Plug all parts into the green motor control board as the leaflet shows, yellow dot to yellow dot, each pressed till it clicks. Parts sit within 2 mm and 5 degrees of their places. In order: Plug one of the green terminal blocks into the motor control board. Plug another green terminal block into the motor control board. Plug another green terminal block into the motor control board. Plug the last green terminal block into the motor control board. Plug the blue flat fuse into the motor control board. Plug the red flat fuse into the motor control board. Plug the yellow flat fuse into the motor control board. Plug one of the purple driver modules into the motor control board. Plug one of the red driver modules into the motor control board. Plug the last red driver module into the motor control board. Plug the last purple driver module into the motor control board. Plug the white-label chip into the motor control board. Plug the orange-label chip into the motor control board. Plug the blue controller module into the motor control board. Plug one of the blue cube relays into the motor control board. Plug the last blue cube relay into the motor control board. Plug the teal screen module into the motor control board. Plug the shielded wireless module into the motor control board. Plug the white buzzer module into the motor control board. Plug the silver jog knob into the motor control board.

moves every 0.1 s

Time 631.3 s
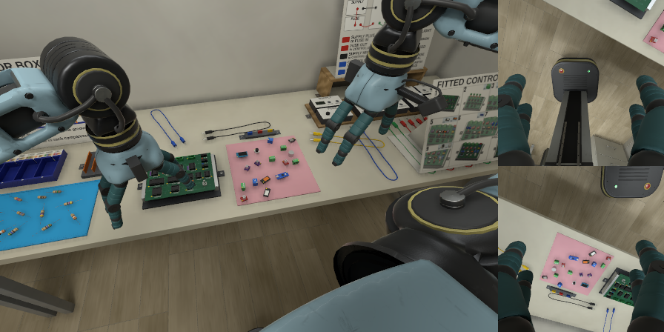C549 R547576331500600500420500440112t519434631i519566631m481566631r481434631e606531284 L455589309500600500580500560112t519566631i519434631m481434631r481566631e405543251 E463549

R500499498 L500499498
B501498498
B504492492
B508483484
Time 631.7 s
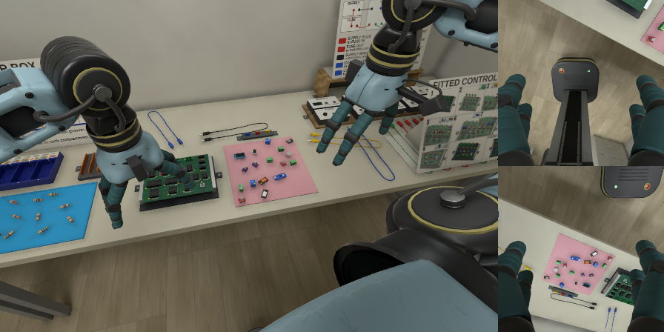C549 R547575332500600500420500440112t519434631i519566631m481566631r481434631e606531285 L456589309500600500580500560112t519566631i519434631m481434631r481566631e406543251 E463549

B512474476
L503501503 B515466468
B517460461
B520454456
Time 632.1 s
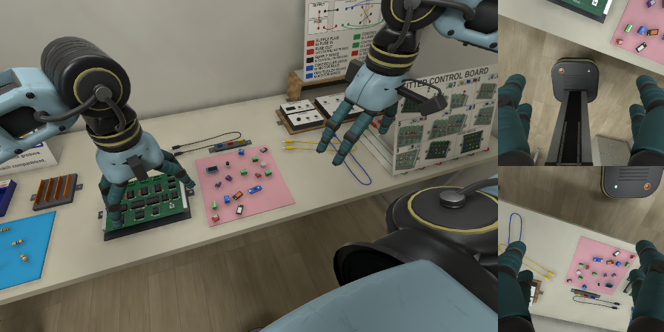C549 R547576331500600500420500440112t519434631i519566631m481566631r481434631e604531284 L455589309500600500580500560112t519566631i519434631m481434631r481566631e404543247 E463549

B522449452
B523445448
B524442446
B525441444
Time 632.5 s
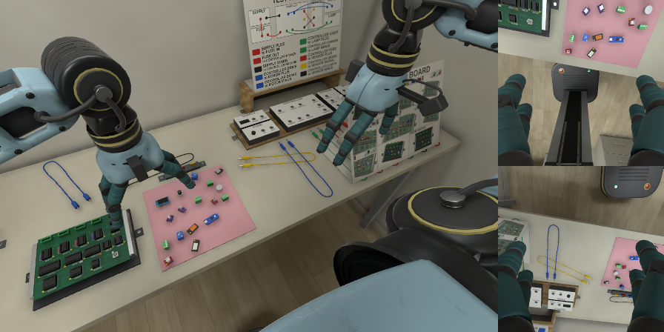C549 R547575331500600500420500440112t519434631i519566631m481566631r481434631e604531283 L455589309500600500580500560112t519566631i519434631m481434631r481566631e404543246 E463549

R501500499 B524441444
B524443446
B523445449
B521449452
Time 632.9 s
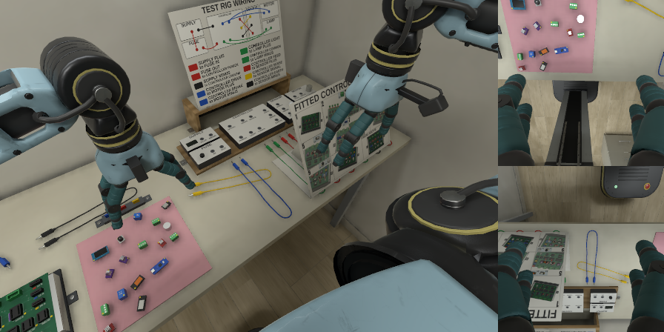C550 R547576331500600500420500440112t519434631i519566631m481566631r481434631e604531282 L455589308500600500580501560112t519566631i519434631m481434631r481566631e403543246 E463549

B519455456
B517461462
B515468469
B512475477
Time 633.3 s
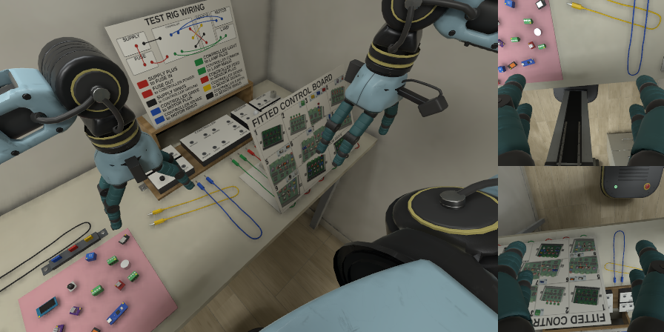C550 R546576331500600500420499440112t519434631i519566631m481566631r481434631e604531283 L455589308500600500580501560112t519566631i519434631m481434631r481566631e404543248 E463549

B508484485
B503492493
hold
hold
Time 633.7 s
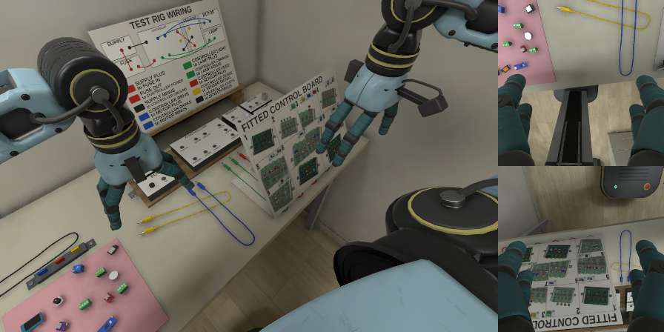C550 R546575331500600500420500440112t519434631i519566631m481566631r481434631e606531284 L455589308500600500580500560112t519566631i519434631m481434631r481566631e405543250 E463549

hold
hold
hold
hold
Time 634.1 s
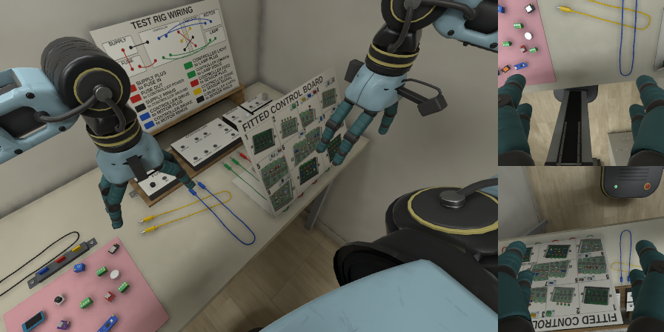C550 R547576331500600500420500440112t519434631i519566631m481566631r481434631e606531284 L455589309500600500580501560112t519566631i519434631m481434631r481566631e406543251 E463549

hold
hold
hold
hold
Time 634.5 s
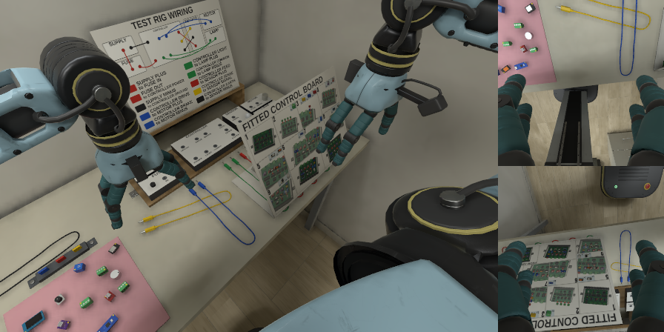C549 R547576331500600500420500440112t519434631i519566631m481566631r481434631e606531284 L455589309500600500580500560112t519566631i519434631m481434631r481566631e406543251 E463549

hold
E503501
E520504
E548509
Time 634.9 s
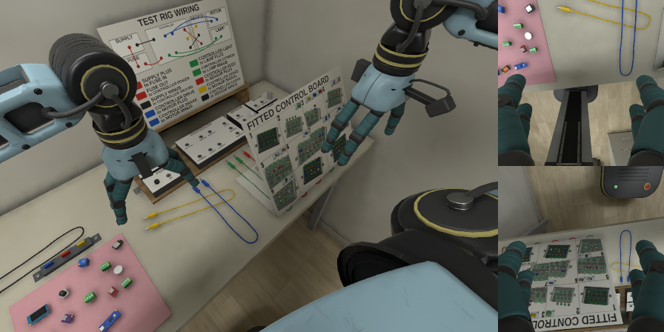C550 R551575329500600500417500444112t519434631i519566631m481566631r481434631e608531280 L459589311500600500583500556112t519566631i519434631m481434631r481566631e406543255 E466550

E581515
E611520
E633524
E645527
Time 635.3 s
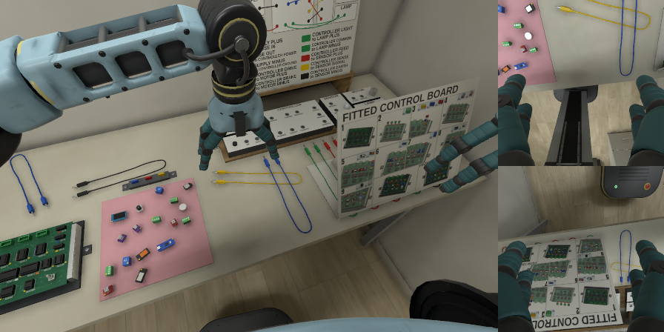C555 R591574295500600500401500489112t519434631i519566631m481566631r481434631e619529225 L500587321500600500599500512112t519566631i519434631m481434631r481566631e428541296 E494555

E645527
E633525
E611520
E579515
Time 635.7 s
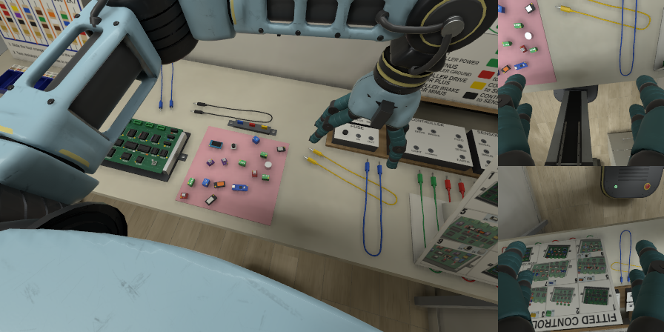C561 R610572238500600500410500543112t519434631i519566631m481566631r481434631e597527163 L548585308500600500590500457112t519566631i519434631m481434631r481566631e474539325 E526561

E545508
hold
hold
hold
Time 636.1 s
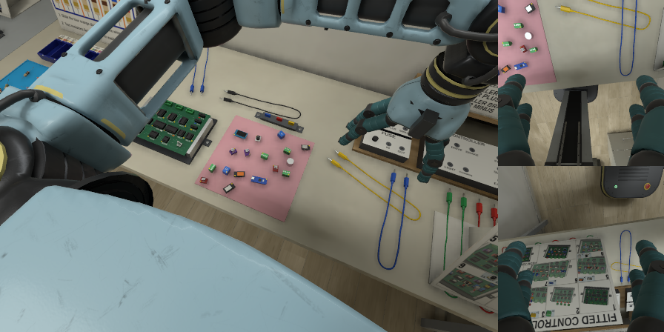C562 R610572226500600500415500553112t519434631i519566631m481566631r481434631e588527153 L556585303500600500585500447112t519566631i519434631m481434631r481566631e484539328 E532562

hold
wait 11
L492495505501500499500
L484490512502500499500
L473488522503499498500
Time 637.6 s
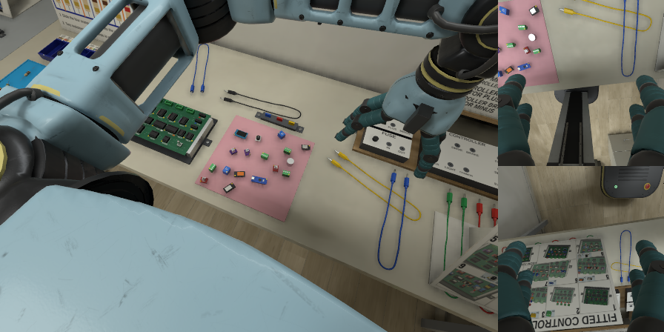C562 R610572226500600500415500553112t519434631i519566631m481566631r481434631e588527154 L553583305501600501585500447112t519566631i519434631m481434631r481566631e481538329 E532562

L464489531504499497500
L456492539506498496500
L450495543506498496500
L446498546507498496500
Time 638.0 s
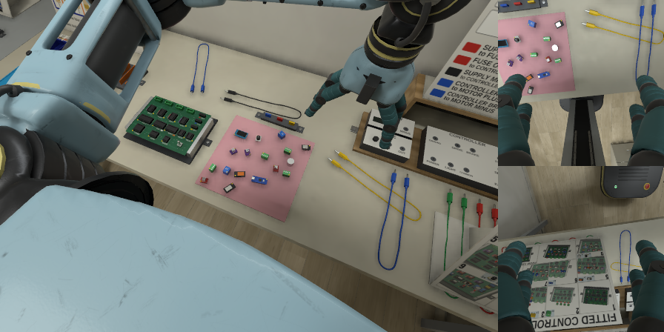C562 R610572226500600500415500553112t519434631i519566631m481566631r481434631e588527153 L539581318506600508586499449112t519566631i519434631m481434631r481566631e466538334 E532562

L445501547507499497500
L445504547507499497500
L445507547507498497500
L447511545507498497500
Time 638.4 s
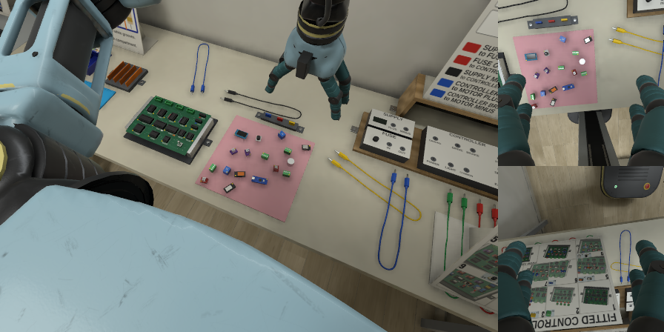C562 R610572226500600500415500553112t519434631i519566631m481566631r481434631e589527153 L522582333510598515587499450112t519566631i519434631m481434631r481566631e445540336 E532562

L451515541507498497500
L460519533506499498500
L468521526505499499500
L479521517
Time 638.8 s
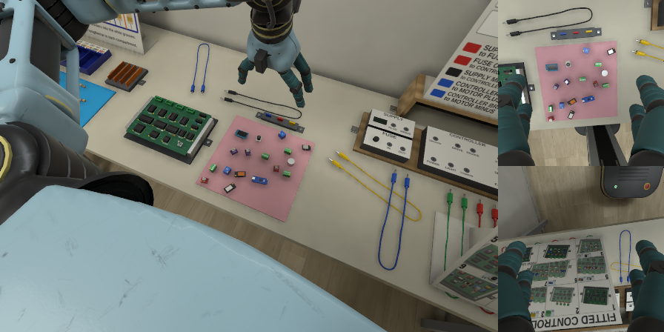C562 R610571226500600500415500553112t519434631i519566631m481566631r481434631e589527153 L510589344512597522587500451112t519566631i519434631m481434631r481566631e428544333 E532562

L487518509
L494512504501500500500
L497506501
hold
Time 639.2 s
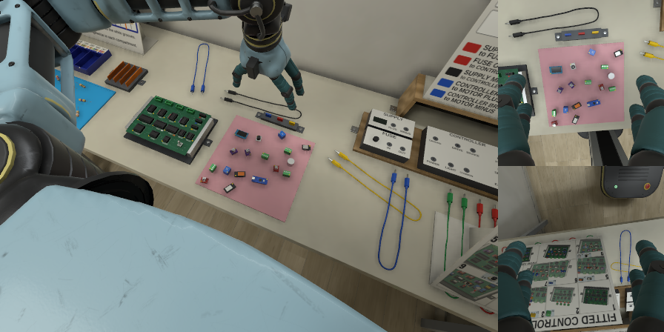C562 R610572226500600500415500553112t519434631i519566631m481566631r481434631e589527153 L508593346512597523587500451112t519566631i519434631m481434631r481566631e425546332 E532562

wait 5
L499499499
hold
hold
L499505499t500488500i500512500m500512500r500488500
L499511499500499500500
L498517499t500489500i500511500m500511500r500489500
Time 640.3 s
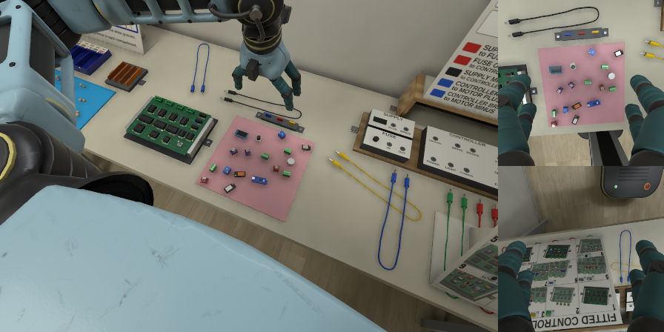C562 R610572226500600500415500553112t519434631i519566631m481566631r481434631e589527153 L508594346512597523588500452099t519557632i519442632m481442632r481558632e425547332 E532562

L498519500500498500500t500489499i500510499m500510499r500490499e500504500
L498524499500497500500t500489498i500511500m500511500r500489500e501505500
L499527499500495499500t500489494i500511496m500511496r500489496e501506500
L499531499500493500500t500485485i500512489m500512489r500488489
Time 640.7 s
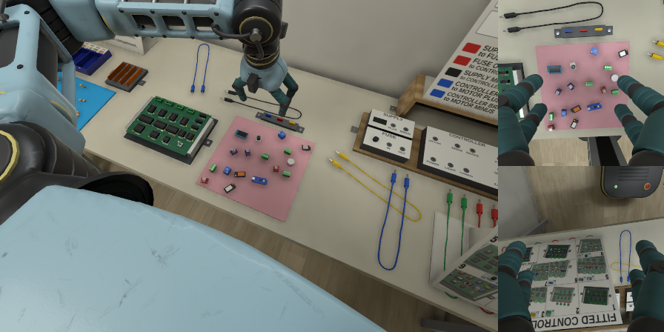C562 R610572226500600500415500553112t519434631i519566631m481566631r481434631e589527153 L507602346511597523589500455074t519544629i519454631m481454631r481546631e425549332 E532562

L498533499500490500500t500484483i500515484m500515484r500485484
L498535499499486500500t500487486i500515484m500515484r500485484
L498537499499482500500t500491491i500512488m500512488r500488488
L498536499499479500500t500492495i500509491m500509491r500491491
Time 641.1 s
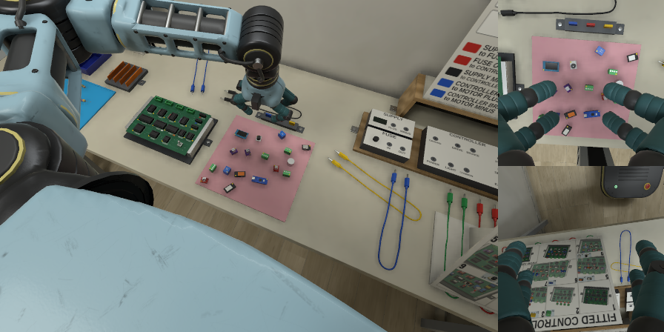C562 R610572226500600500415500553112t519434631i519566631m481566631r481434631e589527153 L507613346508597523595500468040t519527612i519471614m481471614r481529614e427552333 E532562

L497534498499478500500t500491498i500508495m500508495r500492495
L497531498499476500500t500490499i500508497m500508497r500492497
L497527498499475500500t500495500i500509499m500509499r500491499
L497524498499474500500t500496499i500506499m500506499r500494499
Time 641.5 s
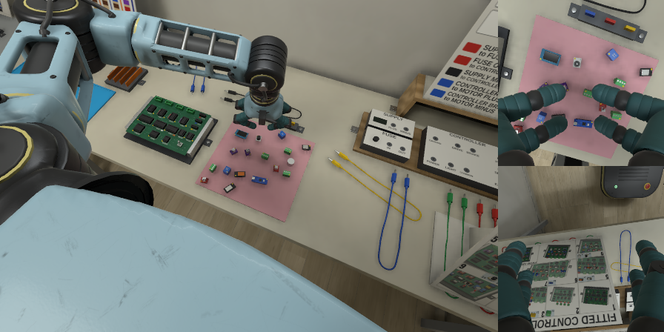C562 R610572226500600500415500553112t519434631i519566631m481566631r481434631e589527153 L506624346501597523600500494020t519516609i519480609m481480609r481520609e430557334 E532562

L497522497499474500500t500499500i500505500m500505500r500495500
L497520497499474500500t500497498i500503498m500503498r500497498
L497517497500474499500t500499500i500501500m500501500r500499500
L497516496500474499500i500501500m500501500r500499500e510507501
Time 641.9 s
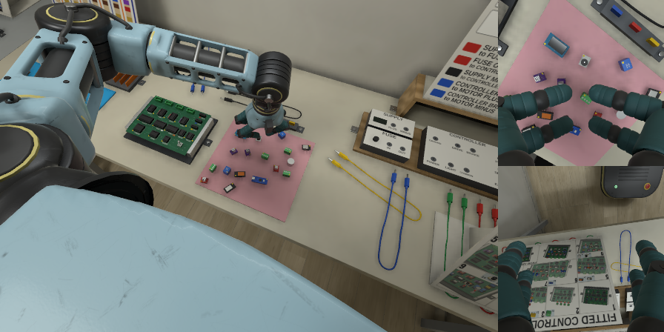C562 R610572226500600500415500553112t519434631i519566631m481566631r481434631e589527153 L506631345495598521597500524013t519514608i519485608m481485608r481515608e434561334 E532562

L498514496499474499500t500501501
L498514495499474500500
L498513495499474500500
L498512495499474499500
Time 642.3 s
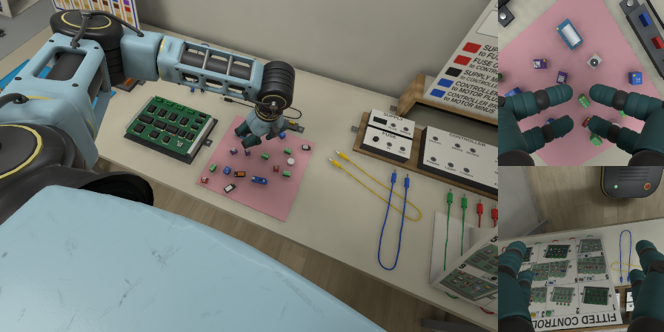C562 R610572226500600500415500553112t519434631i519566631m481566631r481434631e589527153 L505636344489598518586500551014t519515609i519485609m481485609r481515609e437563334 E532562

L498511495499475499500
L498510495499476499500
L499510496499478499500
L499509496500480499500
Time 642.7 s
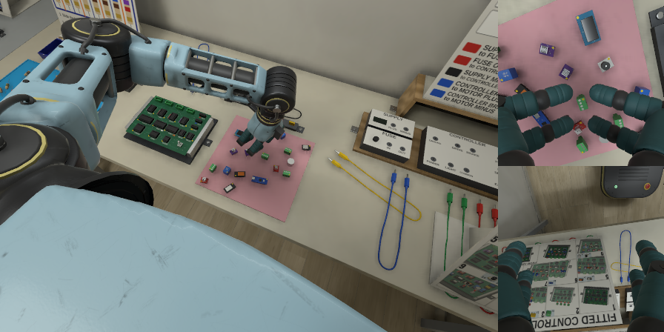C562 R610572226500600500415500553112t519434631i519566631m481566631r481434631e589527153 L505639342486598513568500573014t519515609i519485609m481485609r481515609e438566334 E532562

L499509496500482499500
L499509496500483500500
L499509496499485500500
L499509497500488500500
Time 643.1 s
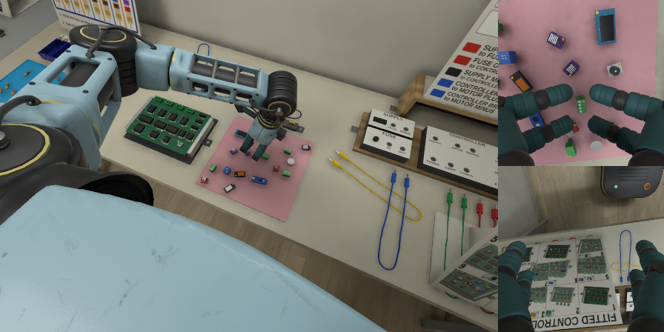C562 R610572226500600500415500553112t519434631i519566631m481566631r481434631e589527153 L505642341484598510552500585014t519515609i519485609m481485609r481515609e440568334 E532562

L499508497500491499500
L499508498500493499500
L499508498500495499500
hold
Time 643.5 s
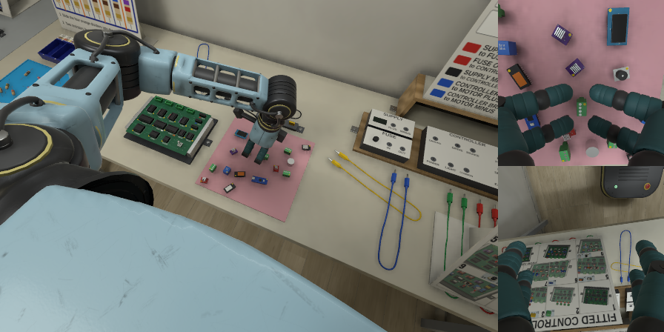C562 R610572226500600500415500553112t519434631i519566631m481566631r481434631e589527153 L505645340483598508544500590014t519515609i519485609m481485609r481515609e440570333 E532562

L499503499
L499501500500499500500
hold
hold
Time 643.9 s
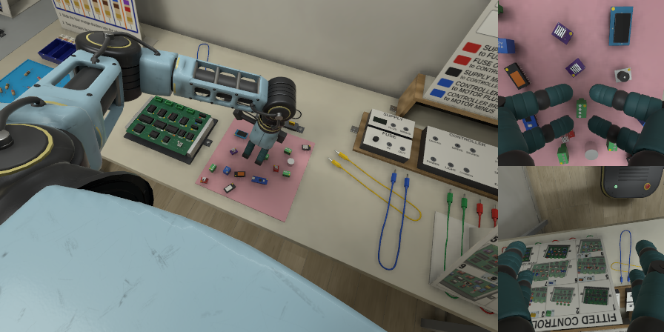C562 R610572226500600500415500553112t519434631i519566631m481566631r481434631e589527153 L505646340483598508543500590014t519515609i519485609m481485609r481515609e440570333 E532562

hold
L500505499
L500510500500501500500
L500513500
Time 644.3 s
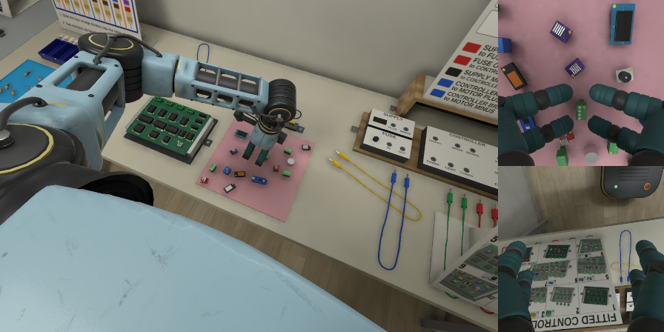C562 R610572226500600500415500553112t519434631i519566631m481566631r481434631e589527153 L505648341483598508543500590014t519515609i519485609m481485609r481515609e441571333 E532562

L500512500
L500510499
L500507499
hold
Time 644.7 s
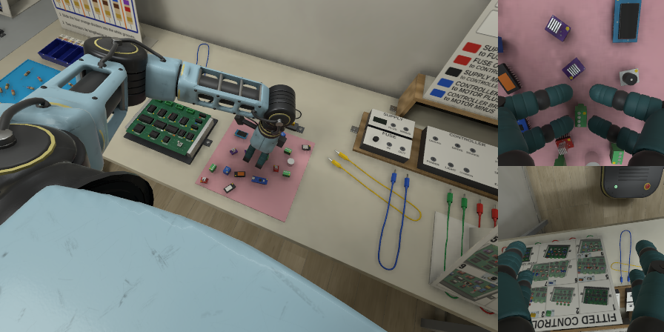C562 R610572226500600500415500553112t519434631i519566631m481566631r481434631e589527153 L505651340483598508544500590014t519515609i519485609m481485609r481515609e442572332 E532562

hold
hold
L499500500t500495500i500505500m500505500r500495500
hold
Lt500495500i500505500m500505500r500495500
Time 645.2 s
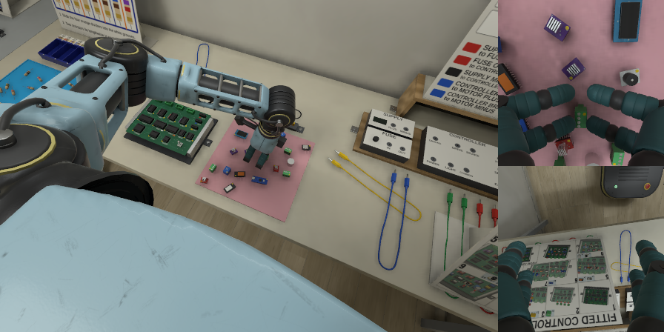C562 R610572226500600500415500553112t519434631i519566631m481566631r481434631e589527153 L505652341483598508544500590007t519512609i519488609m481488609r481512609e442572332 E532562

Lt500495500i500505500m500505500r500495500
Lt500495500i500505500m500505500r500495500
Lt500495500i500505500m500499500r500495500
Lt500500499i500500499m500501499r500499499
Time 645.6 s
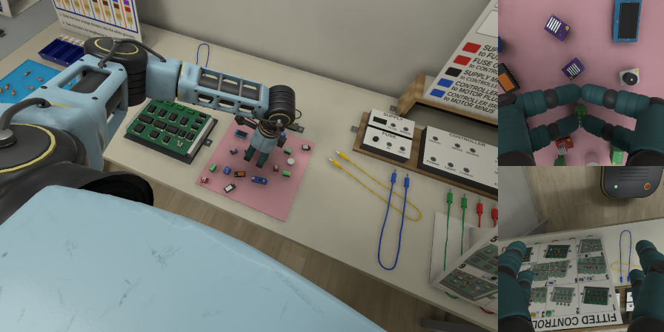C562 R610572226500600500415500553112t519434631i519566631m481566631r481434631e589527153 L505651341484598508544500590000t519506609i519493609m481490610r481509610e442572333 E532562

L499498500t500500498i500501498m500503497r500498497
L499494499
L499488499t500499499i500502498m500505497r500497497
L499484499t500497498i500504497m500507496r500494496
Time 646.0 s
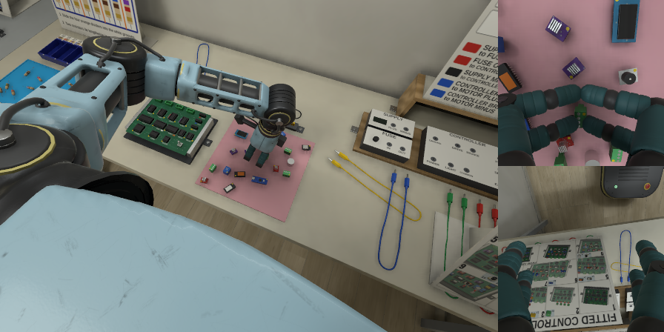C562 R610572226500600500415500553112t519434631i519566631m481566631r481434631e589527153 L505650340483598508544500590000t519507608i519493608m481490609r481509609e441572333 E532562

L499482500t500498499i500503498m500506497r500495497
L499483500t500500501i500501500m500503498r500497498
L499488500t500501500
Lr500497498
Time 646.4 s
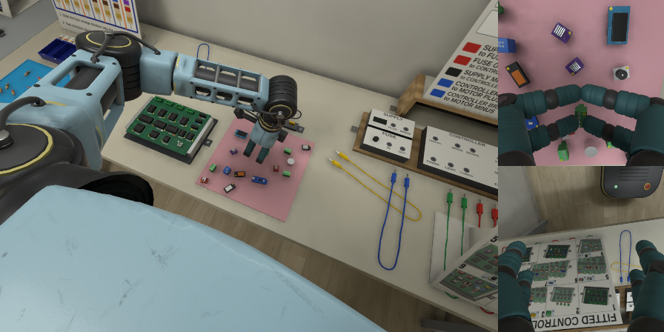C562 R610572226500600500415500553112t519434631i519566631m481566631r481434631e589527153 L505645341484598508544500590000t519507608i519493608m481490610r481509609e440570333 E532562

hold
Lt500499500i500501499m500504498r500496498
Lt500497498i500504497m500506495r500494496
Lt500496498m500507495r500493495
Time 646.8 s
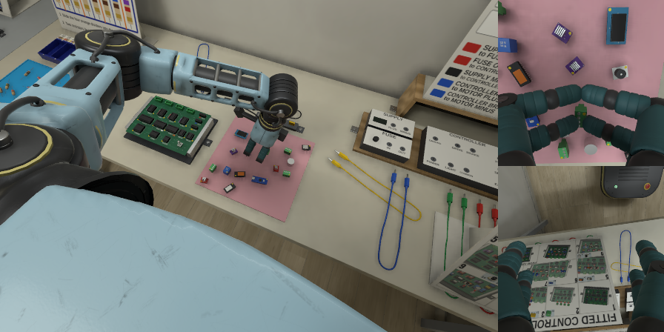C562 R610572226500600500415500553112t519434631i519566631m481566631r481434631e589527153 L505644341483598508544500590000t519506608i519494608m481490609r481509609e440570333 E532562

L496495501t500498499i500503498m500505496r500495497
L492486504t500500501i500499500m500503498r500497498
L483479510
L471475518499499500500e473482499
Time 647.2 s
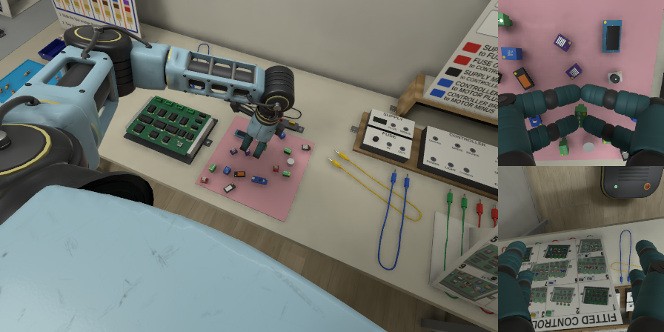C562 R610572226500600500415500553112t519434631i519566631m481566631r481434631e589527153 L502640343484598508544500590000t519507609i519493608m481490610r481509609e438568333 E532562

L458477527t500500499e462480495
L447480534t500498498i500503498m500505496r500495496e457480491
L440484538499499501500t500497497i500506496m500507495r500493495
L437488540499499501500t500497498
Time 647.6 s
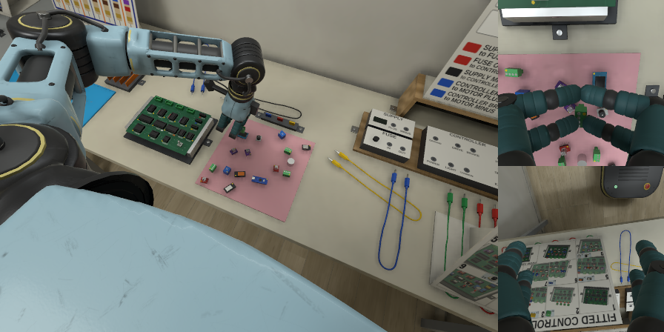C562 R610571226500600500415500553112t519434631i519566631m481566631r481434631e589527153 L485633353483598507543501590000t519506607i519494607m481490610r481509609e425561331 E532562

L435492541499499501500t500500501i500501500m500503498r500497498
L435495542499499501500i500500501
L437498540499499501500t500501500i500499500
L439500538
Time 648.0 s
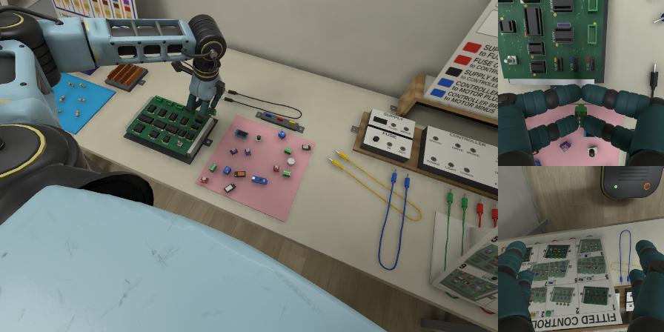C562 R610571226500600500415500553112t519434631i519566631m481566631r481434631e589527153 L465632367483598505542503591000t519507608i519493608m481490610r481509609e413558325 E532562

L446503534500499501500t500500499i500501499
L453505529500499501500t500498499i500503498m500505496r500495497
L464507523t500496498i500505497m500507495r500493495
L474508516
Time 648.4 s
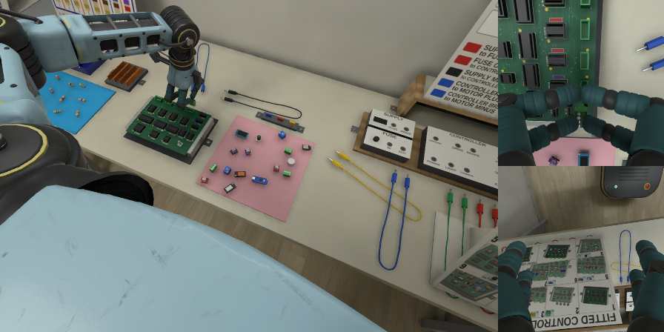C562 R610571226500600500415500553112t519434631i519566631m481566631r481434631e589527153 L450634376482598504541504591000t519506608i519494607m481490609r481509609e409557322 E532562

L484508510t500500501i500500501m500503498r500497498
L491505504t500501500i500500501
Li500499500
Li500501499
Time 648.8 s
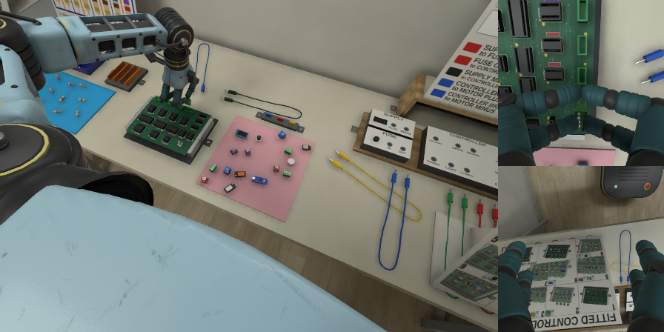C562 R610571226500600500415500553112t519434631i519566631m481566631r481434631e589527153 L447636378482598504541504591000t519507608i519493608m481490610r481509609e408557322 E532562

Lt500499499m500504497r500496497
Lt500497498i500504497m500506495r500494496
Li500505497m500507495r500493495
Lt500498499i500503498m500505496r500495496
L501499499t500500501i500499500m500503498r500497498
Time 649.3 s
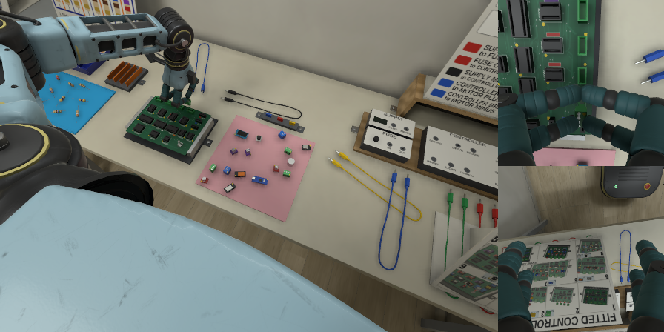C562 R610571226500600500415500553112t519434631i519566631m481566631r481434631e589527153 L447636378482598504541504591000t519506608i519494607m481490609r481509609e408557322 E532562

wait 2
Li500501500
Lt500498498i500503498m500505496r500495496
Lt500497497i500506496m500507495r500493495
hold
L500500499t500501500i500501500m500503498r500497498
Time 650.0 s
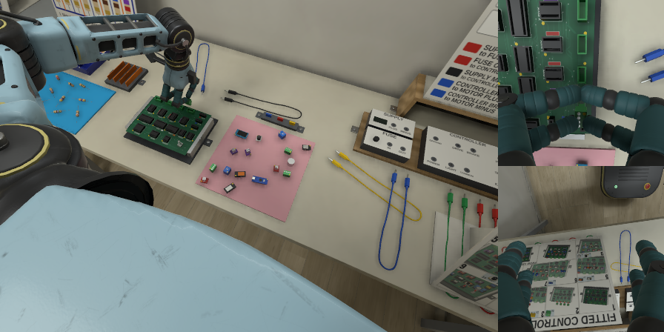C562 R610571226500600500415500553112t519434631i519566631m481566631r481434631e589527153 L447635378482598504541504591000t519506607i519494607m481490609r481509609e409557322 E532562

L500503499i500500501
L500507499
L499510499500499500500t500499500
L499510499i500500499
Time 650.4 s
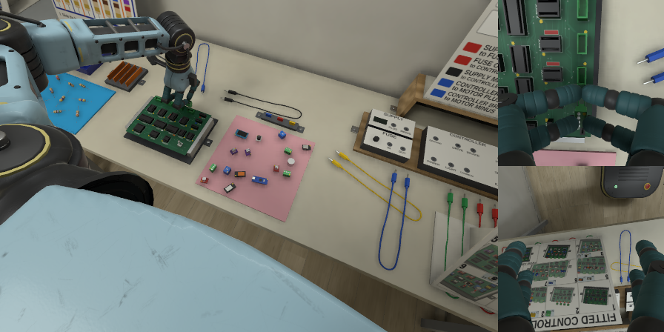C562 R610571226500600500415500553112t519434631i519566631m481566631r481434631e589527153 L447638378482598504540504591000t519507608i519493608m481490609r481509609e409558322 E532562

L499508499i500501498m500504497
L500506499i500500499m500503498
hold
hold
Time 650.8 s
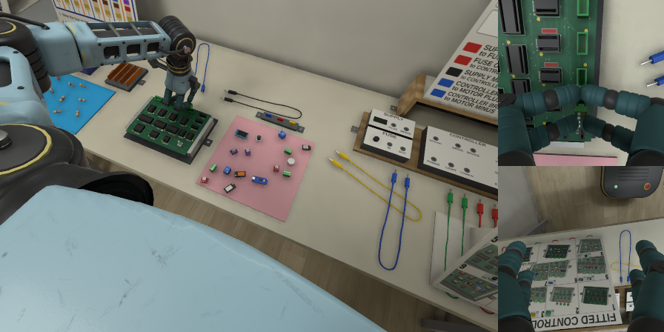C562 R610571226500600500415500553112t519434631i519566631m481566631r481434631e589527153 L447640378482598504540504592000t519507608i519493608m481490609r481509609e410559322 E532562

hold
Lt500498499i500503499m500505497r500495497
Lt500497498i500505497m500507495r500493495
Lt500498499i500503498m500505496r500495496
L499500499500501500500t500501500i500501500m500503498r500497498
L499501499500502499500i500499500
L499503499i500500499
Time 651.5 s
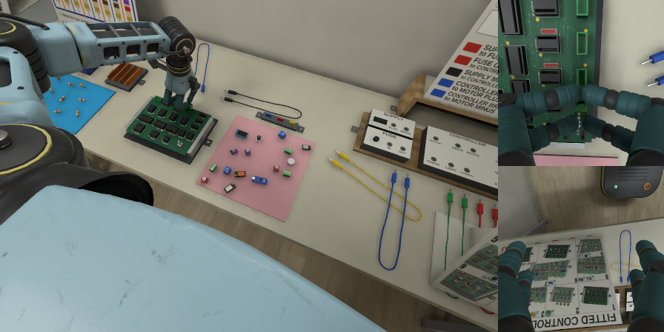C562 R610571226500600500415500553112t519434631i519566631m481566631r481434631e589527153 L447640378482598504541504591000t519507608i519493608m481490609r481509609e409559322 E532562

L500504499t500499500i500500499
L500504499t500498499i500503499m500505497r500495497
L500504499t500496498i500505497m500507495r500493495
L500503499t500497498
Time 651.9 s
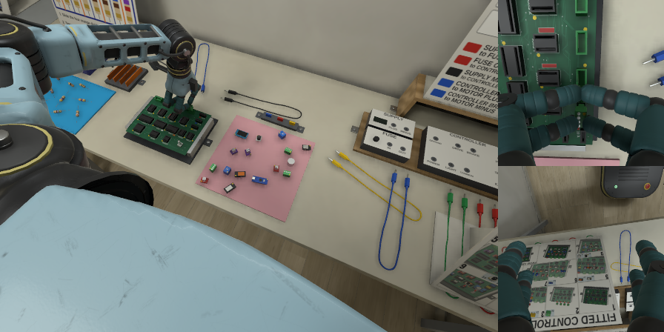C562 R610571226500600500415500553112t519434631i519566631m481566631r481434631e589527153 L447642378483598504542504591000t519506608i519494607m481490609r481509609e410559322 E532562

L500503499t500501500i500499500m500503498r500497498
L499503499t500501500i500499500
hold
Lt500499500i500501500
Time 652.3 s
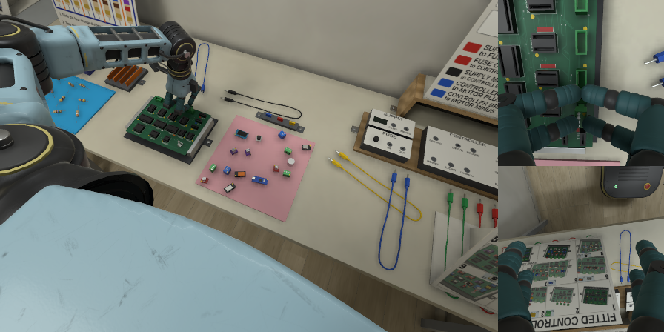C562 R610571226500600500415500553112t519434631i519566631m481566631r481434631e589527153 L447643378483598504541503591000t519507608i519493608m481490610r481509609e410559323 E532562

Lt500498499i500503499m500505497r500495497
Lt500496498i500505497m500507495r500493495
Lt500497498
Lt500501500i500499500m500503498r500497498
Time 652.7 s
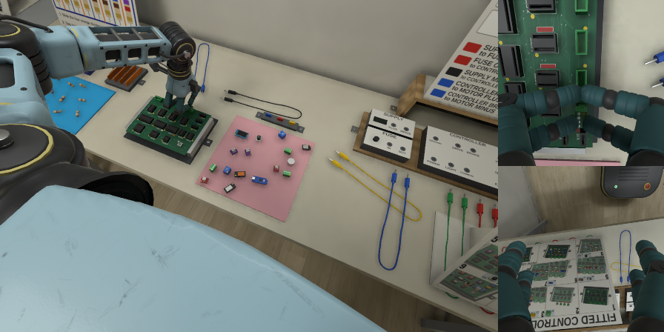C562 R610571226500600500415500553112t519434631i519566631m481566631r481434631e589527153 L447643378483598504541503591000t519506608i519494607m481490610r481509609e410559323 E532562

Lt500501500i500499500
hold
Lt500499500i500501500
Lt500498499i500503498m500505496r500495497
Lt500497498i500505497m500508495r500493496
Lt500497498r500493496
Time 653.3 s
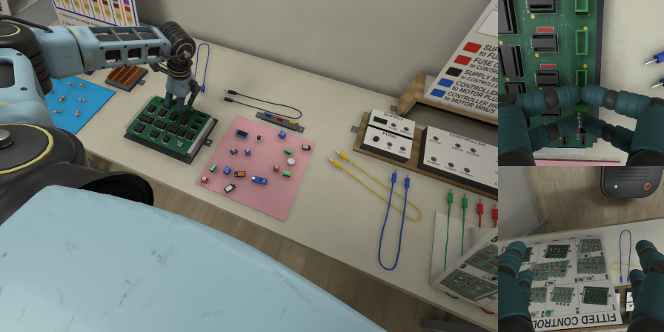C562 R610571226500600500415500553112t519434631i519566631m481566631r481434631e589527153 L447643378483598504541503591000t519506608i519494607m481490610r481509609e410559323 E532562

Lt500500501i500500501m500503498r500497498
Lt500500501i500499500
L499500499r500497498
L499503499t500500499
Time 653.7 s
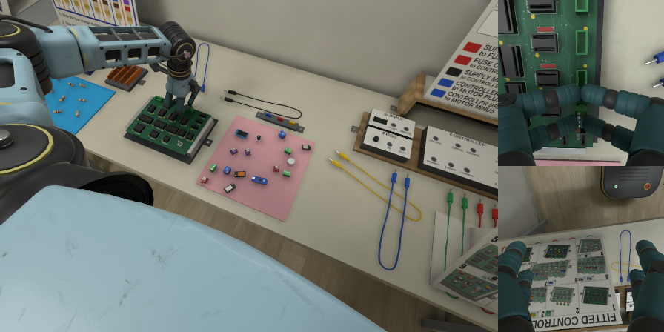C562 R610571226500600500415500553112t519434631i519566631m481566631r481434631e589527153 L447643378483598504541503591000t519507609i519493608m481490610r481509609e410559323 E532562

L499506499t500499499i500502499m500504497r500496498
L499508499t500498498i500505497m500507495r500494496
L499509499t500497498m500507495r500493495
L499510499t500498499i500503499m500505497r500495497
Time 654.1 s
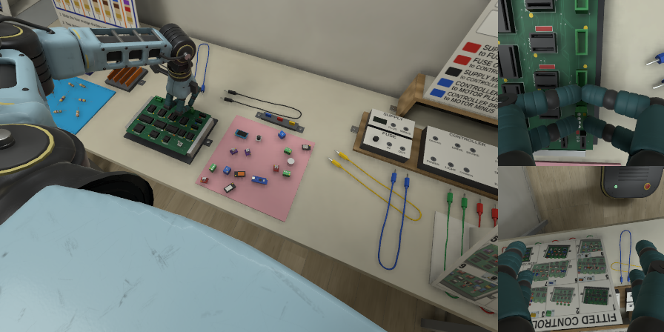C562 R610572226500600500415500553112t519434631i519566631m481566631r481434631e589527154 L447644379483598504541503591000t519506608i519494607m481491609r481510608e410560323 E532562

L499512499t500501500i500499500m500503499r500497499
Lt500501500
L499509499t500500499
L499505499t500499499i500502499m500503500r500496500
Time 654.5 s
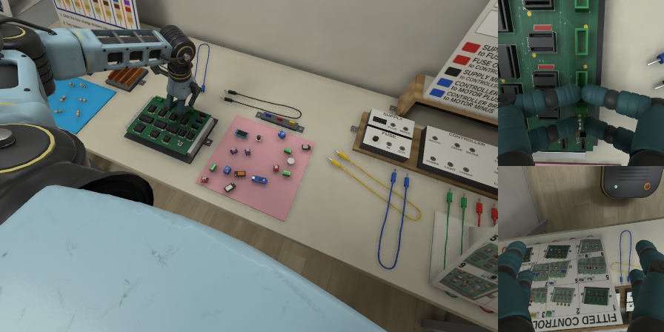C562 R610572226500600500415500553112t519434631i519566631m481566631r481434631e589527154 L447645379484599504541503591000t519507608i519493608m481491607r481510607e410560324 E532562

L499500499t500497498i500504497m500506498r500493498
L499497499t500497498i500505497m500507498r500492498
L499495499t500498500i500502499m500505499r500494499
L499495499t500500501i500500501m500502500r500497500
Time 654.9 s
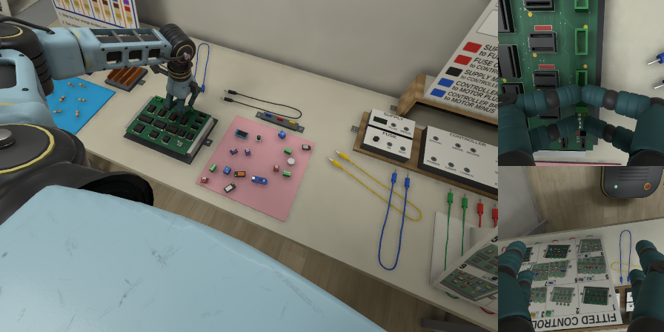C562 R610571226500600500415500553112t519434631i519566631m481566631r481434631e589527153 L447644378483599504541504591000t519506608i519494607m481491609r481510609e410560323 E532562

Lr500497499
hold
Lm500502498
hold
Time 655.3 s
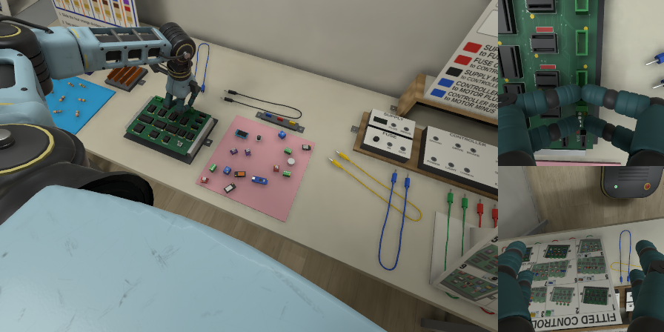C562 R610571226500600500415500553112t519434631i519566631m481566631r481434631e589527153 L447643378483598504541503591000t519507609i519493608m481492608r481510610e410560322 E532562

Lt500499499i500501499m500502499r500496498
Lm500501500
Lt500502500i500498500m500498501r500499499
Lt500506500i500495500m500495501r500503499
Lt500506501i500494501m500494502
Lm500495501r500504500
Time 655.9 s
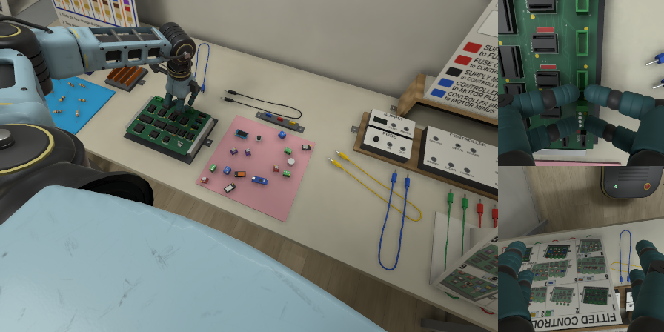C562 R610571226500600500415500553112t519434631i519566631m481566631r481434631e589527153 L447643378483598504541504591005t519511609i519490609m481490609r481511609e410560322 E532562

Lr500502500
L500497500t500501500
L500494500
L500489496500498500500
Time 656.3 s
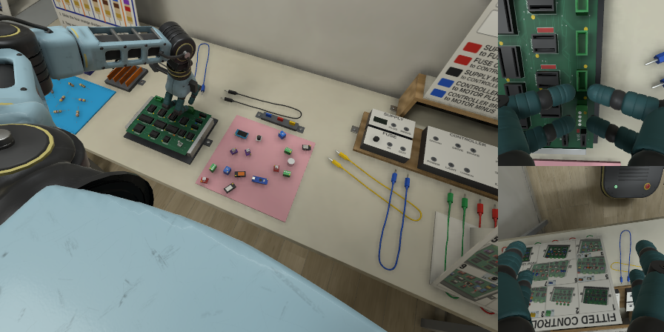C562 R610571226500600500415500553112t519434631i519566631m481566631r481434631e589527153 L447643378483598504542503591010t519513609i519487609m481487609r481513609e410559322 E532562

L502484491500494500500
L506483481500486500500t500502500i500498500m500499500r500502500
L510485469500477500500
L514489457501467500500t500501500m500499500r500501500
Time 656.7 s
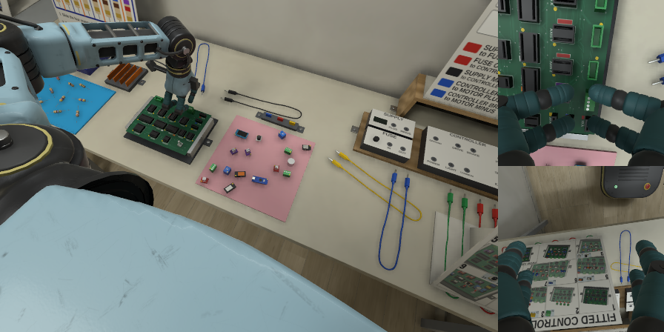C562 R610571226500600500415500553112t519434631i519566631m481566631r481434631e589527153 L449638373482598502529503596012t519515609i519486609m481486609r481514609e407558321 E532562

L517492447501460500500
L520496442500455500500e492494494
L522499439500453500500
L524502438499452501500
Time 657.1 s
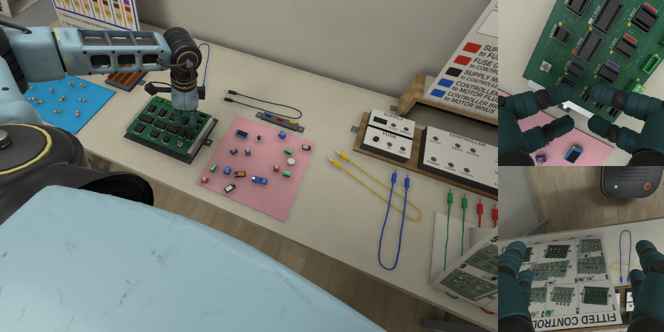C562 R610571226500600500415500553112t519434631i519566631m481566631r481434631e589527153 L455636356483598496483501598013t519515609i519485609m481486609r481515609e404556318 E532562

L524504438499452501500
L525507440499453501500
L524510443500455500500
L522513448499460500500
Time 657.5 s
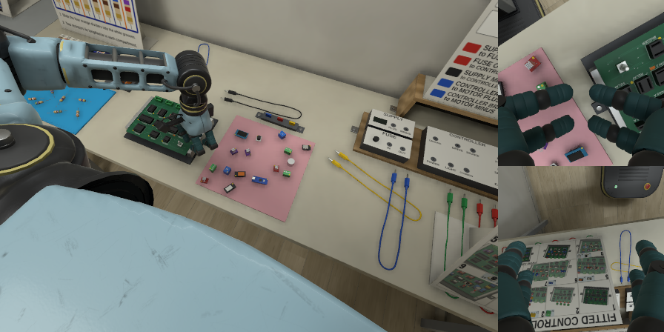C562 R610572226500600500415500553112t519434631i519566631m481566631r481434631e589527154 L463638337486598489435500576013t519515609i519485609m481486609r481515609e404557318 E532562

L519516456499466500500
L515518467499474500500
L510518478499483500500
L505514488
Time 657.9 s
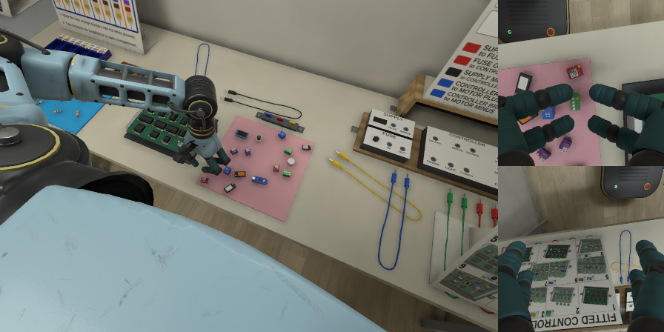C562 R610572226500600500415500553112t519434631i519566631m481566631r481434631e589527154 L469644325490598485414499552013t519515609i519485609m481486609r481515609e405560319 E532562

L502509494500496500500
hold
hold
hold
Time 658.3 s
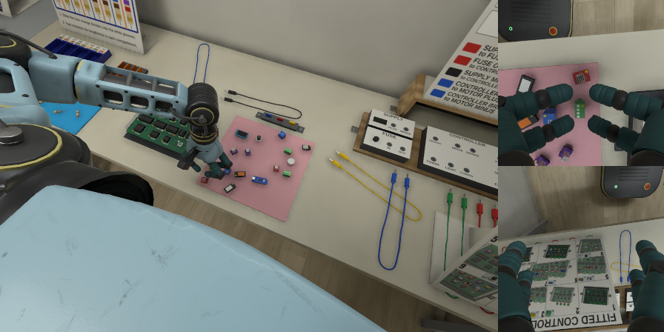C562 R610572226500600500415500553112t519434631i519566631m481566631r481434631e589527154 L470646323491598484413499548013t519515609i519485609m481486609r481515609e406561319 E532562

hold
L500505500
L501510500500499500500
L501513500
L500513500
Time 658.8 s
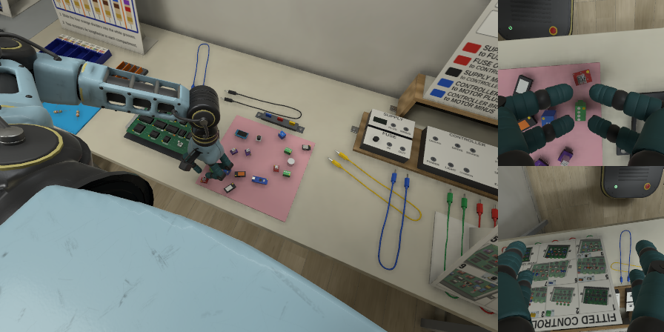C562 R610572226500600500415500553112t519434631i519566631m481566631r481434631e589527154 L470649324491598484412499548013t519515609i519485609m481486609r481515609e407562320 E532562

L499510499
L499507499
hold
hold
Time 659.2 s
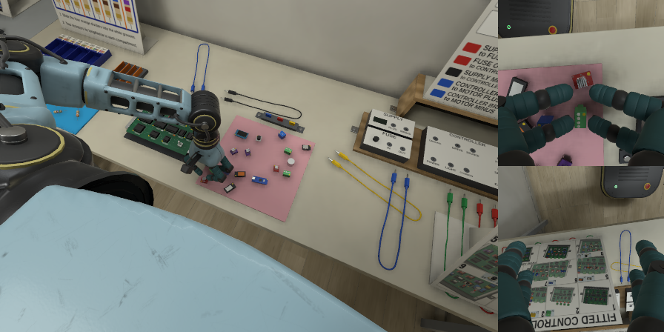C562 R610572226500600500415500553112t519434631i519566631m481566631r481434631e589527154 L470651324491598484412499548013t519515609i519485609m481486609r481515609e408563320 E532562

hold
Lt500495500i500505500m500505500r500495500
hold
Lt500495500i500505500m500505500r500495500
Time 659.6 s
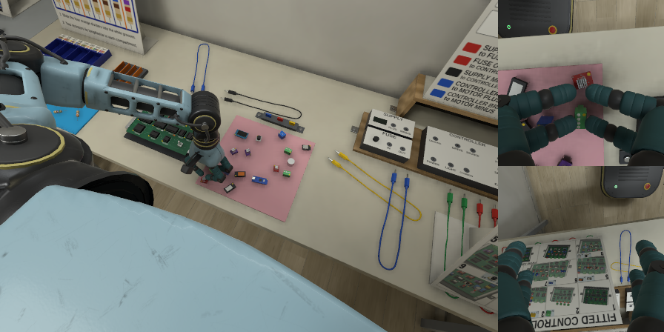C562 R610572226500600500415500553112t519434631i519566631m481566631r481434631e589527154 L470652324491598484412499548006t519511609i519489609m481489609r481511609e408563320 E532562

Lt500495500i500505500m500505500r500495500
Lt500495500i500505500m500503500r500495500
Lt500495500i500505500m500500499r500499500
Lt500500499i500501499m500503498r500498498
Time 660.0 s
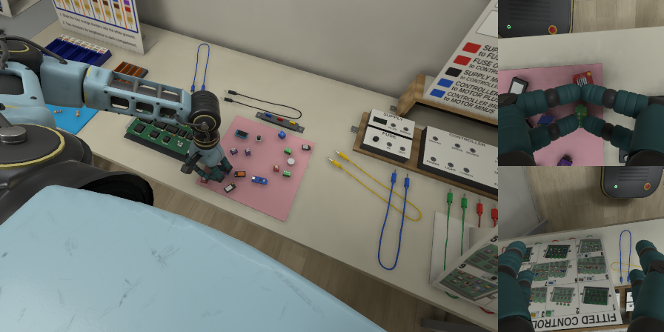C562 R610572226500600500415500553112t519434631i519566631m481566631r481434631e589527154 L470651324491598484412499548000t519506610i519493610m481490610r481509610e408563320 E532562

L500498500i500501498m500504497r500497497
L500494500
L500489500t500499499i500502498r500496497
L499485499t500497497i500504496m500507495r500493495
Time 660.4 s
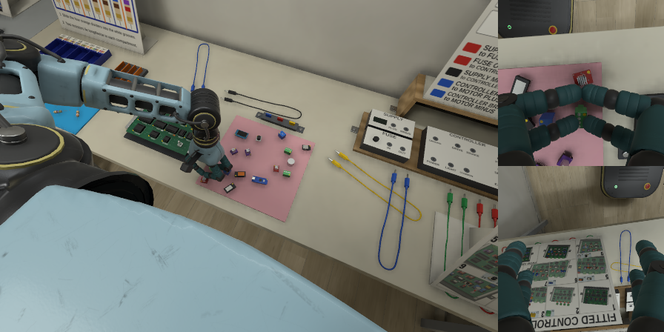C562 R610572226500600500415500553112t519434631i519566631m481566631r481434631e589527153 L470649324491598484412499548000t519507608i519493608m481490610r481510610e407562320 E532562

L499483499i500505496m500508494
L499483499t500498499i500502498m500506496r500494496
L499488499t500500501i500500501m500503498r500497498
hold
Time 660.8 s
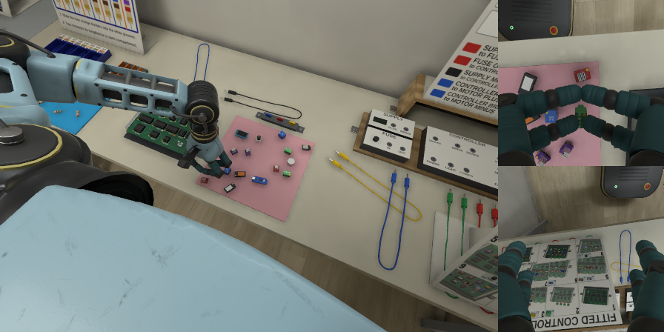C562 R610572226500600500415500553112t519434631i519566631m481566631r481434631e589527154 L470644324491598484412499548000t519507608i519493608m481490610r481510610e406561319 E532562

hold
Li500500499
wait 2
L497491505500504500500t500499499i500502499m500504497r500496497
L492483511500509500500t500498498i500504497m500507495r500493495
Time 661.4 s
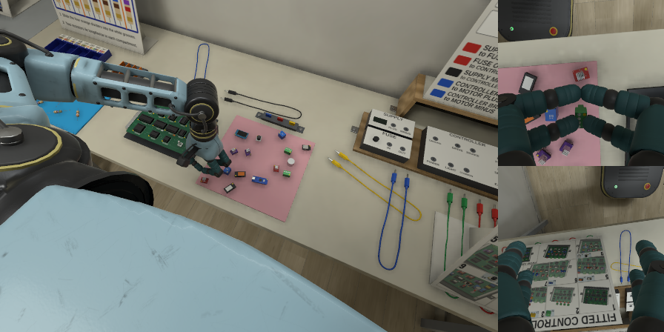C562 R610572226500600500415500553112t519434631i519566631m481566631r481434631e589527154 L469643324490598484413499550000t519507608i519493608m481490610r481510610e406560319 E532562

L485478524500518500500t500497497i500505496m500508494
L477478535500527500500t500501500i500501500m500503498r500497498
L470481547500536500500t500500501
L466485555500542500500i500500501
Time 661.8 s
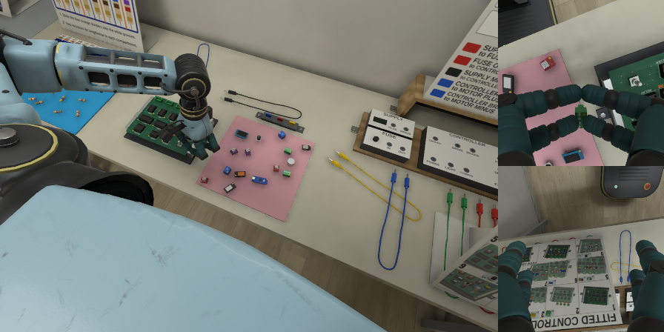C562 R610572226500600500415500553112t519434631i519566631m481566631r481434631e589527154 L462636336486598488433500574000t519507608i519493608m481490610r481510610e403557317 E532562

L464489561501545501500
L464492564501547501500t500500499i500500499
L464494565501548501500
L465496564501548501500
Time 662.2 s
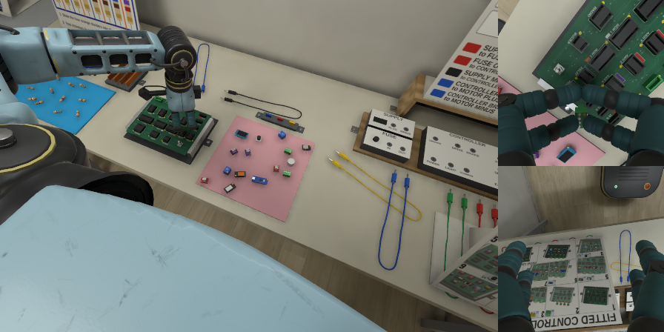C562 R610572226500600500415500553112t519434631i519566631m481566631r481434631e589527153 L450634357482598496479500598000t519507608i519493608m481490610r481510610e402555316 E532562

L467499562502546501500t500498499i500503498m500506496r500495496
L469503559502543500500t500497498i500505497m500508495r500492495
L474506551502538500500t500497498e506501506
L479509542502532500500t500500501i500500501m500503498r500497498e508500508
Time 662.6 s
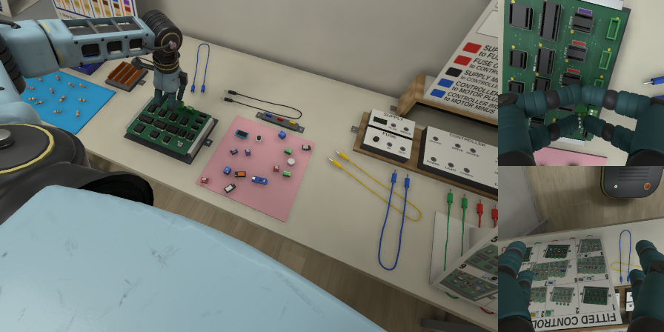C562 R610572226500600500415500553112t519434631i519566631m481566631r481434631e589527153 L441635376483598504526500597000t519506608i519494607m481491610r481510610e404556318 E532562

L485511530503522500500t500500501i500499501e507500507
L491512518503514500500i500499500e504502503
L495509509t500500499i500500499
Lt500499499i500502499m500504497r500496497
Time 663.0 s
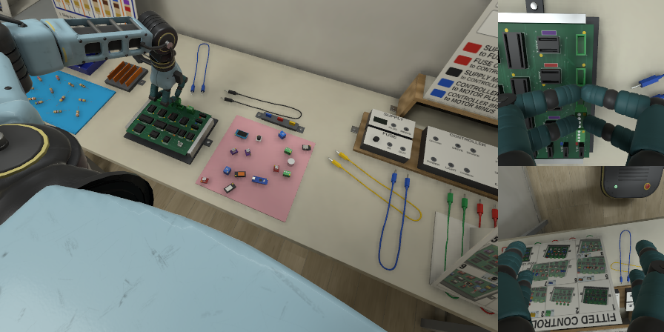C562 R610571226500600500415500553112t519434631i519566631m481566631r481434631e589527153 L438638382484598509541499591000t519507608i519493608m481491610r481510610e405556319 E532562

Lt500497498i500504497m500507495r500493495
L500500499i500505496m500508494r500492494
Lt500498499i500503498m500506496r500494496
Lt500501500i500499500m500503498r500497498
Li500500501
L500500499
L500502499i500501500
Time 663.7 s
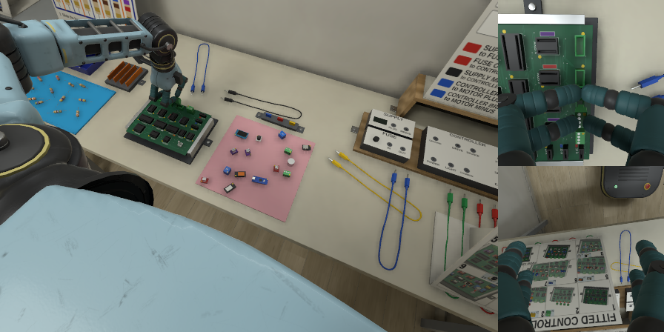C562 R610571226500600500415500553112t519434631i519566631m481566631r481434631e589527153 L438639383484598510541498591000t519507608i519493608m481491610r481510610e405556319 E532562

L500505498t500498499i500503498m500505496r500495496
L500507498t500496497i500505496m500508494r500492494
L500507498
L500506499t500500501i500499500m500503498r500497498
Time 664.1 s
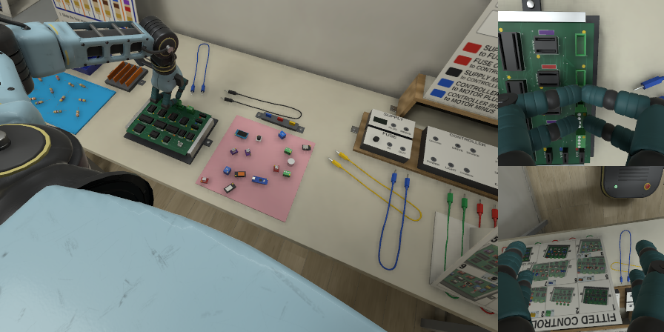C562 R610571226500600500415500553112t519434631i519566631m481566631r481434631e589527153 L438641382484598510541498591000t519506607i519494607m481491610r481510610e406557320 E532562

L500505499t500501501
L500504499
L500503499i500501500
L500502499t500498498i500503498m500505496r500495496
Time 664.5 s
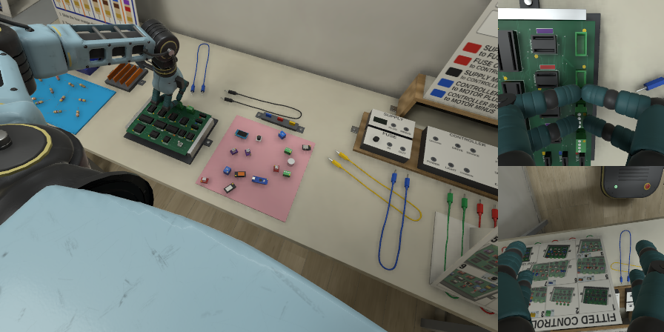C562 R610571226500600500415500553112t519434631i519566631m481566631r481434631e589527153 L438642382484598509541498591000t519507609i519493608m481491610r481510610e406557320 E532562

Lt500497497i500505496m500508494r500492494
Li500505497
Lt500500501i500500501m500503498r500497498
Li500499501
hold
L499501499
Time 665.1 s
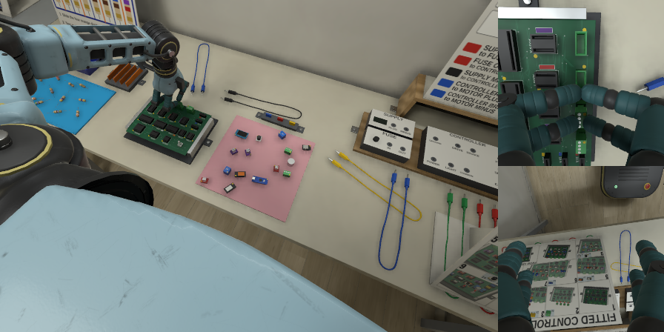C562 R610571226500600500415500553112t519434631i519566631m481566631r481434631e589527153 L438643382484598510541498591000t519507609i519493608m481491610r481510610e406557320 E532562

L499504499t500499499i500502499m500504497r500496497
L500507499t500497497i500504497m500507495r500493495
L500508499i500505496r500492494
L500509499t500498499i500503498m500506496r500494496
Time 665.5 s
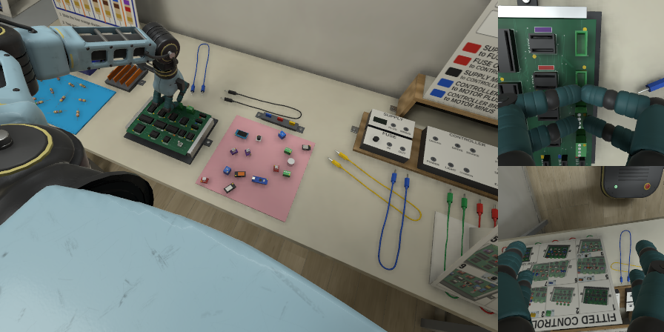C562 R610572226500600500415500553112t519434631i519566631m481566631r481434631e589527154 L438644383484598510541498591000t519506607i519494607m481491609r481510609e407558321 E532562

L500511499t500501500i500499500m500503498r500497498
L500512499m500503499
hold
L499507499t500499500i500502500m500504500r500495500
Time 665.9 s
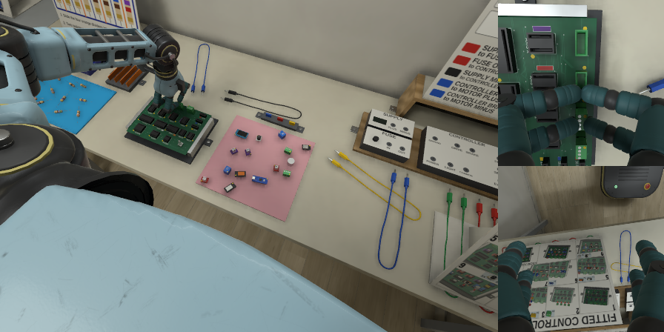C562 R610572226500600500415500553112t519434631i519566631m481566631r481434631e589527154 L438645383485598510541497591000t519507608i519493608m481491607r481510607e407558321 E532562

L499502499t500497498i500504497m500506498r500493498
L500498499i500505497m500507498r500492497
L500495499t500498499i500502498m500505499r500494498
L500494499t500500501i500500501m500503500r500496500
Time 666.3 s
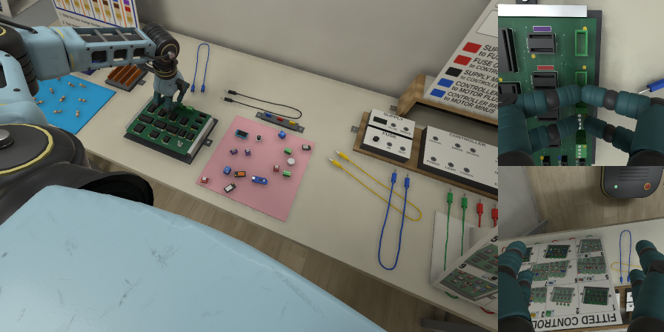C562 R610571226500600500415500553112t519434631i519566631m481566631r481434631e589527153 L438644382484598509541498591000t519506607i519494607m481491608r481510609e407558320 E532562

hold
hold
hold
Lr500497497
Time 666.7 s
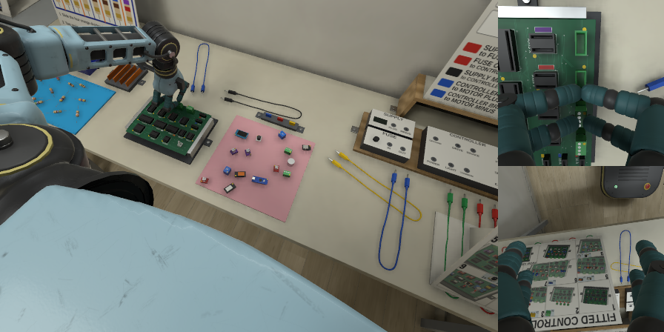C562 R610571226500600500415500553112t519434631i519566631m481566631r481434631e589527153 L438643382484598510541498591000t519507609i519493608m481491609r481510610e406558320 E532562

Li500501499m500503498r500496497
Lm500502499
Lt500501500i500500499m500499500r500500499
Lt500504500i500496500m500496500r500504500
Lt500506500i500494501m500494501r500506501
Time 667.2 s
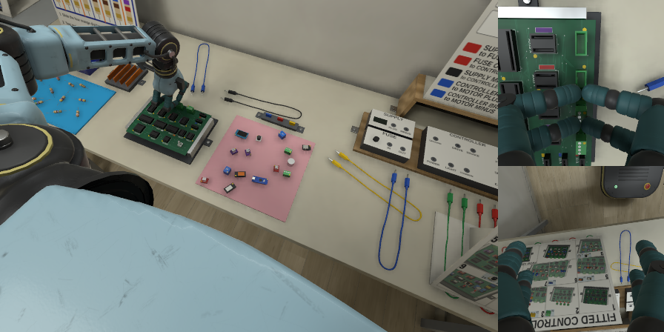C562 R610571226500600500415500553112t519434631i519566631m481566631r481434631e589527153 L438643382484598510541498591001t519509609i519492608m481491608r481509608e406558320 E532562

hold
hold
L499499499i500498500
L499496499m500499500
L501492499
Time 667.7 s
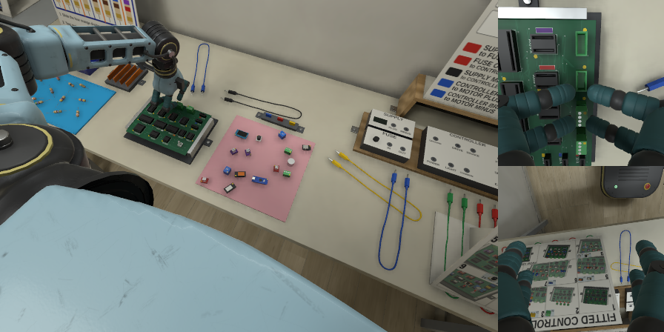C562 R610571226500600500415500553112t519434631i519566631m481566631r481434631e589527153 L438643382484598510541498591010t519513609i519487609m481487609r481513609e406558320 E532562

L506487496500497500500
L514484492500493500500t500505500i500495500m500494500r500506500
L528484484500485500500
L541487476499478500500
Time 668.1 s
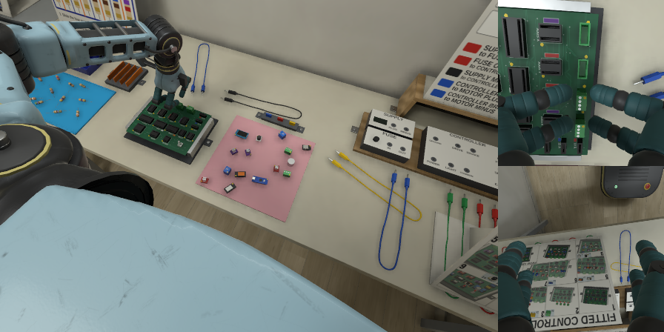C562 R610571226500600500415500553112t519434631i519566631m481566631r481434631e589527153 L442638380483598509534498594016t519517609i519484609m481483609r481516609e406557320 E532562

L554491469499472500500m500498500
L562494465499468500500i500499500
L566496463499466500500
L568497462499465500500e534509520
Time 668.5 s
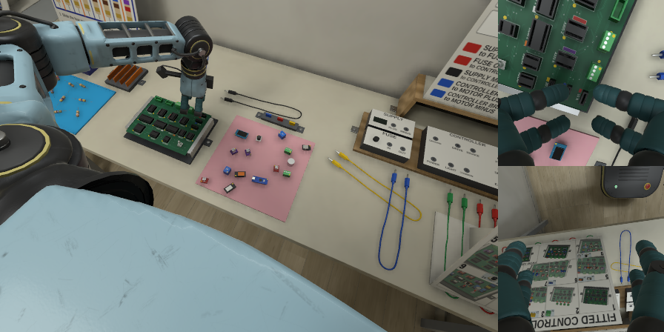C562 R610572226500600500415500553112t519434631i519566631m481566631r481434631e589527153 L461636370481598502501498600020t519518609i519482609m481481609r481519609e412559324 E532562

L568499462499465500500e538508520
L569500462499465500500
L569502462499465499500
L569504463499465499500
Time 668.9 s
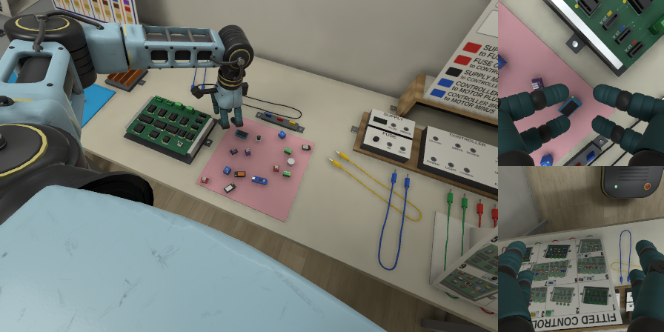C562 R610571226500600500415500553112t519434631i519566631m481566631r481434631e589527153 L483636358482598494463498593020t519518609i519482609m481481609r481519609e425562331 E532562

L569506464499465499500
L568507465499466499500
L565509466499467499500
L560511469500470499500
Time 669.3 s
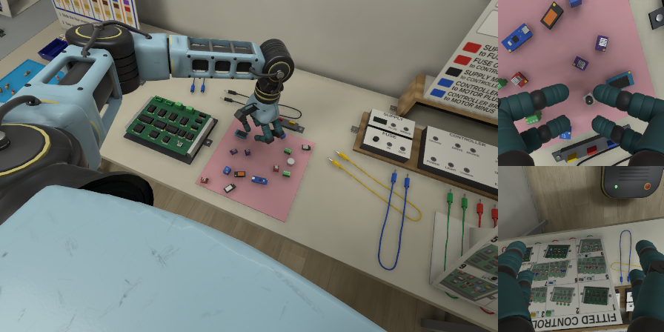C562 R610572226500600500415500553112t519434631i519566631m481566631r481434631e589527153 L506638346486598487430499572020t519518609i519482609m481481609r481519609e441568334 E532562

L552513473500474499500
L542515478500479499500
L530516485500485499500
L518515491500490499500
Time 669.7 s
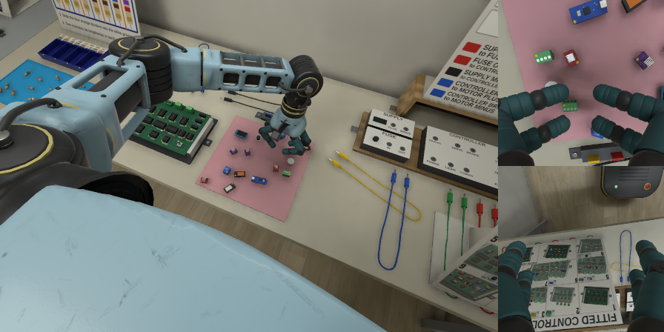C562 R610572226500600500415500553112t519434631i519566631m481566631r481434631e588527153 L521643339489598484414499551020t519518609i519482609m481481609r481519609e453573333 E532562

L508511495
hold
L500502499
hold
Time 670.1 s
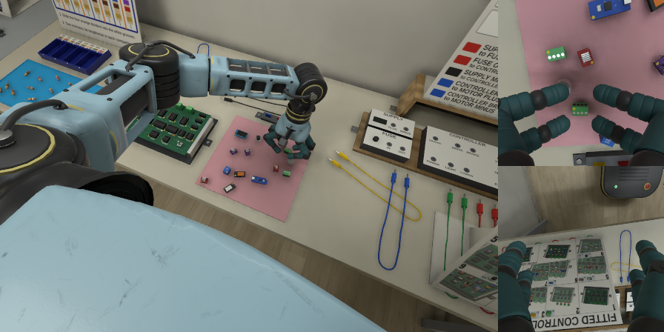C562 R610572226500600500415500553112t519434631i519566631m481566631r481434631e589527153 L524646338491598483412500547020t519518609i519482609m481481609r481519609e456574332 E532562

hold
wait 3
L499500501
hold
hold
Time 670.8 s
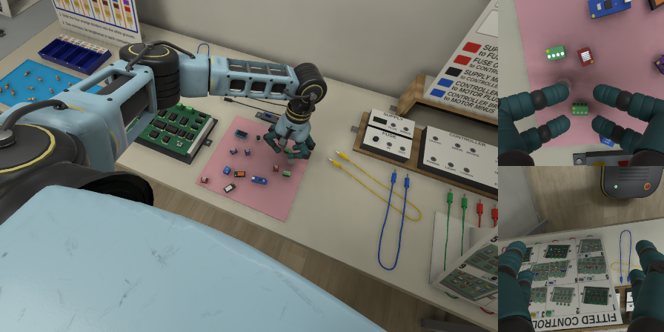C562 R610572226500600500415500553112t519434631i519566631m481566631r481434631e589527153 L524646338491598483412500547020t519518609i519482609m481481609r481519609e456574332 E532562

hold
hold
L499504499
L499509499
L499512500
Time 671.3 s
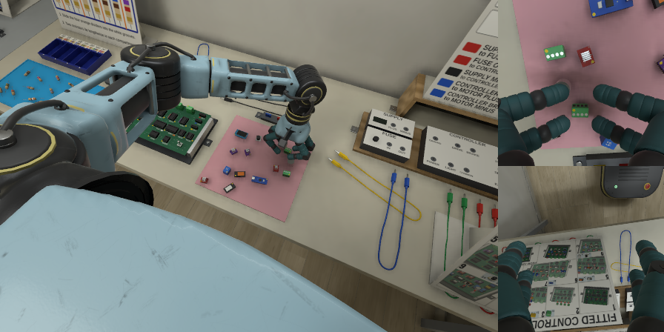C562 R610572226500600500415500553112t519434631i519566631m481566631r481434631e589527153 L524648338491598483412500547020t519518609i519482609m481481609r481519609e456575332 E532562

L499512500
L499510500
L499507500
L499504500
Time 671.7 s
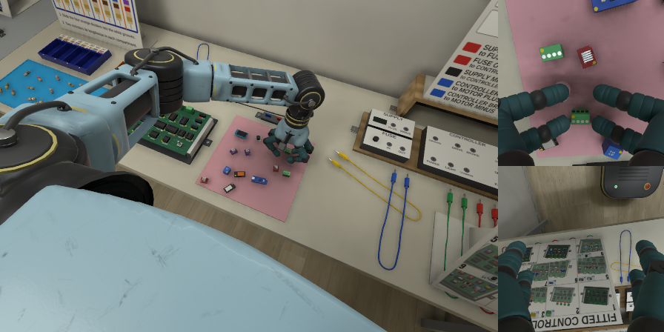C562 R610572226500600500415500553112t519434631i519566631m481566631r481434631e589527153 L524651338491598483412500547020t519518609i519482609m481481609r481519609e457576331 E532562

hold
hold
Lt500495500i500505500m500505500r500495500
hold
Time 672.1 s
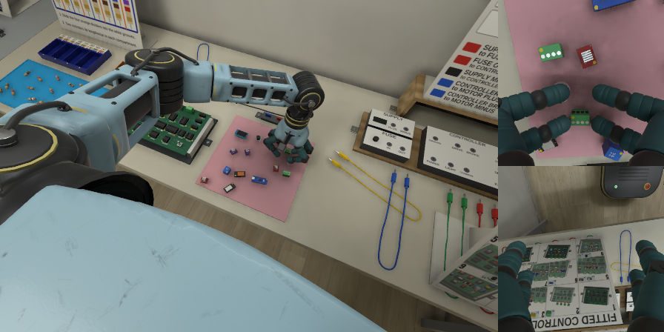C562 R610572226500600500415500553112t519434631i519566631m481566631r481434631e589527153 L524651338491598483412500547016t519516609i519483609m481483609r481517609e457576331 E532562

Li500505500m500505500r500495500
Lt500495500i500505500m500505500r500495500
Li500505500m500505500r500495500
Lt500499500i500502499m500502499r500498499
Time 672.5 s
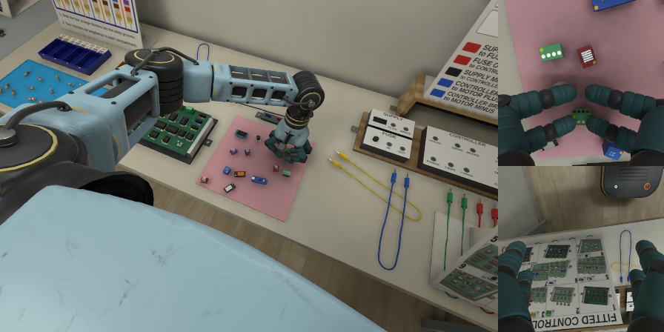C562 R610572226500600500415500553112t519434631i519566631m481566631r481434631e589527153 L524651338491598484412500547005t519510609i519489609m481487610r481513610e457576331 E532562

Lt500499498i500503497m500504497r500495497
Lt500499498i500503497m500506496r500494496
Lt500497498i500505497m500508495r500492495
L499497499t500497499
L499494499
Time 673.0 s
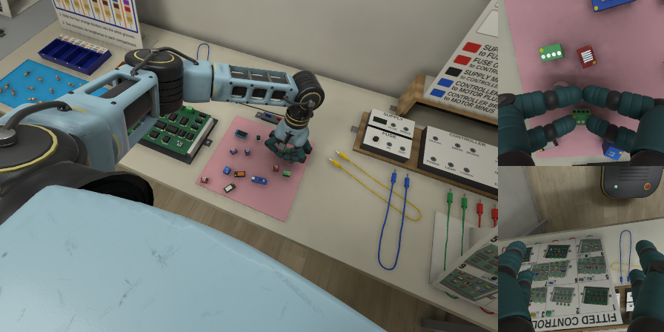C562 R610572226500600500415500553112t519434631i519566631m481566631r481434631e589527153 L524651338491598484412500547000t519508607i519494606m481487609r481513609e457576331 E532562

L499488500
L499484500
L499482500t500501501i500499501m500506497r500494497
L499483499t500502501i500497502m500504498r500497498
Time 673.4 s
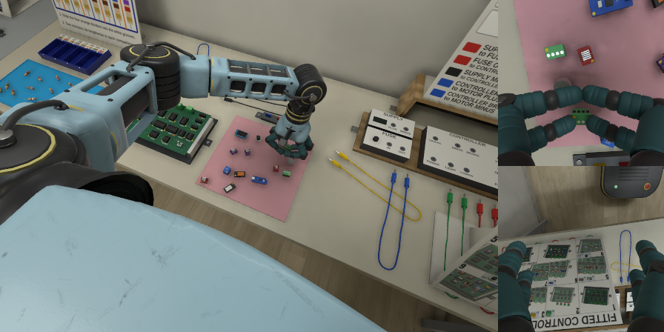C562 R610572226500600500415500553112t519434631i519566631m481566631r481434631e589527153 L524646338491598484412500547000t519508607i519493606m481487610r481513610e456575332 E532562

L499488499i500498501m500505497r500495497
Lt500499499i500501499m500507495r500493495
Li500503498m500508495r500492495
Lt500498499
hold
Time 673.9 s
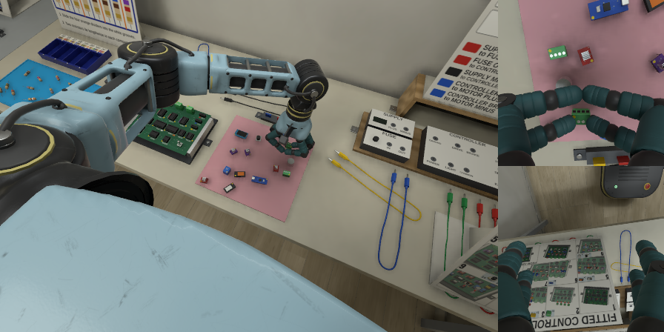C562 R610572226500600500415500553112t519434631i519566631m481566631r481434631e589527153 L524644338491598483412500547000t519508607i519494606m481487610r481513610e455573332 E532562

hold
L492492503500505500500
L483486507500512499500t500502502i500497502m500504498r500496498
L469482514500523499500
L457483520500532500500t500501501i500498501m500505497r500495497
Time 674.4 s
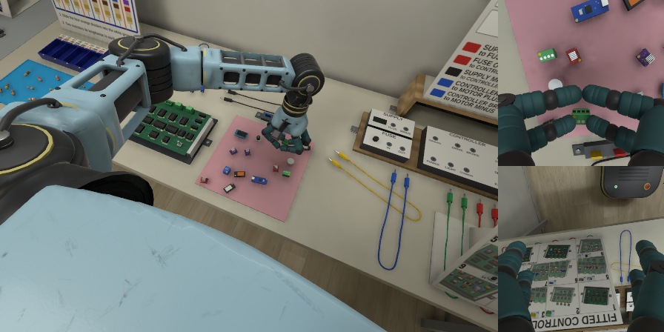C562 R610572226500600500415500553112t519434631i519566631m481566631r481434631e588527153 L519641340490598485418500557001t519509608i519492607m481487610r481513610e451571333 E532562

L447485526500540500500t500499499i500502499m500507496r500493496
L441487530500545500500t500498498i500503498m500507495r500493495
L438490532500549501500
L437492533500550501500i500501499
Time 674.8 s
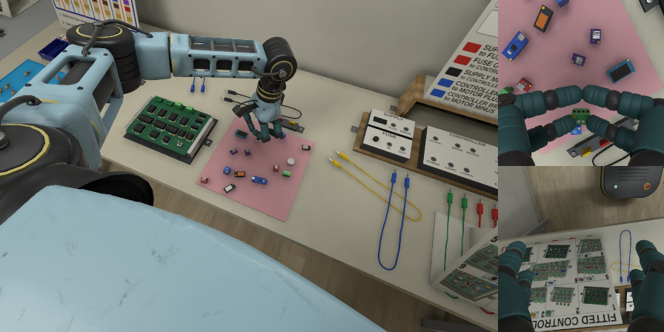C562 R610572226500600500415500553112t519434631i519566631m481566631r481434631e589527153 L502636349485598492454500589000t519508607i519494606m481487610r481513610e438566334 E532562

L438493534500551501500
L439494534500551501500e458481490
L440495535500551501500
L442496534500551500500
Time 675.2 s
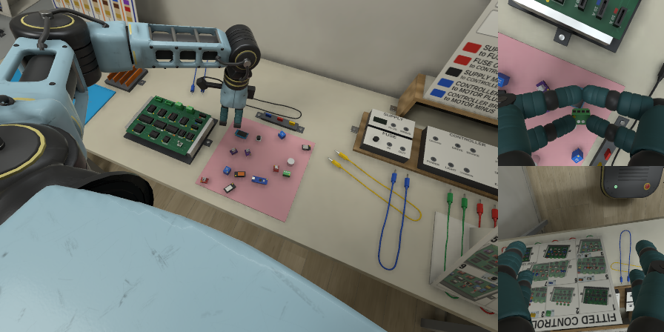C562 R610572226500600500415500553112t519434631i519566631m481566631r481434631e589527153 L482634361482598501510500600000t519508607i519494606m481487610r481513610e424561331 E532562

L443497534501551500500
L444497533501551500500
L445497533501551500500
L446497532501551501500
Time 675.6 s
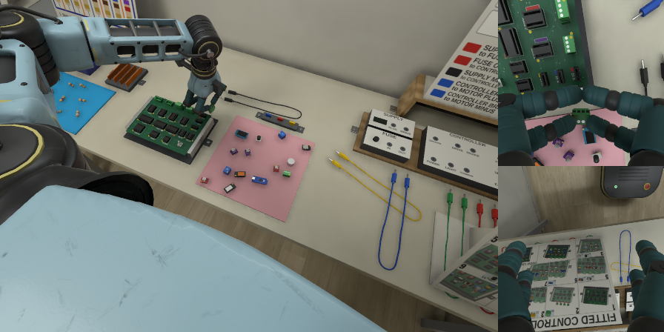C562 R610572226500600500415500553112t519434631i519566631m481566631r481434631e589527153 L464634372486599511562500578000t519508607i519494606m481487610r481513610e412557324 E532562

L447498531501551501500
L448499530501551501500
L449499529501551500500
L449500528501551500500
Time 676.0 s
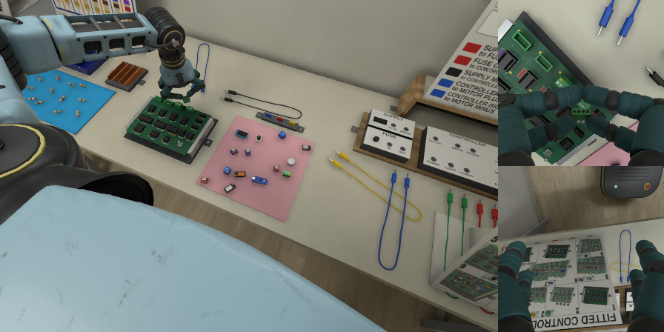C562 R610572226500600500415500553112t519434631i519566631m481566631r481434631e589527153 L447633383494598516595500531000t519508607i519494606m481487610r481513610e404555318 E532562

L451503525501549500500
L454506523501546500500
L460508519501540500500
L467509516501533500500
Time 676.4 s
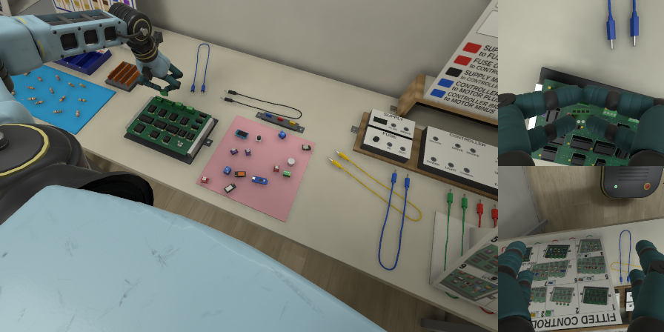C562 R611571226500600500415500553112t519434631i519566631m481566631r481434631e589527153 L432635391504599517598500480000t519508607i519494606m481487610r481513610e402554316 E532562

L478511510501522500500
L487513505501513500500
L494510501
hold
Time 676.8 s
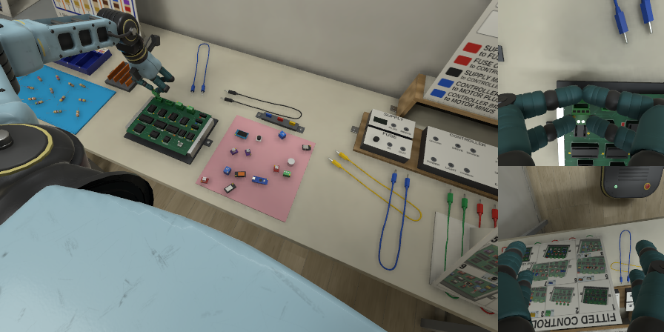C562 R610571226500600500415500553112t519434631i519566631m481566631r481434631e589527153 L427639393507598516592500461000t519508607i519494606m481487610r481513610e403556317 E532562

hold
L500500499
hold
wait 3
L501499498
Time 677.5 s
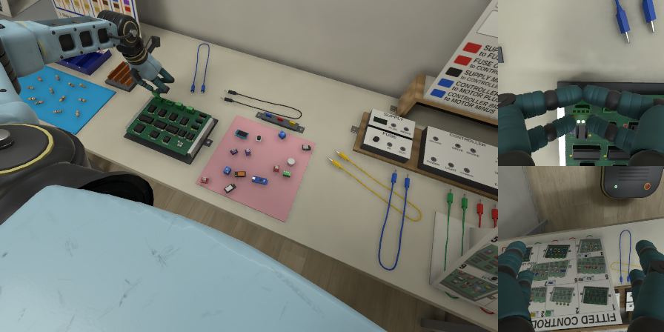C562 R610571226500600500415500553112t519434631i519566631m481566631r481434631e589527153 L427640393507598516592500460000t519508607i519494606m481487610r481513610e403556317 E532562

L501499498
hold
hold
hold
L500501498500500501500
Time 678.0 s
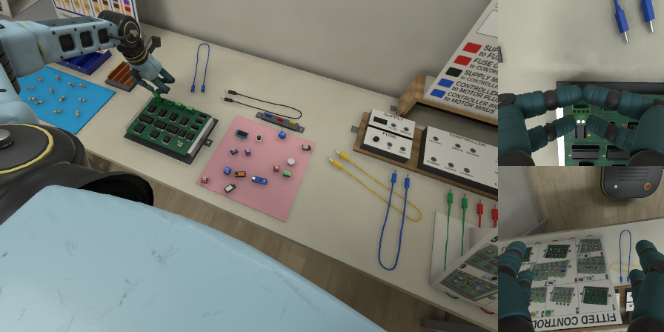C562 R610571226500600500415500553112t519434631i519566631m481566631r481434631e589527153 L427640393507598516592500460000t519508607i519494606m481487610r481513610e403556317 E532562

L500503498499500502500
L500504498
L500504498
L500504499
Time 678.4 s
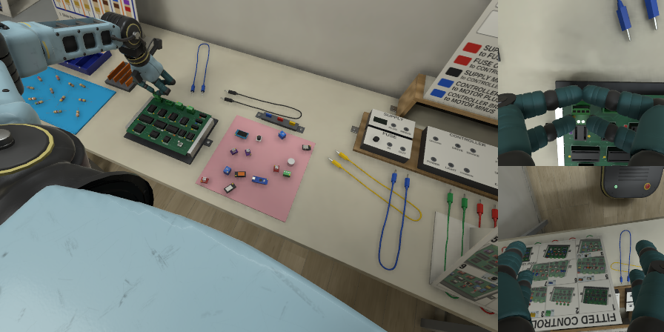C562 R610571226500600500415500553112t519434631i519566631m481566631r481434631e589527153 L427641393506599515592501460000t519508607i519494606m481487610r481513610e403556317 E532562

L500504499
L500503499
L500503499
hold
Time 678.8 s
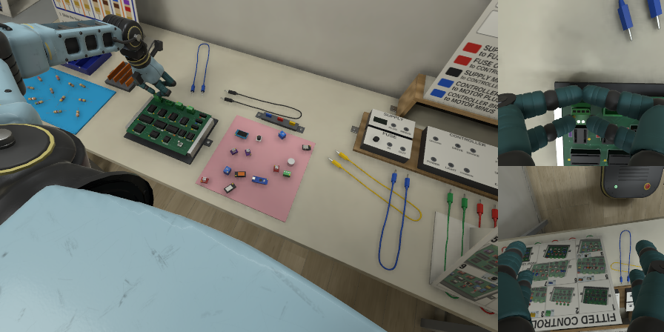C562 R610571226500600500415500553112t519434631i519566631m481566631r481434631e589527153 L427643393506599515592501460000t519508607i519494606m481487610r481513610e404557318 E532562

hold
hold
hold
L500503499
L500506499
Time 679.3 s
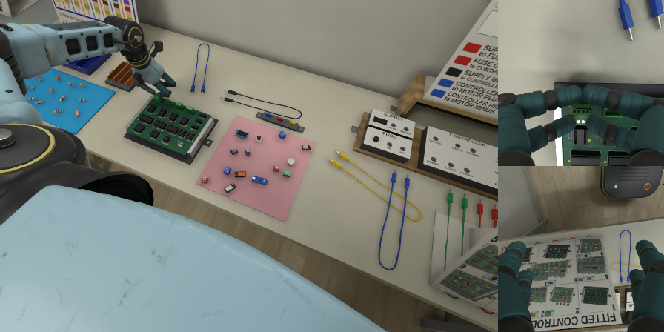C562 R610571226500600500415500553112t519434631i519566631m481566631r481434631e589527153 L427644393506599515592501460000t519508607i519494606m481487610r481513610e404557318 E532562

L500508499
L500509499r500493496
L500511499r500493496
L500512499i500501499m500508496r500492496
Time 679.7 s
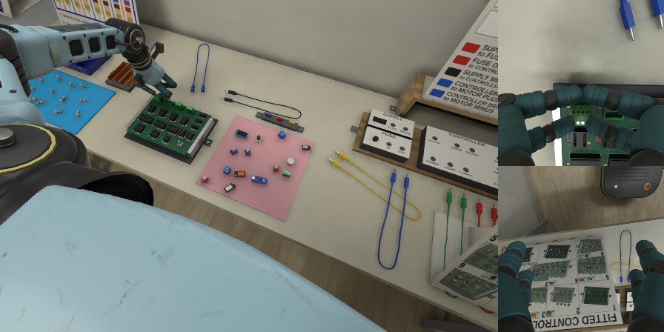C562 R610572226500600500415500553112t519434631i519566631m481566631r481434631e589527154 L427645394505599516592501460000t519508607i519494606m481486608r481513608e404558319 E532562

hold
hold
L499505499m500509497r500493497
L499501499
L499498499
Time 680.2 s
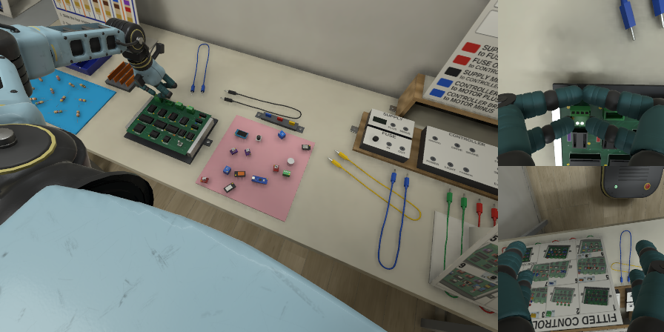C562 R610572226500600500415500553112t519434631i519566631m481566631r481434631e589527154 L427645394505599515592501460000t519508607i519494606m481486608r481512608e405558319 E532562

L499495499
hold
hold
hold
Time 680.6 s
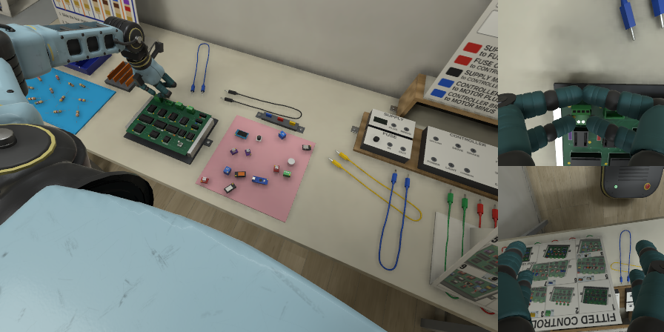C562 R610571226500600500415500553112t519434631i519566631m481566631r481434631e589527153 L427644393505599515592501460000t519508607i519494606m481487610r481513610e404557318 E532562

hold
Li500501500
Lt500502501i500498501m500505496r500495496
Lt500506502i500493503m500500498r500500498
Lt500509502i500490503m500496499r500503499
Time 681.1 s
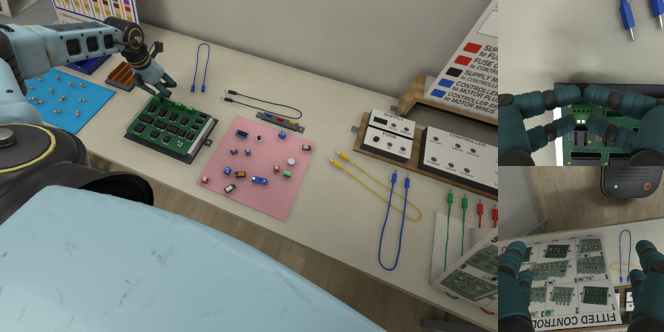C562 R610571226500600500415500553112t519434631i519566631m481566631r481434631e589527153 L427644393506599516592501460005t519511608i519491607m481487609r481513609e404557318 E532562

Lm500495499r500504499
Li500494501r500504500
L500499499m500498500
Lr500501500
hold
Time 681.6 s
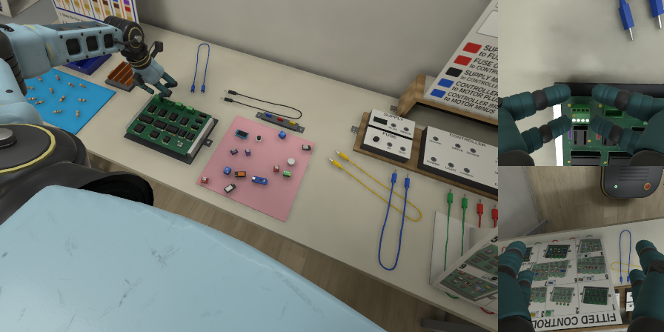C562 R610571226500600500415500553112t519434631i519566631m481566631r481434631e589527153 L427643393506599515592501460018t519517609i519483609m481483609r481517609e404557318 E532562

L500496499
L501492498500501500500
L506487495500503500500
L514484490500506500500
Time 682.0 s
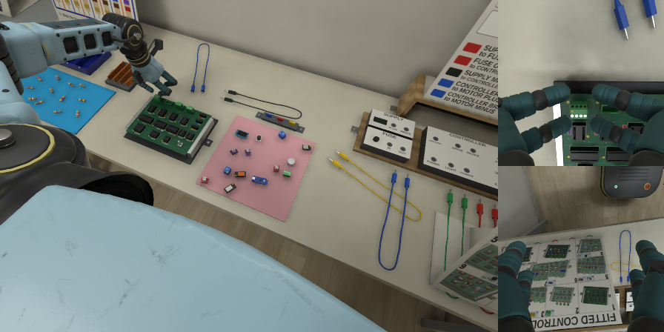C562 R610571226500600500415500553112t519434631i519566631m481566631r481434631e589527153 L428641392506599515591501458018t519517609i519483609m481483609r481517609e403556317 E532562

L527485481501511499500t500498499i500503499m500503499r500497499
L540488473501515499500t500499500i500501500m500501500r500499500
L552491465500520499500t500498500i500503499m500503499r500497499
L560493460500523499500t500501500i500500501m500500501r500500501
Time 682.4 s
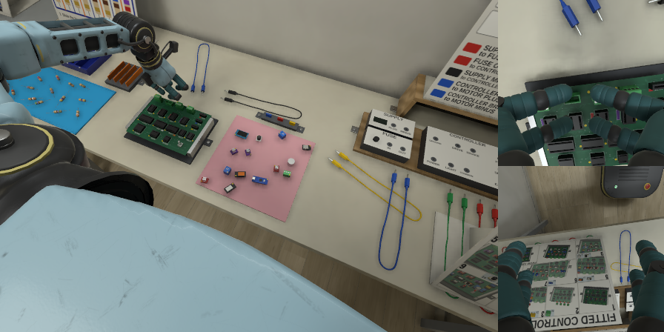C562 R610571226500600500415500553112t519434631i519566631m481566631r481434631e589527153 L441637384509598515582501443015t519516609i519485608m481485608r481515608e400554315 E532562

L564495456500525499500t500499499i500502499m500503499r500497499
L566496455500526499500t500500501i500500501m500500501r500500501
L566498454500526498500t500498500i500502499m500502499r500498499e508502509
L566499454500526498500t500497499i500505498m500504498r500496498e512503512
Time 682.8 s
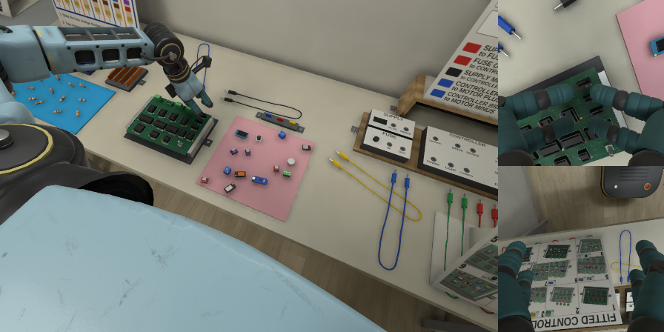C562 R610572226500600500415500553112t519434631i519566631m481566631r481434631e589527154 L463636370514598513563501422013t519515609i519486608m481486608r481514608e401555315 E532562

L565499453500526498500t500499500i500500501m500499500r500501500e516504515
L566500453500526498500r500501501
L565501453499527498500t500501501
L565502453499527498500m500499501r500501501
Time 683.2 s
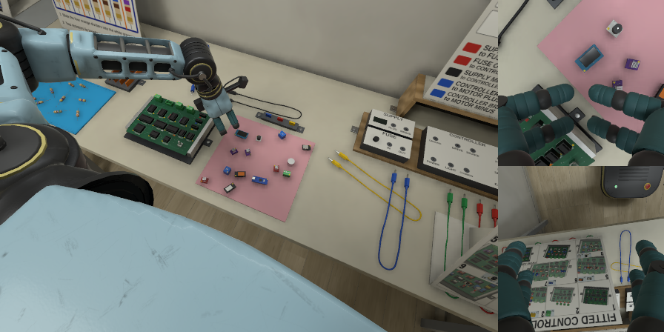C562 R610572226500600500415500553112t519434631i519566631m481566631r481434631e589527154 L484636355518598508537501407012t519514609i519486609m481485608r481514609e407557321 E532562

L564503453499526498500i500499500
L564503453500526498500
L564505453500526498500e546512523
L563506453500526498500e551513521
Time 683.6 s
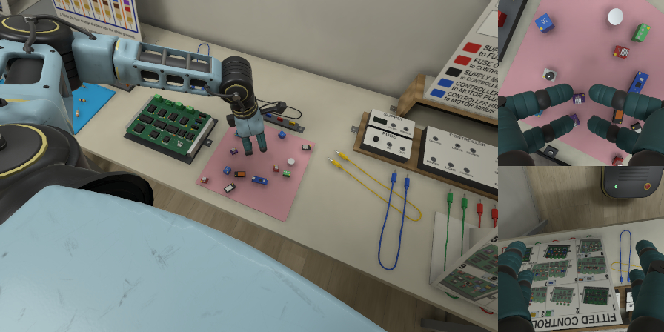C562 R610572226500600500415500553112t519434631i519566631m481566631r481434631e589527153 L506638340521598502508500400013t519514609i519485609m481485609r481514609e420561328 E532562

L560508455500525498500
L555510458499523499500
L547512463499520499500
L538513470499517499500
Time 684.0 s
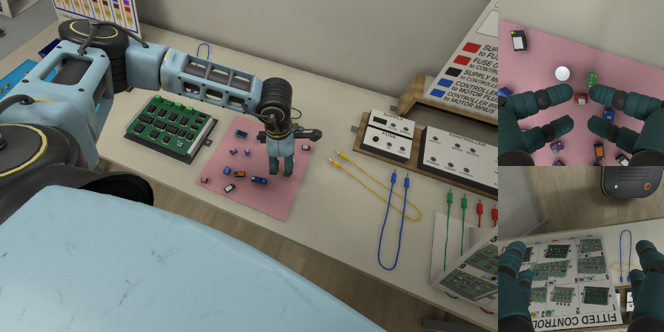C562 R610572226500600500415500553112t519434631i519566631m481566631r481434631e589527153 L523641327521598496483499401013t519514609i519485609m481485609r481514609e437566334 E532562

L527513478500512498500
L517513486500508498500
L508510492500504499500
hold
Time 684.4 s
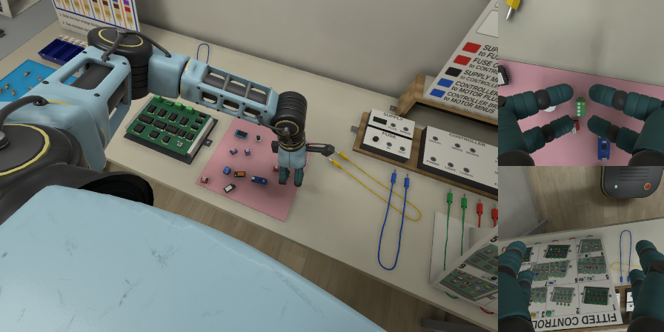C562 R610572226500600500415500553112t519434631i519566631m481566631r481434631e589527153 L529645322521597494474499403013t519514609i519485609m481485609r481514609e444569334 E532562

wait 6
L498499500
hold
hold
L499500500
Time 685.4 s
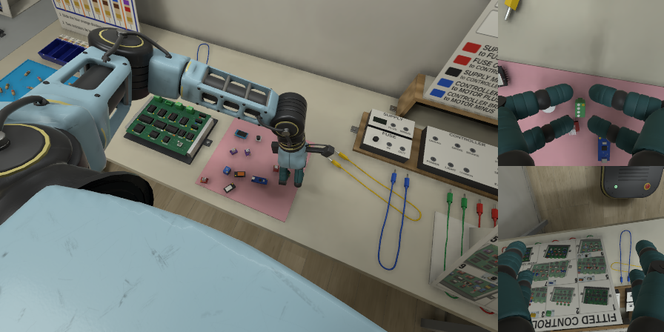C562 R610572226500600500415500553112t519434631i519566631m481566631r481434631e589527153 L529646322522597494474500403013t519514609i519485609m481485609r481514609e445570334 E532562

hold
hold
L499505500
L500510500
L500513500500501500500
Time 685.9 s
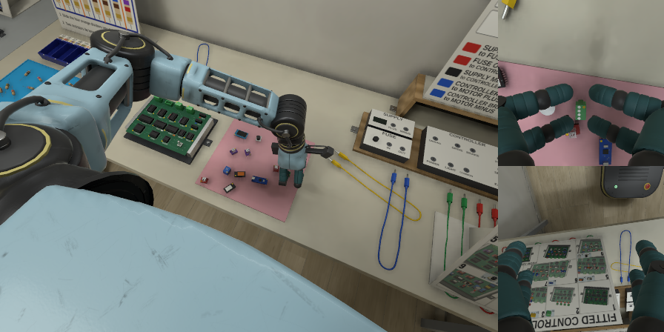C562 R610572226500600500415500553112t519434631i519566631m481566631r481434631e589527153 L530648323522597494474500403013t519514609i519485609m481485609r481514609e445570334 E532562

L499513500
L499510499
L499507499
hold
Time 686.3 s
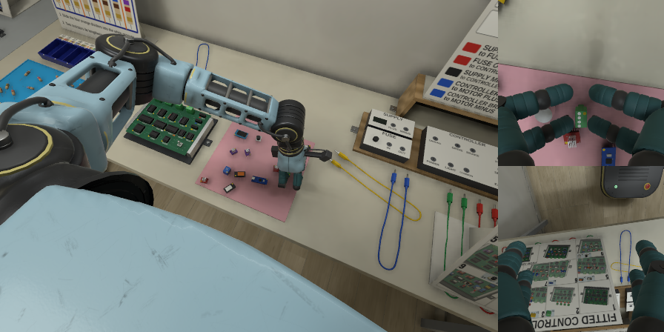C562 R610572226500600500415500553112t519434631i519566631m481566631r481434631e589527153 L530651323522597493473499404013t519514609i519485609m481485609r481514609e446572333 E532562

hold
hold
Lt500495500i500505500m500505500r500495500
hold
Lt500495500i500505500m500505500r500495500
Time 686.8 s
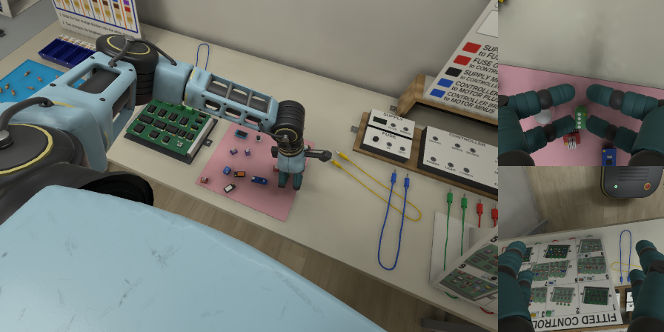C562 R610572226500600500415500553112t519434631i519566631m481566631r481434631e589527153 L530651323522597493473500404007t519511609i519488609m481488609r481512609e446572333 E532562

Lt500495500i500505500m500505500r500495500
Lt500495500i500505500m500505500r500495500
Lt500495500i500505500m500501500r500499500
Lt500500499i500501499m500502498r500498498
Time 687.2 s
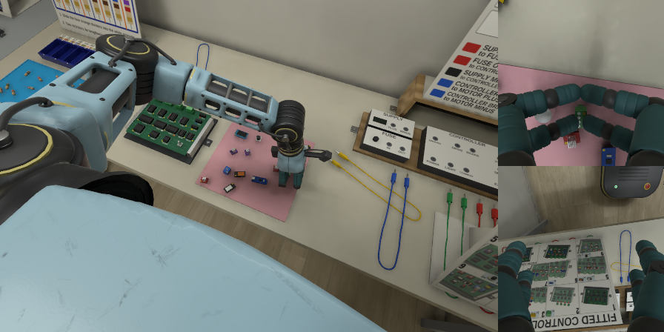C562 R610572226500600500415500553112t519434631i519566631m481566631r481434631e589527154 L530651323521597494473500404000t519506610i519493610m481490610r481509610e446572333 E532562

L499498500i500501498m500503497r500497497
L499494500
L499488500
L499484499t500498498i500503497m500505496r500495496
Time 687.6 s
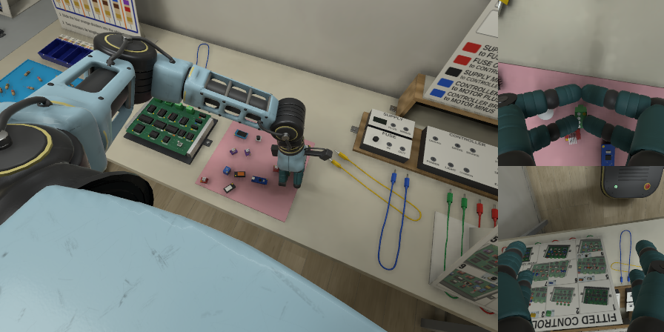C562 R610572226500600500415500553112t519434631i519566631m481566631r481434631e589527153 L530649323521597494473500404000t519507608i519493608m481490610r481510610e445571333 E532562

L499482499t500497498i500505496m500507495r500493495
L499483499t500497498
L499488500t500500501i500499500m500503498r500497498
Li500499500
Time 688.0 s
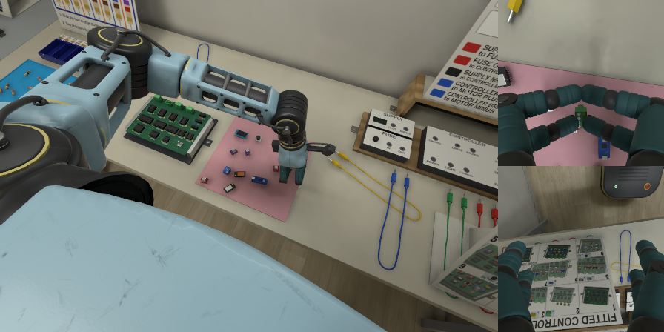C562 R610572226500600500415500553112t519434631i519566631m481566631r481434631e589527153 L530644323522597494473500404000t519506608i519493608m481490609r481510610e445569334 E532562

hold
Li500501500
Lt500498498i500503498m500505496r500495496
Lt500497498i500505497m500507495r500493495
L496496502500496500500t500497498
L490488508500491500500t500501500i500501500m500503498r500497498
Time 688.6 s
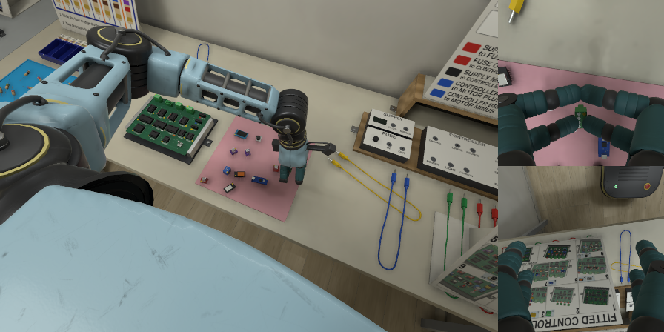C562 R610572226500600500415500553112t519434631i519566631m481566631r481434631e589527153 L529644323522597494474500403000t519506608i519494608m481490609r481509610e444569334 E532562

L480483516500481500500t500501500
L468481525500471500500
L458483534500461500500
L449486541500454500500
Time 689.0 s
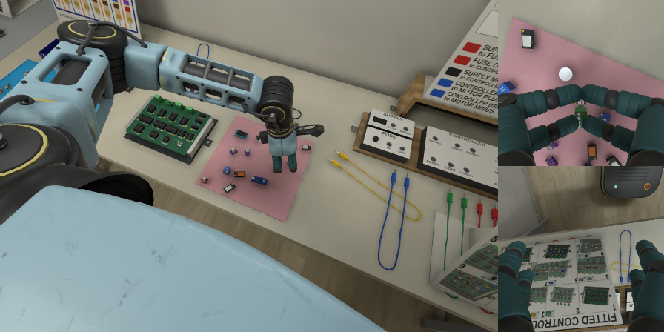C562 R610572226500600500415500553112t519434631i519566631m481566631r481434631e589527153 L521638330523597500502500400000t519507608i519493608m481490609r481510610e434566333 E532562

L443489544500449500500
L440491545500447500500
L438493545500446501500
L436494545500446501500
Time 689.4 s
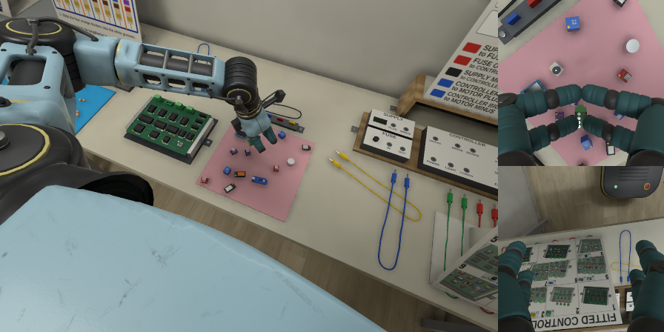C562 R610572226500600500415500553112t519434631i519566631m481566631r481434631e589527153 L502635345519597512557499418000t519507608i519493608m481490609r481510610e418562328 E532562

L435495544500446501500
L434496543500446501500
L434497541500446501500
L433498540501446501500i500500499
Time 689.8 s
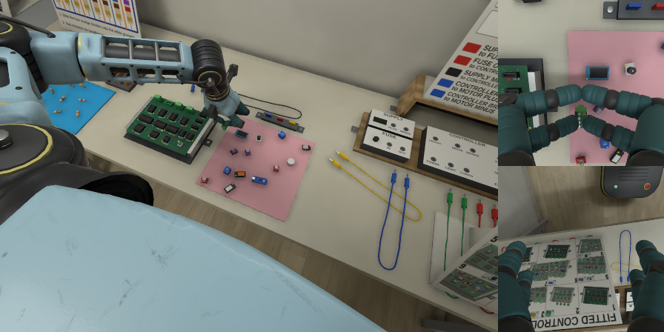C562 R610572226500600500415500553112t519434631i519566631m481566631r481434631e589527153 L481633359509598520594499466000t519507608i519493608m481490609r481510610e408558321 E532562

L433498538501446501500
L433498537501446501500
L433498536500446501500t500498499i500503498m500505496r500495496
L434499535500446501500t500497498i500505497m500507495r500493495
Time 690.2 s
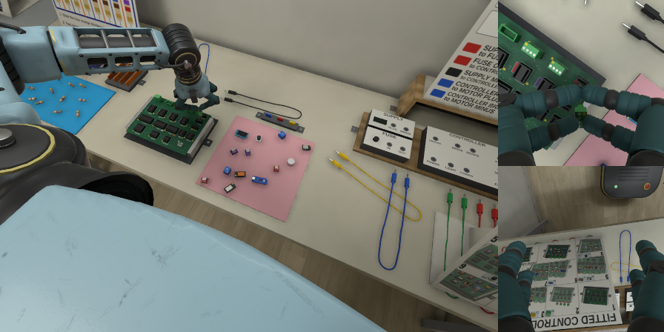C562 R610572226500600500415500553112t519434631i519566631m481566631r481434631e589527153 L459633372495598521596499527000t519507608i519493608m481490609r481510610e403556317 E532562

L436501532500447501500t500497498
L440505529501450501500t500500501i500500501m500503498r500497498
L446507525501455501500i500499500e504499505
L454508521501461501500
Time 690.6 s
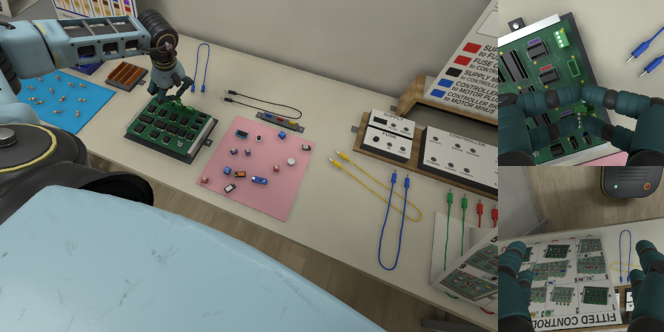C562 R610572226500600500415500553112t519434631i519566631m481566631r481434631e589527153 L439634382484598515566500575000t519507609i519493608m481490609r481510610e403555317 E532562

L465509516501470500500t500500499
L477511511501480501500t500499499i500502499m500504497r500496497
L487510506501488501500t500497497i500504497m500506495r500494495
Li500505497m500507495r500493495
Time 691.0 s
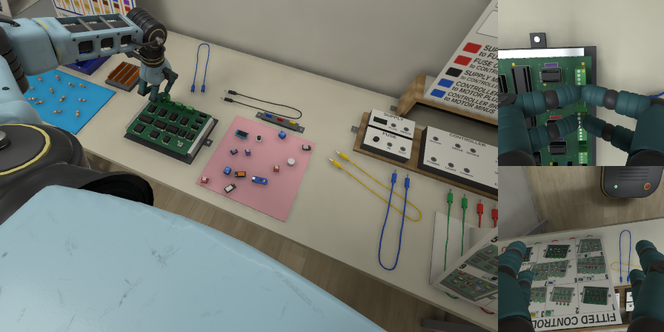C562 R610571226500600500415500553112t519434631i519566631m481566631r481434631e589527153 L429638386480597510543500590000t519507608i519493608m481490609r481509609e405556319 E532562

L498503500500498500500t500498499i500503498m500505496r500495496
Lt500501501i500500501m500503498r500497498
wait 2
Li500500499
Lt500499499i500501498m500504497r500496497
L501499499t500497498i500504497m500506496r500494496
Li500505497m500507495r500493495
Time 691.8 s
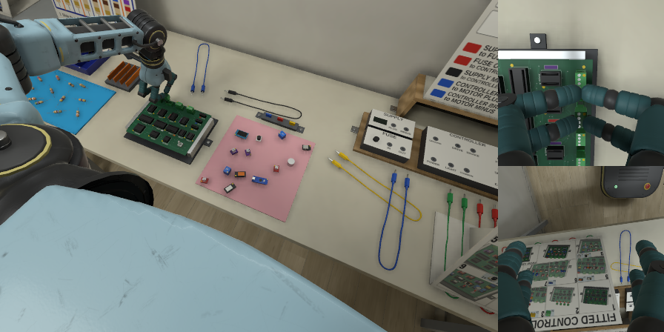C562 R610572226500600500415500553112t519434631i519566631m481566631r481434631e589527153 L429639386480598509541500591000t519507608i519493607m481490609r481510609e405556319 E532562

Lt500498499i500503498m500505496r500495496
Lt500501500i500499500m500503498r500497498
Lt500501500
Lt500500501
Lt500499499i500502499m500504497r500496497
L500500499t500497498i500504497m500506495r500494495
L500502498501500500500i500505497m500507495r500493495
L500504498t500498499i500502499m500505496r500495496
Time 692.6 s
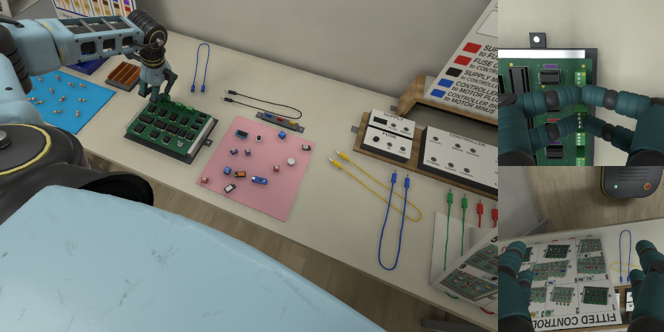C562 R610572226500600500415500553112t519434631i519566631m481566631r481434631e589527153 L429639386480597510541499591000t519506608i519494607m481490609r481510609e405557319 E532562

L500506498501499500500t500500501i500500501m500503498r500497498
L500507499
L500506499
L500505500
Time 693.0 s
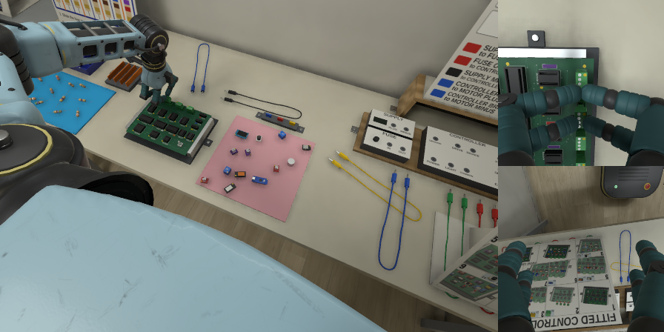C562 R610572226500600500415500553112t519434631i519566631m481566631r481434631e589527153 L429641386480597510540499592000t519507609i519493608m481490609r481510609e406557319 E532562

L500504499
L500503499
L500502499
hold
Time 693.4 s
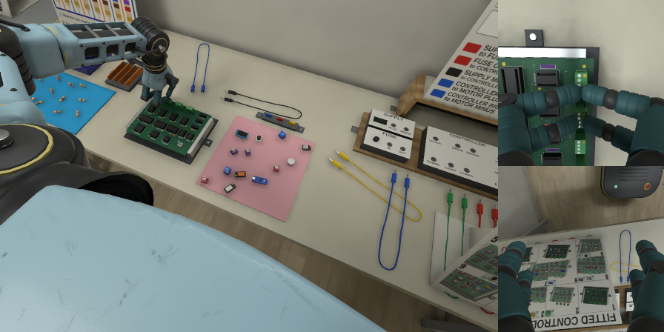C562 R610572226500600500415500553112t519434631i519566631m481566631r481434631e589527153 L429643386480597510540499592000t519507609i519493608m481490609r481510609e406558320 E532562

hold
hold
L500503499
L500506499
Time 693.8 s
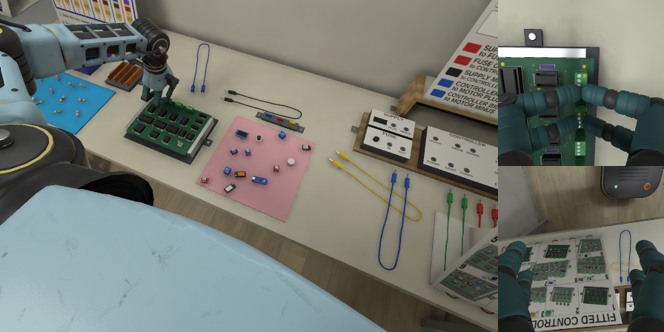C562 R610572226500600500415500553112t519434631i519566631m481566631r481434631e589527153 L429643386480597510540499592000t519507609i519493608m481490609r481510609e406558320 E532562

L499508499
L500508499
L500510499
L500511499
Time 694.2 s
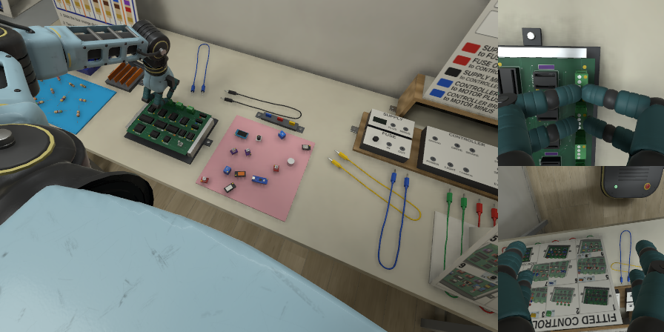C562 R610572226500600500415500553112t519434631i519566631m481566631r481434631e589527154 L429644387480597510540498592000t519507609i519493608m481490608r481510608e407558321 E532562

L500511499
L500509499
L500505499
L500500499
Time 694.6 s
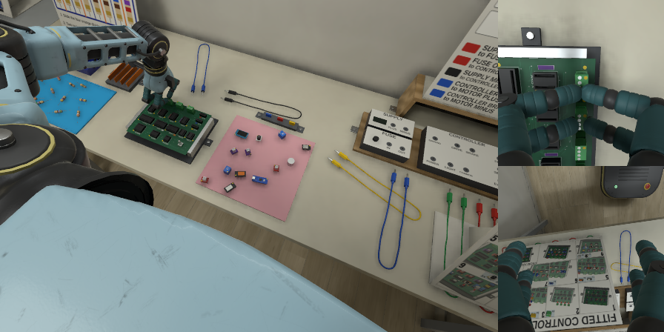C562 R610572226500600500415500553112t519434631i519566631m481566631r481434631e589527154 L429645387481598510540498592000t519507609i519493608m481490607r481510607e407559321 E532562

L500497499
L500495499
L500495499
hold
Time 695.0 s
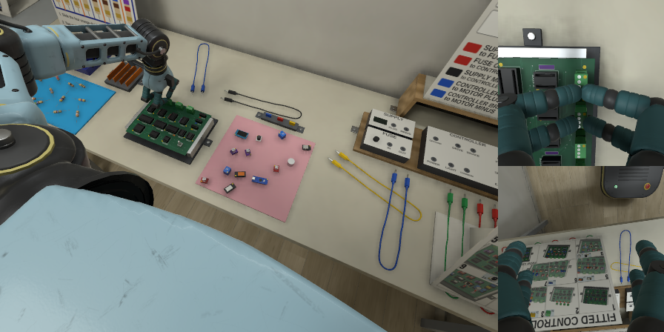C562 R610571226500600500415500553112t519434631i519566631m481566631r481434631e589527153 L429644386480597510540499592000t519507609i519493608m481490609r481510609e406558320 E532562

hold
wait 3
Lt500500499i500500499m500502498r500497498
L500498499t500503500i500497500m500500499r500500499
Lt500505500i500494501m500497500r500503499
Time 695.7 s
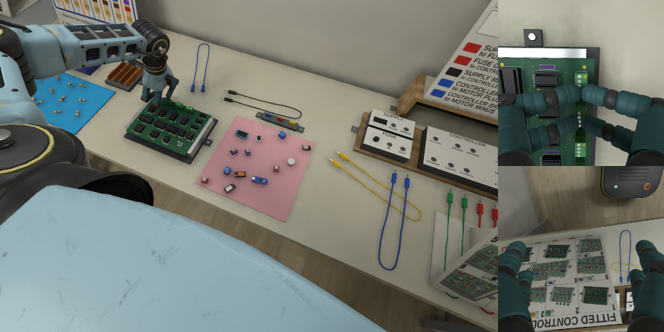C562 R610571226500600500415500553112t519434631i519566631m481566631r481434631e589527153 L429643386480597510540499591000t519508609i519493608m481490609r481510610e406558320 E532562

Lt500506500i500494501m500496500
Lt500504500r500503500
hold
L500498499
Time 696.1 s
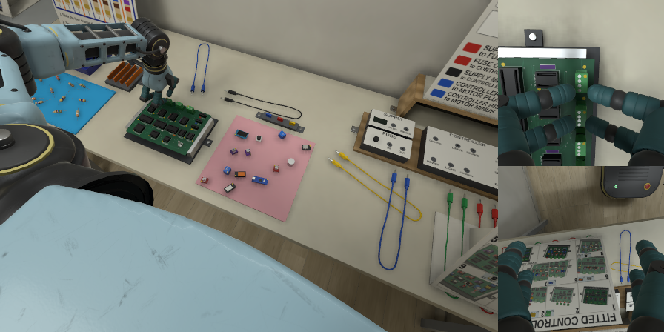C562 R610572226500600500415500553112t519434631i519566631m481566631r481434631e589527153 L429643386480597510540499592010t519513609i519487609m481487609r481512609e406558320 E532562

L500495499r500501500
L504490499500502500500
L511484499500506500500
L524483499500513500500t500505500i500495500m500495500r500505500
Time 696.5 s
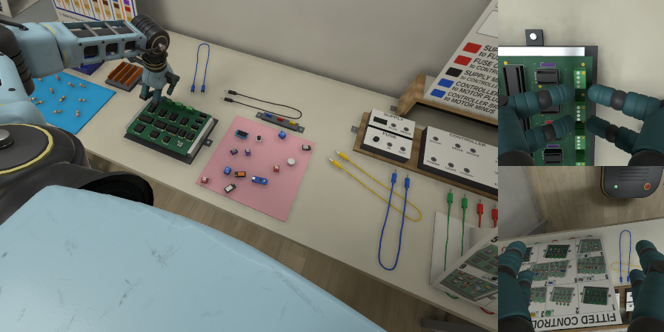C562 R610571226500600500415500553112t519434631i519566631m481566631r481434631e589527153 L430640386480597511542499591010t519513609i519487609m481487609r481513609e406557319 E532562

L540485498500522499500
L556489498499530499500m500496500
L569492498499537499500t500501500
L576495497499540499500
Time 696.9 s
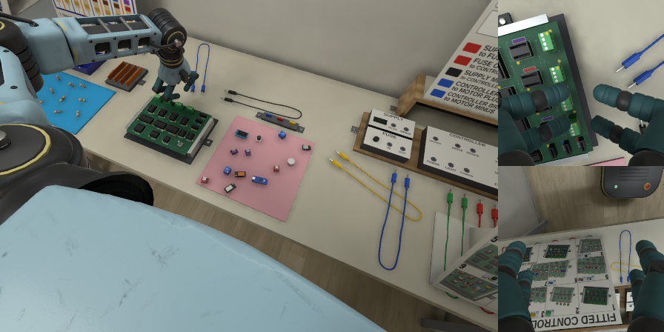C562 R611571226500600500415500553112t519434631i519566631m481566631r481434631e589527153 L446636386485598515567499574020t519518609i519482609m481482609r481518609e409558322 E532562

L579498495499542499500
L579500495499542500500
L580501494499542500500e539507520
L580503493499541499500e542506519
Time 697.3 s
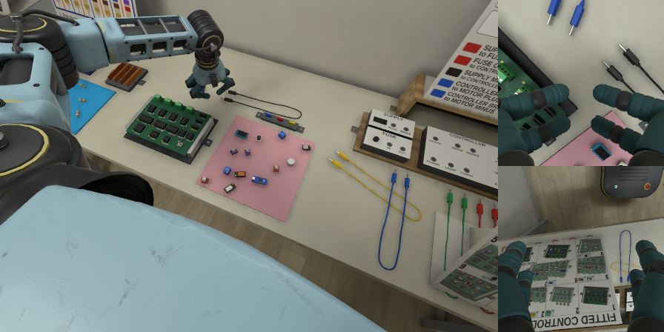C562 R610572226500600500415500553112t519434631i519566631m481566631r481434631e589527153 L472636385493598519594500535020t519518609i519482609m481482609r481518609e419561328 E532562

L580505493499541499500
L578508492499540499500
L573510492500538499500
L565512492500534499500
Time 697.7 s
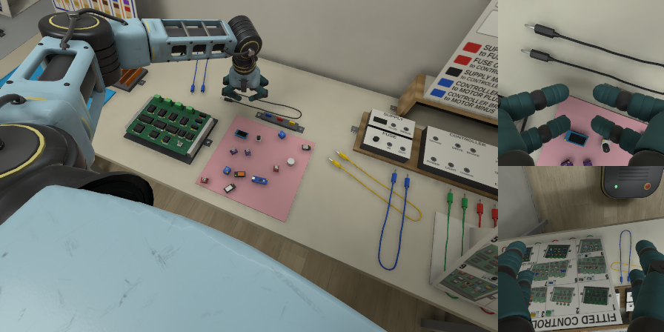C562 R610571226500600500415500553112t519434631i519566631m481566631r481434631e589527153 L498639383502598518599500490020t519518609i519482609m481482609r481518609e435563334 E532562

L554515493500529499500
L541516494500522500500
L527517496500514500500
L514514497500508499500
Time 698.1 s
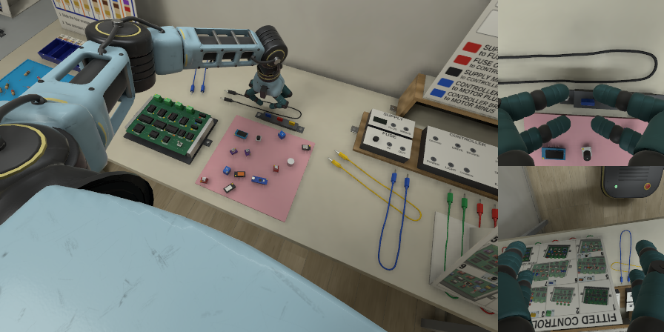C562 R610571226500600500415500553112t519434631i519566631m481566631r481434631e588527153 L514644382506598517593500463020t519518609i519482609m481482609r481518609e447567335 E532562

L506509498
L501503499501501499500
hold
L499500500
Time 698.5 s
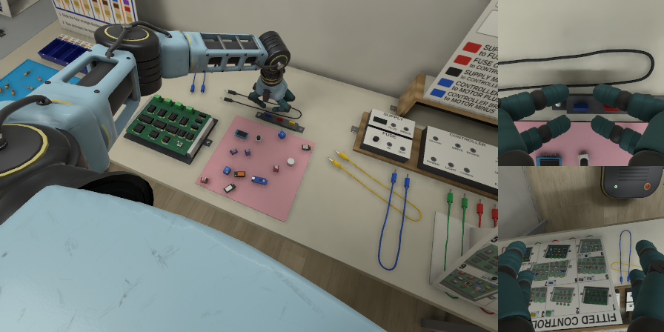C562 R610571226500600500415500553112t519434631i519566631m481566631r481434631e589527153 L515646381508598517592500460020t519518609i519482609m481482609r481518609e449568334 E532562

hold
hold
L500505499
L500510499
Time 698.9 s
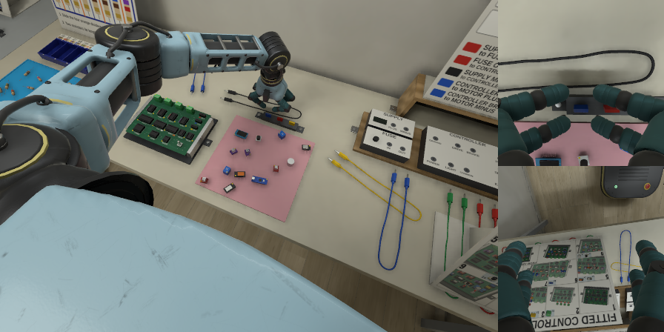C562 R610571226500600500415500553112t519434631i519566631m481566631r481434631e589527153 L516646381508598517592500460020t519518609i519482609m481482609r481518609e449568334 E532562

L500513499
L499513499
L499510499
L499507499
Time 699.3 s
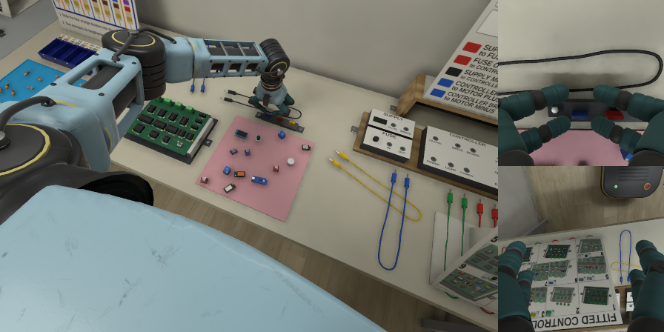C562 R610571226500600500415500553112t519434631i519566631m481566631r481434631e589527153 L516651381507598517592500460020t519518609i519482609m481482609r481518609e450570334 E532562

hold
hold
hold
Lt500495500i500505500m500505500r500495500
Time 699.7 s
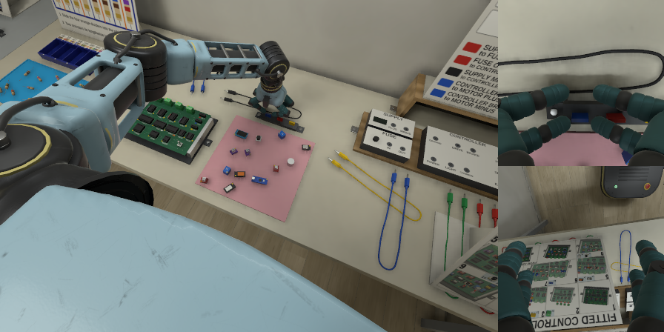C562 R610571226500600500415500553112t519434631i519566631m481566631r481434631e589527153 L516652381508598517592500460020t519518609i519482609m481482609r481518609e451571334 E532562

hold
Lt500495500i500505500m500505500r500495500
Lt500495500i500505500m500505500r500495500
Lt500495500i500505500m500501500r500495500
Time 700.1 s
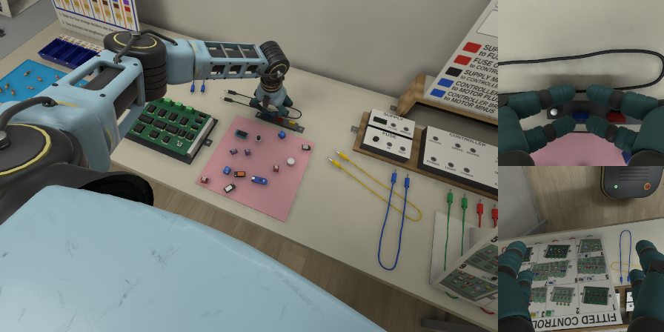C562 R610571226500600500415500553112t519434631i519566631m481566631r481434631e589527153 L516652381508598517592500460007t519511609i519488609m481487609r481512609e451571334 E532562

Lt500495500i500505500m500499500r500495500
Lt500495500i500505500r500500499
Lt500495500i500505500r500501499
Lt500500499i500501499m500502499r500498499
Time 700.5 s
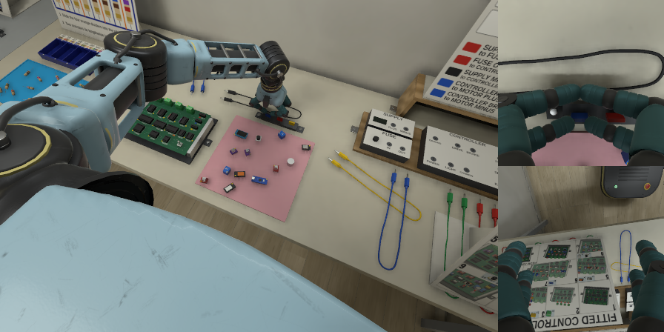C562 R610572226500600500415500553112t519434631i519566631m481566631r481434631e589527153 L516652381507598517592500460000t519506609i519493610m481486609r481511609e451571334 E532562

L499497500t500499499i500503498m500505498r500494498
L499493500i500502498m500504499r500495499
L499488500t500498499i500503498m500505498r500494498
L499484500i500502499m500504498r500495498
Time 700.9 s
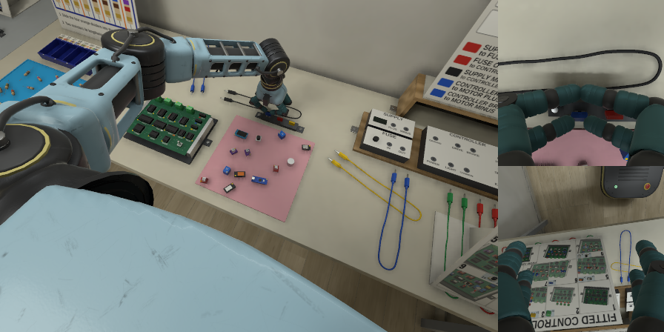C562 R610572226500600500415500553112t519434631i519566631m481566631r481434631e589527153 L516649381508598517592500460000t519506608i519493609m481486610r481510610e450570334 E532562

L499482500t500499499
L499483499r500496497
L499488499
hold
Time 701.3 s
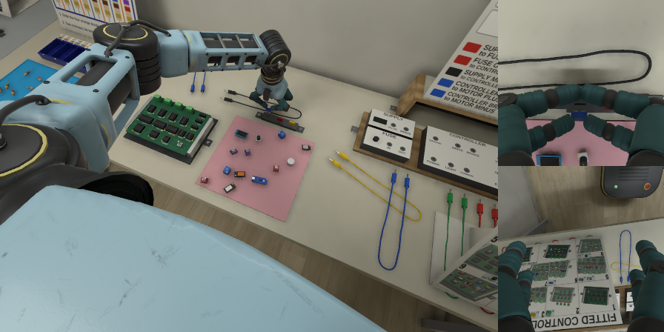C562 R610571226500600500415500553112t519434631i519566631m481566631r481434631e589527153 L516645381508598517592500460000t519506608i519493609m481486610r481510610e449568334 E532562

hold
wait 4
L498499500
hold
hold
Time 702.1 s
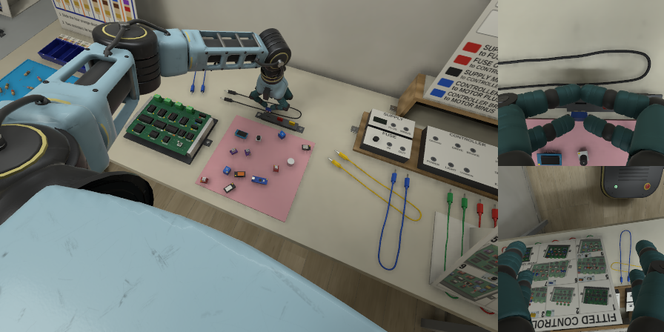C562 R610571226500600500415500553112t519434631i519566631m481566631r481434631e589527153 L516644381508598517592500460000t519506608i519493609m481486610r481510610e448567335 E532562

hold
L494490498
L486482497
L471476495
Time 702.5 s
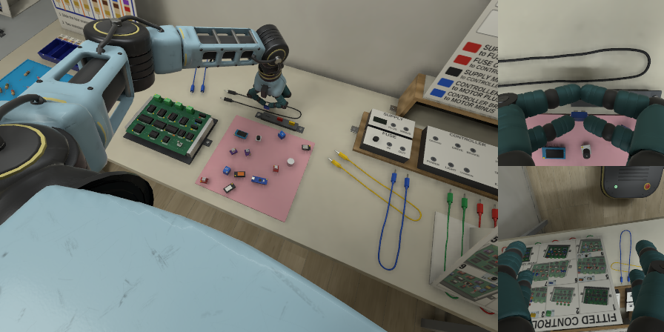C562 R610572226500600500415500553112t519434631i519566631m481566631r481434631e588527153 L513641381508598517592500460000t519506608i519493609m481486610r481510610e446566335 E532562

L457477492
L442480489
L432484487
L426489486
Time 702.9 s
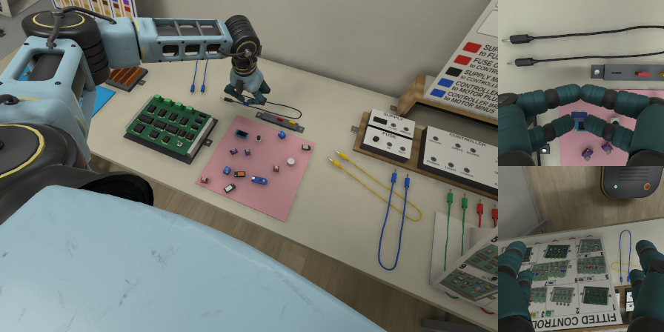C562 R610571226500600500415500553112t519434631i519566631m481566631r481434631e589527153 L495635378508598518592500460000t519506608i519493609m481486610r481510610e429562332 E532562

L424494485
L426499485500500500500
L431503486
L441507488
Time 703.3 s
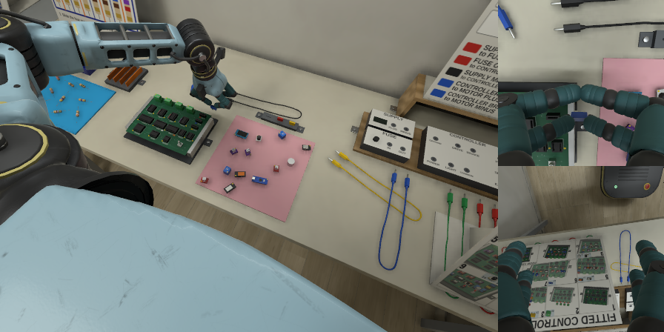C562 R610571226500600500415500553112t519434631i519566631m481566631r481434631e589527153 L472634373508598519592500460000t519506608i519493609m481486610r481510610e409557323 E532562

L452511490499500500500
L468515493
L482516496
L492512498
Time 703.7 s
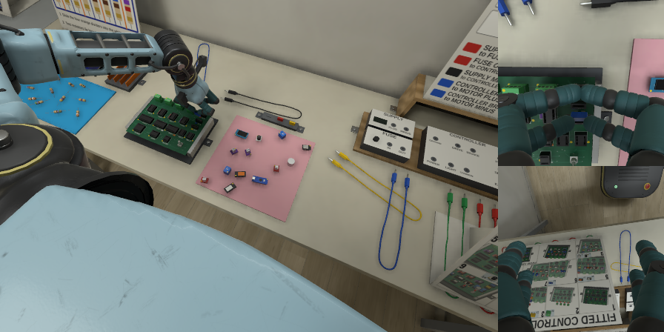C562 R611571226500600500415500553112t519434631i519566631m481566631r481434631e589527154 L462639371509598518592499460000t519506608i519493609m481486610r481510610e403556317 E532562

Li500501498
hold
Li500501499
hold
hold
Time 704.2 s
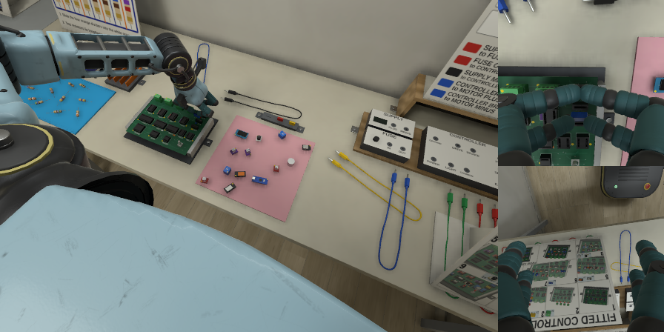C562 R610571226500600500415500553112t519434631i519566631m481566631r481434631e589527153 L462640371509598518592499460000t519506608i519493608m481486610r481510610e403556317 E532562

L500501499499499501500
L501502500t500499500i500502499
L501504500499499501500
L500504499
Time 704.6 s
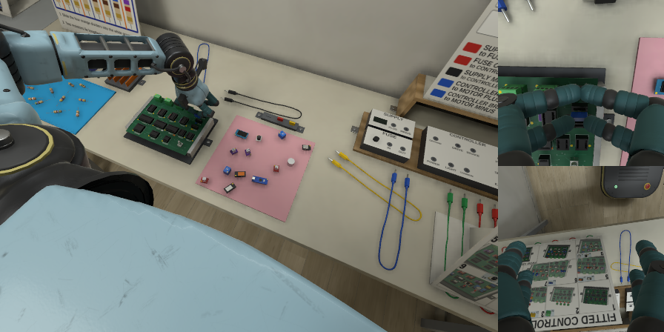C562 R610571226500600500415500553112t519434631i519566631m481566631r481434631e589527153 L462641372507598517592500461000t519506609i519493609m481486610r481510610e403556318 E532562

L500504499
L499503499
L499503499
L500503499
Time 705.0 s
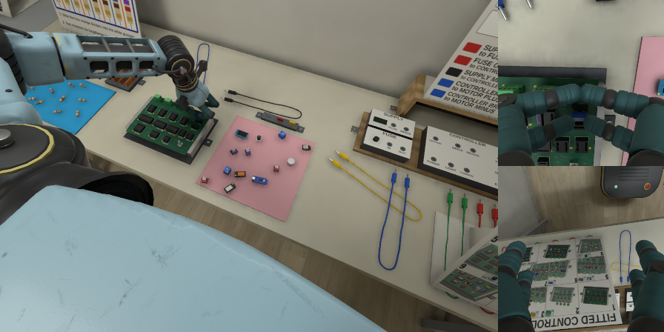C562 R610571226500600500415500553112t519434631i519566631m481566631r481434631e589527153 L462642371507598516592500461000t519506609i519493609m481486610r481510610e404557318 E532562

L500503499
hold
hold
Lm500505497
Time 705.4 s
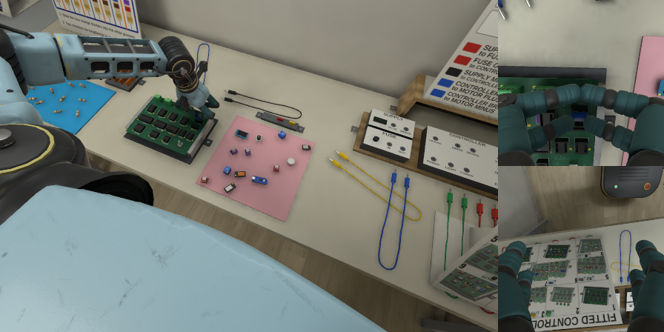C562 R610572226500600500415500553112t519434631i519566631m481566631r481434631e589527154 L462643372507598516592500461000t519506609i519493609m481486610r481510609e404557318 E532562

hold
hold
hold
L499502500
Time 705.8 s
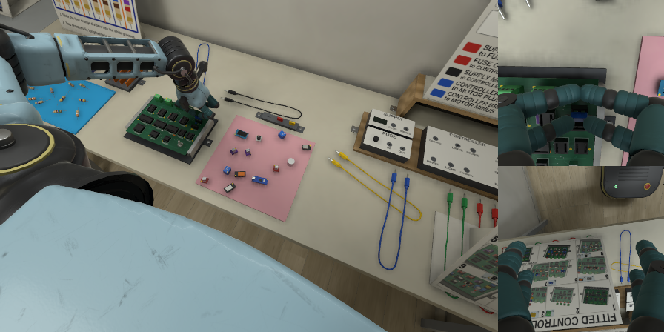C562 R610571226500600500415500553112t519434631i519566631m481566631r481434631e589527154 L462643372507598516592500461000t519506609i519493609m481486610r481510609e404557318 E532562

L499504500
L499506499
L499507499
L499509499
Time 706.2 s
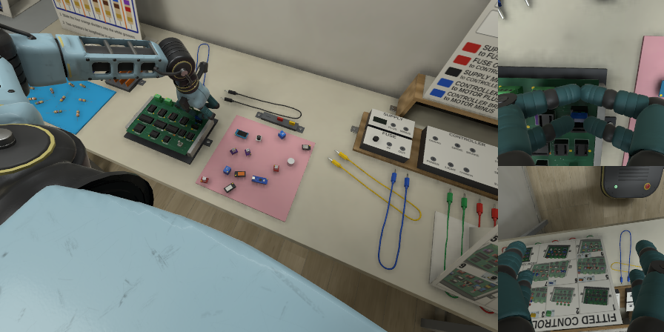C562 R610572226500600500415500553112t519434631i519566631m481566631r481434631e589527154 L462644372507598516592500461000t519506609i519493609m481486610r481510609e404557319 E532562

L499510499
L499511499
L499511500
hold
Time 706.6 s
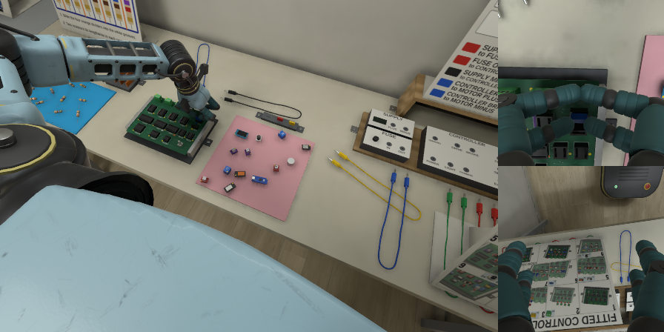C562 R610572226500600500415500553112t519434631i519566631m481566631r481434631e589527154 L462645372507598516592500461000t519506609i519493609m481486608r481511608e405558320 E532562

L499509500
L499504500
L499499500m500505500
L499496500
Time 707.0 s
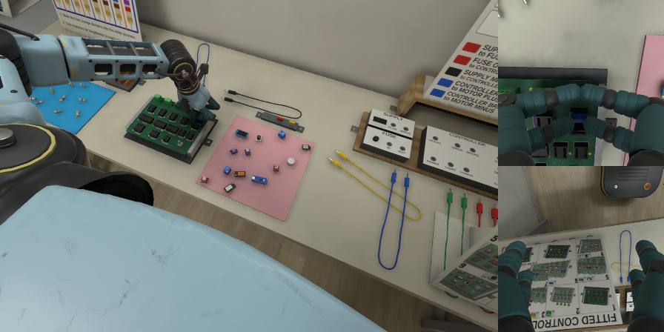C562 R610572226500600500415500553112t519434631i519566631m481566631r481434631e589527154 L462644372507599516592500461000t519506609i519493609m481486609r481511609e405558319 E532562

L499494500
L499494499
hold
hold
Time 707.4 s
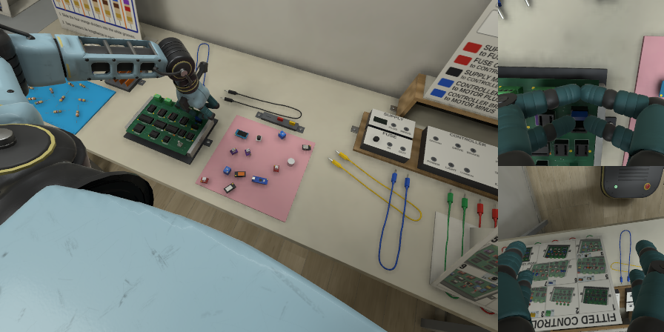C562 R610571226500600500415500553112t519434631i519566631m481566631r481434631e589527153 L462643371507598516592500461000t519506609i519493609m481488609r481509609e404557318 E532562

hold
Lr500498499
hold
Lt500500499r500500501
Lt500504500i500497500m500497501r500504501
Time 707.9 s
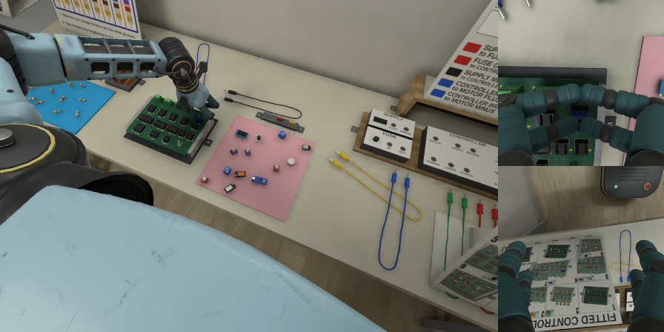C562 R610571226500600500415500553112t519434631i519566631m481566631r481434631e589527153 L462643371507598516592500461000t519506609i519493609m481490608r481506607e404557318 E532562

Lt500509500i500492500m500494501r500509501
Lt500510501i500491501m500494501r500509501
Lm500495501r500507501
Li500496500
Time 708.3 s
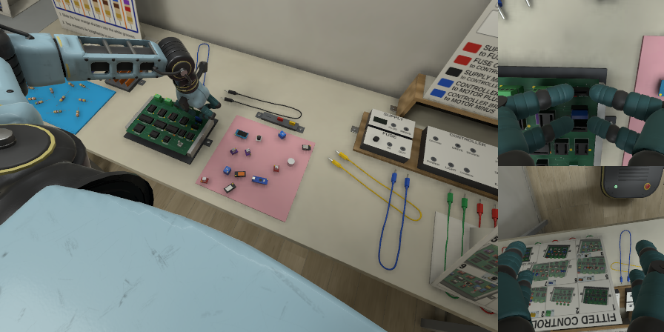C562 R610571226500600500415500553112t519434631i519566631m481566631r481434631e589527153 L462643371507598516592500461014t519516609i519485609m481485609r481515609e404557318 E532562

Lt500501500
hold
L500497500
L500494500
L503490500
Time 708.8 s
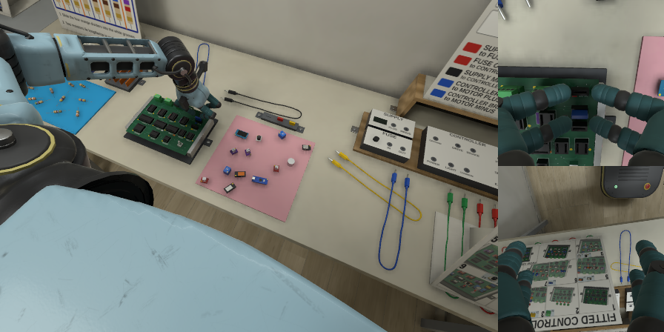C562 R610571226500600500415500553112t519434631i519566631m481566631r481434631e589527153 L462642371507598516592500461017t519517609i519483609m481483609r481516609e404557318 E532562

L508485500
L519483501t500501500i500499500m500499500r500502500
L534484502e518502515
L549489503e528504522
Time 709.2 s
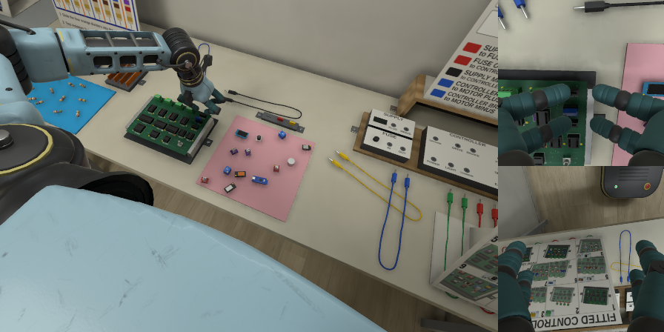C562 R611571226500600500415500553112t519434631i519566631m481566631r481434631e589527154 L467638372507598516592500461018t519517609i519483609m481483609r481517609e406557320 E532562

L560492504i500499500m500499500
L567496505
L570498504501501500500
L571501504
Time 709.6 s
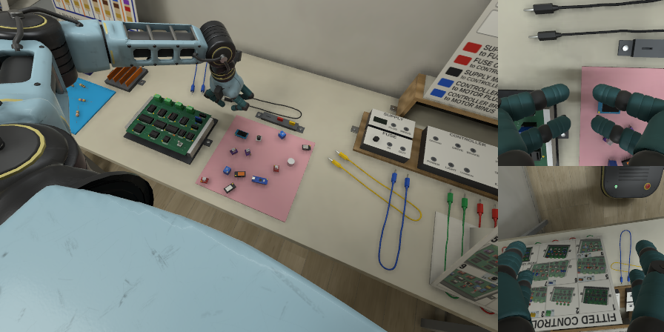C562 R610571226500600500415500553112t519434631i519566631m481566631r481434631e589527153 L488636374507598516592500461020t519518609i519482609m481482609r481518609e420560329 E532562

L570504504
L568507504501501499500
L564510504
L557513504
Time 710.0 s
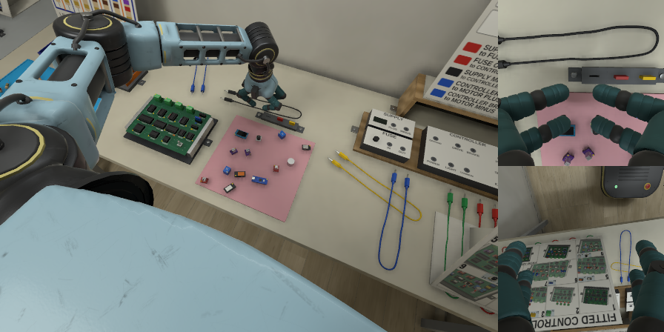C562 R610571226500600500415500553112t519434631i519566631m481566631r481434631e589527153 L510638376507598516592500460020t519518609i519482609m481482609r481518609e440564334 E532562

L547516503
L534518502
L521518500
L511514500
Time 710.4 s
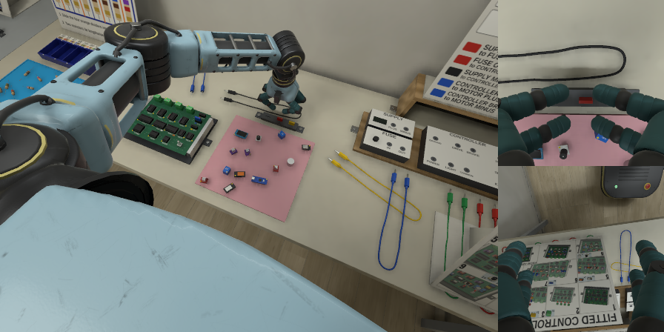C562 R610571226500600500415500553112t519434631i519566631m481566631r481434631e588527153 L523644377507598516592500460020t519518609i519482609m481482609r481518609e453568334 E532562

L504509500
hold
hold
hold
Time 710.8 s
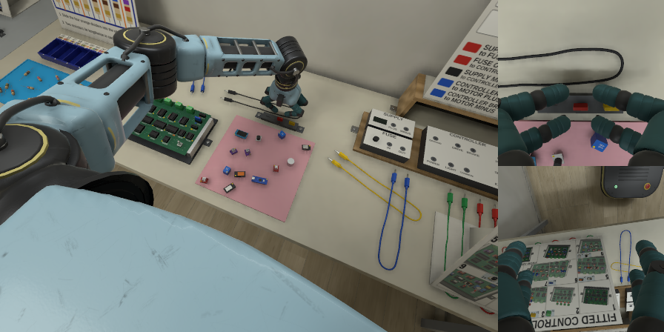C562 R610571226500600500415500553112t519434631i519566631m481566631r481434631e589527153 L525646377508598517591500460020t519518609i519482609m481482609r481518609e455569334 E532562

hold
L499505500
L499510501
L499513501
L499512501
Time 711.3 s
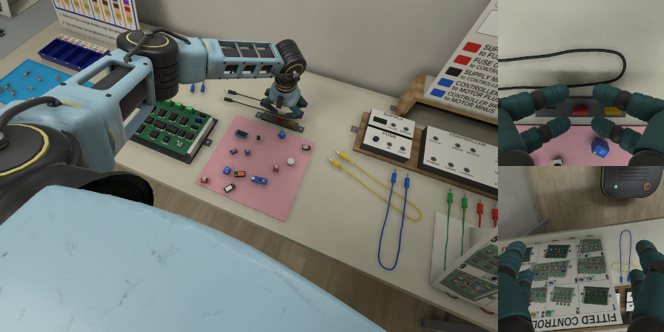C562 R610571226500600500415500553112t519434631i519566631m481566631r481434631e589527153 L525649377508598517591500460020t519518609i519482609m481482609r481518609e456570333 E532562

L499510500
L499507499
hold
hold
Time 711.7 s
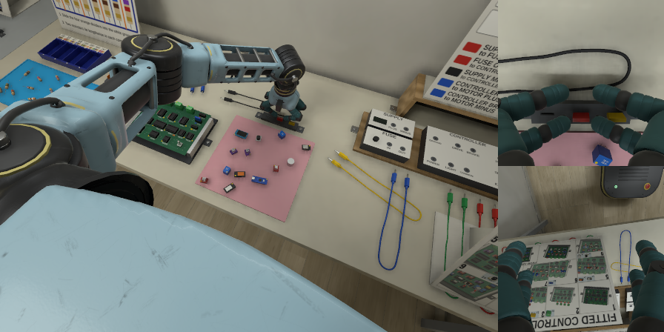C562 R610571226500600500415500553112t519434631i519566631m481566631r481434631e589527153 L525651377508598517591500460020t519518609i519482609m481482609r481518609e457572333 E532562

hold
L499500500t500495500i500505500m500505500r500495500
hold
Lt500495500i500505500m500505500r500495500
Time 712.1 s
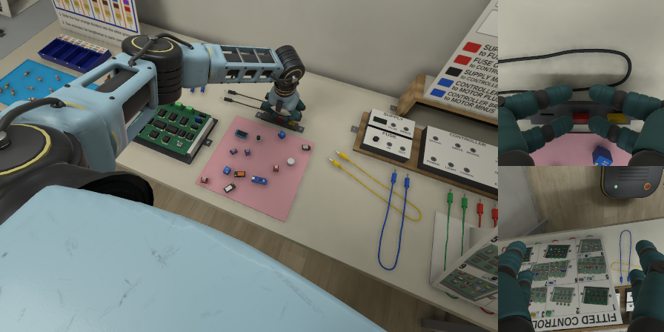C562 R610571226500600500415500553112t519434631i519566631m481566631r481434631e589527153 L525652377508598517591500460012t519514609i519486609m481486609r481515609e457572333 E532562

Lt500495500i500505500m500505500r500495500
Lt500495500i500505500m500501500r500499500
Lt500495500i500505500
Lt500495500i500505500m500499500r500501500
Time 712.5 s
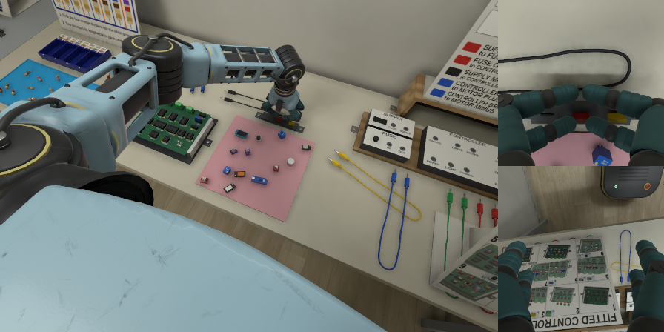C562 R610571226500600500415500553112t519434631i519566631m481566631r481434631e589527153 L525652377508598517591500460001t519508609i519491609m481488609r481513609e457572333 E532562

Lt500495500i500505500
Lt500500499i500501500m500501500r500499500
L499497499t500498498i500503498m500505498r500495498
L499493499
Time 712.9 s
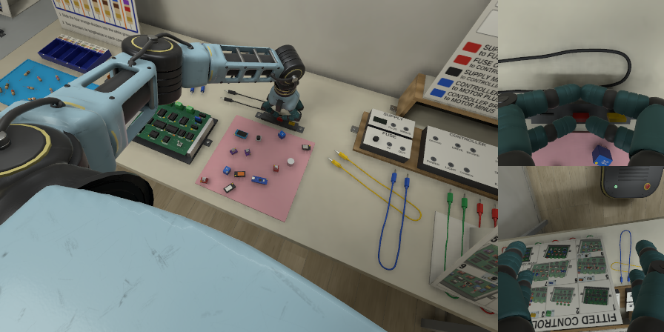C562 R610571226500600500415500553112t519434631i519566631m481566631r481434631e589527153 L525651377507598517591500460000t519506609i519493609m481488609r481512609e457572333 E532562

L499488500t500498499r500496498
L500484500m500504498r500496498
L499482500
L499483499
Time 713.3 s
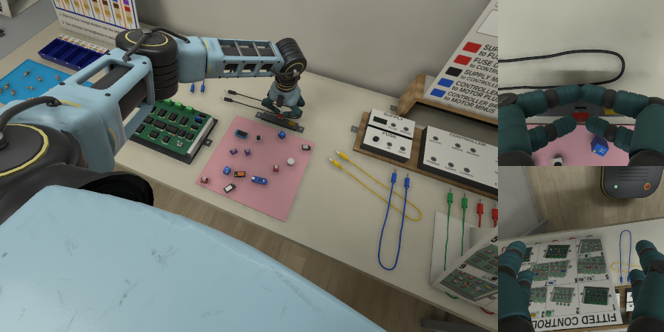C562 R610571226500600500415500553112t519434631i519566631m481566631r481434631e589527153 L525646377508598517591500460000t519506609i519493609m481488610r481512610e456570334 E532562

L499488499
hold
hold
L499498500
Lt500499499i500501499
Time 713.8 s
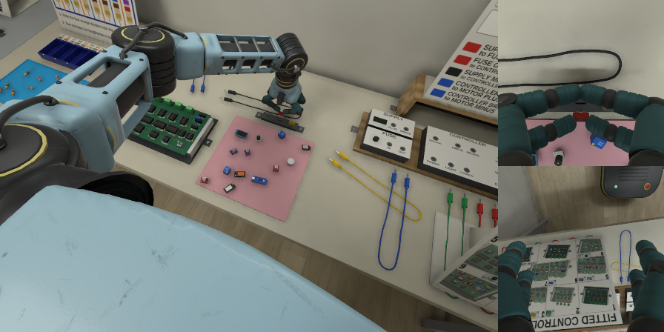C562 R610571226500600500415500553112t519434631i519566631m481566631r481434631e589527153 L525644377508598517591500460000t519506609i519493609m481488610r481512610e455568334 E532562

hold
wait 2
L492491499
L484482499
L467476500
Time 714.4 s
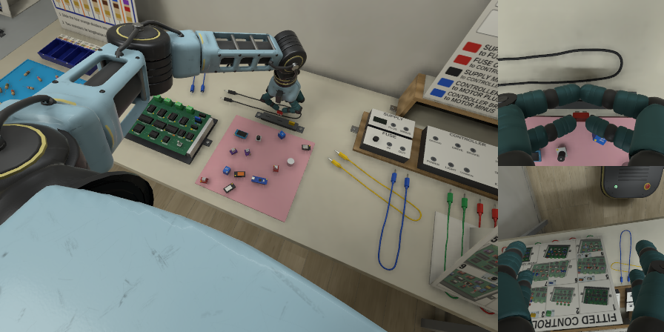C562 R610572226500600500415500553112t519434631i519566631m481566631r481434631e588527153 L523642377508598517591500460000t519506609i519493609m481488610r481512610e452567335 E532562

L452476500
L436480500
L425484500500500500500
L419490499
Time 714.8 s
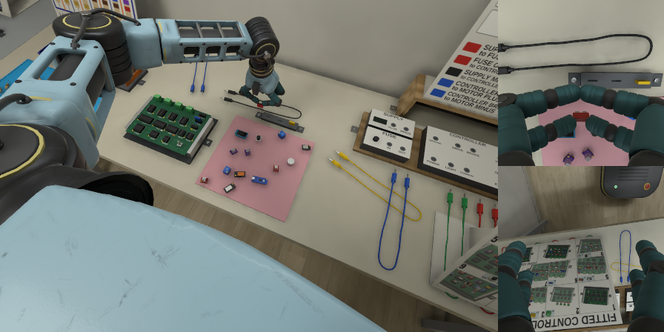C562 R610571226500600500415500553112t519434631i519566631m481566631r481434631e589527153 L505635377508598518591500459000t519506609i519493609m481488610r481512610e434563334 E532562

L417494499500500500500
L419498499
L425501499
L434505499500500500500
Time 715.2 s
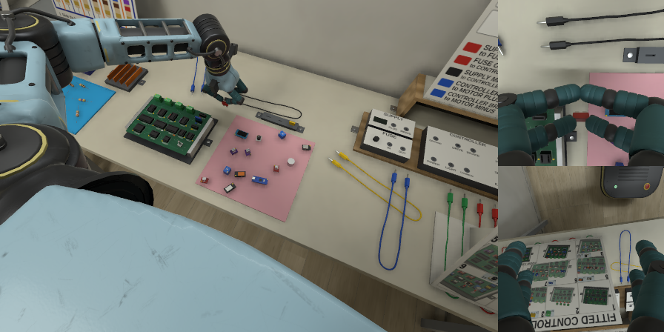C562 R610571226500600500415500553112t519434631i519566631m481566631r481434631e589527153 L480634377508598518591500459000t519506609i519493609m481488610r481512610e414559326 E532562

L446508499
L462511499
L476512499
L487510499
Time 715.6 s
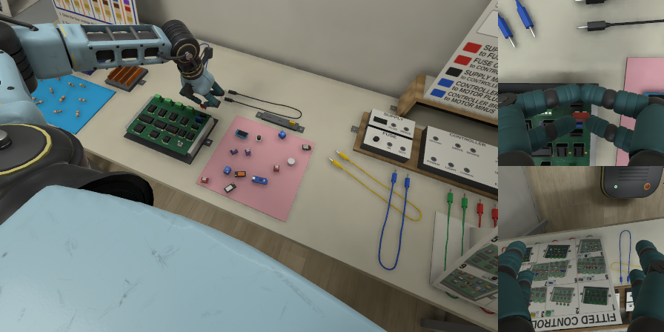C562 R610571226500600500415500553112t519434631i519566631m481566631r481434631e589527153 L465637377509598519591499459000t519506609i519493609m481488610r481512610e406557320 E532562

hold
hold
hold
hold
L500502500
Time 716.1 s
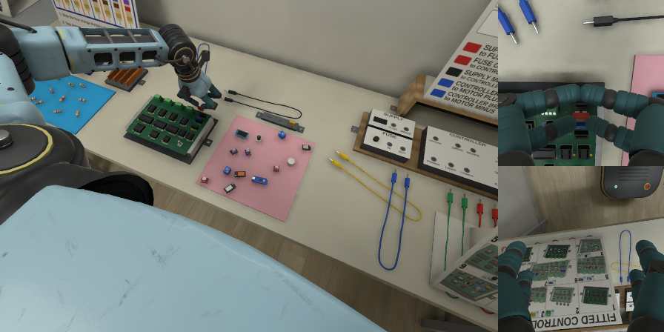C562 R610571226500600500415500553112t519434631i519566631m481566631r481434631e589527153 L464639377509598518591500459000t519506609i519493609m481488610r481512610e406557319 E532562

L501505500499499501500
L500508500
L500509499
L500507499
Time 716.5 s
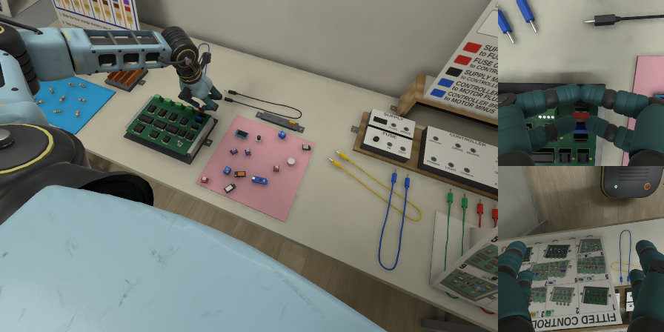C562 R610571226500600500415500553112t519434631i519566631m481566631r481434631e589527153 L464641377508598518592500460000t519506609i519493609m481488610r481512610e407558320 E532562

L499505499
L499504499
L500503499
L500503499
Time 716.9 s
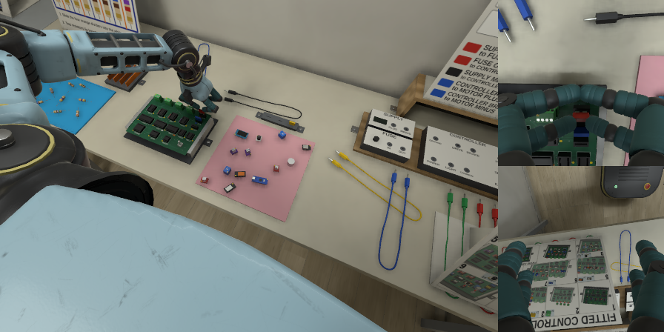C562 R610571226500600500415500553112t519434631i519566631m481566631r481434631e589527153 L464642377507598518592500460000t519506609i519493609m481488610r481512610e407558321 E532562

hold
hold
hold
L500503499
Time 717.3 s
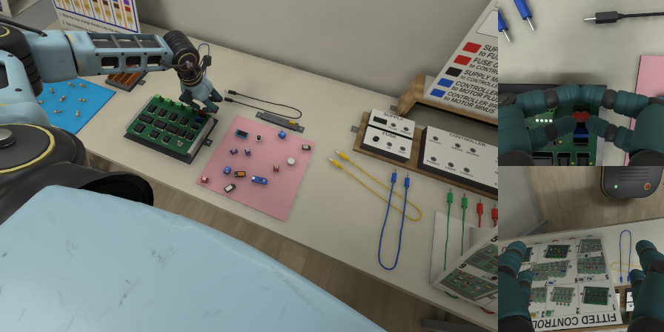C562 R610571226500600500415500553112t519434631i519566631m481566631r481434631e589527154 L464643378507598517592500460000t519506609i519493609m481488609r481512610e407559321 E532562

L500504499
L499506499
L499508500
L499509500
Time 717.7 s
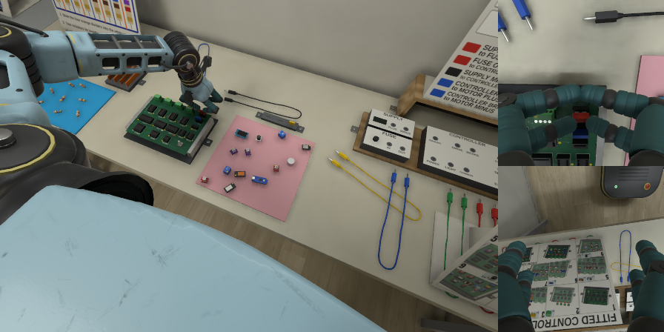C562 R610572226500600500415500553112t519434631i519566631m481566631r481434631e589527154 L464643378507598518592500460000t519506609i519493609m481488609r481513609e408559321 E532562

L499510500e503500502
L499511499e502498502
L499510500e503501502
L499510500e502503501
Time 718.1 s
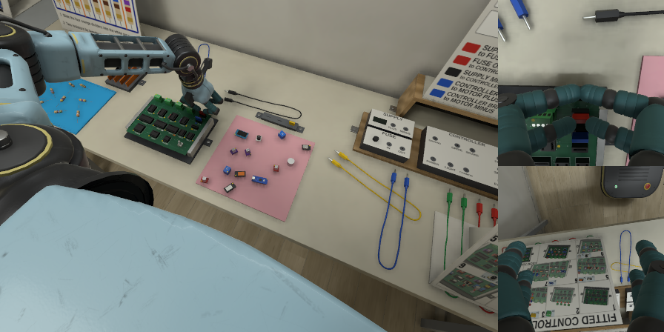C562 R610572226500600500415500553112t519434631i519566631m481566631r481434631e589527154 L464645378508598517592500460000t519506609i519493609m481487608r481512608e408559322 E532562

L498509500e501503500
L498504500e499501499
L498500500e497498498
L499496500
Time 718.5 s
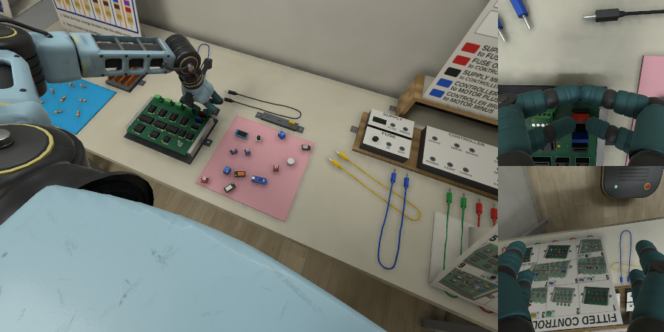C562 R610572226500600500415500553112t519434631i519566631m481566631r481434631e589527154 L464645378507598517592500460000t519506609i519493609m481487608r481512608e408559322 E532562

L499494500
hold
L499496499
hold
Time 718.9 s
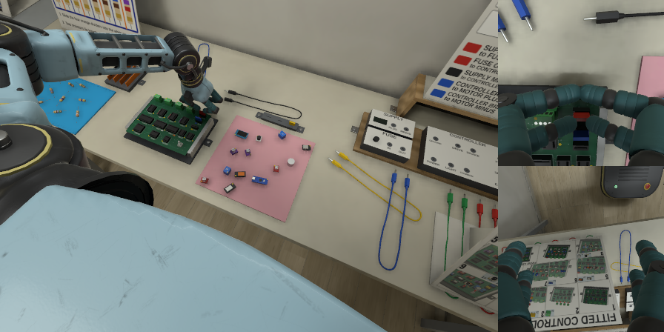C562 R610571226500600500415500553112t519434631i519566631m481566631r481434631e589527153 L464644377507598518592500460000t519506609i519493609m481488609r481513610e408558321 E532562

hold
hold
hold
Lt500500499i500501499m500499500r500501500
L500499499t500505500i500497500m500497501r500503501
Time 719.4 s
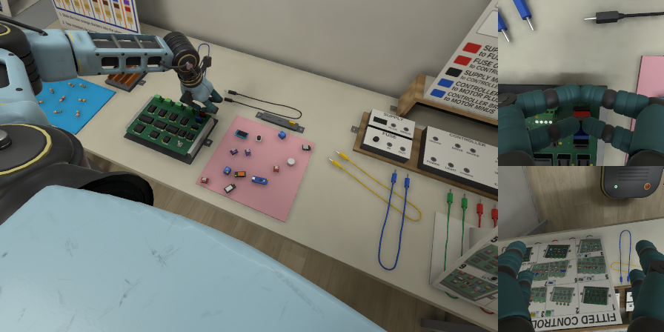C562 R610572226500600500415500553112t519434631i519566631m481566631r481434631e589527153 L464643377508598518592500460000t519506609i519493609m481491608r481509608e408558321 E532562

Lt500509500i500492500m500493501r500507501
Lt500510500i500491500m500493501r500507501
Lt500507501
hold
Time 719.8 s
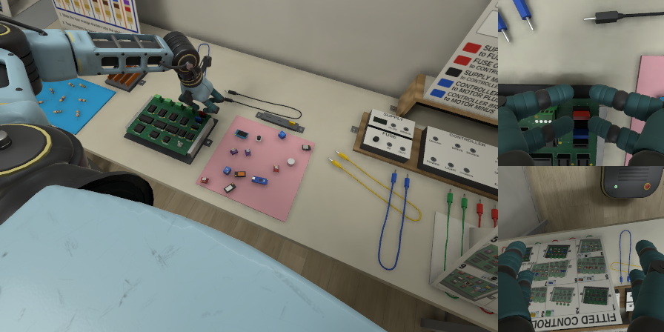C562 R610572226500600500415500553112t519434631i519566631m481566631r481434631e589527153 L464643377508598518592500460015t519516609i519485609m481485609r481515609e408558321 E532562

hold
hold
L500498499
L500495499
L503490499
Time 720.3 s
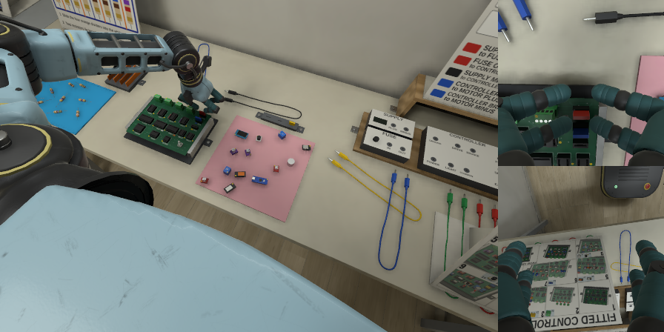C562 R610572226500600500415500553112t519434631i519566631m481566631r481434631e589527153 L464643377508598518592500460017t519517609i519483609m481484609r481517609e407558321 E532562

L509484499
L522482498t500501499i500499500m500498500r500502500
L539484497
L554489496t500501500r500501500
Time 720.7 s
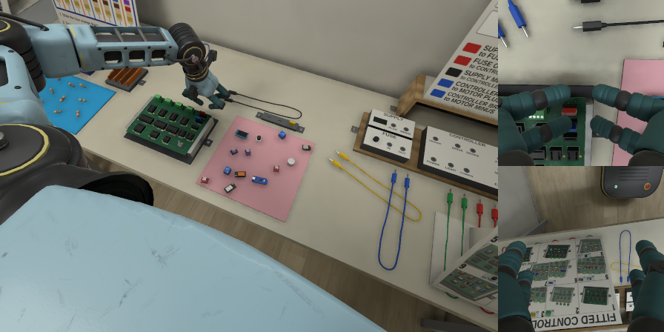C562 R610572226500600500415500553112t519434631i519566631m481566631r481434631e589527153 L470638377508598518592500460018t519517609i519483609m481483609r481518609e410558323 E532562

L566493495i500499500
L573496494
L576498494
L577501493e561509521
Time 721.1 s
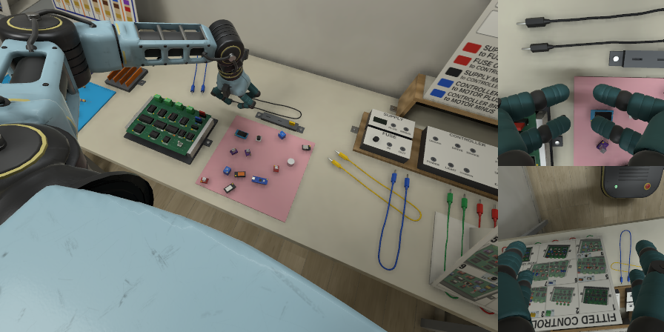C562 R610572226500600500415500553112t519434631i519566631m481566631r481434631e589527153 L492636376507598517592500460020t519518609i519482609m481482609r481518609e424562330 E532562

L578504493
L575507494
L571509494500500499500
L563513494
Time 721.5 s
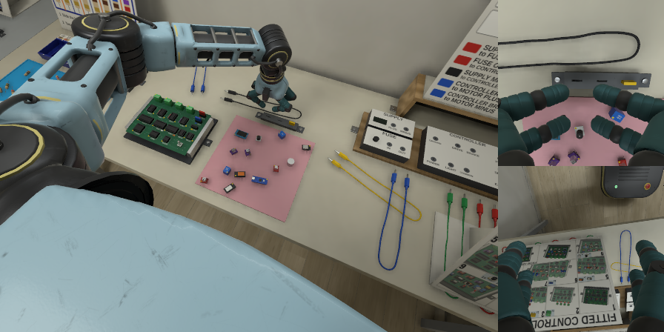C562 R610572226500600500415500553112t519434631i519566631m481566631r481434631e589527153 L517638374507598517592500460020t519518609i519482609m481482609r481518609e445565335 E532562

L552516495
L538517496
L524517498
L513514499
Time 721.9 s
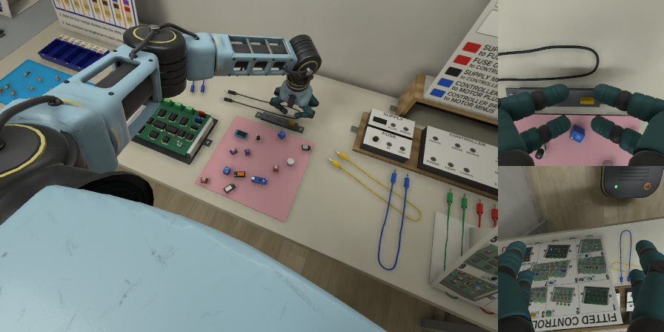C562 R610572226500600500415500553112t519434631i519566631m481566631r481434631e588527153 L532644373507598516592500460020t519518609i519482609m481482609r481518609e461568333 E532562

L505509500
L501504500
hold
hold
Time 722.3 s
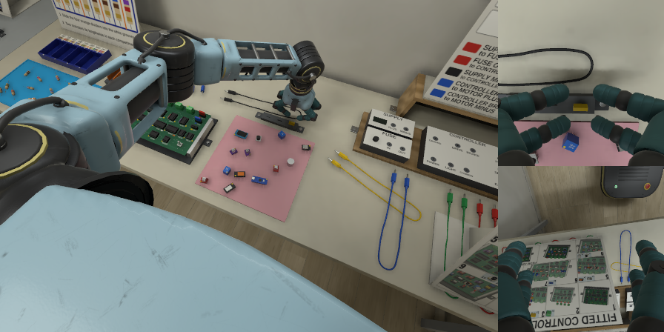C562 R610572226500600500415500553112t519434631i519566631m481566631r481434631e588527153 L534646373508598517592500460020t519518609i519482609m481482609r481518609e463570333 E532562

hold
hold
L499505500
L499510500
L499513500
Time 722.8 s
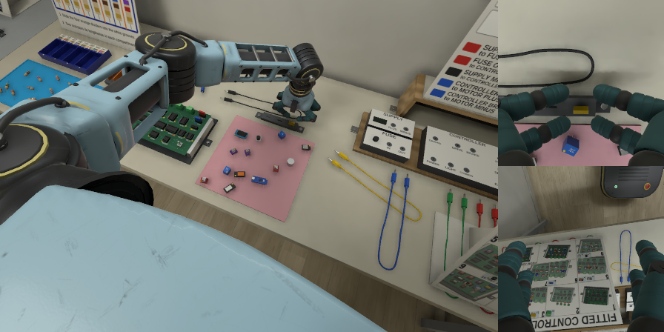C562 R610572226500600500415500553112t519434631i519566631m481566631r481434631e588527153 L534648373508598517592500460020t519518609i519482609m481482609r481518609e463570332 E532562

L499513499
L499510499
L499507500
L499504500
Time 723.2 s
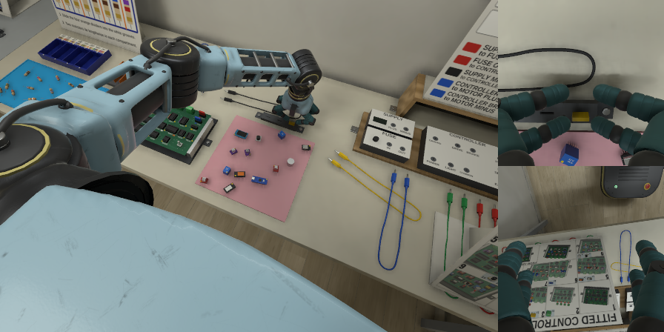C562 R610572226500600500415500553112t519434631i519566631m481566631r481434631e588527153 L534651373508598517592500460020t519518609i519482609m481482609r481518609e465572332 E532562

hold
hold
Lt500495500i500505500m500505500r500495500
hold
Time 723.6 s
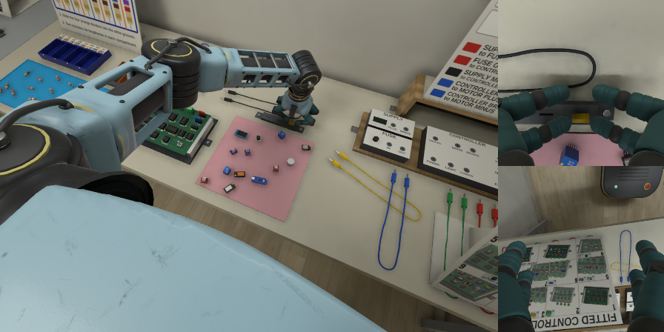C562 R610572226500600500415500553112t519434631i519566631m481566631r481434631e588527153 L534652373508598517592500460016t519516609i519484609m481484609r481516609e465572331 E532562

Lt500495500i500505500m500505500r500495500
Lt500495500i500505500m500505500r500495500
Lt500495500i500505500m500503500r500497500
Lt500495500i500505500m500499500r500501500
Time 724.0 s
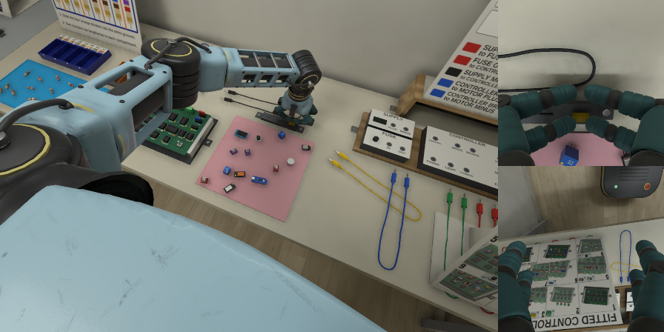C562 R610572226500600500415500553112t519434631i519566631m481566631r481434631e588527153 L534652373508598517592500460004t519510609i519490609m481487609r481512609e465572332 E532562

Lt500495500i500505500
Lt500495500i500505500
Lt500500499i500501500m500501500r500499500
L499497499t500499498i500502498m500505498r500495498
L499493499m500504499r500496499
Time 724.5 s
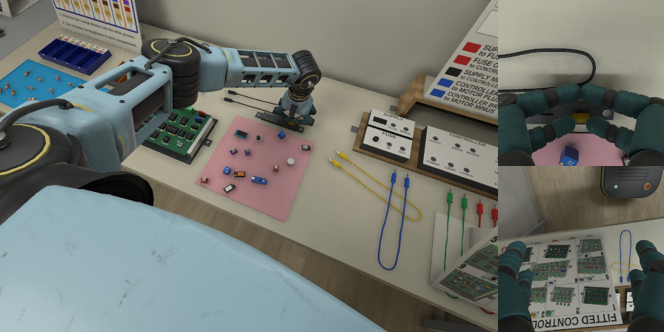C562 R610572226500600500415500553112t519434631i519566631m481566631r481434631e588527153 L534652373508598517592500460000t519507609i519493609m481487609r481512609e465572331 E532562

L499488500i500503497m500504498r500496498
L499484500i500501499m500503498r500497498
L498482500m500503498r500497498
L498483499t500499500
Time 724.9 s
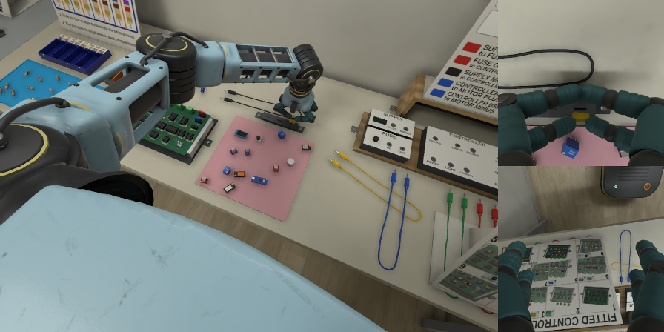C562 R610572226500600500415500553112t519434631i519566631m481566631r481434631e588527153 L534647373508598517592500460000t519506608i519493608m481487609r481512609e463570332 E532562

L499487499
hold
hold
hold
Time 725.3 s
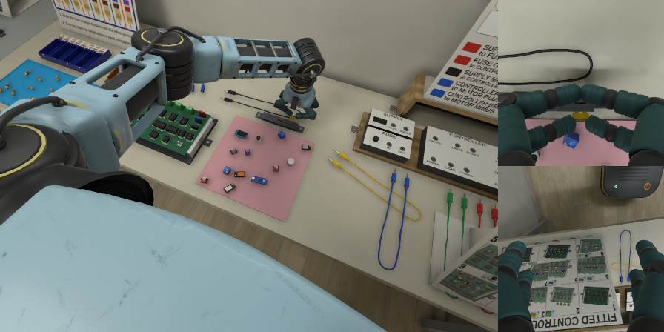C562 R610572226500600500415500553112t519434631i519566631m481566631r481434631e588527153 L534644373508598517592500460000t519506609i519493608m481487609r481512609e462569333 E532562

hold
L491491499
L482483498
L466478497
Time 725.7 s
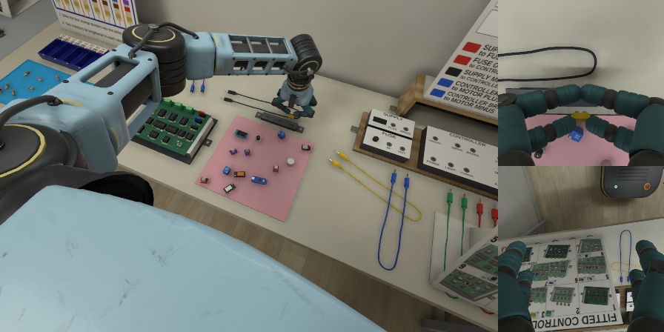C562 R610572226500600500415500553112t519434631i519566631m481566631r481434631e588527153 L531641373508598517592500460000t519506609i519493608m481487609r481512609e459568334 E532562

L450478495
L435481494
L425484493
L419489492
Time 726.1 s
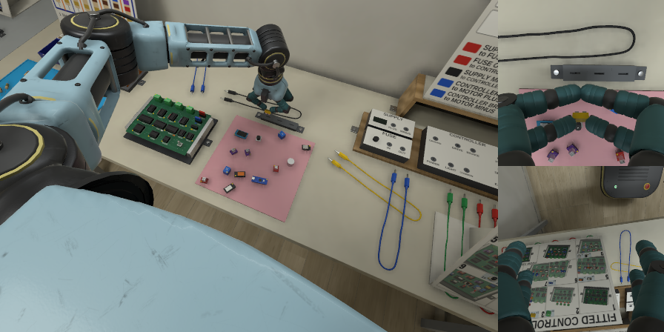C562 R610572226500600500415500553112t519434631i519566631m481566631r481434631e589527153 L511635371508598518592499460000t519506609i519493608m481487609r481512609e440564335 E532562

L416492491499500501500
L415496491
L416498491
L420501491
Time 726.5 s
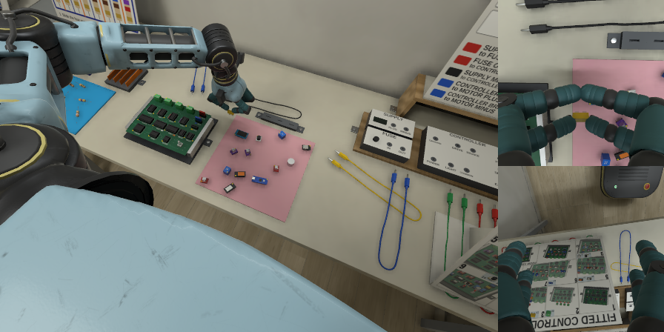C562 R610572226500600500415500553112t519434631i519566631m481566631r481434631e589527153 L484634369508598518592500460000t519506609i519493608m481487609r481512609e416559327 E532562

L425503491
L434505492
L445508494500500501500
L462511496
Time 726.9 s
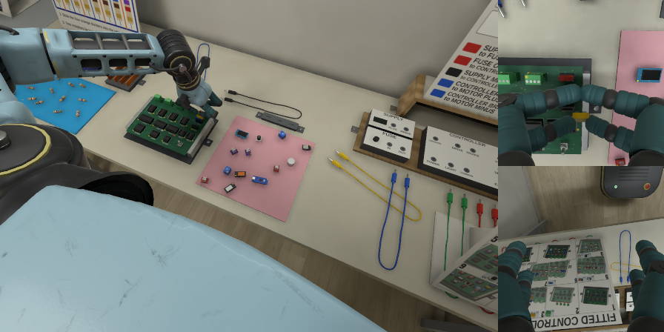C562 R611571226500600500415500553112t519434631i519566631m481566631r481434631e589527154 L463636367508598518592500460000t519506609i519493608m481487609r481512609e402555316 E532562

L476513497
hold
L494505498
hold
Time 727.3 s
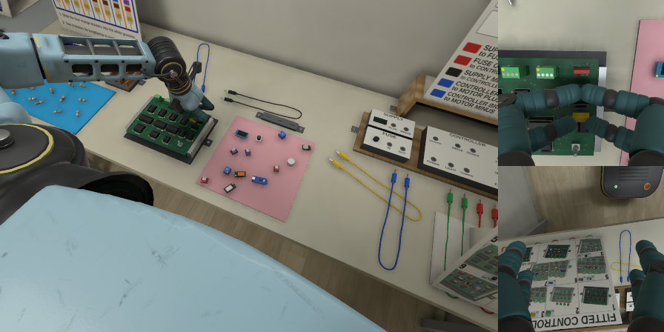C562 R610572226500600500415500553112t519434631i519566631m481566631r481434631e589527153 L459639366507598518592500460000t519506609i519493608m481487609r481512609e399554313 E532562

hold
hold
hold
L501503500499501500500
L501506500498502500500
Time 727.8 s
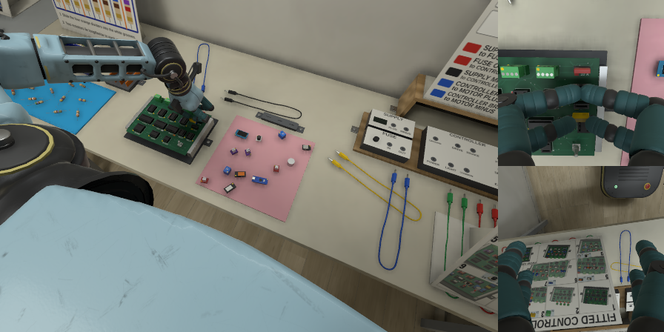C562 R610572226500600500415500553112t519434631i519566631m481566631r481434631e589527154 L459639366507598517591500460000t519506609i519493608m481487609r481512609e399554314 E532562

L501508500
L500508499
L500506499
L500505499
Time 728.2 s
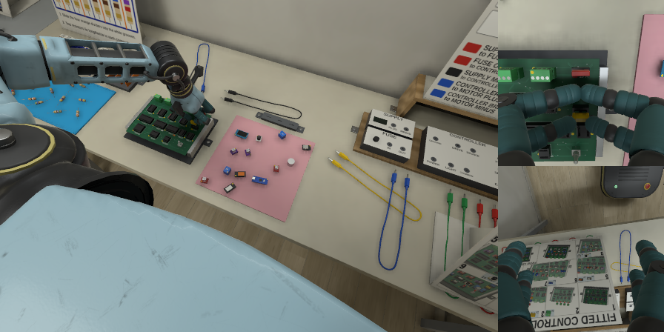C562 R610572226500600500415500553112t519434631i519566631m481566631r481434631e589527153 L459642366508598516591500458000t519506609i519493608m481487609r481512609e400555315 E532562

L500504499
L500503499
L499502499
L499502499
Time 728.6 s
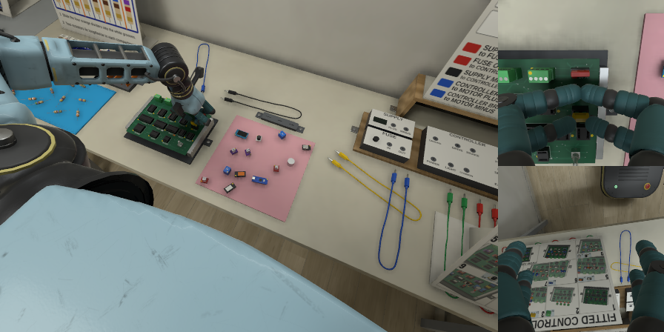C562 R610572226500600500415500553112t519434631i519566631m481566631r481434631e589527154 L459643366508598516591500458000t519506609i519493608m481487609r481512609e401555315 E532562

hold
hold
Lm500503499
hold
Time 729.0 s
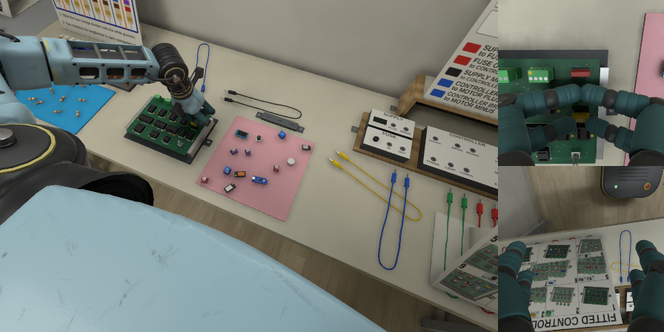C562 R610572226500600500415500553112t519434631i519566631m481566631r481434631e589527154 L459643366507598516591500459000t519506609i519493608m481487609r481512609e401555315 E532562

L500503500
L500505500
L499507499r500497499
L499508499
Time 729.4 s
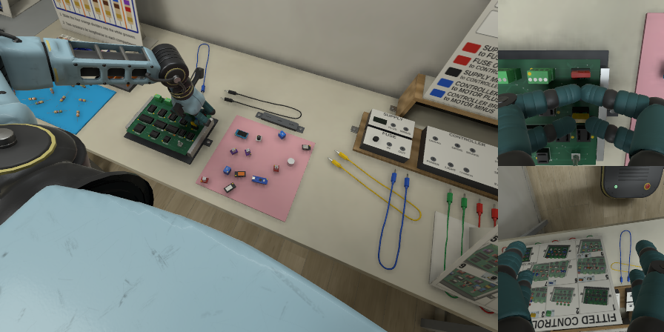C562 R610572226500600500415500553112t519434631i519566631m481566631r481434631e589527154 L459644366507598516591500459000t519506609i519493608m481487609r481512608e401556316 E532562

L499509499
L500510499
L500511499
L499510499
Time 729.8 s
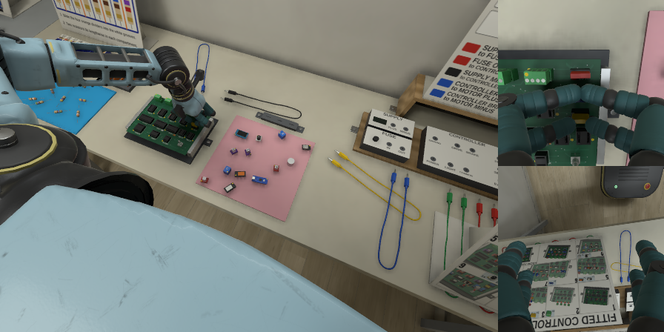C562 R610572226500600500415500553112t519434631i519566631m481566631r481434631e589527154 L459645367507599516591500458000t519506609i519493608m481487607r481512608e401556316 E532562

hold
L499507500500500500500
L499502500
L499498500
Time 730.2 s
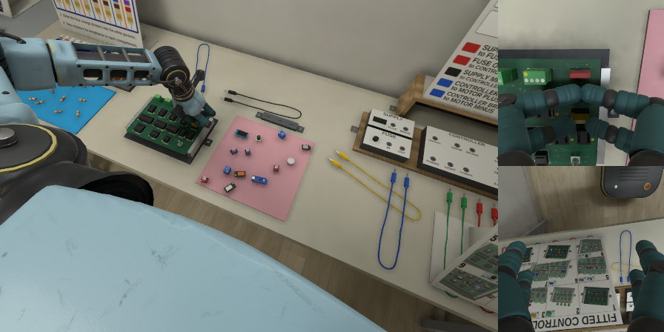C562 R610572226500600500415500553112t519434631i519566631m481566631r481434631e589527154 L459645366507599515591500458000t519506609i519493608m481487607r481512608e401556316 E532562

L499495500
L500494500
hold
hold
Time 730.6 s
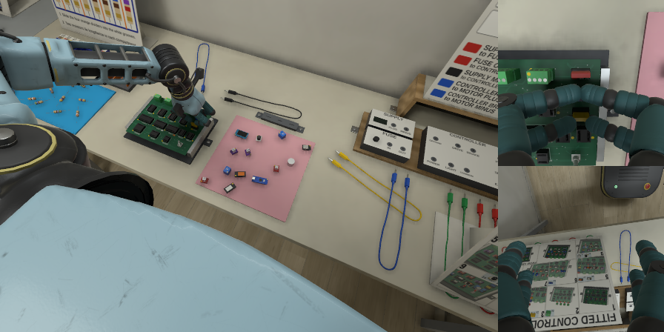C562 R610571226500600500415500553112t519434631i519566631m481566631r481434631e589527153 L459644366507599515591500458000t519506609i519493608m481488609r481512609e401556315 E532562

hold
Li500502499m500502499
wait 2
Lt500501500i500499500m500499500r500501500
Lt500506501i500495501m500496501r500504501
L499499499t500509500i500491501m500493501r500507501
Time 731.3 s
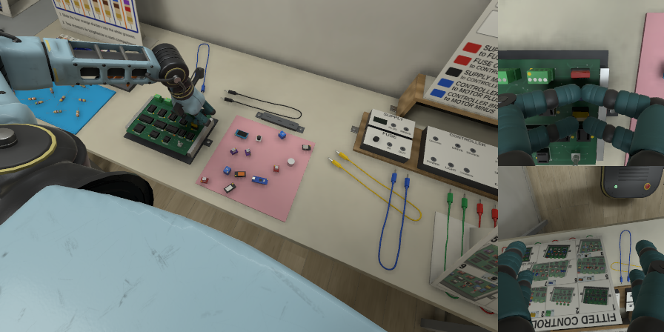C562 R610571226500600500415500553112t519434631i519566631m481566631r481434631e589527153 L459643366507599515591500458000t519508609i519492609m481490608r481510608e401556315 E532562

Lt500509500
Li500494500
hold
hold
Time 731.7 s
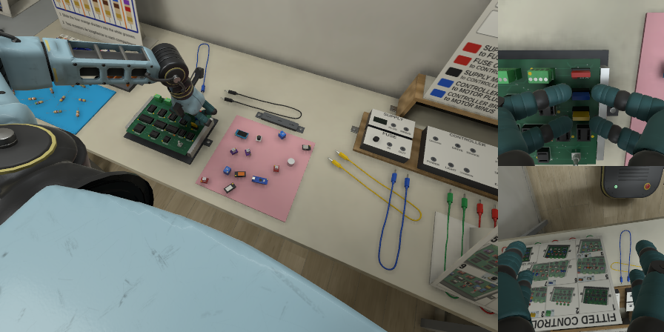C562 R610571226500600500415500553112t519434631i519566631m481566631r481434631e589527153 L459643366507599515591500458017t519517609i519484609m481484609r481516609e401556315 E532562

hold
L500497499
L500493499
L504487497501498500500
L510482494501495500500t500496500i500504500m500503500r500497500
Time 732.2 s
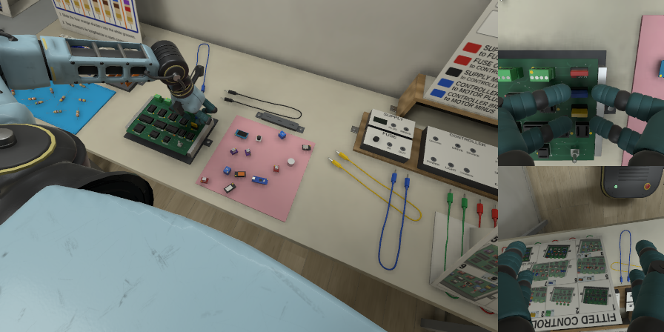C562 R610571226500600500415500553112t519434631i519566631m481566631r481434631e589527153 L460641366507598516591500459017t519517609i519483609m481484609r481516609e401555315 E532562

L523482487501488500500t500499499i500502499m500502499r500498499
L537485481501480500500t500497500i500503500m500503500r500497500
L551491475502473499500t500499499i500502499m500502499r500498499e524507522
L559497470503469499500t500498500i500501500m500501500r500499500
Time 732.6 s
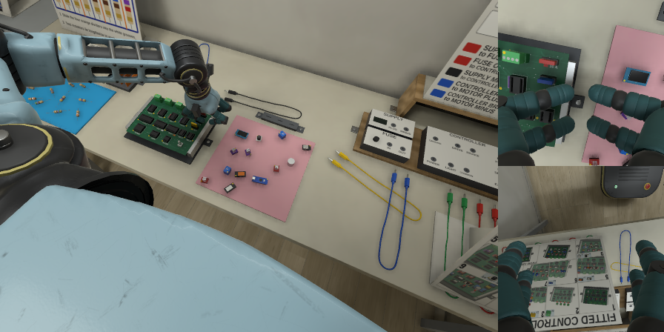C562 R610571226500600500415500553112t519434631i519566631m481566631r481434631e589527154 L472637360504598519598500481011t519514608i519487609m481486608r481514608e404556318 E532562

L560503469503469500500i500502499m500502499r500498499
L558509469503470500500t500499501i500500501m500500501r500500501
L549515473502474500500m500500501r500500501
L538519478502479499500
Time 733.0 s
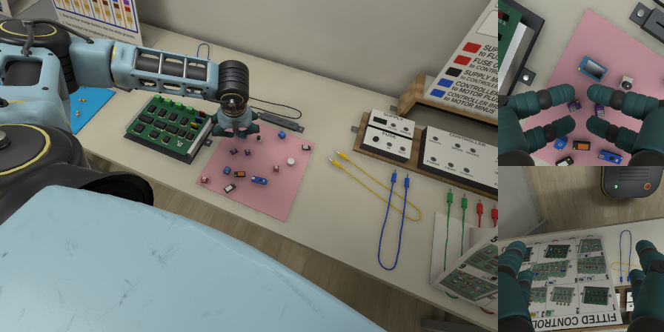C562 R610572226500600500415500553112t519434631i519566631m481566631r481434631e589527153 L490640351497598522599501513010t519513609i519487609m481487609r481513609e418562327 E532562

L525520485501486499500
L514519490501492499500
L507513495
hold
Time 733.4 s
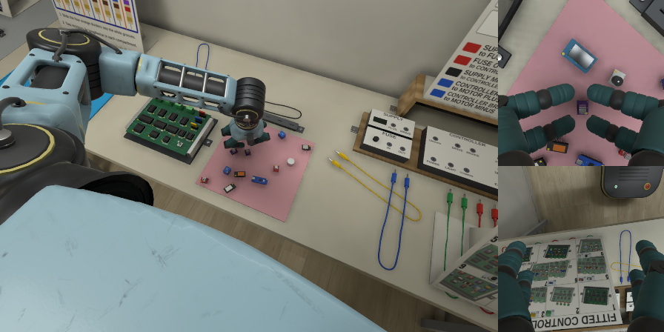C562 R610572226500600500415500553112t519434631i519566631m481566631r481434631e589527153 L495646348495597522597500523010t519513609i519487609m481487609r481513609e426567330 E532562

L500502499
L499500499500500500500
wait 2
L500505500
L500510500500499500500
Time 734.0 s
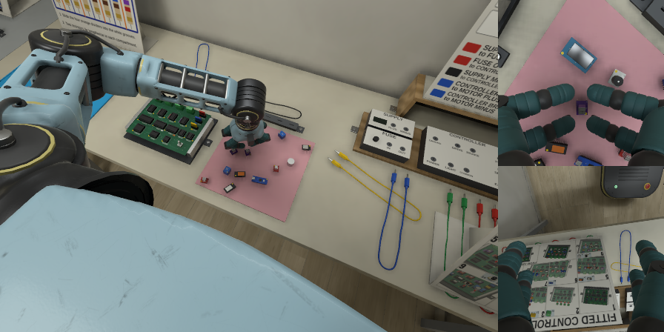C562 R610572226500600500415500553112t519434631i519566631m481566631r481434631e589527153 L495646348495597522597500523010t519513609i519487609m481487609r481513609e426567330 E532562

L500513500
L500513500
L500510500
L500507500
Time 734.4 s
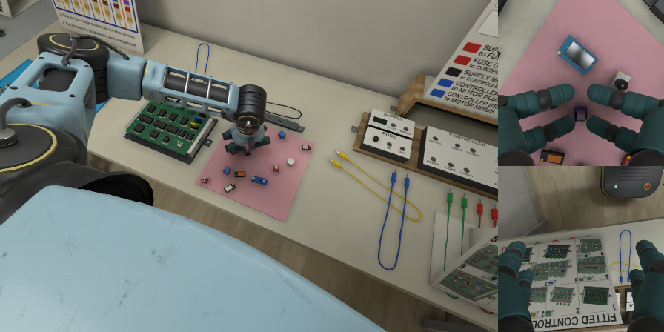C562 R610572226500600500415500553112t519434631i519566631m481566631r481434631e589527153 L496650348494597522597500524010t519513609i519487609m481487609r481513609e428569330 E532562

L499504500
L499502499
hold
Lt500495500i500505500m500505500r500495500
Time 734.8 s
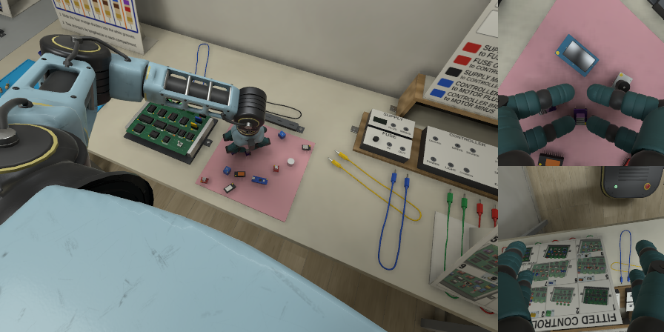C562 R610572226500600500415500553112t519434631i519566631m481566631r481434631e589527153 L496652348494597522597500524010t519513609i519487609m481487609r481513609e428570330 E532562

hold
Lt500495500i500505500m500505500r500495500
Lt500495500i500505500m500505500r500495500
L499499500t500498500m500503500r500497500
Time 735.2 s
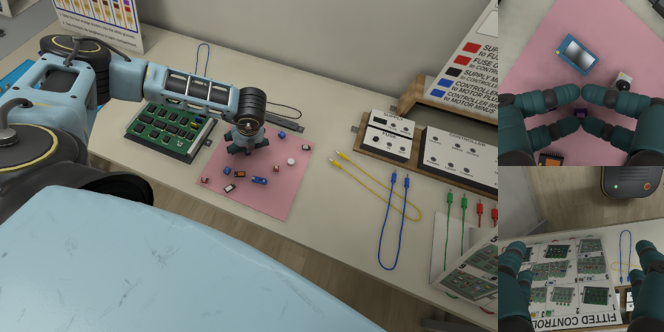C562 R610572226500600500415500553112t519434631i519566631m481566631r481434631e589527153 L496652348494597522597500524000t519507609i519492609m481491609r481508609e428570330 E532562

L499497500t500499499i500502498m500502498r500498498
L499494500t500498499i500503498m500503498r500497498
L499489500t500498499
L499484500t500498499
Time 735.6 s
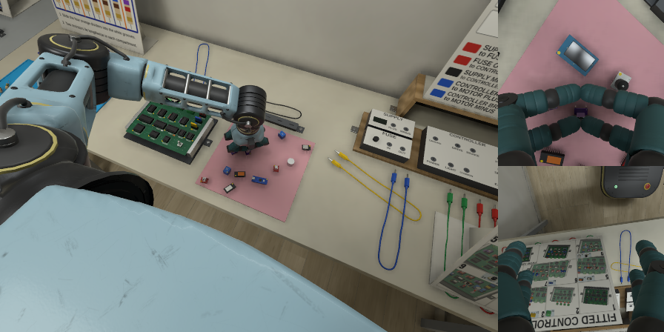C562 R610572226500600500415500553112t519434631i519566631m481566631r481434631e589527153 L496650348494597522597500524000t519506609i519493609m481492609r481508609e427569330 E532562

L500482499
L500483499
L500488499
hold
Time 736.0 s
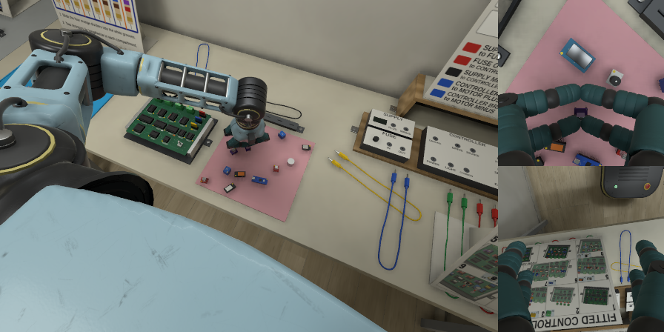C562 R610572226500600500415500553112t519434631i519566631m481566631r481434631e589527153 L496645348495597522597500524000t519506609i519493609m481492609r481508609e426567330 E532562

L499497500
hold
Lt500499499i500502498
hold
L497495501500501500500
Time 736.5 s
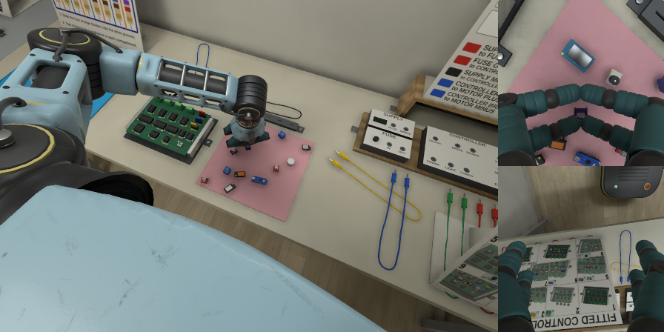C562 R610572226500600500415500553112t519434631i519566631m481566631r481434631e589527153 L496644348494597522597500524000t519506609i519493609m481492609r481508609e426567330 E532562

L493487503500503500500
L483480508500507500500
L471477515500511500500t500500499
L458479522500516500500
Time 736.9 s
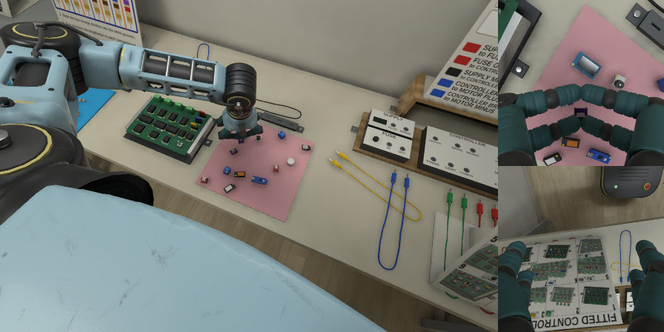C562 R610572226500600500415500553112t519434631i519566631m481566631r481434631e589527153 L490638351496597523599500516000t519506609i519493609m481492609r481508609e420564328 E532562

L448482528500521500500i500501499
L441487531500524500500t500499499
L437490533500526500500
L437494533500525500500
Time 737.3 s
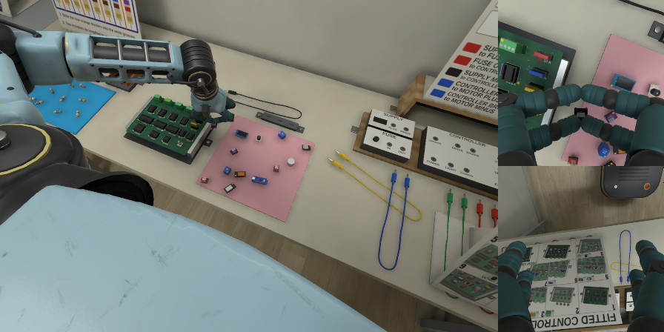C562 R610572226500600500415500553112t519434631i519566631m481566631r481434631e589527153 L471634361503597522599500489000t519506608i519493609m481492609r481508609e406557320 E532562

L440499531500524500500i500502499
L446504527501522500500
L454507523501519500500
L465510517501514501500
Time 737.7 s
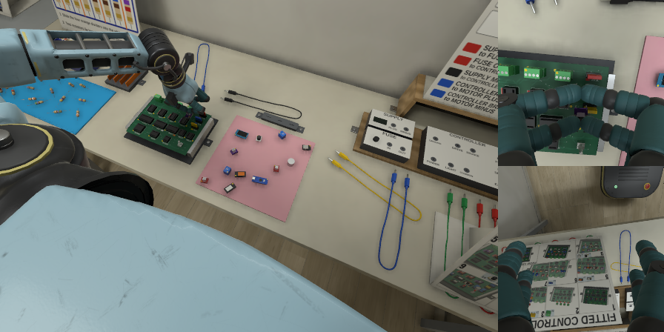C562 R611572226500600500415500553112t519434631i519566631m481566631r481434631e589527153 L455635370508597521594500465000t519506608i519493609m481492609r481508609e398553312 E532562

L477512511501509501500
L488511505
L495507502
L498503500500501500500
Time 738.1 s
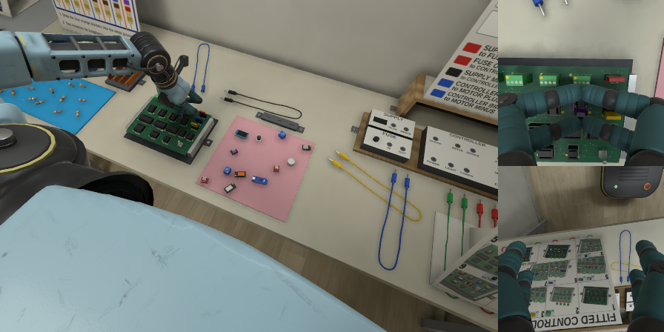C562 R610572226500600500415500553112t519434631i519566631m481566631r481434631e589527153 L450639372509597521592500460000t519506608i519493609m481492609r481508609e397553311 E532562

hold
hold
hold
L500503499
L501506499501499500500
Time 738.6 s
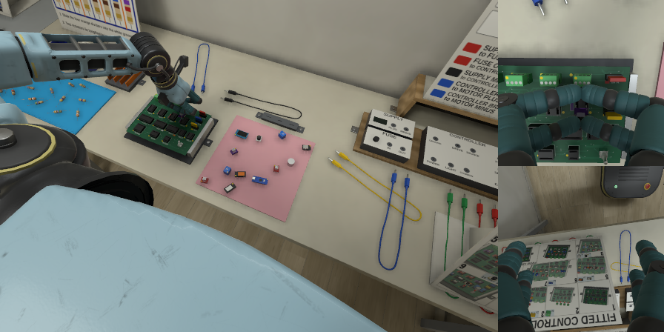C562 R610572226500600500415500553112t519434631i519566631m481566631r481434631e589527153 L450639372509597521591500459000t519506608i519493609m481492609r481508609e397553311 E532562

L501509499
L500509499
L500508499
L499505499
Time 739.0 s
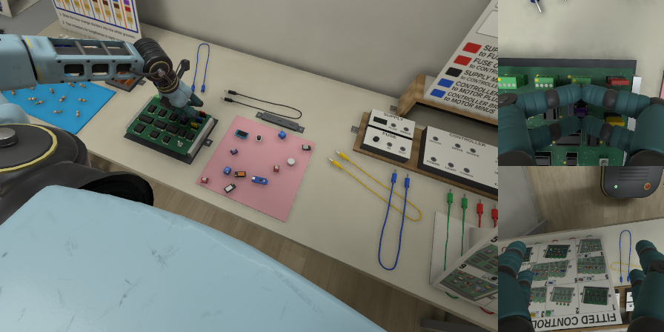C562 R610572226500600500415500553112t519434631i519566631m481566631r481434631e589527153 L451642372509597521592501460000t519506608i519493609m481492609r481508609e398554312 E532562

L499504499
L499503499
hold
L500501499t500498500i500502499
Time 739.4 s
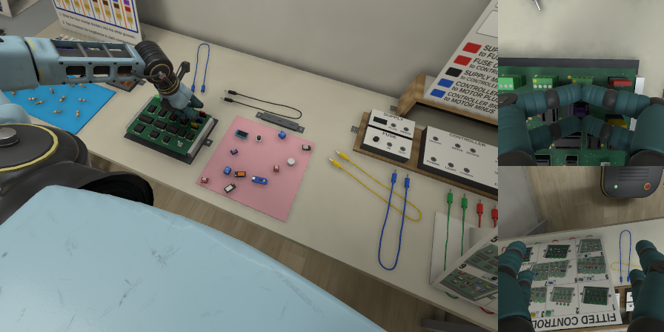C562 R610572226500600500415500553112t519434631i519566631m481566631r481434631e589527153 L450643372509597521592501460000t519506608i519493609m481492609r481508609e398554312 E532562

hold
hold
Lt500499499
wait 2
L500502499
L500504499
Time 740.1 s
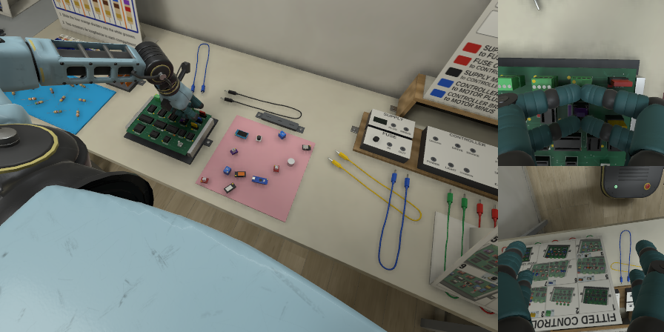C562 R610572226500600500415500553112t519434631i519566631m481566631r481434631e589527154 L450644372509597521592501460000t519506609i519493609m481492609r481508609e398554312 E532562

L500506499
L499508499i500502498
L499510499
L499512499
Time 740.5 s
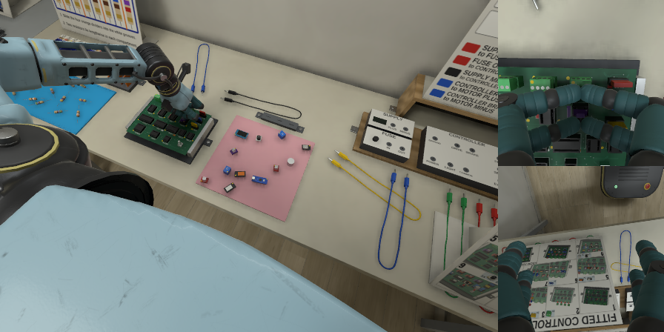C562 R610572226500600500415500553112t519434631i519566631m481566631r481434631e589527154 L450645373509597521592501460000t519506609i519493609m481492608r481508608e399555313 E532562

hold
Li500501499
L499505499
L499500499t500500499
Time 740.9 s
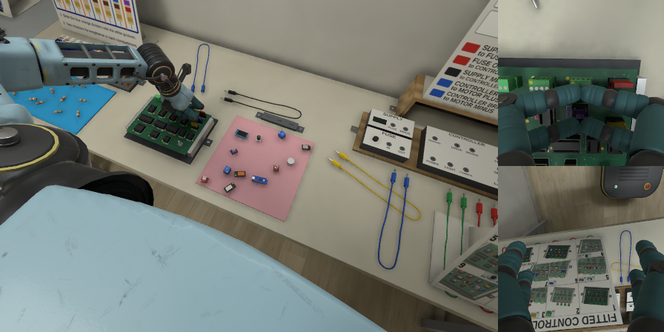C562 R610572226500600500415500553112t519434631i519566631m481566631r481434631e589527154 L450645373508597521592501460000t519506609i519493609m481491607r481507607e399555314 E532562

L499497499
L499495499
L499495499
Lt500499500
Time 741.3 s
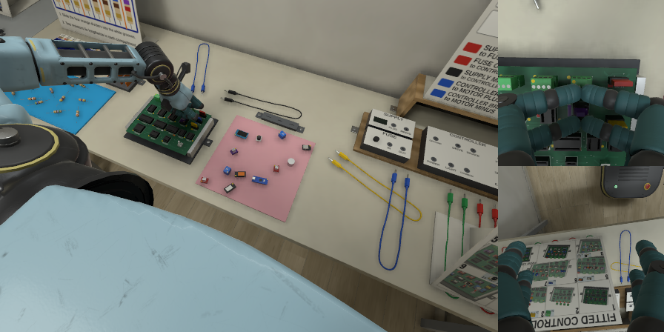C562 R610571226500600500415500553112t519434631i519566631m481566631r481434631e589527153 L450644372509597521592501460000t519507608i519493608m481492610r481508610e398554312 E532562

Li500502499
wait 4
Li500501499m500501498r500499498
Lt500503500i500498500m500498499r500502499
Lt500505500i500496500m500496499r500504499
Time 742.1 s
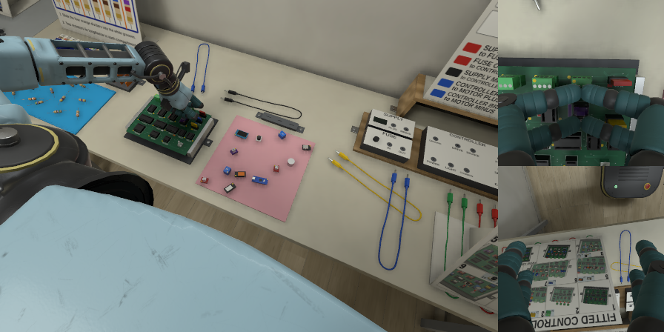C562 R610572226500600500415500553112t519434631i519566631m481566631r481434631e589527153 L450643372509597521592501460000t519508609i519492609m481492609r481508609e398554312 E532562

Li500496500m500496500r500504500
hold
L500499499
L500496499
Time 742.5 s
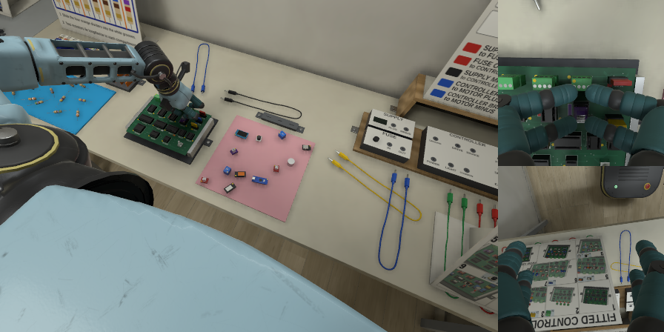C562 R610572226500600500415500553112t519434631i519566631m481566631r481434631e589527153 L450643372509597521592501460006t519511609i519489609m481488609r481511609e398554312 E532562

L500492498
L503486493500504500500
L506482485500511500500t500502500i500498500m500499500r500501500
L513483471500522500500
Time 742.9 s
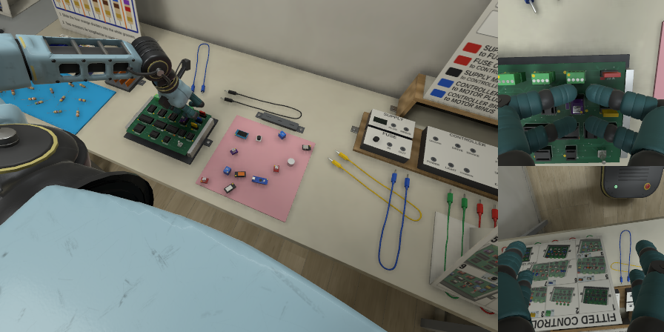C562 R610572226500600500415500553112t519434631i519566631m481566631r481434631e589527153 L452639370510597521589501454008t519512609i519488609m481488609r481512609e397553311 E532562

L519486457500532500500
L525491443499542500500m500499500r500501500
L528495434499548500500
L529500429499552500500
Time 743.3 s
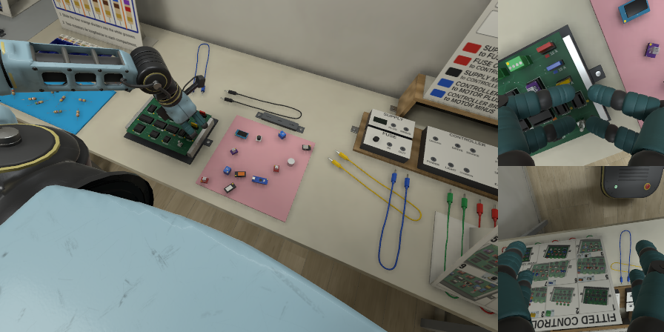C562 R610572226500600500415500553112t519434631i519566631m481566631r481434631e589527154 L460636352518597515559501419010t519513609i519487609m481487609r481513609e393550306 E532562

Re500500500 L529504428499553499500e495500492
L527508429498551499500
L524511433498547499500
L519515442498541500500
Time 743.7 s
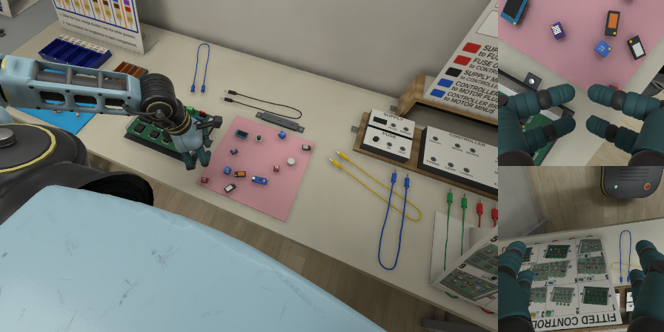C562 R610572226500600500415500553112t519434631i519566631m481566631r481434631e589527154 L469639330522597502507501400010t519513609i519487609m481487609r481513609e392550305 E532562

L515518452499534500500
L510519467499524500500
L507518479499515499500
L503512489
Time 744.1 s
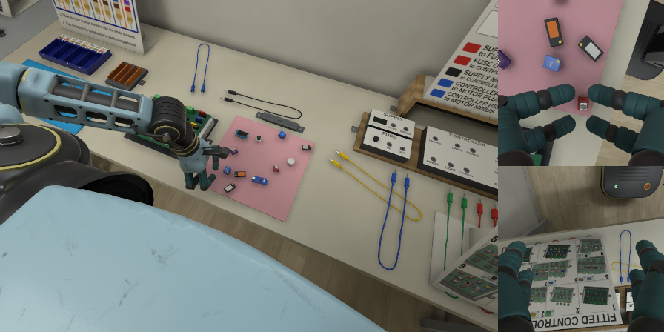C562 R610572226500600500415500553112t519434631i519566631m481566631r481434631e589527154 L472645319522597496480500402010t519513609i519487609m481487609r481513609e395553308 E532562

hold
hold
L500500499500500500500
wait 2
L500506500
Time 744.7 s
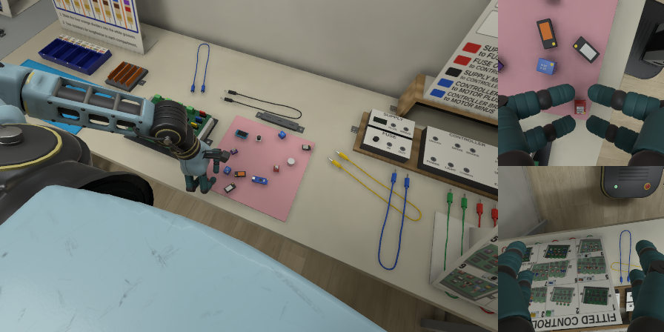C562 R610572226500600500415500553112t519434631i519566631m481566631r481434631e589527154 L472646318522597495479500402010t519513609i519487609m481487609r481513609e395554309 E532562

L500511499500501500500
L501513499
L500513500
L500510500
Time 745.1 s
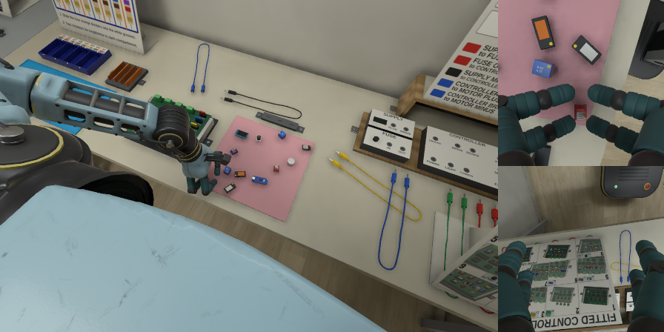C562 R610572226500600500415500553112t519434631i519566631m481566631r481434631e589527154 L473650318522597495478500402010t519513609i519487609m481487609r481513609e397555310 E532562

L500507499
L499504499
hold
hold
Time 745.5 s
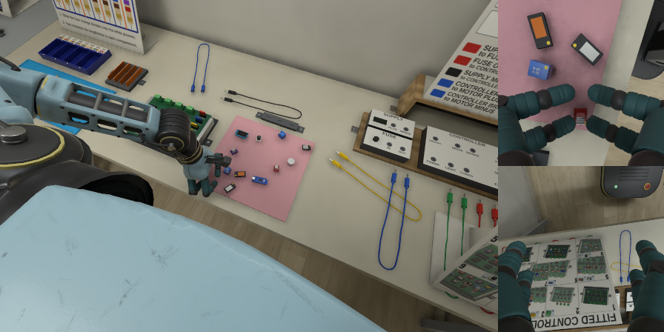C562 R610572226500600500415500553112t519434631i519566631m481566631r481434631e589527154 L473651318522597495478500402010t519513609i519487609m481487609r481513609e397556311 E532562

Lt500495500i500505500m500505500r500495500
hold
Lt500495500m500505500r500495500
Lt500495500i500505500m500505500r500495500
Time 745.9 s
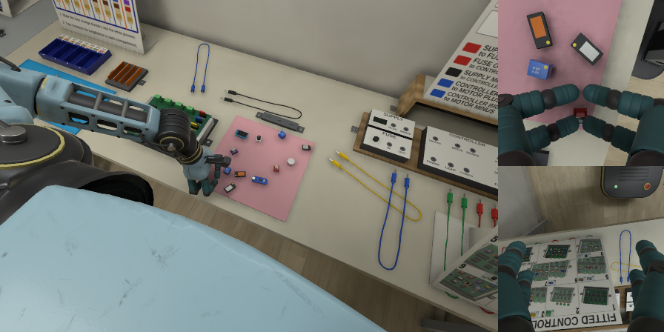C562 R610572226500600500415500553112t519434631i519566631m481566631r481434631e589527154 L473652318522597495478500402001t519509609i519491609m481491609r481509609e397556311 E532562

L500499500t500495500i500505500m500505500r500495500
L500497500t500499499i500501499m500502499r500498499
L500494500i500501499m500502498r500498498
L500489500i500501498
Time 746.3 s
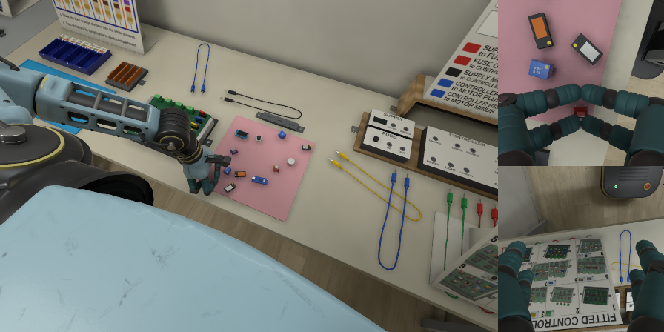C562 R610572226500600500415500553112t519434631i519566631m481566631r481434631e589527154 L473651318522597495478500402000t519507609i519493609m481492610r481508610e397556311 E532562

L500484499
L499483499t500499499i500502498m500503497r500497497
L500483499
L499488500i500501499m500502498r500498498
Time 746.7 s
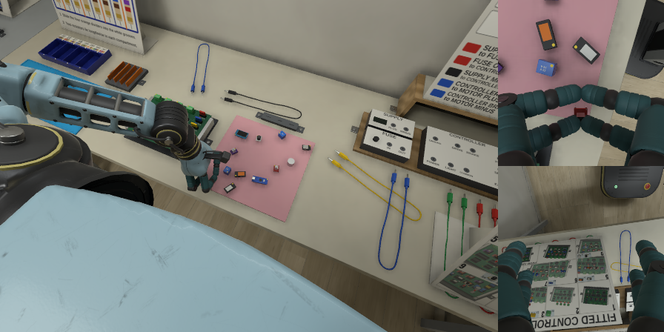C562 R610572226500600500415500553112t519434631i519566631m481566631r481434631e589527154 L473646318522597495478500402000t519507608i519493608m481492609r481508609e395554309 E532562

hold
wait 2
L500500499
hold
hold
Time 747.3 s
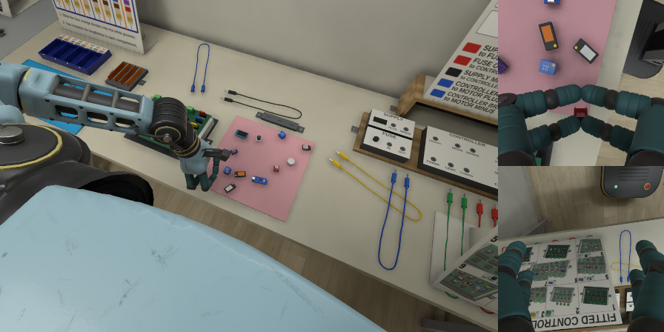C562 R610572226500600500415500553112t519434631i519566631m481566631r481434631e589527154 L473644318522597495478500402000t519507608i519493608m481492609r481508609e395553308 E532562

hold
L497491505500497500500
L494483512500492500500
L488478525500483500500
L482478537499475500500
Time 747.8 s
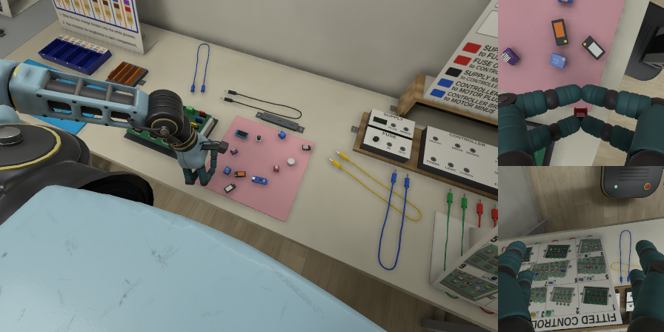C562 R610572226500600500415500553112t519434631i519566631m481566631r481434631e589527154 L471640322523597497486500401000t519507608i519493608m481492609r481508609e393551306 E532562

L476481550499466500500
L471484558499461500500
L468488562499458500500
L466492564500456500500
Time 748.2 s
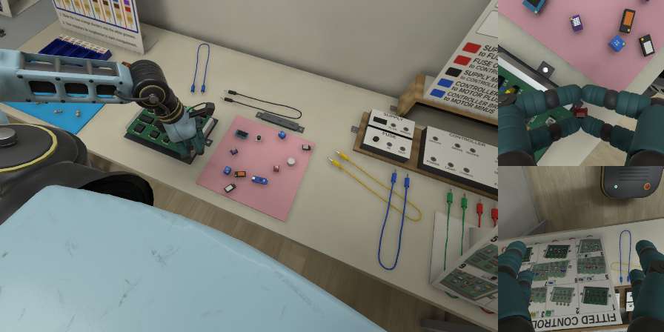C562 R610572226500600500415500553112t519434631i519566631m481566631r481434631e589527154 L463635339522597504527498404000t519507608i519493608m481492609r481508609e391548302 E532562

L465495565500456500500
L464498564500456500500
L465501560500458499500
L467504556501460499500
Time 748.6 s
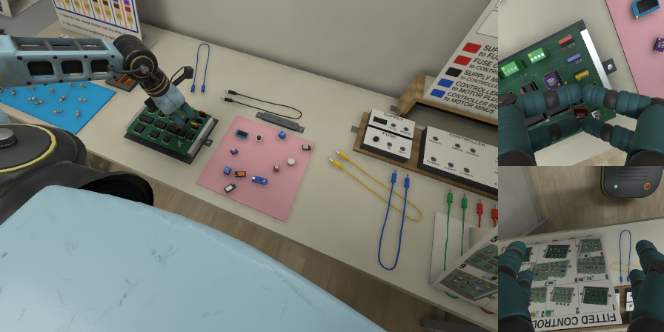C562 R610572226500600500415500553112t519434631i519566631m481566631r481434631e589527154 L451634360519597513569496428000t519507608i519493608m481492609r481508609e392548304 E532562

L471507548501465500500
L475509539501471500500
L483511527501480500500
L489512516501488500500
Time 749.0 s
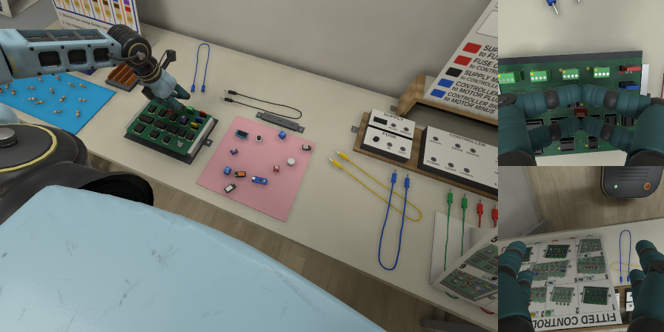C562 R610572226500600500415500553112t519434631i519566631m481566631r481434631e589527153 L443636375514597518590495456000t519507608i519493608m481492609r481508609e395551308 E532562

L494509507
L498505502
hold
hold
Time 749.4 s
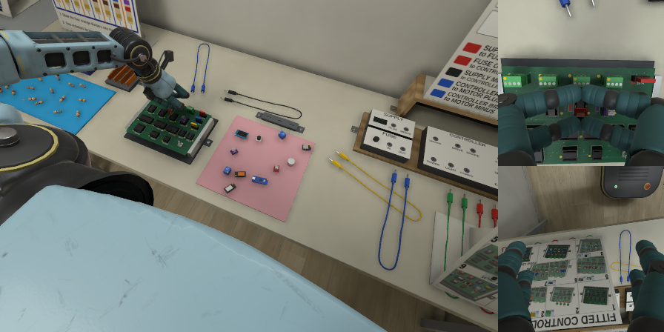C562 R610572226500600500415500553112t519434631i519566631m481566631r481434631e589527153 L441639377513597520592496461000t519507608i519493608m481492609r481508609e396552309 E532562

hold
L499503498500499501500
L499507498
L500509498500499502500
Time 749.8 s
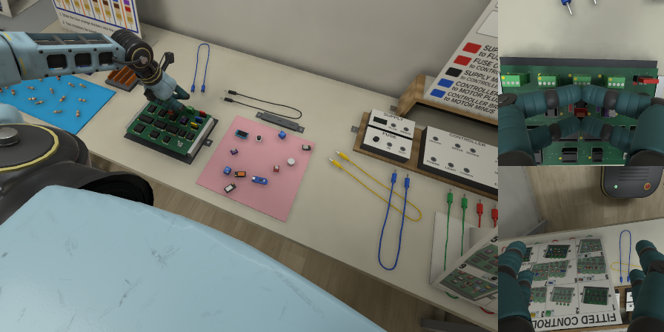C562 R610572226500600500415500553112t519434631i519566631m481566631r481434631e589527153 L441640376512597520592497461000t519507608i519493608m481492609r481508609e396552309 E532562

L500510499500499501500
L500508499
L500506499
L500504499
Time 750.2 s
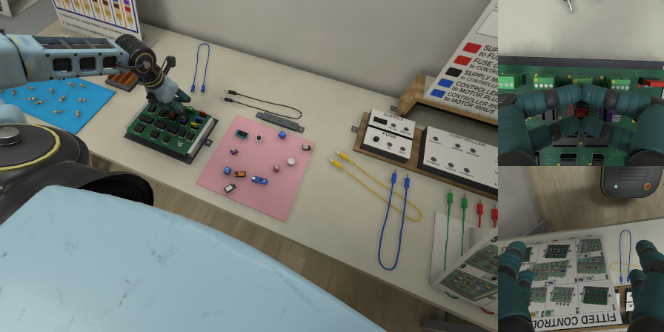C562 R610572226500600500415500553112t519434631i519566631m481566631r481434631e589527153 L441643376511597520592497462000t519507608i519493608m481492609r481508609e397553310 E532562

L500503499
hold
hold
hold
hold
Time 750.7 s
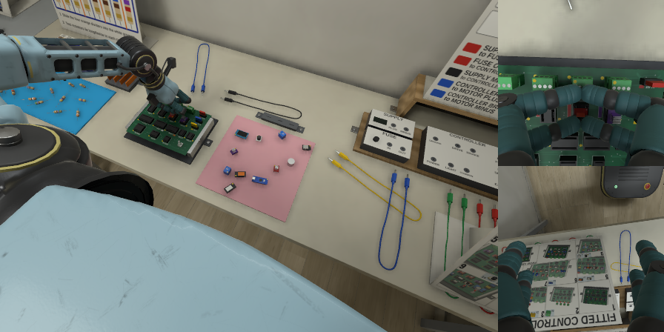C562 R610572226500600500415500553112t519434631i519566631m481566631r481434631e589527153 L441644376511597520592497462000t519507608i519493608m481492609r481508609e397553310 E532562

L500502499
L500504499
L500506499
L499508499
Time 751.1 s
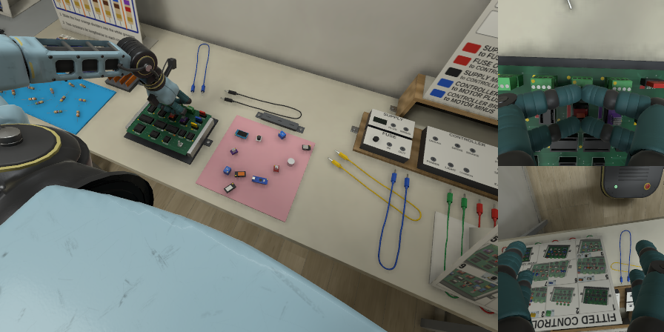C562 R610572226500600500415500553112t519434631i519566631m481566631r481434631e589527154 L441644377511597520592497462000t519507608i519493608m481492608r481508608e397553311 E532562

L499510499
L499511499
L499511499
L499509499
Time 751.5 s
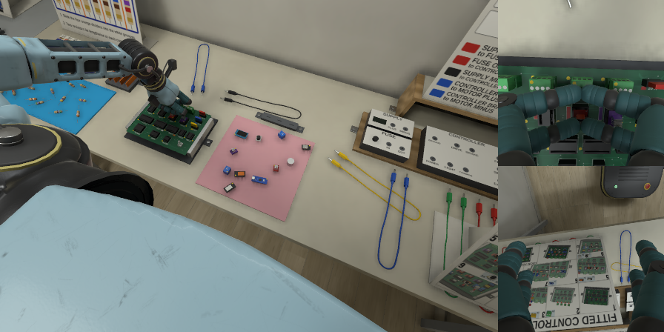C562 R610572226500600500415500553112t519434631i519566631m481566631r481434631e589527154 L441645377511597519592497462000t519507608i519493608m481492606r481508606e397554312 E532562

L499504499
L499500499
L499496499
L499494499
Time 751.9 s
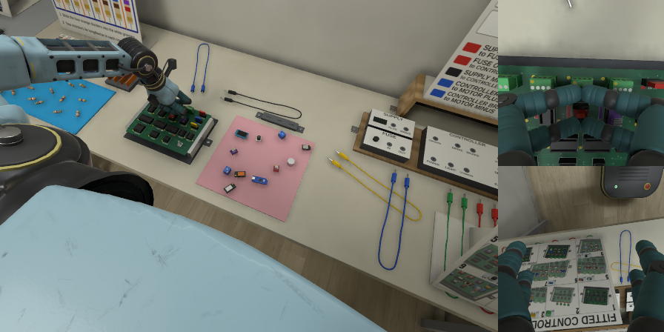C562 R610572226500600500415500553112t519434631i519566631m481566631r481434631e589527153 L441644376511598519592497462000t519507608i519493608m481492608r481508608e397553311 E532562

hold
hold
Lm500502499
hold
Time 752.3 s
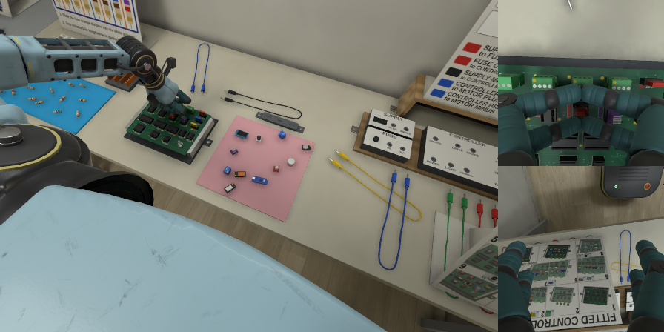C562 R610572226500600500415500553112t519434631i519566631m481566631r481434631e589527154 L441644376511597520592497462000t519507608i519493608m481493608r481507608e397553311 E532562

hold
Lr500498499
Lt500500501r500499499
L500499499t500502500i500498500m500499500r500501500
Lt500504501i500496501m500496501r500504501
Lt500504501i500496501m500495501r500504501
hold
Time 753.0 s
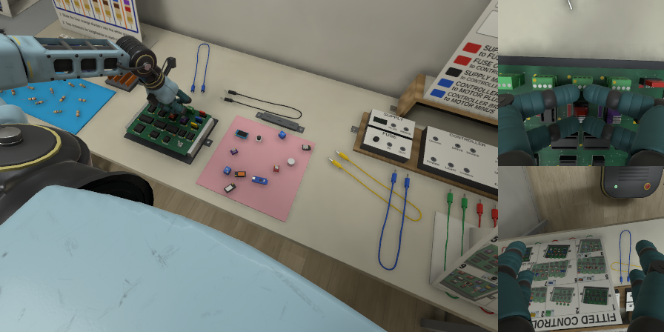C562 R610572226500600500415500553112t519434631i519566631m481566631r481434631e589527153 L441643376511597520592497462003t519510609i519490609m481491609r481510609e397553310 E532562

Lr500502500
L500498499
L500495499i500499500
L503489497
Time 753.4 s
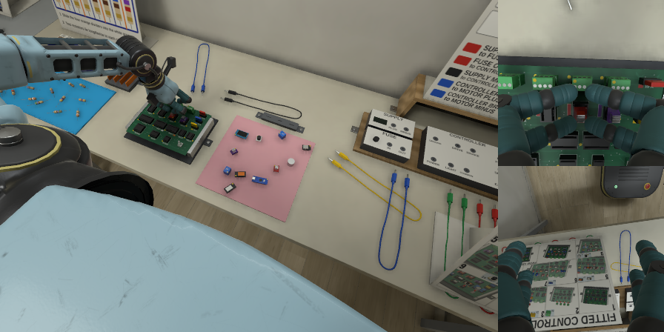C562 R610572226500600500415500553112t519434631i519566631m481566631r481434631e589527153 L441643376511597520592497462006t519511609i519489609m481488609r481511609e397553310 E532562

L509484494500499500500
L521483487500498500500t500502500i500498500m500499500r500502500
L536485479500497501500
L551489471499495501500
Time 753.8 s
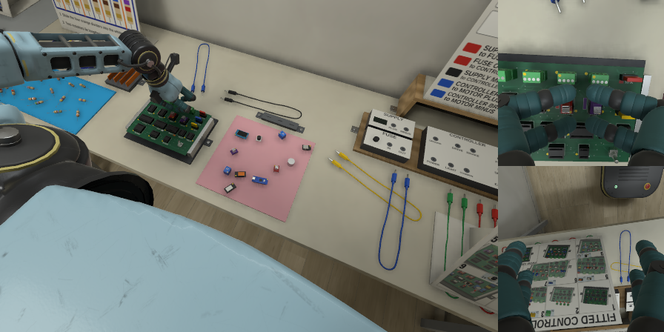C562 R611572226500600500415500553112t519434631i519566631m481566631r481434631e589527154 L447638373510597520593498464009t519513609i519487609m481488609r481513609e396552310 E532562

L562492466499494501500
L568495462499493500500
L570498460499493500500
L571500459499493501500
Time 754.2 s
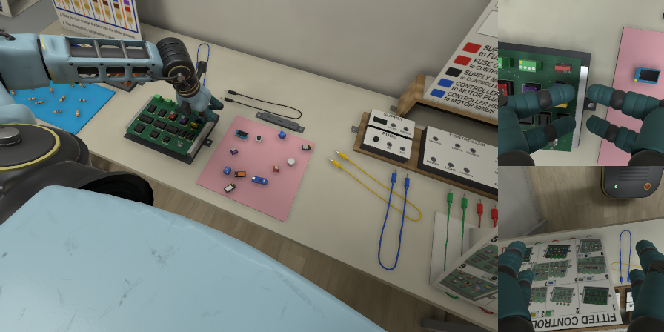C562 R610572226500600500415500553112t519434631i519566631m481566631r481434631e589527154 L468636362508598520596498471010t519513609i519487609m481487609r481513609e401556316 E532562

L571501459499493501500e542521532
L571503459499494501500
L571504460499494500500
L569507460499494500500
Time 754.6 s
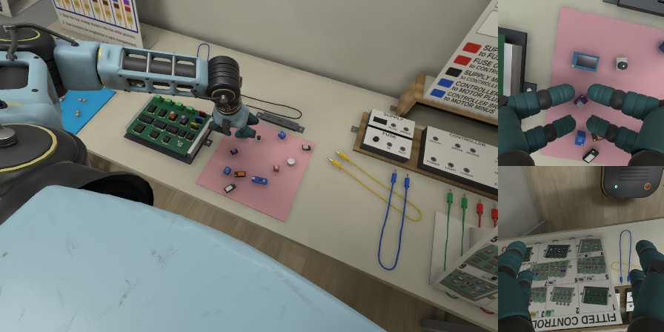C562 R610572226500600500415500553112t519434631i519566631m481566631r481434631e589527153 L491637349505598519597500478010t519513609i519487609m481487609r481513609e416563326 E532562

L565509462499494500500
L558512466499494500500
L548514471500495500500
L536516477500496500500
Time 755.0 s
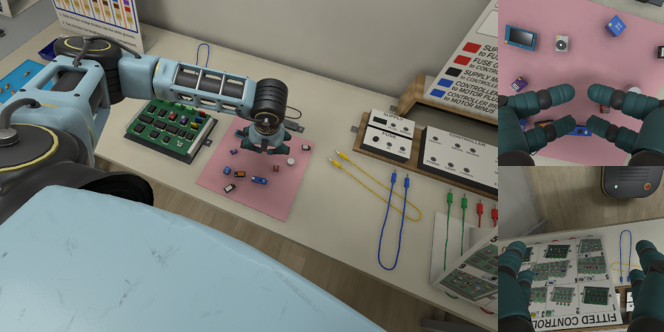C562 R610572226500600500415500553112t519434631i519566631m481566631r481434631e589527153 L511641338503598518599500485010t519513609i519487609m481487609r481513609e435572331 E532562

L524516484
L513513491
L506508496
hold
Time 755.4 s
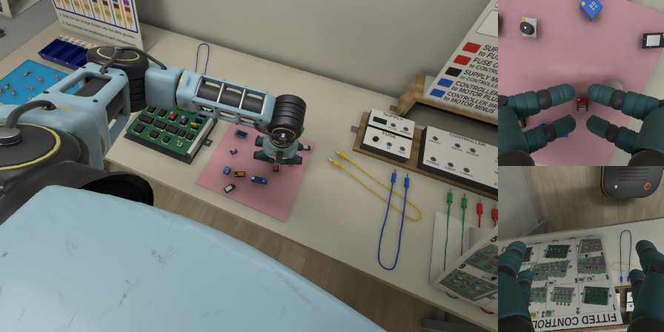C562 R610572226500600500415500553112t519434631i519566631m481566631r481434631e589527153 L518646334502598518599500487010t519513609i519487609m481487609r481513609e442575331 E532562

hold
hold
L499500499
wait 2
L499505500
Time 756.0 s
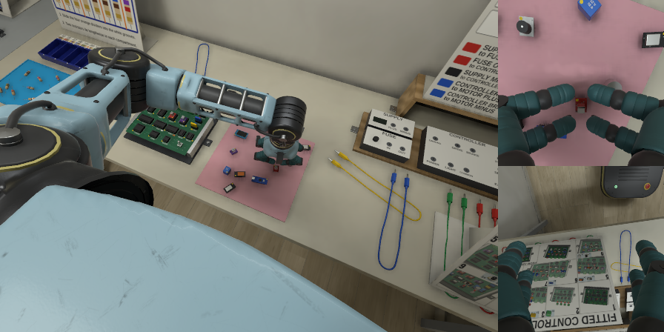C562 R610572226500600500415500553112t519434631i519566631m481566631r481434631e589527153 L518646334503598518599500486010t519513609i519487609m481487609r481513609e442576331 E532562

L500510500
L500513500
L500512500
L499510500
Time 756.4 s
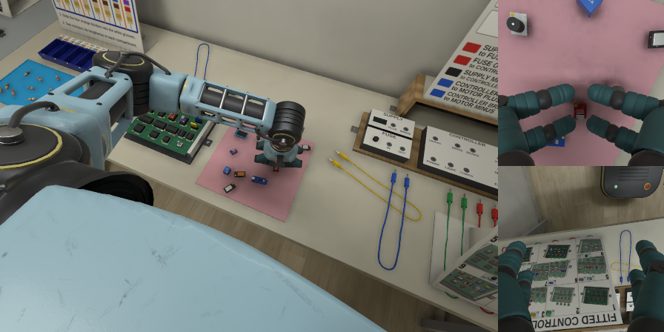C562 R610572226500600500415500553112t519434631i519566631m481566631r481434631e589527153 L518650334502598518599500487010t519513609i519487609m481487609r481513609e443577331 E532562

L499507499
L498504499
hold
L499501500
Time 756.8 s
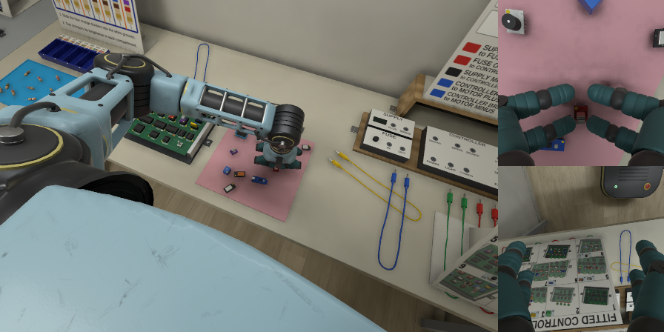C562 R610572226500600500415500553112t519434631i519566631m481566631r481434631e589527153 L518652334503598518599500486010t519513609i519487609m481487609r481513609e443578330 E532562

Lt500495500i500505500m500505500r500495500
hold
Lt500495500i500505500m500505500r500495500
Lt500495500i500505500m500505500r500495500
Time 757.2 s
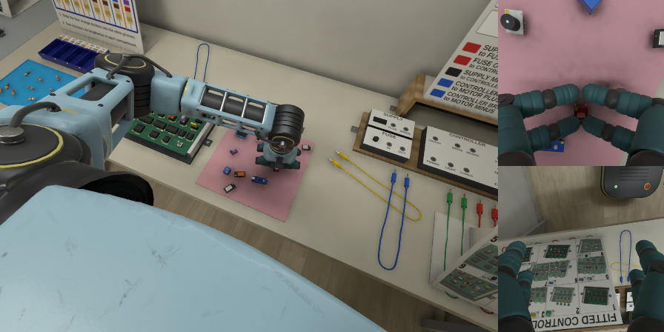C562 R610572226500600500415500553112t519434631i519566631m481566631r481434631e589527153 L518652334503598518599500486000t519508609i519491609m481491609r481509609e443578330 E532562

L499499499t500496500i500505500m500500499r500499500
L499497500t500499498i500501498m500502498r500498498
L499494500t500499498i500502498m500503498r500497498
L499488500t500498498i500503498m500504498r500496498
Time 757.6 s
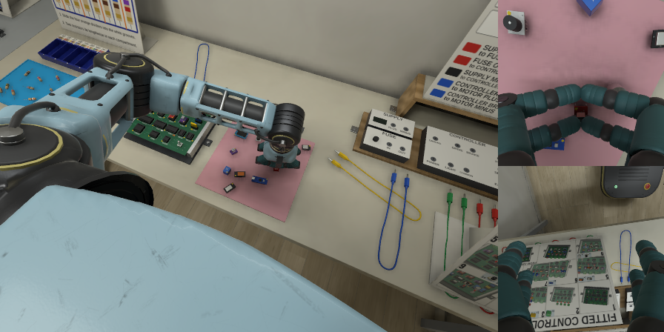C562 R610572226500600500415500553112t519434631i519566631m481566631r481434631e589527153 L518651334503598518599500486000t519506609i519493608m481492609r481508609e443578330 E532562

L499484499i500503499
L499482499
L499483500m500504498e499490504
L499488500
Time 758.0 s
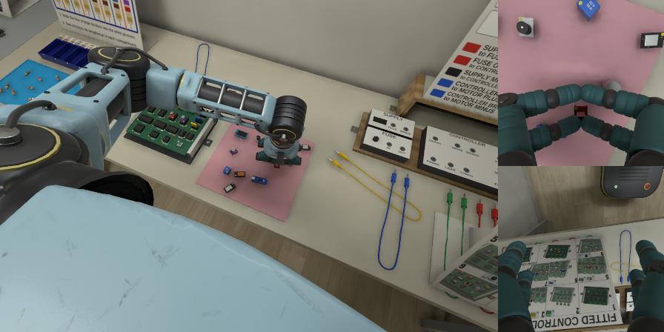C562 R610572226500600500415500553112t519434631i519566631m481566631r481434631e589527153 L518645334503598519599500486000t519506609i519493609m481492609r481508610e442575331 E532562

hold
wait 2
Lt500499499i500502499
hold
L495495501500497500500
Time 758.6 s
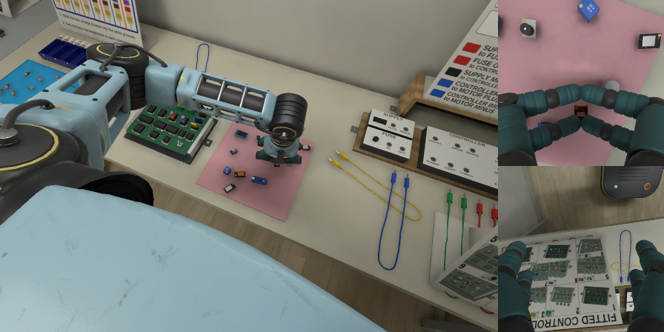C562 R610572226500600500415500553112t519434631i519566631m481566631r481434631e589527153 L518644334503598518599500487000t519506609i519493609m481492610r481508610e442574332 E532562

L489488504500492500500
L478483510500483500500i500501499
L465482515500472500500
L453484521500463500500
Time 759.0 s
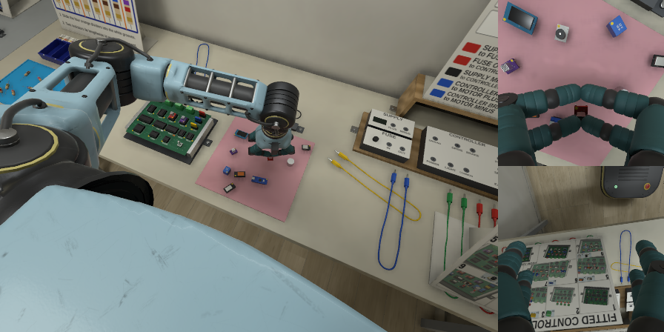C562 R610572226500600500415500553112t519434631i519566631m481566631r481434631e589527153 L510639337499598519600500508000t519506609i519493609m481492610r481508610e437572332 E532562

L444486524500456500500
L439488525500451500500
L437490525500449501500
L437492524500448501500
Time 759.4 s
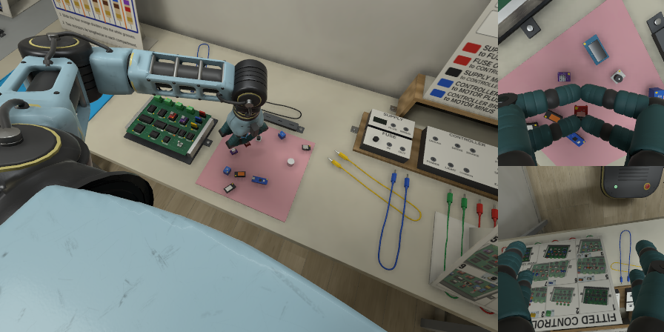C562 R610572226500600500415500553112t519434631i519566631m481566631r481434631e589527153 L491636345490598515581499558000t519506609i519493609m481492610r481508610e423568329 E532562

L437494523500448501500
L438495522500448501500
L439496521500448501500
L441496521500448501500
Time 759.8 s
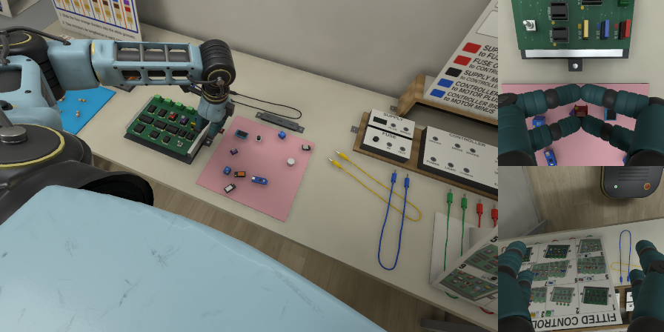C562 R610572226500600500415500553112t519434631i519566631m481566631r481434631e589527153 L471634353483598507535500594000t519506609i519493609m481492610r481508610e412563323 E532562

L442497520500448501500
L444497520500449500500t500499499
L446498520500449500500
L447499520500449500500
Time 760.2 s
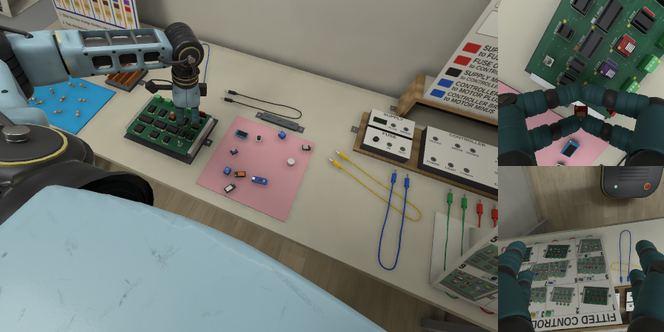C562 R610572226500600500415500553112t519434631i519566631m481566631r481434631e589527153 L453634359482598496477500597000t519506609i519493609m481492610r481508610e404559318 E532562

L448500521500449501500
L450502521500450501500
L453504520500452501500
L458506518500457500500
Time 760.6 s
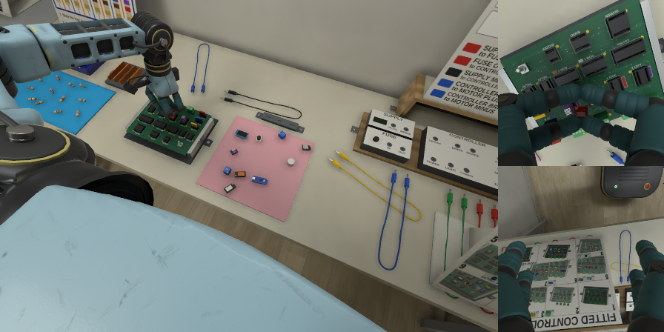C562 R610572226500600500415500553112t519434631i519566631m481566631r481434631e589527153 L437635366487598486428501570000t519506609i519493609m481492610r481508610e401556315 E532562

L465507516501463500500
L473508512501472500500
L481510509501480501500
L489509505500488501500
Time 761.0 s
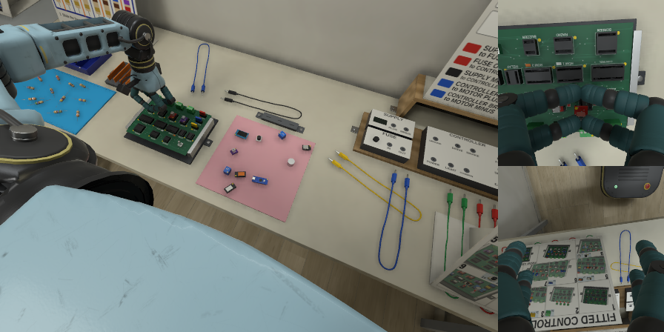C562 R611572226500600500415500553112t519434631i519566631m481566631r481434631e589527153 L429638370492598483410500544000t519506609i519493609m481492610r481508610e401557315 E532562

L495506502
hold
hold
L499499499501500500500
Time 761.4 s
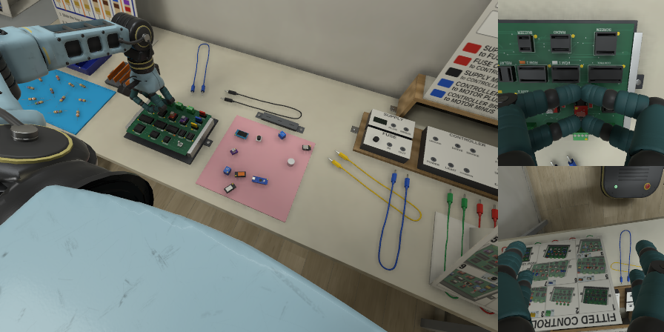C562 R610572226500600500415500553112t519434631i519566631m481566631r481434631e589527153 L428639370492598482409500541000t519506609i519493609m481492610r481508610e401557315 E532562

hold
hold
hold
L500503499
L500507499501500499500
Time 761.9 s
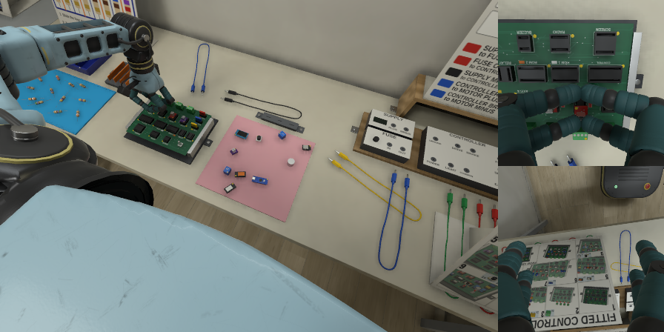C562 R610572226500600500415500553112t519434631i519566631m481566631r481434631e589527153 L428639370492598483409500541000t519506609i519493609m481492610r481508610e401557315 E532562

L500510499
L500510499
L500508499
L500505499
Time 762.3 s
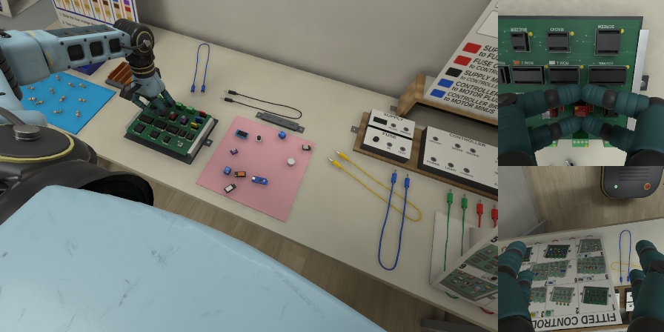C562 R610572226500600500415500553112t519434631i519566631m481566631r481434631e589527153 L428642370493598484409500541000t519506609i519493609m481492610r481508610e402558315 E532562

L500504499
L500503499
hold
L500501499
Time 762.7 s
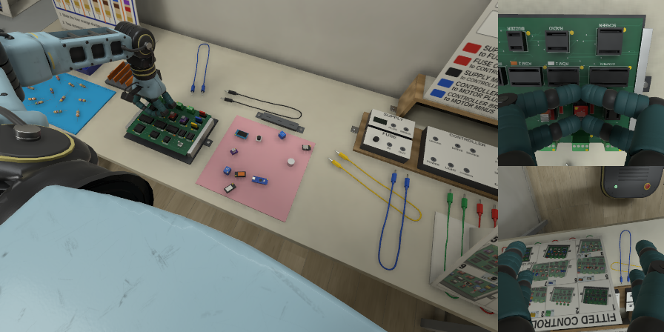C562 R610572226500600500415500553112t519434631i519566631m481566631r481434631e589527153 L428644370493598484409500541000t519506609i519493609m481492610r481508610e402559316 E532562

hold
hold
hold
L500502499
L500504499
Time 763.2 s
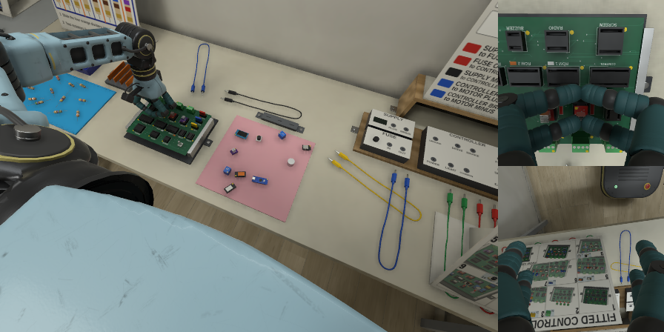C562 R610572226500600500415500553112t519434631i519566631m481566631r481434631e589527153 L428644370493598484409500541000t519506609i519493609m481492610r481508610e402559316 E532562

L499506499
L499508499
L499510499
L499511499
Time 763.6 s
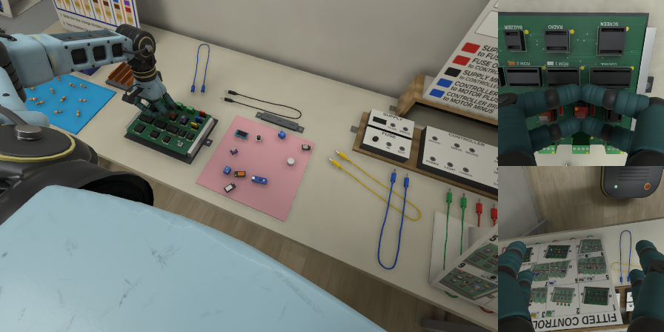C562 R610572226500600500415500553112t519434631i519566631m481566631r481434631e589527154 L428645371493599485409500541000t519506609i519493609m481492608r481508608e402559317 E532562

L499511499
L499509499
L499505499r500496500
L499500500
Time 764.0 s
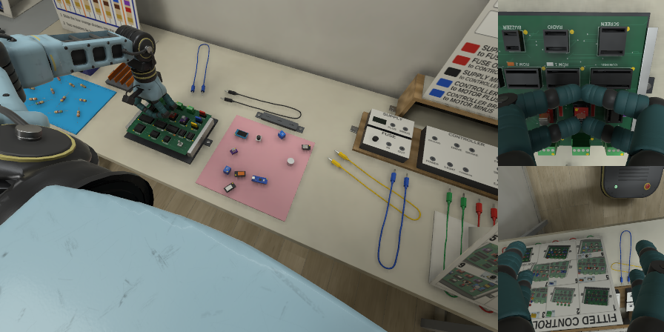C562 R610572226500600500415500553112t519434631i519566631m481566631r481434631e589527154 L428645371494599485409500541000t519506609i519493609m481492607r481508607e402559317 E532562

L499497500
L499495499
L500495499
hold
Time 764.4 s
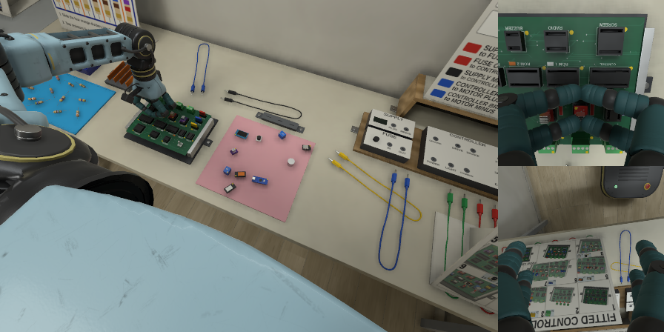C562 R610571226500600500415500553112t519434631i519566631m481566631r481434631e589527153 L428644370493598484409500541000t519506609i519493609m481492610r481508610e402559315 E532562

hold
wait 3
Lt500500499i500501499m500503498
Lt500502500i500498499m500500498r500500498
Lt500505500i500495500m500497499r500503499
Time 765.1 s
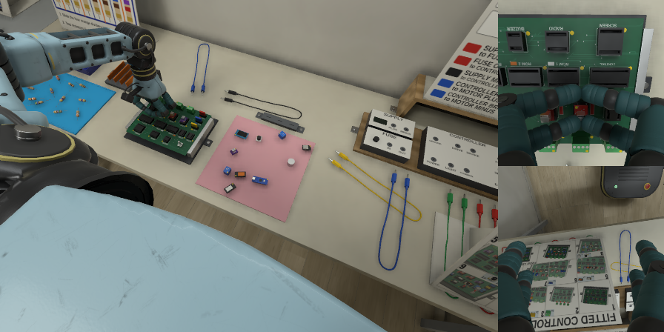C562 R610572226500600500415500553112t519434631i519566631m481566631r481434631e589527153 L428644370493598484409500541000t519508609i519492608m481492609r481508609e402559315 E532562

Lt500505500m500496499r500504499
Li500496501
Lr500502500
L499498499i500500501
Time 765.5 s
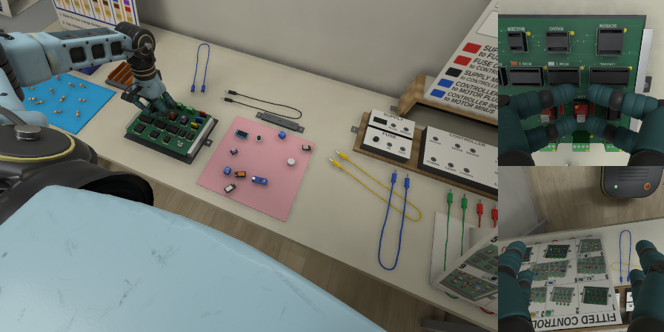C562 R610572226500600500415500553112t519434631i519566631m481566631r481434631e589527153 L428644370493598484409500541008t519512609i519488609m481489609r481511609e402559316 E532562

L499494499
L503489497500501500500
L509483494500503500500
L521482487499507500500t500501500i500498499m500498500r500502500
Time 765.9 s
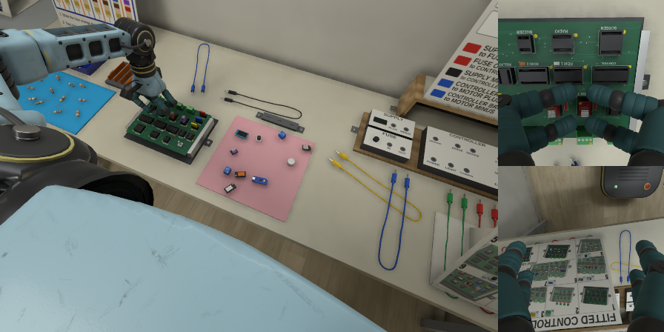C562 R610572226500600500415500553112t519434631i519566631m481566631r481434631e589527153 L429640369493598484410500543007t519512609i519489610m481488609r481512609e401558315 E532562

L536483478499512501500
L551488470498517501500m500499500r500501500
L562493463498520501500e509504509
L569497459498522501500
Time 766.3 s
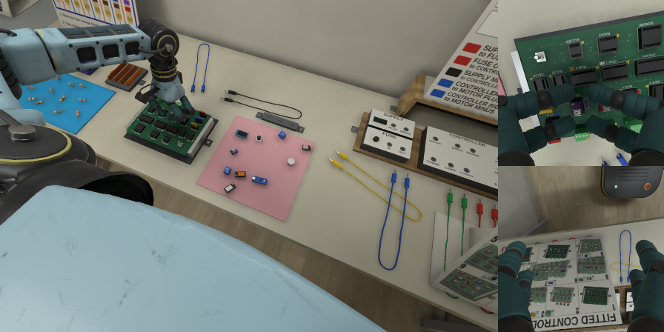C562 R610572226500600500415500553112t519434631i519566631m481566631r481434631e589527154 L446636360488598484419500559010t519513609i519487609m481487609r481513609e402557316 E532562

L572501458498524501500
L571505459498524501500
L567509461498523501500
L559512465499520501500
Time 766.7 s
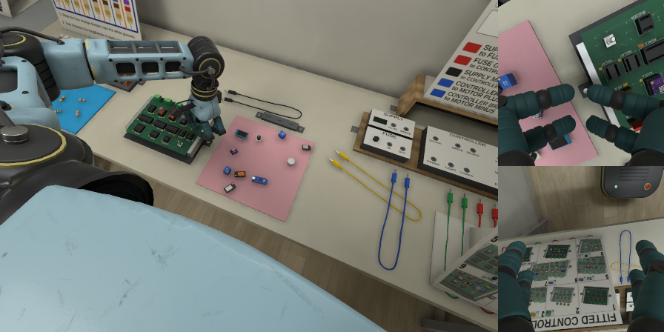C562 R610571226500600500415500553112t519434631i519566631m481566631r481434631e589527154 L469638347482598487438500578010t519513609i519487609m481487609r481513609e410563322 E532562

L549516471499516500500
L536518478499512500500
L524519485500508500500
L513515491
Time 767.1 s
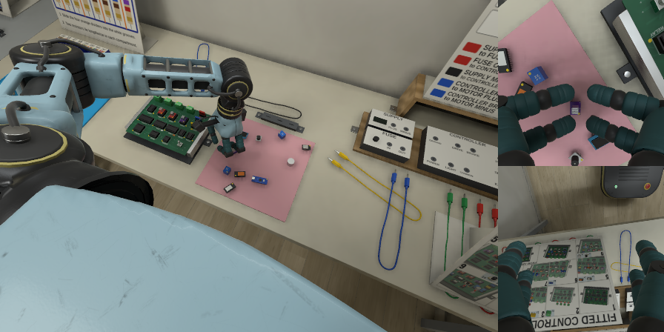C562 R610571226500600500415500553112t519434631i519566631m481566631r481434631e589527153 L480644341480597488449500586010t519513609i519487609m481487609r481513609e420570326 E532562

hold
L502504498500501499500
hold
hold
hold
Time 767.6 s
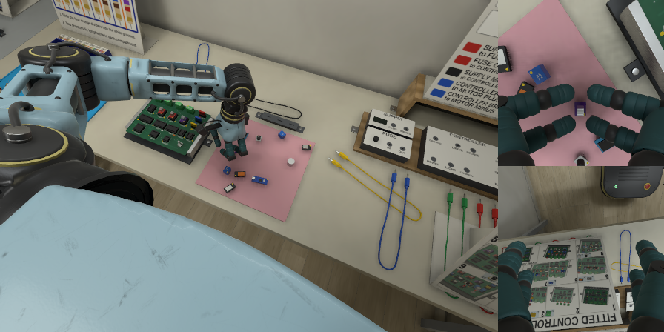C562 R610571226500600500415500553112t519434631i519566631m481566631r481434631e589527153 L481646340480597489450500586010t519513609i519487609m481487609r481513609e421571327 E532562

L499505499
L500510499
L500513499
L500512500
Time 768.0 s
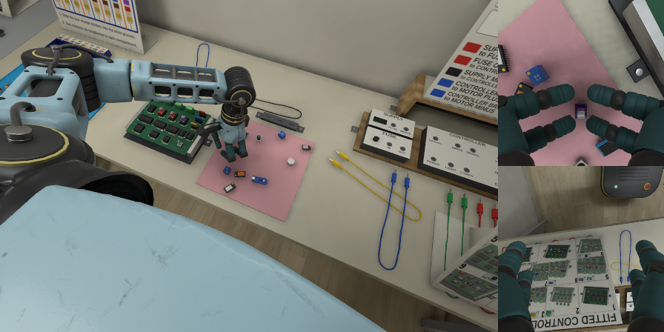C562 R610571226500600500415500553112t519434631i519566631m481566631r481434631e589527153 L482648340480597489450500586010t519513609i519487609m481487609r481513609e422572326 E532562

L499510500
L499507500
hold
hold
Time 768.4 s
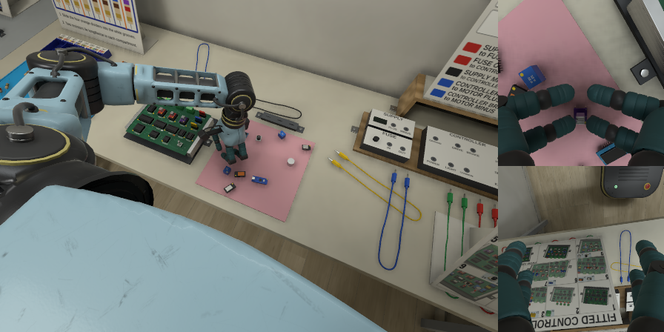C562 R610571226500600500415500553112t519434631i519566631m481566631r481434631e589527153 L482651340480597489450500586010t519513609i519487609m481487609r481513609e423573326 E532562

hold
Lt500495500i500505500m500505500r500495500
hold
Lm500505500r500495500
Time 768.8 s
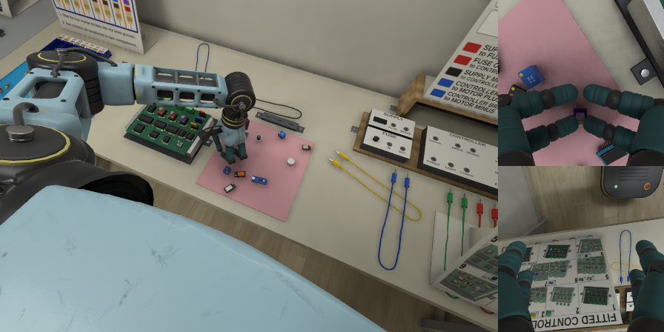C562 R610571226500600500415500553112t519434631i519566631m481566631r481434631e589527153 L482651340480597489450500586002t519509609i519490609m481491609r481509609e423573326 E532562

Lt500495500i500505500m500505500r500495500
Li500505500m500505500r500495500
L499497499t500500501i500501500m500501499r500499499
L499494499t500500499i500501498m500503497r500498497
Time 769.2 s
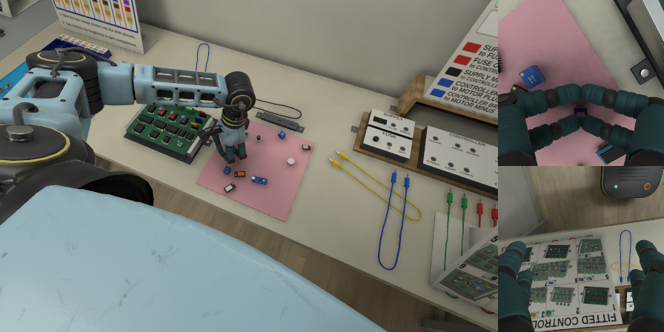C562 R610571226500600500415500553112t519434631i519566631m481566631r481434631e589527153 L482651340480597489450500586000t519507610i519493609m481492610r481508610e422573326 E532562

L499489500
L500484500t500499498i500502498r500496497
L500482499t500498498i500504497m500506496r500494496
L499483499t500500499i500501499m500502498r500497498
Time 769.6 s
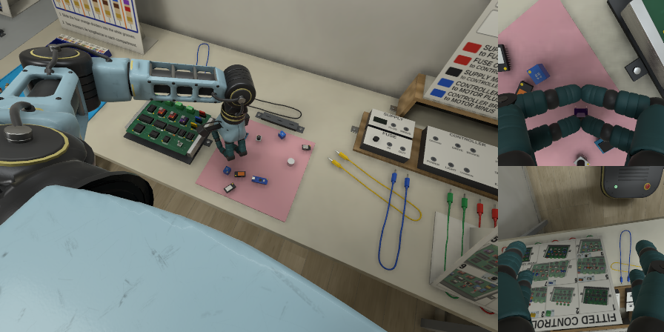C562 R610571226500600500415500553112t519434631i519566631m481566631r481434631e589527153 L482646340481597489450500586000t519506608i519493608m481492609r481508609e422572326 E532562

L499488499
hold
hold
hold
hold
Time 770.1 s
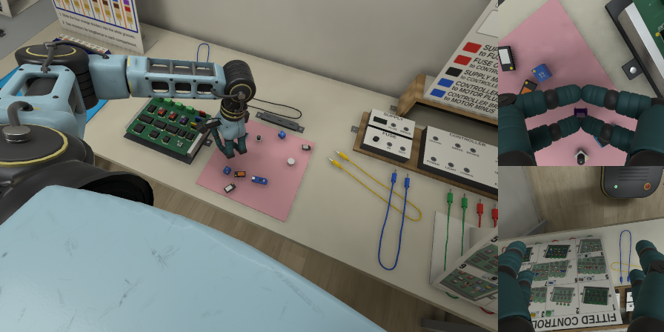C562 R610571226500600500415500553112t519434631i519566631m481566631r481434631e589527153 L482644340480597489450500586000t519507608i519493608m481492609r481508609e421571327 E532562

L494492503500506500500
L487484508500512500500
L477480515500523500500
L468481521500532500500
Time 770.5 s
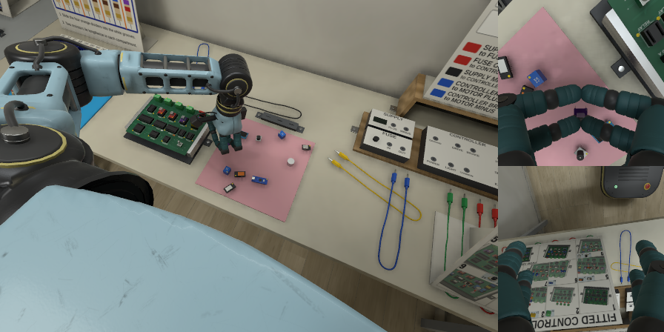C562 R610571226500600500415500553112t519434631i519566631m481566631r481434631e589527153 L478640342479597491460500592000t519507608i519493608m481492609r481508609e418568326 E532562

L461483527501540501500
L457485531501546501500
L455487533501549501500
L455488533501550501500
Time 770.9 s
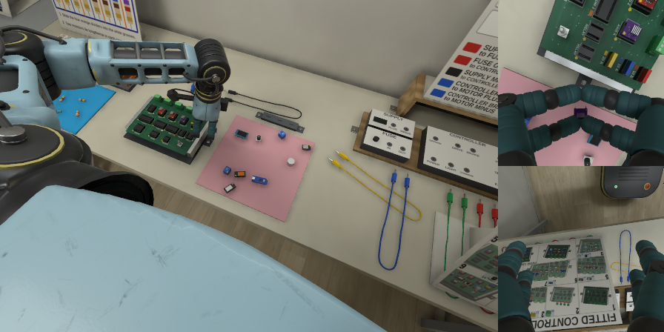C562 R610571226500600500415500553112t519434631i519566631m481566631r481434631e589527153 L465635352478597502508499600000t519507608i519493608m481492609r481508609e409562322 E532562

L456492533501551500500
L457495533501551500500
L458498532501551500500
L458499532501551500500
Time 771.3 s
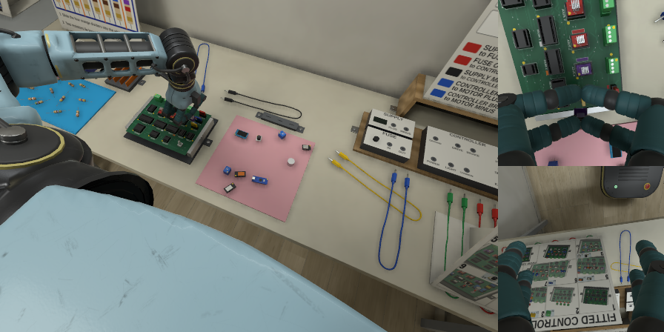C562 R610571226500600500415500553112t519434631i519566631m481566631r481434631e589527153 L451633364483597514560499580000t519507608i519493608m481492609r481508609e401556315 E532562

L460499530501551500500
L460499530502551500500t500498499i500503498m500505497r500495497
L461500529502551500500t500497498i500505497m500507495r500493495
L461501527502551499500t500498500i500503499m500505497r500495497
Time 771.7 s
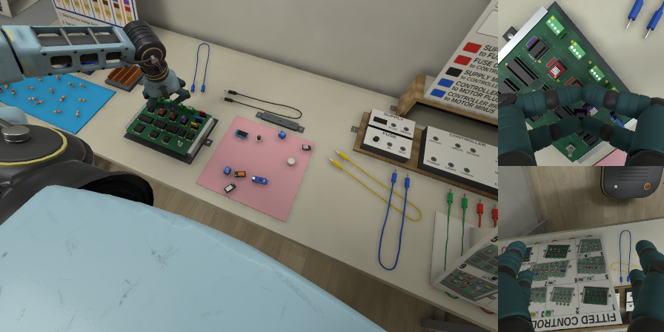C562 R610571226500600500415500553112t519434631i519566631m481566631r481434631e589527154 L439633374494597522594499534000t519506607i519494607m481492609r481508609e395551309 E532562

L463502525502549499500t500500501i500499500m500502498r500497498
L466503523502545499500i500499500
L470505519501539500500
L475507515501533500500
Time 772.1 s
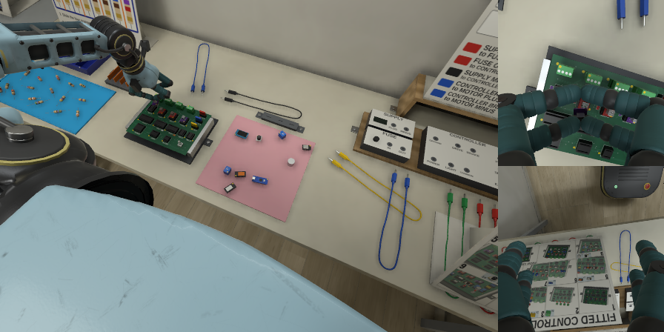C562 R611571226500600500415500553112t519434631i519566631m481566631r481434631e589527154 L428635382507597522598497482000t519507609i519492608m481492609r481508609e394549307 E532562

L482509510501524500500t500498498i500503498m500505497r500495497
L489511506501516500500t500497497i500505496m500507495r500493495
L494508503
Lt500501500i500501500m500503498r500498498
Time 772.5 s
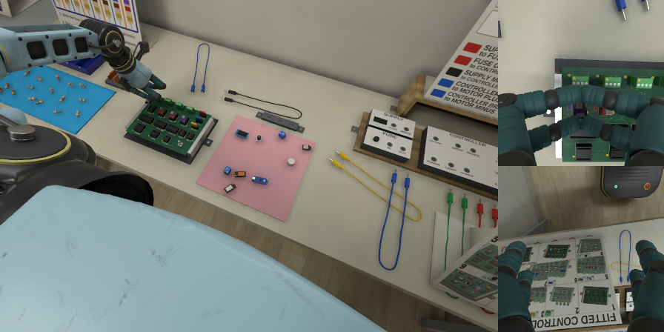C562 R611571226500600500415500553112t519434631i519566631m481566631r481434631e589527153 L423638385512597520592497461000t519506607i519494607m481492609r481508609e395551308 E532562

Lt500501501i500500501m500503499
hold
Lr500497498
Lt500499500i500501499m500503498r500496498
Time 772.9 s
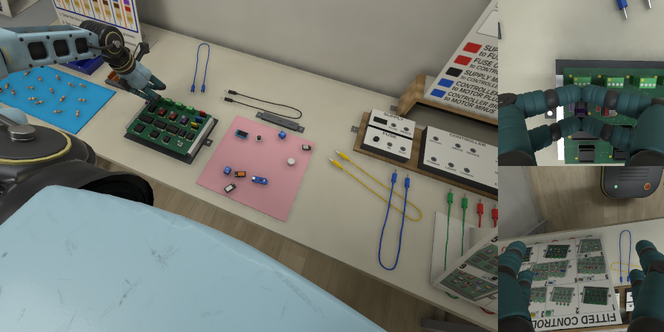C562 R610571226500600500415500553112t519434631i519566631m481566631r481434631e589527153 L423638385512597521592497460000t519507608i519493608m481492609r481508609e395551308 E532562

Lt500497498i500504497m500506496r500494496
Li500505496m500507495r500493495
L501500498i500503498m500505496r500495496
Lt500501500i500499500m500502498r500497498
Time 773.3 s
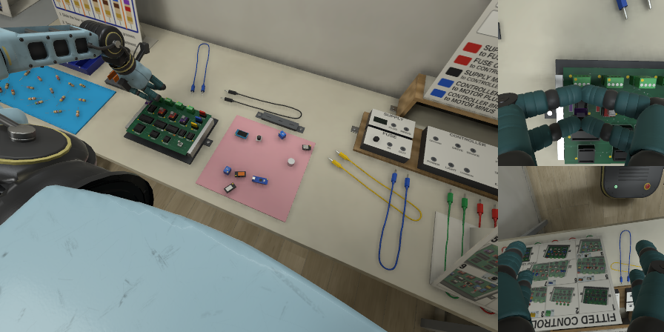C562 R610571226500600500415500553112t519434631i519566631m481566631r481434631e589527153 L423639385512597521592497460000t519506608i519494607m481492609r481508609e395551308 E532562

hold
L500499499
Lt500499499i500502499m500503497r500496497
Lt500497499i500504498m500506496r500494496
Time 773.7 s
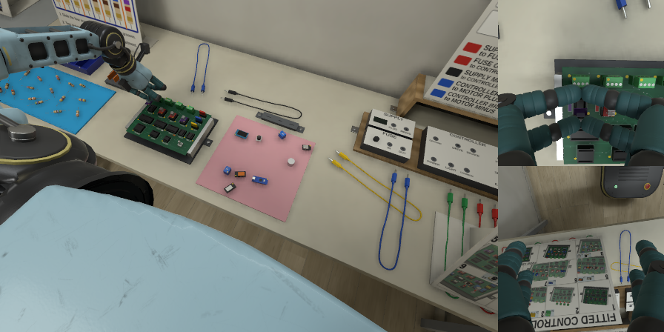C562 R610571226500600500415500553112t519434631i519566631m481566631r481434631e589527153 L423639385512597521592497460000t519507608i519493608m481492609r481508609e395551308 E532562

Lt500496498i500505497m500507495r500493495
Lt500498499i500502499m500505497r500495497
L500502499500501499500t500501500i500499500m500502498r500497498
L500505498t500501500
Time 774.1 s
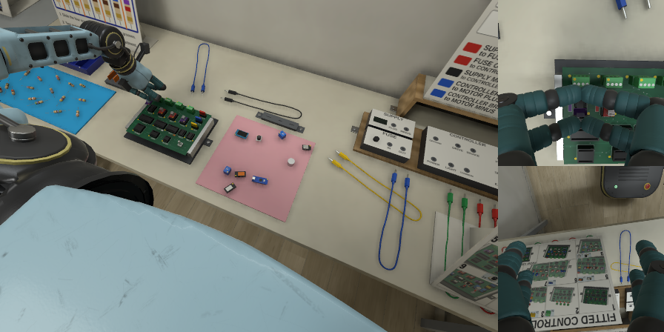C562 R610571226500600500415500553112t519434631i519566631m481566631r481434631e589527153 L423639385512597521592497460000t519506608i519493608m481492609r481508609e395551308 E532562

L500508498500501499500
L500509498500501499500t500499499i500501499m500503498
L500508499t500497499i500504498m500506497r500494496
L500506500t500497498i500505497m500507496r500493495
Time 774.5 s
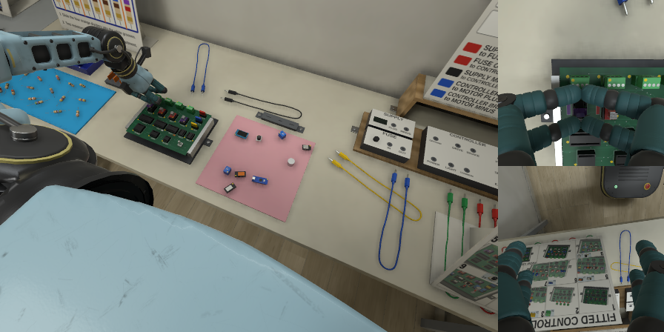C562 R611571226500600500415500553112t519434631i519566631m481566631r481434631e589527153 L423642384513597520591496459000t519507608i519493607m481492609r481508609e396552309 E532562

L500504499t500498499i500503498m500505497r500495496
L500504499t500500501i500500501m500502498r500497498
hold
hold
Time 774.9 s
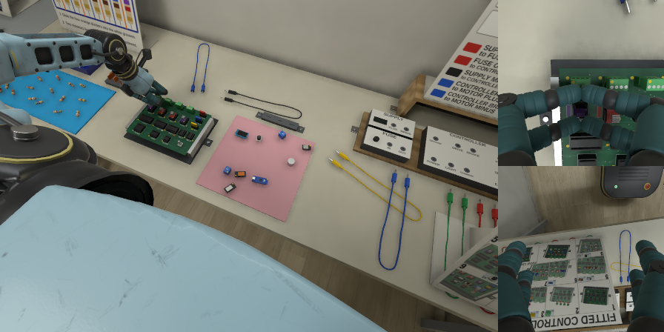C562 R610571226500600500415500553112t519434631i519566631m481566631r481434631e589527153 L423643384513597520591496459000t519507609i519493608m481492609r481508609e396552309 E532562

hold
Lt500500499i500501499
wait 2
L500501499t500499499m500504498
L500504499t500497498i500504497m500506496r500494496
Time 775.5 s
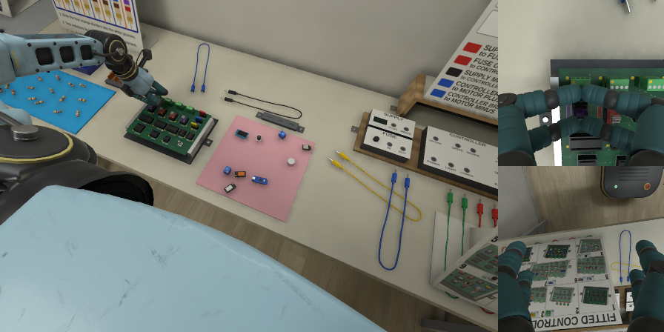C562 R610571226500600500415500553112t519434631i519566631m481566631r481434631e589527153 L423643384513597520591496459000t519507608i519493608m481492609r481508609e396553310 E532562

L500506499m500507496r500493495
L500508499t500499500i500500499m500503499r500498498
L499510499t500500501
L499511499
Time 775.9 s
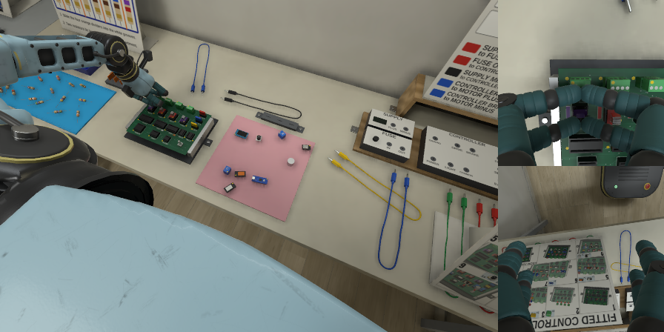C562 R610572226500600500415500553112t519434631i519566631m481566631r481434631e589527154 L423644385513597520591496459000t519507608i519493608m481492608r481508608e396553311 E532562

L499511499i500501500
L500509499t500499499i500502499m500503500r500496499
L500504499t500498498i500504498m500505499r500494498
L500500499t500497497i500505496m500506498r500493497
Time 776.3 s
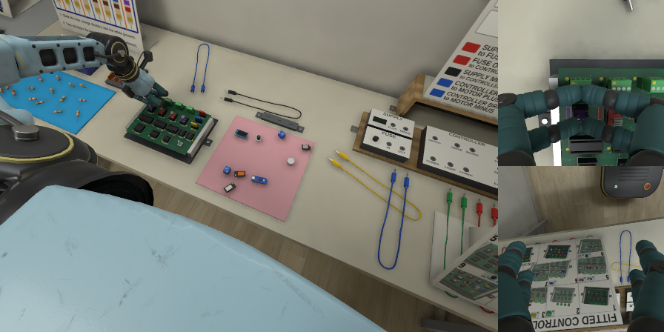C562 R610572226500600500415500553112t519434631i519566631m481566631r481434631e589527154 L423645385513597520591496459000t519506608i519494608m481492607r481508607e396554311 E532562

L500496499t500500499i500501500m500502501r500497501
L500494499t500501500r500497500
Lm500503500
Lm500503499
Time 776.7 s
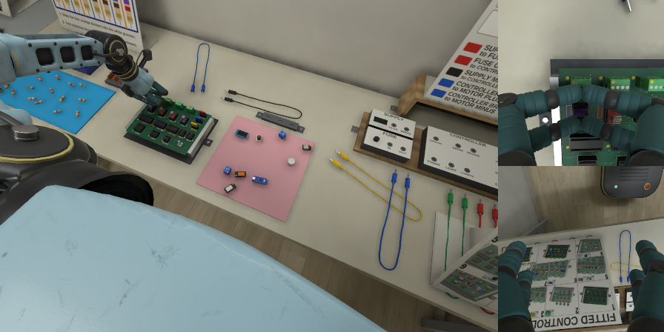C562 R611571226500600500415500553112t519434631i519566631m481566631r481434631e590527153 L423644384513597520591496459000t519507608i519493608m481492609r481508609e396553309 E532562

Lt500499500
Lt500498499i500502498m500505497r500495497
L500498499t500496498i500504497m500507495r500493495
Lt500497499i500503498m500505497r500496497
Lt500499500i500502499m500503498r500497498
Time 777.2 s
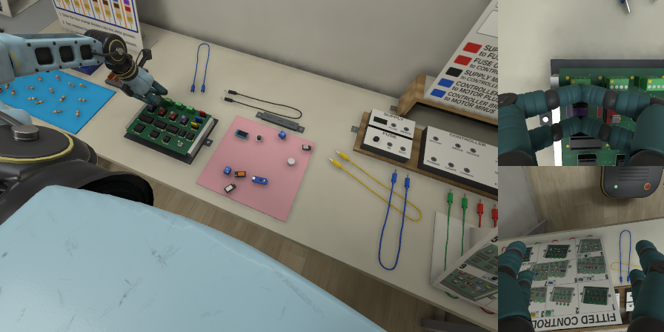C562 R610571226500600500415500553112t519434631i519566631m481566631r481434631e589527153 L423643384513597520591496459000t519506608i519494608m481494608r481506608e396552309 E532562

Lt500502500i500499500m500500499r500501499
Lt500505501i500496501m500495500r500505501
Lt500505501i500495501m500494501r500506501
hold
hold
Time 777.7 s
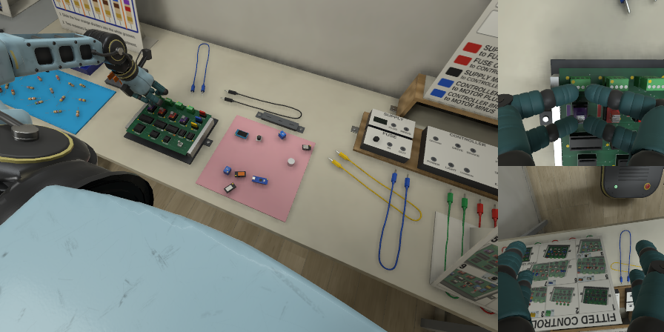C562 R610571226500600500415500553112t519434631i519566631m481566631r481434631e589527153 L423643384513597520591496459005t519511609i519490609m481489609r481511609e396552309 E532562

L500497499m500499500r500501500
L500494499
L502490497
L507485492500501500500
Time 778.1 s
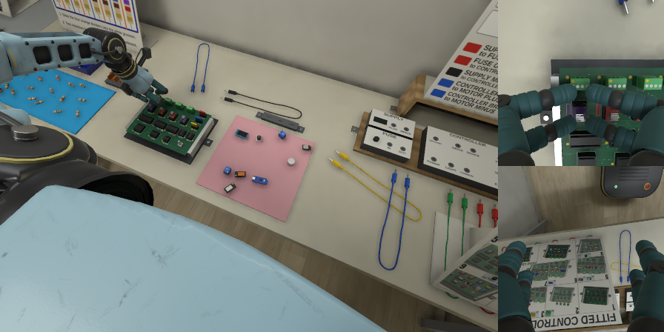C562 R611571226500600500415500553112t519434631i519566631m481566631r481434631e589527153 L424642384513597520591496459007t519512609i519489609m481488609r481512609e396552309 E532562

L516484483500504500500t500505500i500495500m500496500r500505500
L527485471500506500500
L537489460500509501500m500496500r500504500
L546492452500510501500
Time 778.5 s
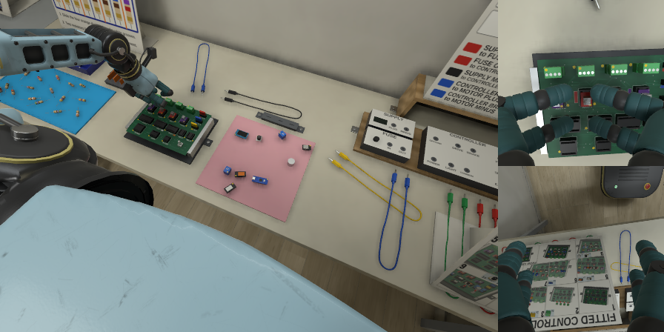C562 R611571226500600500415500553112t519434631i519566631m481566631r481434631e590527153 L431637377514597520589497454015t519516609i519484609m481485609r481516609e393548305 E532562

L551495447500511501500
L554497445500512500500
L554499443499512500500
L554501443499512500500
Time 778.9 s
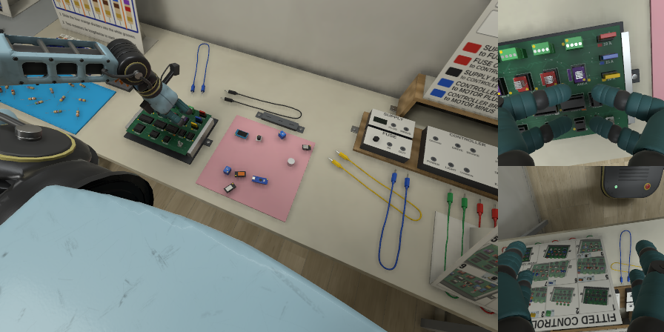C562 R610571226500600500415500553112t519434631i519566631m481566631r481434631e589527154 L448636360515597519582499443017t519517609i519484609m481484609r481516609e392545303 E532562

L554503443499512500500
L554504443500513500500
L554506443500513500500
L554507444500512500500
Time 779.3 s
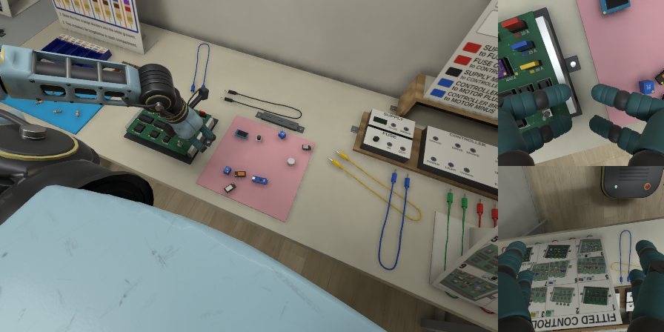C562 R610571226500600500415500553112t519434631i519566631m481566631r481434631e589527154 L465637342516597517573499432017t519517609i519484609m481483609r481516609e394549306 E532562

L552510445500512500500
L549512449500511500500
L542515454500510500500e527537522
L535517462500508500500e527534519
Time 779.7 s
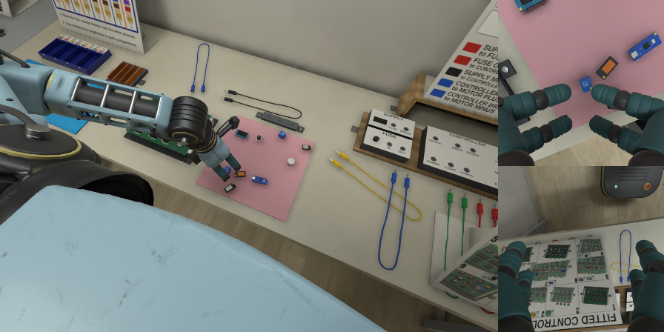C562 R610571226500600500415500553112t519434631i519566631m481566631r481434631e589527154 L482641325517597515564500423017t519517609i519484609m481483609r481516609e401561314 E532562

L526518471500506500500e523528514
L517518480e517520510
L509514488e511513505
L504508494
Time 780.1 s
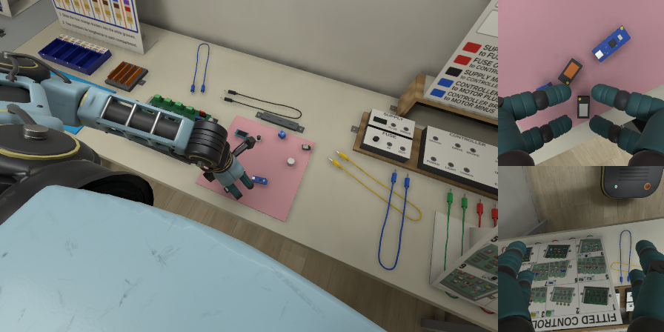C562 R610571226500600500415500553112t519434631i519566631m481566631r481434631e589527154 L489647317518597514560500420017t519517609i519484609m481483609r481516609e407568318 E532562

hold
hold
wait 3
L499500501
L498500501
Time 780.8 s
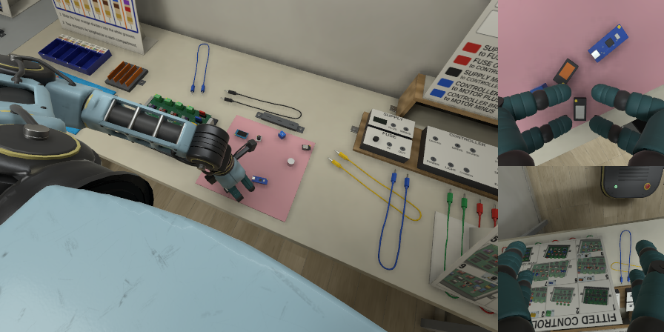C562 R610572226500600500415500553112t519434631i519566631m481566631r481434631e589527154 L489648317518597514560500420017t519517609i519484609m481483609r481516609e408569318 E532562

hold
hold
hold
L500505500
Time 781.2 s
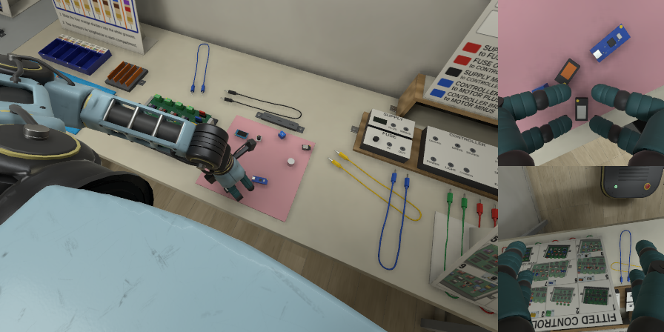C562 R610572226500600500415500553112t519434631i519566631m481566631r481434631e589527154 L489648317518597514560500420017t519517609i519484609m481483609r481516609e408569318 E532562

L501510500
L501513499
L500513499
L499510499
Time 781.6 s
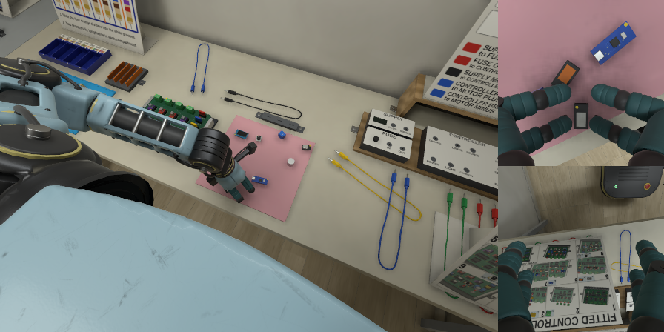C562 R610572226500600500415500553112t519434631i519566631m481566631r481434631e589527154 L489652317518597514560500420017t519517609i519484609m481483609r481516609e409571318 E532562

L499507499
hold
L500502500
hold
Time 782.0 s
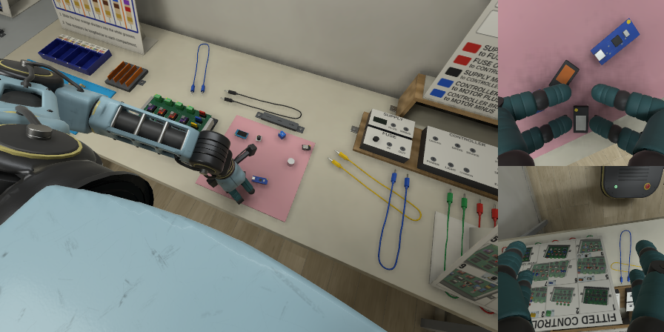C562 R610572226500600500415500553112t519434631i519566631m481566631r481434631e589527154 L490654317518597514560500420017t519517609i519484609m481483609r481516609e409572318 E532562

Lt500495500i500505500m500505500r500495500
hold
Lt500495500i500505500m500505500r500495500
Lt500495500i500505500m500505500r500495500
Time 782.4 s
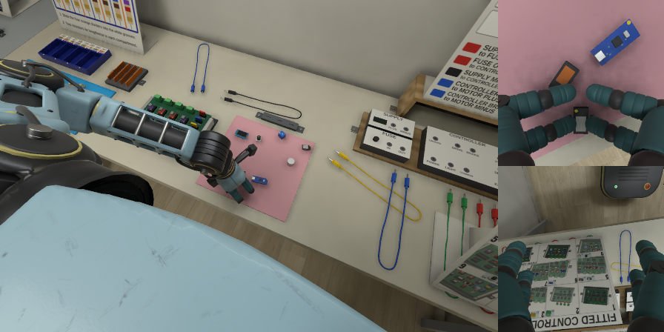C562 R610572226500600500415500553112t519434631i519566631m481566631r481434631e589527154 L490654317518597514560500420007t519511609i519488609m481488609r481512609e409572318 E532562

Lt500495500i500505500m500505500r500495500
Lt500495500i500505500m500505500r500495500
L499500499t500495500i500505500m500500499r500500499
L499498499t500500499i500501499m500503498r500497498
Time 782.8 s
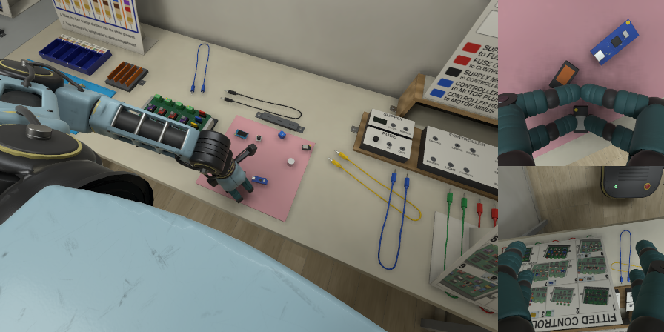C562 R610572226500600500415500553112t519434631i519566631m481566631r481434631e589527154 L490654317518597514560500420000t519506610i519493610m481489610r481511610e409572318 E532562

L499495500t500499498i500502497m500505496r500495496
L499489500t500500498i500501498m500504497r500496497
L499484500i500502498m500505497r500495497
L500482499i500500499m500504498r500496498
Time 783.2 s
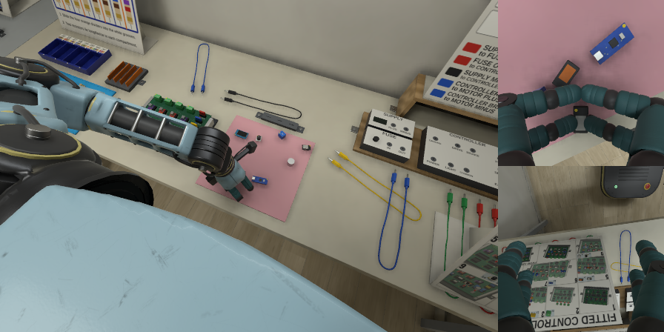C562 R610572226500600500415500553112t519434631i519566631m481566631r481434631e589527154 L489650317518597514560500420000t519507608i519493608m481489610r481511610e408570318 E532562

L499483499
L499488499
Li500501500r500496497
Lt500498499i500503499m500506496r500494496
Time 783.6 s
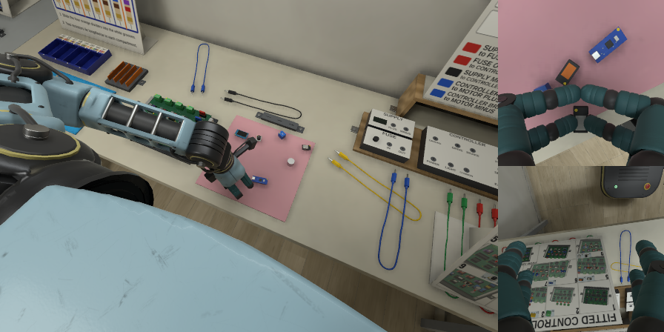C562 R610572226500600500415500553112t519434631i519566631m481566631r481434631e589527154 L489646317518597514560500420000t519507608i519493608m481489610r481511610e407568318 E532562

Lt500497498i500505497m500508494r500492494
Lt500498499i500503498m500506496r500494496
Lt500501500i500500499m500504497r500497497
Li500499500
Li500501500
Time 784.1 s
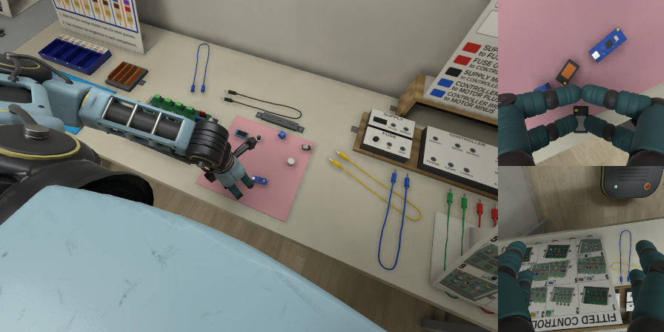C562 R610572226500600500415500553112t519434631i519566631m481566631r481434631e589527154 L489646317518597514560500420000t519507608i519493608m481489610r481511610e407568318 E532562

Lt500499500i500501500r500496498
L496494503500497500500t500497499i500503498m500506496r500494496
L491486508500492500500t500496498i500505497m500508495r500492495
L482481517500483500500t500499499i500502499m500505497r500495497
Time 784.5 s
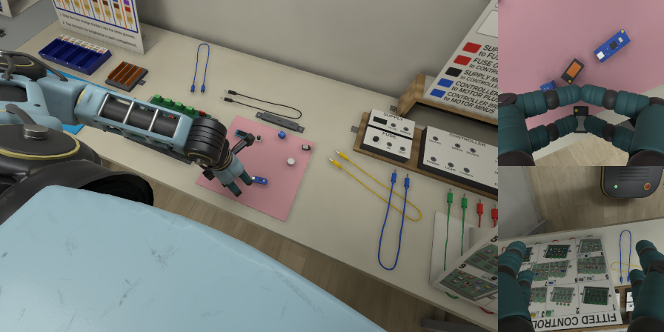C562 R610572226500600500415500553112t519434631i519566631m481566631r481434631e589527154 L488644319517597514564500423000t519506608i519494608m481489610r481511610e406567318 E532562

L472480526500473500500t500501500i500500499m500503498r500496498
L461483534500464500500i500499500
L454485539500457501500i500500499
L449488542499454501500t500499500i500501500
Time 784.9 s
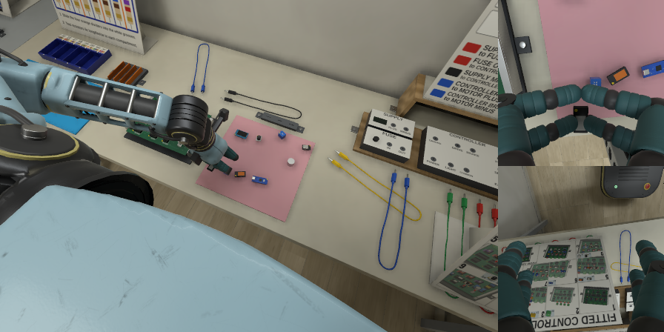C562 R610572226500600500415500553112t519434631i519566631m481566631r481434631e589527154 L475638330510598520589500455000t519507608i519493608m481489610r481511610e400558313 E532562

L448491542499452501500t500498499i500504498m500506496r500494496
L447493542500451501500t500497498i500505497m500508495r500492495
L446495541500451501500i500504497m500507495r500493495
L446496540500451501500t500501500i500499500m500503498r500497498
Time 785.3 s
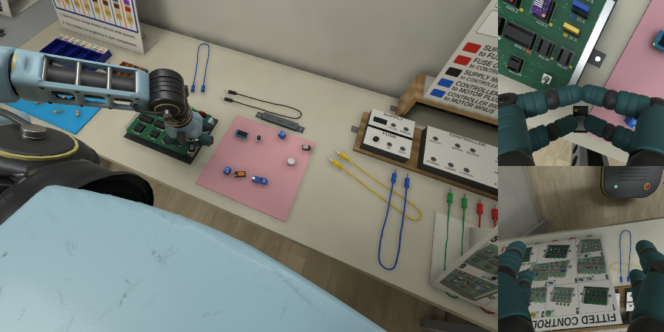C562 R610572226500600500415500553112t519434631i519566631m481566631r481434631e589527154 L458636344498598521600500509000t519506608i519494607m481489610r481511610e395550308 E532562

L446498538499451500500t500500501i500499500
L447499537499451500500t500500501
L447500536500451500500t500499500i500501500
L450502534500453501500t500498498i500503498m500506496r500494496
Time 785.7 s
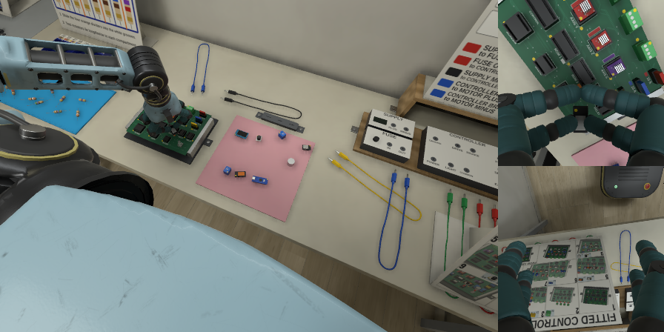C562 R610572226500600500415500553112t519434631i519566631m481566631r481434631e589527154 L440636356488598515580500560000t519507609i519493608m481489610r481511610e393547306 E532562

L453504532500456501500t500497497i500505497m500508494r500492494
L459507527500461500500m500508495r500492495
L466511522500467500500t500501500i500500501m500504497r500496497
L477514515500477500500t500500501i500499501
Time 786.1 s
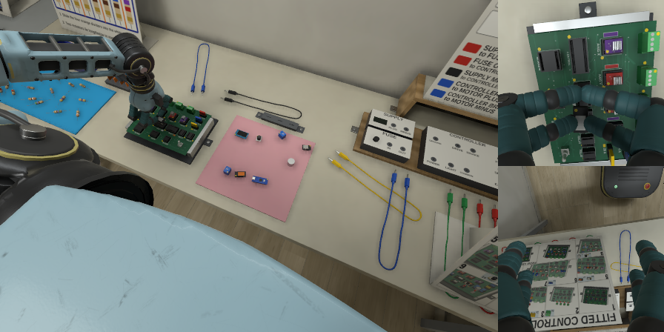C562 R610571226500600500415500553112t519434631i519566631m481566631r481434631e589527153 L427639365483598508547501588000t519507608i519494608m481489610r481511610e394549307 E532562

L487516508
L495513502t500499500
Lt500499498i500502498m500505496r500495496
Lt500497498i500505497m500508495r500492495
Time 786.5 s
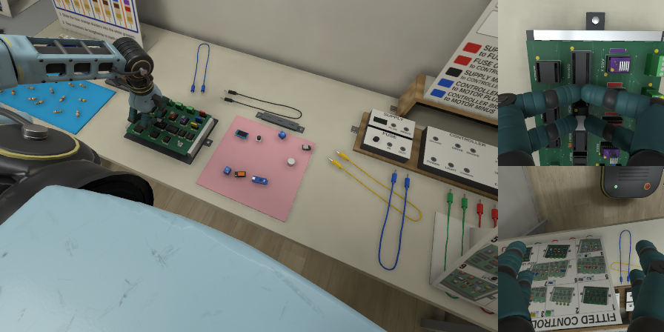C562 R610571226500600500415500553112t519434631i519566631m481566631r481434631e589527153 L425643366483598507540501591000t519507608i519493608m481489610r481511610e395551308 E532562

Lt500497498
Lt500500501i500501500m500504497r500496497
Lt500501500i500499500
hold
Lt500500499
Lt500498499i500502499m500505497r500495497
Lt500497498i500505497m500508495r500492495
Lt500497498m500508494r500492494
Lt500499499i500502499m500505496r500495496
Lt500500501i500499500m500504497r500496497
hold
Lr500496498
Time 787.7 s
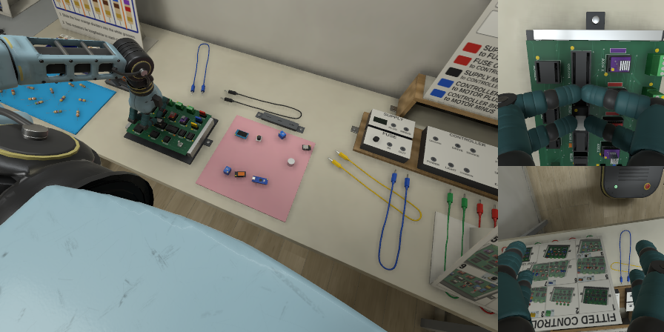C562 R610572226500600500415500553112t519434631i519566631m481566631r481434631e589527153 L425643366482598507541501591000t519507608i519493608m481489610r481511610e395551308 E532562

Lt500500499i500501499
L501501499501500501500t500498498i500504498m500507496r500493496
L501503499502500502500t500497497i500505496m500508494r500492494
L501504499t500497498i500504497m500508495
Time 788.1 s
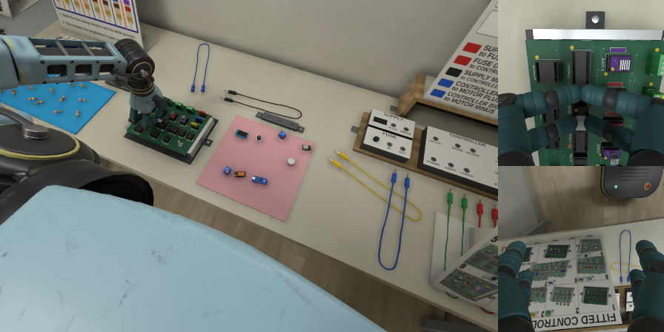C562 R610572226500600500415500553112t519434631i519566631m481566631r481434631e589527154 L425644366482598508541500591000t519506608i519494607m481489610r481511610e395551309 E532562

L500505499t500500501i500500501m500504497r500496497
L499504499i500500501m500504498
L499504499
L500503499t500500499
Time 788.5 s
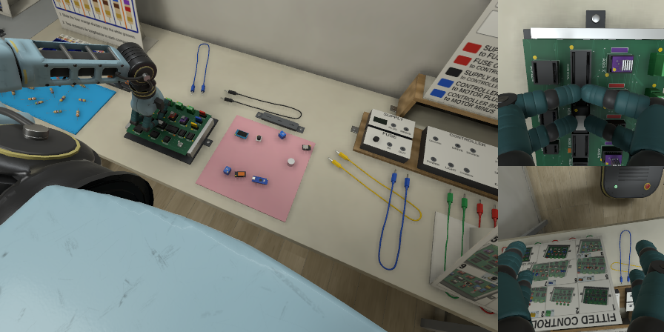C562 R610572226500600500415500553112t519434631i519566631m481566631r481434631e589527153 L425645366481598509541500591000t519507609i519493608m481489610r481511610e396552309 E532562

L500503499
hold
Li500501499m500504497
Lt500498498i500503497m500507495r500494495
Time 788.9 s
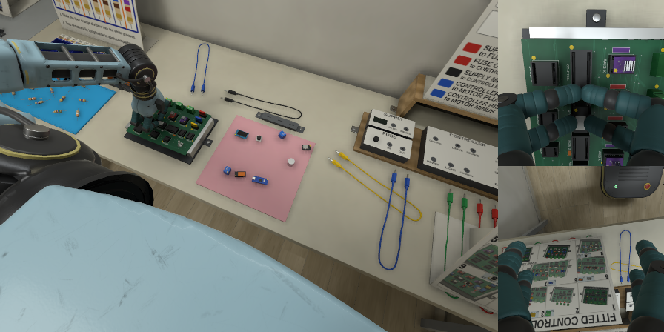C562 R610572226500600500415500553112t519434631i519566631m481566631r481434631e589527154 L425646366481598509541500591000t519507608i519493608m481489610r481511610e396552309 E532562

Lt500497498i500505496m500508494r500492494
Lt500499500i500502499m500505497r500495497
Lt500500501i500500501m500504498r500496498
L500501499
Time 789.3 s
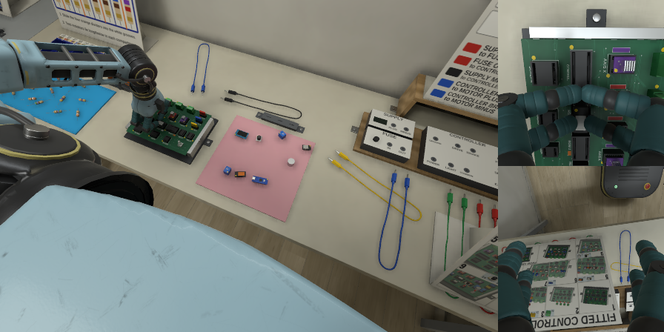C562 R610572226500600500415500553112t519434631i519566631m481566631r481434631e589527154 L425646366481598509541500591000t519507608i519494608m481489610r481511610e396552309 E532562

L500503499
L500506499i500500499
L500508499
L500510499
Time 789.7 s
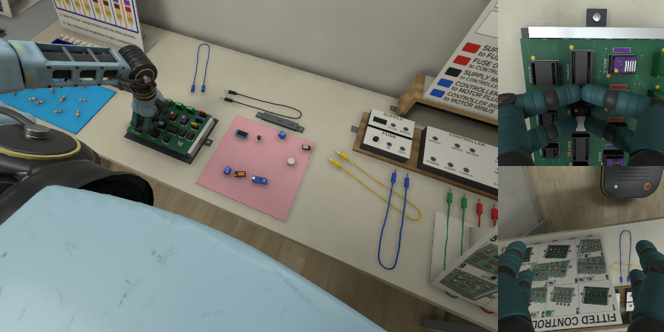C562 R610572226500600500415500553112t519434631i519566631m481566631r481434631e589527154 L425647366481598509541499591000t519507609i519493608m481489609r481511609e396553310 E532562

L500512499t500498498i500502498m500505497r500495497
L500512499t500497498i500505497m500508496r500492496
Lt500497498
L501507499500500501500t500500501i500501500m500504500r500496500
L501502499i500499500
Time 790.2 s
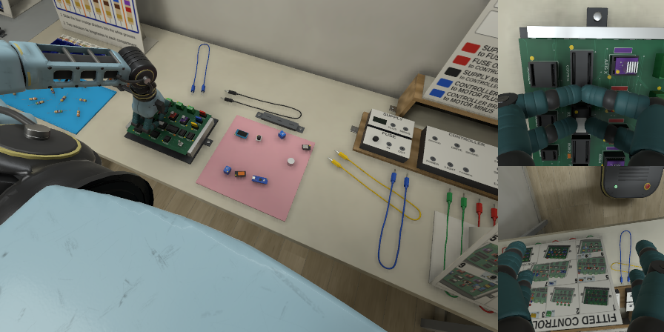C562 R610572226500600500415500553112t519434631i519566631m481566631r481434631e589527154 L425647367482598509540499591000t519506608i519494608m481489607r481512608e396553310 E532562

L501498499t500501500
L501496499t500500499
L501495499i500501499
Lt500498499i500504498m500506497r500493497
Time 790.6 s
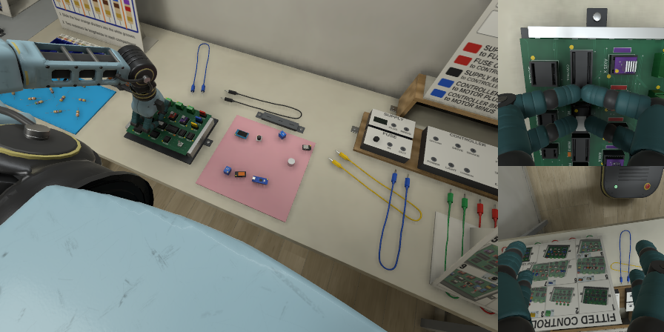C562 R611571226500600500415500553112t519434631i519566631m481566631r481434631e590527153 L425646366481598509540500591000t519507608i519493608m481489610r481511610e396552309 E532562

Lt500497498i500505497m500508495r500491495
Lr500492494
L500498499t500500501i500499500m500504497r500496497
Lt500500501i500499500
Lr500497497
L500498499t500502500i500498501m500501498r500499498
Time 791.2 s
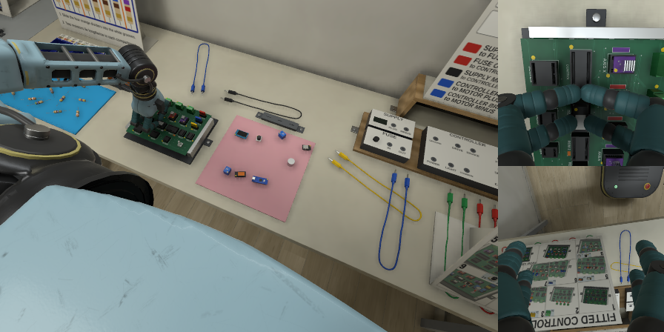C562 R610571226500600500415500553112t519434631i519566631m481566631r481434631e589527153 L425646366481598509540500591000t519507609i519493608m481489610r481511610e396552309 E532562

Lt500506500i500495501m500498498r500502498
Lt500508500i500493501m500496499r500504499
hold
hold
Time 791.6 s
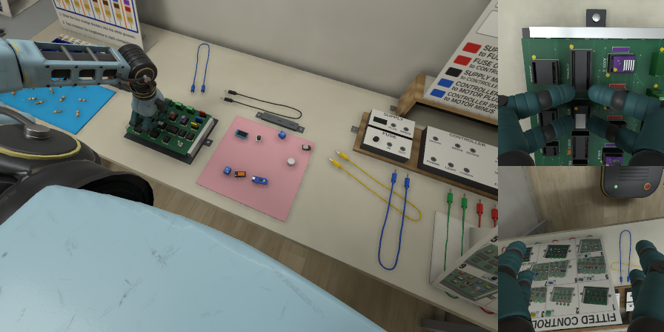C562 R610572226500600500415500553112t519434631i519566631m481566631r481434631e589527154 L425646366481598509540500591012t519514609i519486609m481486609r481514609e396552309 E532562

L500499499
L500496499
L501491498
L504482496500499500500
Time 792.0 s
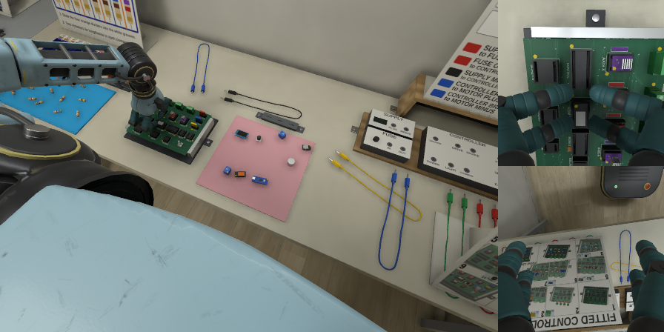C562 R610571226500600500415500553112t519434631i519566631m481566631r481434631e589527153 L426644366481598509540499591013t519515609i519485609m481485609r481515609e395552309 E532562

L511477491501497501500t500501500i500498500m500499500r500502500
L526478481501494503500
L541483471501492505500t500501500
L555489462501489506500
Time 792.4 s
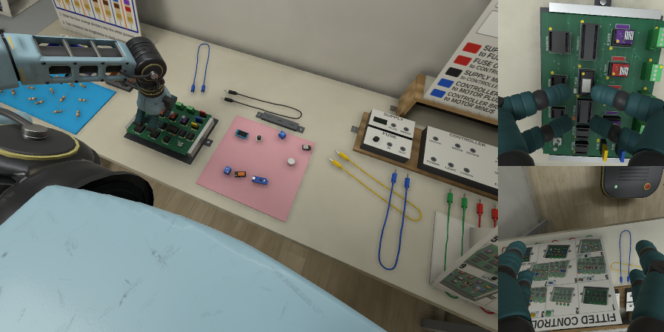C562 R611571226500600500415500553112t519434631i519566631m481566631r481434631e589527154 L434638359477597509534500594016t519516609i519484609m481484609r481516609e395550308 E532562

L563493457502487507500
L567497454502486508500e529531529
L569500452502486508500
L569503452501486508500
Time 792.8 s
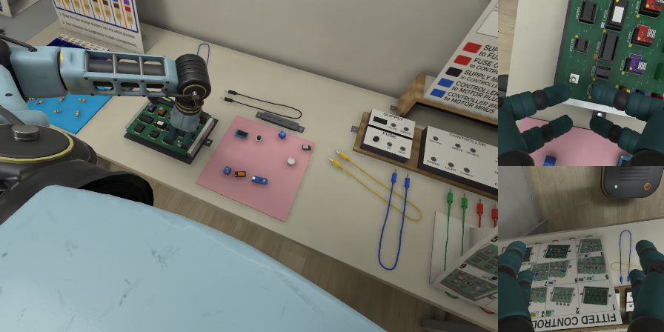C562 R610571226500600500415500553112t519434631i519566631m481566631r481434631e589527154 L456637345468594507519499598016t519516609i519483609m481484609r481517609e403560316 E532562

L568505452501486508500
L565509455501487508500
L559512458500488507500
L549516464500490506500e556531513
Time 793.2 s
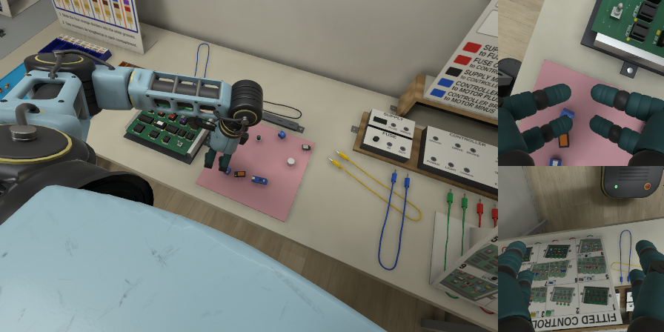C562 R610571226500600500415500553112t519434631i519566631m481566631r481434631e589527153 L477640330459591502505500600016t519516609i519483609m481484609r481517609e422574326 E532562

L538519472500492504500e547520509
L525519481500494502500e533512505
L515517489
L507511494
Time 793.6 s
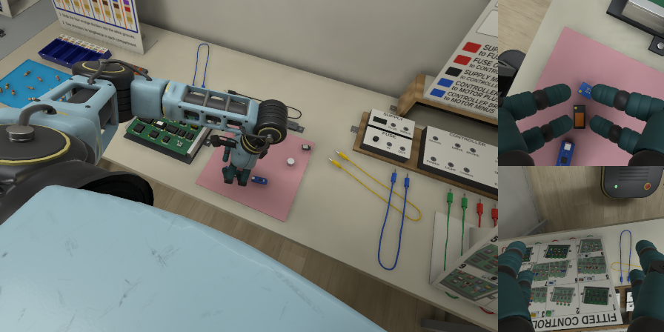C562 R610572226500600500415500553112t519434631i519566631m481566631r481434631e589527153 L485646324456590499498500600016t519516609i519483609m481484609r481517609e434579328 E532562

L502506498
L500502499500500500500
hold
hold
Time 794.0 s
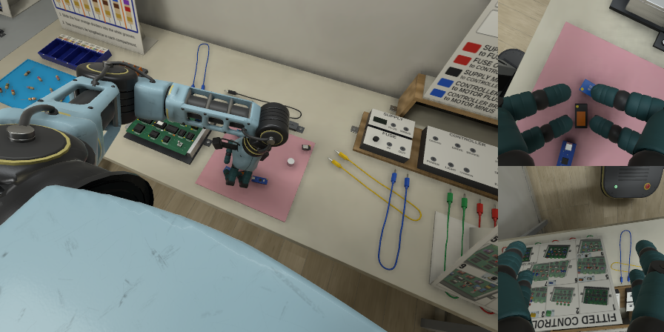C562 R610572226500600500415500553112t519434631i519566631m481566631r481434631e589527153 L486647324456590499498500600016t519516609i519483609m481484609r481517609e436580328 E532562

L499505500
L499510500
L499513500
L499513500
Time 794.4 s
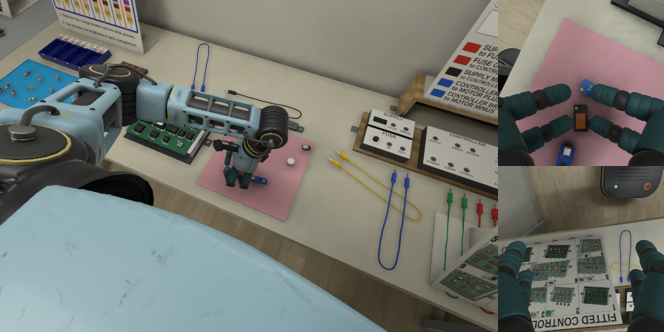C562 R610572226500600500415500553112t519434631i519566631m481566631r481434631e589527153 L486650324455590499498500600016t519516609i519483609m481484609r481517609e436581328 E532562

L499510499
L499507499
L499504500
hold
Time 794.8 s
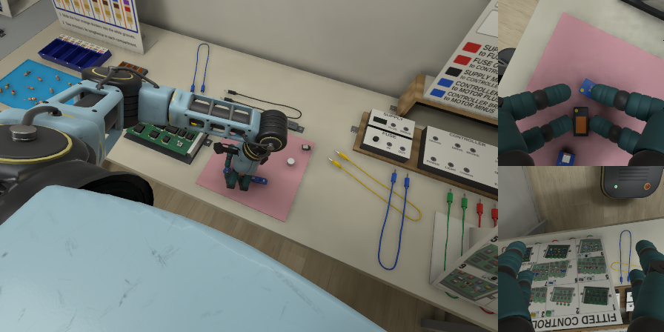C562 R610572226500600500415500553112t519434631i519566631m481566631r481434631e589527153 L486652324455590499498500600016t519516609i519483609m481484609r481517609e436582327 E532562

hold
Lt500495500i500505500m500505500r500495500
hold
Lt500495500i500505500m500505500r500495500
Lt500495500i500505500m500505500r500495500
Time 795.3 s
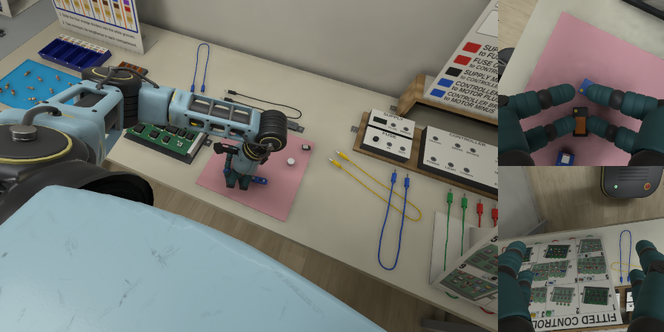C562 R610572226500600500415500553112t519434631i519566631m481566631r481434631e589527153 L486652324456590499498500600008t519511609i519488609m481488609r481512609e436582327 E532562

Lt500495500i500505500m500505500r500495500
Lt500495500i500505500m500503500r500499500
Lt500496500i500505500m500500499r500500499
L499498499t500500499i500501499m500503497r500497497
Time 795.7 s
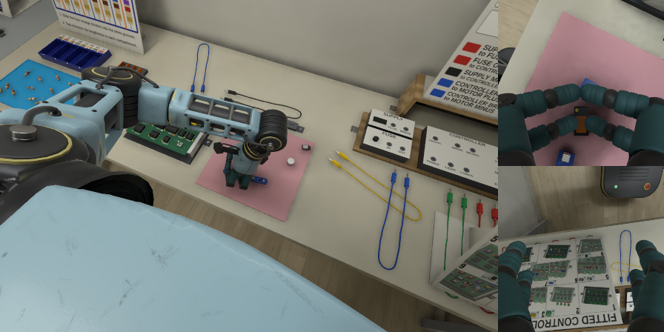C562 R610572226500600500415500553112t519434631i519566631m481566631r481434631e589527154 L486652324456590499498500600000t519506609i519493609m481490610r481512610e436582327 E532562

L499494500t500500499i500501498m500504497r500496497
L499489500
L499484500t500499499i500502498m500505497r500495497
L499483499t500497498i500504497m500508495r500492495
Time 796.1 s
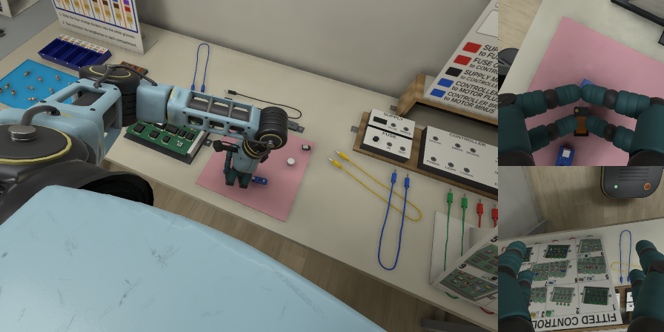C562 R610572226500600500415500553112t519434631i519566631m481566631r481434631e589527153 L486649324456590499498500600000t519507609i519493608m481489610r481512610e436581328 E532562

L499483499t500498498i500503498m500507496r500493496e499490505
L499488499t500500499i500501500m500504498r500496498
Lt500501500
hold
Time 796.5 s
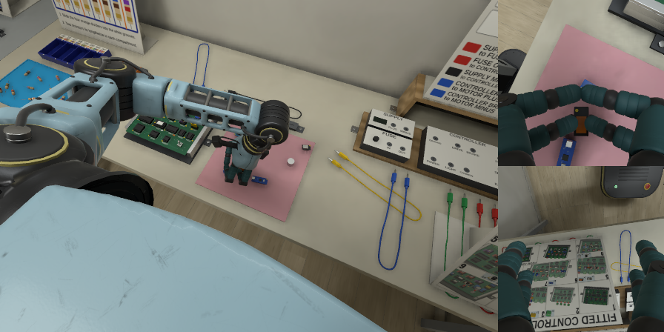C562 R610571226500600500415500553112t519434631i519566631m481566631r481434631e589527153 L486645324456590499498500600000t519507608i519493608m481489610r481511610e435578329 E532562

Lt500499500i500500499m500504497
Lt500499500
Lt500498499i500503498m500506496r500493496
L497495502t500497498i500505497m500508494r500491494
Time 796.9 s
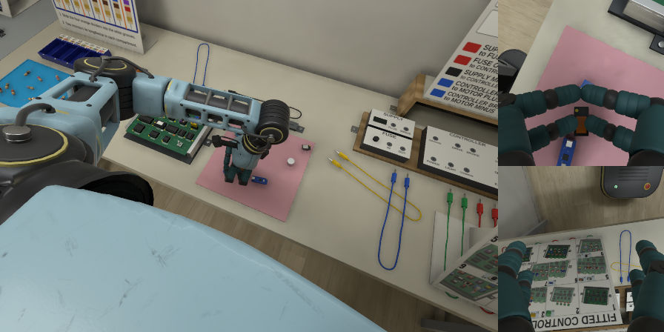C562 R610571226500600500415500553112t519434631i519566631m481566631r481434631e589527153 L486645324456590499498500600000t519507608i519493608m481490610r481511610e435578329 E532562

L493487505500501500500t500498499i500503498m500507496r500493496
L483481511500504499500t500500501i500499500m500504497r500496497e484479504
L471479519500507499500t500500501i500499500e473472503
L459480528500509499500t500500499
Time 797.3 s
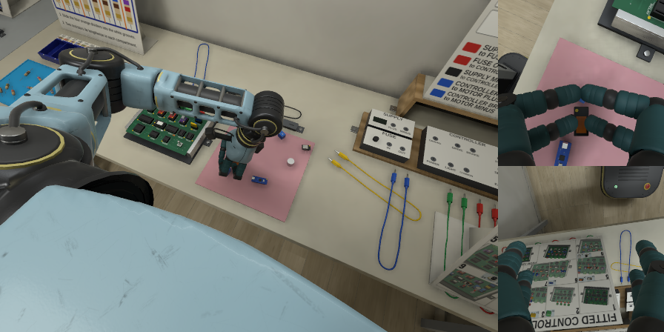C562 R610572226500600500415500553112t519434631i519566631m481566631r481434631e589527153 L481640327456590501502500600000t519507609i519493608m481490610r481511610e431573330 E532562

L450483534500511500500t500500499
L444487539500513500500t500498498i500503498m500506496r500494496
L442491541501514500500t500497498i500506496m500508494r500491494
L441494541501515500500i500505497
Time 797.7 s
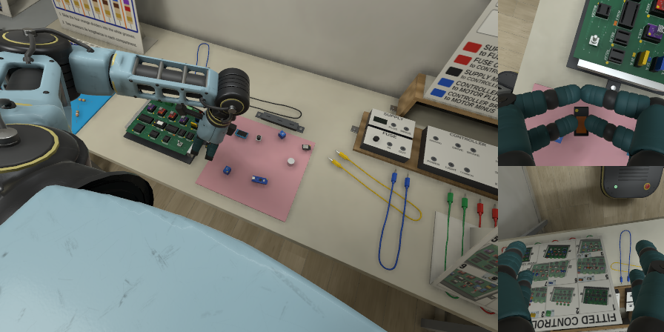C562 R610571226500600500415500553112t519434631i519566631m481566631r481434631e589527153 L465635340458590507515500599000t519506608i519493607m481490610r481511610e415564325 E532562

L440497542501515500500t500500501i500500501m500504497r500496497
L441500541501515500500i500500501
L444503539501514499500
L450506534501512499500t500500499i500501499
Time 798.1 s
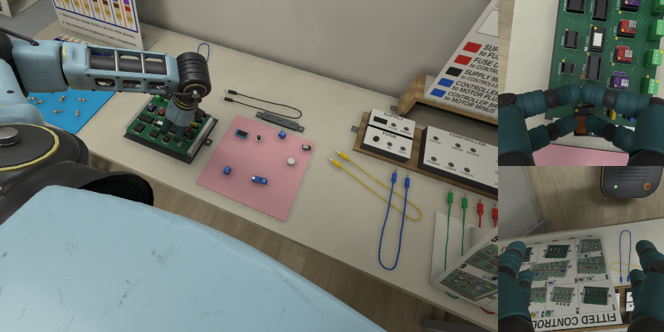C562 R610571226500600500415500553112t519434631i519566631m481566631r481434631e589527154 L446635353460591514531500595000t519507609i519493609m481490610r481511610e403557317 E532562

L459510528501510500500
L471514520501507500500
L483517511
L492514504
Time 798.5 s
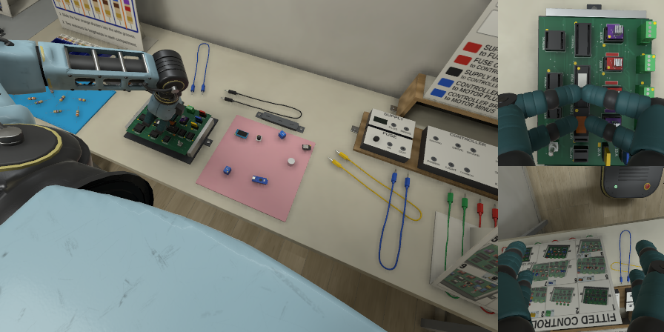C562 R610571226500600500415500553112t519434631i519566631m481566631r481434631e589527154 L435639361462591517540499592000t519507608i519493608m481490610r481511610e399555313 E532562

L497509501t500499500
L500504499
hold
hold
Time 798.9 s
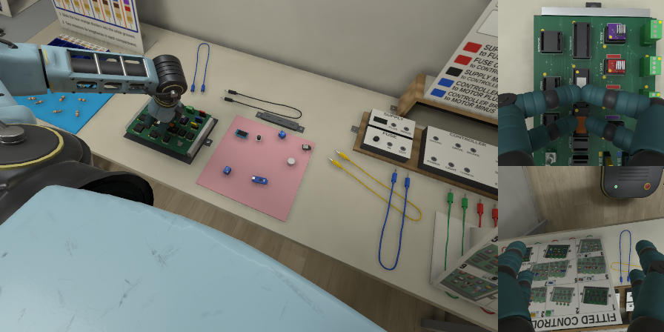C562 R610571226500600500415500553112t519434631i519566631m481566631r481434631e589527154 L434642361462591518540499592000t519507608i519493608m481490610r481511610e399556313 E532562

hold
L500501499501500501500
L500502499502500501500
L500503499
L500504499
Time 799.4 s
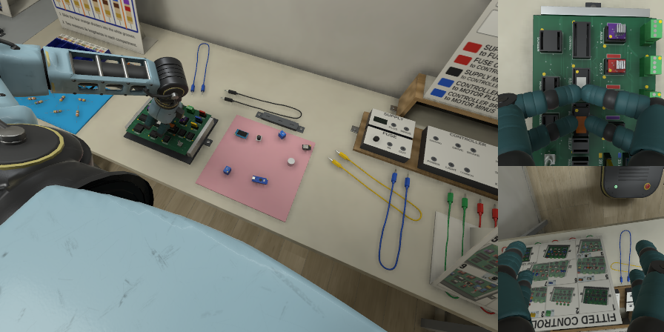C562 R610571226500600500415500553112t519434631i519566631m481566631r481434631e589527154 L434642361461590519540498592000t519507608i519493608m481490610r481511610e400556314 E532562

L500504499
L499504500
L499504500
L499503499
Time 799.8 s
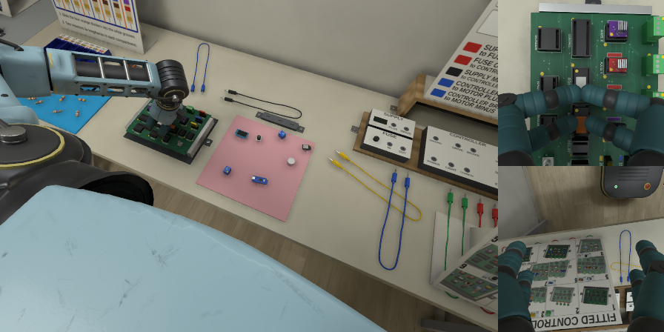C562 R610571226500600500415500553112t519434631i519566631m481566631r481434631e589527154 L434644362461590519540498592000t519507608i519493608m481490610r481511610e400557314 E532562

L500502499
hold
hold
hold
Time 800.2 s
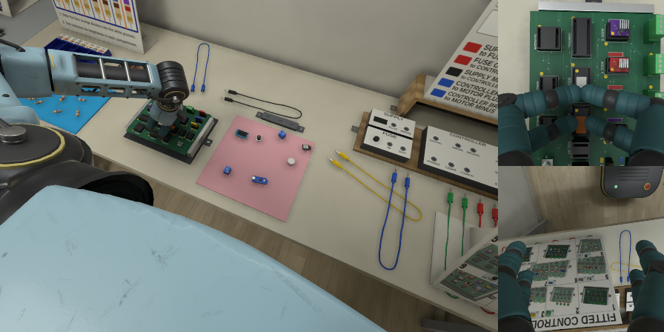C562 R610571226500600500415500553112t519434631i519566631m481566631r481434631e589527154 L434644362461590519540498592000t519507608i519493608m481489610r481511610e400557314 E532562

L500502499
L500504499
L500506499
L500508499m500504498r500496498
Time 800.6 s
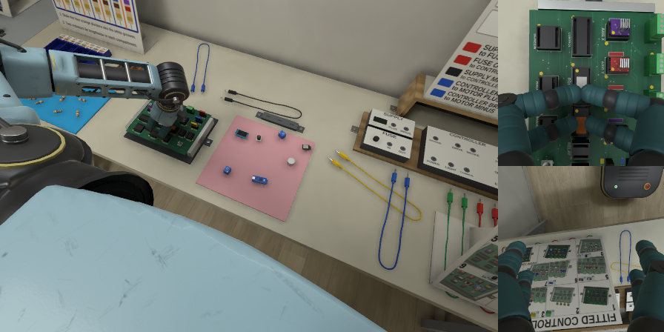C562 R610571226500600500415500553112t519434631i519566631m481566631r481434631e589527154 L434645362461590520540497592000t519507608i519493608m481489609r481512609e400557315 E532562

L500510499
L500512499
hold
hold
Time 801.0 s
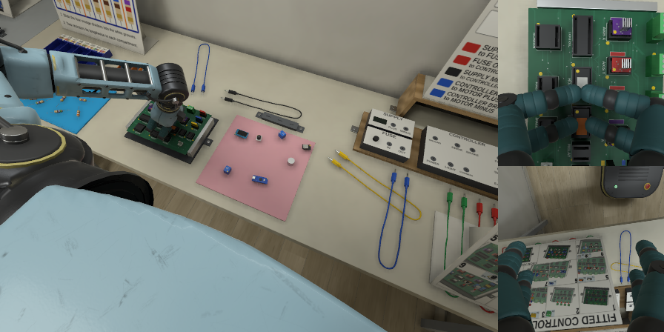C562 R610571226500600500415500553112t519434631i519566631m481566631r481434631e589527155 L434646362462590520540497592000t519507608i519493608m481490607r481512608e401557315 E532562

L500505500
L501500500
L501497500
L501495500
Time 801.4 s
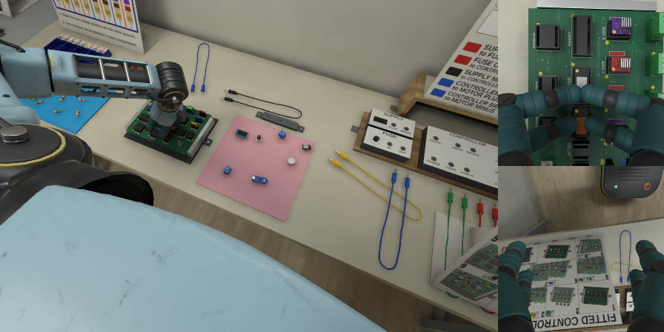C562 R610571226500600500415500553112t519434631i519566631m481566631r481434631e589527154 L434645362462591519540498592000t519507608i519493608m481489609r481511609e400557314 E532562

L500495499
hold
hold
hold
hold
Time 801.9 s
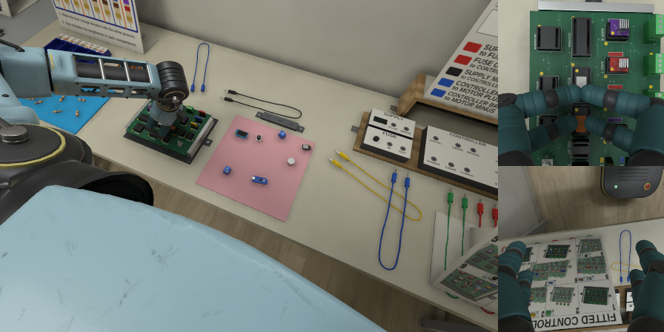C562 R610571226500600500415500553112t519434631i519566631m481566631r481434631e589527153 L434644361461590519540498592000t519507608i519493608m481489610r481511610e400557314 E532562

hold
Lt500501500i500500499
Lt500503500i500497500m500500498r500500498
Lt500507501i500493501m500497499r500503499
Lt500507501i500493501m500496499r500504499
Lm500496500
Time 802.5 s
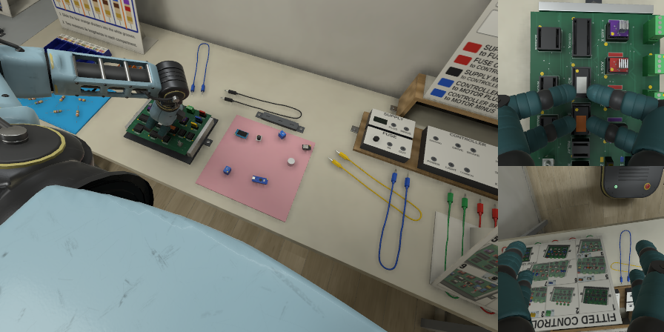C562 R610571226500600500415500553112t519434631i519566631m481566631r481434631e589527154 L434644361461590519540498592010t519513609i519487609m481487609r481514609e400557314 E532562

Lr500502500
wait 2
L500498499
L500495499
L501489499500502500500
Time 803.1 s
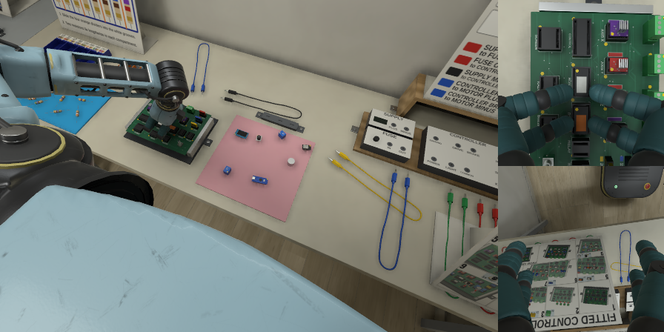C562 R610571226500600500415500553112t519434631i519566631m481566631r481434631e589527154 L434644361461590519540498592013t519515610i519485609m481485609r481515609e400557314 E532562

L504481498500506500500
L512479495499514500500t500503500i500497500m500497500r500503500
L522482491499525499500
L532488487499537499500m500498500r500502500
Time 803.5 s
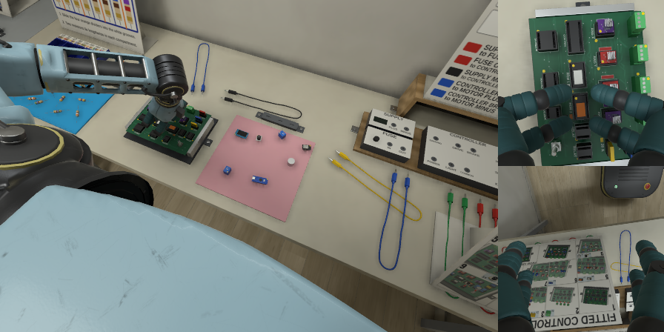C562 R610571226500600500415500553112t519434631i519566631m481566631r481434631e589527154 L438638360464590524552498585017t519517610i519484609m481483609r481517609e398554312 E532562

L540492483498546498500
L545494481498551498500
L548496479497553498500
L550498477497554499500
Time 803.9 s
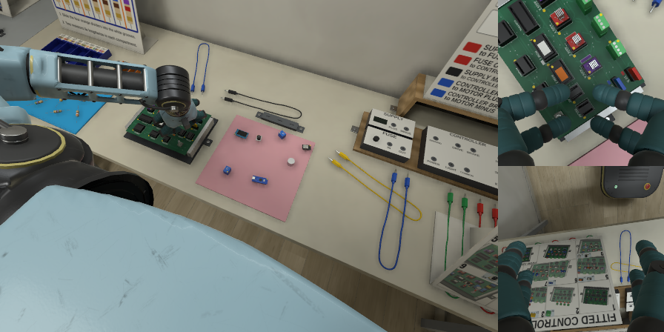C562 R610571226500600500415500553112t519434631i519566631m481566631r481434631e589527154 L452636355483591537589499546019t519518610i519483609m481483609r481517609e397553311 E532562

L551499476497554499500
L551500474497554499500
L551501473497555500500
L551502471497555500500
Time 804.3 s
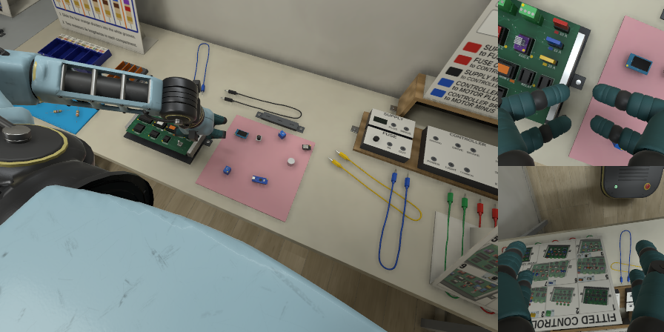C562 R610571226500600500415500553112t519434631i519566631m481566631r481434631e589527154 L469636348505593537599500487019t519518610i519483609m481483609r481517609e398555312 E532562

L550503470497555500500
L550504469497554500500e515509515
L549505468498554501500
L548506467498555501500
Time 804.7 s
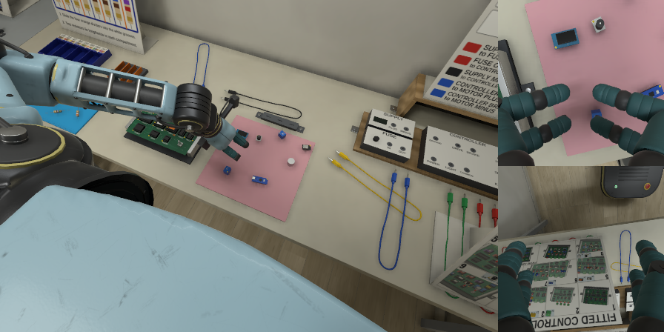C562 R610571226500600500415500553112t519434631i519566631m481566631r481434631e589527154 L486637338523594525573500432019t519518610i519483609m481483609r481517609e402558316 E532562

L546508466498555502500
L544510466499553502500
L541511467499551501500
L536513470499546501500
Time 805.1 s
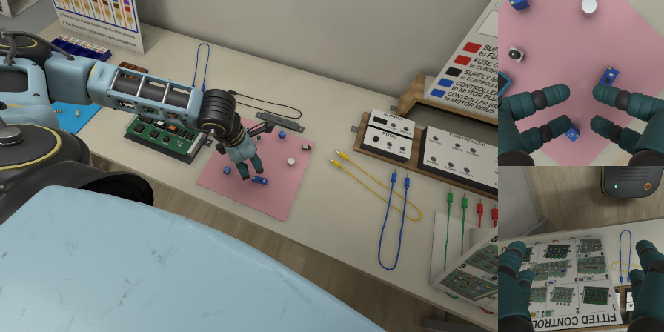C562 R610571226500600500415500553112t519434631i519566631m481566631r481434631e589527154 L501640327530595507521500402019t519518610i519483609m481483609r481517609e412564323 E532562

L530514474500539501500
L522516479500530501500
L515517485500521500500e522508509
L508514491500513500500
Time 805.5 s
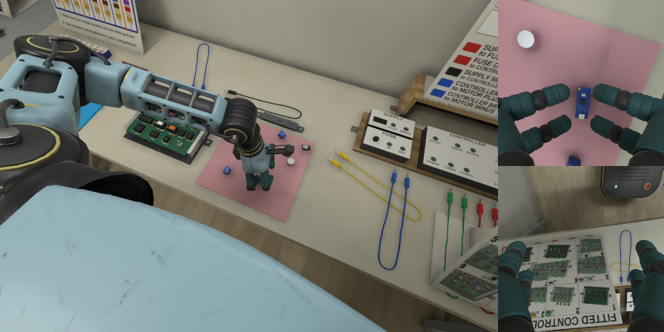C562 R610571226500600500415500553112t519434631i519566631m481566631r481434631e589527153 L510645319529596495483500401019t519518610i519483609m481483609r481517609e422568328 E532562

L504508496
L501503498
hold
hold
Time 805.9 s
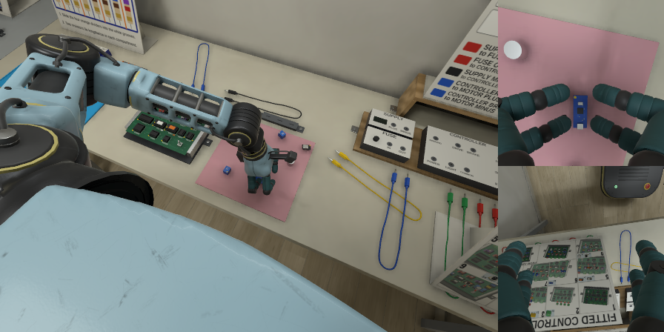C562 R610571226500600500415500553112t519434631i519566631m481566631r481434631e589527153 L511647318529596493478500403019t519518610i519483609m481483609r481517609e424569329 E532562

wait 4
L498500500
hold
hold
hold
L500505499
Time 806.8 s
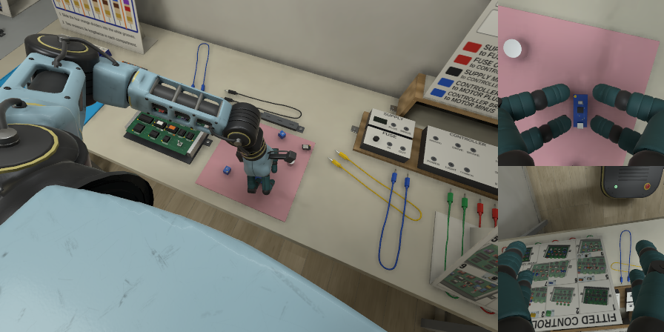C562 R610571226500600500415500553112t519434631i519566631m481566631r481434631e589527154 L511648318529596493478500403019t519518610i519483609m481483609r481517609e423569328 E532562

L500511499
L500514499
L500513499
L500510500
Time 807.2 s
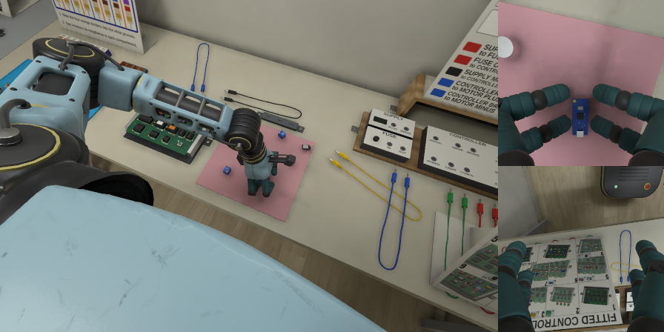C562 R610571226500600500415500553112t519434631i519566631m481566631r481434631e589527153 L511652318529596493478500403019t519518610i519483609m481483609r481517609e424570328 E532562

L500508500
hold
hold
hold
Lt500494500i500505500m500505500r500495500
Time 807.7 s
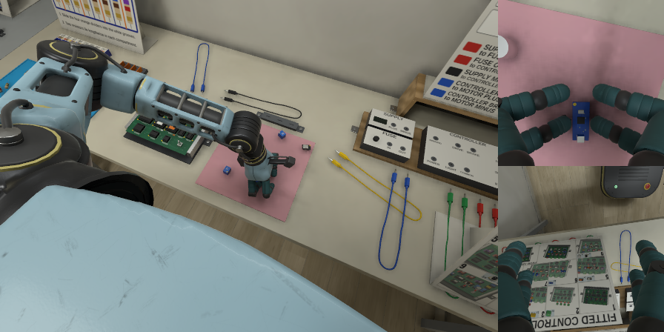C562 R610571226500600500415500553112t519434631i519566631m481566631r481434631e589527154 L511653318529596493478500403019t519518610i519483609m481483609r481517609e425571328 E532562

hold
Li500505500m500505500r500495500
Lt500494500i500505500m500505500r500495500
Lt500494500i500505500m500500499r500500499
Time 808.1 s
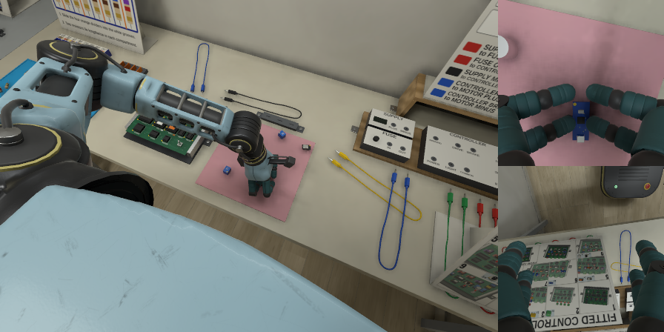C562 R610571226500600500415500553112t519434631i519566631m481566631r481434631e589527154 L511653318529596493478500403007t519511610i519488609m481487610r481513609e425571328 E532562

L499500499i500505500r500501500
Lt500495500i500505500m500499500r500501500
Lt500497499i500505500
Lt500499498i500501498m500502499r500498499
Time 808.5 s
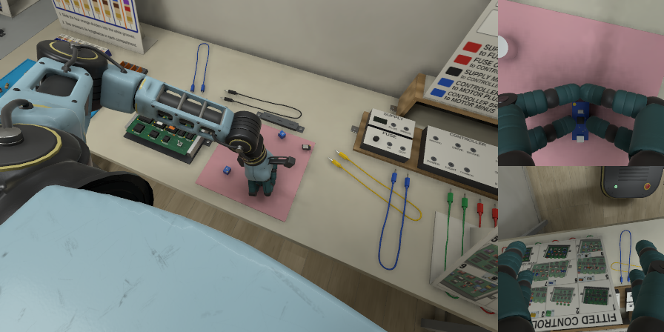C562 R610571226500600500415500553112t519434631i519566631m481566631r481434631e589527154 L511653318529596493478500403000t519506610i519493610m481487609r481513609e425571328 E532562

L499497500t500498498i500502498m500504499r500496499
L499493500
L499488500r500497499
L499484499
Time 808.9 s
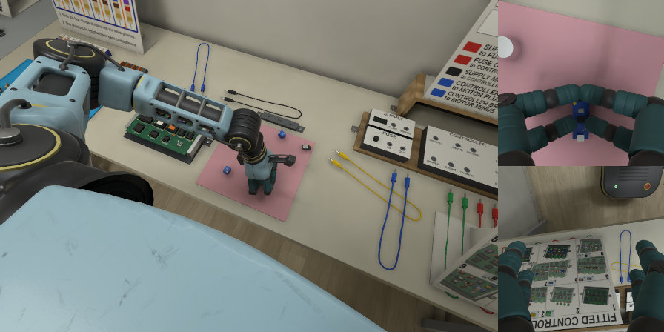C562 R610571226500600500415500553112t519434631i519566631m481566631r481434631e589527153 L511651318529596493478500403000t519505609i519493609m481488609r481512609e425570328 E532562

L499483499
L499483499
L500488499
Lt500499499
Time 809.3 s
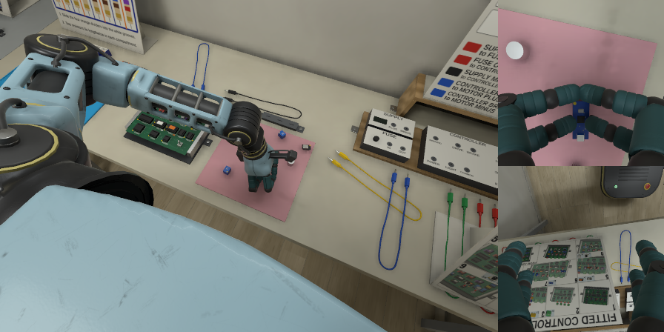C562 R610571226500600500415500553112t519434631i519566631m481566631r481434631e589527154 L511646318529596493478500403000t519505609i519493609m481488609r481512609e423568328 E532562

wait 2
Li500501499
Lt500499499
L496495502500497500500
L490488507500491500500
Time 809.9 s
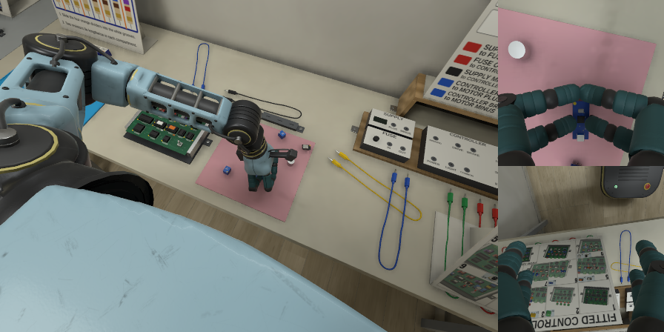C562 R610571226500600500415500553112t519434631i519566631m481566631r481434631e589527153 L511645319529596494479500402000t519505609i519492609m481488609r481512609e423568328 E532562

L480483514500482500500
L469481522500471500500
L459483528500462500500
L451486534500454500500
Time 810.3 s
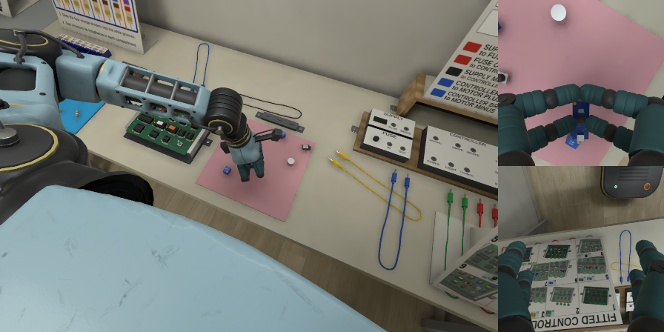C562 R610571226500600500415500553112t519434631i519566631m481566631r481434631e589527153 L501639326529596503512500401000t519505609i519492609m481488609r481512609e414564324 E532562

L445489537500450500500
L442491538500448500500
L440492538500447500500
L438494537500446500500
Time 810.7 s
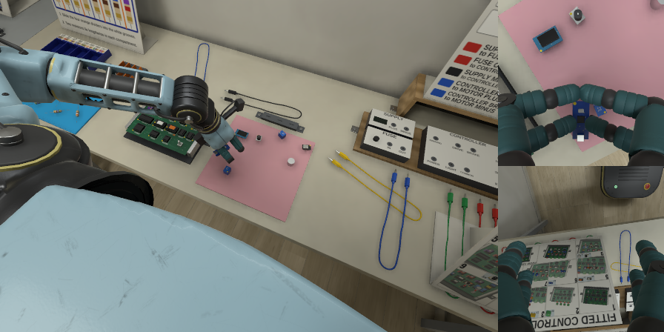C562 R610571226500600500415500553112t519434631i519566631m481566631r481434631e589527154 L482637339523595519566499424000t519505609i519492609m481488609r481512609e401557315 E532562

L437495537500446501500
L436496536500446501500
L436497534500446501500
L436498533500446500500
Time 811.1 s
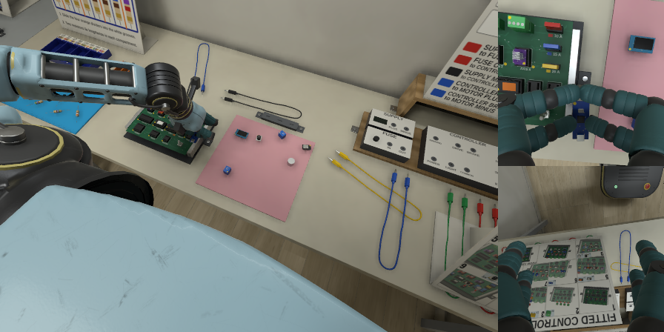C562 R610571226500600500415500553112t519434631i519566631m481566631r481434631e589527154 L461635351508596528597499476000t519505609i519492609m481488609r481512609e394551307 E532562

L435499531501447500500
L435499530501447501500
L435500529500446501500
L436501528500446501500
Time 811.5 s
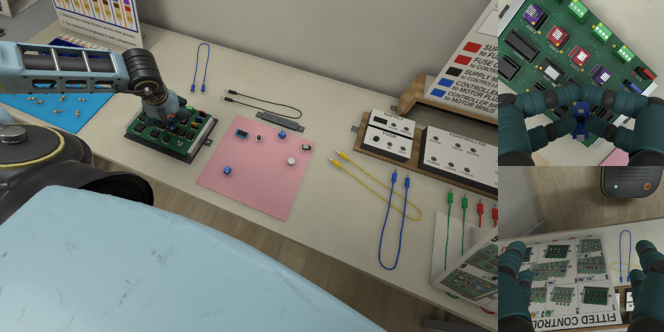C562 R610571226500600500415500553112t519434631i519566631m481566631r481434631e589527154 L439635361491596528593498536000t519505609i519492609m481488609r481512609e392548303 E532562

L438503526500447501500
L442504523500450501500
L448505520500455501500
L456506516501462501500
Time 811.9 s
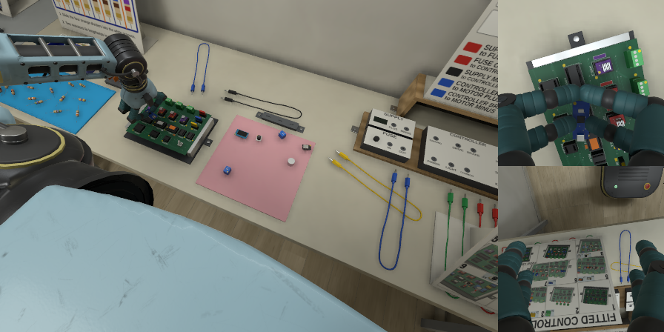C562 R611571226500600500415500553112t519434631i519566631m481566631r481434631e589527154 L420637368478596518560499580000t519505609i519492609m481488609r481512609e392548304 E532562

L467508512501470501500
L478511508501480501500
L488511504500489501500
L494507501500495500500
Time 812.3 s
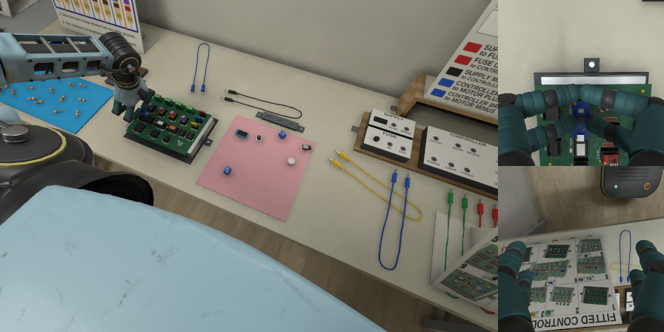C562 R611571226500600500415500553112t519434631i519566631m481566631r481434631e589527153 L413640371474596513541499591000t519505609i519492609m481488609r481512609e394550306 E532562

L498503500
hold
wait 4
L501499499
hold
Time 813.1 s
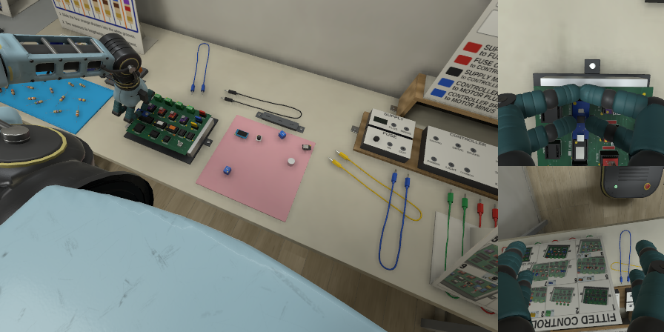C562 R610571226500600500415500553112t519434631i519566631m481566631r481434631e589527154 L413641371474596513540499592000t519505609i519492609m481488609r481512609e394550307 E532562

hold
hold
L500503499500500501500
L501506498500500502500
L501508498
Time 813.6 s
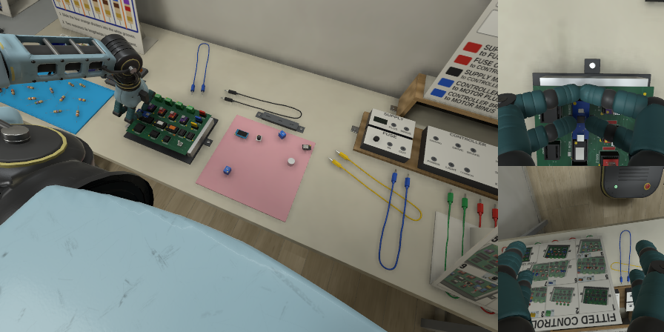C562 R610571226500600500415500553112t519434631i519566631m481566631r481434631e589527154 L413641371473595513540499592000t519505609i519492609m481488609r481512609e394551307 E532562

L500509498
L500507499
L500506499
L500504500
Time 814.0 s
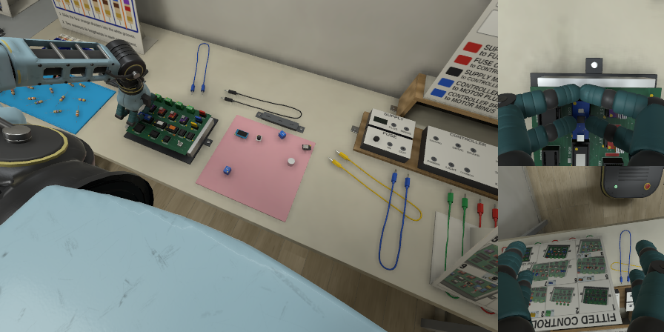C562 R610571226500600500415500553112t519434631i519566631m481566631r481434631e589527153 L413644371472595513540500592000t519505609i519492609m481488609r481512609e395552308 E532562

L500503500
L500502499
L500501499
hold
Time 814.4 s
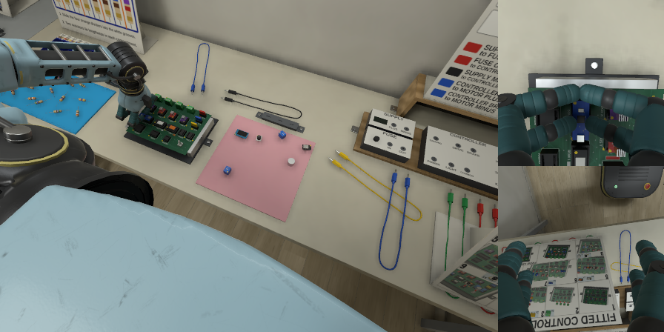C562 R611571226500600500415500553112t519434631i519566631m481566631r481434631e590527154 L413645371472595513540499592000t519505609i519492609m481488609r481512609e395552308 E532562

hold
L500502499
L500504499
L500507499
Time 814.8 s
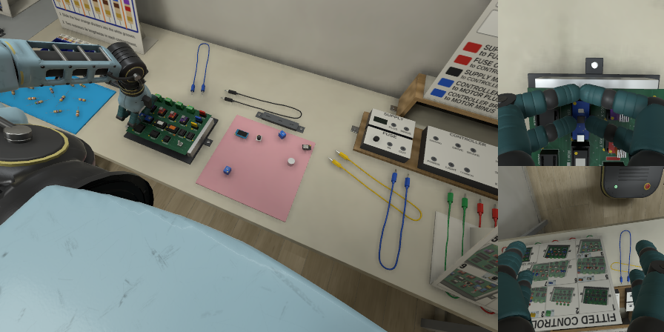C562 R610571226500600500415500553112t519434631i519566631m481566631r481434631e589527154 L413646371472595513540499592000t519505609i519492609m481488609r481512609e395552309 E532562

L500508499
L500510499i500502499
L500512499
hold
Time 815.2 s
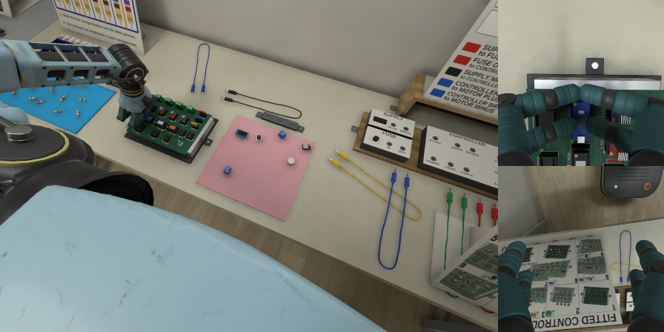C562 R610571226500600500415500553112t519434631i519566631m481566631r481434631e589527154 L413647372473595513540499592000t519505609i519492609m481488607r481512607e395553310 E532562

L501509499
L501505499
L501500499
L501497499
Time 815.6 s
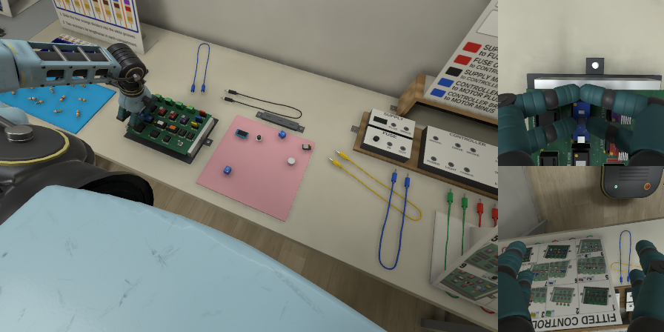C562 R611571226500600500415500553112t519434631i519566631m481566631r481434631e590527154 L413646371473595513540499592000t519505609i519492609m481488608r481513608e396552309 E532562

L501495499
hold
L500496499
hold
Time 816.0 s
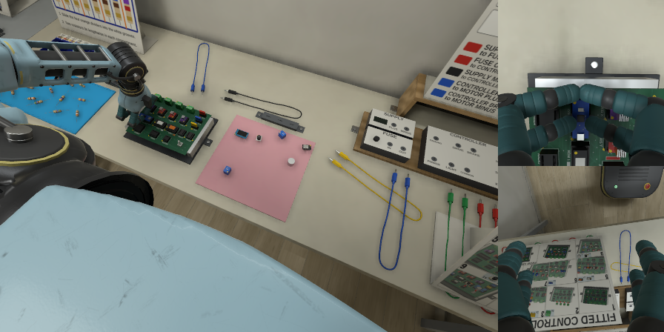C562 R611571226500600500415500553112t519434631i519566631m481566631r481434631e590527153 L413645371472595513540499592000t519505609i519492609m481488610r481512609e395552308 E532562

hold
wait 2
L500500499t500501499i500500499m500502498r500498498
L500502499t500507500i500495500m500498499r500502499
Lt500513500i500489500m500494499r500506499
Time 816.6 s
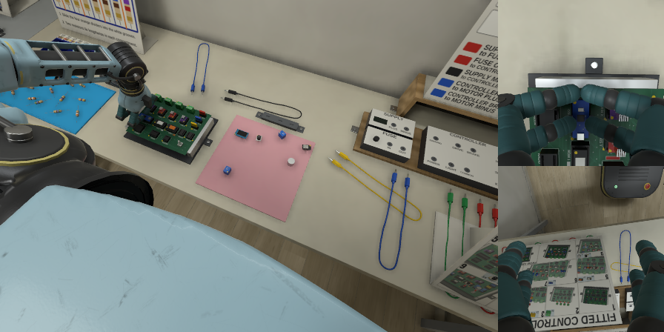C562 R610571226500600500415500553112t519434631i519566631m481566631r481434631e589527154 L413645371472595513540499592003t519509609i519490608m481488609r481512609e395552309 E532562

L500501499t500513501i500488501m500492500r500508500
L500495499
L500489499t500503500i500496500
L502482498
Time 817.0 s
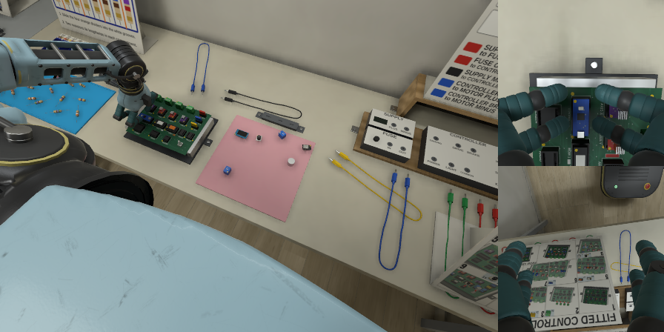C562 R610571226500600500415500553112t519434631i519566631m481566631r481434631e589527153 L413644371472595513540499592023t519520609i519480609m481480609r481519609e395552308 E532562

L506477495i500501500m500501500r500499500
L519478486499501499500t500498498i500504498m500504498r500497498
L533482477t500499500i500501500m500501500r500500501
L547489469498502498500t500498500i500502499m500503499r500498499
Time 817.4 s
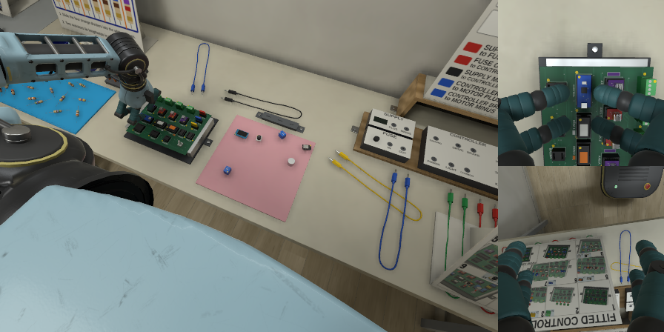C562 R611571226500600500415500553112t519434631i519566631m481566631r481434631e590527154 L420637366473595513541500591020t519518608i519482608m481482609r481518609e394549306 E532562

L555493463498503497500t500501501i500499501m500500501r500501501
L560496460498503496500t500500501i500500501r500499501
L561498458498503496500r500500501
L562501458498503496500t500499500
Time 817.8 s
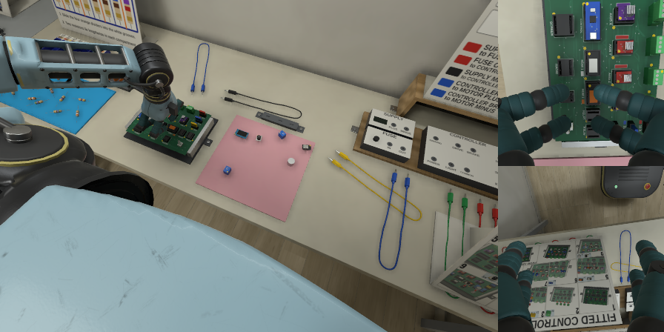C562 R610571226500600500415500553112t519434631i519566631m481566631r481434631e589527154 L439636354477596512544499590020t519518609i519482609m481482609r481518609e394550308 E532562

L562503458498502497500
L562505458498502497500
L561506458497503497500
L558508460497503496500e529523525
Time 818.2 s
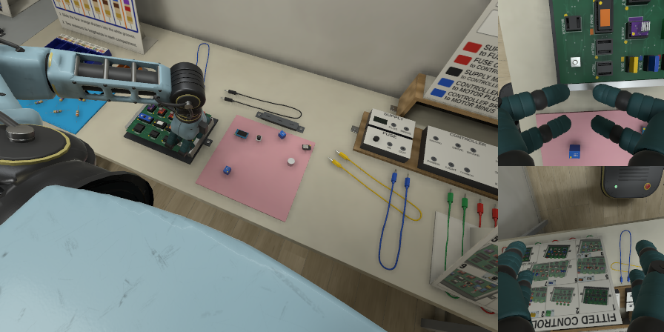C562 R610571226500600500415500553112t519434631i519566631m481566631r481434631e589527154 L460638341480597511547500588019t519518609i519482609m481482609r481518609e400557314 E532562

L554511463
L545513469498502497500
L537514474
L525515481499502498500
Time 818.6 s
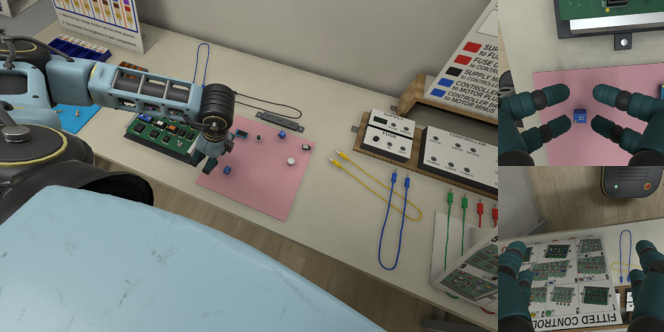C562 R610571226500600500415500553112t519434631i519566631m481566631r481434631e589527154 L475642331483598509549500587019t519518609i519482609m481482609r481518609e410565322 E532562

L516514488
L508510493
L503506497
hold
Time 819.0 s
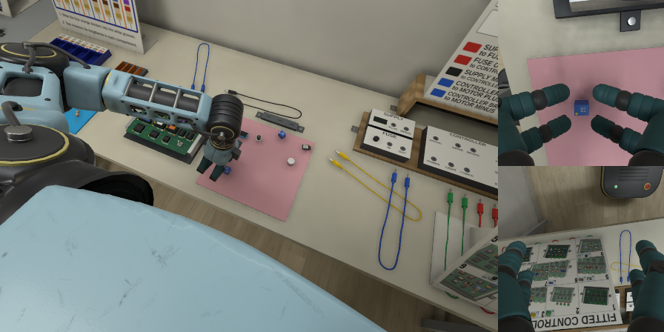C562 R610571226500600500415500553112t519434631i519566631m481566631r481434631e589527154 L478645329484598509549500587019t519518609i519482609m481482609r481518609e414568323 E532562

hold
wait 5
L498499500
hold
hold
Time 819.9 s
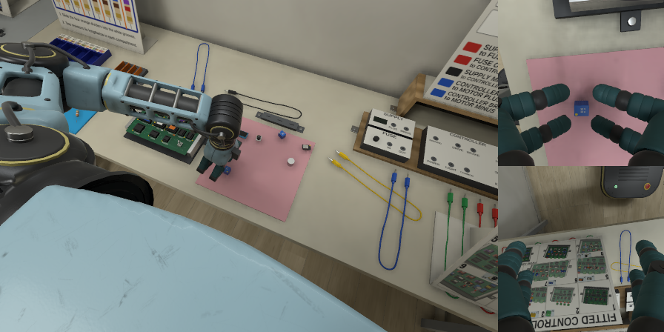C562 R610571226500600500415500553112t519434631i519566631m481566631r481434631e589527154 L478645329484598509549500587019t519518609i519482609m481482609r481518609e414568323 E532562

L499500499
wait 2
L500505499500499500500
L501510499500498500500
L501513500
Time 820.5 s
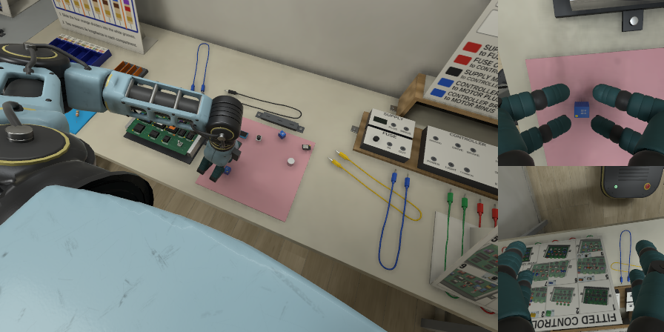C562 R610571226500600500415500553112t519434631i519566631m481566631r481434631e589527154 L478647329484598509549500587019t519518609i519482609m481482609r481518609e414569323 E532562

L500513500
L500510500
L499507499
L499504499
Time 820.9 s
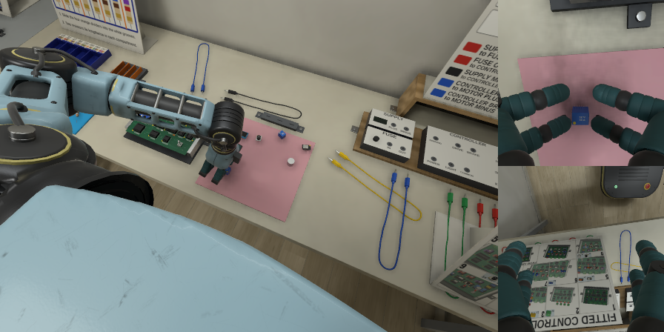C562 R610571226500600500415500553112t519434631i519566631m481566631r481434631e589527153 L478651329483598509548500588019t519518609i519482609m481482609r481518609e415570323 E532562

hold
hold
Lt500495500i500505500m500505500r500495500
hold
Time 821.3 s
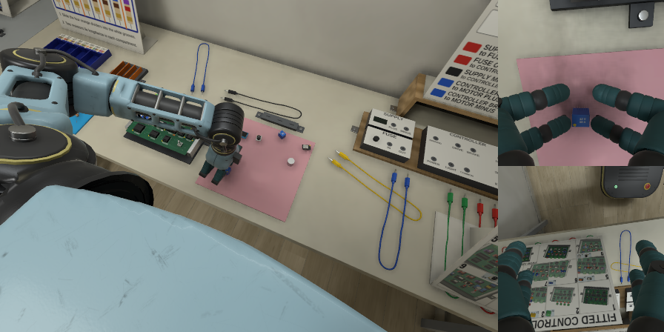C562 R610571226500600500415500553112t519434631i519566631m481566631r481434631e589527154 L478651329483598509548500588018t519517609i519483609m481483609r481517609e415570323 E532562

Lt500495500i500505500m500505500r500495500
Lt500495500i500505500m500505500r500495500
Lt500495500i500505500m500500499r500499500
Lt500495500i500505500
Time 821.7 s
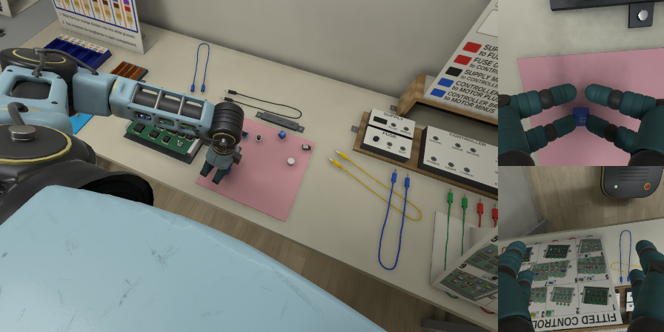C562 R610571226500600500415500553112t519434631i519566631m481566631r481434631e589527154 L478651329484598509548500588005t519510609i519489609m481488609r481513610e415570323 E532562

Lt500495500i500505500m500499500
Lt500495500i500505500r500501500
Lt500499499i500502499m500503499r500497499
L499497499t500499499i500502498m500505499r500496499
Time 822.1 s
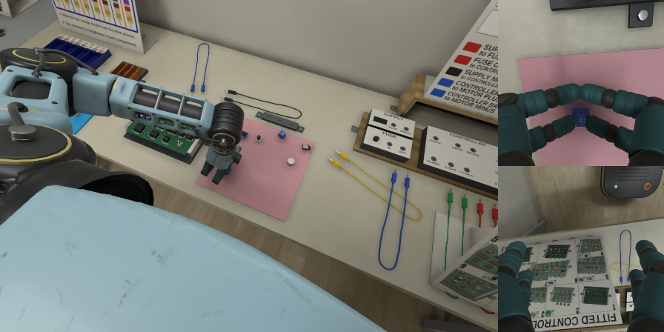C562 R610571226500600500415500553112t519434631i519566631m481566631r481434631e589527154 L478651329484598509548500588000t519506610i519493610m481487609r481512609e415570323 E532562

L499494499t500499498i500503497r500495498
L499488500m500504498r500495498
L499484500
L499482500
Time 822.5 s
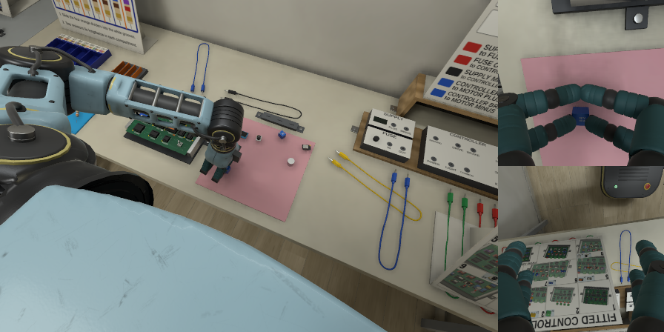C562 R610571226500600500415500553112t519434631i519566631m481566631r481434631e589527154 L478648329484598509548500588000t519506609i519493609m481487610r481512610e414569323 E532562

L500483499
L500488499
hold
hold
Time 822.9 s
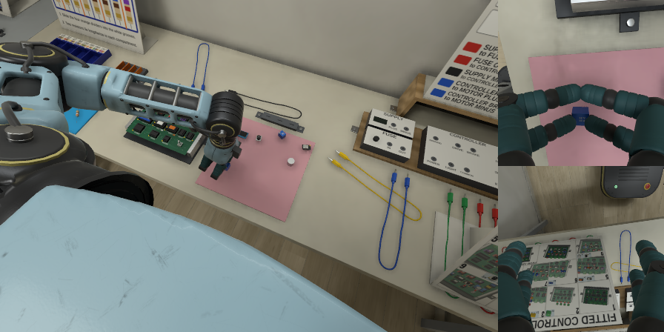C562 R610571226500600500415500553112t519434631i519566631m481566631r481434631e589527154 L478644329484598509548500588000t519506609i519493609m481487610r481512610e414568323 E532562

Li500502499
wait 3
Lt500500499
Li500501499
L497493502
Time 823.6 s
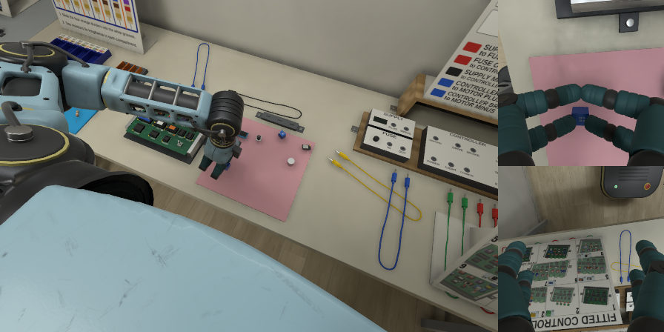C562 R610571226500600500415500553112t519434631i519566631m481566631r481434631e589527154 L478644329483598509548500588000t519507608i519493609m481488610r481511610e414568323 E532562

L493485505
L485478513500499500500
L475476521499498500500t500499500
L464478531499497499500i500502499
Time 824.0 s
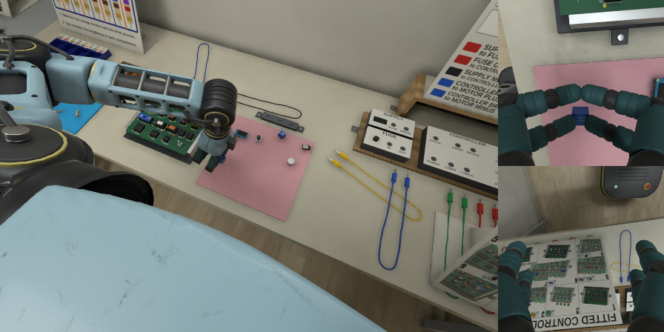C562 R610571226500600500415500553112t519434631i519566631m481566631r481434631e589527154 L474638333484598509547500588000t519507608i519493609m481488610r481511610e409564321 E532562

L456483539499496499500
L453490543
L453496543499496500500t500498500
L457501538t500498499
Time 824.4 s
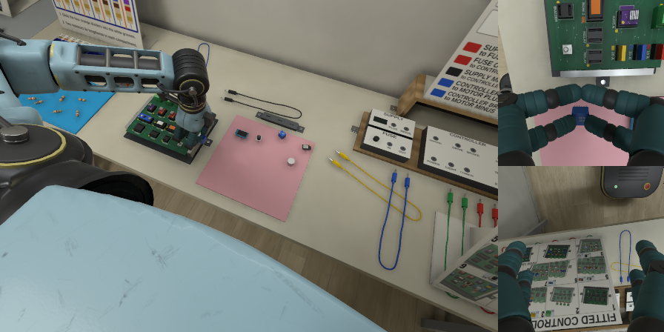C562 R610571226500600500415500553112t519434631i519566631m481566631r481434631e589527154 L460634346484599506544501590000t519507609i519493609m481488610r481511610e401556315 E532562

L464506532500497500500
L473510522t500499499
L483512513
L491510506
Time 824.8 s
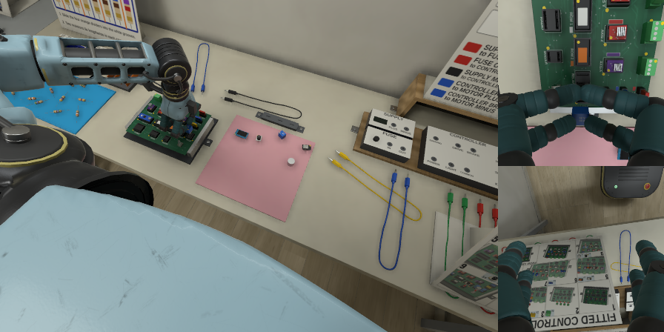C562 R610571226500600500415500553112t519434631i519566631m481566631r481434631e589527153 L450637354484599505541502591000t519506609i519493609m481487610r481511610e399555313 E532562

hold
hold
hold
hold
L500503499500500499500
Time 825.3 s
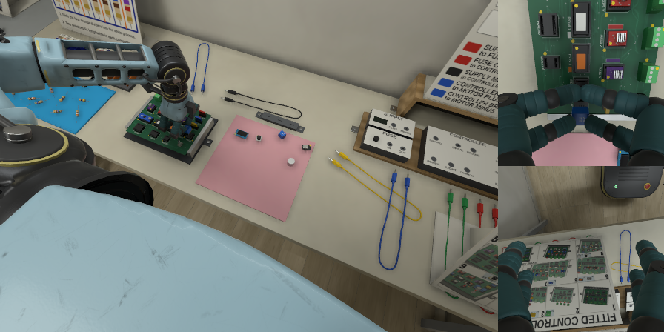C562 R610571226500600500415500553112t519434631i519566631m481566631r481434631e589527154 L449638355484599506541501591000t519506609i519493609m481487610r481511610e399555313 E532562

L500507500
L500509499500499498500i500501498
L500510499t500500499
L499508499500500499500
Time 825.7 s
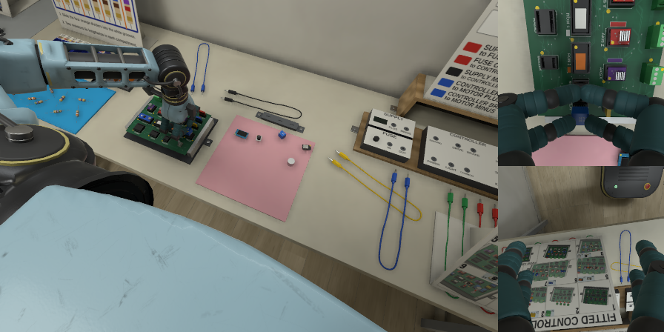C562 R610571226500600500415500553112t519434631i519566631m481566631r481434631e589527154 L449641355486599505541501591000t519506609i519493608m481487610r481511610e399555313 E532562

L499506499
L500504500500500500500
L500503499t500499500
L500502499
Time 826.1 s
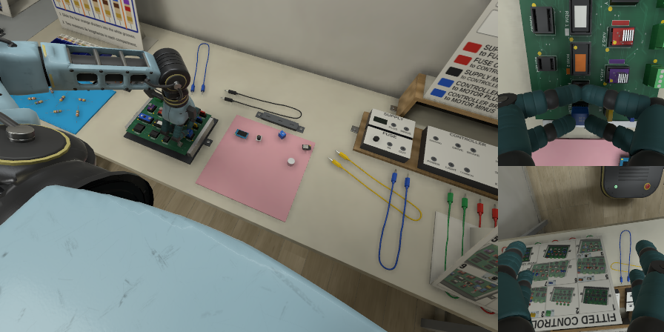C562 R610571226500600500415500553112t519434631i519566631m481566631r481434631e589527154 L449643355486599505541501591000t519507608i519493608m481487610r481511610e400556314 E532562

hold
hold
hold
L500502499t500498499i500502499
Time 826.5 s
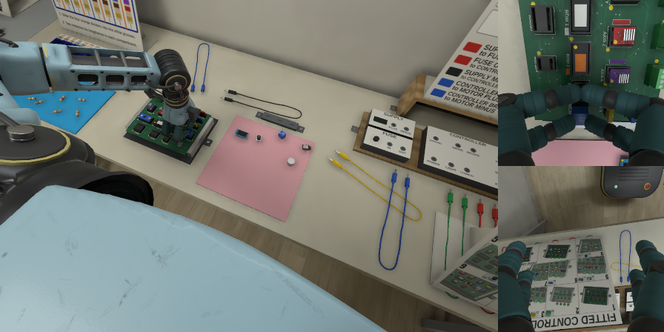C562 R610571226500600500415500553112t519434631i519566631m481566631r481434631e589527154 L449643355486599505541501591000t519506608i519493608m481487610r481512610e400556314 E532562

L500504499
L499506499
L499508499t500499500
L499510499r500496498
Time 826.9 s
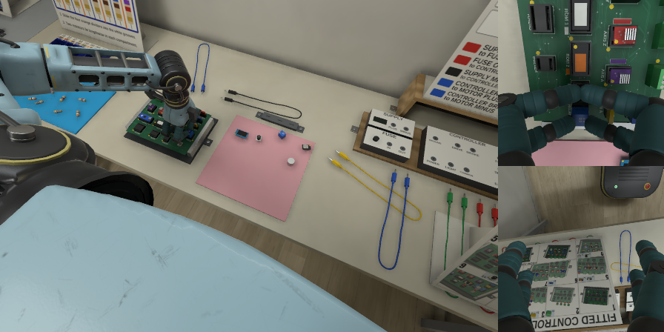C562 R610571226500600500415500553112t519434631i519566631m481566631r481434631e589527154 L449644356486599505541501591000t519506609i519493608m481487609r481512609e400557314 E532562

L499512499
L499512499i500502499
L499510499
L499505499
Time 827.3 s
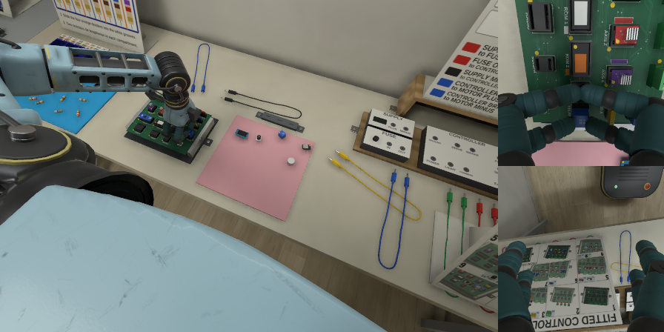C562 R610571226500600500415500553112t519434631i519566631m481566631r481434631e589527154 L450645356487599505541500591000t519506609i519493608m481487607r481512607e400557315 E532562

L499500499
L499497499
L499495499
L499495499
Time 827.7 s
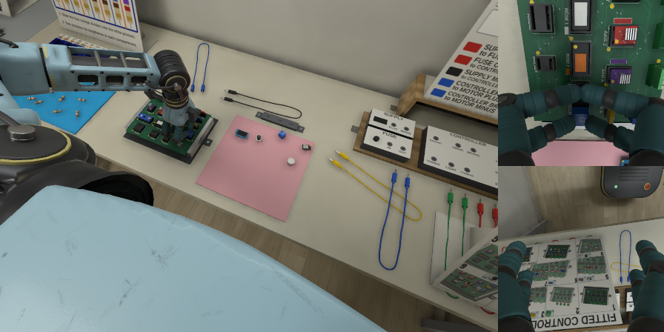C562 R610571226500600500415500553112t519434631i519566631m481566631r481434631e589527153 L449644355486599505541501591000t519506609i519493608m481487609r481512609e400556313 E532562

hold
hold
hold
hold
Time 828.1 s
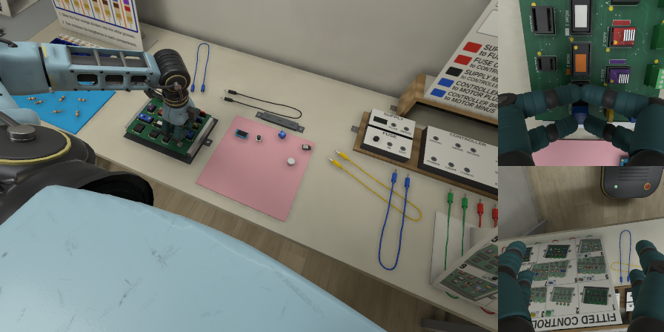C562 R610571226500600500415500553112t519434631i519566631m481566631r481434631e589527153 L449643355486599505541501591000t519506609i519493608m481490608r481509609e400556313 E532562

L500499499m500502499
hold
hold
L501500500
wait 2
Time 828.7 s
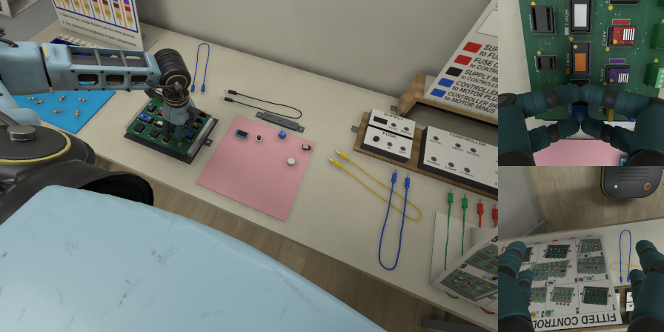C562 R610571226500600500415500553112t519434631i519566631m481566631r481434631e589527154 L450643355486599505541501591000t519506609i519493608m481491607r481508608e400556314 E532562

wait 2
Lt500502500i500499500m500498501r500502501
Lt500507500i500494500m500495501r500506501
L499499499t500510500i500491500m500493501r500508501
Lm500494501r500507501
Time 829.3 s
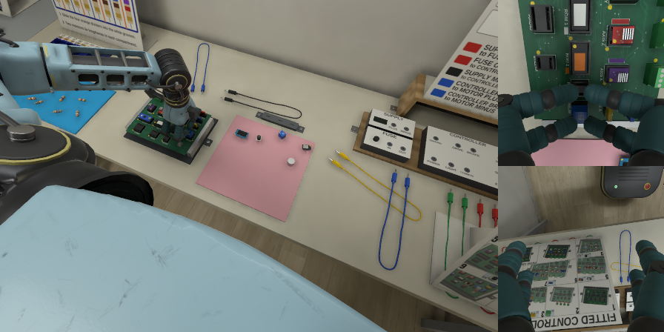C562 R610571226500600500415500553112t519434631i519566631m481566631r481434631e589527154 L450643355486599505541501591007t519512609i519489609m481488608r481512608e400556314 E532562

hold
L500499499
hold
L500499499
L500496499
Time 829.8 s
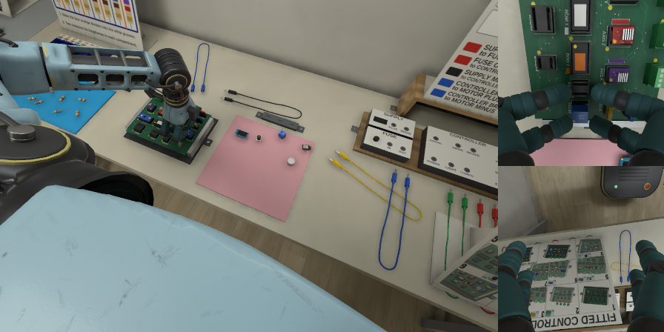C562 R610571226500600500415500553112t519434631i519566631m481566631r481434631e589527154 L450643355486599505541501591016t519516609i519484609m481484609r481516609e400556314 E532562

L501493499500501500500
L506487500500506500500
L514483502500512500500t500502500i500498500m500498500r500502500
L528484504500523500500
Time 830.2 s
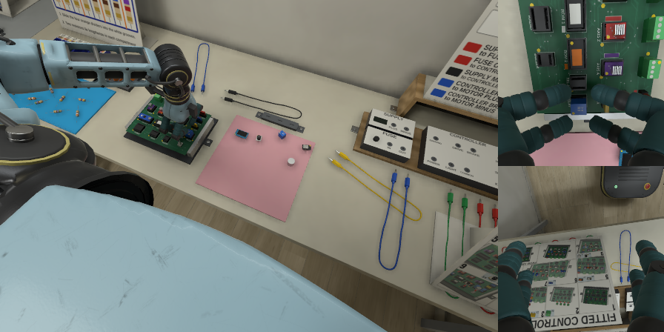C562 R610571226500600500415500553112t519434631i519566631m481566631r481434631e589527154 L452639355486599506546501589017t519517609i519484609m481484609r481516609e400556314 E532562

L542487506501533500500t500501500
L555491508501543500500e525513522
L563494508501549500500e533514526
L568496508501552500500
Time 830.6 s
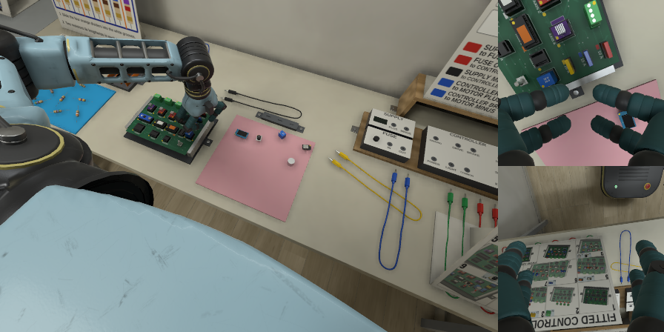C562 R610571226500600500415500553112t519434631i519566631m481566631r481434631e589527154 L468636358490599511579501561020t519518609i519482609m481482609r481518609e407560320 E532562

L570498507502553500500
L571500505502554499500
L572501503502555499500
L572504501502555499500
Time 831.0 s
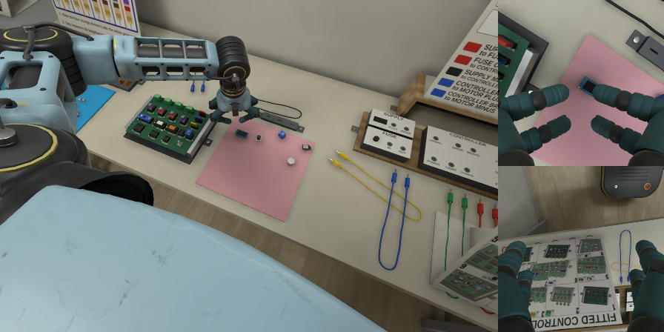C562 R610571226500600500415500553112t519434631i519566631m481566631r481434631e589527153 L491636361498599516600501505020t519518609i519482609m481482609r481518609e421565328 E532562

L572506501502554498500
L568508499501552498500
L563510499501548498500
L554513498501542498500
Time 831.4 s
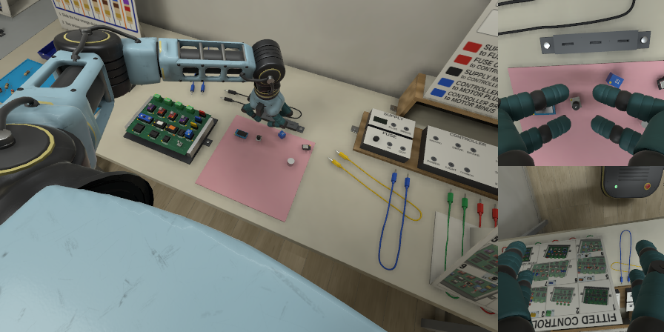C562 R610571226500600500415500553112t519434631i519566631m481566631r481434631e589527153 L514638361508599515586501448020t519518609i519482609m481482609r481518609e437569333 E532562

L545515498501535498500
L531517498501525498500
L519517498501516498500
L509513498501509499500
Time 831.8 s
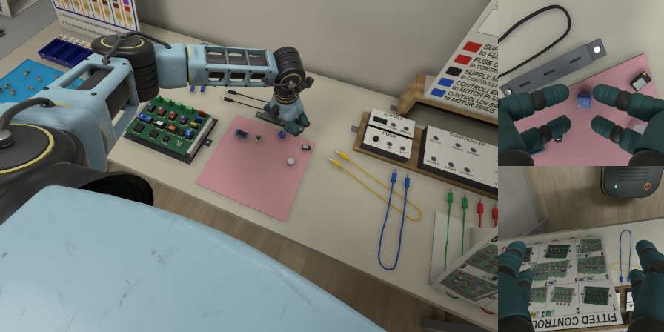C562 R610571226500600500415500553112t519434631i519566631m481566631r481434631e589527153 L526644360514598511564500423020t519518609i519482609m481482609r481518609e447572333 E532562

hold
hold
hold
hold
hold
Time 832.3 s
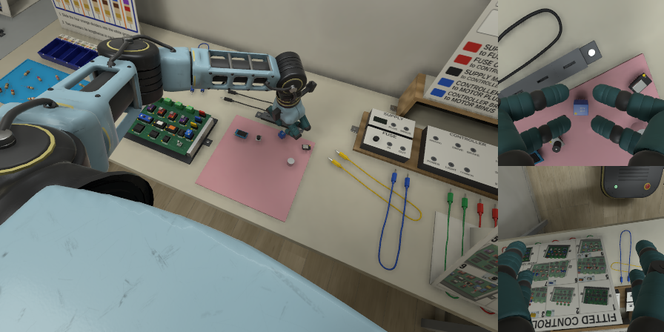C562 R610571226500600500415500553112t519434631i519566631m481566631r481434631e589527153 L527645360514598512561500421020t519518609i519482609m481482609r481518609e448572333 E532562

hold
hold
L498499500
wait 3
L499505499
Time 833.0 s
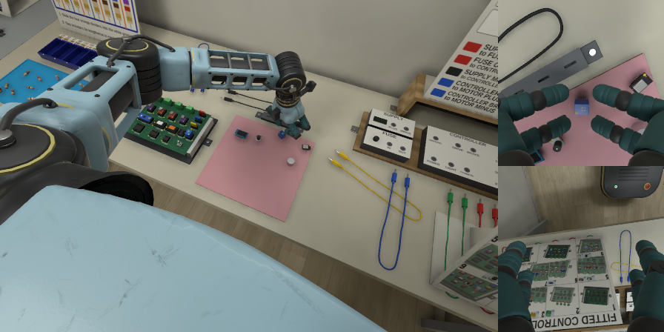C562 R610571226500600500415500553112t519434631i519566631m481566631r481434631e589527153 L527645360515598512561500421020t519518609i519482609m481482609r481518609e448572333 E532562

L500511499
L500514499
L499513499
L498510499
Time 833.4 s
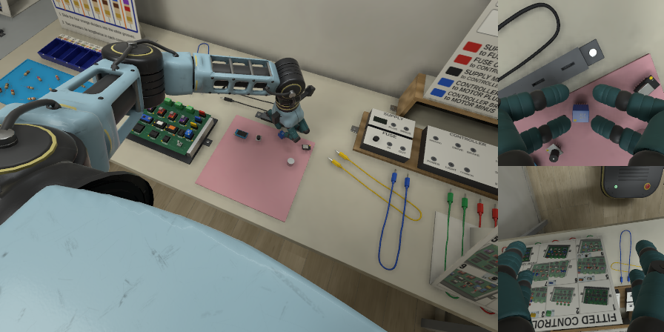C562 R610571226500600500415500553112t519434631i519566631m481566631r481434631e589527153 L527650360514598511561500421020t519518609i519482609m481482609r481518609e449574332 E532562

L499507499
L499504499
hold
L499501500
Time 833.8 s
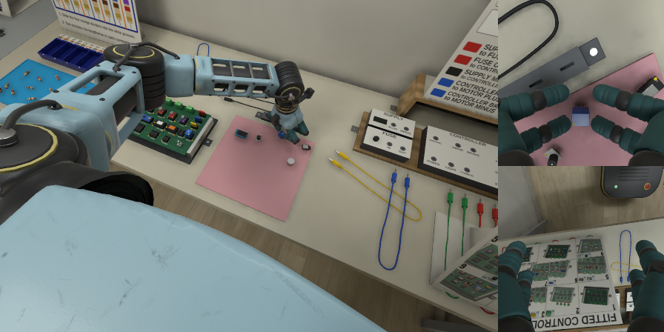C562 R610571226500600500415500553112t519434631i519566631m481566631r481434631e589527153 L527651360514598512561500421020t519518609i519482609m481482609r481518609e449575332 E532562

Lt500495500i500505500m500505500r500495500
hold
Lt500495500r500495500
Lt500495500i500505500m500505500r500495500
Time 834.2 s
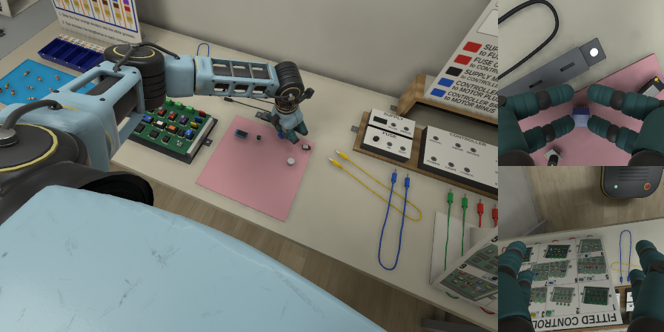C562 R610571226500600500415500553112t519434631i519566631m481566631r481434631e589527153 L527651360514598512561500421010t519513609i519486609m481486609r481514609e449575332 E532562

Lt500495500i500505500m500499500r500501500
Lt500495500m500499500r500501500
Lt500495500i500505500m500499500
Lt500496500i500505500
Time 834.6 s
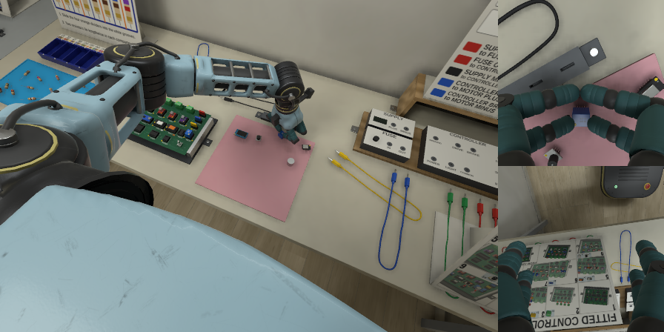C562 R610571226500600500415500553112t519434631i519566631m481566631r481434631e589527153 L527651360514598512561500421000t519506609i519492609m481486609r481514609e449575332 E532562

Lt500497500
Lt500500499i500501499m500502499r500498499
L499499499t500499498i500501498r500497498
L499497499i500502498m500504499r500496499
L499493500t500498499m500503499r500497499
L499488500
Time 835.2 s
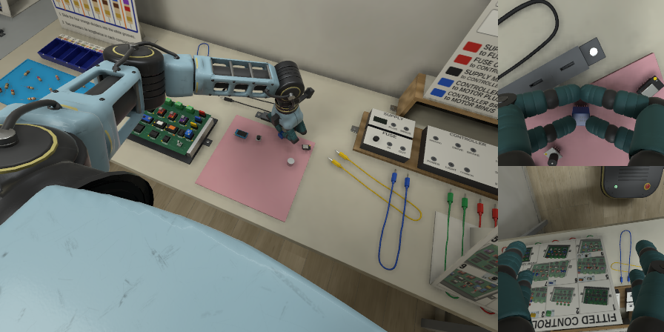C562 R610571226500600500415500553112t519434631i519566631m481566631r481434631e589527153 L527651360514598512561500421000t519506608i519493609m481488609r481513609e449574332 E532562

L499484500
L499482500
L499483500
L499488499
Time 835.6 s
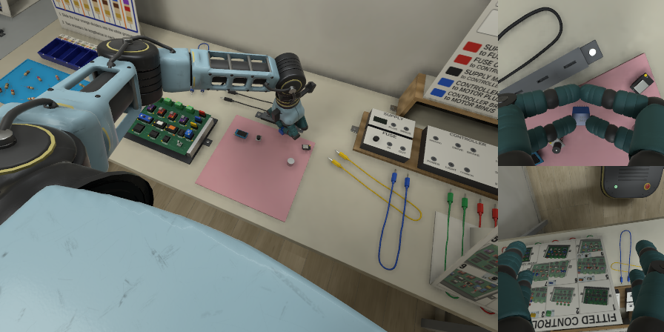C562 R610571226500600500415500553112t519434631i519566631m481566631r481434631e589527153 L527645360515598512561500421000t519505609i519493609m481488609r481513609e448572333 E532562

hold
hold
hold
hold
L492490500500495500500
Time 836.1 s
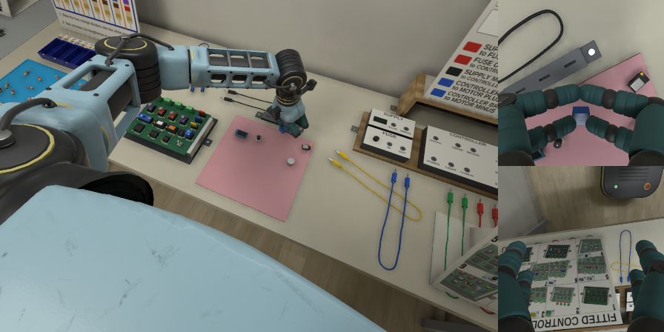C562 R610571226500600500415500553112t519434631i519566631m481566631r481434631e589527153 L527644360514598512561500421000t519505609i519493609m481488609r481513609e447572333 E532562

L483482501499488500500e484489502
L467478502499477500500
L452479503499467500500t500499499i500501499
L438483503500457500500
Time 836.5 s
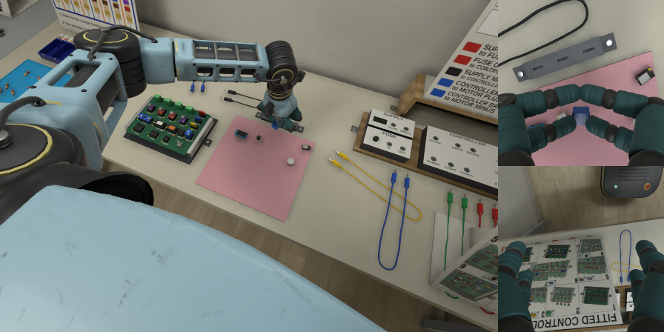C562 R610571226500600500415500553112t519434631i519566631m481566631r481434631e588527153 L518638361512598514576500435000t519505609i519493609m481488609r481513609e439568333 E532562

L429486503500450500500
L423490502499447500500
L421492500499445501500
L420494499499445501500
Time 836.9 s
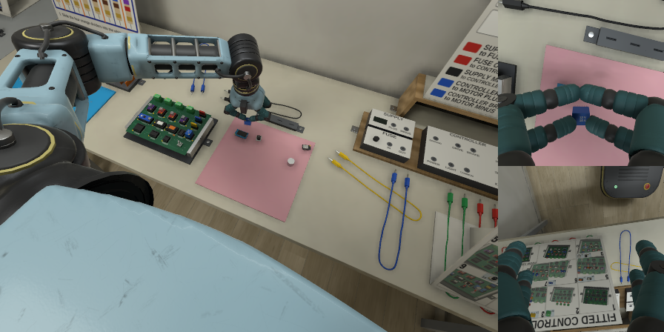C562 R610571226500600500415500553112t519434631i519566631m481566631r481434631e589527153 L495634362504598518599499487000t519505609i519492609m481488609r481512609e422564329 E532562

L420496497499445501500
L421497496499445501500
L422499494499445501500
L425501493499447501500
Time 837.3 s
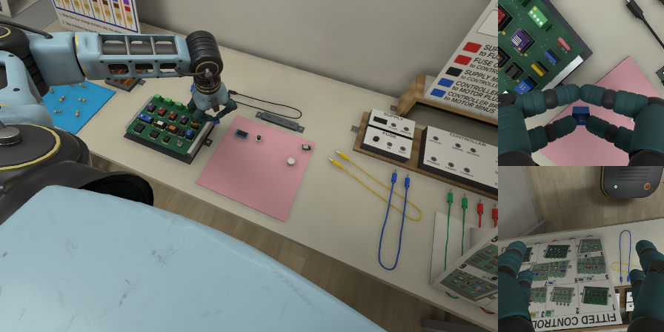C562 R610571226500600500415500553112t519434631i519566631m481566631r481434631e589527153 L469633361493598516588499547000t519505609i519492609m481488609r481512609e407559320 E532562

L430505493499450501500
L440507493499457501500
L450508494500464501500
L464510495500474501500
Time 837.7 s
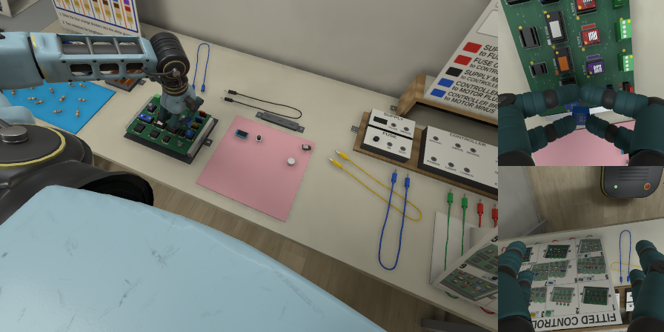C562 R611571226500600500415500553112t519434631i519566631m481566631r481434631e589527154 L449635359486599510554499584000t519505609i519492609m481488609r481512609e398554312 E532562

L477511497500483500500
L488509498500491500500
hold
hold
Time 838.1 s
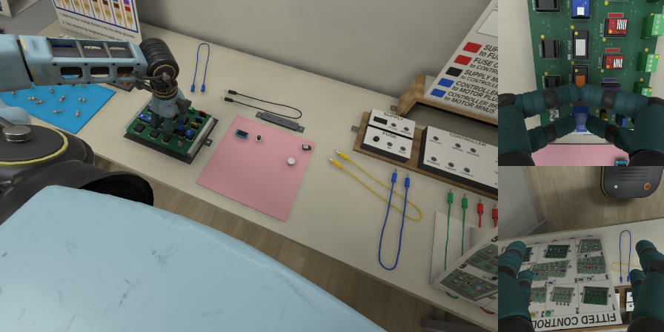C562 R610571226500600500415500553112t519434631i519566631m481566631r481434631e589527154 L443638358485599508540499591000t519505609i519492609m481488609r481513609e397553311 E532562

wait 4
L500499499
hold
hold
L500503498500499500500
L501507498500498500500i500502499
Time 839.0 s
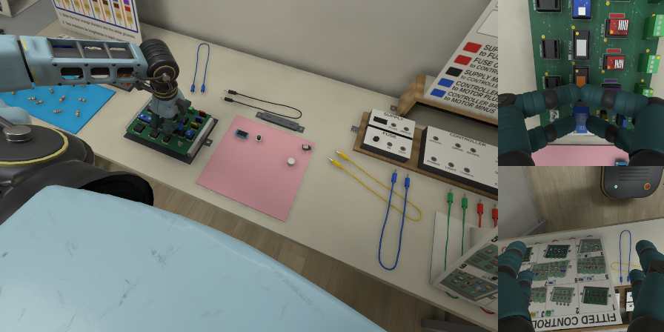C562 R610571226500600500415500553112t519434631i519566631m481566631r481434631e589527154 L443639358484598507540499592000t519505609i519492609m481488609r481513609e397553311 E532562

L501510498
L500511499
L500509499
L500506499
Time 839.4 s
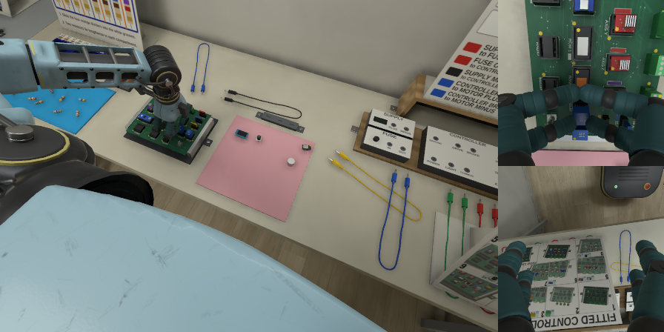C562 R610571226500600500415500553112t519434631i519566631m481566631r481434631e589527153 L443642357484598507539500592000t519505609i519492609m481488609r481513609e398554312 E532562

L500504499
L499503499
L499502499
hold
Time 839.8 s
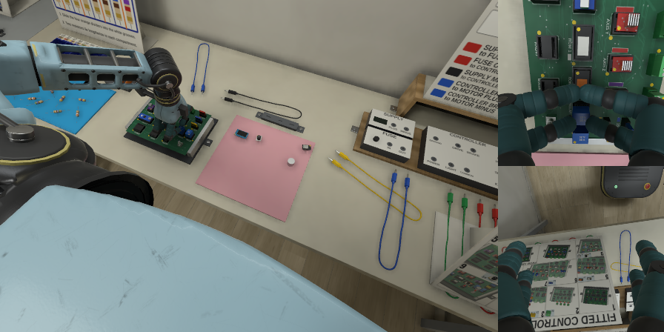C562 R610571226500600500415500553112t519434631i519566631m481566631r481434631e589527154 L443643357484598507539500592000t519505609i519492609m481488609r481513609e398554312 E532562

hold
L500500499
hold
hold
L500502499
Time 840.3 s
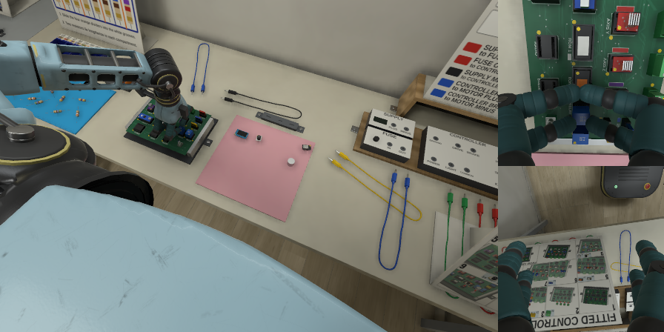C562 R610571226500600500415500553112t519434631i519566631m481566631r481434631e589527154 L443643357484598507539500592000t519505609i519492609m481488609r481513609e398555312 E532562

L500504499
L500506499
L500508499
L500510500
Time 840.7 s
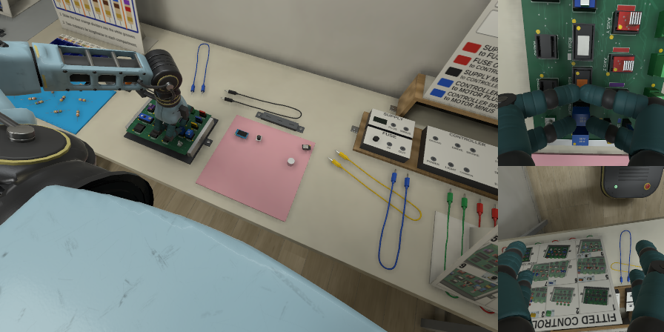C562 R610571226500600500415500553112t519434631i519566631m481566631r481434631e589527154 L443644358484599507538499592000t519505609i519492609m481488608r481513608e398555313 E532562

L499511500
Li500501499
hold
L500504499
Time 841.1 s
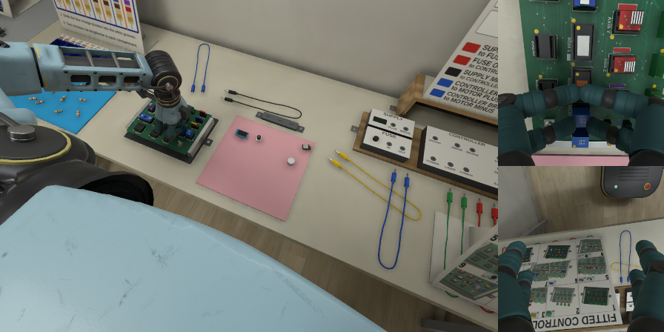C562 R610572226500600500415500553112t519434631i519566631m481566631r481434631e589527154 L443645358485599507538499592000t519505609i519492609m481488606r481513606e398555313 E532562

L500500499
L500497499
L500495499
L500495499
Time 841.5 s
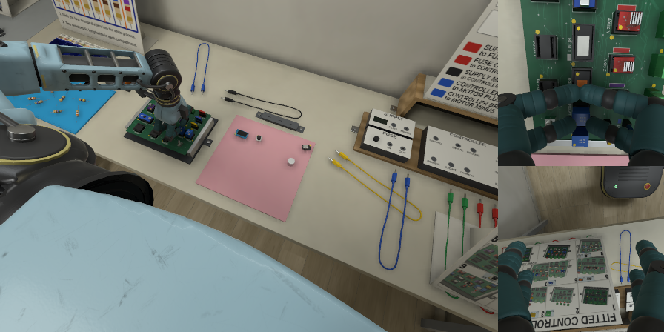C562 R610571226500600500415500553112t519434631i519566631m481566631r481434631e589527153 L443644357485599507539499592000t519505608i519492608m481488608r481513608e398555312 E532562

L500496499500500501500
Li500502499r500498499
hold
hold
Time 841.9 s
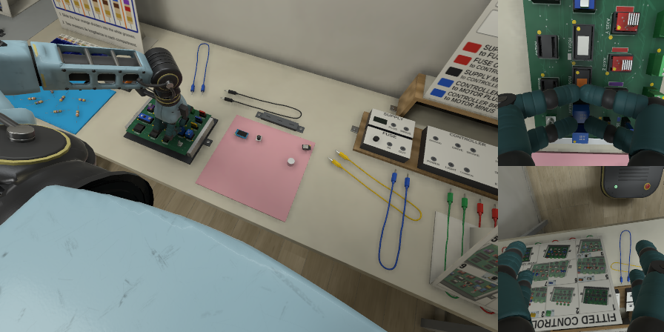C562 R610571226500600500415500553112t519434631i519566631m481566631r481434631e589527154 L443643357484598507539500592000t519505608i519492608m481489608r481511608e398555312 E532562

hold
Lt500501500i500501499
Lt500505500i500497500m500498500r500502500
Lt500509500i500492500m500495501r500505501
Lt500509500m500495501r500505501
Li500494501m500496501r500504501
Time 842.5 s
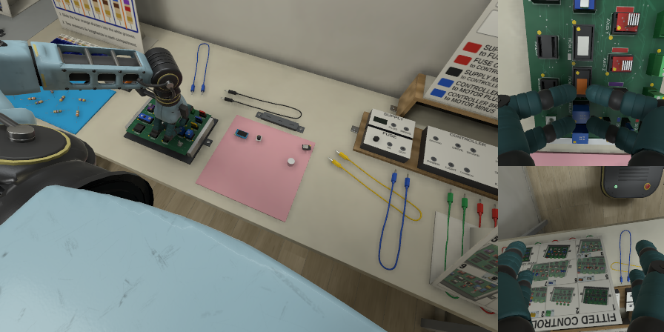C562 R610571226500600500415500553112t519434631i519566631m481566631r481434631e589527154 L443643357484598507539500592010t519513609i519487608m481486608r481514608e398555312 E532562

hold
hold
Li500499500
L500497499
L500494499
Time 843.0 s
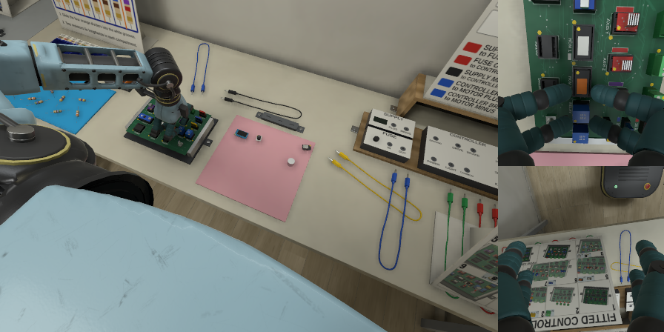C562 R610571226500600500415500553112t519434631i519566631m481566631r481434631e589527153 L443643357484598507539500592016t519516609i519484609m481484609r481516609e398555312 E532562

L503489500
L509483500
L522481501501500501500t500505500i500496500m500495500r500504500
L539484502501501501500
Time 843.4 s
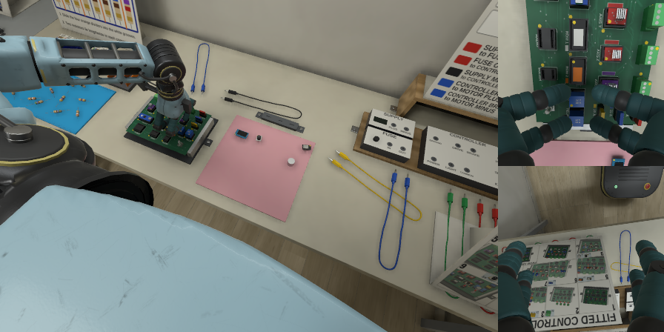C562 R611571226500600500415500553112t519434631i519566631m481566631r481434631e589527154 L448638358483598507539500592020t519518609i519482609m481482609r481518609e398554312 E532562

L555490504501501502500m500496500r500504500e531517529
L568497505501501502500i500498500e544522536
L573504505501501503500e553525537
L572510504501502503500
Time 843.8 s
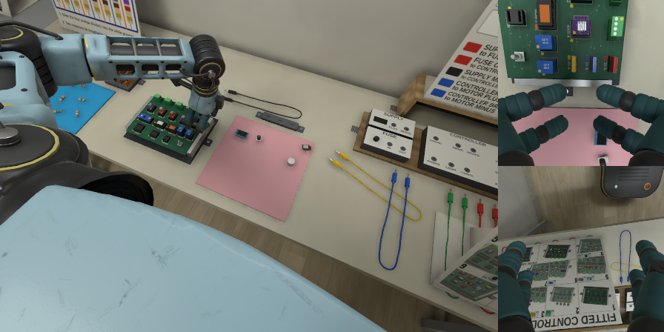C562 R610571226500600500415500553112t519434631i519566631m481566631r481434631e589527153 L469637360481598508540500592025t519521609i519480609m481479609r481520609e410561323 E532562

L563517503
L550522502
L535524501501501500500
L521523500
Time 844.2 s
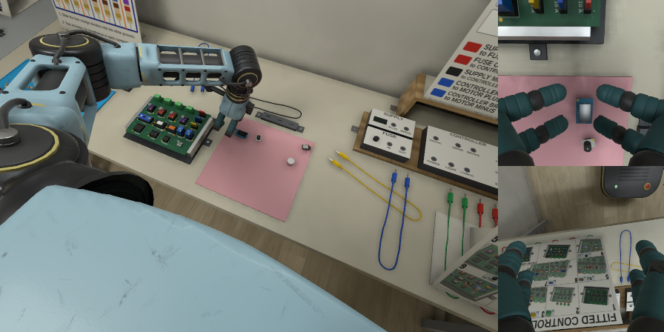C562 R610571226500600500415500553112t519434631i519566631m481566631r481434631e589527153 L485644361479597508541501591025t519521609i519480609m481479609r481521609e426568330 E532562

L510518500
L503511500501500500500
L500505499
hold
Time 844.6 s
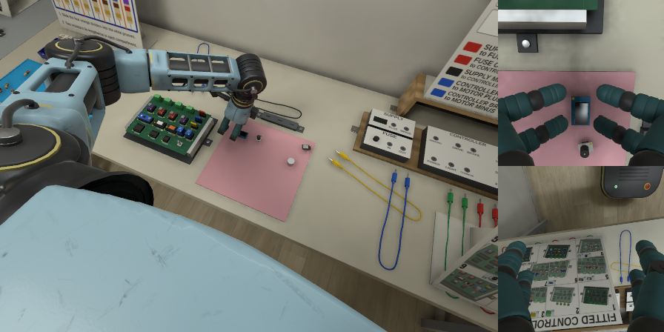C562 R610571226500600500415500553112t519434631i519566631m481566631r481434631e589527153 L487648361479597509541500591025t519521609i519480609m481479609r481521609e430571330 E532562

hold
hold
L500506500
L500511500
L500514500
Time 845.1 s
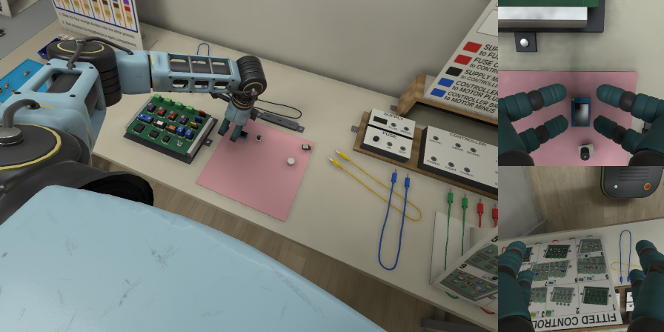C562 R610571226500600500415500553112t519434631i519566631m481566631r481434631e589527153 L487649361479597509541500591025t519521609i519480609m481479609r481521609e430572330 E532562

L500513500
L500510499
L499508499
hold
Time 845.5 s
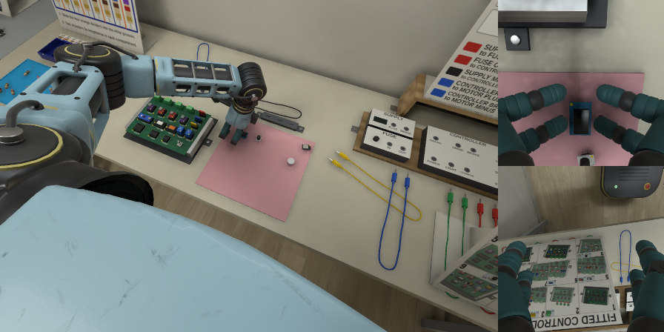C562 R610571226500600500415500553112t519434631i519566631m481566631r481434631e589527153 L487653361479597509541500591025t519521609i519480609m481479609r481521609e432573330 E532562

hold
hold
Lt500495500i500505500m500505500r500495500
hold
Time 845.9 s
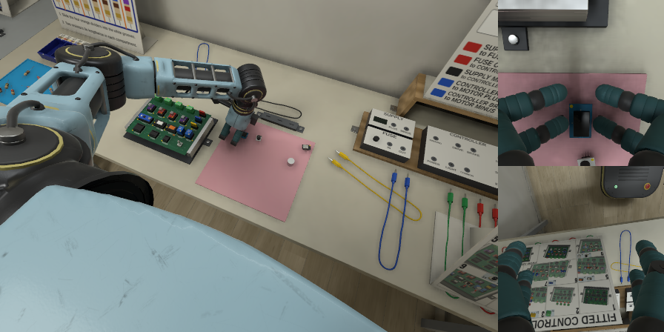C562 R610571226500600500415500553112t519434631i519566631m481566631r481434631e589527153 L487654361479597509541500591021t519519609i519481609m481481609r481519609e432573330 E532562

Li500505500m500505500r500495500
Lt500495500i500505500m500505500r500495500
Lt500495500i500505500m500499500r500500499
Lt500500499i500501499m500501499r500499499
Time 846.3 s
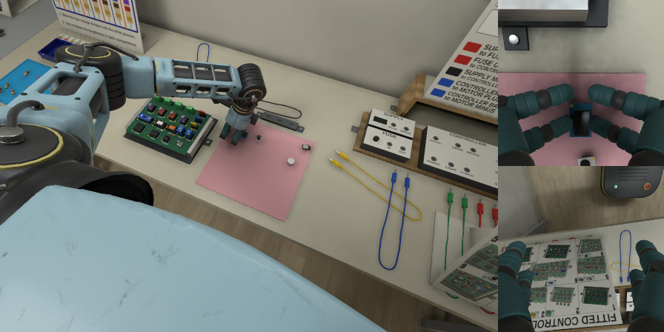C562 R610571226500600500415500553112t519434631i519566631m481566631r481434631e589527153 L487654361479597509541500591009t519513609i519487609m481484609r481516609e432573330 E532562

Lt500500499i500502498m500504498r500496498
Lm500504498r500496498
Lt500498499i500503498m500505498r500495498
Li500503498m500505498r500495498
Lt500498499i500503498m500506497r500494497
Li500503499
Lt500498499i500502499m500507496r500493496
Li500502499
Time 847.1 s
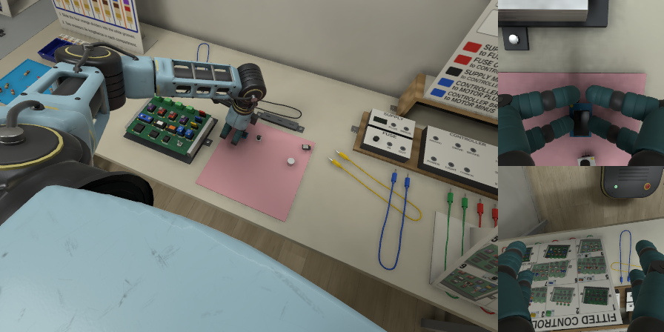C562 R610571226500600500415500553112t519434631i519566631m481566631r481434631e589527153 L487654361479597509541500591003t519511606i519492606m481485609r481515608e432573330 E532562

hold
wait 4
L500498500
L500494500
L500488500
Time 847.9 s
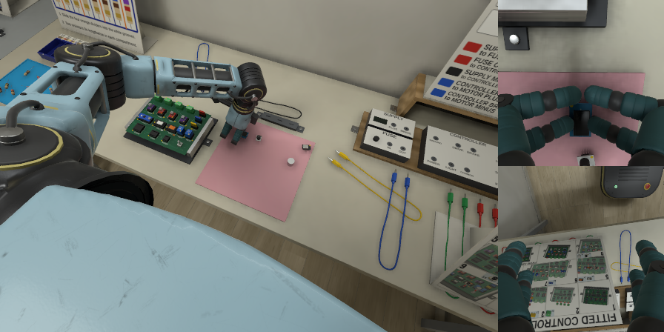C562 R610571226500600500415500553112t519434631i519566631m481566631r481434631e589527153 L487653361479597509541500591002t519510606i519492605m481485609r481514609e432573330 E532562

L499484499
L498482499
L499483499
L499488500
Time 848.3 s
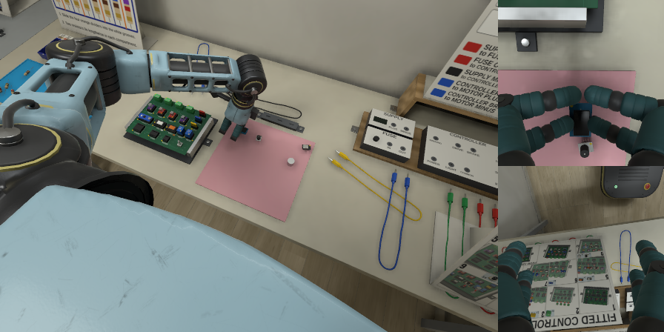C562 R610571226500600500415500553112t519434631i519566631m481566631r481434631e589527153 L487647361479597510541500591002t519510606i519492605m481485609r481514609e430571330 E532562

hold
hold
hold
hold
L493491499
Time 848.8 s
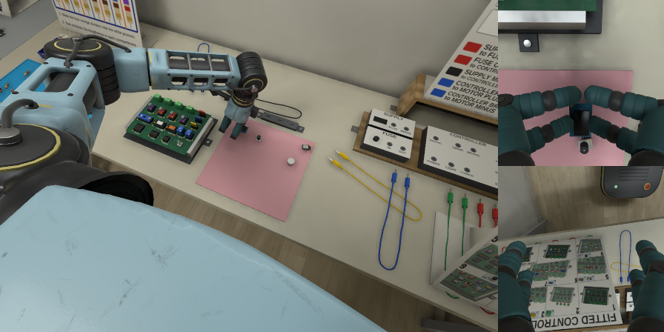C562 R610571226500600500415500553112t519434631i519566631m481566631r481434631e589527153 L487646361479597509541500591002t519510606i519492605m481485609r481514609e430571330 E532562

L485483499
L471478500
L457478500
L443479501
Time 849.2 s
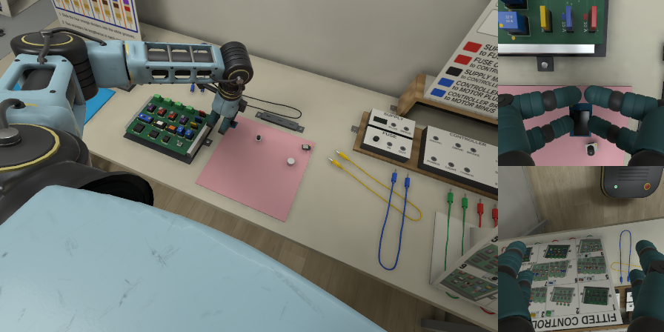C562 R610571226500600500415500553112t519434631i519566631m481566631r481434631e589527153 L477640361479597510541500591002t519510606i519492605m481485609r481514609e422567328 E532562

L434481501
L429485501
L426490501
L425495500
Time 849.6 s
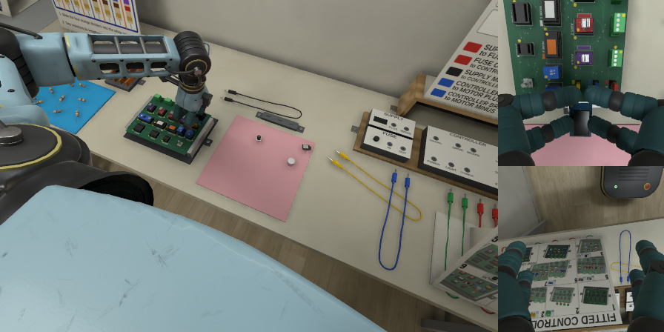C562 R610571226500600500415500553112t519434631i519566631m481566631r481434631e589527153 L454635362479597510541500591002t519510606i519492605m481485609r481514609e406559319 E532562

L425497500499499500500
L425500500
L425502501
L428504501
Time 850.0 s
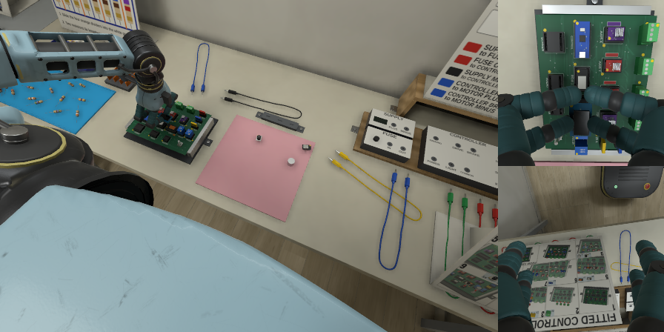C562 R611571226500600500415500553112t519434631i519566631m481566631r481434631e589527154 L430636362480598508540500591002t519510606i519492605m481485609r481514609e395550308 E532562

L433505500
L443508500500500501500
L455511500
L471514500
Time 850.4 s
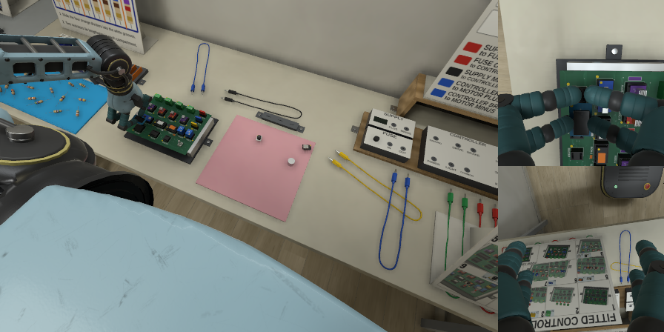C562 R611571226500600500415500553112t519434631i519566631m481566631r481434631e590527154 L412639362480598508540501591002t519510606i519492605m481485609r481514609e391545301 E532562

L485515500
L494512499
hold
hold
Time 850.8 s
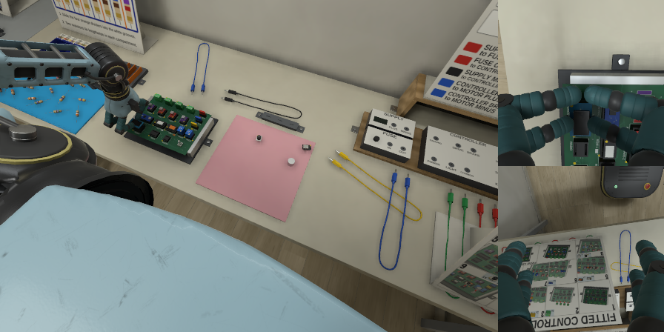C562 R611571226500600500415500553112t519434631i519566631m481566631r481434631e589527153 L410643362479597508540501591002t519510606i519492605m481485609r481514609e391546302 E532562

hold
hold
L500501499500499499500
L500503500499498499500
L500504500
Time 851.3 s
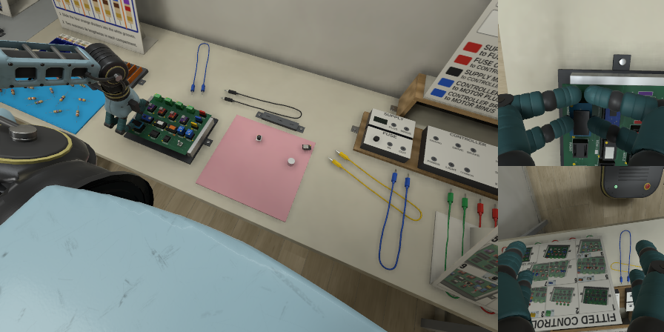C562 R610571226500600500415500553112t519434631i519566631m481566631r481434631e589527154 L410643362480598508539501592002t519510606i519492605m481485609r481514609e391546302 E532562

L500504499
L501504499
L500504499
L500503499
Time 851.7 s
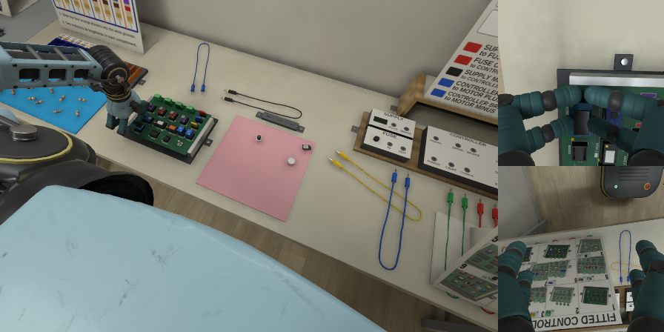C562 R610571226500600500415500553112t519434631i519566631m481566631r481434631e589527154 L410645362480598507539501592002t519510606i519492605m481485609r481514609e392547303 E532562

L500503499
hold
hold
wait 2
L500502499
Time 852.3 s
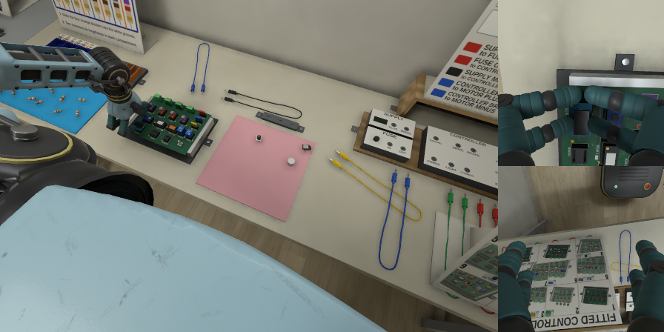C562 R610571226500600500415500553112t519434631i519566631m481566631r481434631e589527154 L410645362480598507539501592002t519510606i519492605m481485609r481514609e392547303 E532562

L500504499
L499506499
L499507500
L500509500
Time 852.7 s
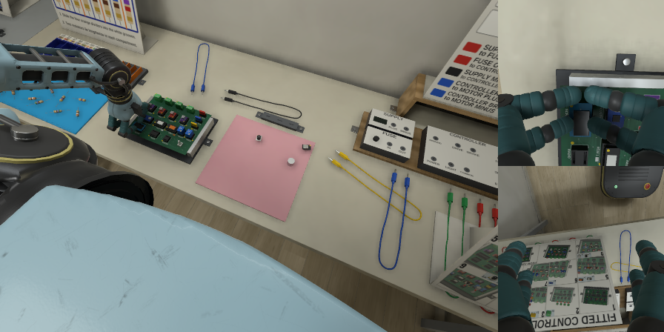C562 R610571226500600500415500553112t519434631i519566631m481566631r481434631e589527154 L410646362480598507539501592002t519510606i519492605m481485608r481514608e392548304 E532562

L500511500
hold
hold
L500504499
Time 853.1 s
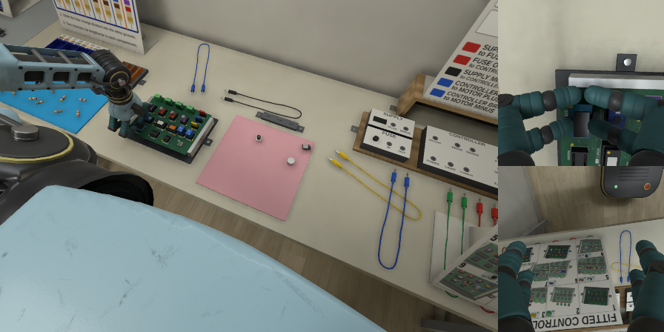C562 R610571226500600500415500553112t519434631i519566631m481566631r481434631e589527154 L410647363481598507539501592002t519510606i519492605m481485607r481515607e392548305 E532562

L500499499r500493498
L500496499
L500494500
hold
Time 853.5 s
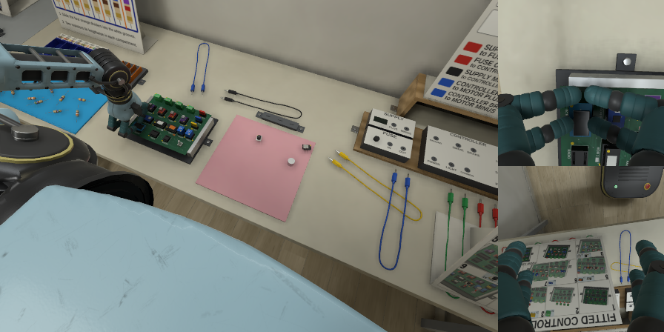C562 R611571226500600500415500553112t519434631i519566631m481566631r481434631e590527153 L410646362480598507539501592002t519510606i519492605m481485609r481514608e392547303 E532562

hold
hold
hold
L500497499
hold
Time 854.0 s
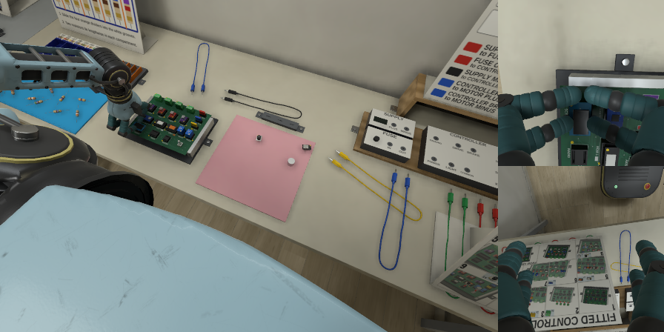C562 R611571226500600500415500553112t519434631i519566631m481566631r481434631e590527153 L410646362479598507539501592002t519510606i519492605m481485610r481514609e392547303 E532562

L500498499t500501500i500499500m500506495r500495496
L500500499t500506502i500493503m500501498r500501499
L500502499t500511502i500487503m500490502r500511502
Lt500511502i500486503m500488503r500513503
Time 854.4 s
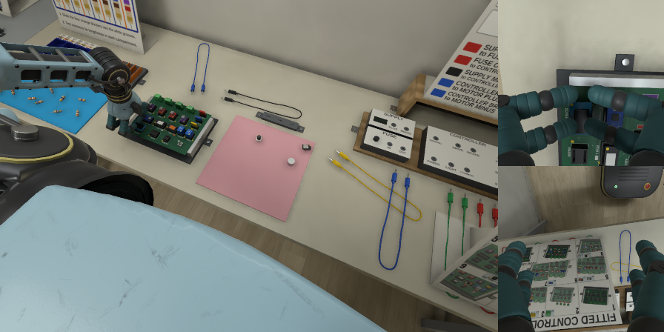C562 R610571226500600500415500553112t519434631i519566631m481566631r481434631e589527154 L410646362480598507539501592012t519515608i519487607m481487607r481513607e392547303 E532562

L500499499i500490502m500490502
L500493499t500503501
L502486499500502500500
L506479499500504500500e494496491
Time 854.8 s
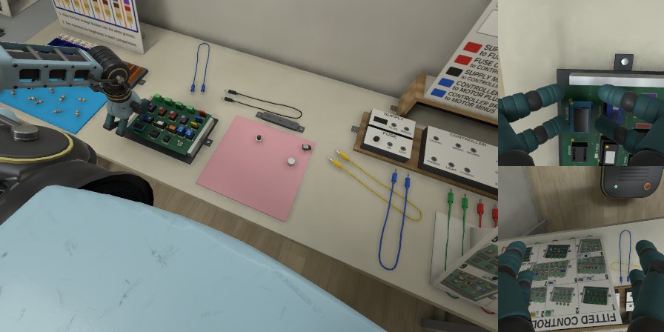C562 R611571226500600500415500553112t519434631i519566631m481566631r481434631e589527154 L410644362480598507539501592028t519523609i519478609m481478609r481522609e392547303 E532562

L519478499500512500500t500495500i500505500m500505500r500495500
L537482499501522500500i500505500m500505500r500495500
L554487498501532500500t500495500
L567491498501540501500t500499499i500502499
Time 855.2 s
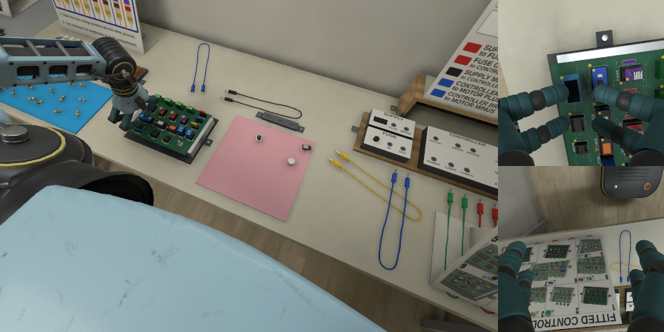C562 R611571226500600500415500553112t519434631i519566631m481566631r481434631e590527154 L420638362482598512557501582020t519518609i519482609m481482609r481518609e391547302 E532562

L575494497501545501500t500497498i500504498m500504498r500496498
L579496496501547501500t500499500i500501500m500501500r500499500
L580497495501547500500t500500501i500500501
L580498494501546499500m500499501r500501501
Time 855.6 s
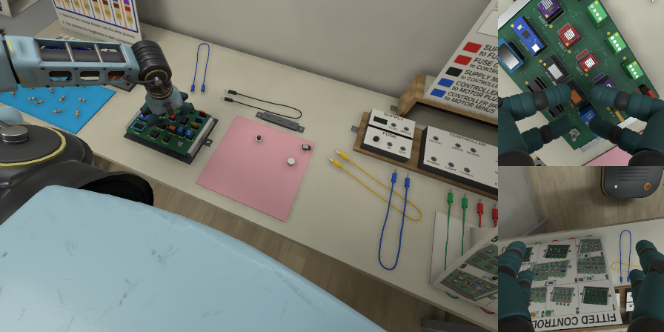C562 R610571226500600500415500553112t519434631i519566631m481566631r481434631e589527154 L445637362488597520590502543016t519516609i519484608m481484608r481516608e395551309 E532562

L580498493502546499500
L580499492502546499500
L579500491502546499500
L579501490501546499500e535521527
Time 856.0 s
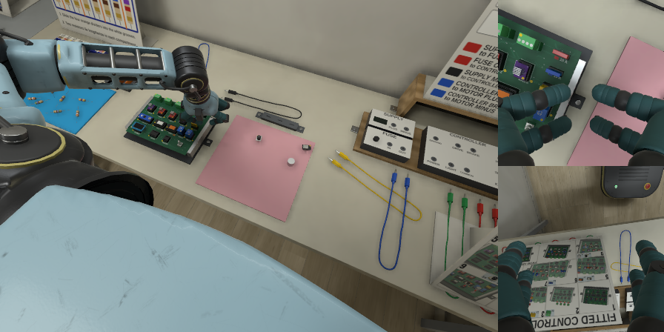C562 R610571226500600500415500553112t519434631i519566631m481566631r481434631e589527154 L471636360501597525600501492018t519517609i519483609m481483609r481517609e404559318 E532562

L579502489501546498500e539517527
L579502488501546498500e544517526
L578503487502546498500
L578504486502546498500
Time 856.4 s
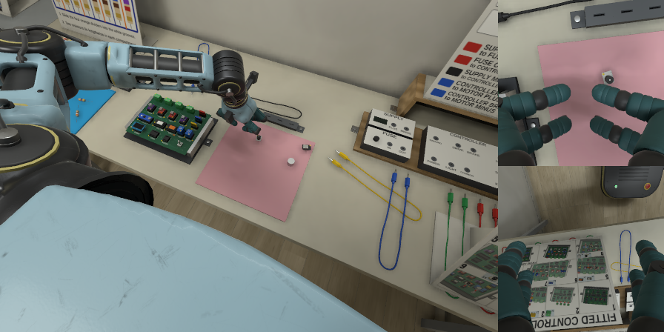C562 R610571226500600500415500553112t519434631i519566631m481566631r481434631e589527153 L498637356514597521582501443018t519517609i519483609m481483609r481517609e418565327 E532562

L577505485501547497500
L577507484501547497500
L575508484500546497500
L572510484500544497500
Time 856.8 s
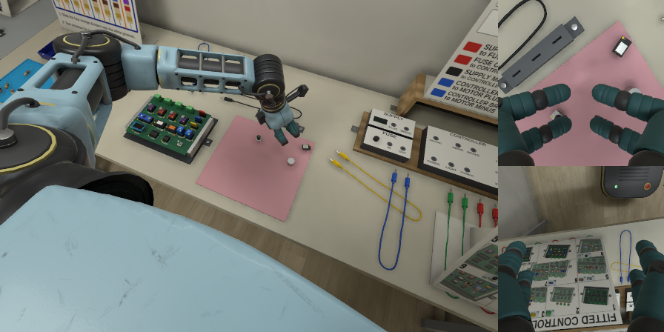C562 R610571226500600500415500553112t519434631i519566631m481566631r481434631e589527153 L523639352525596511542500409018t519517609i519483609m481483609r481517609e436570332 E532562

L563512486500540498500
L553514488501534498500
L540515491501526498500
L526516493501517498500
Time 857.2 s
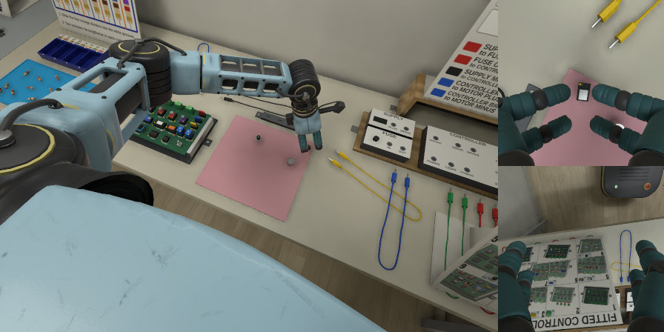C562 R610571226500600500415500553112t519434631i519566631m481566631r481434631e588527153 L542644347528596500501500400018t519517609i519483609m481483609r481517609e453574332 E532562

L514513496500510498500
hold
L501504500
hold
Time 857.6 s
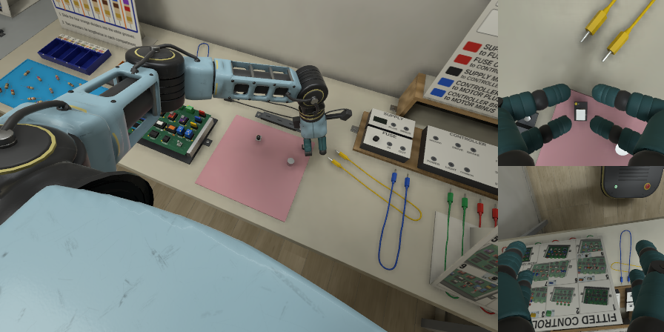C562 R610571226500600500415500553112t519434631i519566631m481566631r481434631e589527153 L547647346529596498492500400018t519517609i519483609m481483609r481517609e458575332 E532562

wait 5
L498499500
hold
hold
L498500500
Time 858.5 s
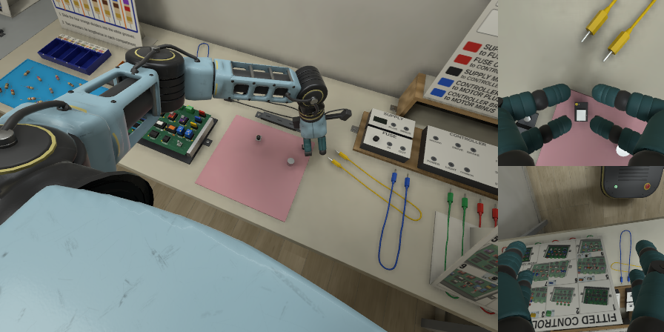C562 R610571226500600500415500553112t519434631i519566631m481566631r481434631e589527153 L546647346530595498493500400018t519517609i519483609m481483609r481517609e458575332 E532562

hold
hold
L499505499
L499510499
L500513499
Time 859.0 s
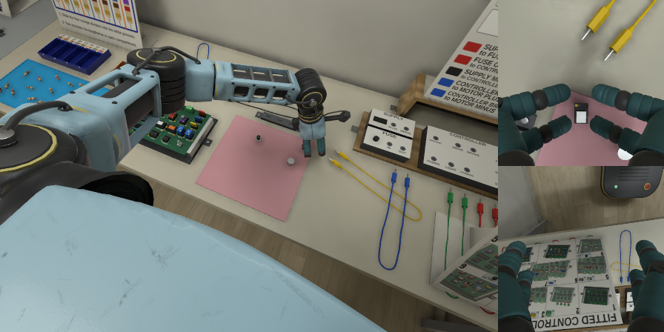C562 R610571226500600500415500553112t519434631i519566631m481566631r481434631e589527153 L546649346530595498493500400018t519517609i519483609m481483609r481517609e458576331 E532562

L500513499
L499510499
L499507499
hold
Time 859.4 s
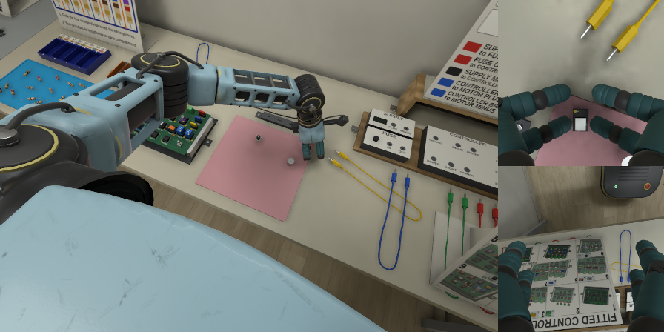C562 R610571226500600500415500553112t519434631i519566631m481566631r481434631e589527153 L547653346530595497493500400018t519517609i519483609m481483609r481517609e459578330 E532562

L499502500
hold
Lt500495500i500505500m500505500r500495500
hold
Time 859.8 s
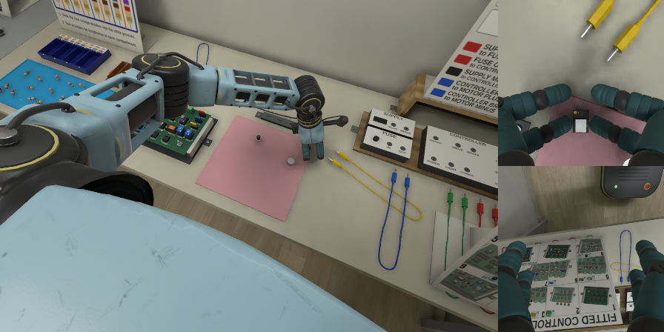C562 R610571226500600500415500553112t519434631i519566631m481566631r481434631e589527153 L547653346530595498493500400014t519515609i519485609m481485609r481515609e459578330 E532562

Lt500495500i500505500
Lt500495500i500505500m500505500r500495500
Lt500495500i500505500m500500501r500500501
Lt500495500i500505500m500499500r500501500
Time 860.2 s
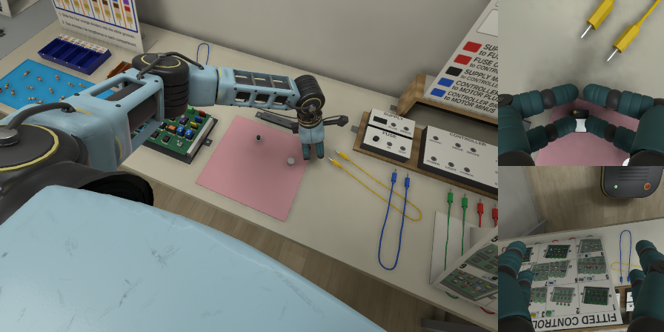C562 R610571226500600500415500553112t519434631i519566631m481566631r481434631e589527153 L547653346530595498493500400002t519509609i519491609m481488609r481512609e459578330 E532562

Lt500495500i500505500
Lt500500499i500500499m500501500r500499500
L499499500t500499498i500502498m500504498r500496498
L498496499t500500498i500501498
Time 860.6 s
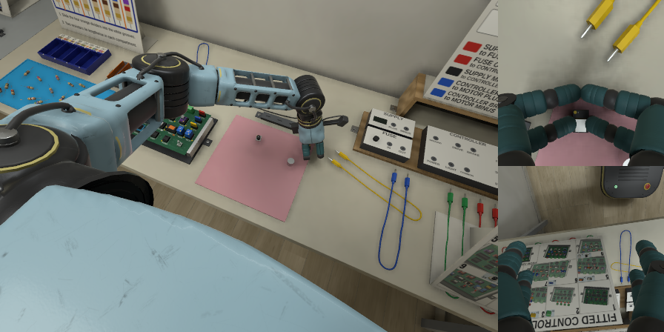C562 R610571226500600500415500553112t519434631i519566631m481566631r481434631e589527153 L547653346530595498493500400000t519507608i519493608m481488609r481512609e459578330 E532562

L498493500t500498499i500503498m500505498r500495498
L499488500i500503498m500504498r500496498
L499484500t500499500i500501500m500502499r500498499
L499482499t500501500
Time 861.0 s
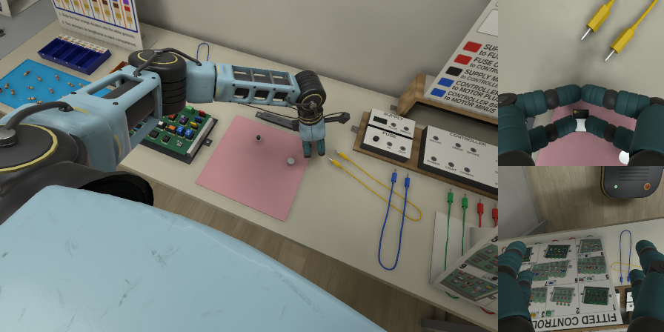C562 R610571226500600500415500553112t519434631i519566631m481566631r481434631e589527153 L546649346530595498493500400000t519506608i519493608m481488609r481512609e458576331 E532562

L499483499
L499488499t500500499
Lt500499499i500501498m500503498r500497498
Lt500497498i500504497m500506496r500494496
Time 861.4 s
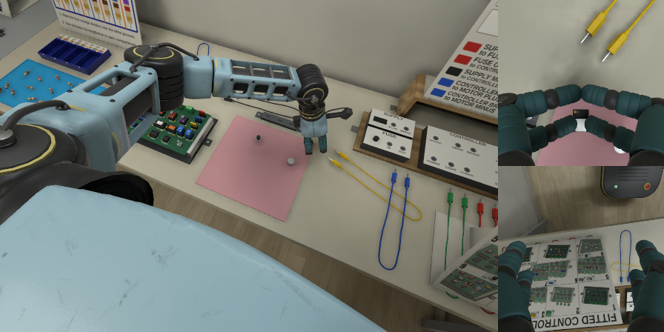C562 R610571226500600500415500553112t519434631i519566631m481566631r481434631e589527153 L547646346530595498493500400000t519507608i519493608m481488609r481512609e457575332 E532562

Lt500497498i500505496m500507495r500493495
Lt500498499i500502498m500505497r500495497
Lt500500501i500499501m500502499r500498499
L495495500500497500500
L487488502500492500500
L474482505500482500500i500501499
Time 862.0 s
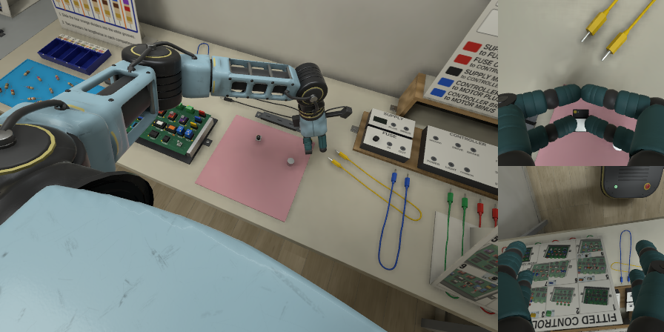C562 R610571226500600500415500553112t519434631i519566631m481566631r481434631e588527153 L545644346530595499496500400000t519507609i519493608m481488609r481512609e455574332 E532562

L459481508500472500500t500498498i500503497m500505497r500495497
L444482510500463500500t500497497i500505496m500507495r500493495
L432485512500455500500
L425488512499451500500t500501500i500500501m500502498r500498498
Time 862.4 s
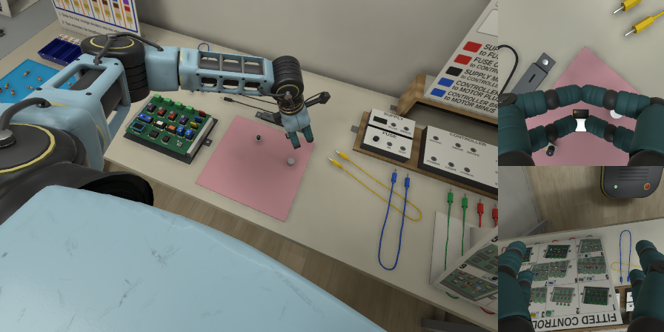C562 R610571226500600500415500553112t519434631i519566631m481566631r481434631e589527153 L530639350528595510532500405000t519506607i519494607m481489609r481511609e440571333 E532562

L421490512499448500500t500501501i500500501m500502499
L420493511499448501500
L419494511499448501500r500498499
L419495510500448501500t500499499i500501499m500503498r500497498
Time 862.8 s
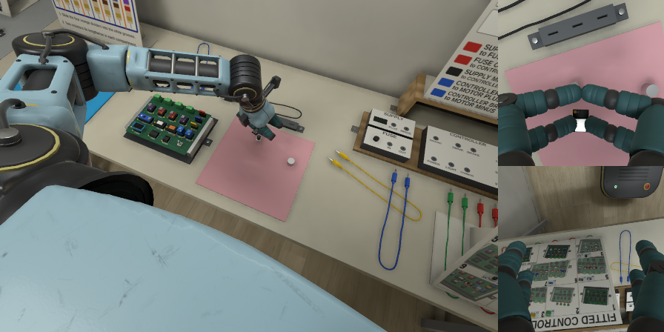C562 R610571226500600500415500553112t519434631i519566631m481566631r481434631e589527153 L504636354519595523579499439000t519507609i519493608m481488609r481512609e420566327 E532562

L419496509500448501500t500497498i500504497m500506496r500494497
L419497507500449501500t500496497i500505496m500507495r500493496
L418498506500449501500t500498499i500502498m500505497r500495497
L418498505499449501500t500500501i500499500m500502498r500498498
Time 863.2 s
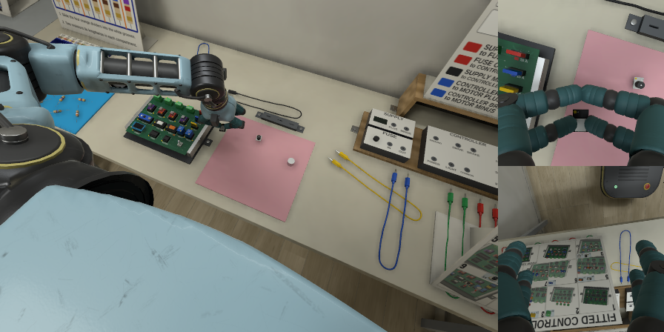C562 R610571226500600500415500553112t519434631i519566631m481566631r481434631e589527153 L478635357504595530600499492000t519506608i519494607m481488609r481511609e406560319 E532562

L418498504499448501500
L418498502499448501500r500498499
L418499501500448501500m500502499
L420502499500449501500t500498498i500503498m500505497r500495497
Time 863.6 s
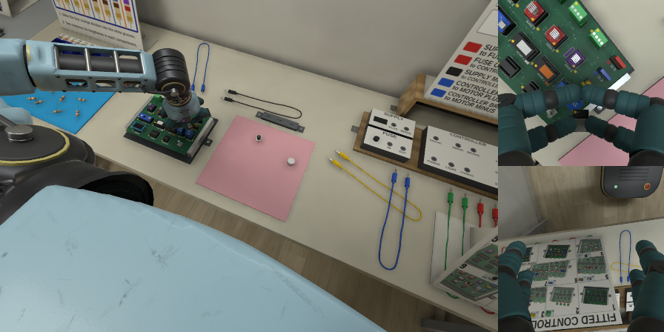C562 R610571226500600500415500553112t519434631i519566631m481566631r481434631e589527154 L451634358487596526588499548000t519507609i519493608m481488609r481512609e396552310 E532562

L424506499500451501500t500497497i500505497m500507496r500493496
L432510498500456501500
L443512498500463501500t500501500i500501500m500502499r500498499
L458513498500473501500i500500501
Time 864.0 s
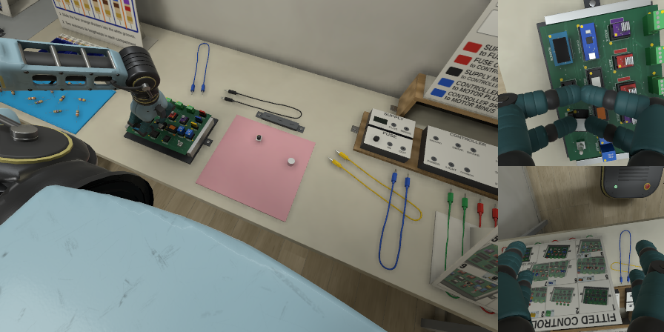C562 R611571226500600500415500553112t519434631i519566631m481566631r481434631e589527154 L428637357476596516553499585000t519506608i519494607m481489609r481511609e392547304 E532562

L475516498
L489514499500493500500
Lt500499500i500501499m500503498r500497498
L499504499t500497498i500504497m500506496r500494496
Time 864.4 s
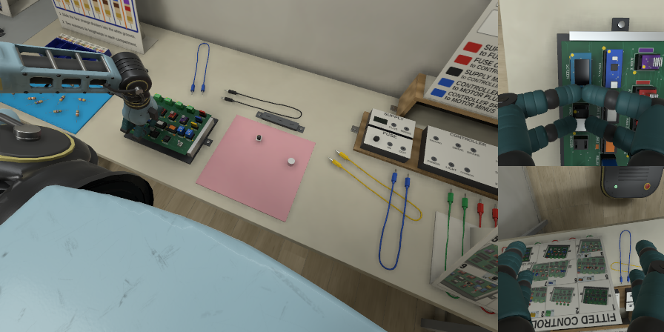C562 R610571226500600500415500553112t519434631i519566631m481566631r481434631e589527154 L422642357474596512541499591000t519507608i519493608m481488609r481511609e392547304 E532562

Lt500496498i500505496m500507496r500493495
Lt500498499i500502498m500505497r500495497
Lt500500501i500499500m500502498r500498498
hold
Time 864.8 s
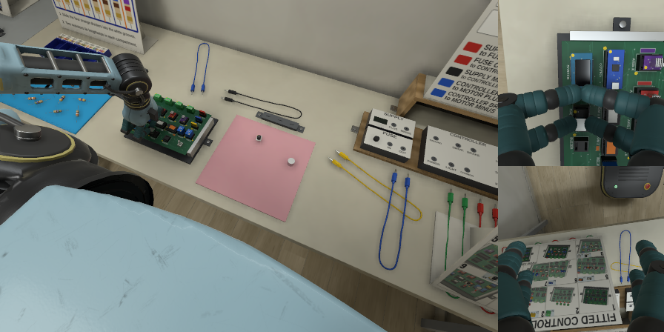C562 R610571226500600500415500553112t519434631i519566631m481566631r481434631e589527154 L422642357474596512541499591000t519507608i519493608m481488609r481512609e392547304 E532562

Lm500502499
L501500500m500502499
Lt500498498i500503498m500505497r500495497
L501500499t500497497i500505497m500507496r500493496
hold
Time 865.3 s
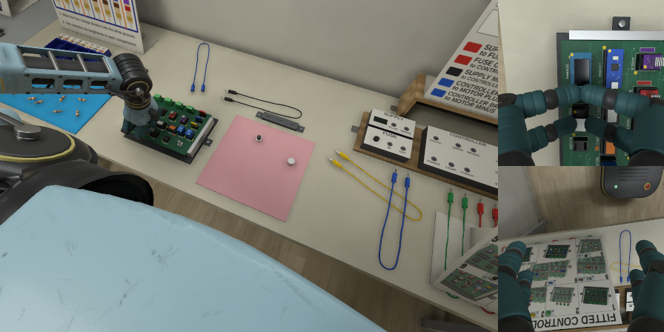C562 R610571226500600500415500553112t519434631i519566631m481566631r481434631e589527154 L422642357474596512541499591000t519506608i519493608m481488609r481511609e392547304 E532562

Lt500501500i500501500m500502499r500498499
L500499499i500499500
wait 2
L501501499500500501500t500499500i500502499m500503498r500497498
L501503499t500497498i500504497m500506496r500494496
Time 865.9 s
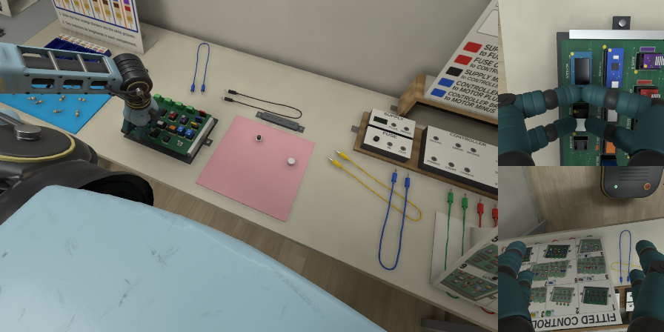C562 R610571226500600500415500553112t519434631i519566631m481566631r481434631e589527154 L422642357474596512541499591000t519507608i519493608m481488609r481511609e392547304 E532562

L501504499499499501500i500505497m500507496r500493496
L500504499t500498499i500503499m500505497r500495497
L500504500t500500501i500500501m500502499r500498499
L500504499500500500500m500502498
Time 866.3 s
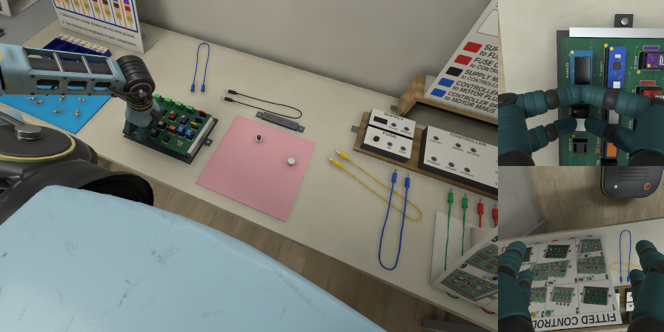C562 R610571226500600500415500553112t519434631i519566631m481566631r481434631e589527154 L422644357473596511540501592000t519507608i519494608m481488609r481511609e393548305 E532562

L500504499
L500503499i500500499
hold
L500501500
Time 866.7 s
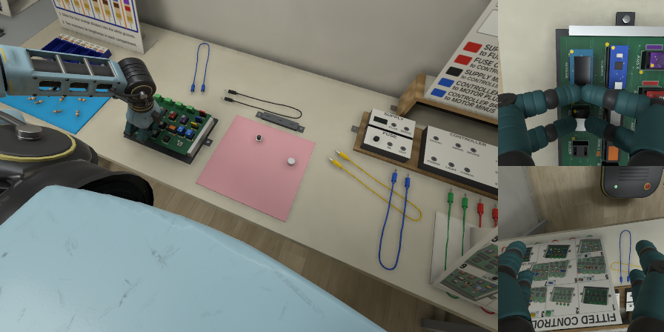C562 R610571226500600500415500553112t519434631i519566631m481566631r481434631e589527154 L422645357473596511540501592000t519507609i519493608m481488609r481511609e393549306 E532562

Lt500499499i500502499m500503498r500497498
Lt500498497i500504497m500506496r500494496
Lt500497497i500505496m500507495r500493495
Lt500501500i500501500m500502499r500498499
L500501499t500500501i500500501
L500503499
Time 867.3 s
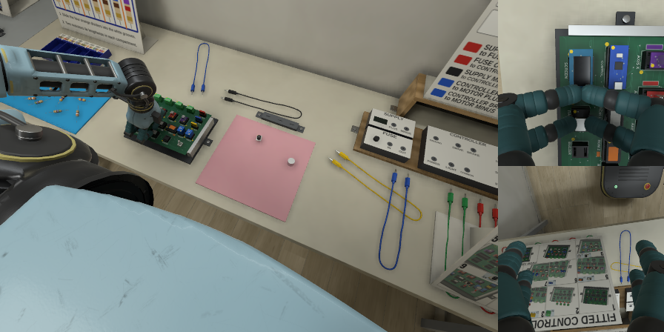C562 R610571226500600500415500553112t519434631i519566631m481566631r481434631e589527154 L422645357473596511540501592000t519507608i519494608m481488609r481511609e393549306 E532562

L500505499
L500507499i500500499r500498498
L500509499r500498499
L500511499
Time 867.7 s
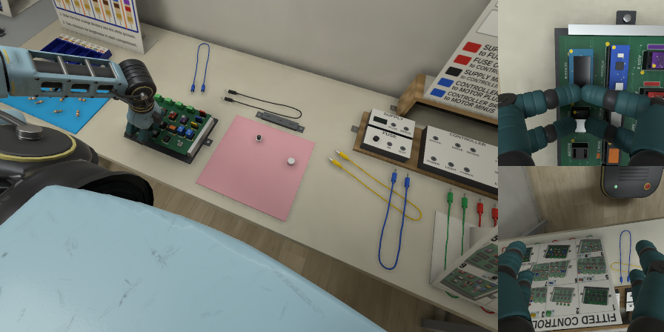C562 R610571226500600500415500553112t519434631i519566631m481566631r481434631e589527154 L422646357473596512540500592000t519507609i519493608m481488608r481511608e393550307 E532562

L500511499t500499499i500502499m500503499r500497499
Lt500498498i500504497m500506498r500494498
L500507499t500497498i500505497m500507498r500493498
L500502499t500500499i500501500m500502501r500498501
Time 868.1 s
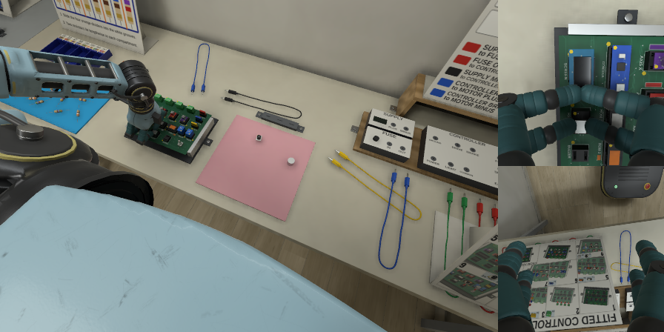C562 R610571226500600500415500553112t519434631i519566631m481566631r481434631e589527154 L422647357474596511540500592000t519506608i519494607m481488606r481512606e393550307 E532562

L501498499t500501500i500500501
L501495499
L501494499
L500495499t500498499i500501499m500504499r500497499
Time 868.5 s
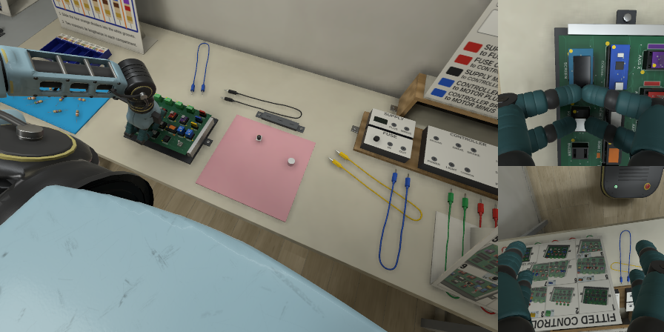C562 R611571226500600500415500553112t519434631i519566631m481566631r481434631e590527153 L423646356473596511540501592000t519508608i519493608m481488608r481511608e393549306 E532562

Lt500497498i500504497m500506497r500495497
Lt500496498i500505496m500507496r500494497
Lt500499500i500500499m500501500r500499500
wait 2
Lt500502500i500499500m500499500r500501500
Lt500506501i500495501m500496501r500504501
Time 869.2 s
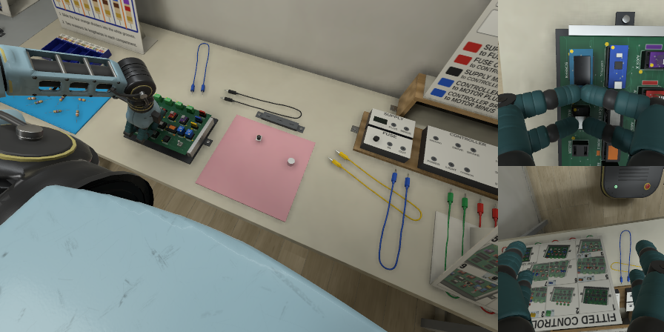C562 R610571226500600500415500553112t519434631i519566631m481566631r481434631e589527154 L422645357473596511540501592000t519507608i519493608m481490608r481509608e393549306 E532562

Lt500508501i500492501m500494501r500506501
Lt500507501i500493501
hold
Lr500502501
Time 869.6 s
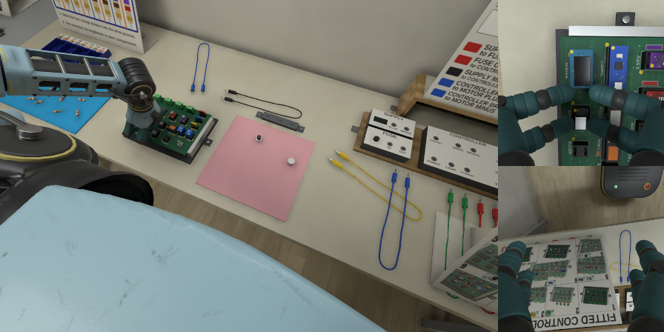C562 R610571226500600500415500553112t519434631i519566631m481566631r481434631e589527154 L422645357473596511540501592014t519515609i519485609m481485609r481515609e393549306 E532562

hold
L500499499
L500496499
L500492500
L503484500500502500500
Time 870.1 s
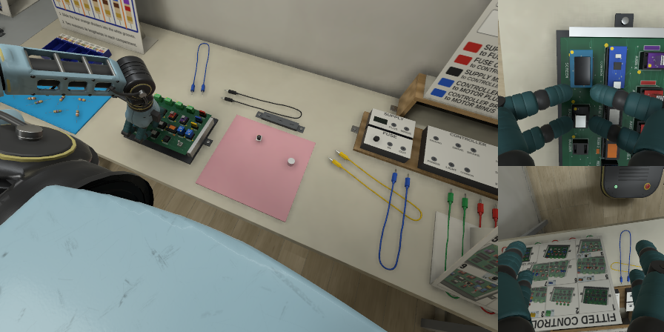C562 R610571226500600500415500553112t519434631i519566631m481566631r481434631e589527154 L422644357473596511540501592014t519515609i519485609m481484609r481516609e393548305 E532562

L510478500500505500500t500501500i500499500m500499500r500501500
L526478501500513500500
L544483502500521500500
L561489503500529500500i500499500
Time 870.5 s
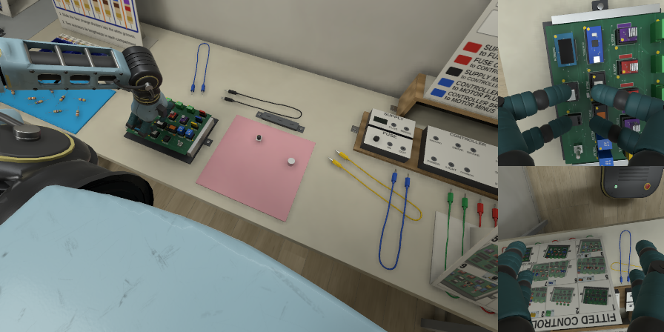C562 R611571226500600500415500553112t519434631i519566631m481566631r481434631e590527154 L432637357475596515554501584016t519516609i519484609m481484609r481516609e393548306 E532562

L572493504500535500500
L578496504500537500500
L580498504501538499500e529523531
L580501502501538499500
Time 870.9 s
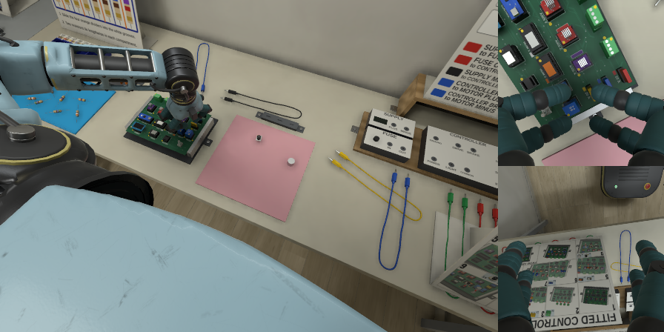C562 R610571226500600500415500553112t519434631i519566631m481566631r481434631e589527153 L457636359483596524583501555017t519516609i519483609m481483609r481516609e400556314 E532562

L580502502501538499500
L580505501500538499500
L579508500500538499500
L575511499500536499500
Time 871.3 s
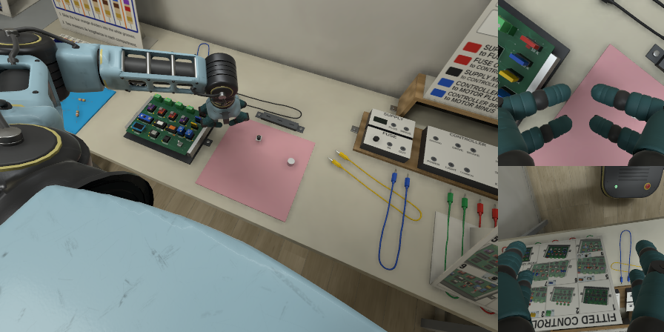C562 R610571226500600500415500553112t519434631i519566631m481566631r481434631e589527153 L483638360495596528599501515017t519516609i519483609m481483609r481516609e413564324 E532562

L569513498501533499500
L559516498501528499500
L547518498501523499500
L532519498500516499500
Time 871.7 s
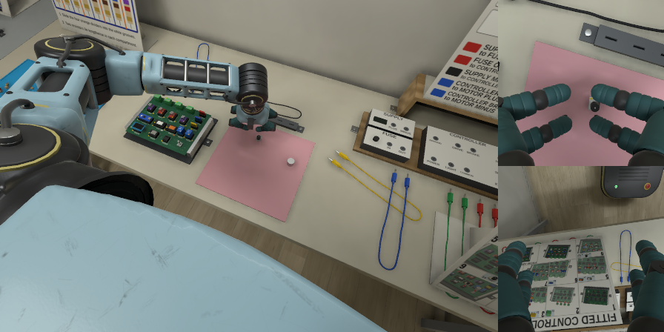C562 R610571226500600500415500553112t519434631i519566631m481566631r481434631e589527153 L503643360504596529599501484017t519516609i519483609m481483609r481516609e427570329 E532562

L519518499500510499500
L509513499
hold
hold
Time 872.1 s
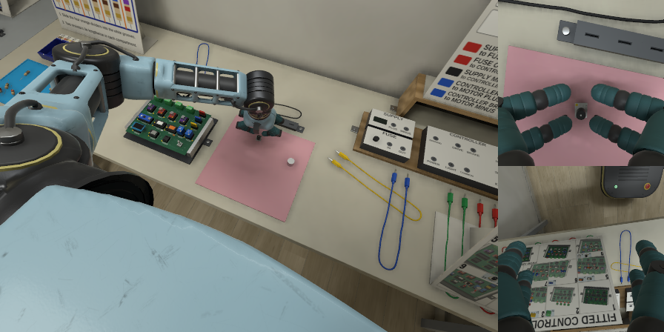C562 R610571226500600500415500553112t519434631i519566631m481566631r481434631e589527153 L507647360506596529597501478017t519516609i519483609m481483609r481516609e431572330 E532562

hold
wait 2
L499500500
L499503500
L499508500
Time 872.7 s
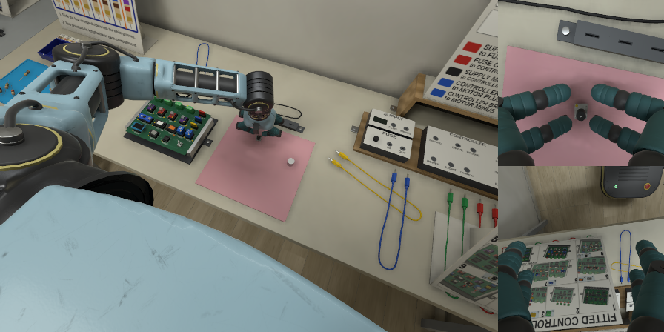C562 R610571226500600500415500553112t519434631i519566631m481566631r481434631e589527153 L507648360506596529598500478017t519516609i519483609m481483609r481516609e431573330 E532562

L500513499
L500514499
L500512499500501499500
L499509499
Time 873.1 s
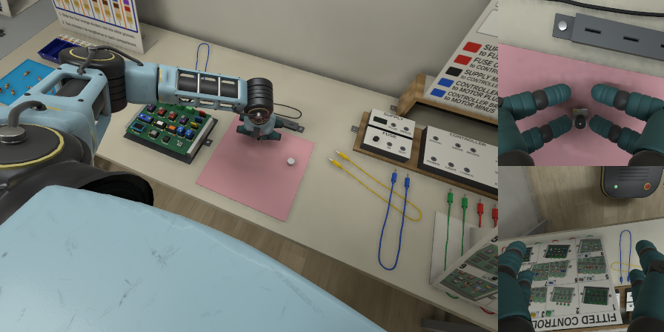C562 R610571226500600500415500553112t519434631i519566631m481566631r481434631e589527153 L507652360507596528597500477017t519516609i519483609m481483609r481516609e432574330 E532562

hold
L499503500
hold
hold
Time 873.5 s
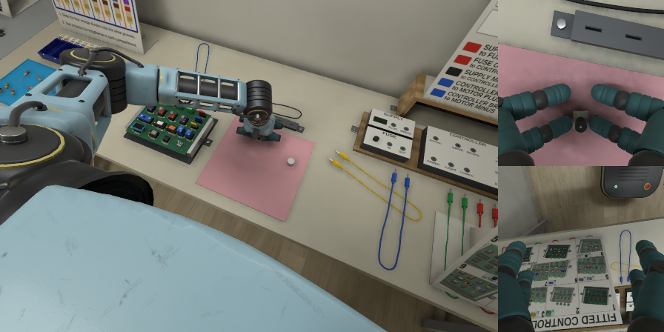C562 R610571226500600500415500553112t519434631i519566631m481566631r481434631e589527153 L507654360507596528597500477017t519516609i519483609m481483609r481516609e432575329 E532562

Lt500495500i500505500m500505500r500495500
hold
Lt500495500i500505500m500505500r500495500
Lt500495500i500505500m500501500
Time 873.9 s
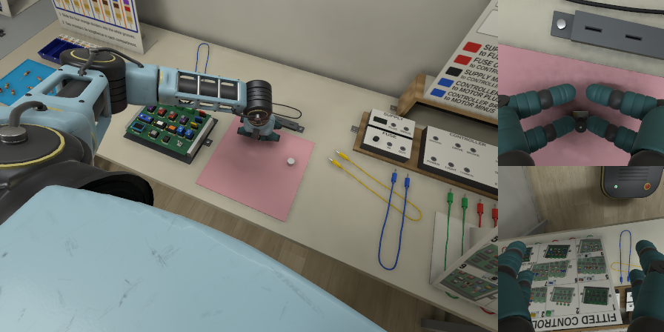C562 R610571226500600500415500553112t519434631i519566631m481566631r481434631e589527153 L507654360507596528597500477007t519511609i519488609m481487610r481513610e432575329 E532562

Lt500495500i500505500m500499500r500500499
Lt500495499i500505500r500500499
Lt500495499i500505500
Lt500499499i500501499m500502499r500498499
L499498499t500499498i500502497m500505497r500495497
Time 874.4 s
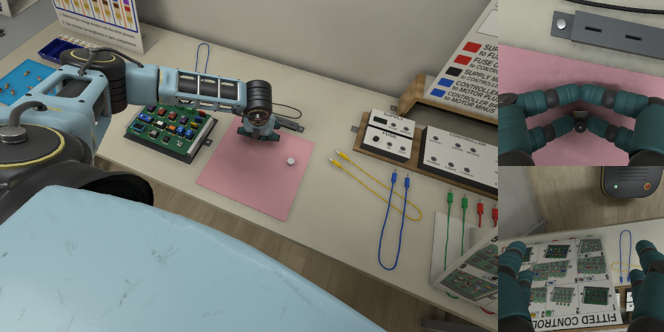C562 R610571226500600500415500553112t519434631i519566631m481566631r481434631e589527153 L507654360507596528597500477000t519506609i519493610m481486609r481513609e432575329 E532562

L499495499t500500499i500501498m500504498r500497498
L499491499
L500486500
L500483500m500502499
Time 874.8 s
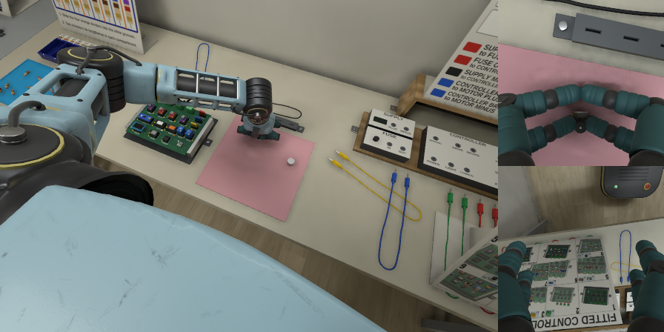C562 R610571226500600500415500553112t519434631i519566631m481566631r481434631e589527153 L507651360507596528597500477000t519506608i519493608m481487609r481512609e432574330 E532562

L500482500
L499485500
hold
L499495499
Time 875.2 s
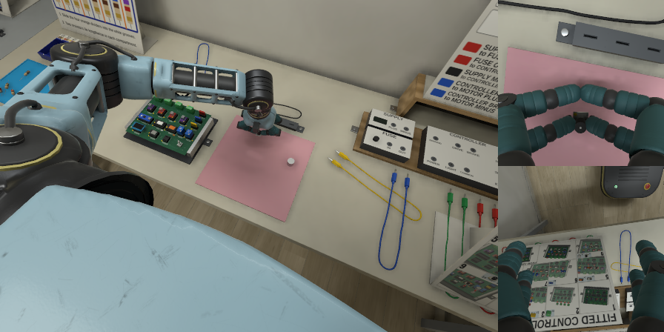C562 R610571226500600500415500553112t519434631i519566631m481566631r481434631e589527153 L507646360507596529597499477000t519506608i519493608m481487609r481512609e431572330 E532562

L499498499
hold
hold
L493491499501497500500
L486484499501493500500
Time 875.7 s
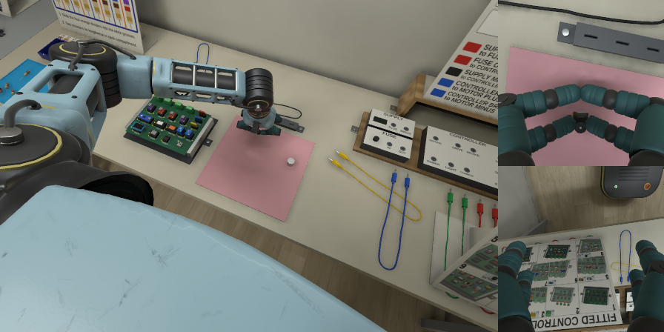C562 R610571226500600500415500553112t519434631i519566631m481566631r481434631e589527153 L506646360507596529597500478000t519506608i519493608m481487609r481512609e430572330 E532562

L472479499500485500500
L458479498500478501500
L445482497499471501500
L436485496500466501500
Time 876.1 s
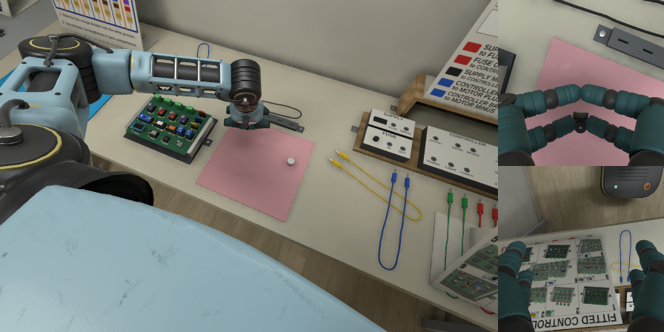C562 R610571226500600500415500553112t519434631i519566631m481566631r481434631e589527153 L495639359501595530600500499000t519506608i519493608m481487609r481512609e421568328 E532562

L430488495499463501500
L427491494499461501500
L427493493499461501500
L427494492500460501500
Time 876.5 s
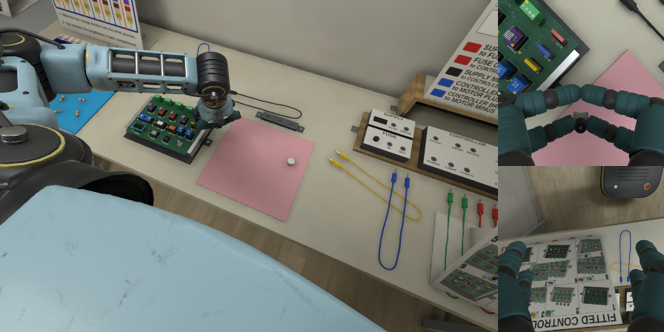C562 R610571226500600500415500553112t519434631i519566631m481566631r481434631e589527153 L472636358489596527592500540000t519506608i519493608m481487609r481512609e408562321 E532562

L427497492500460501500
L427500491500460501500
L430504490499462501500
L435507490499464501500
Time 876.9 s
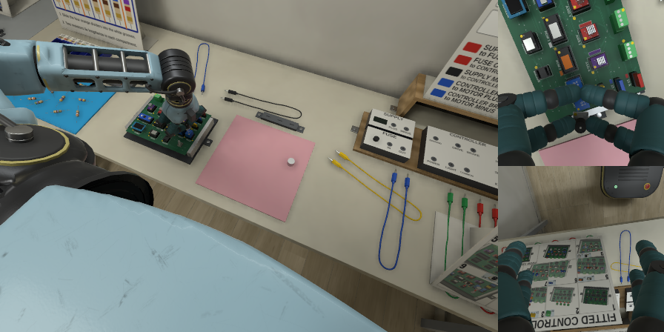C562 R610571226500600500415500553112t519434631i519566631m481566631r481434631e589527154 L448635355478596519566500575000t519506608i519493608m481487609r481512609e398554312 E532562

L446511492499470501500
L458514494500477500500
L474516496500485500500
L486516497
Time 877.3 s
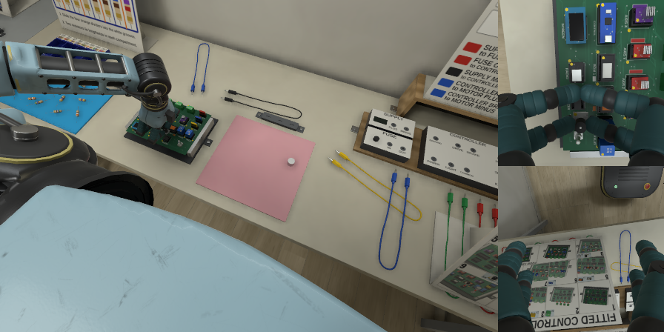C562 R611571226500600500415500553112t519434631i519566631m481566631r481434631e589527154 L433640353474596512541500591000t519506608i519493608m481487609r481512609e394550307 E532562

L495512498
hold
hold
hold
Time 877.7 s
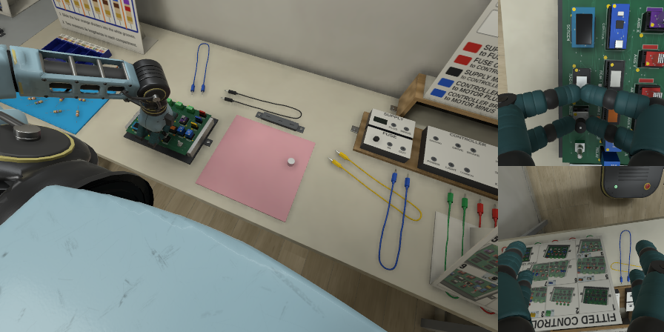C562 R610571226500600500415500553112t519434631i519566631m481566631r481434631e589527154 L432643352473596511539500592000t519506608i519493608m481487609r481512609e394551307 E532562

hold
L500501499
L500503500
L500505500499500499500
L500505500
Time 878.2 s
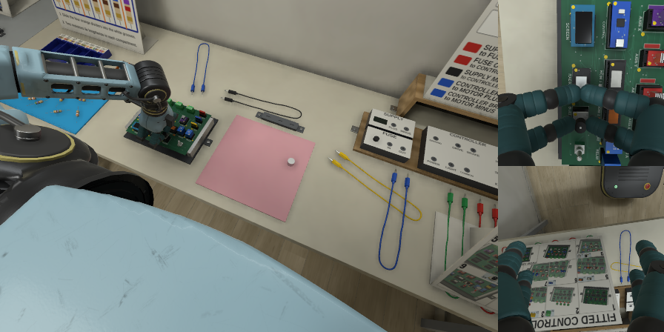C562 R610571226500600500415500553112t519434631i519566631m481566631r481434631e589527154 L432644352473596510539501592000t519506608i519493608m481487609r481512609e394551308 E532562

L500504499
L500504499
L500504499
L500503499
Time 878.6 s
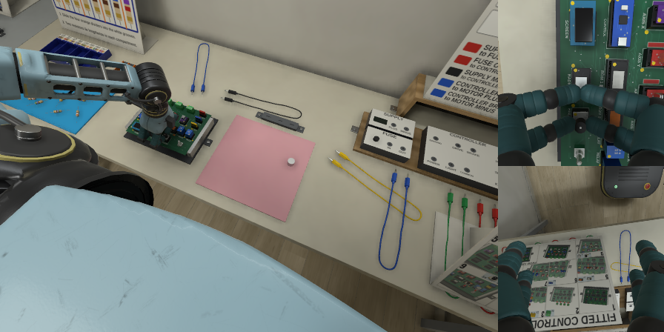C562 R610571226500600500415500553112t519434631i519566631m481566631r481434631e589527154 L432645352474596510539501592000t519506608i519493608m481487609r481512609e395552308 E532562

L500502499
hold
hold
hold
L499502499
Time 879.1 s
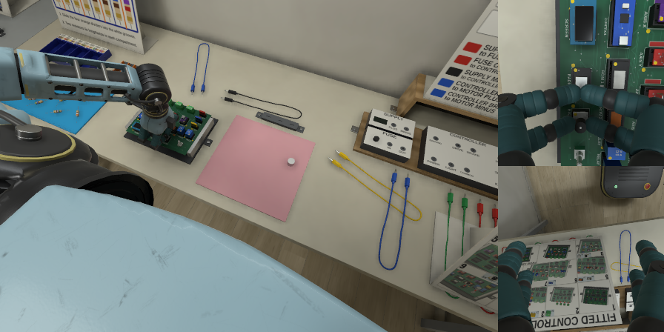C562 R610571226500600500415500553112t519434631i519566631m481566631r481434631e589527154 L432646352474596510539501592000t519506608i519493608m481487609r481512609e395552308 E532562

L499504499
L500506499
L500508499m500502499
L500511499
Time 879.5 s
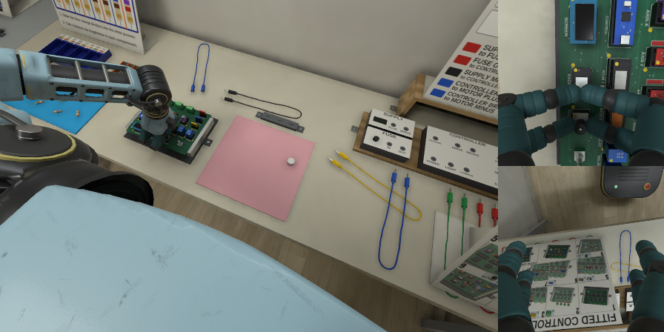C562 R610571226500600500415500553112t519434631i519566631m481566631r481434631e589527154 L432647353474596510539501592000t519506608i519493608m481488607r481512607e395552309 E532562

L499513500
L499513500r500498501
L499511499
L500505499i500502499m500503502r500497502
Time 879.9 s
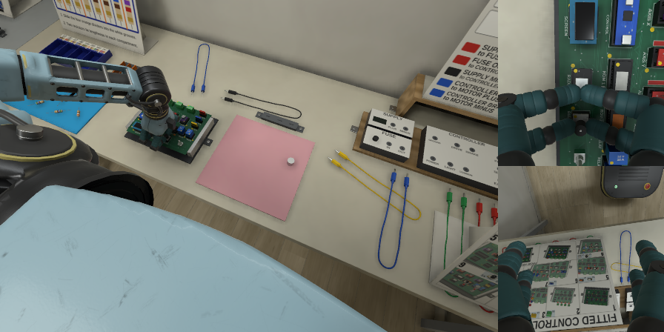C562 R610572226500600500415500553112t519434631i519566631m481566631r481434631e589527155 L432648353475596510539500592000t519506608i519493608m481488606r481512605e395553310 E532562

L500500499t500499499i500503498m500503501r500496501
L500496499
L500494499i500502498
Lm500504499
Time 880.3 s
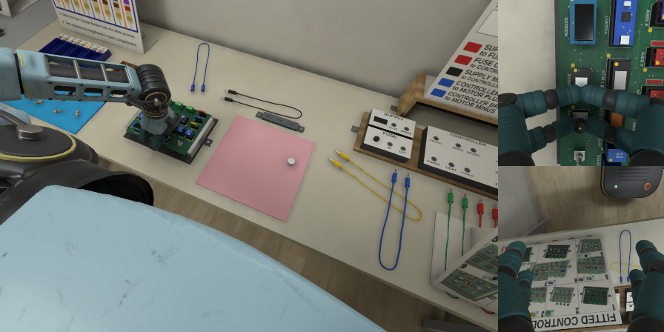C562 R610571226500600500415500553112t519434631i519566631m481566631r481434631e589527153 L432646352475596510539501592000t519506608i519493608m481487608r481512608e395552308 E532562

L500496499t500498499i500502498
Li500503498m500505497r500495497
Lm500506497
Lt500498498i500504497m500506496r500494496
Lt500500501i500501500m500502499r500498499
L500499499t500501500i500499500m500501499r500499499
L500500499t500507501i500494501m500498499r500502499
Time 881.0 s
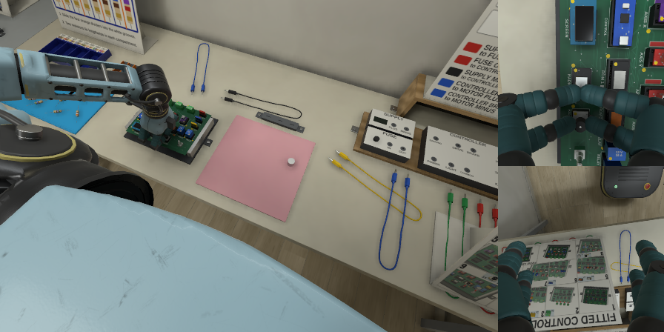C562 R610571226500600500415500553112t519434631i519566631m481566631r481434631e589527153 L432646352474596510539501592000t519506608i519493608m481487609r481512609e395552308 E532562

L500501499t500511501i500490501m500495500r500506500
Lt500511501i500489501m500494500r500506500
L499498499r500505500
L499493500i500496500
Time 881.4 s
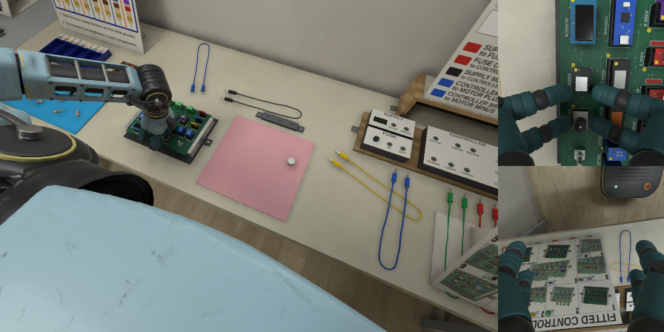C562 R610571226500600500415500553112t519434631i519566631m481566631r481434631e589527154 L432646352474596510539501592019t519518609i519483609m481482609r481517609e395552308 E532562

L500486499m500499500
L503478499
L514476497500501500500
L531479494500502500500
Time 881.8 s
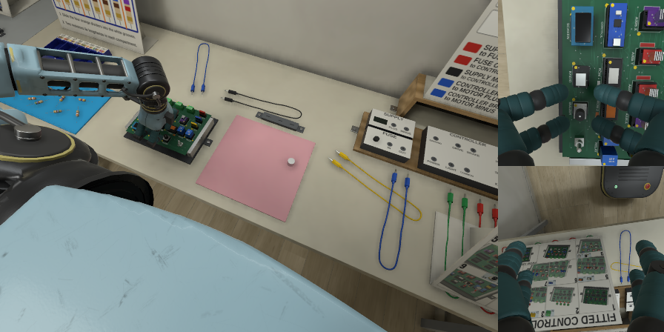C562 R611571226500600500415500553112t519434631i519566631m481566631r481434631e589527154 L434640352474596510539501592021t519519609i519481609m481481609r481519609e394550307 E532562

L549485490499503499500
L563490488499503498500
L571494488499503498500e530525532
L574497486499504498500
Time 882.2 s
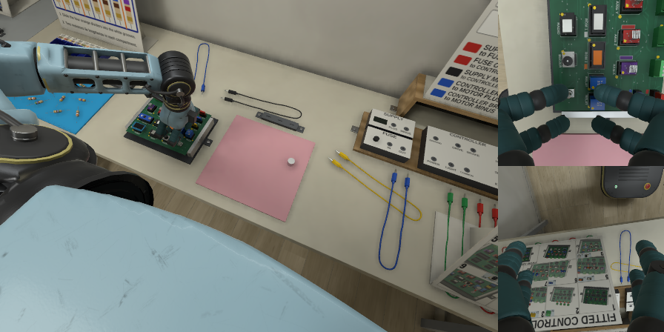C562 R610571226500600500415500553112t519434631i519566631m481566631r481434631e589527154 L452637349476596510542501591021t519519609i519481609m481481609r481519609e400556314 E532562

L575498487499504498500
L575500486499504498500
L576501486499504497500
L576502485500504497500
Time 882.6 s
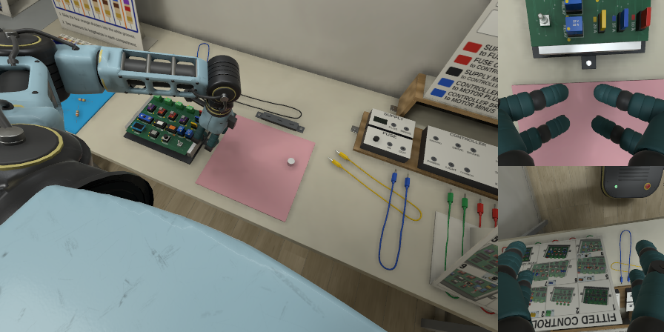C562 R610571226500600500415500553112t519434631i519566631m481566631r481434631e589527154 L477636345478597510546501589021t519519609i519481609m481481609r481519609e416565325 E532562

L575504485500504497500
L575506485499504497500
L573508486499504497500
L569510487499503497500
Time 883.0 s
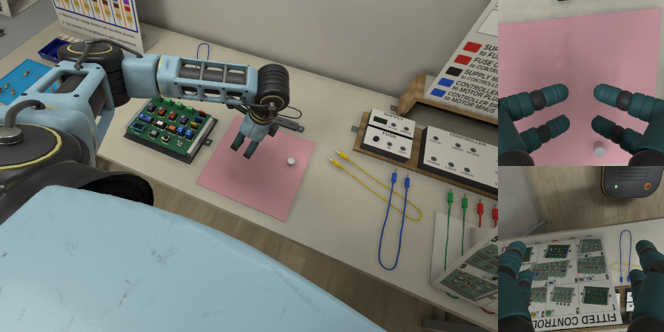C562 R610571226500600500415500553112t519434631i519566631m481566631r481434631e589527153 L501638341481598510550501587021t519519609i519481609m481481609r481519609e436573331 E532562

L561512488500503497500
L551514490500503497500
L538516492
L525516495
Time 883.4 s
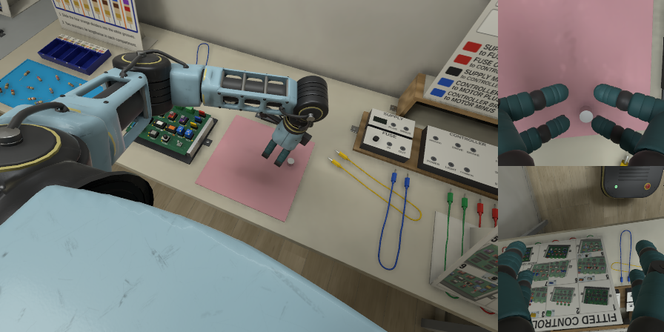C562 R610571226500600500415500553112t519434631i519566631m481566631r481434631e589527153 L520643337483598509553501585021t519519609i519481609m481481609r481519609e453578331 E532562

L513514497
hold
hold
hold
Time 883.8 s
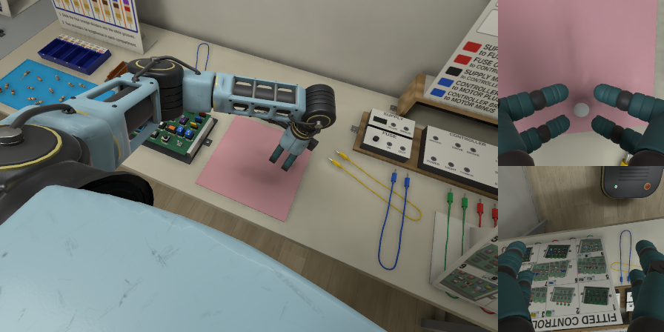C562 R610571226500600500415500553112t519434631i519566631m481566631r481434631e589527153 L523646337484598510553500585021t519519609i519481609m481481609r481519609e457579330 E532562

L499500500
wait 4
L498500500
hold
hold
hold
L499505500
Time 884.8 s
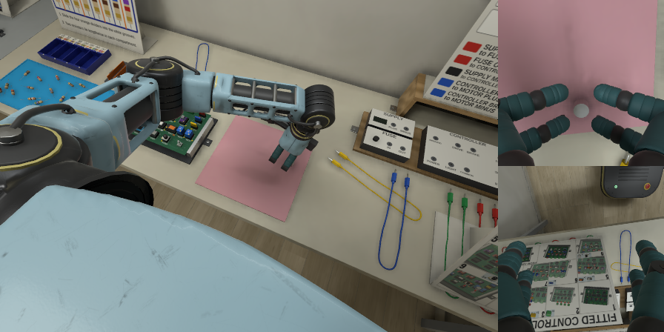C562 R610571226500600500415500553112t519434631i519566631m481566631r481434631e589527153 L523646337484598510553500585021t519519609i519481609m481481609r481519609e456579330 E532562

L499510500
L499513500
L500513500
L500510500
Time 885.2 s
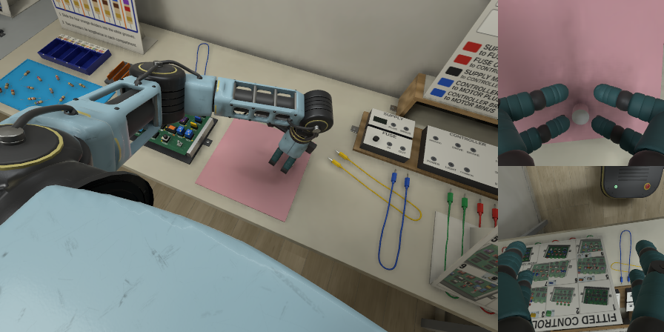C562 R610571226500600500415500553112t519434631i519566631m481566631r481434631e589527153 L523650337484598510553500585021t519519609i519481609m481481609r481519609e457581329 E532562

L499507500
hold
hold
hold
L499500500t500495500i500505500m500505500r500495500
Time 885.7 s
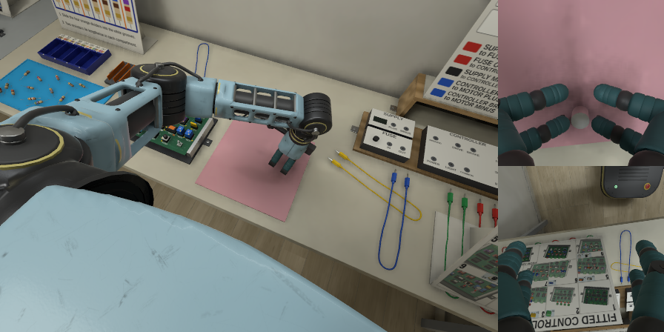C562 R610571226500600500415500553112t519434631i519566631m481566631r481434631e589527153 L523652337484598510553500585021t519519609i519481609m481481609r481519609e457581329 E532562

hold
Lt500495500i500505500m500505500r500495500
Lt500495500i500505500m500505500r500495500
Lt500497500i500503500m500503500r500497500
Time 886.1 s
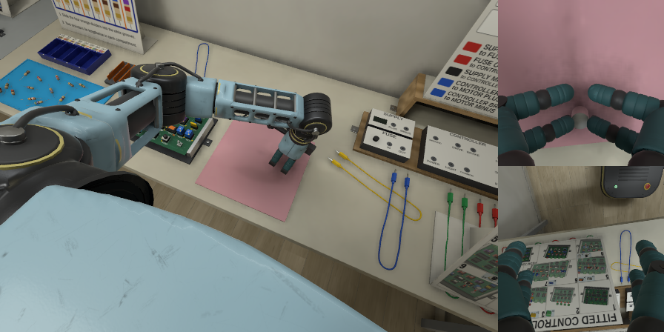C562 R610571226500600500415500553112t519434631i519566631m481566631r481434631e589527153 L523652337484598510553500585010t519513609i519487609m481486609r481513609e457581329 E532562

Lt500498498i500503498m500503498r500497498
Lt500498498i500504497m500505497r500495497
Lt500497497i500506496m500507495r500493495
hold
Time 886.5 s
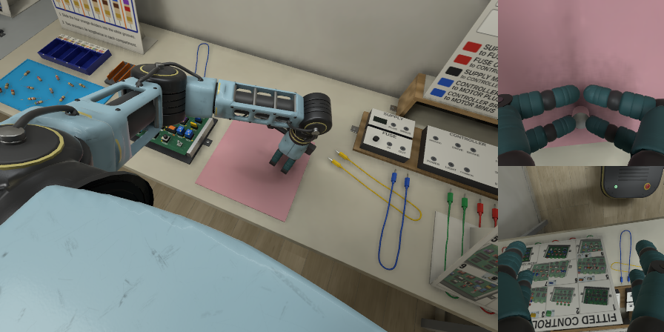C562 R610571226500600500415500553112t519434631i519566631m481566631r481434631e589527153 L523652337484598510553500585001t519509607i519492606m481487609r481513609e457581329 E532562

Li500503498
hold
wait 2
L499497499
L499494499
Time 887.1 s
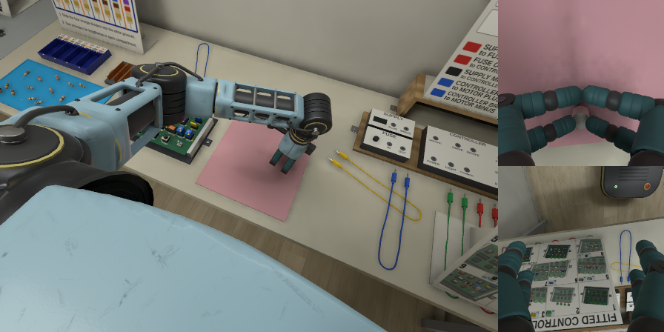C562 R610571226500600500415500553112t519434631i519566631m481566631r481434631e589527153 L523652337484598510553500585000t519508606i519494605m481487609r481513609e457581329 E532562

L499488500
L499484500
L499482500
L499483499
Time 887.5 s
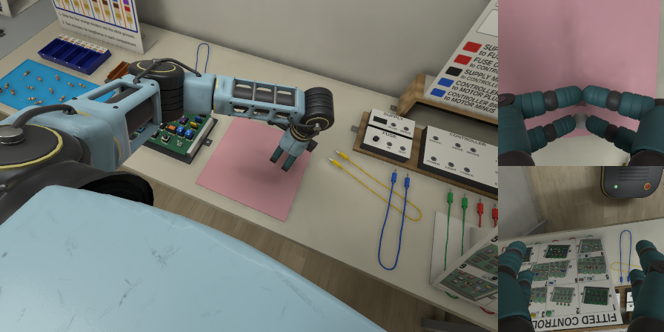C562 R610571226500600500415500553112t519434631i519566631m481566631r481434631e589527153 L523647337484598510553500585000t519508606i519494605m481487609r481513609e457580330 E532562

L499488499
hold
hold
hold
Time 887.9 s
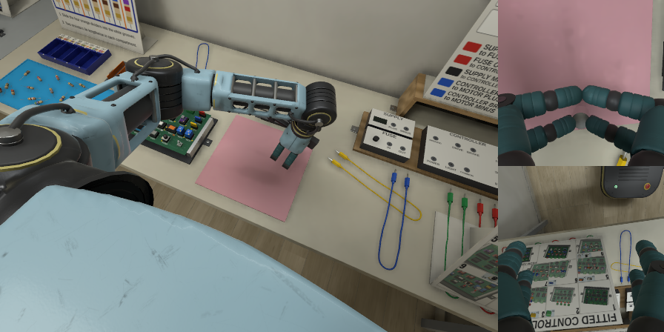C562 R610571226500600500415500553112t519434631i519566631m481566631r481434631e589527153 L524645337484598510553500585000t519508606i519494605m481487609r481513609e456579330 E532562

hold
L492491501e493493504
L484484502
L469479504500499500500
L455479506500498500500
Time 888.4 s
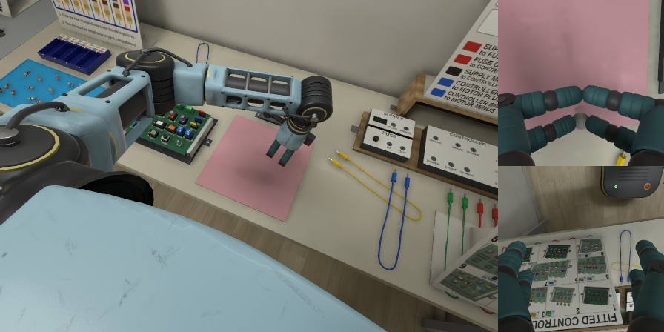C562 R610571226500600500415500553112t519434631i519566631m481566631r481434631e588527153 L519641337484598510553500585000t519508606i519494605m481487609r481513609e452576332 E532562

L441482508500497500500
L432485509500496501500
L427489509500496501500
L425491510499496501500
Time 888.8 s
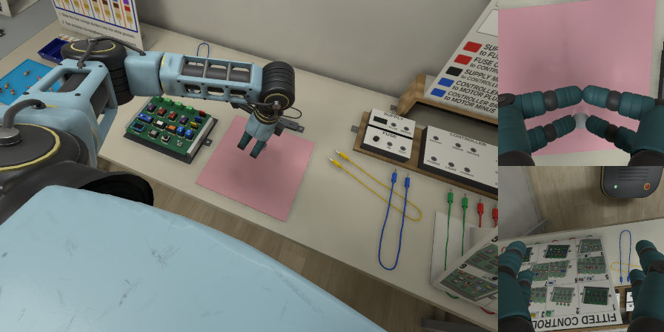C562 R610571226500600500415500553112t519434631i519566631m481566631r481434631e589527153 L500635340484598510550499587000t519508606i519494605m481487609r481513609e432571331 E532562

L424494509499496501500
L423496510499496501500
L423498510500496501500
L424499509500496502500
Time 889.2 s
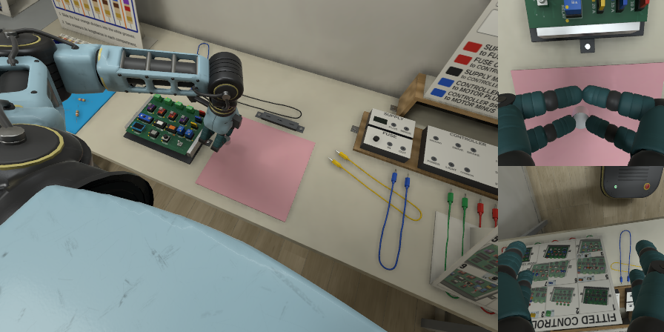C562 R610571226500600500415500553112t519434631i519566631m481566631r481434631e589527153 L475634344484598509546499589000t519508606i519494605m481487609r481513609e411563323 E532562

L428501509500496502500
L433503508500496501500
L441504507500497501500
L451506506
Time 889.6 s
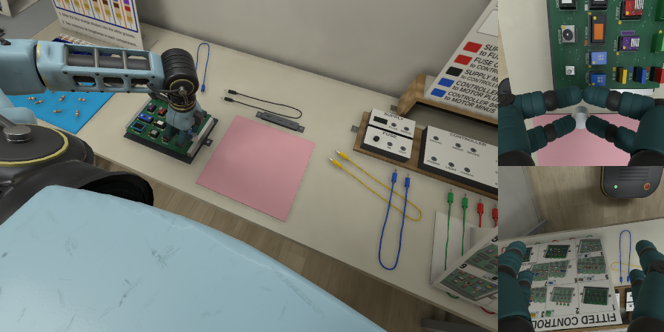C562 R611571226500600500415500553112t519434631i519566631m481566631r481434631e589527154 L453635346482598508542500591000t519508606i519494605m481487609r481513609e398554312 E532562

L463507504500498501500
L475508503
L486506501
L493503500
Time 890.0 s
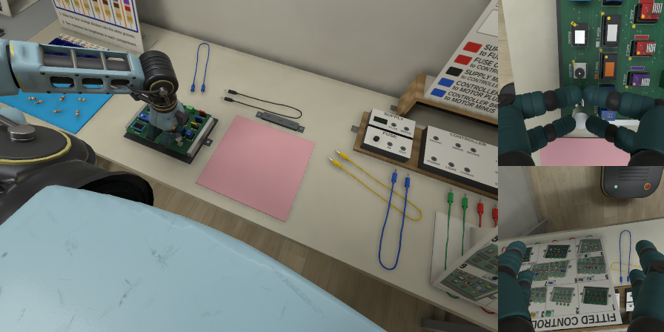C562 R610571226500600500415500553112t519434631i519566631m481566631r481434631e589527154 L443637348482598508541500591000t519508606i519494605m481487609r481513609e394550308 E532562

hold
hold
hold
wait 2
L501500499
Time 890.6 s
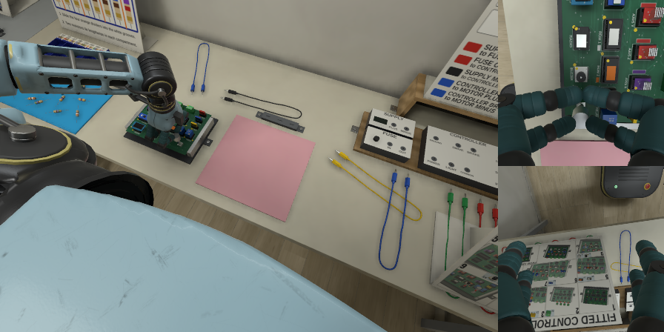C562 R610571226500600500415500553112t519434631i519566631m481566631r481434631e589527154 L442638348481598508540500591000t519508606i519494605m481487609r481513609e394550307 E532562

hold
L501500499
hold
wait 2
L500501499501500500500
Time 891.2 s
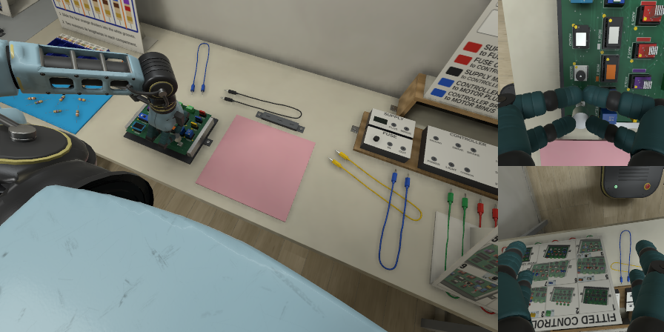C562 R610571226500600500415500553112t519434631i519566631m481566631r481434631e589527154 L443638348481598508540500591000t519508606i519494605m481487609r481513609e394550308 E532562

L500502499
L500503499501500501500
L500504499
L500504499
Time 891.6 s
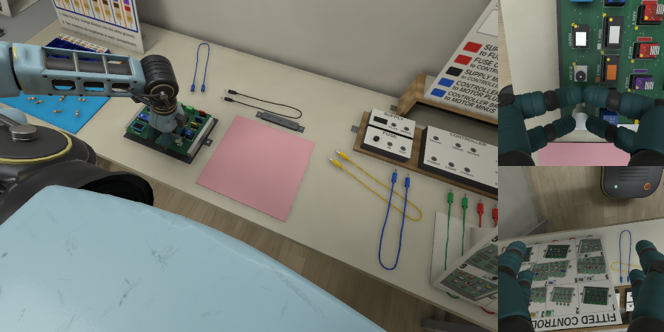C562 R610571226500600500415500553112t519434631i519566631m481566631r481434631e589527154 L443639348481598509540500591000t519508606i519494605m481487609r481513609e395551308 E532562

L500504499
L500504499
L499503499
L499502499
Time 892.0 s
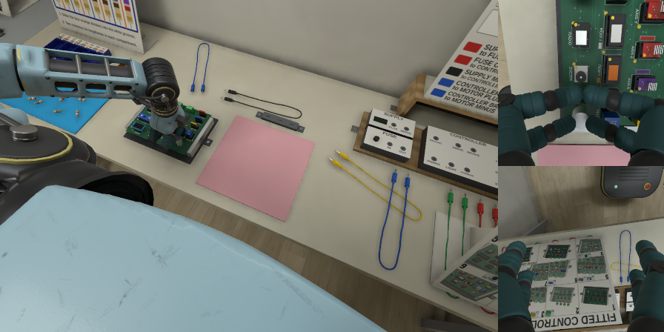C562 R610571226500600500415500553112t519434631i519566631m481566631r481434631e589527154 L443640348480598509540500591000t519508606i519494605m481487609r481513609e395551308 E532562

hold
hold
hold
L500504500
L500508500
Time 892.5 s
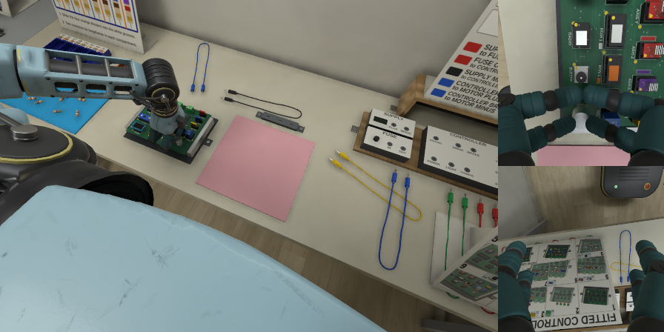C562 R610571226500600500415500553112t519434631i519566631m481566631r481434631e589527154 L443641348481598509540500591000t519508606i519494605m481487609r481513609e395551308 E532562

L500510499
L500509499
L499510499
L499511500
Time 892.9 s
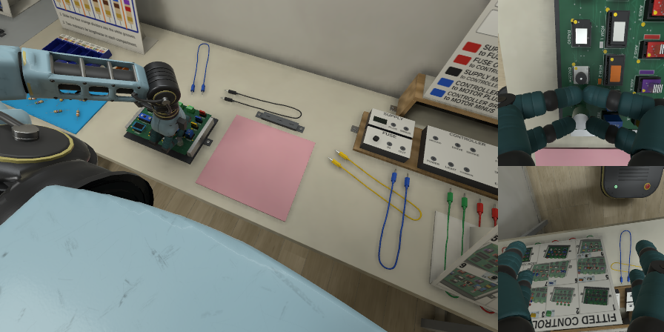C562 R610571226500600500415500553112t519434631i519566631m481566631r481434631e589527154 L443643348481598509540500591000t519508606i519494605m481487608r481513608e395552310 E532562

L499510500
hold
L500504500
L500499500
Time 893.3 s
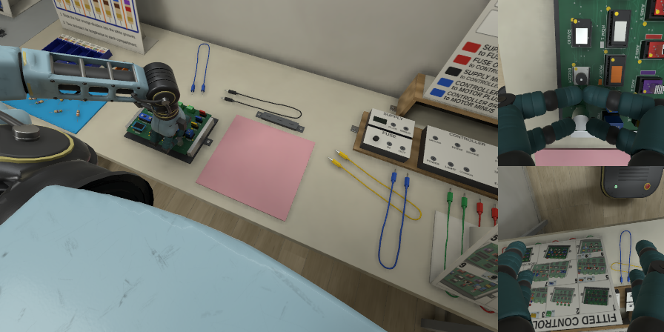C562 R610571226500600500415500553112t519434631i519566631m481566631r481434631e589527154 L443643348482598509540499591000t519508606i519494605m481487607r481513606e395552310 E532562

L500496500
L500494500r500493498
hold
hold
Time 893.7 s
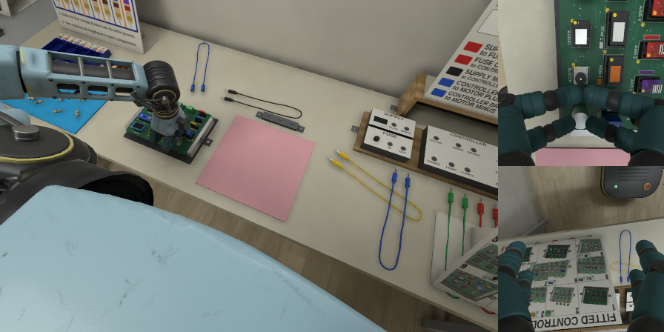C562 R610571226500600500415500553112t519434631i519566631m481566631r481434631e589527153 L443642347481598509540500591000t519508606i519494605m481487609r481512609e395552309 E532562

L500496499
hold
hold
hold
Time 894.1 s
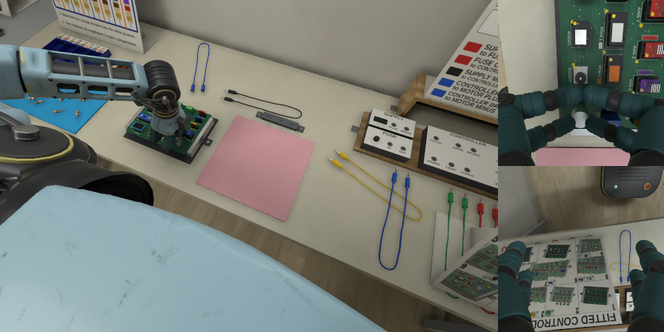C562 R610571226500600500415500553112t519434631i519566631m481566631r481434631e589527153 L443642348480598509541500591000t519508606i519494605m481487610r481512609e395552309 E532562

hold
Lt500501501i500498501m500503498r500499499
Lt500505502i500493503m500495502r500506502
Lt500508503i500490504m500491504r500509504
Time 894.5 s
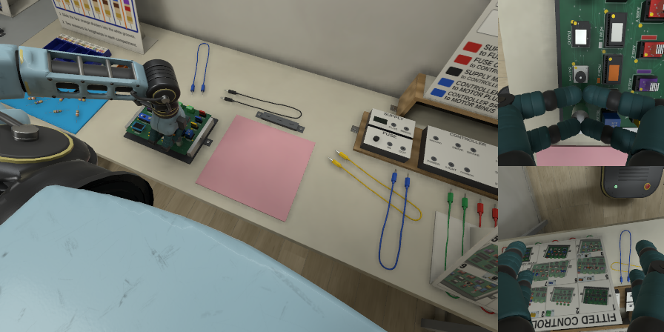C562 R610571226500600500415500553112t519434631i519566631m481566631r481434631e589527154 L443641348480598509540500591002t519510607i519492606m481492606r481508606e395552309 E532562

Lt500507502i500491503m500491503r500509503
hold
hold
Lt500501500
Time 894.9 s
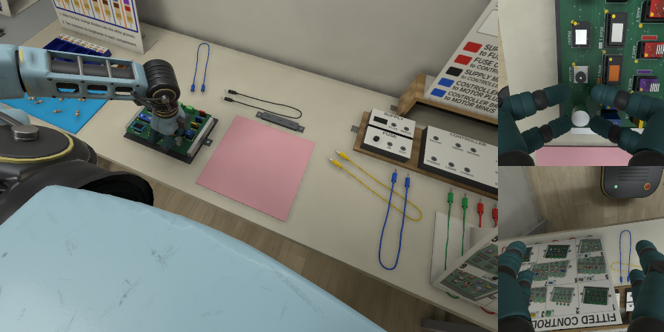C562 R610571226500600500415500553112t519434631i519566631m481566631r481434631e589527154 L443641348480598509540500591017t519517609i519483609m481483609r481517609e395552309 E532562

hold
L499497499
L499493499
L499489500
L500486500t500505500i500495500m500495500r500505500
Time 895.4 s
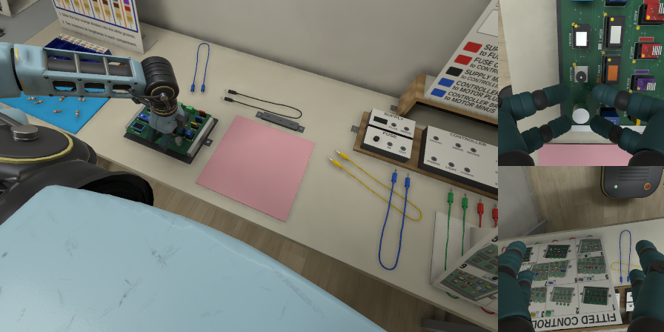C562 R610571226500600500415500553112t519434631i519566631m481566631r481434631e589527154 L443639348480598509540500591018t519517609i519483609m481483609r481517609e395551308 E532562

L500484500t500506500i500494500m500494500r500506500
L500483500500501500500t500504500i500496500m500496500r500504500
L498480502501504501500t500511506i500488506m500488506r500512506
L497476504501508501500t500519517i500477521m500477521r500523521
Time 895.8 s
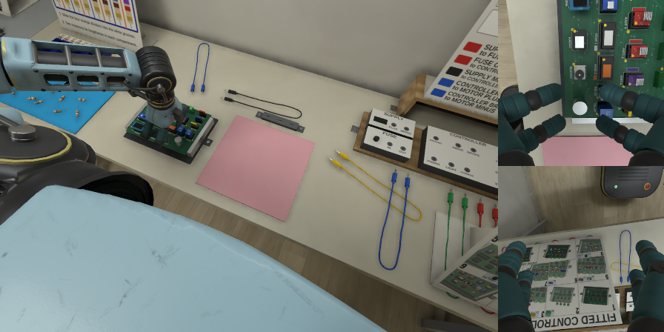C562 R610571226500600500415500553112t519434631i519566631m481566631r481434631e589527154 L443633348480598510543499590036t519527613i519474612m481474612r481526612e394549307 E532562

L497473505501511502500t500532521i500468521m500468521r500532521
L496473506501513502500t500533515i500467515m500467515r500533515
L496475508502516503500i500477506
L495478510502519503500t500511501i500485501m500485501r500515501
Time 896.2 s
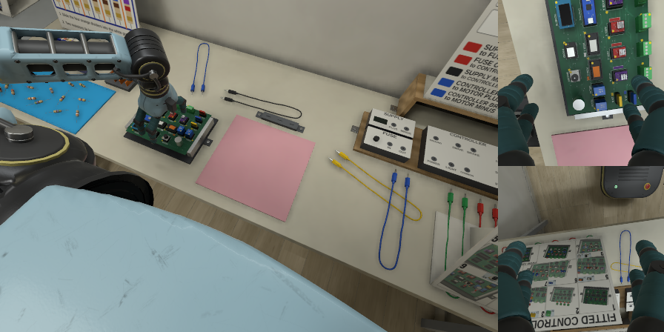C562 R610571226500600500415500553112t519434631i519566631m481566631r481434631e589527154 L441625351480597515556499583107t519562631i519439631m481440631r481560631e392546304 E532562

L494480511503522503500t500505500
L494481512503523504500e494494490
L494483511503523503500e493496488
L494486511504523503500
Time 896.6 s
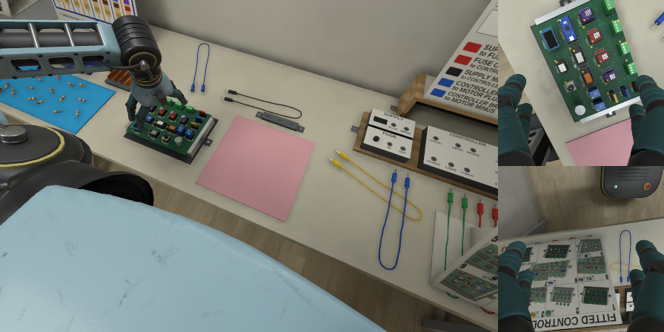C562 R610571226500600500415500553112t519434631i519566631m481566631r481434631e589527154 L440619355481596523576499565112t519566631i519434631m481434631r481566631e390544301 E532562

L494489511504523503500
L494490511504523503500
L495491511504522503500
L496493510504521502500
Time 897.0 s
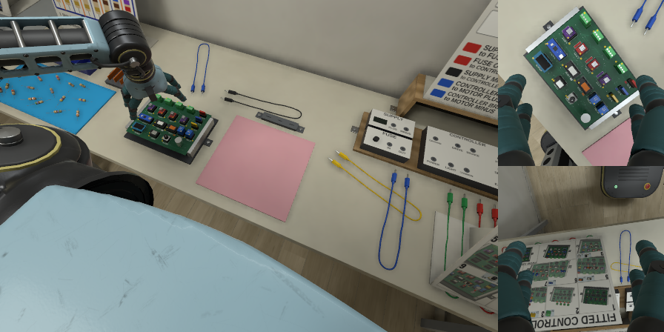C562 R610571226500600500415500553112t519434631i519566631m481566631r481434631e589527154 L438616359485594531590500544112t519566631i519434631m481434631r481566631e389543297 E532562

L496494509504521501500
L496495508504520501500
L496496507504518501500
L497497506504516501500
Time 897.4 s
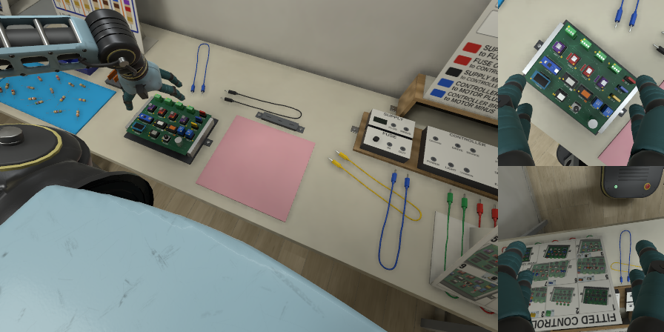C562 R610571226500600500415500553112t519434631i519566631m481566631r481434631e589527154 L437614362491592537597500523112t519566631i519434631m481434631r481566631e388540293 E532562

L497497505503514501500
L497497505503513500500
L498498504502511500500
L498499503502509500500
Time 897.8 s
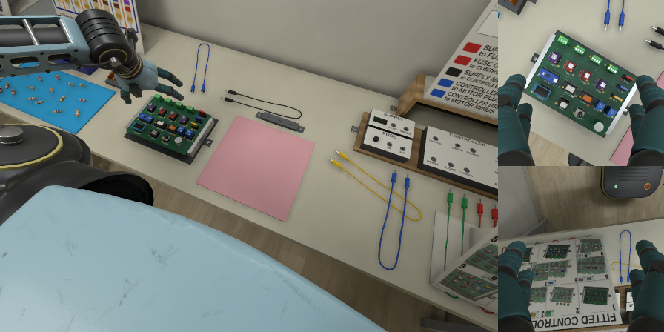C562 R610571226500600500415500553112t519434631i519566631m481566631r481434631e589527154 L437614364497591541600500508112t519566631i519434631m481434631r481566631e387539291 E532562

L498499502502507500500
L499499502502506500500
hold
hold
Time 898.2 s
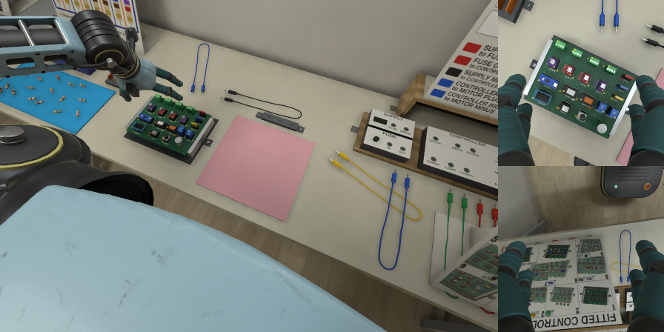C562 R610571226500600500415500553112t519434631i519566631m481566631r481434631e589527154 L436614364499590543600500502112t519566631i519434631m481434631r481566631e387538290 E532562

hold
hold
hold
hold
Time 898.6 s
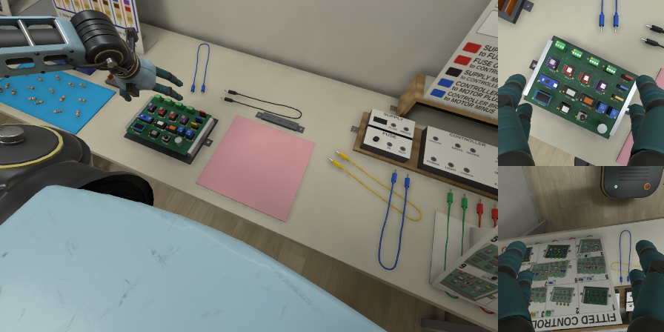C562 R610571226500600500415500553112t519434631i519566631m481566631r481434631e589527154 L436614365499590543600500502112t519566631i519434631m481434631r481566631e387538289 E532562

hold
hold
hold
hold
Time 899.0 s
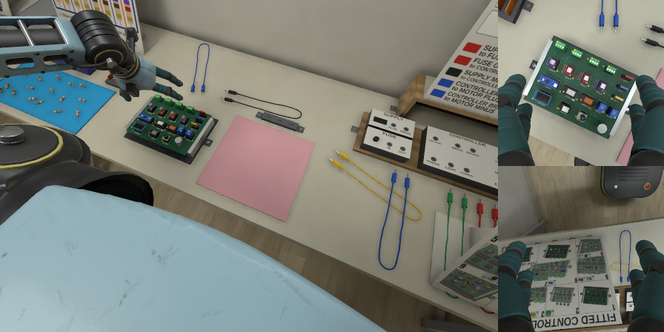C562 R610571226500600500415500553112t519434631i519566631m481566631r481434631e589527154 L436614365499590543600500502112t519566631i519434631m481434631r481566631e387538289 E532562

done
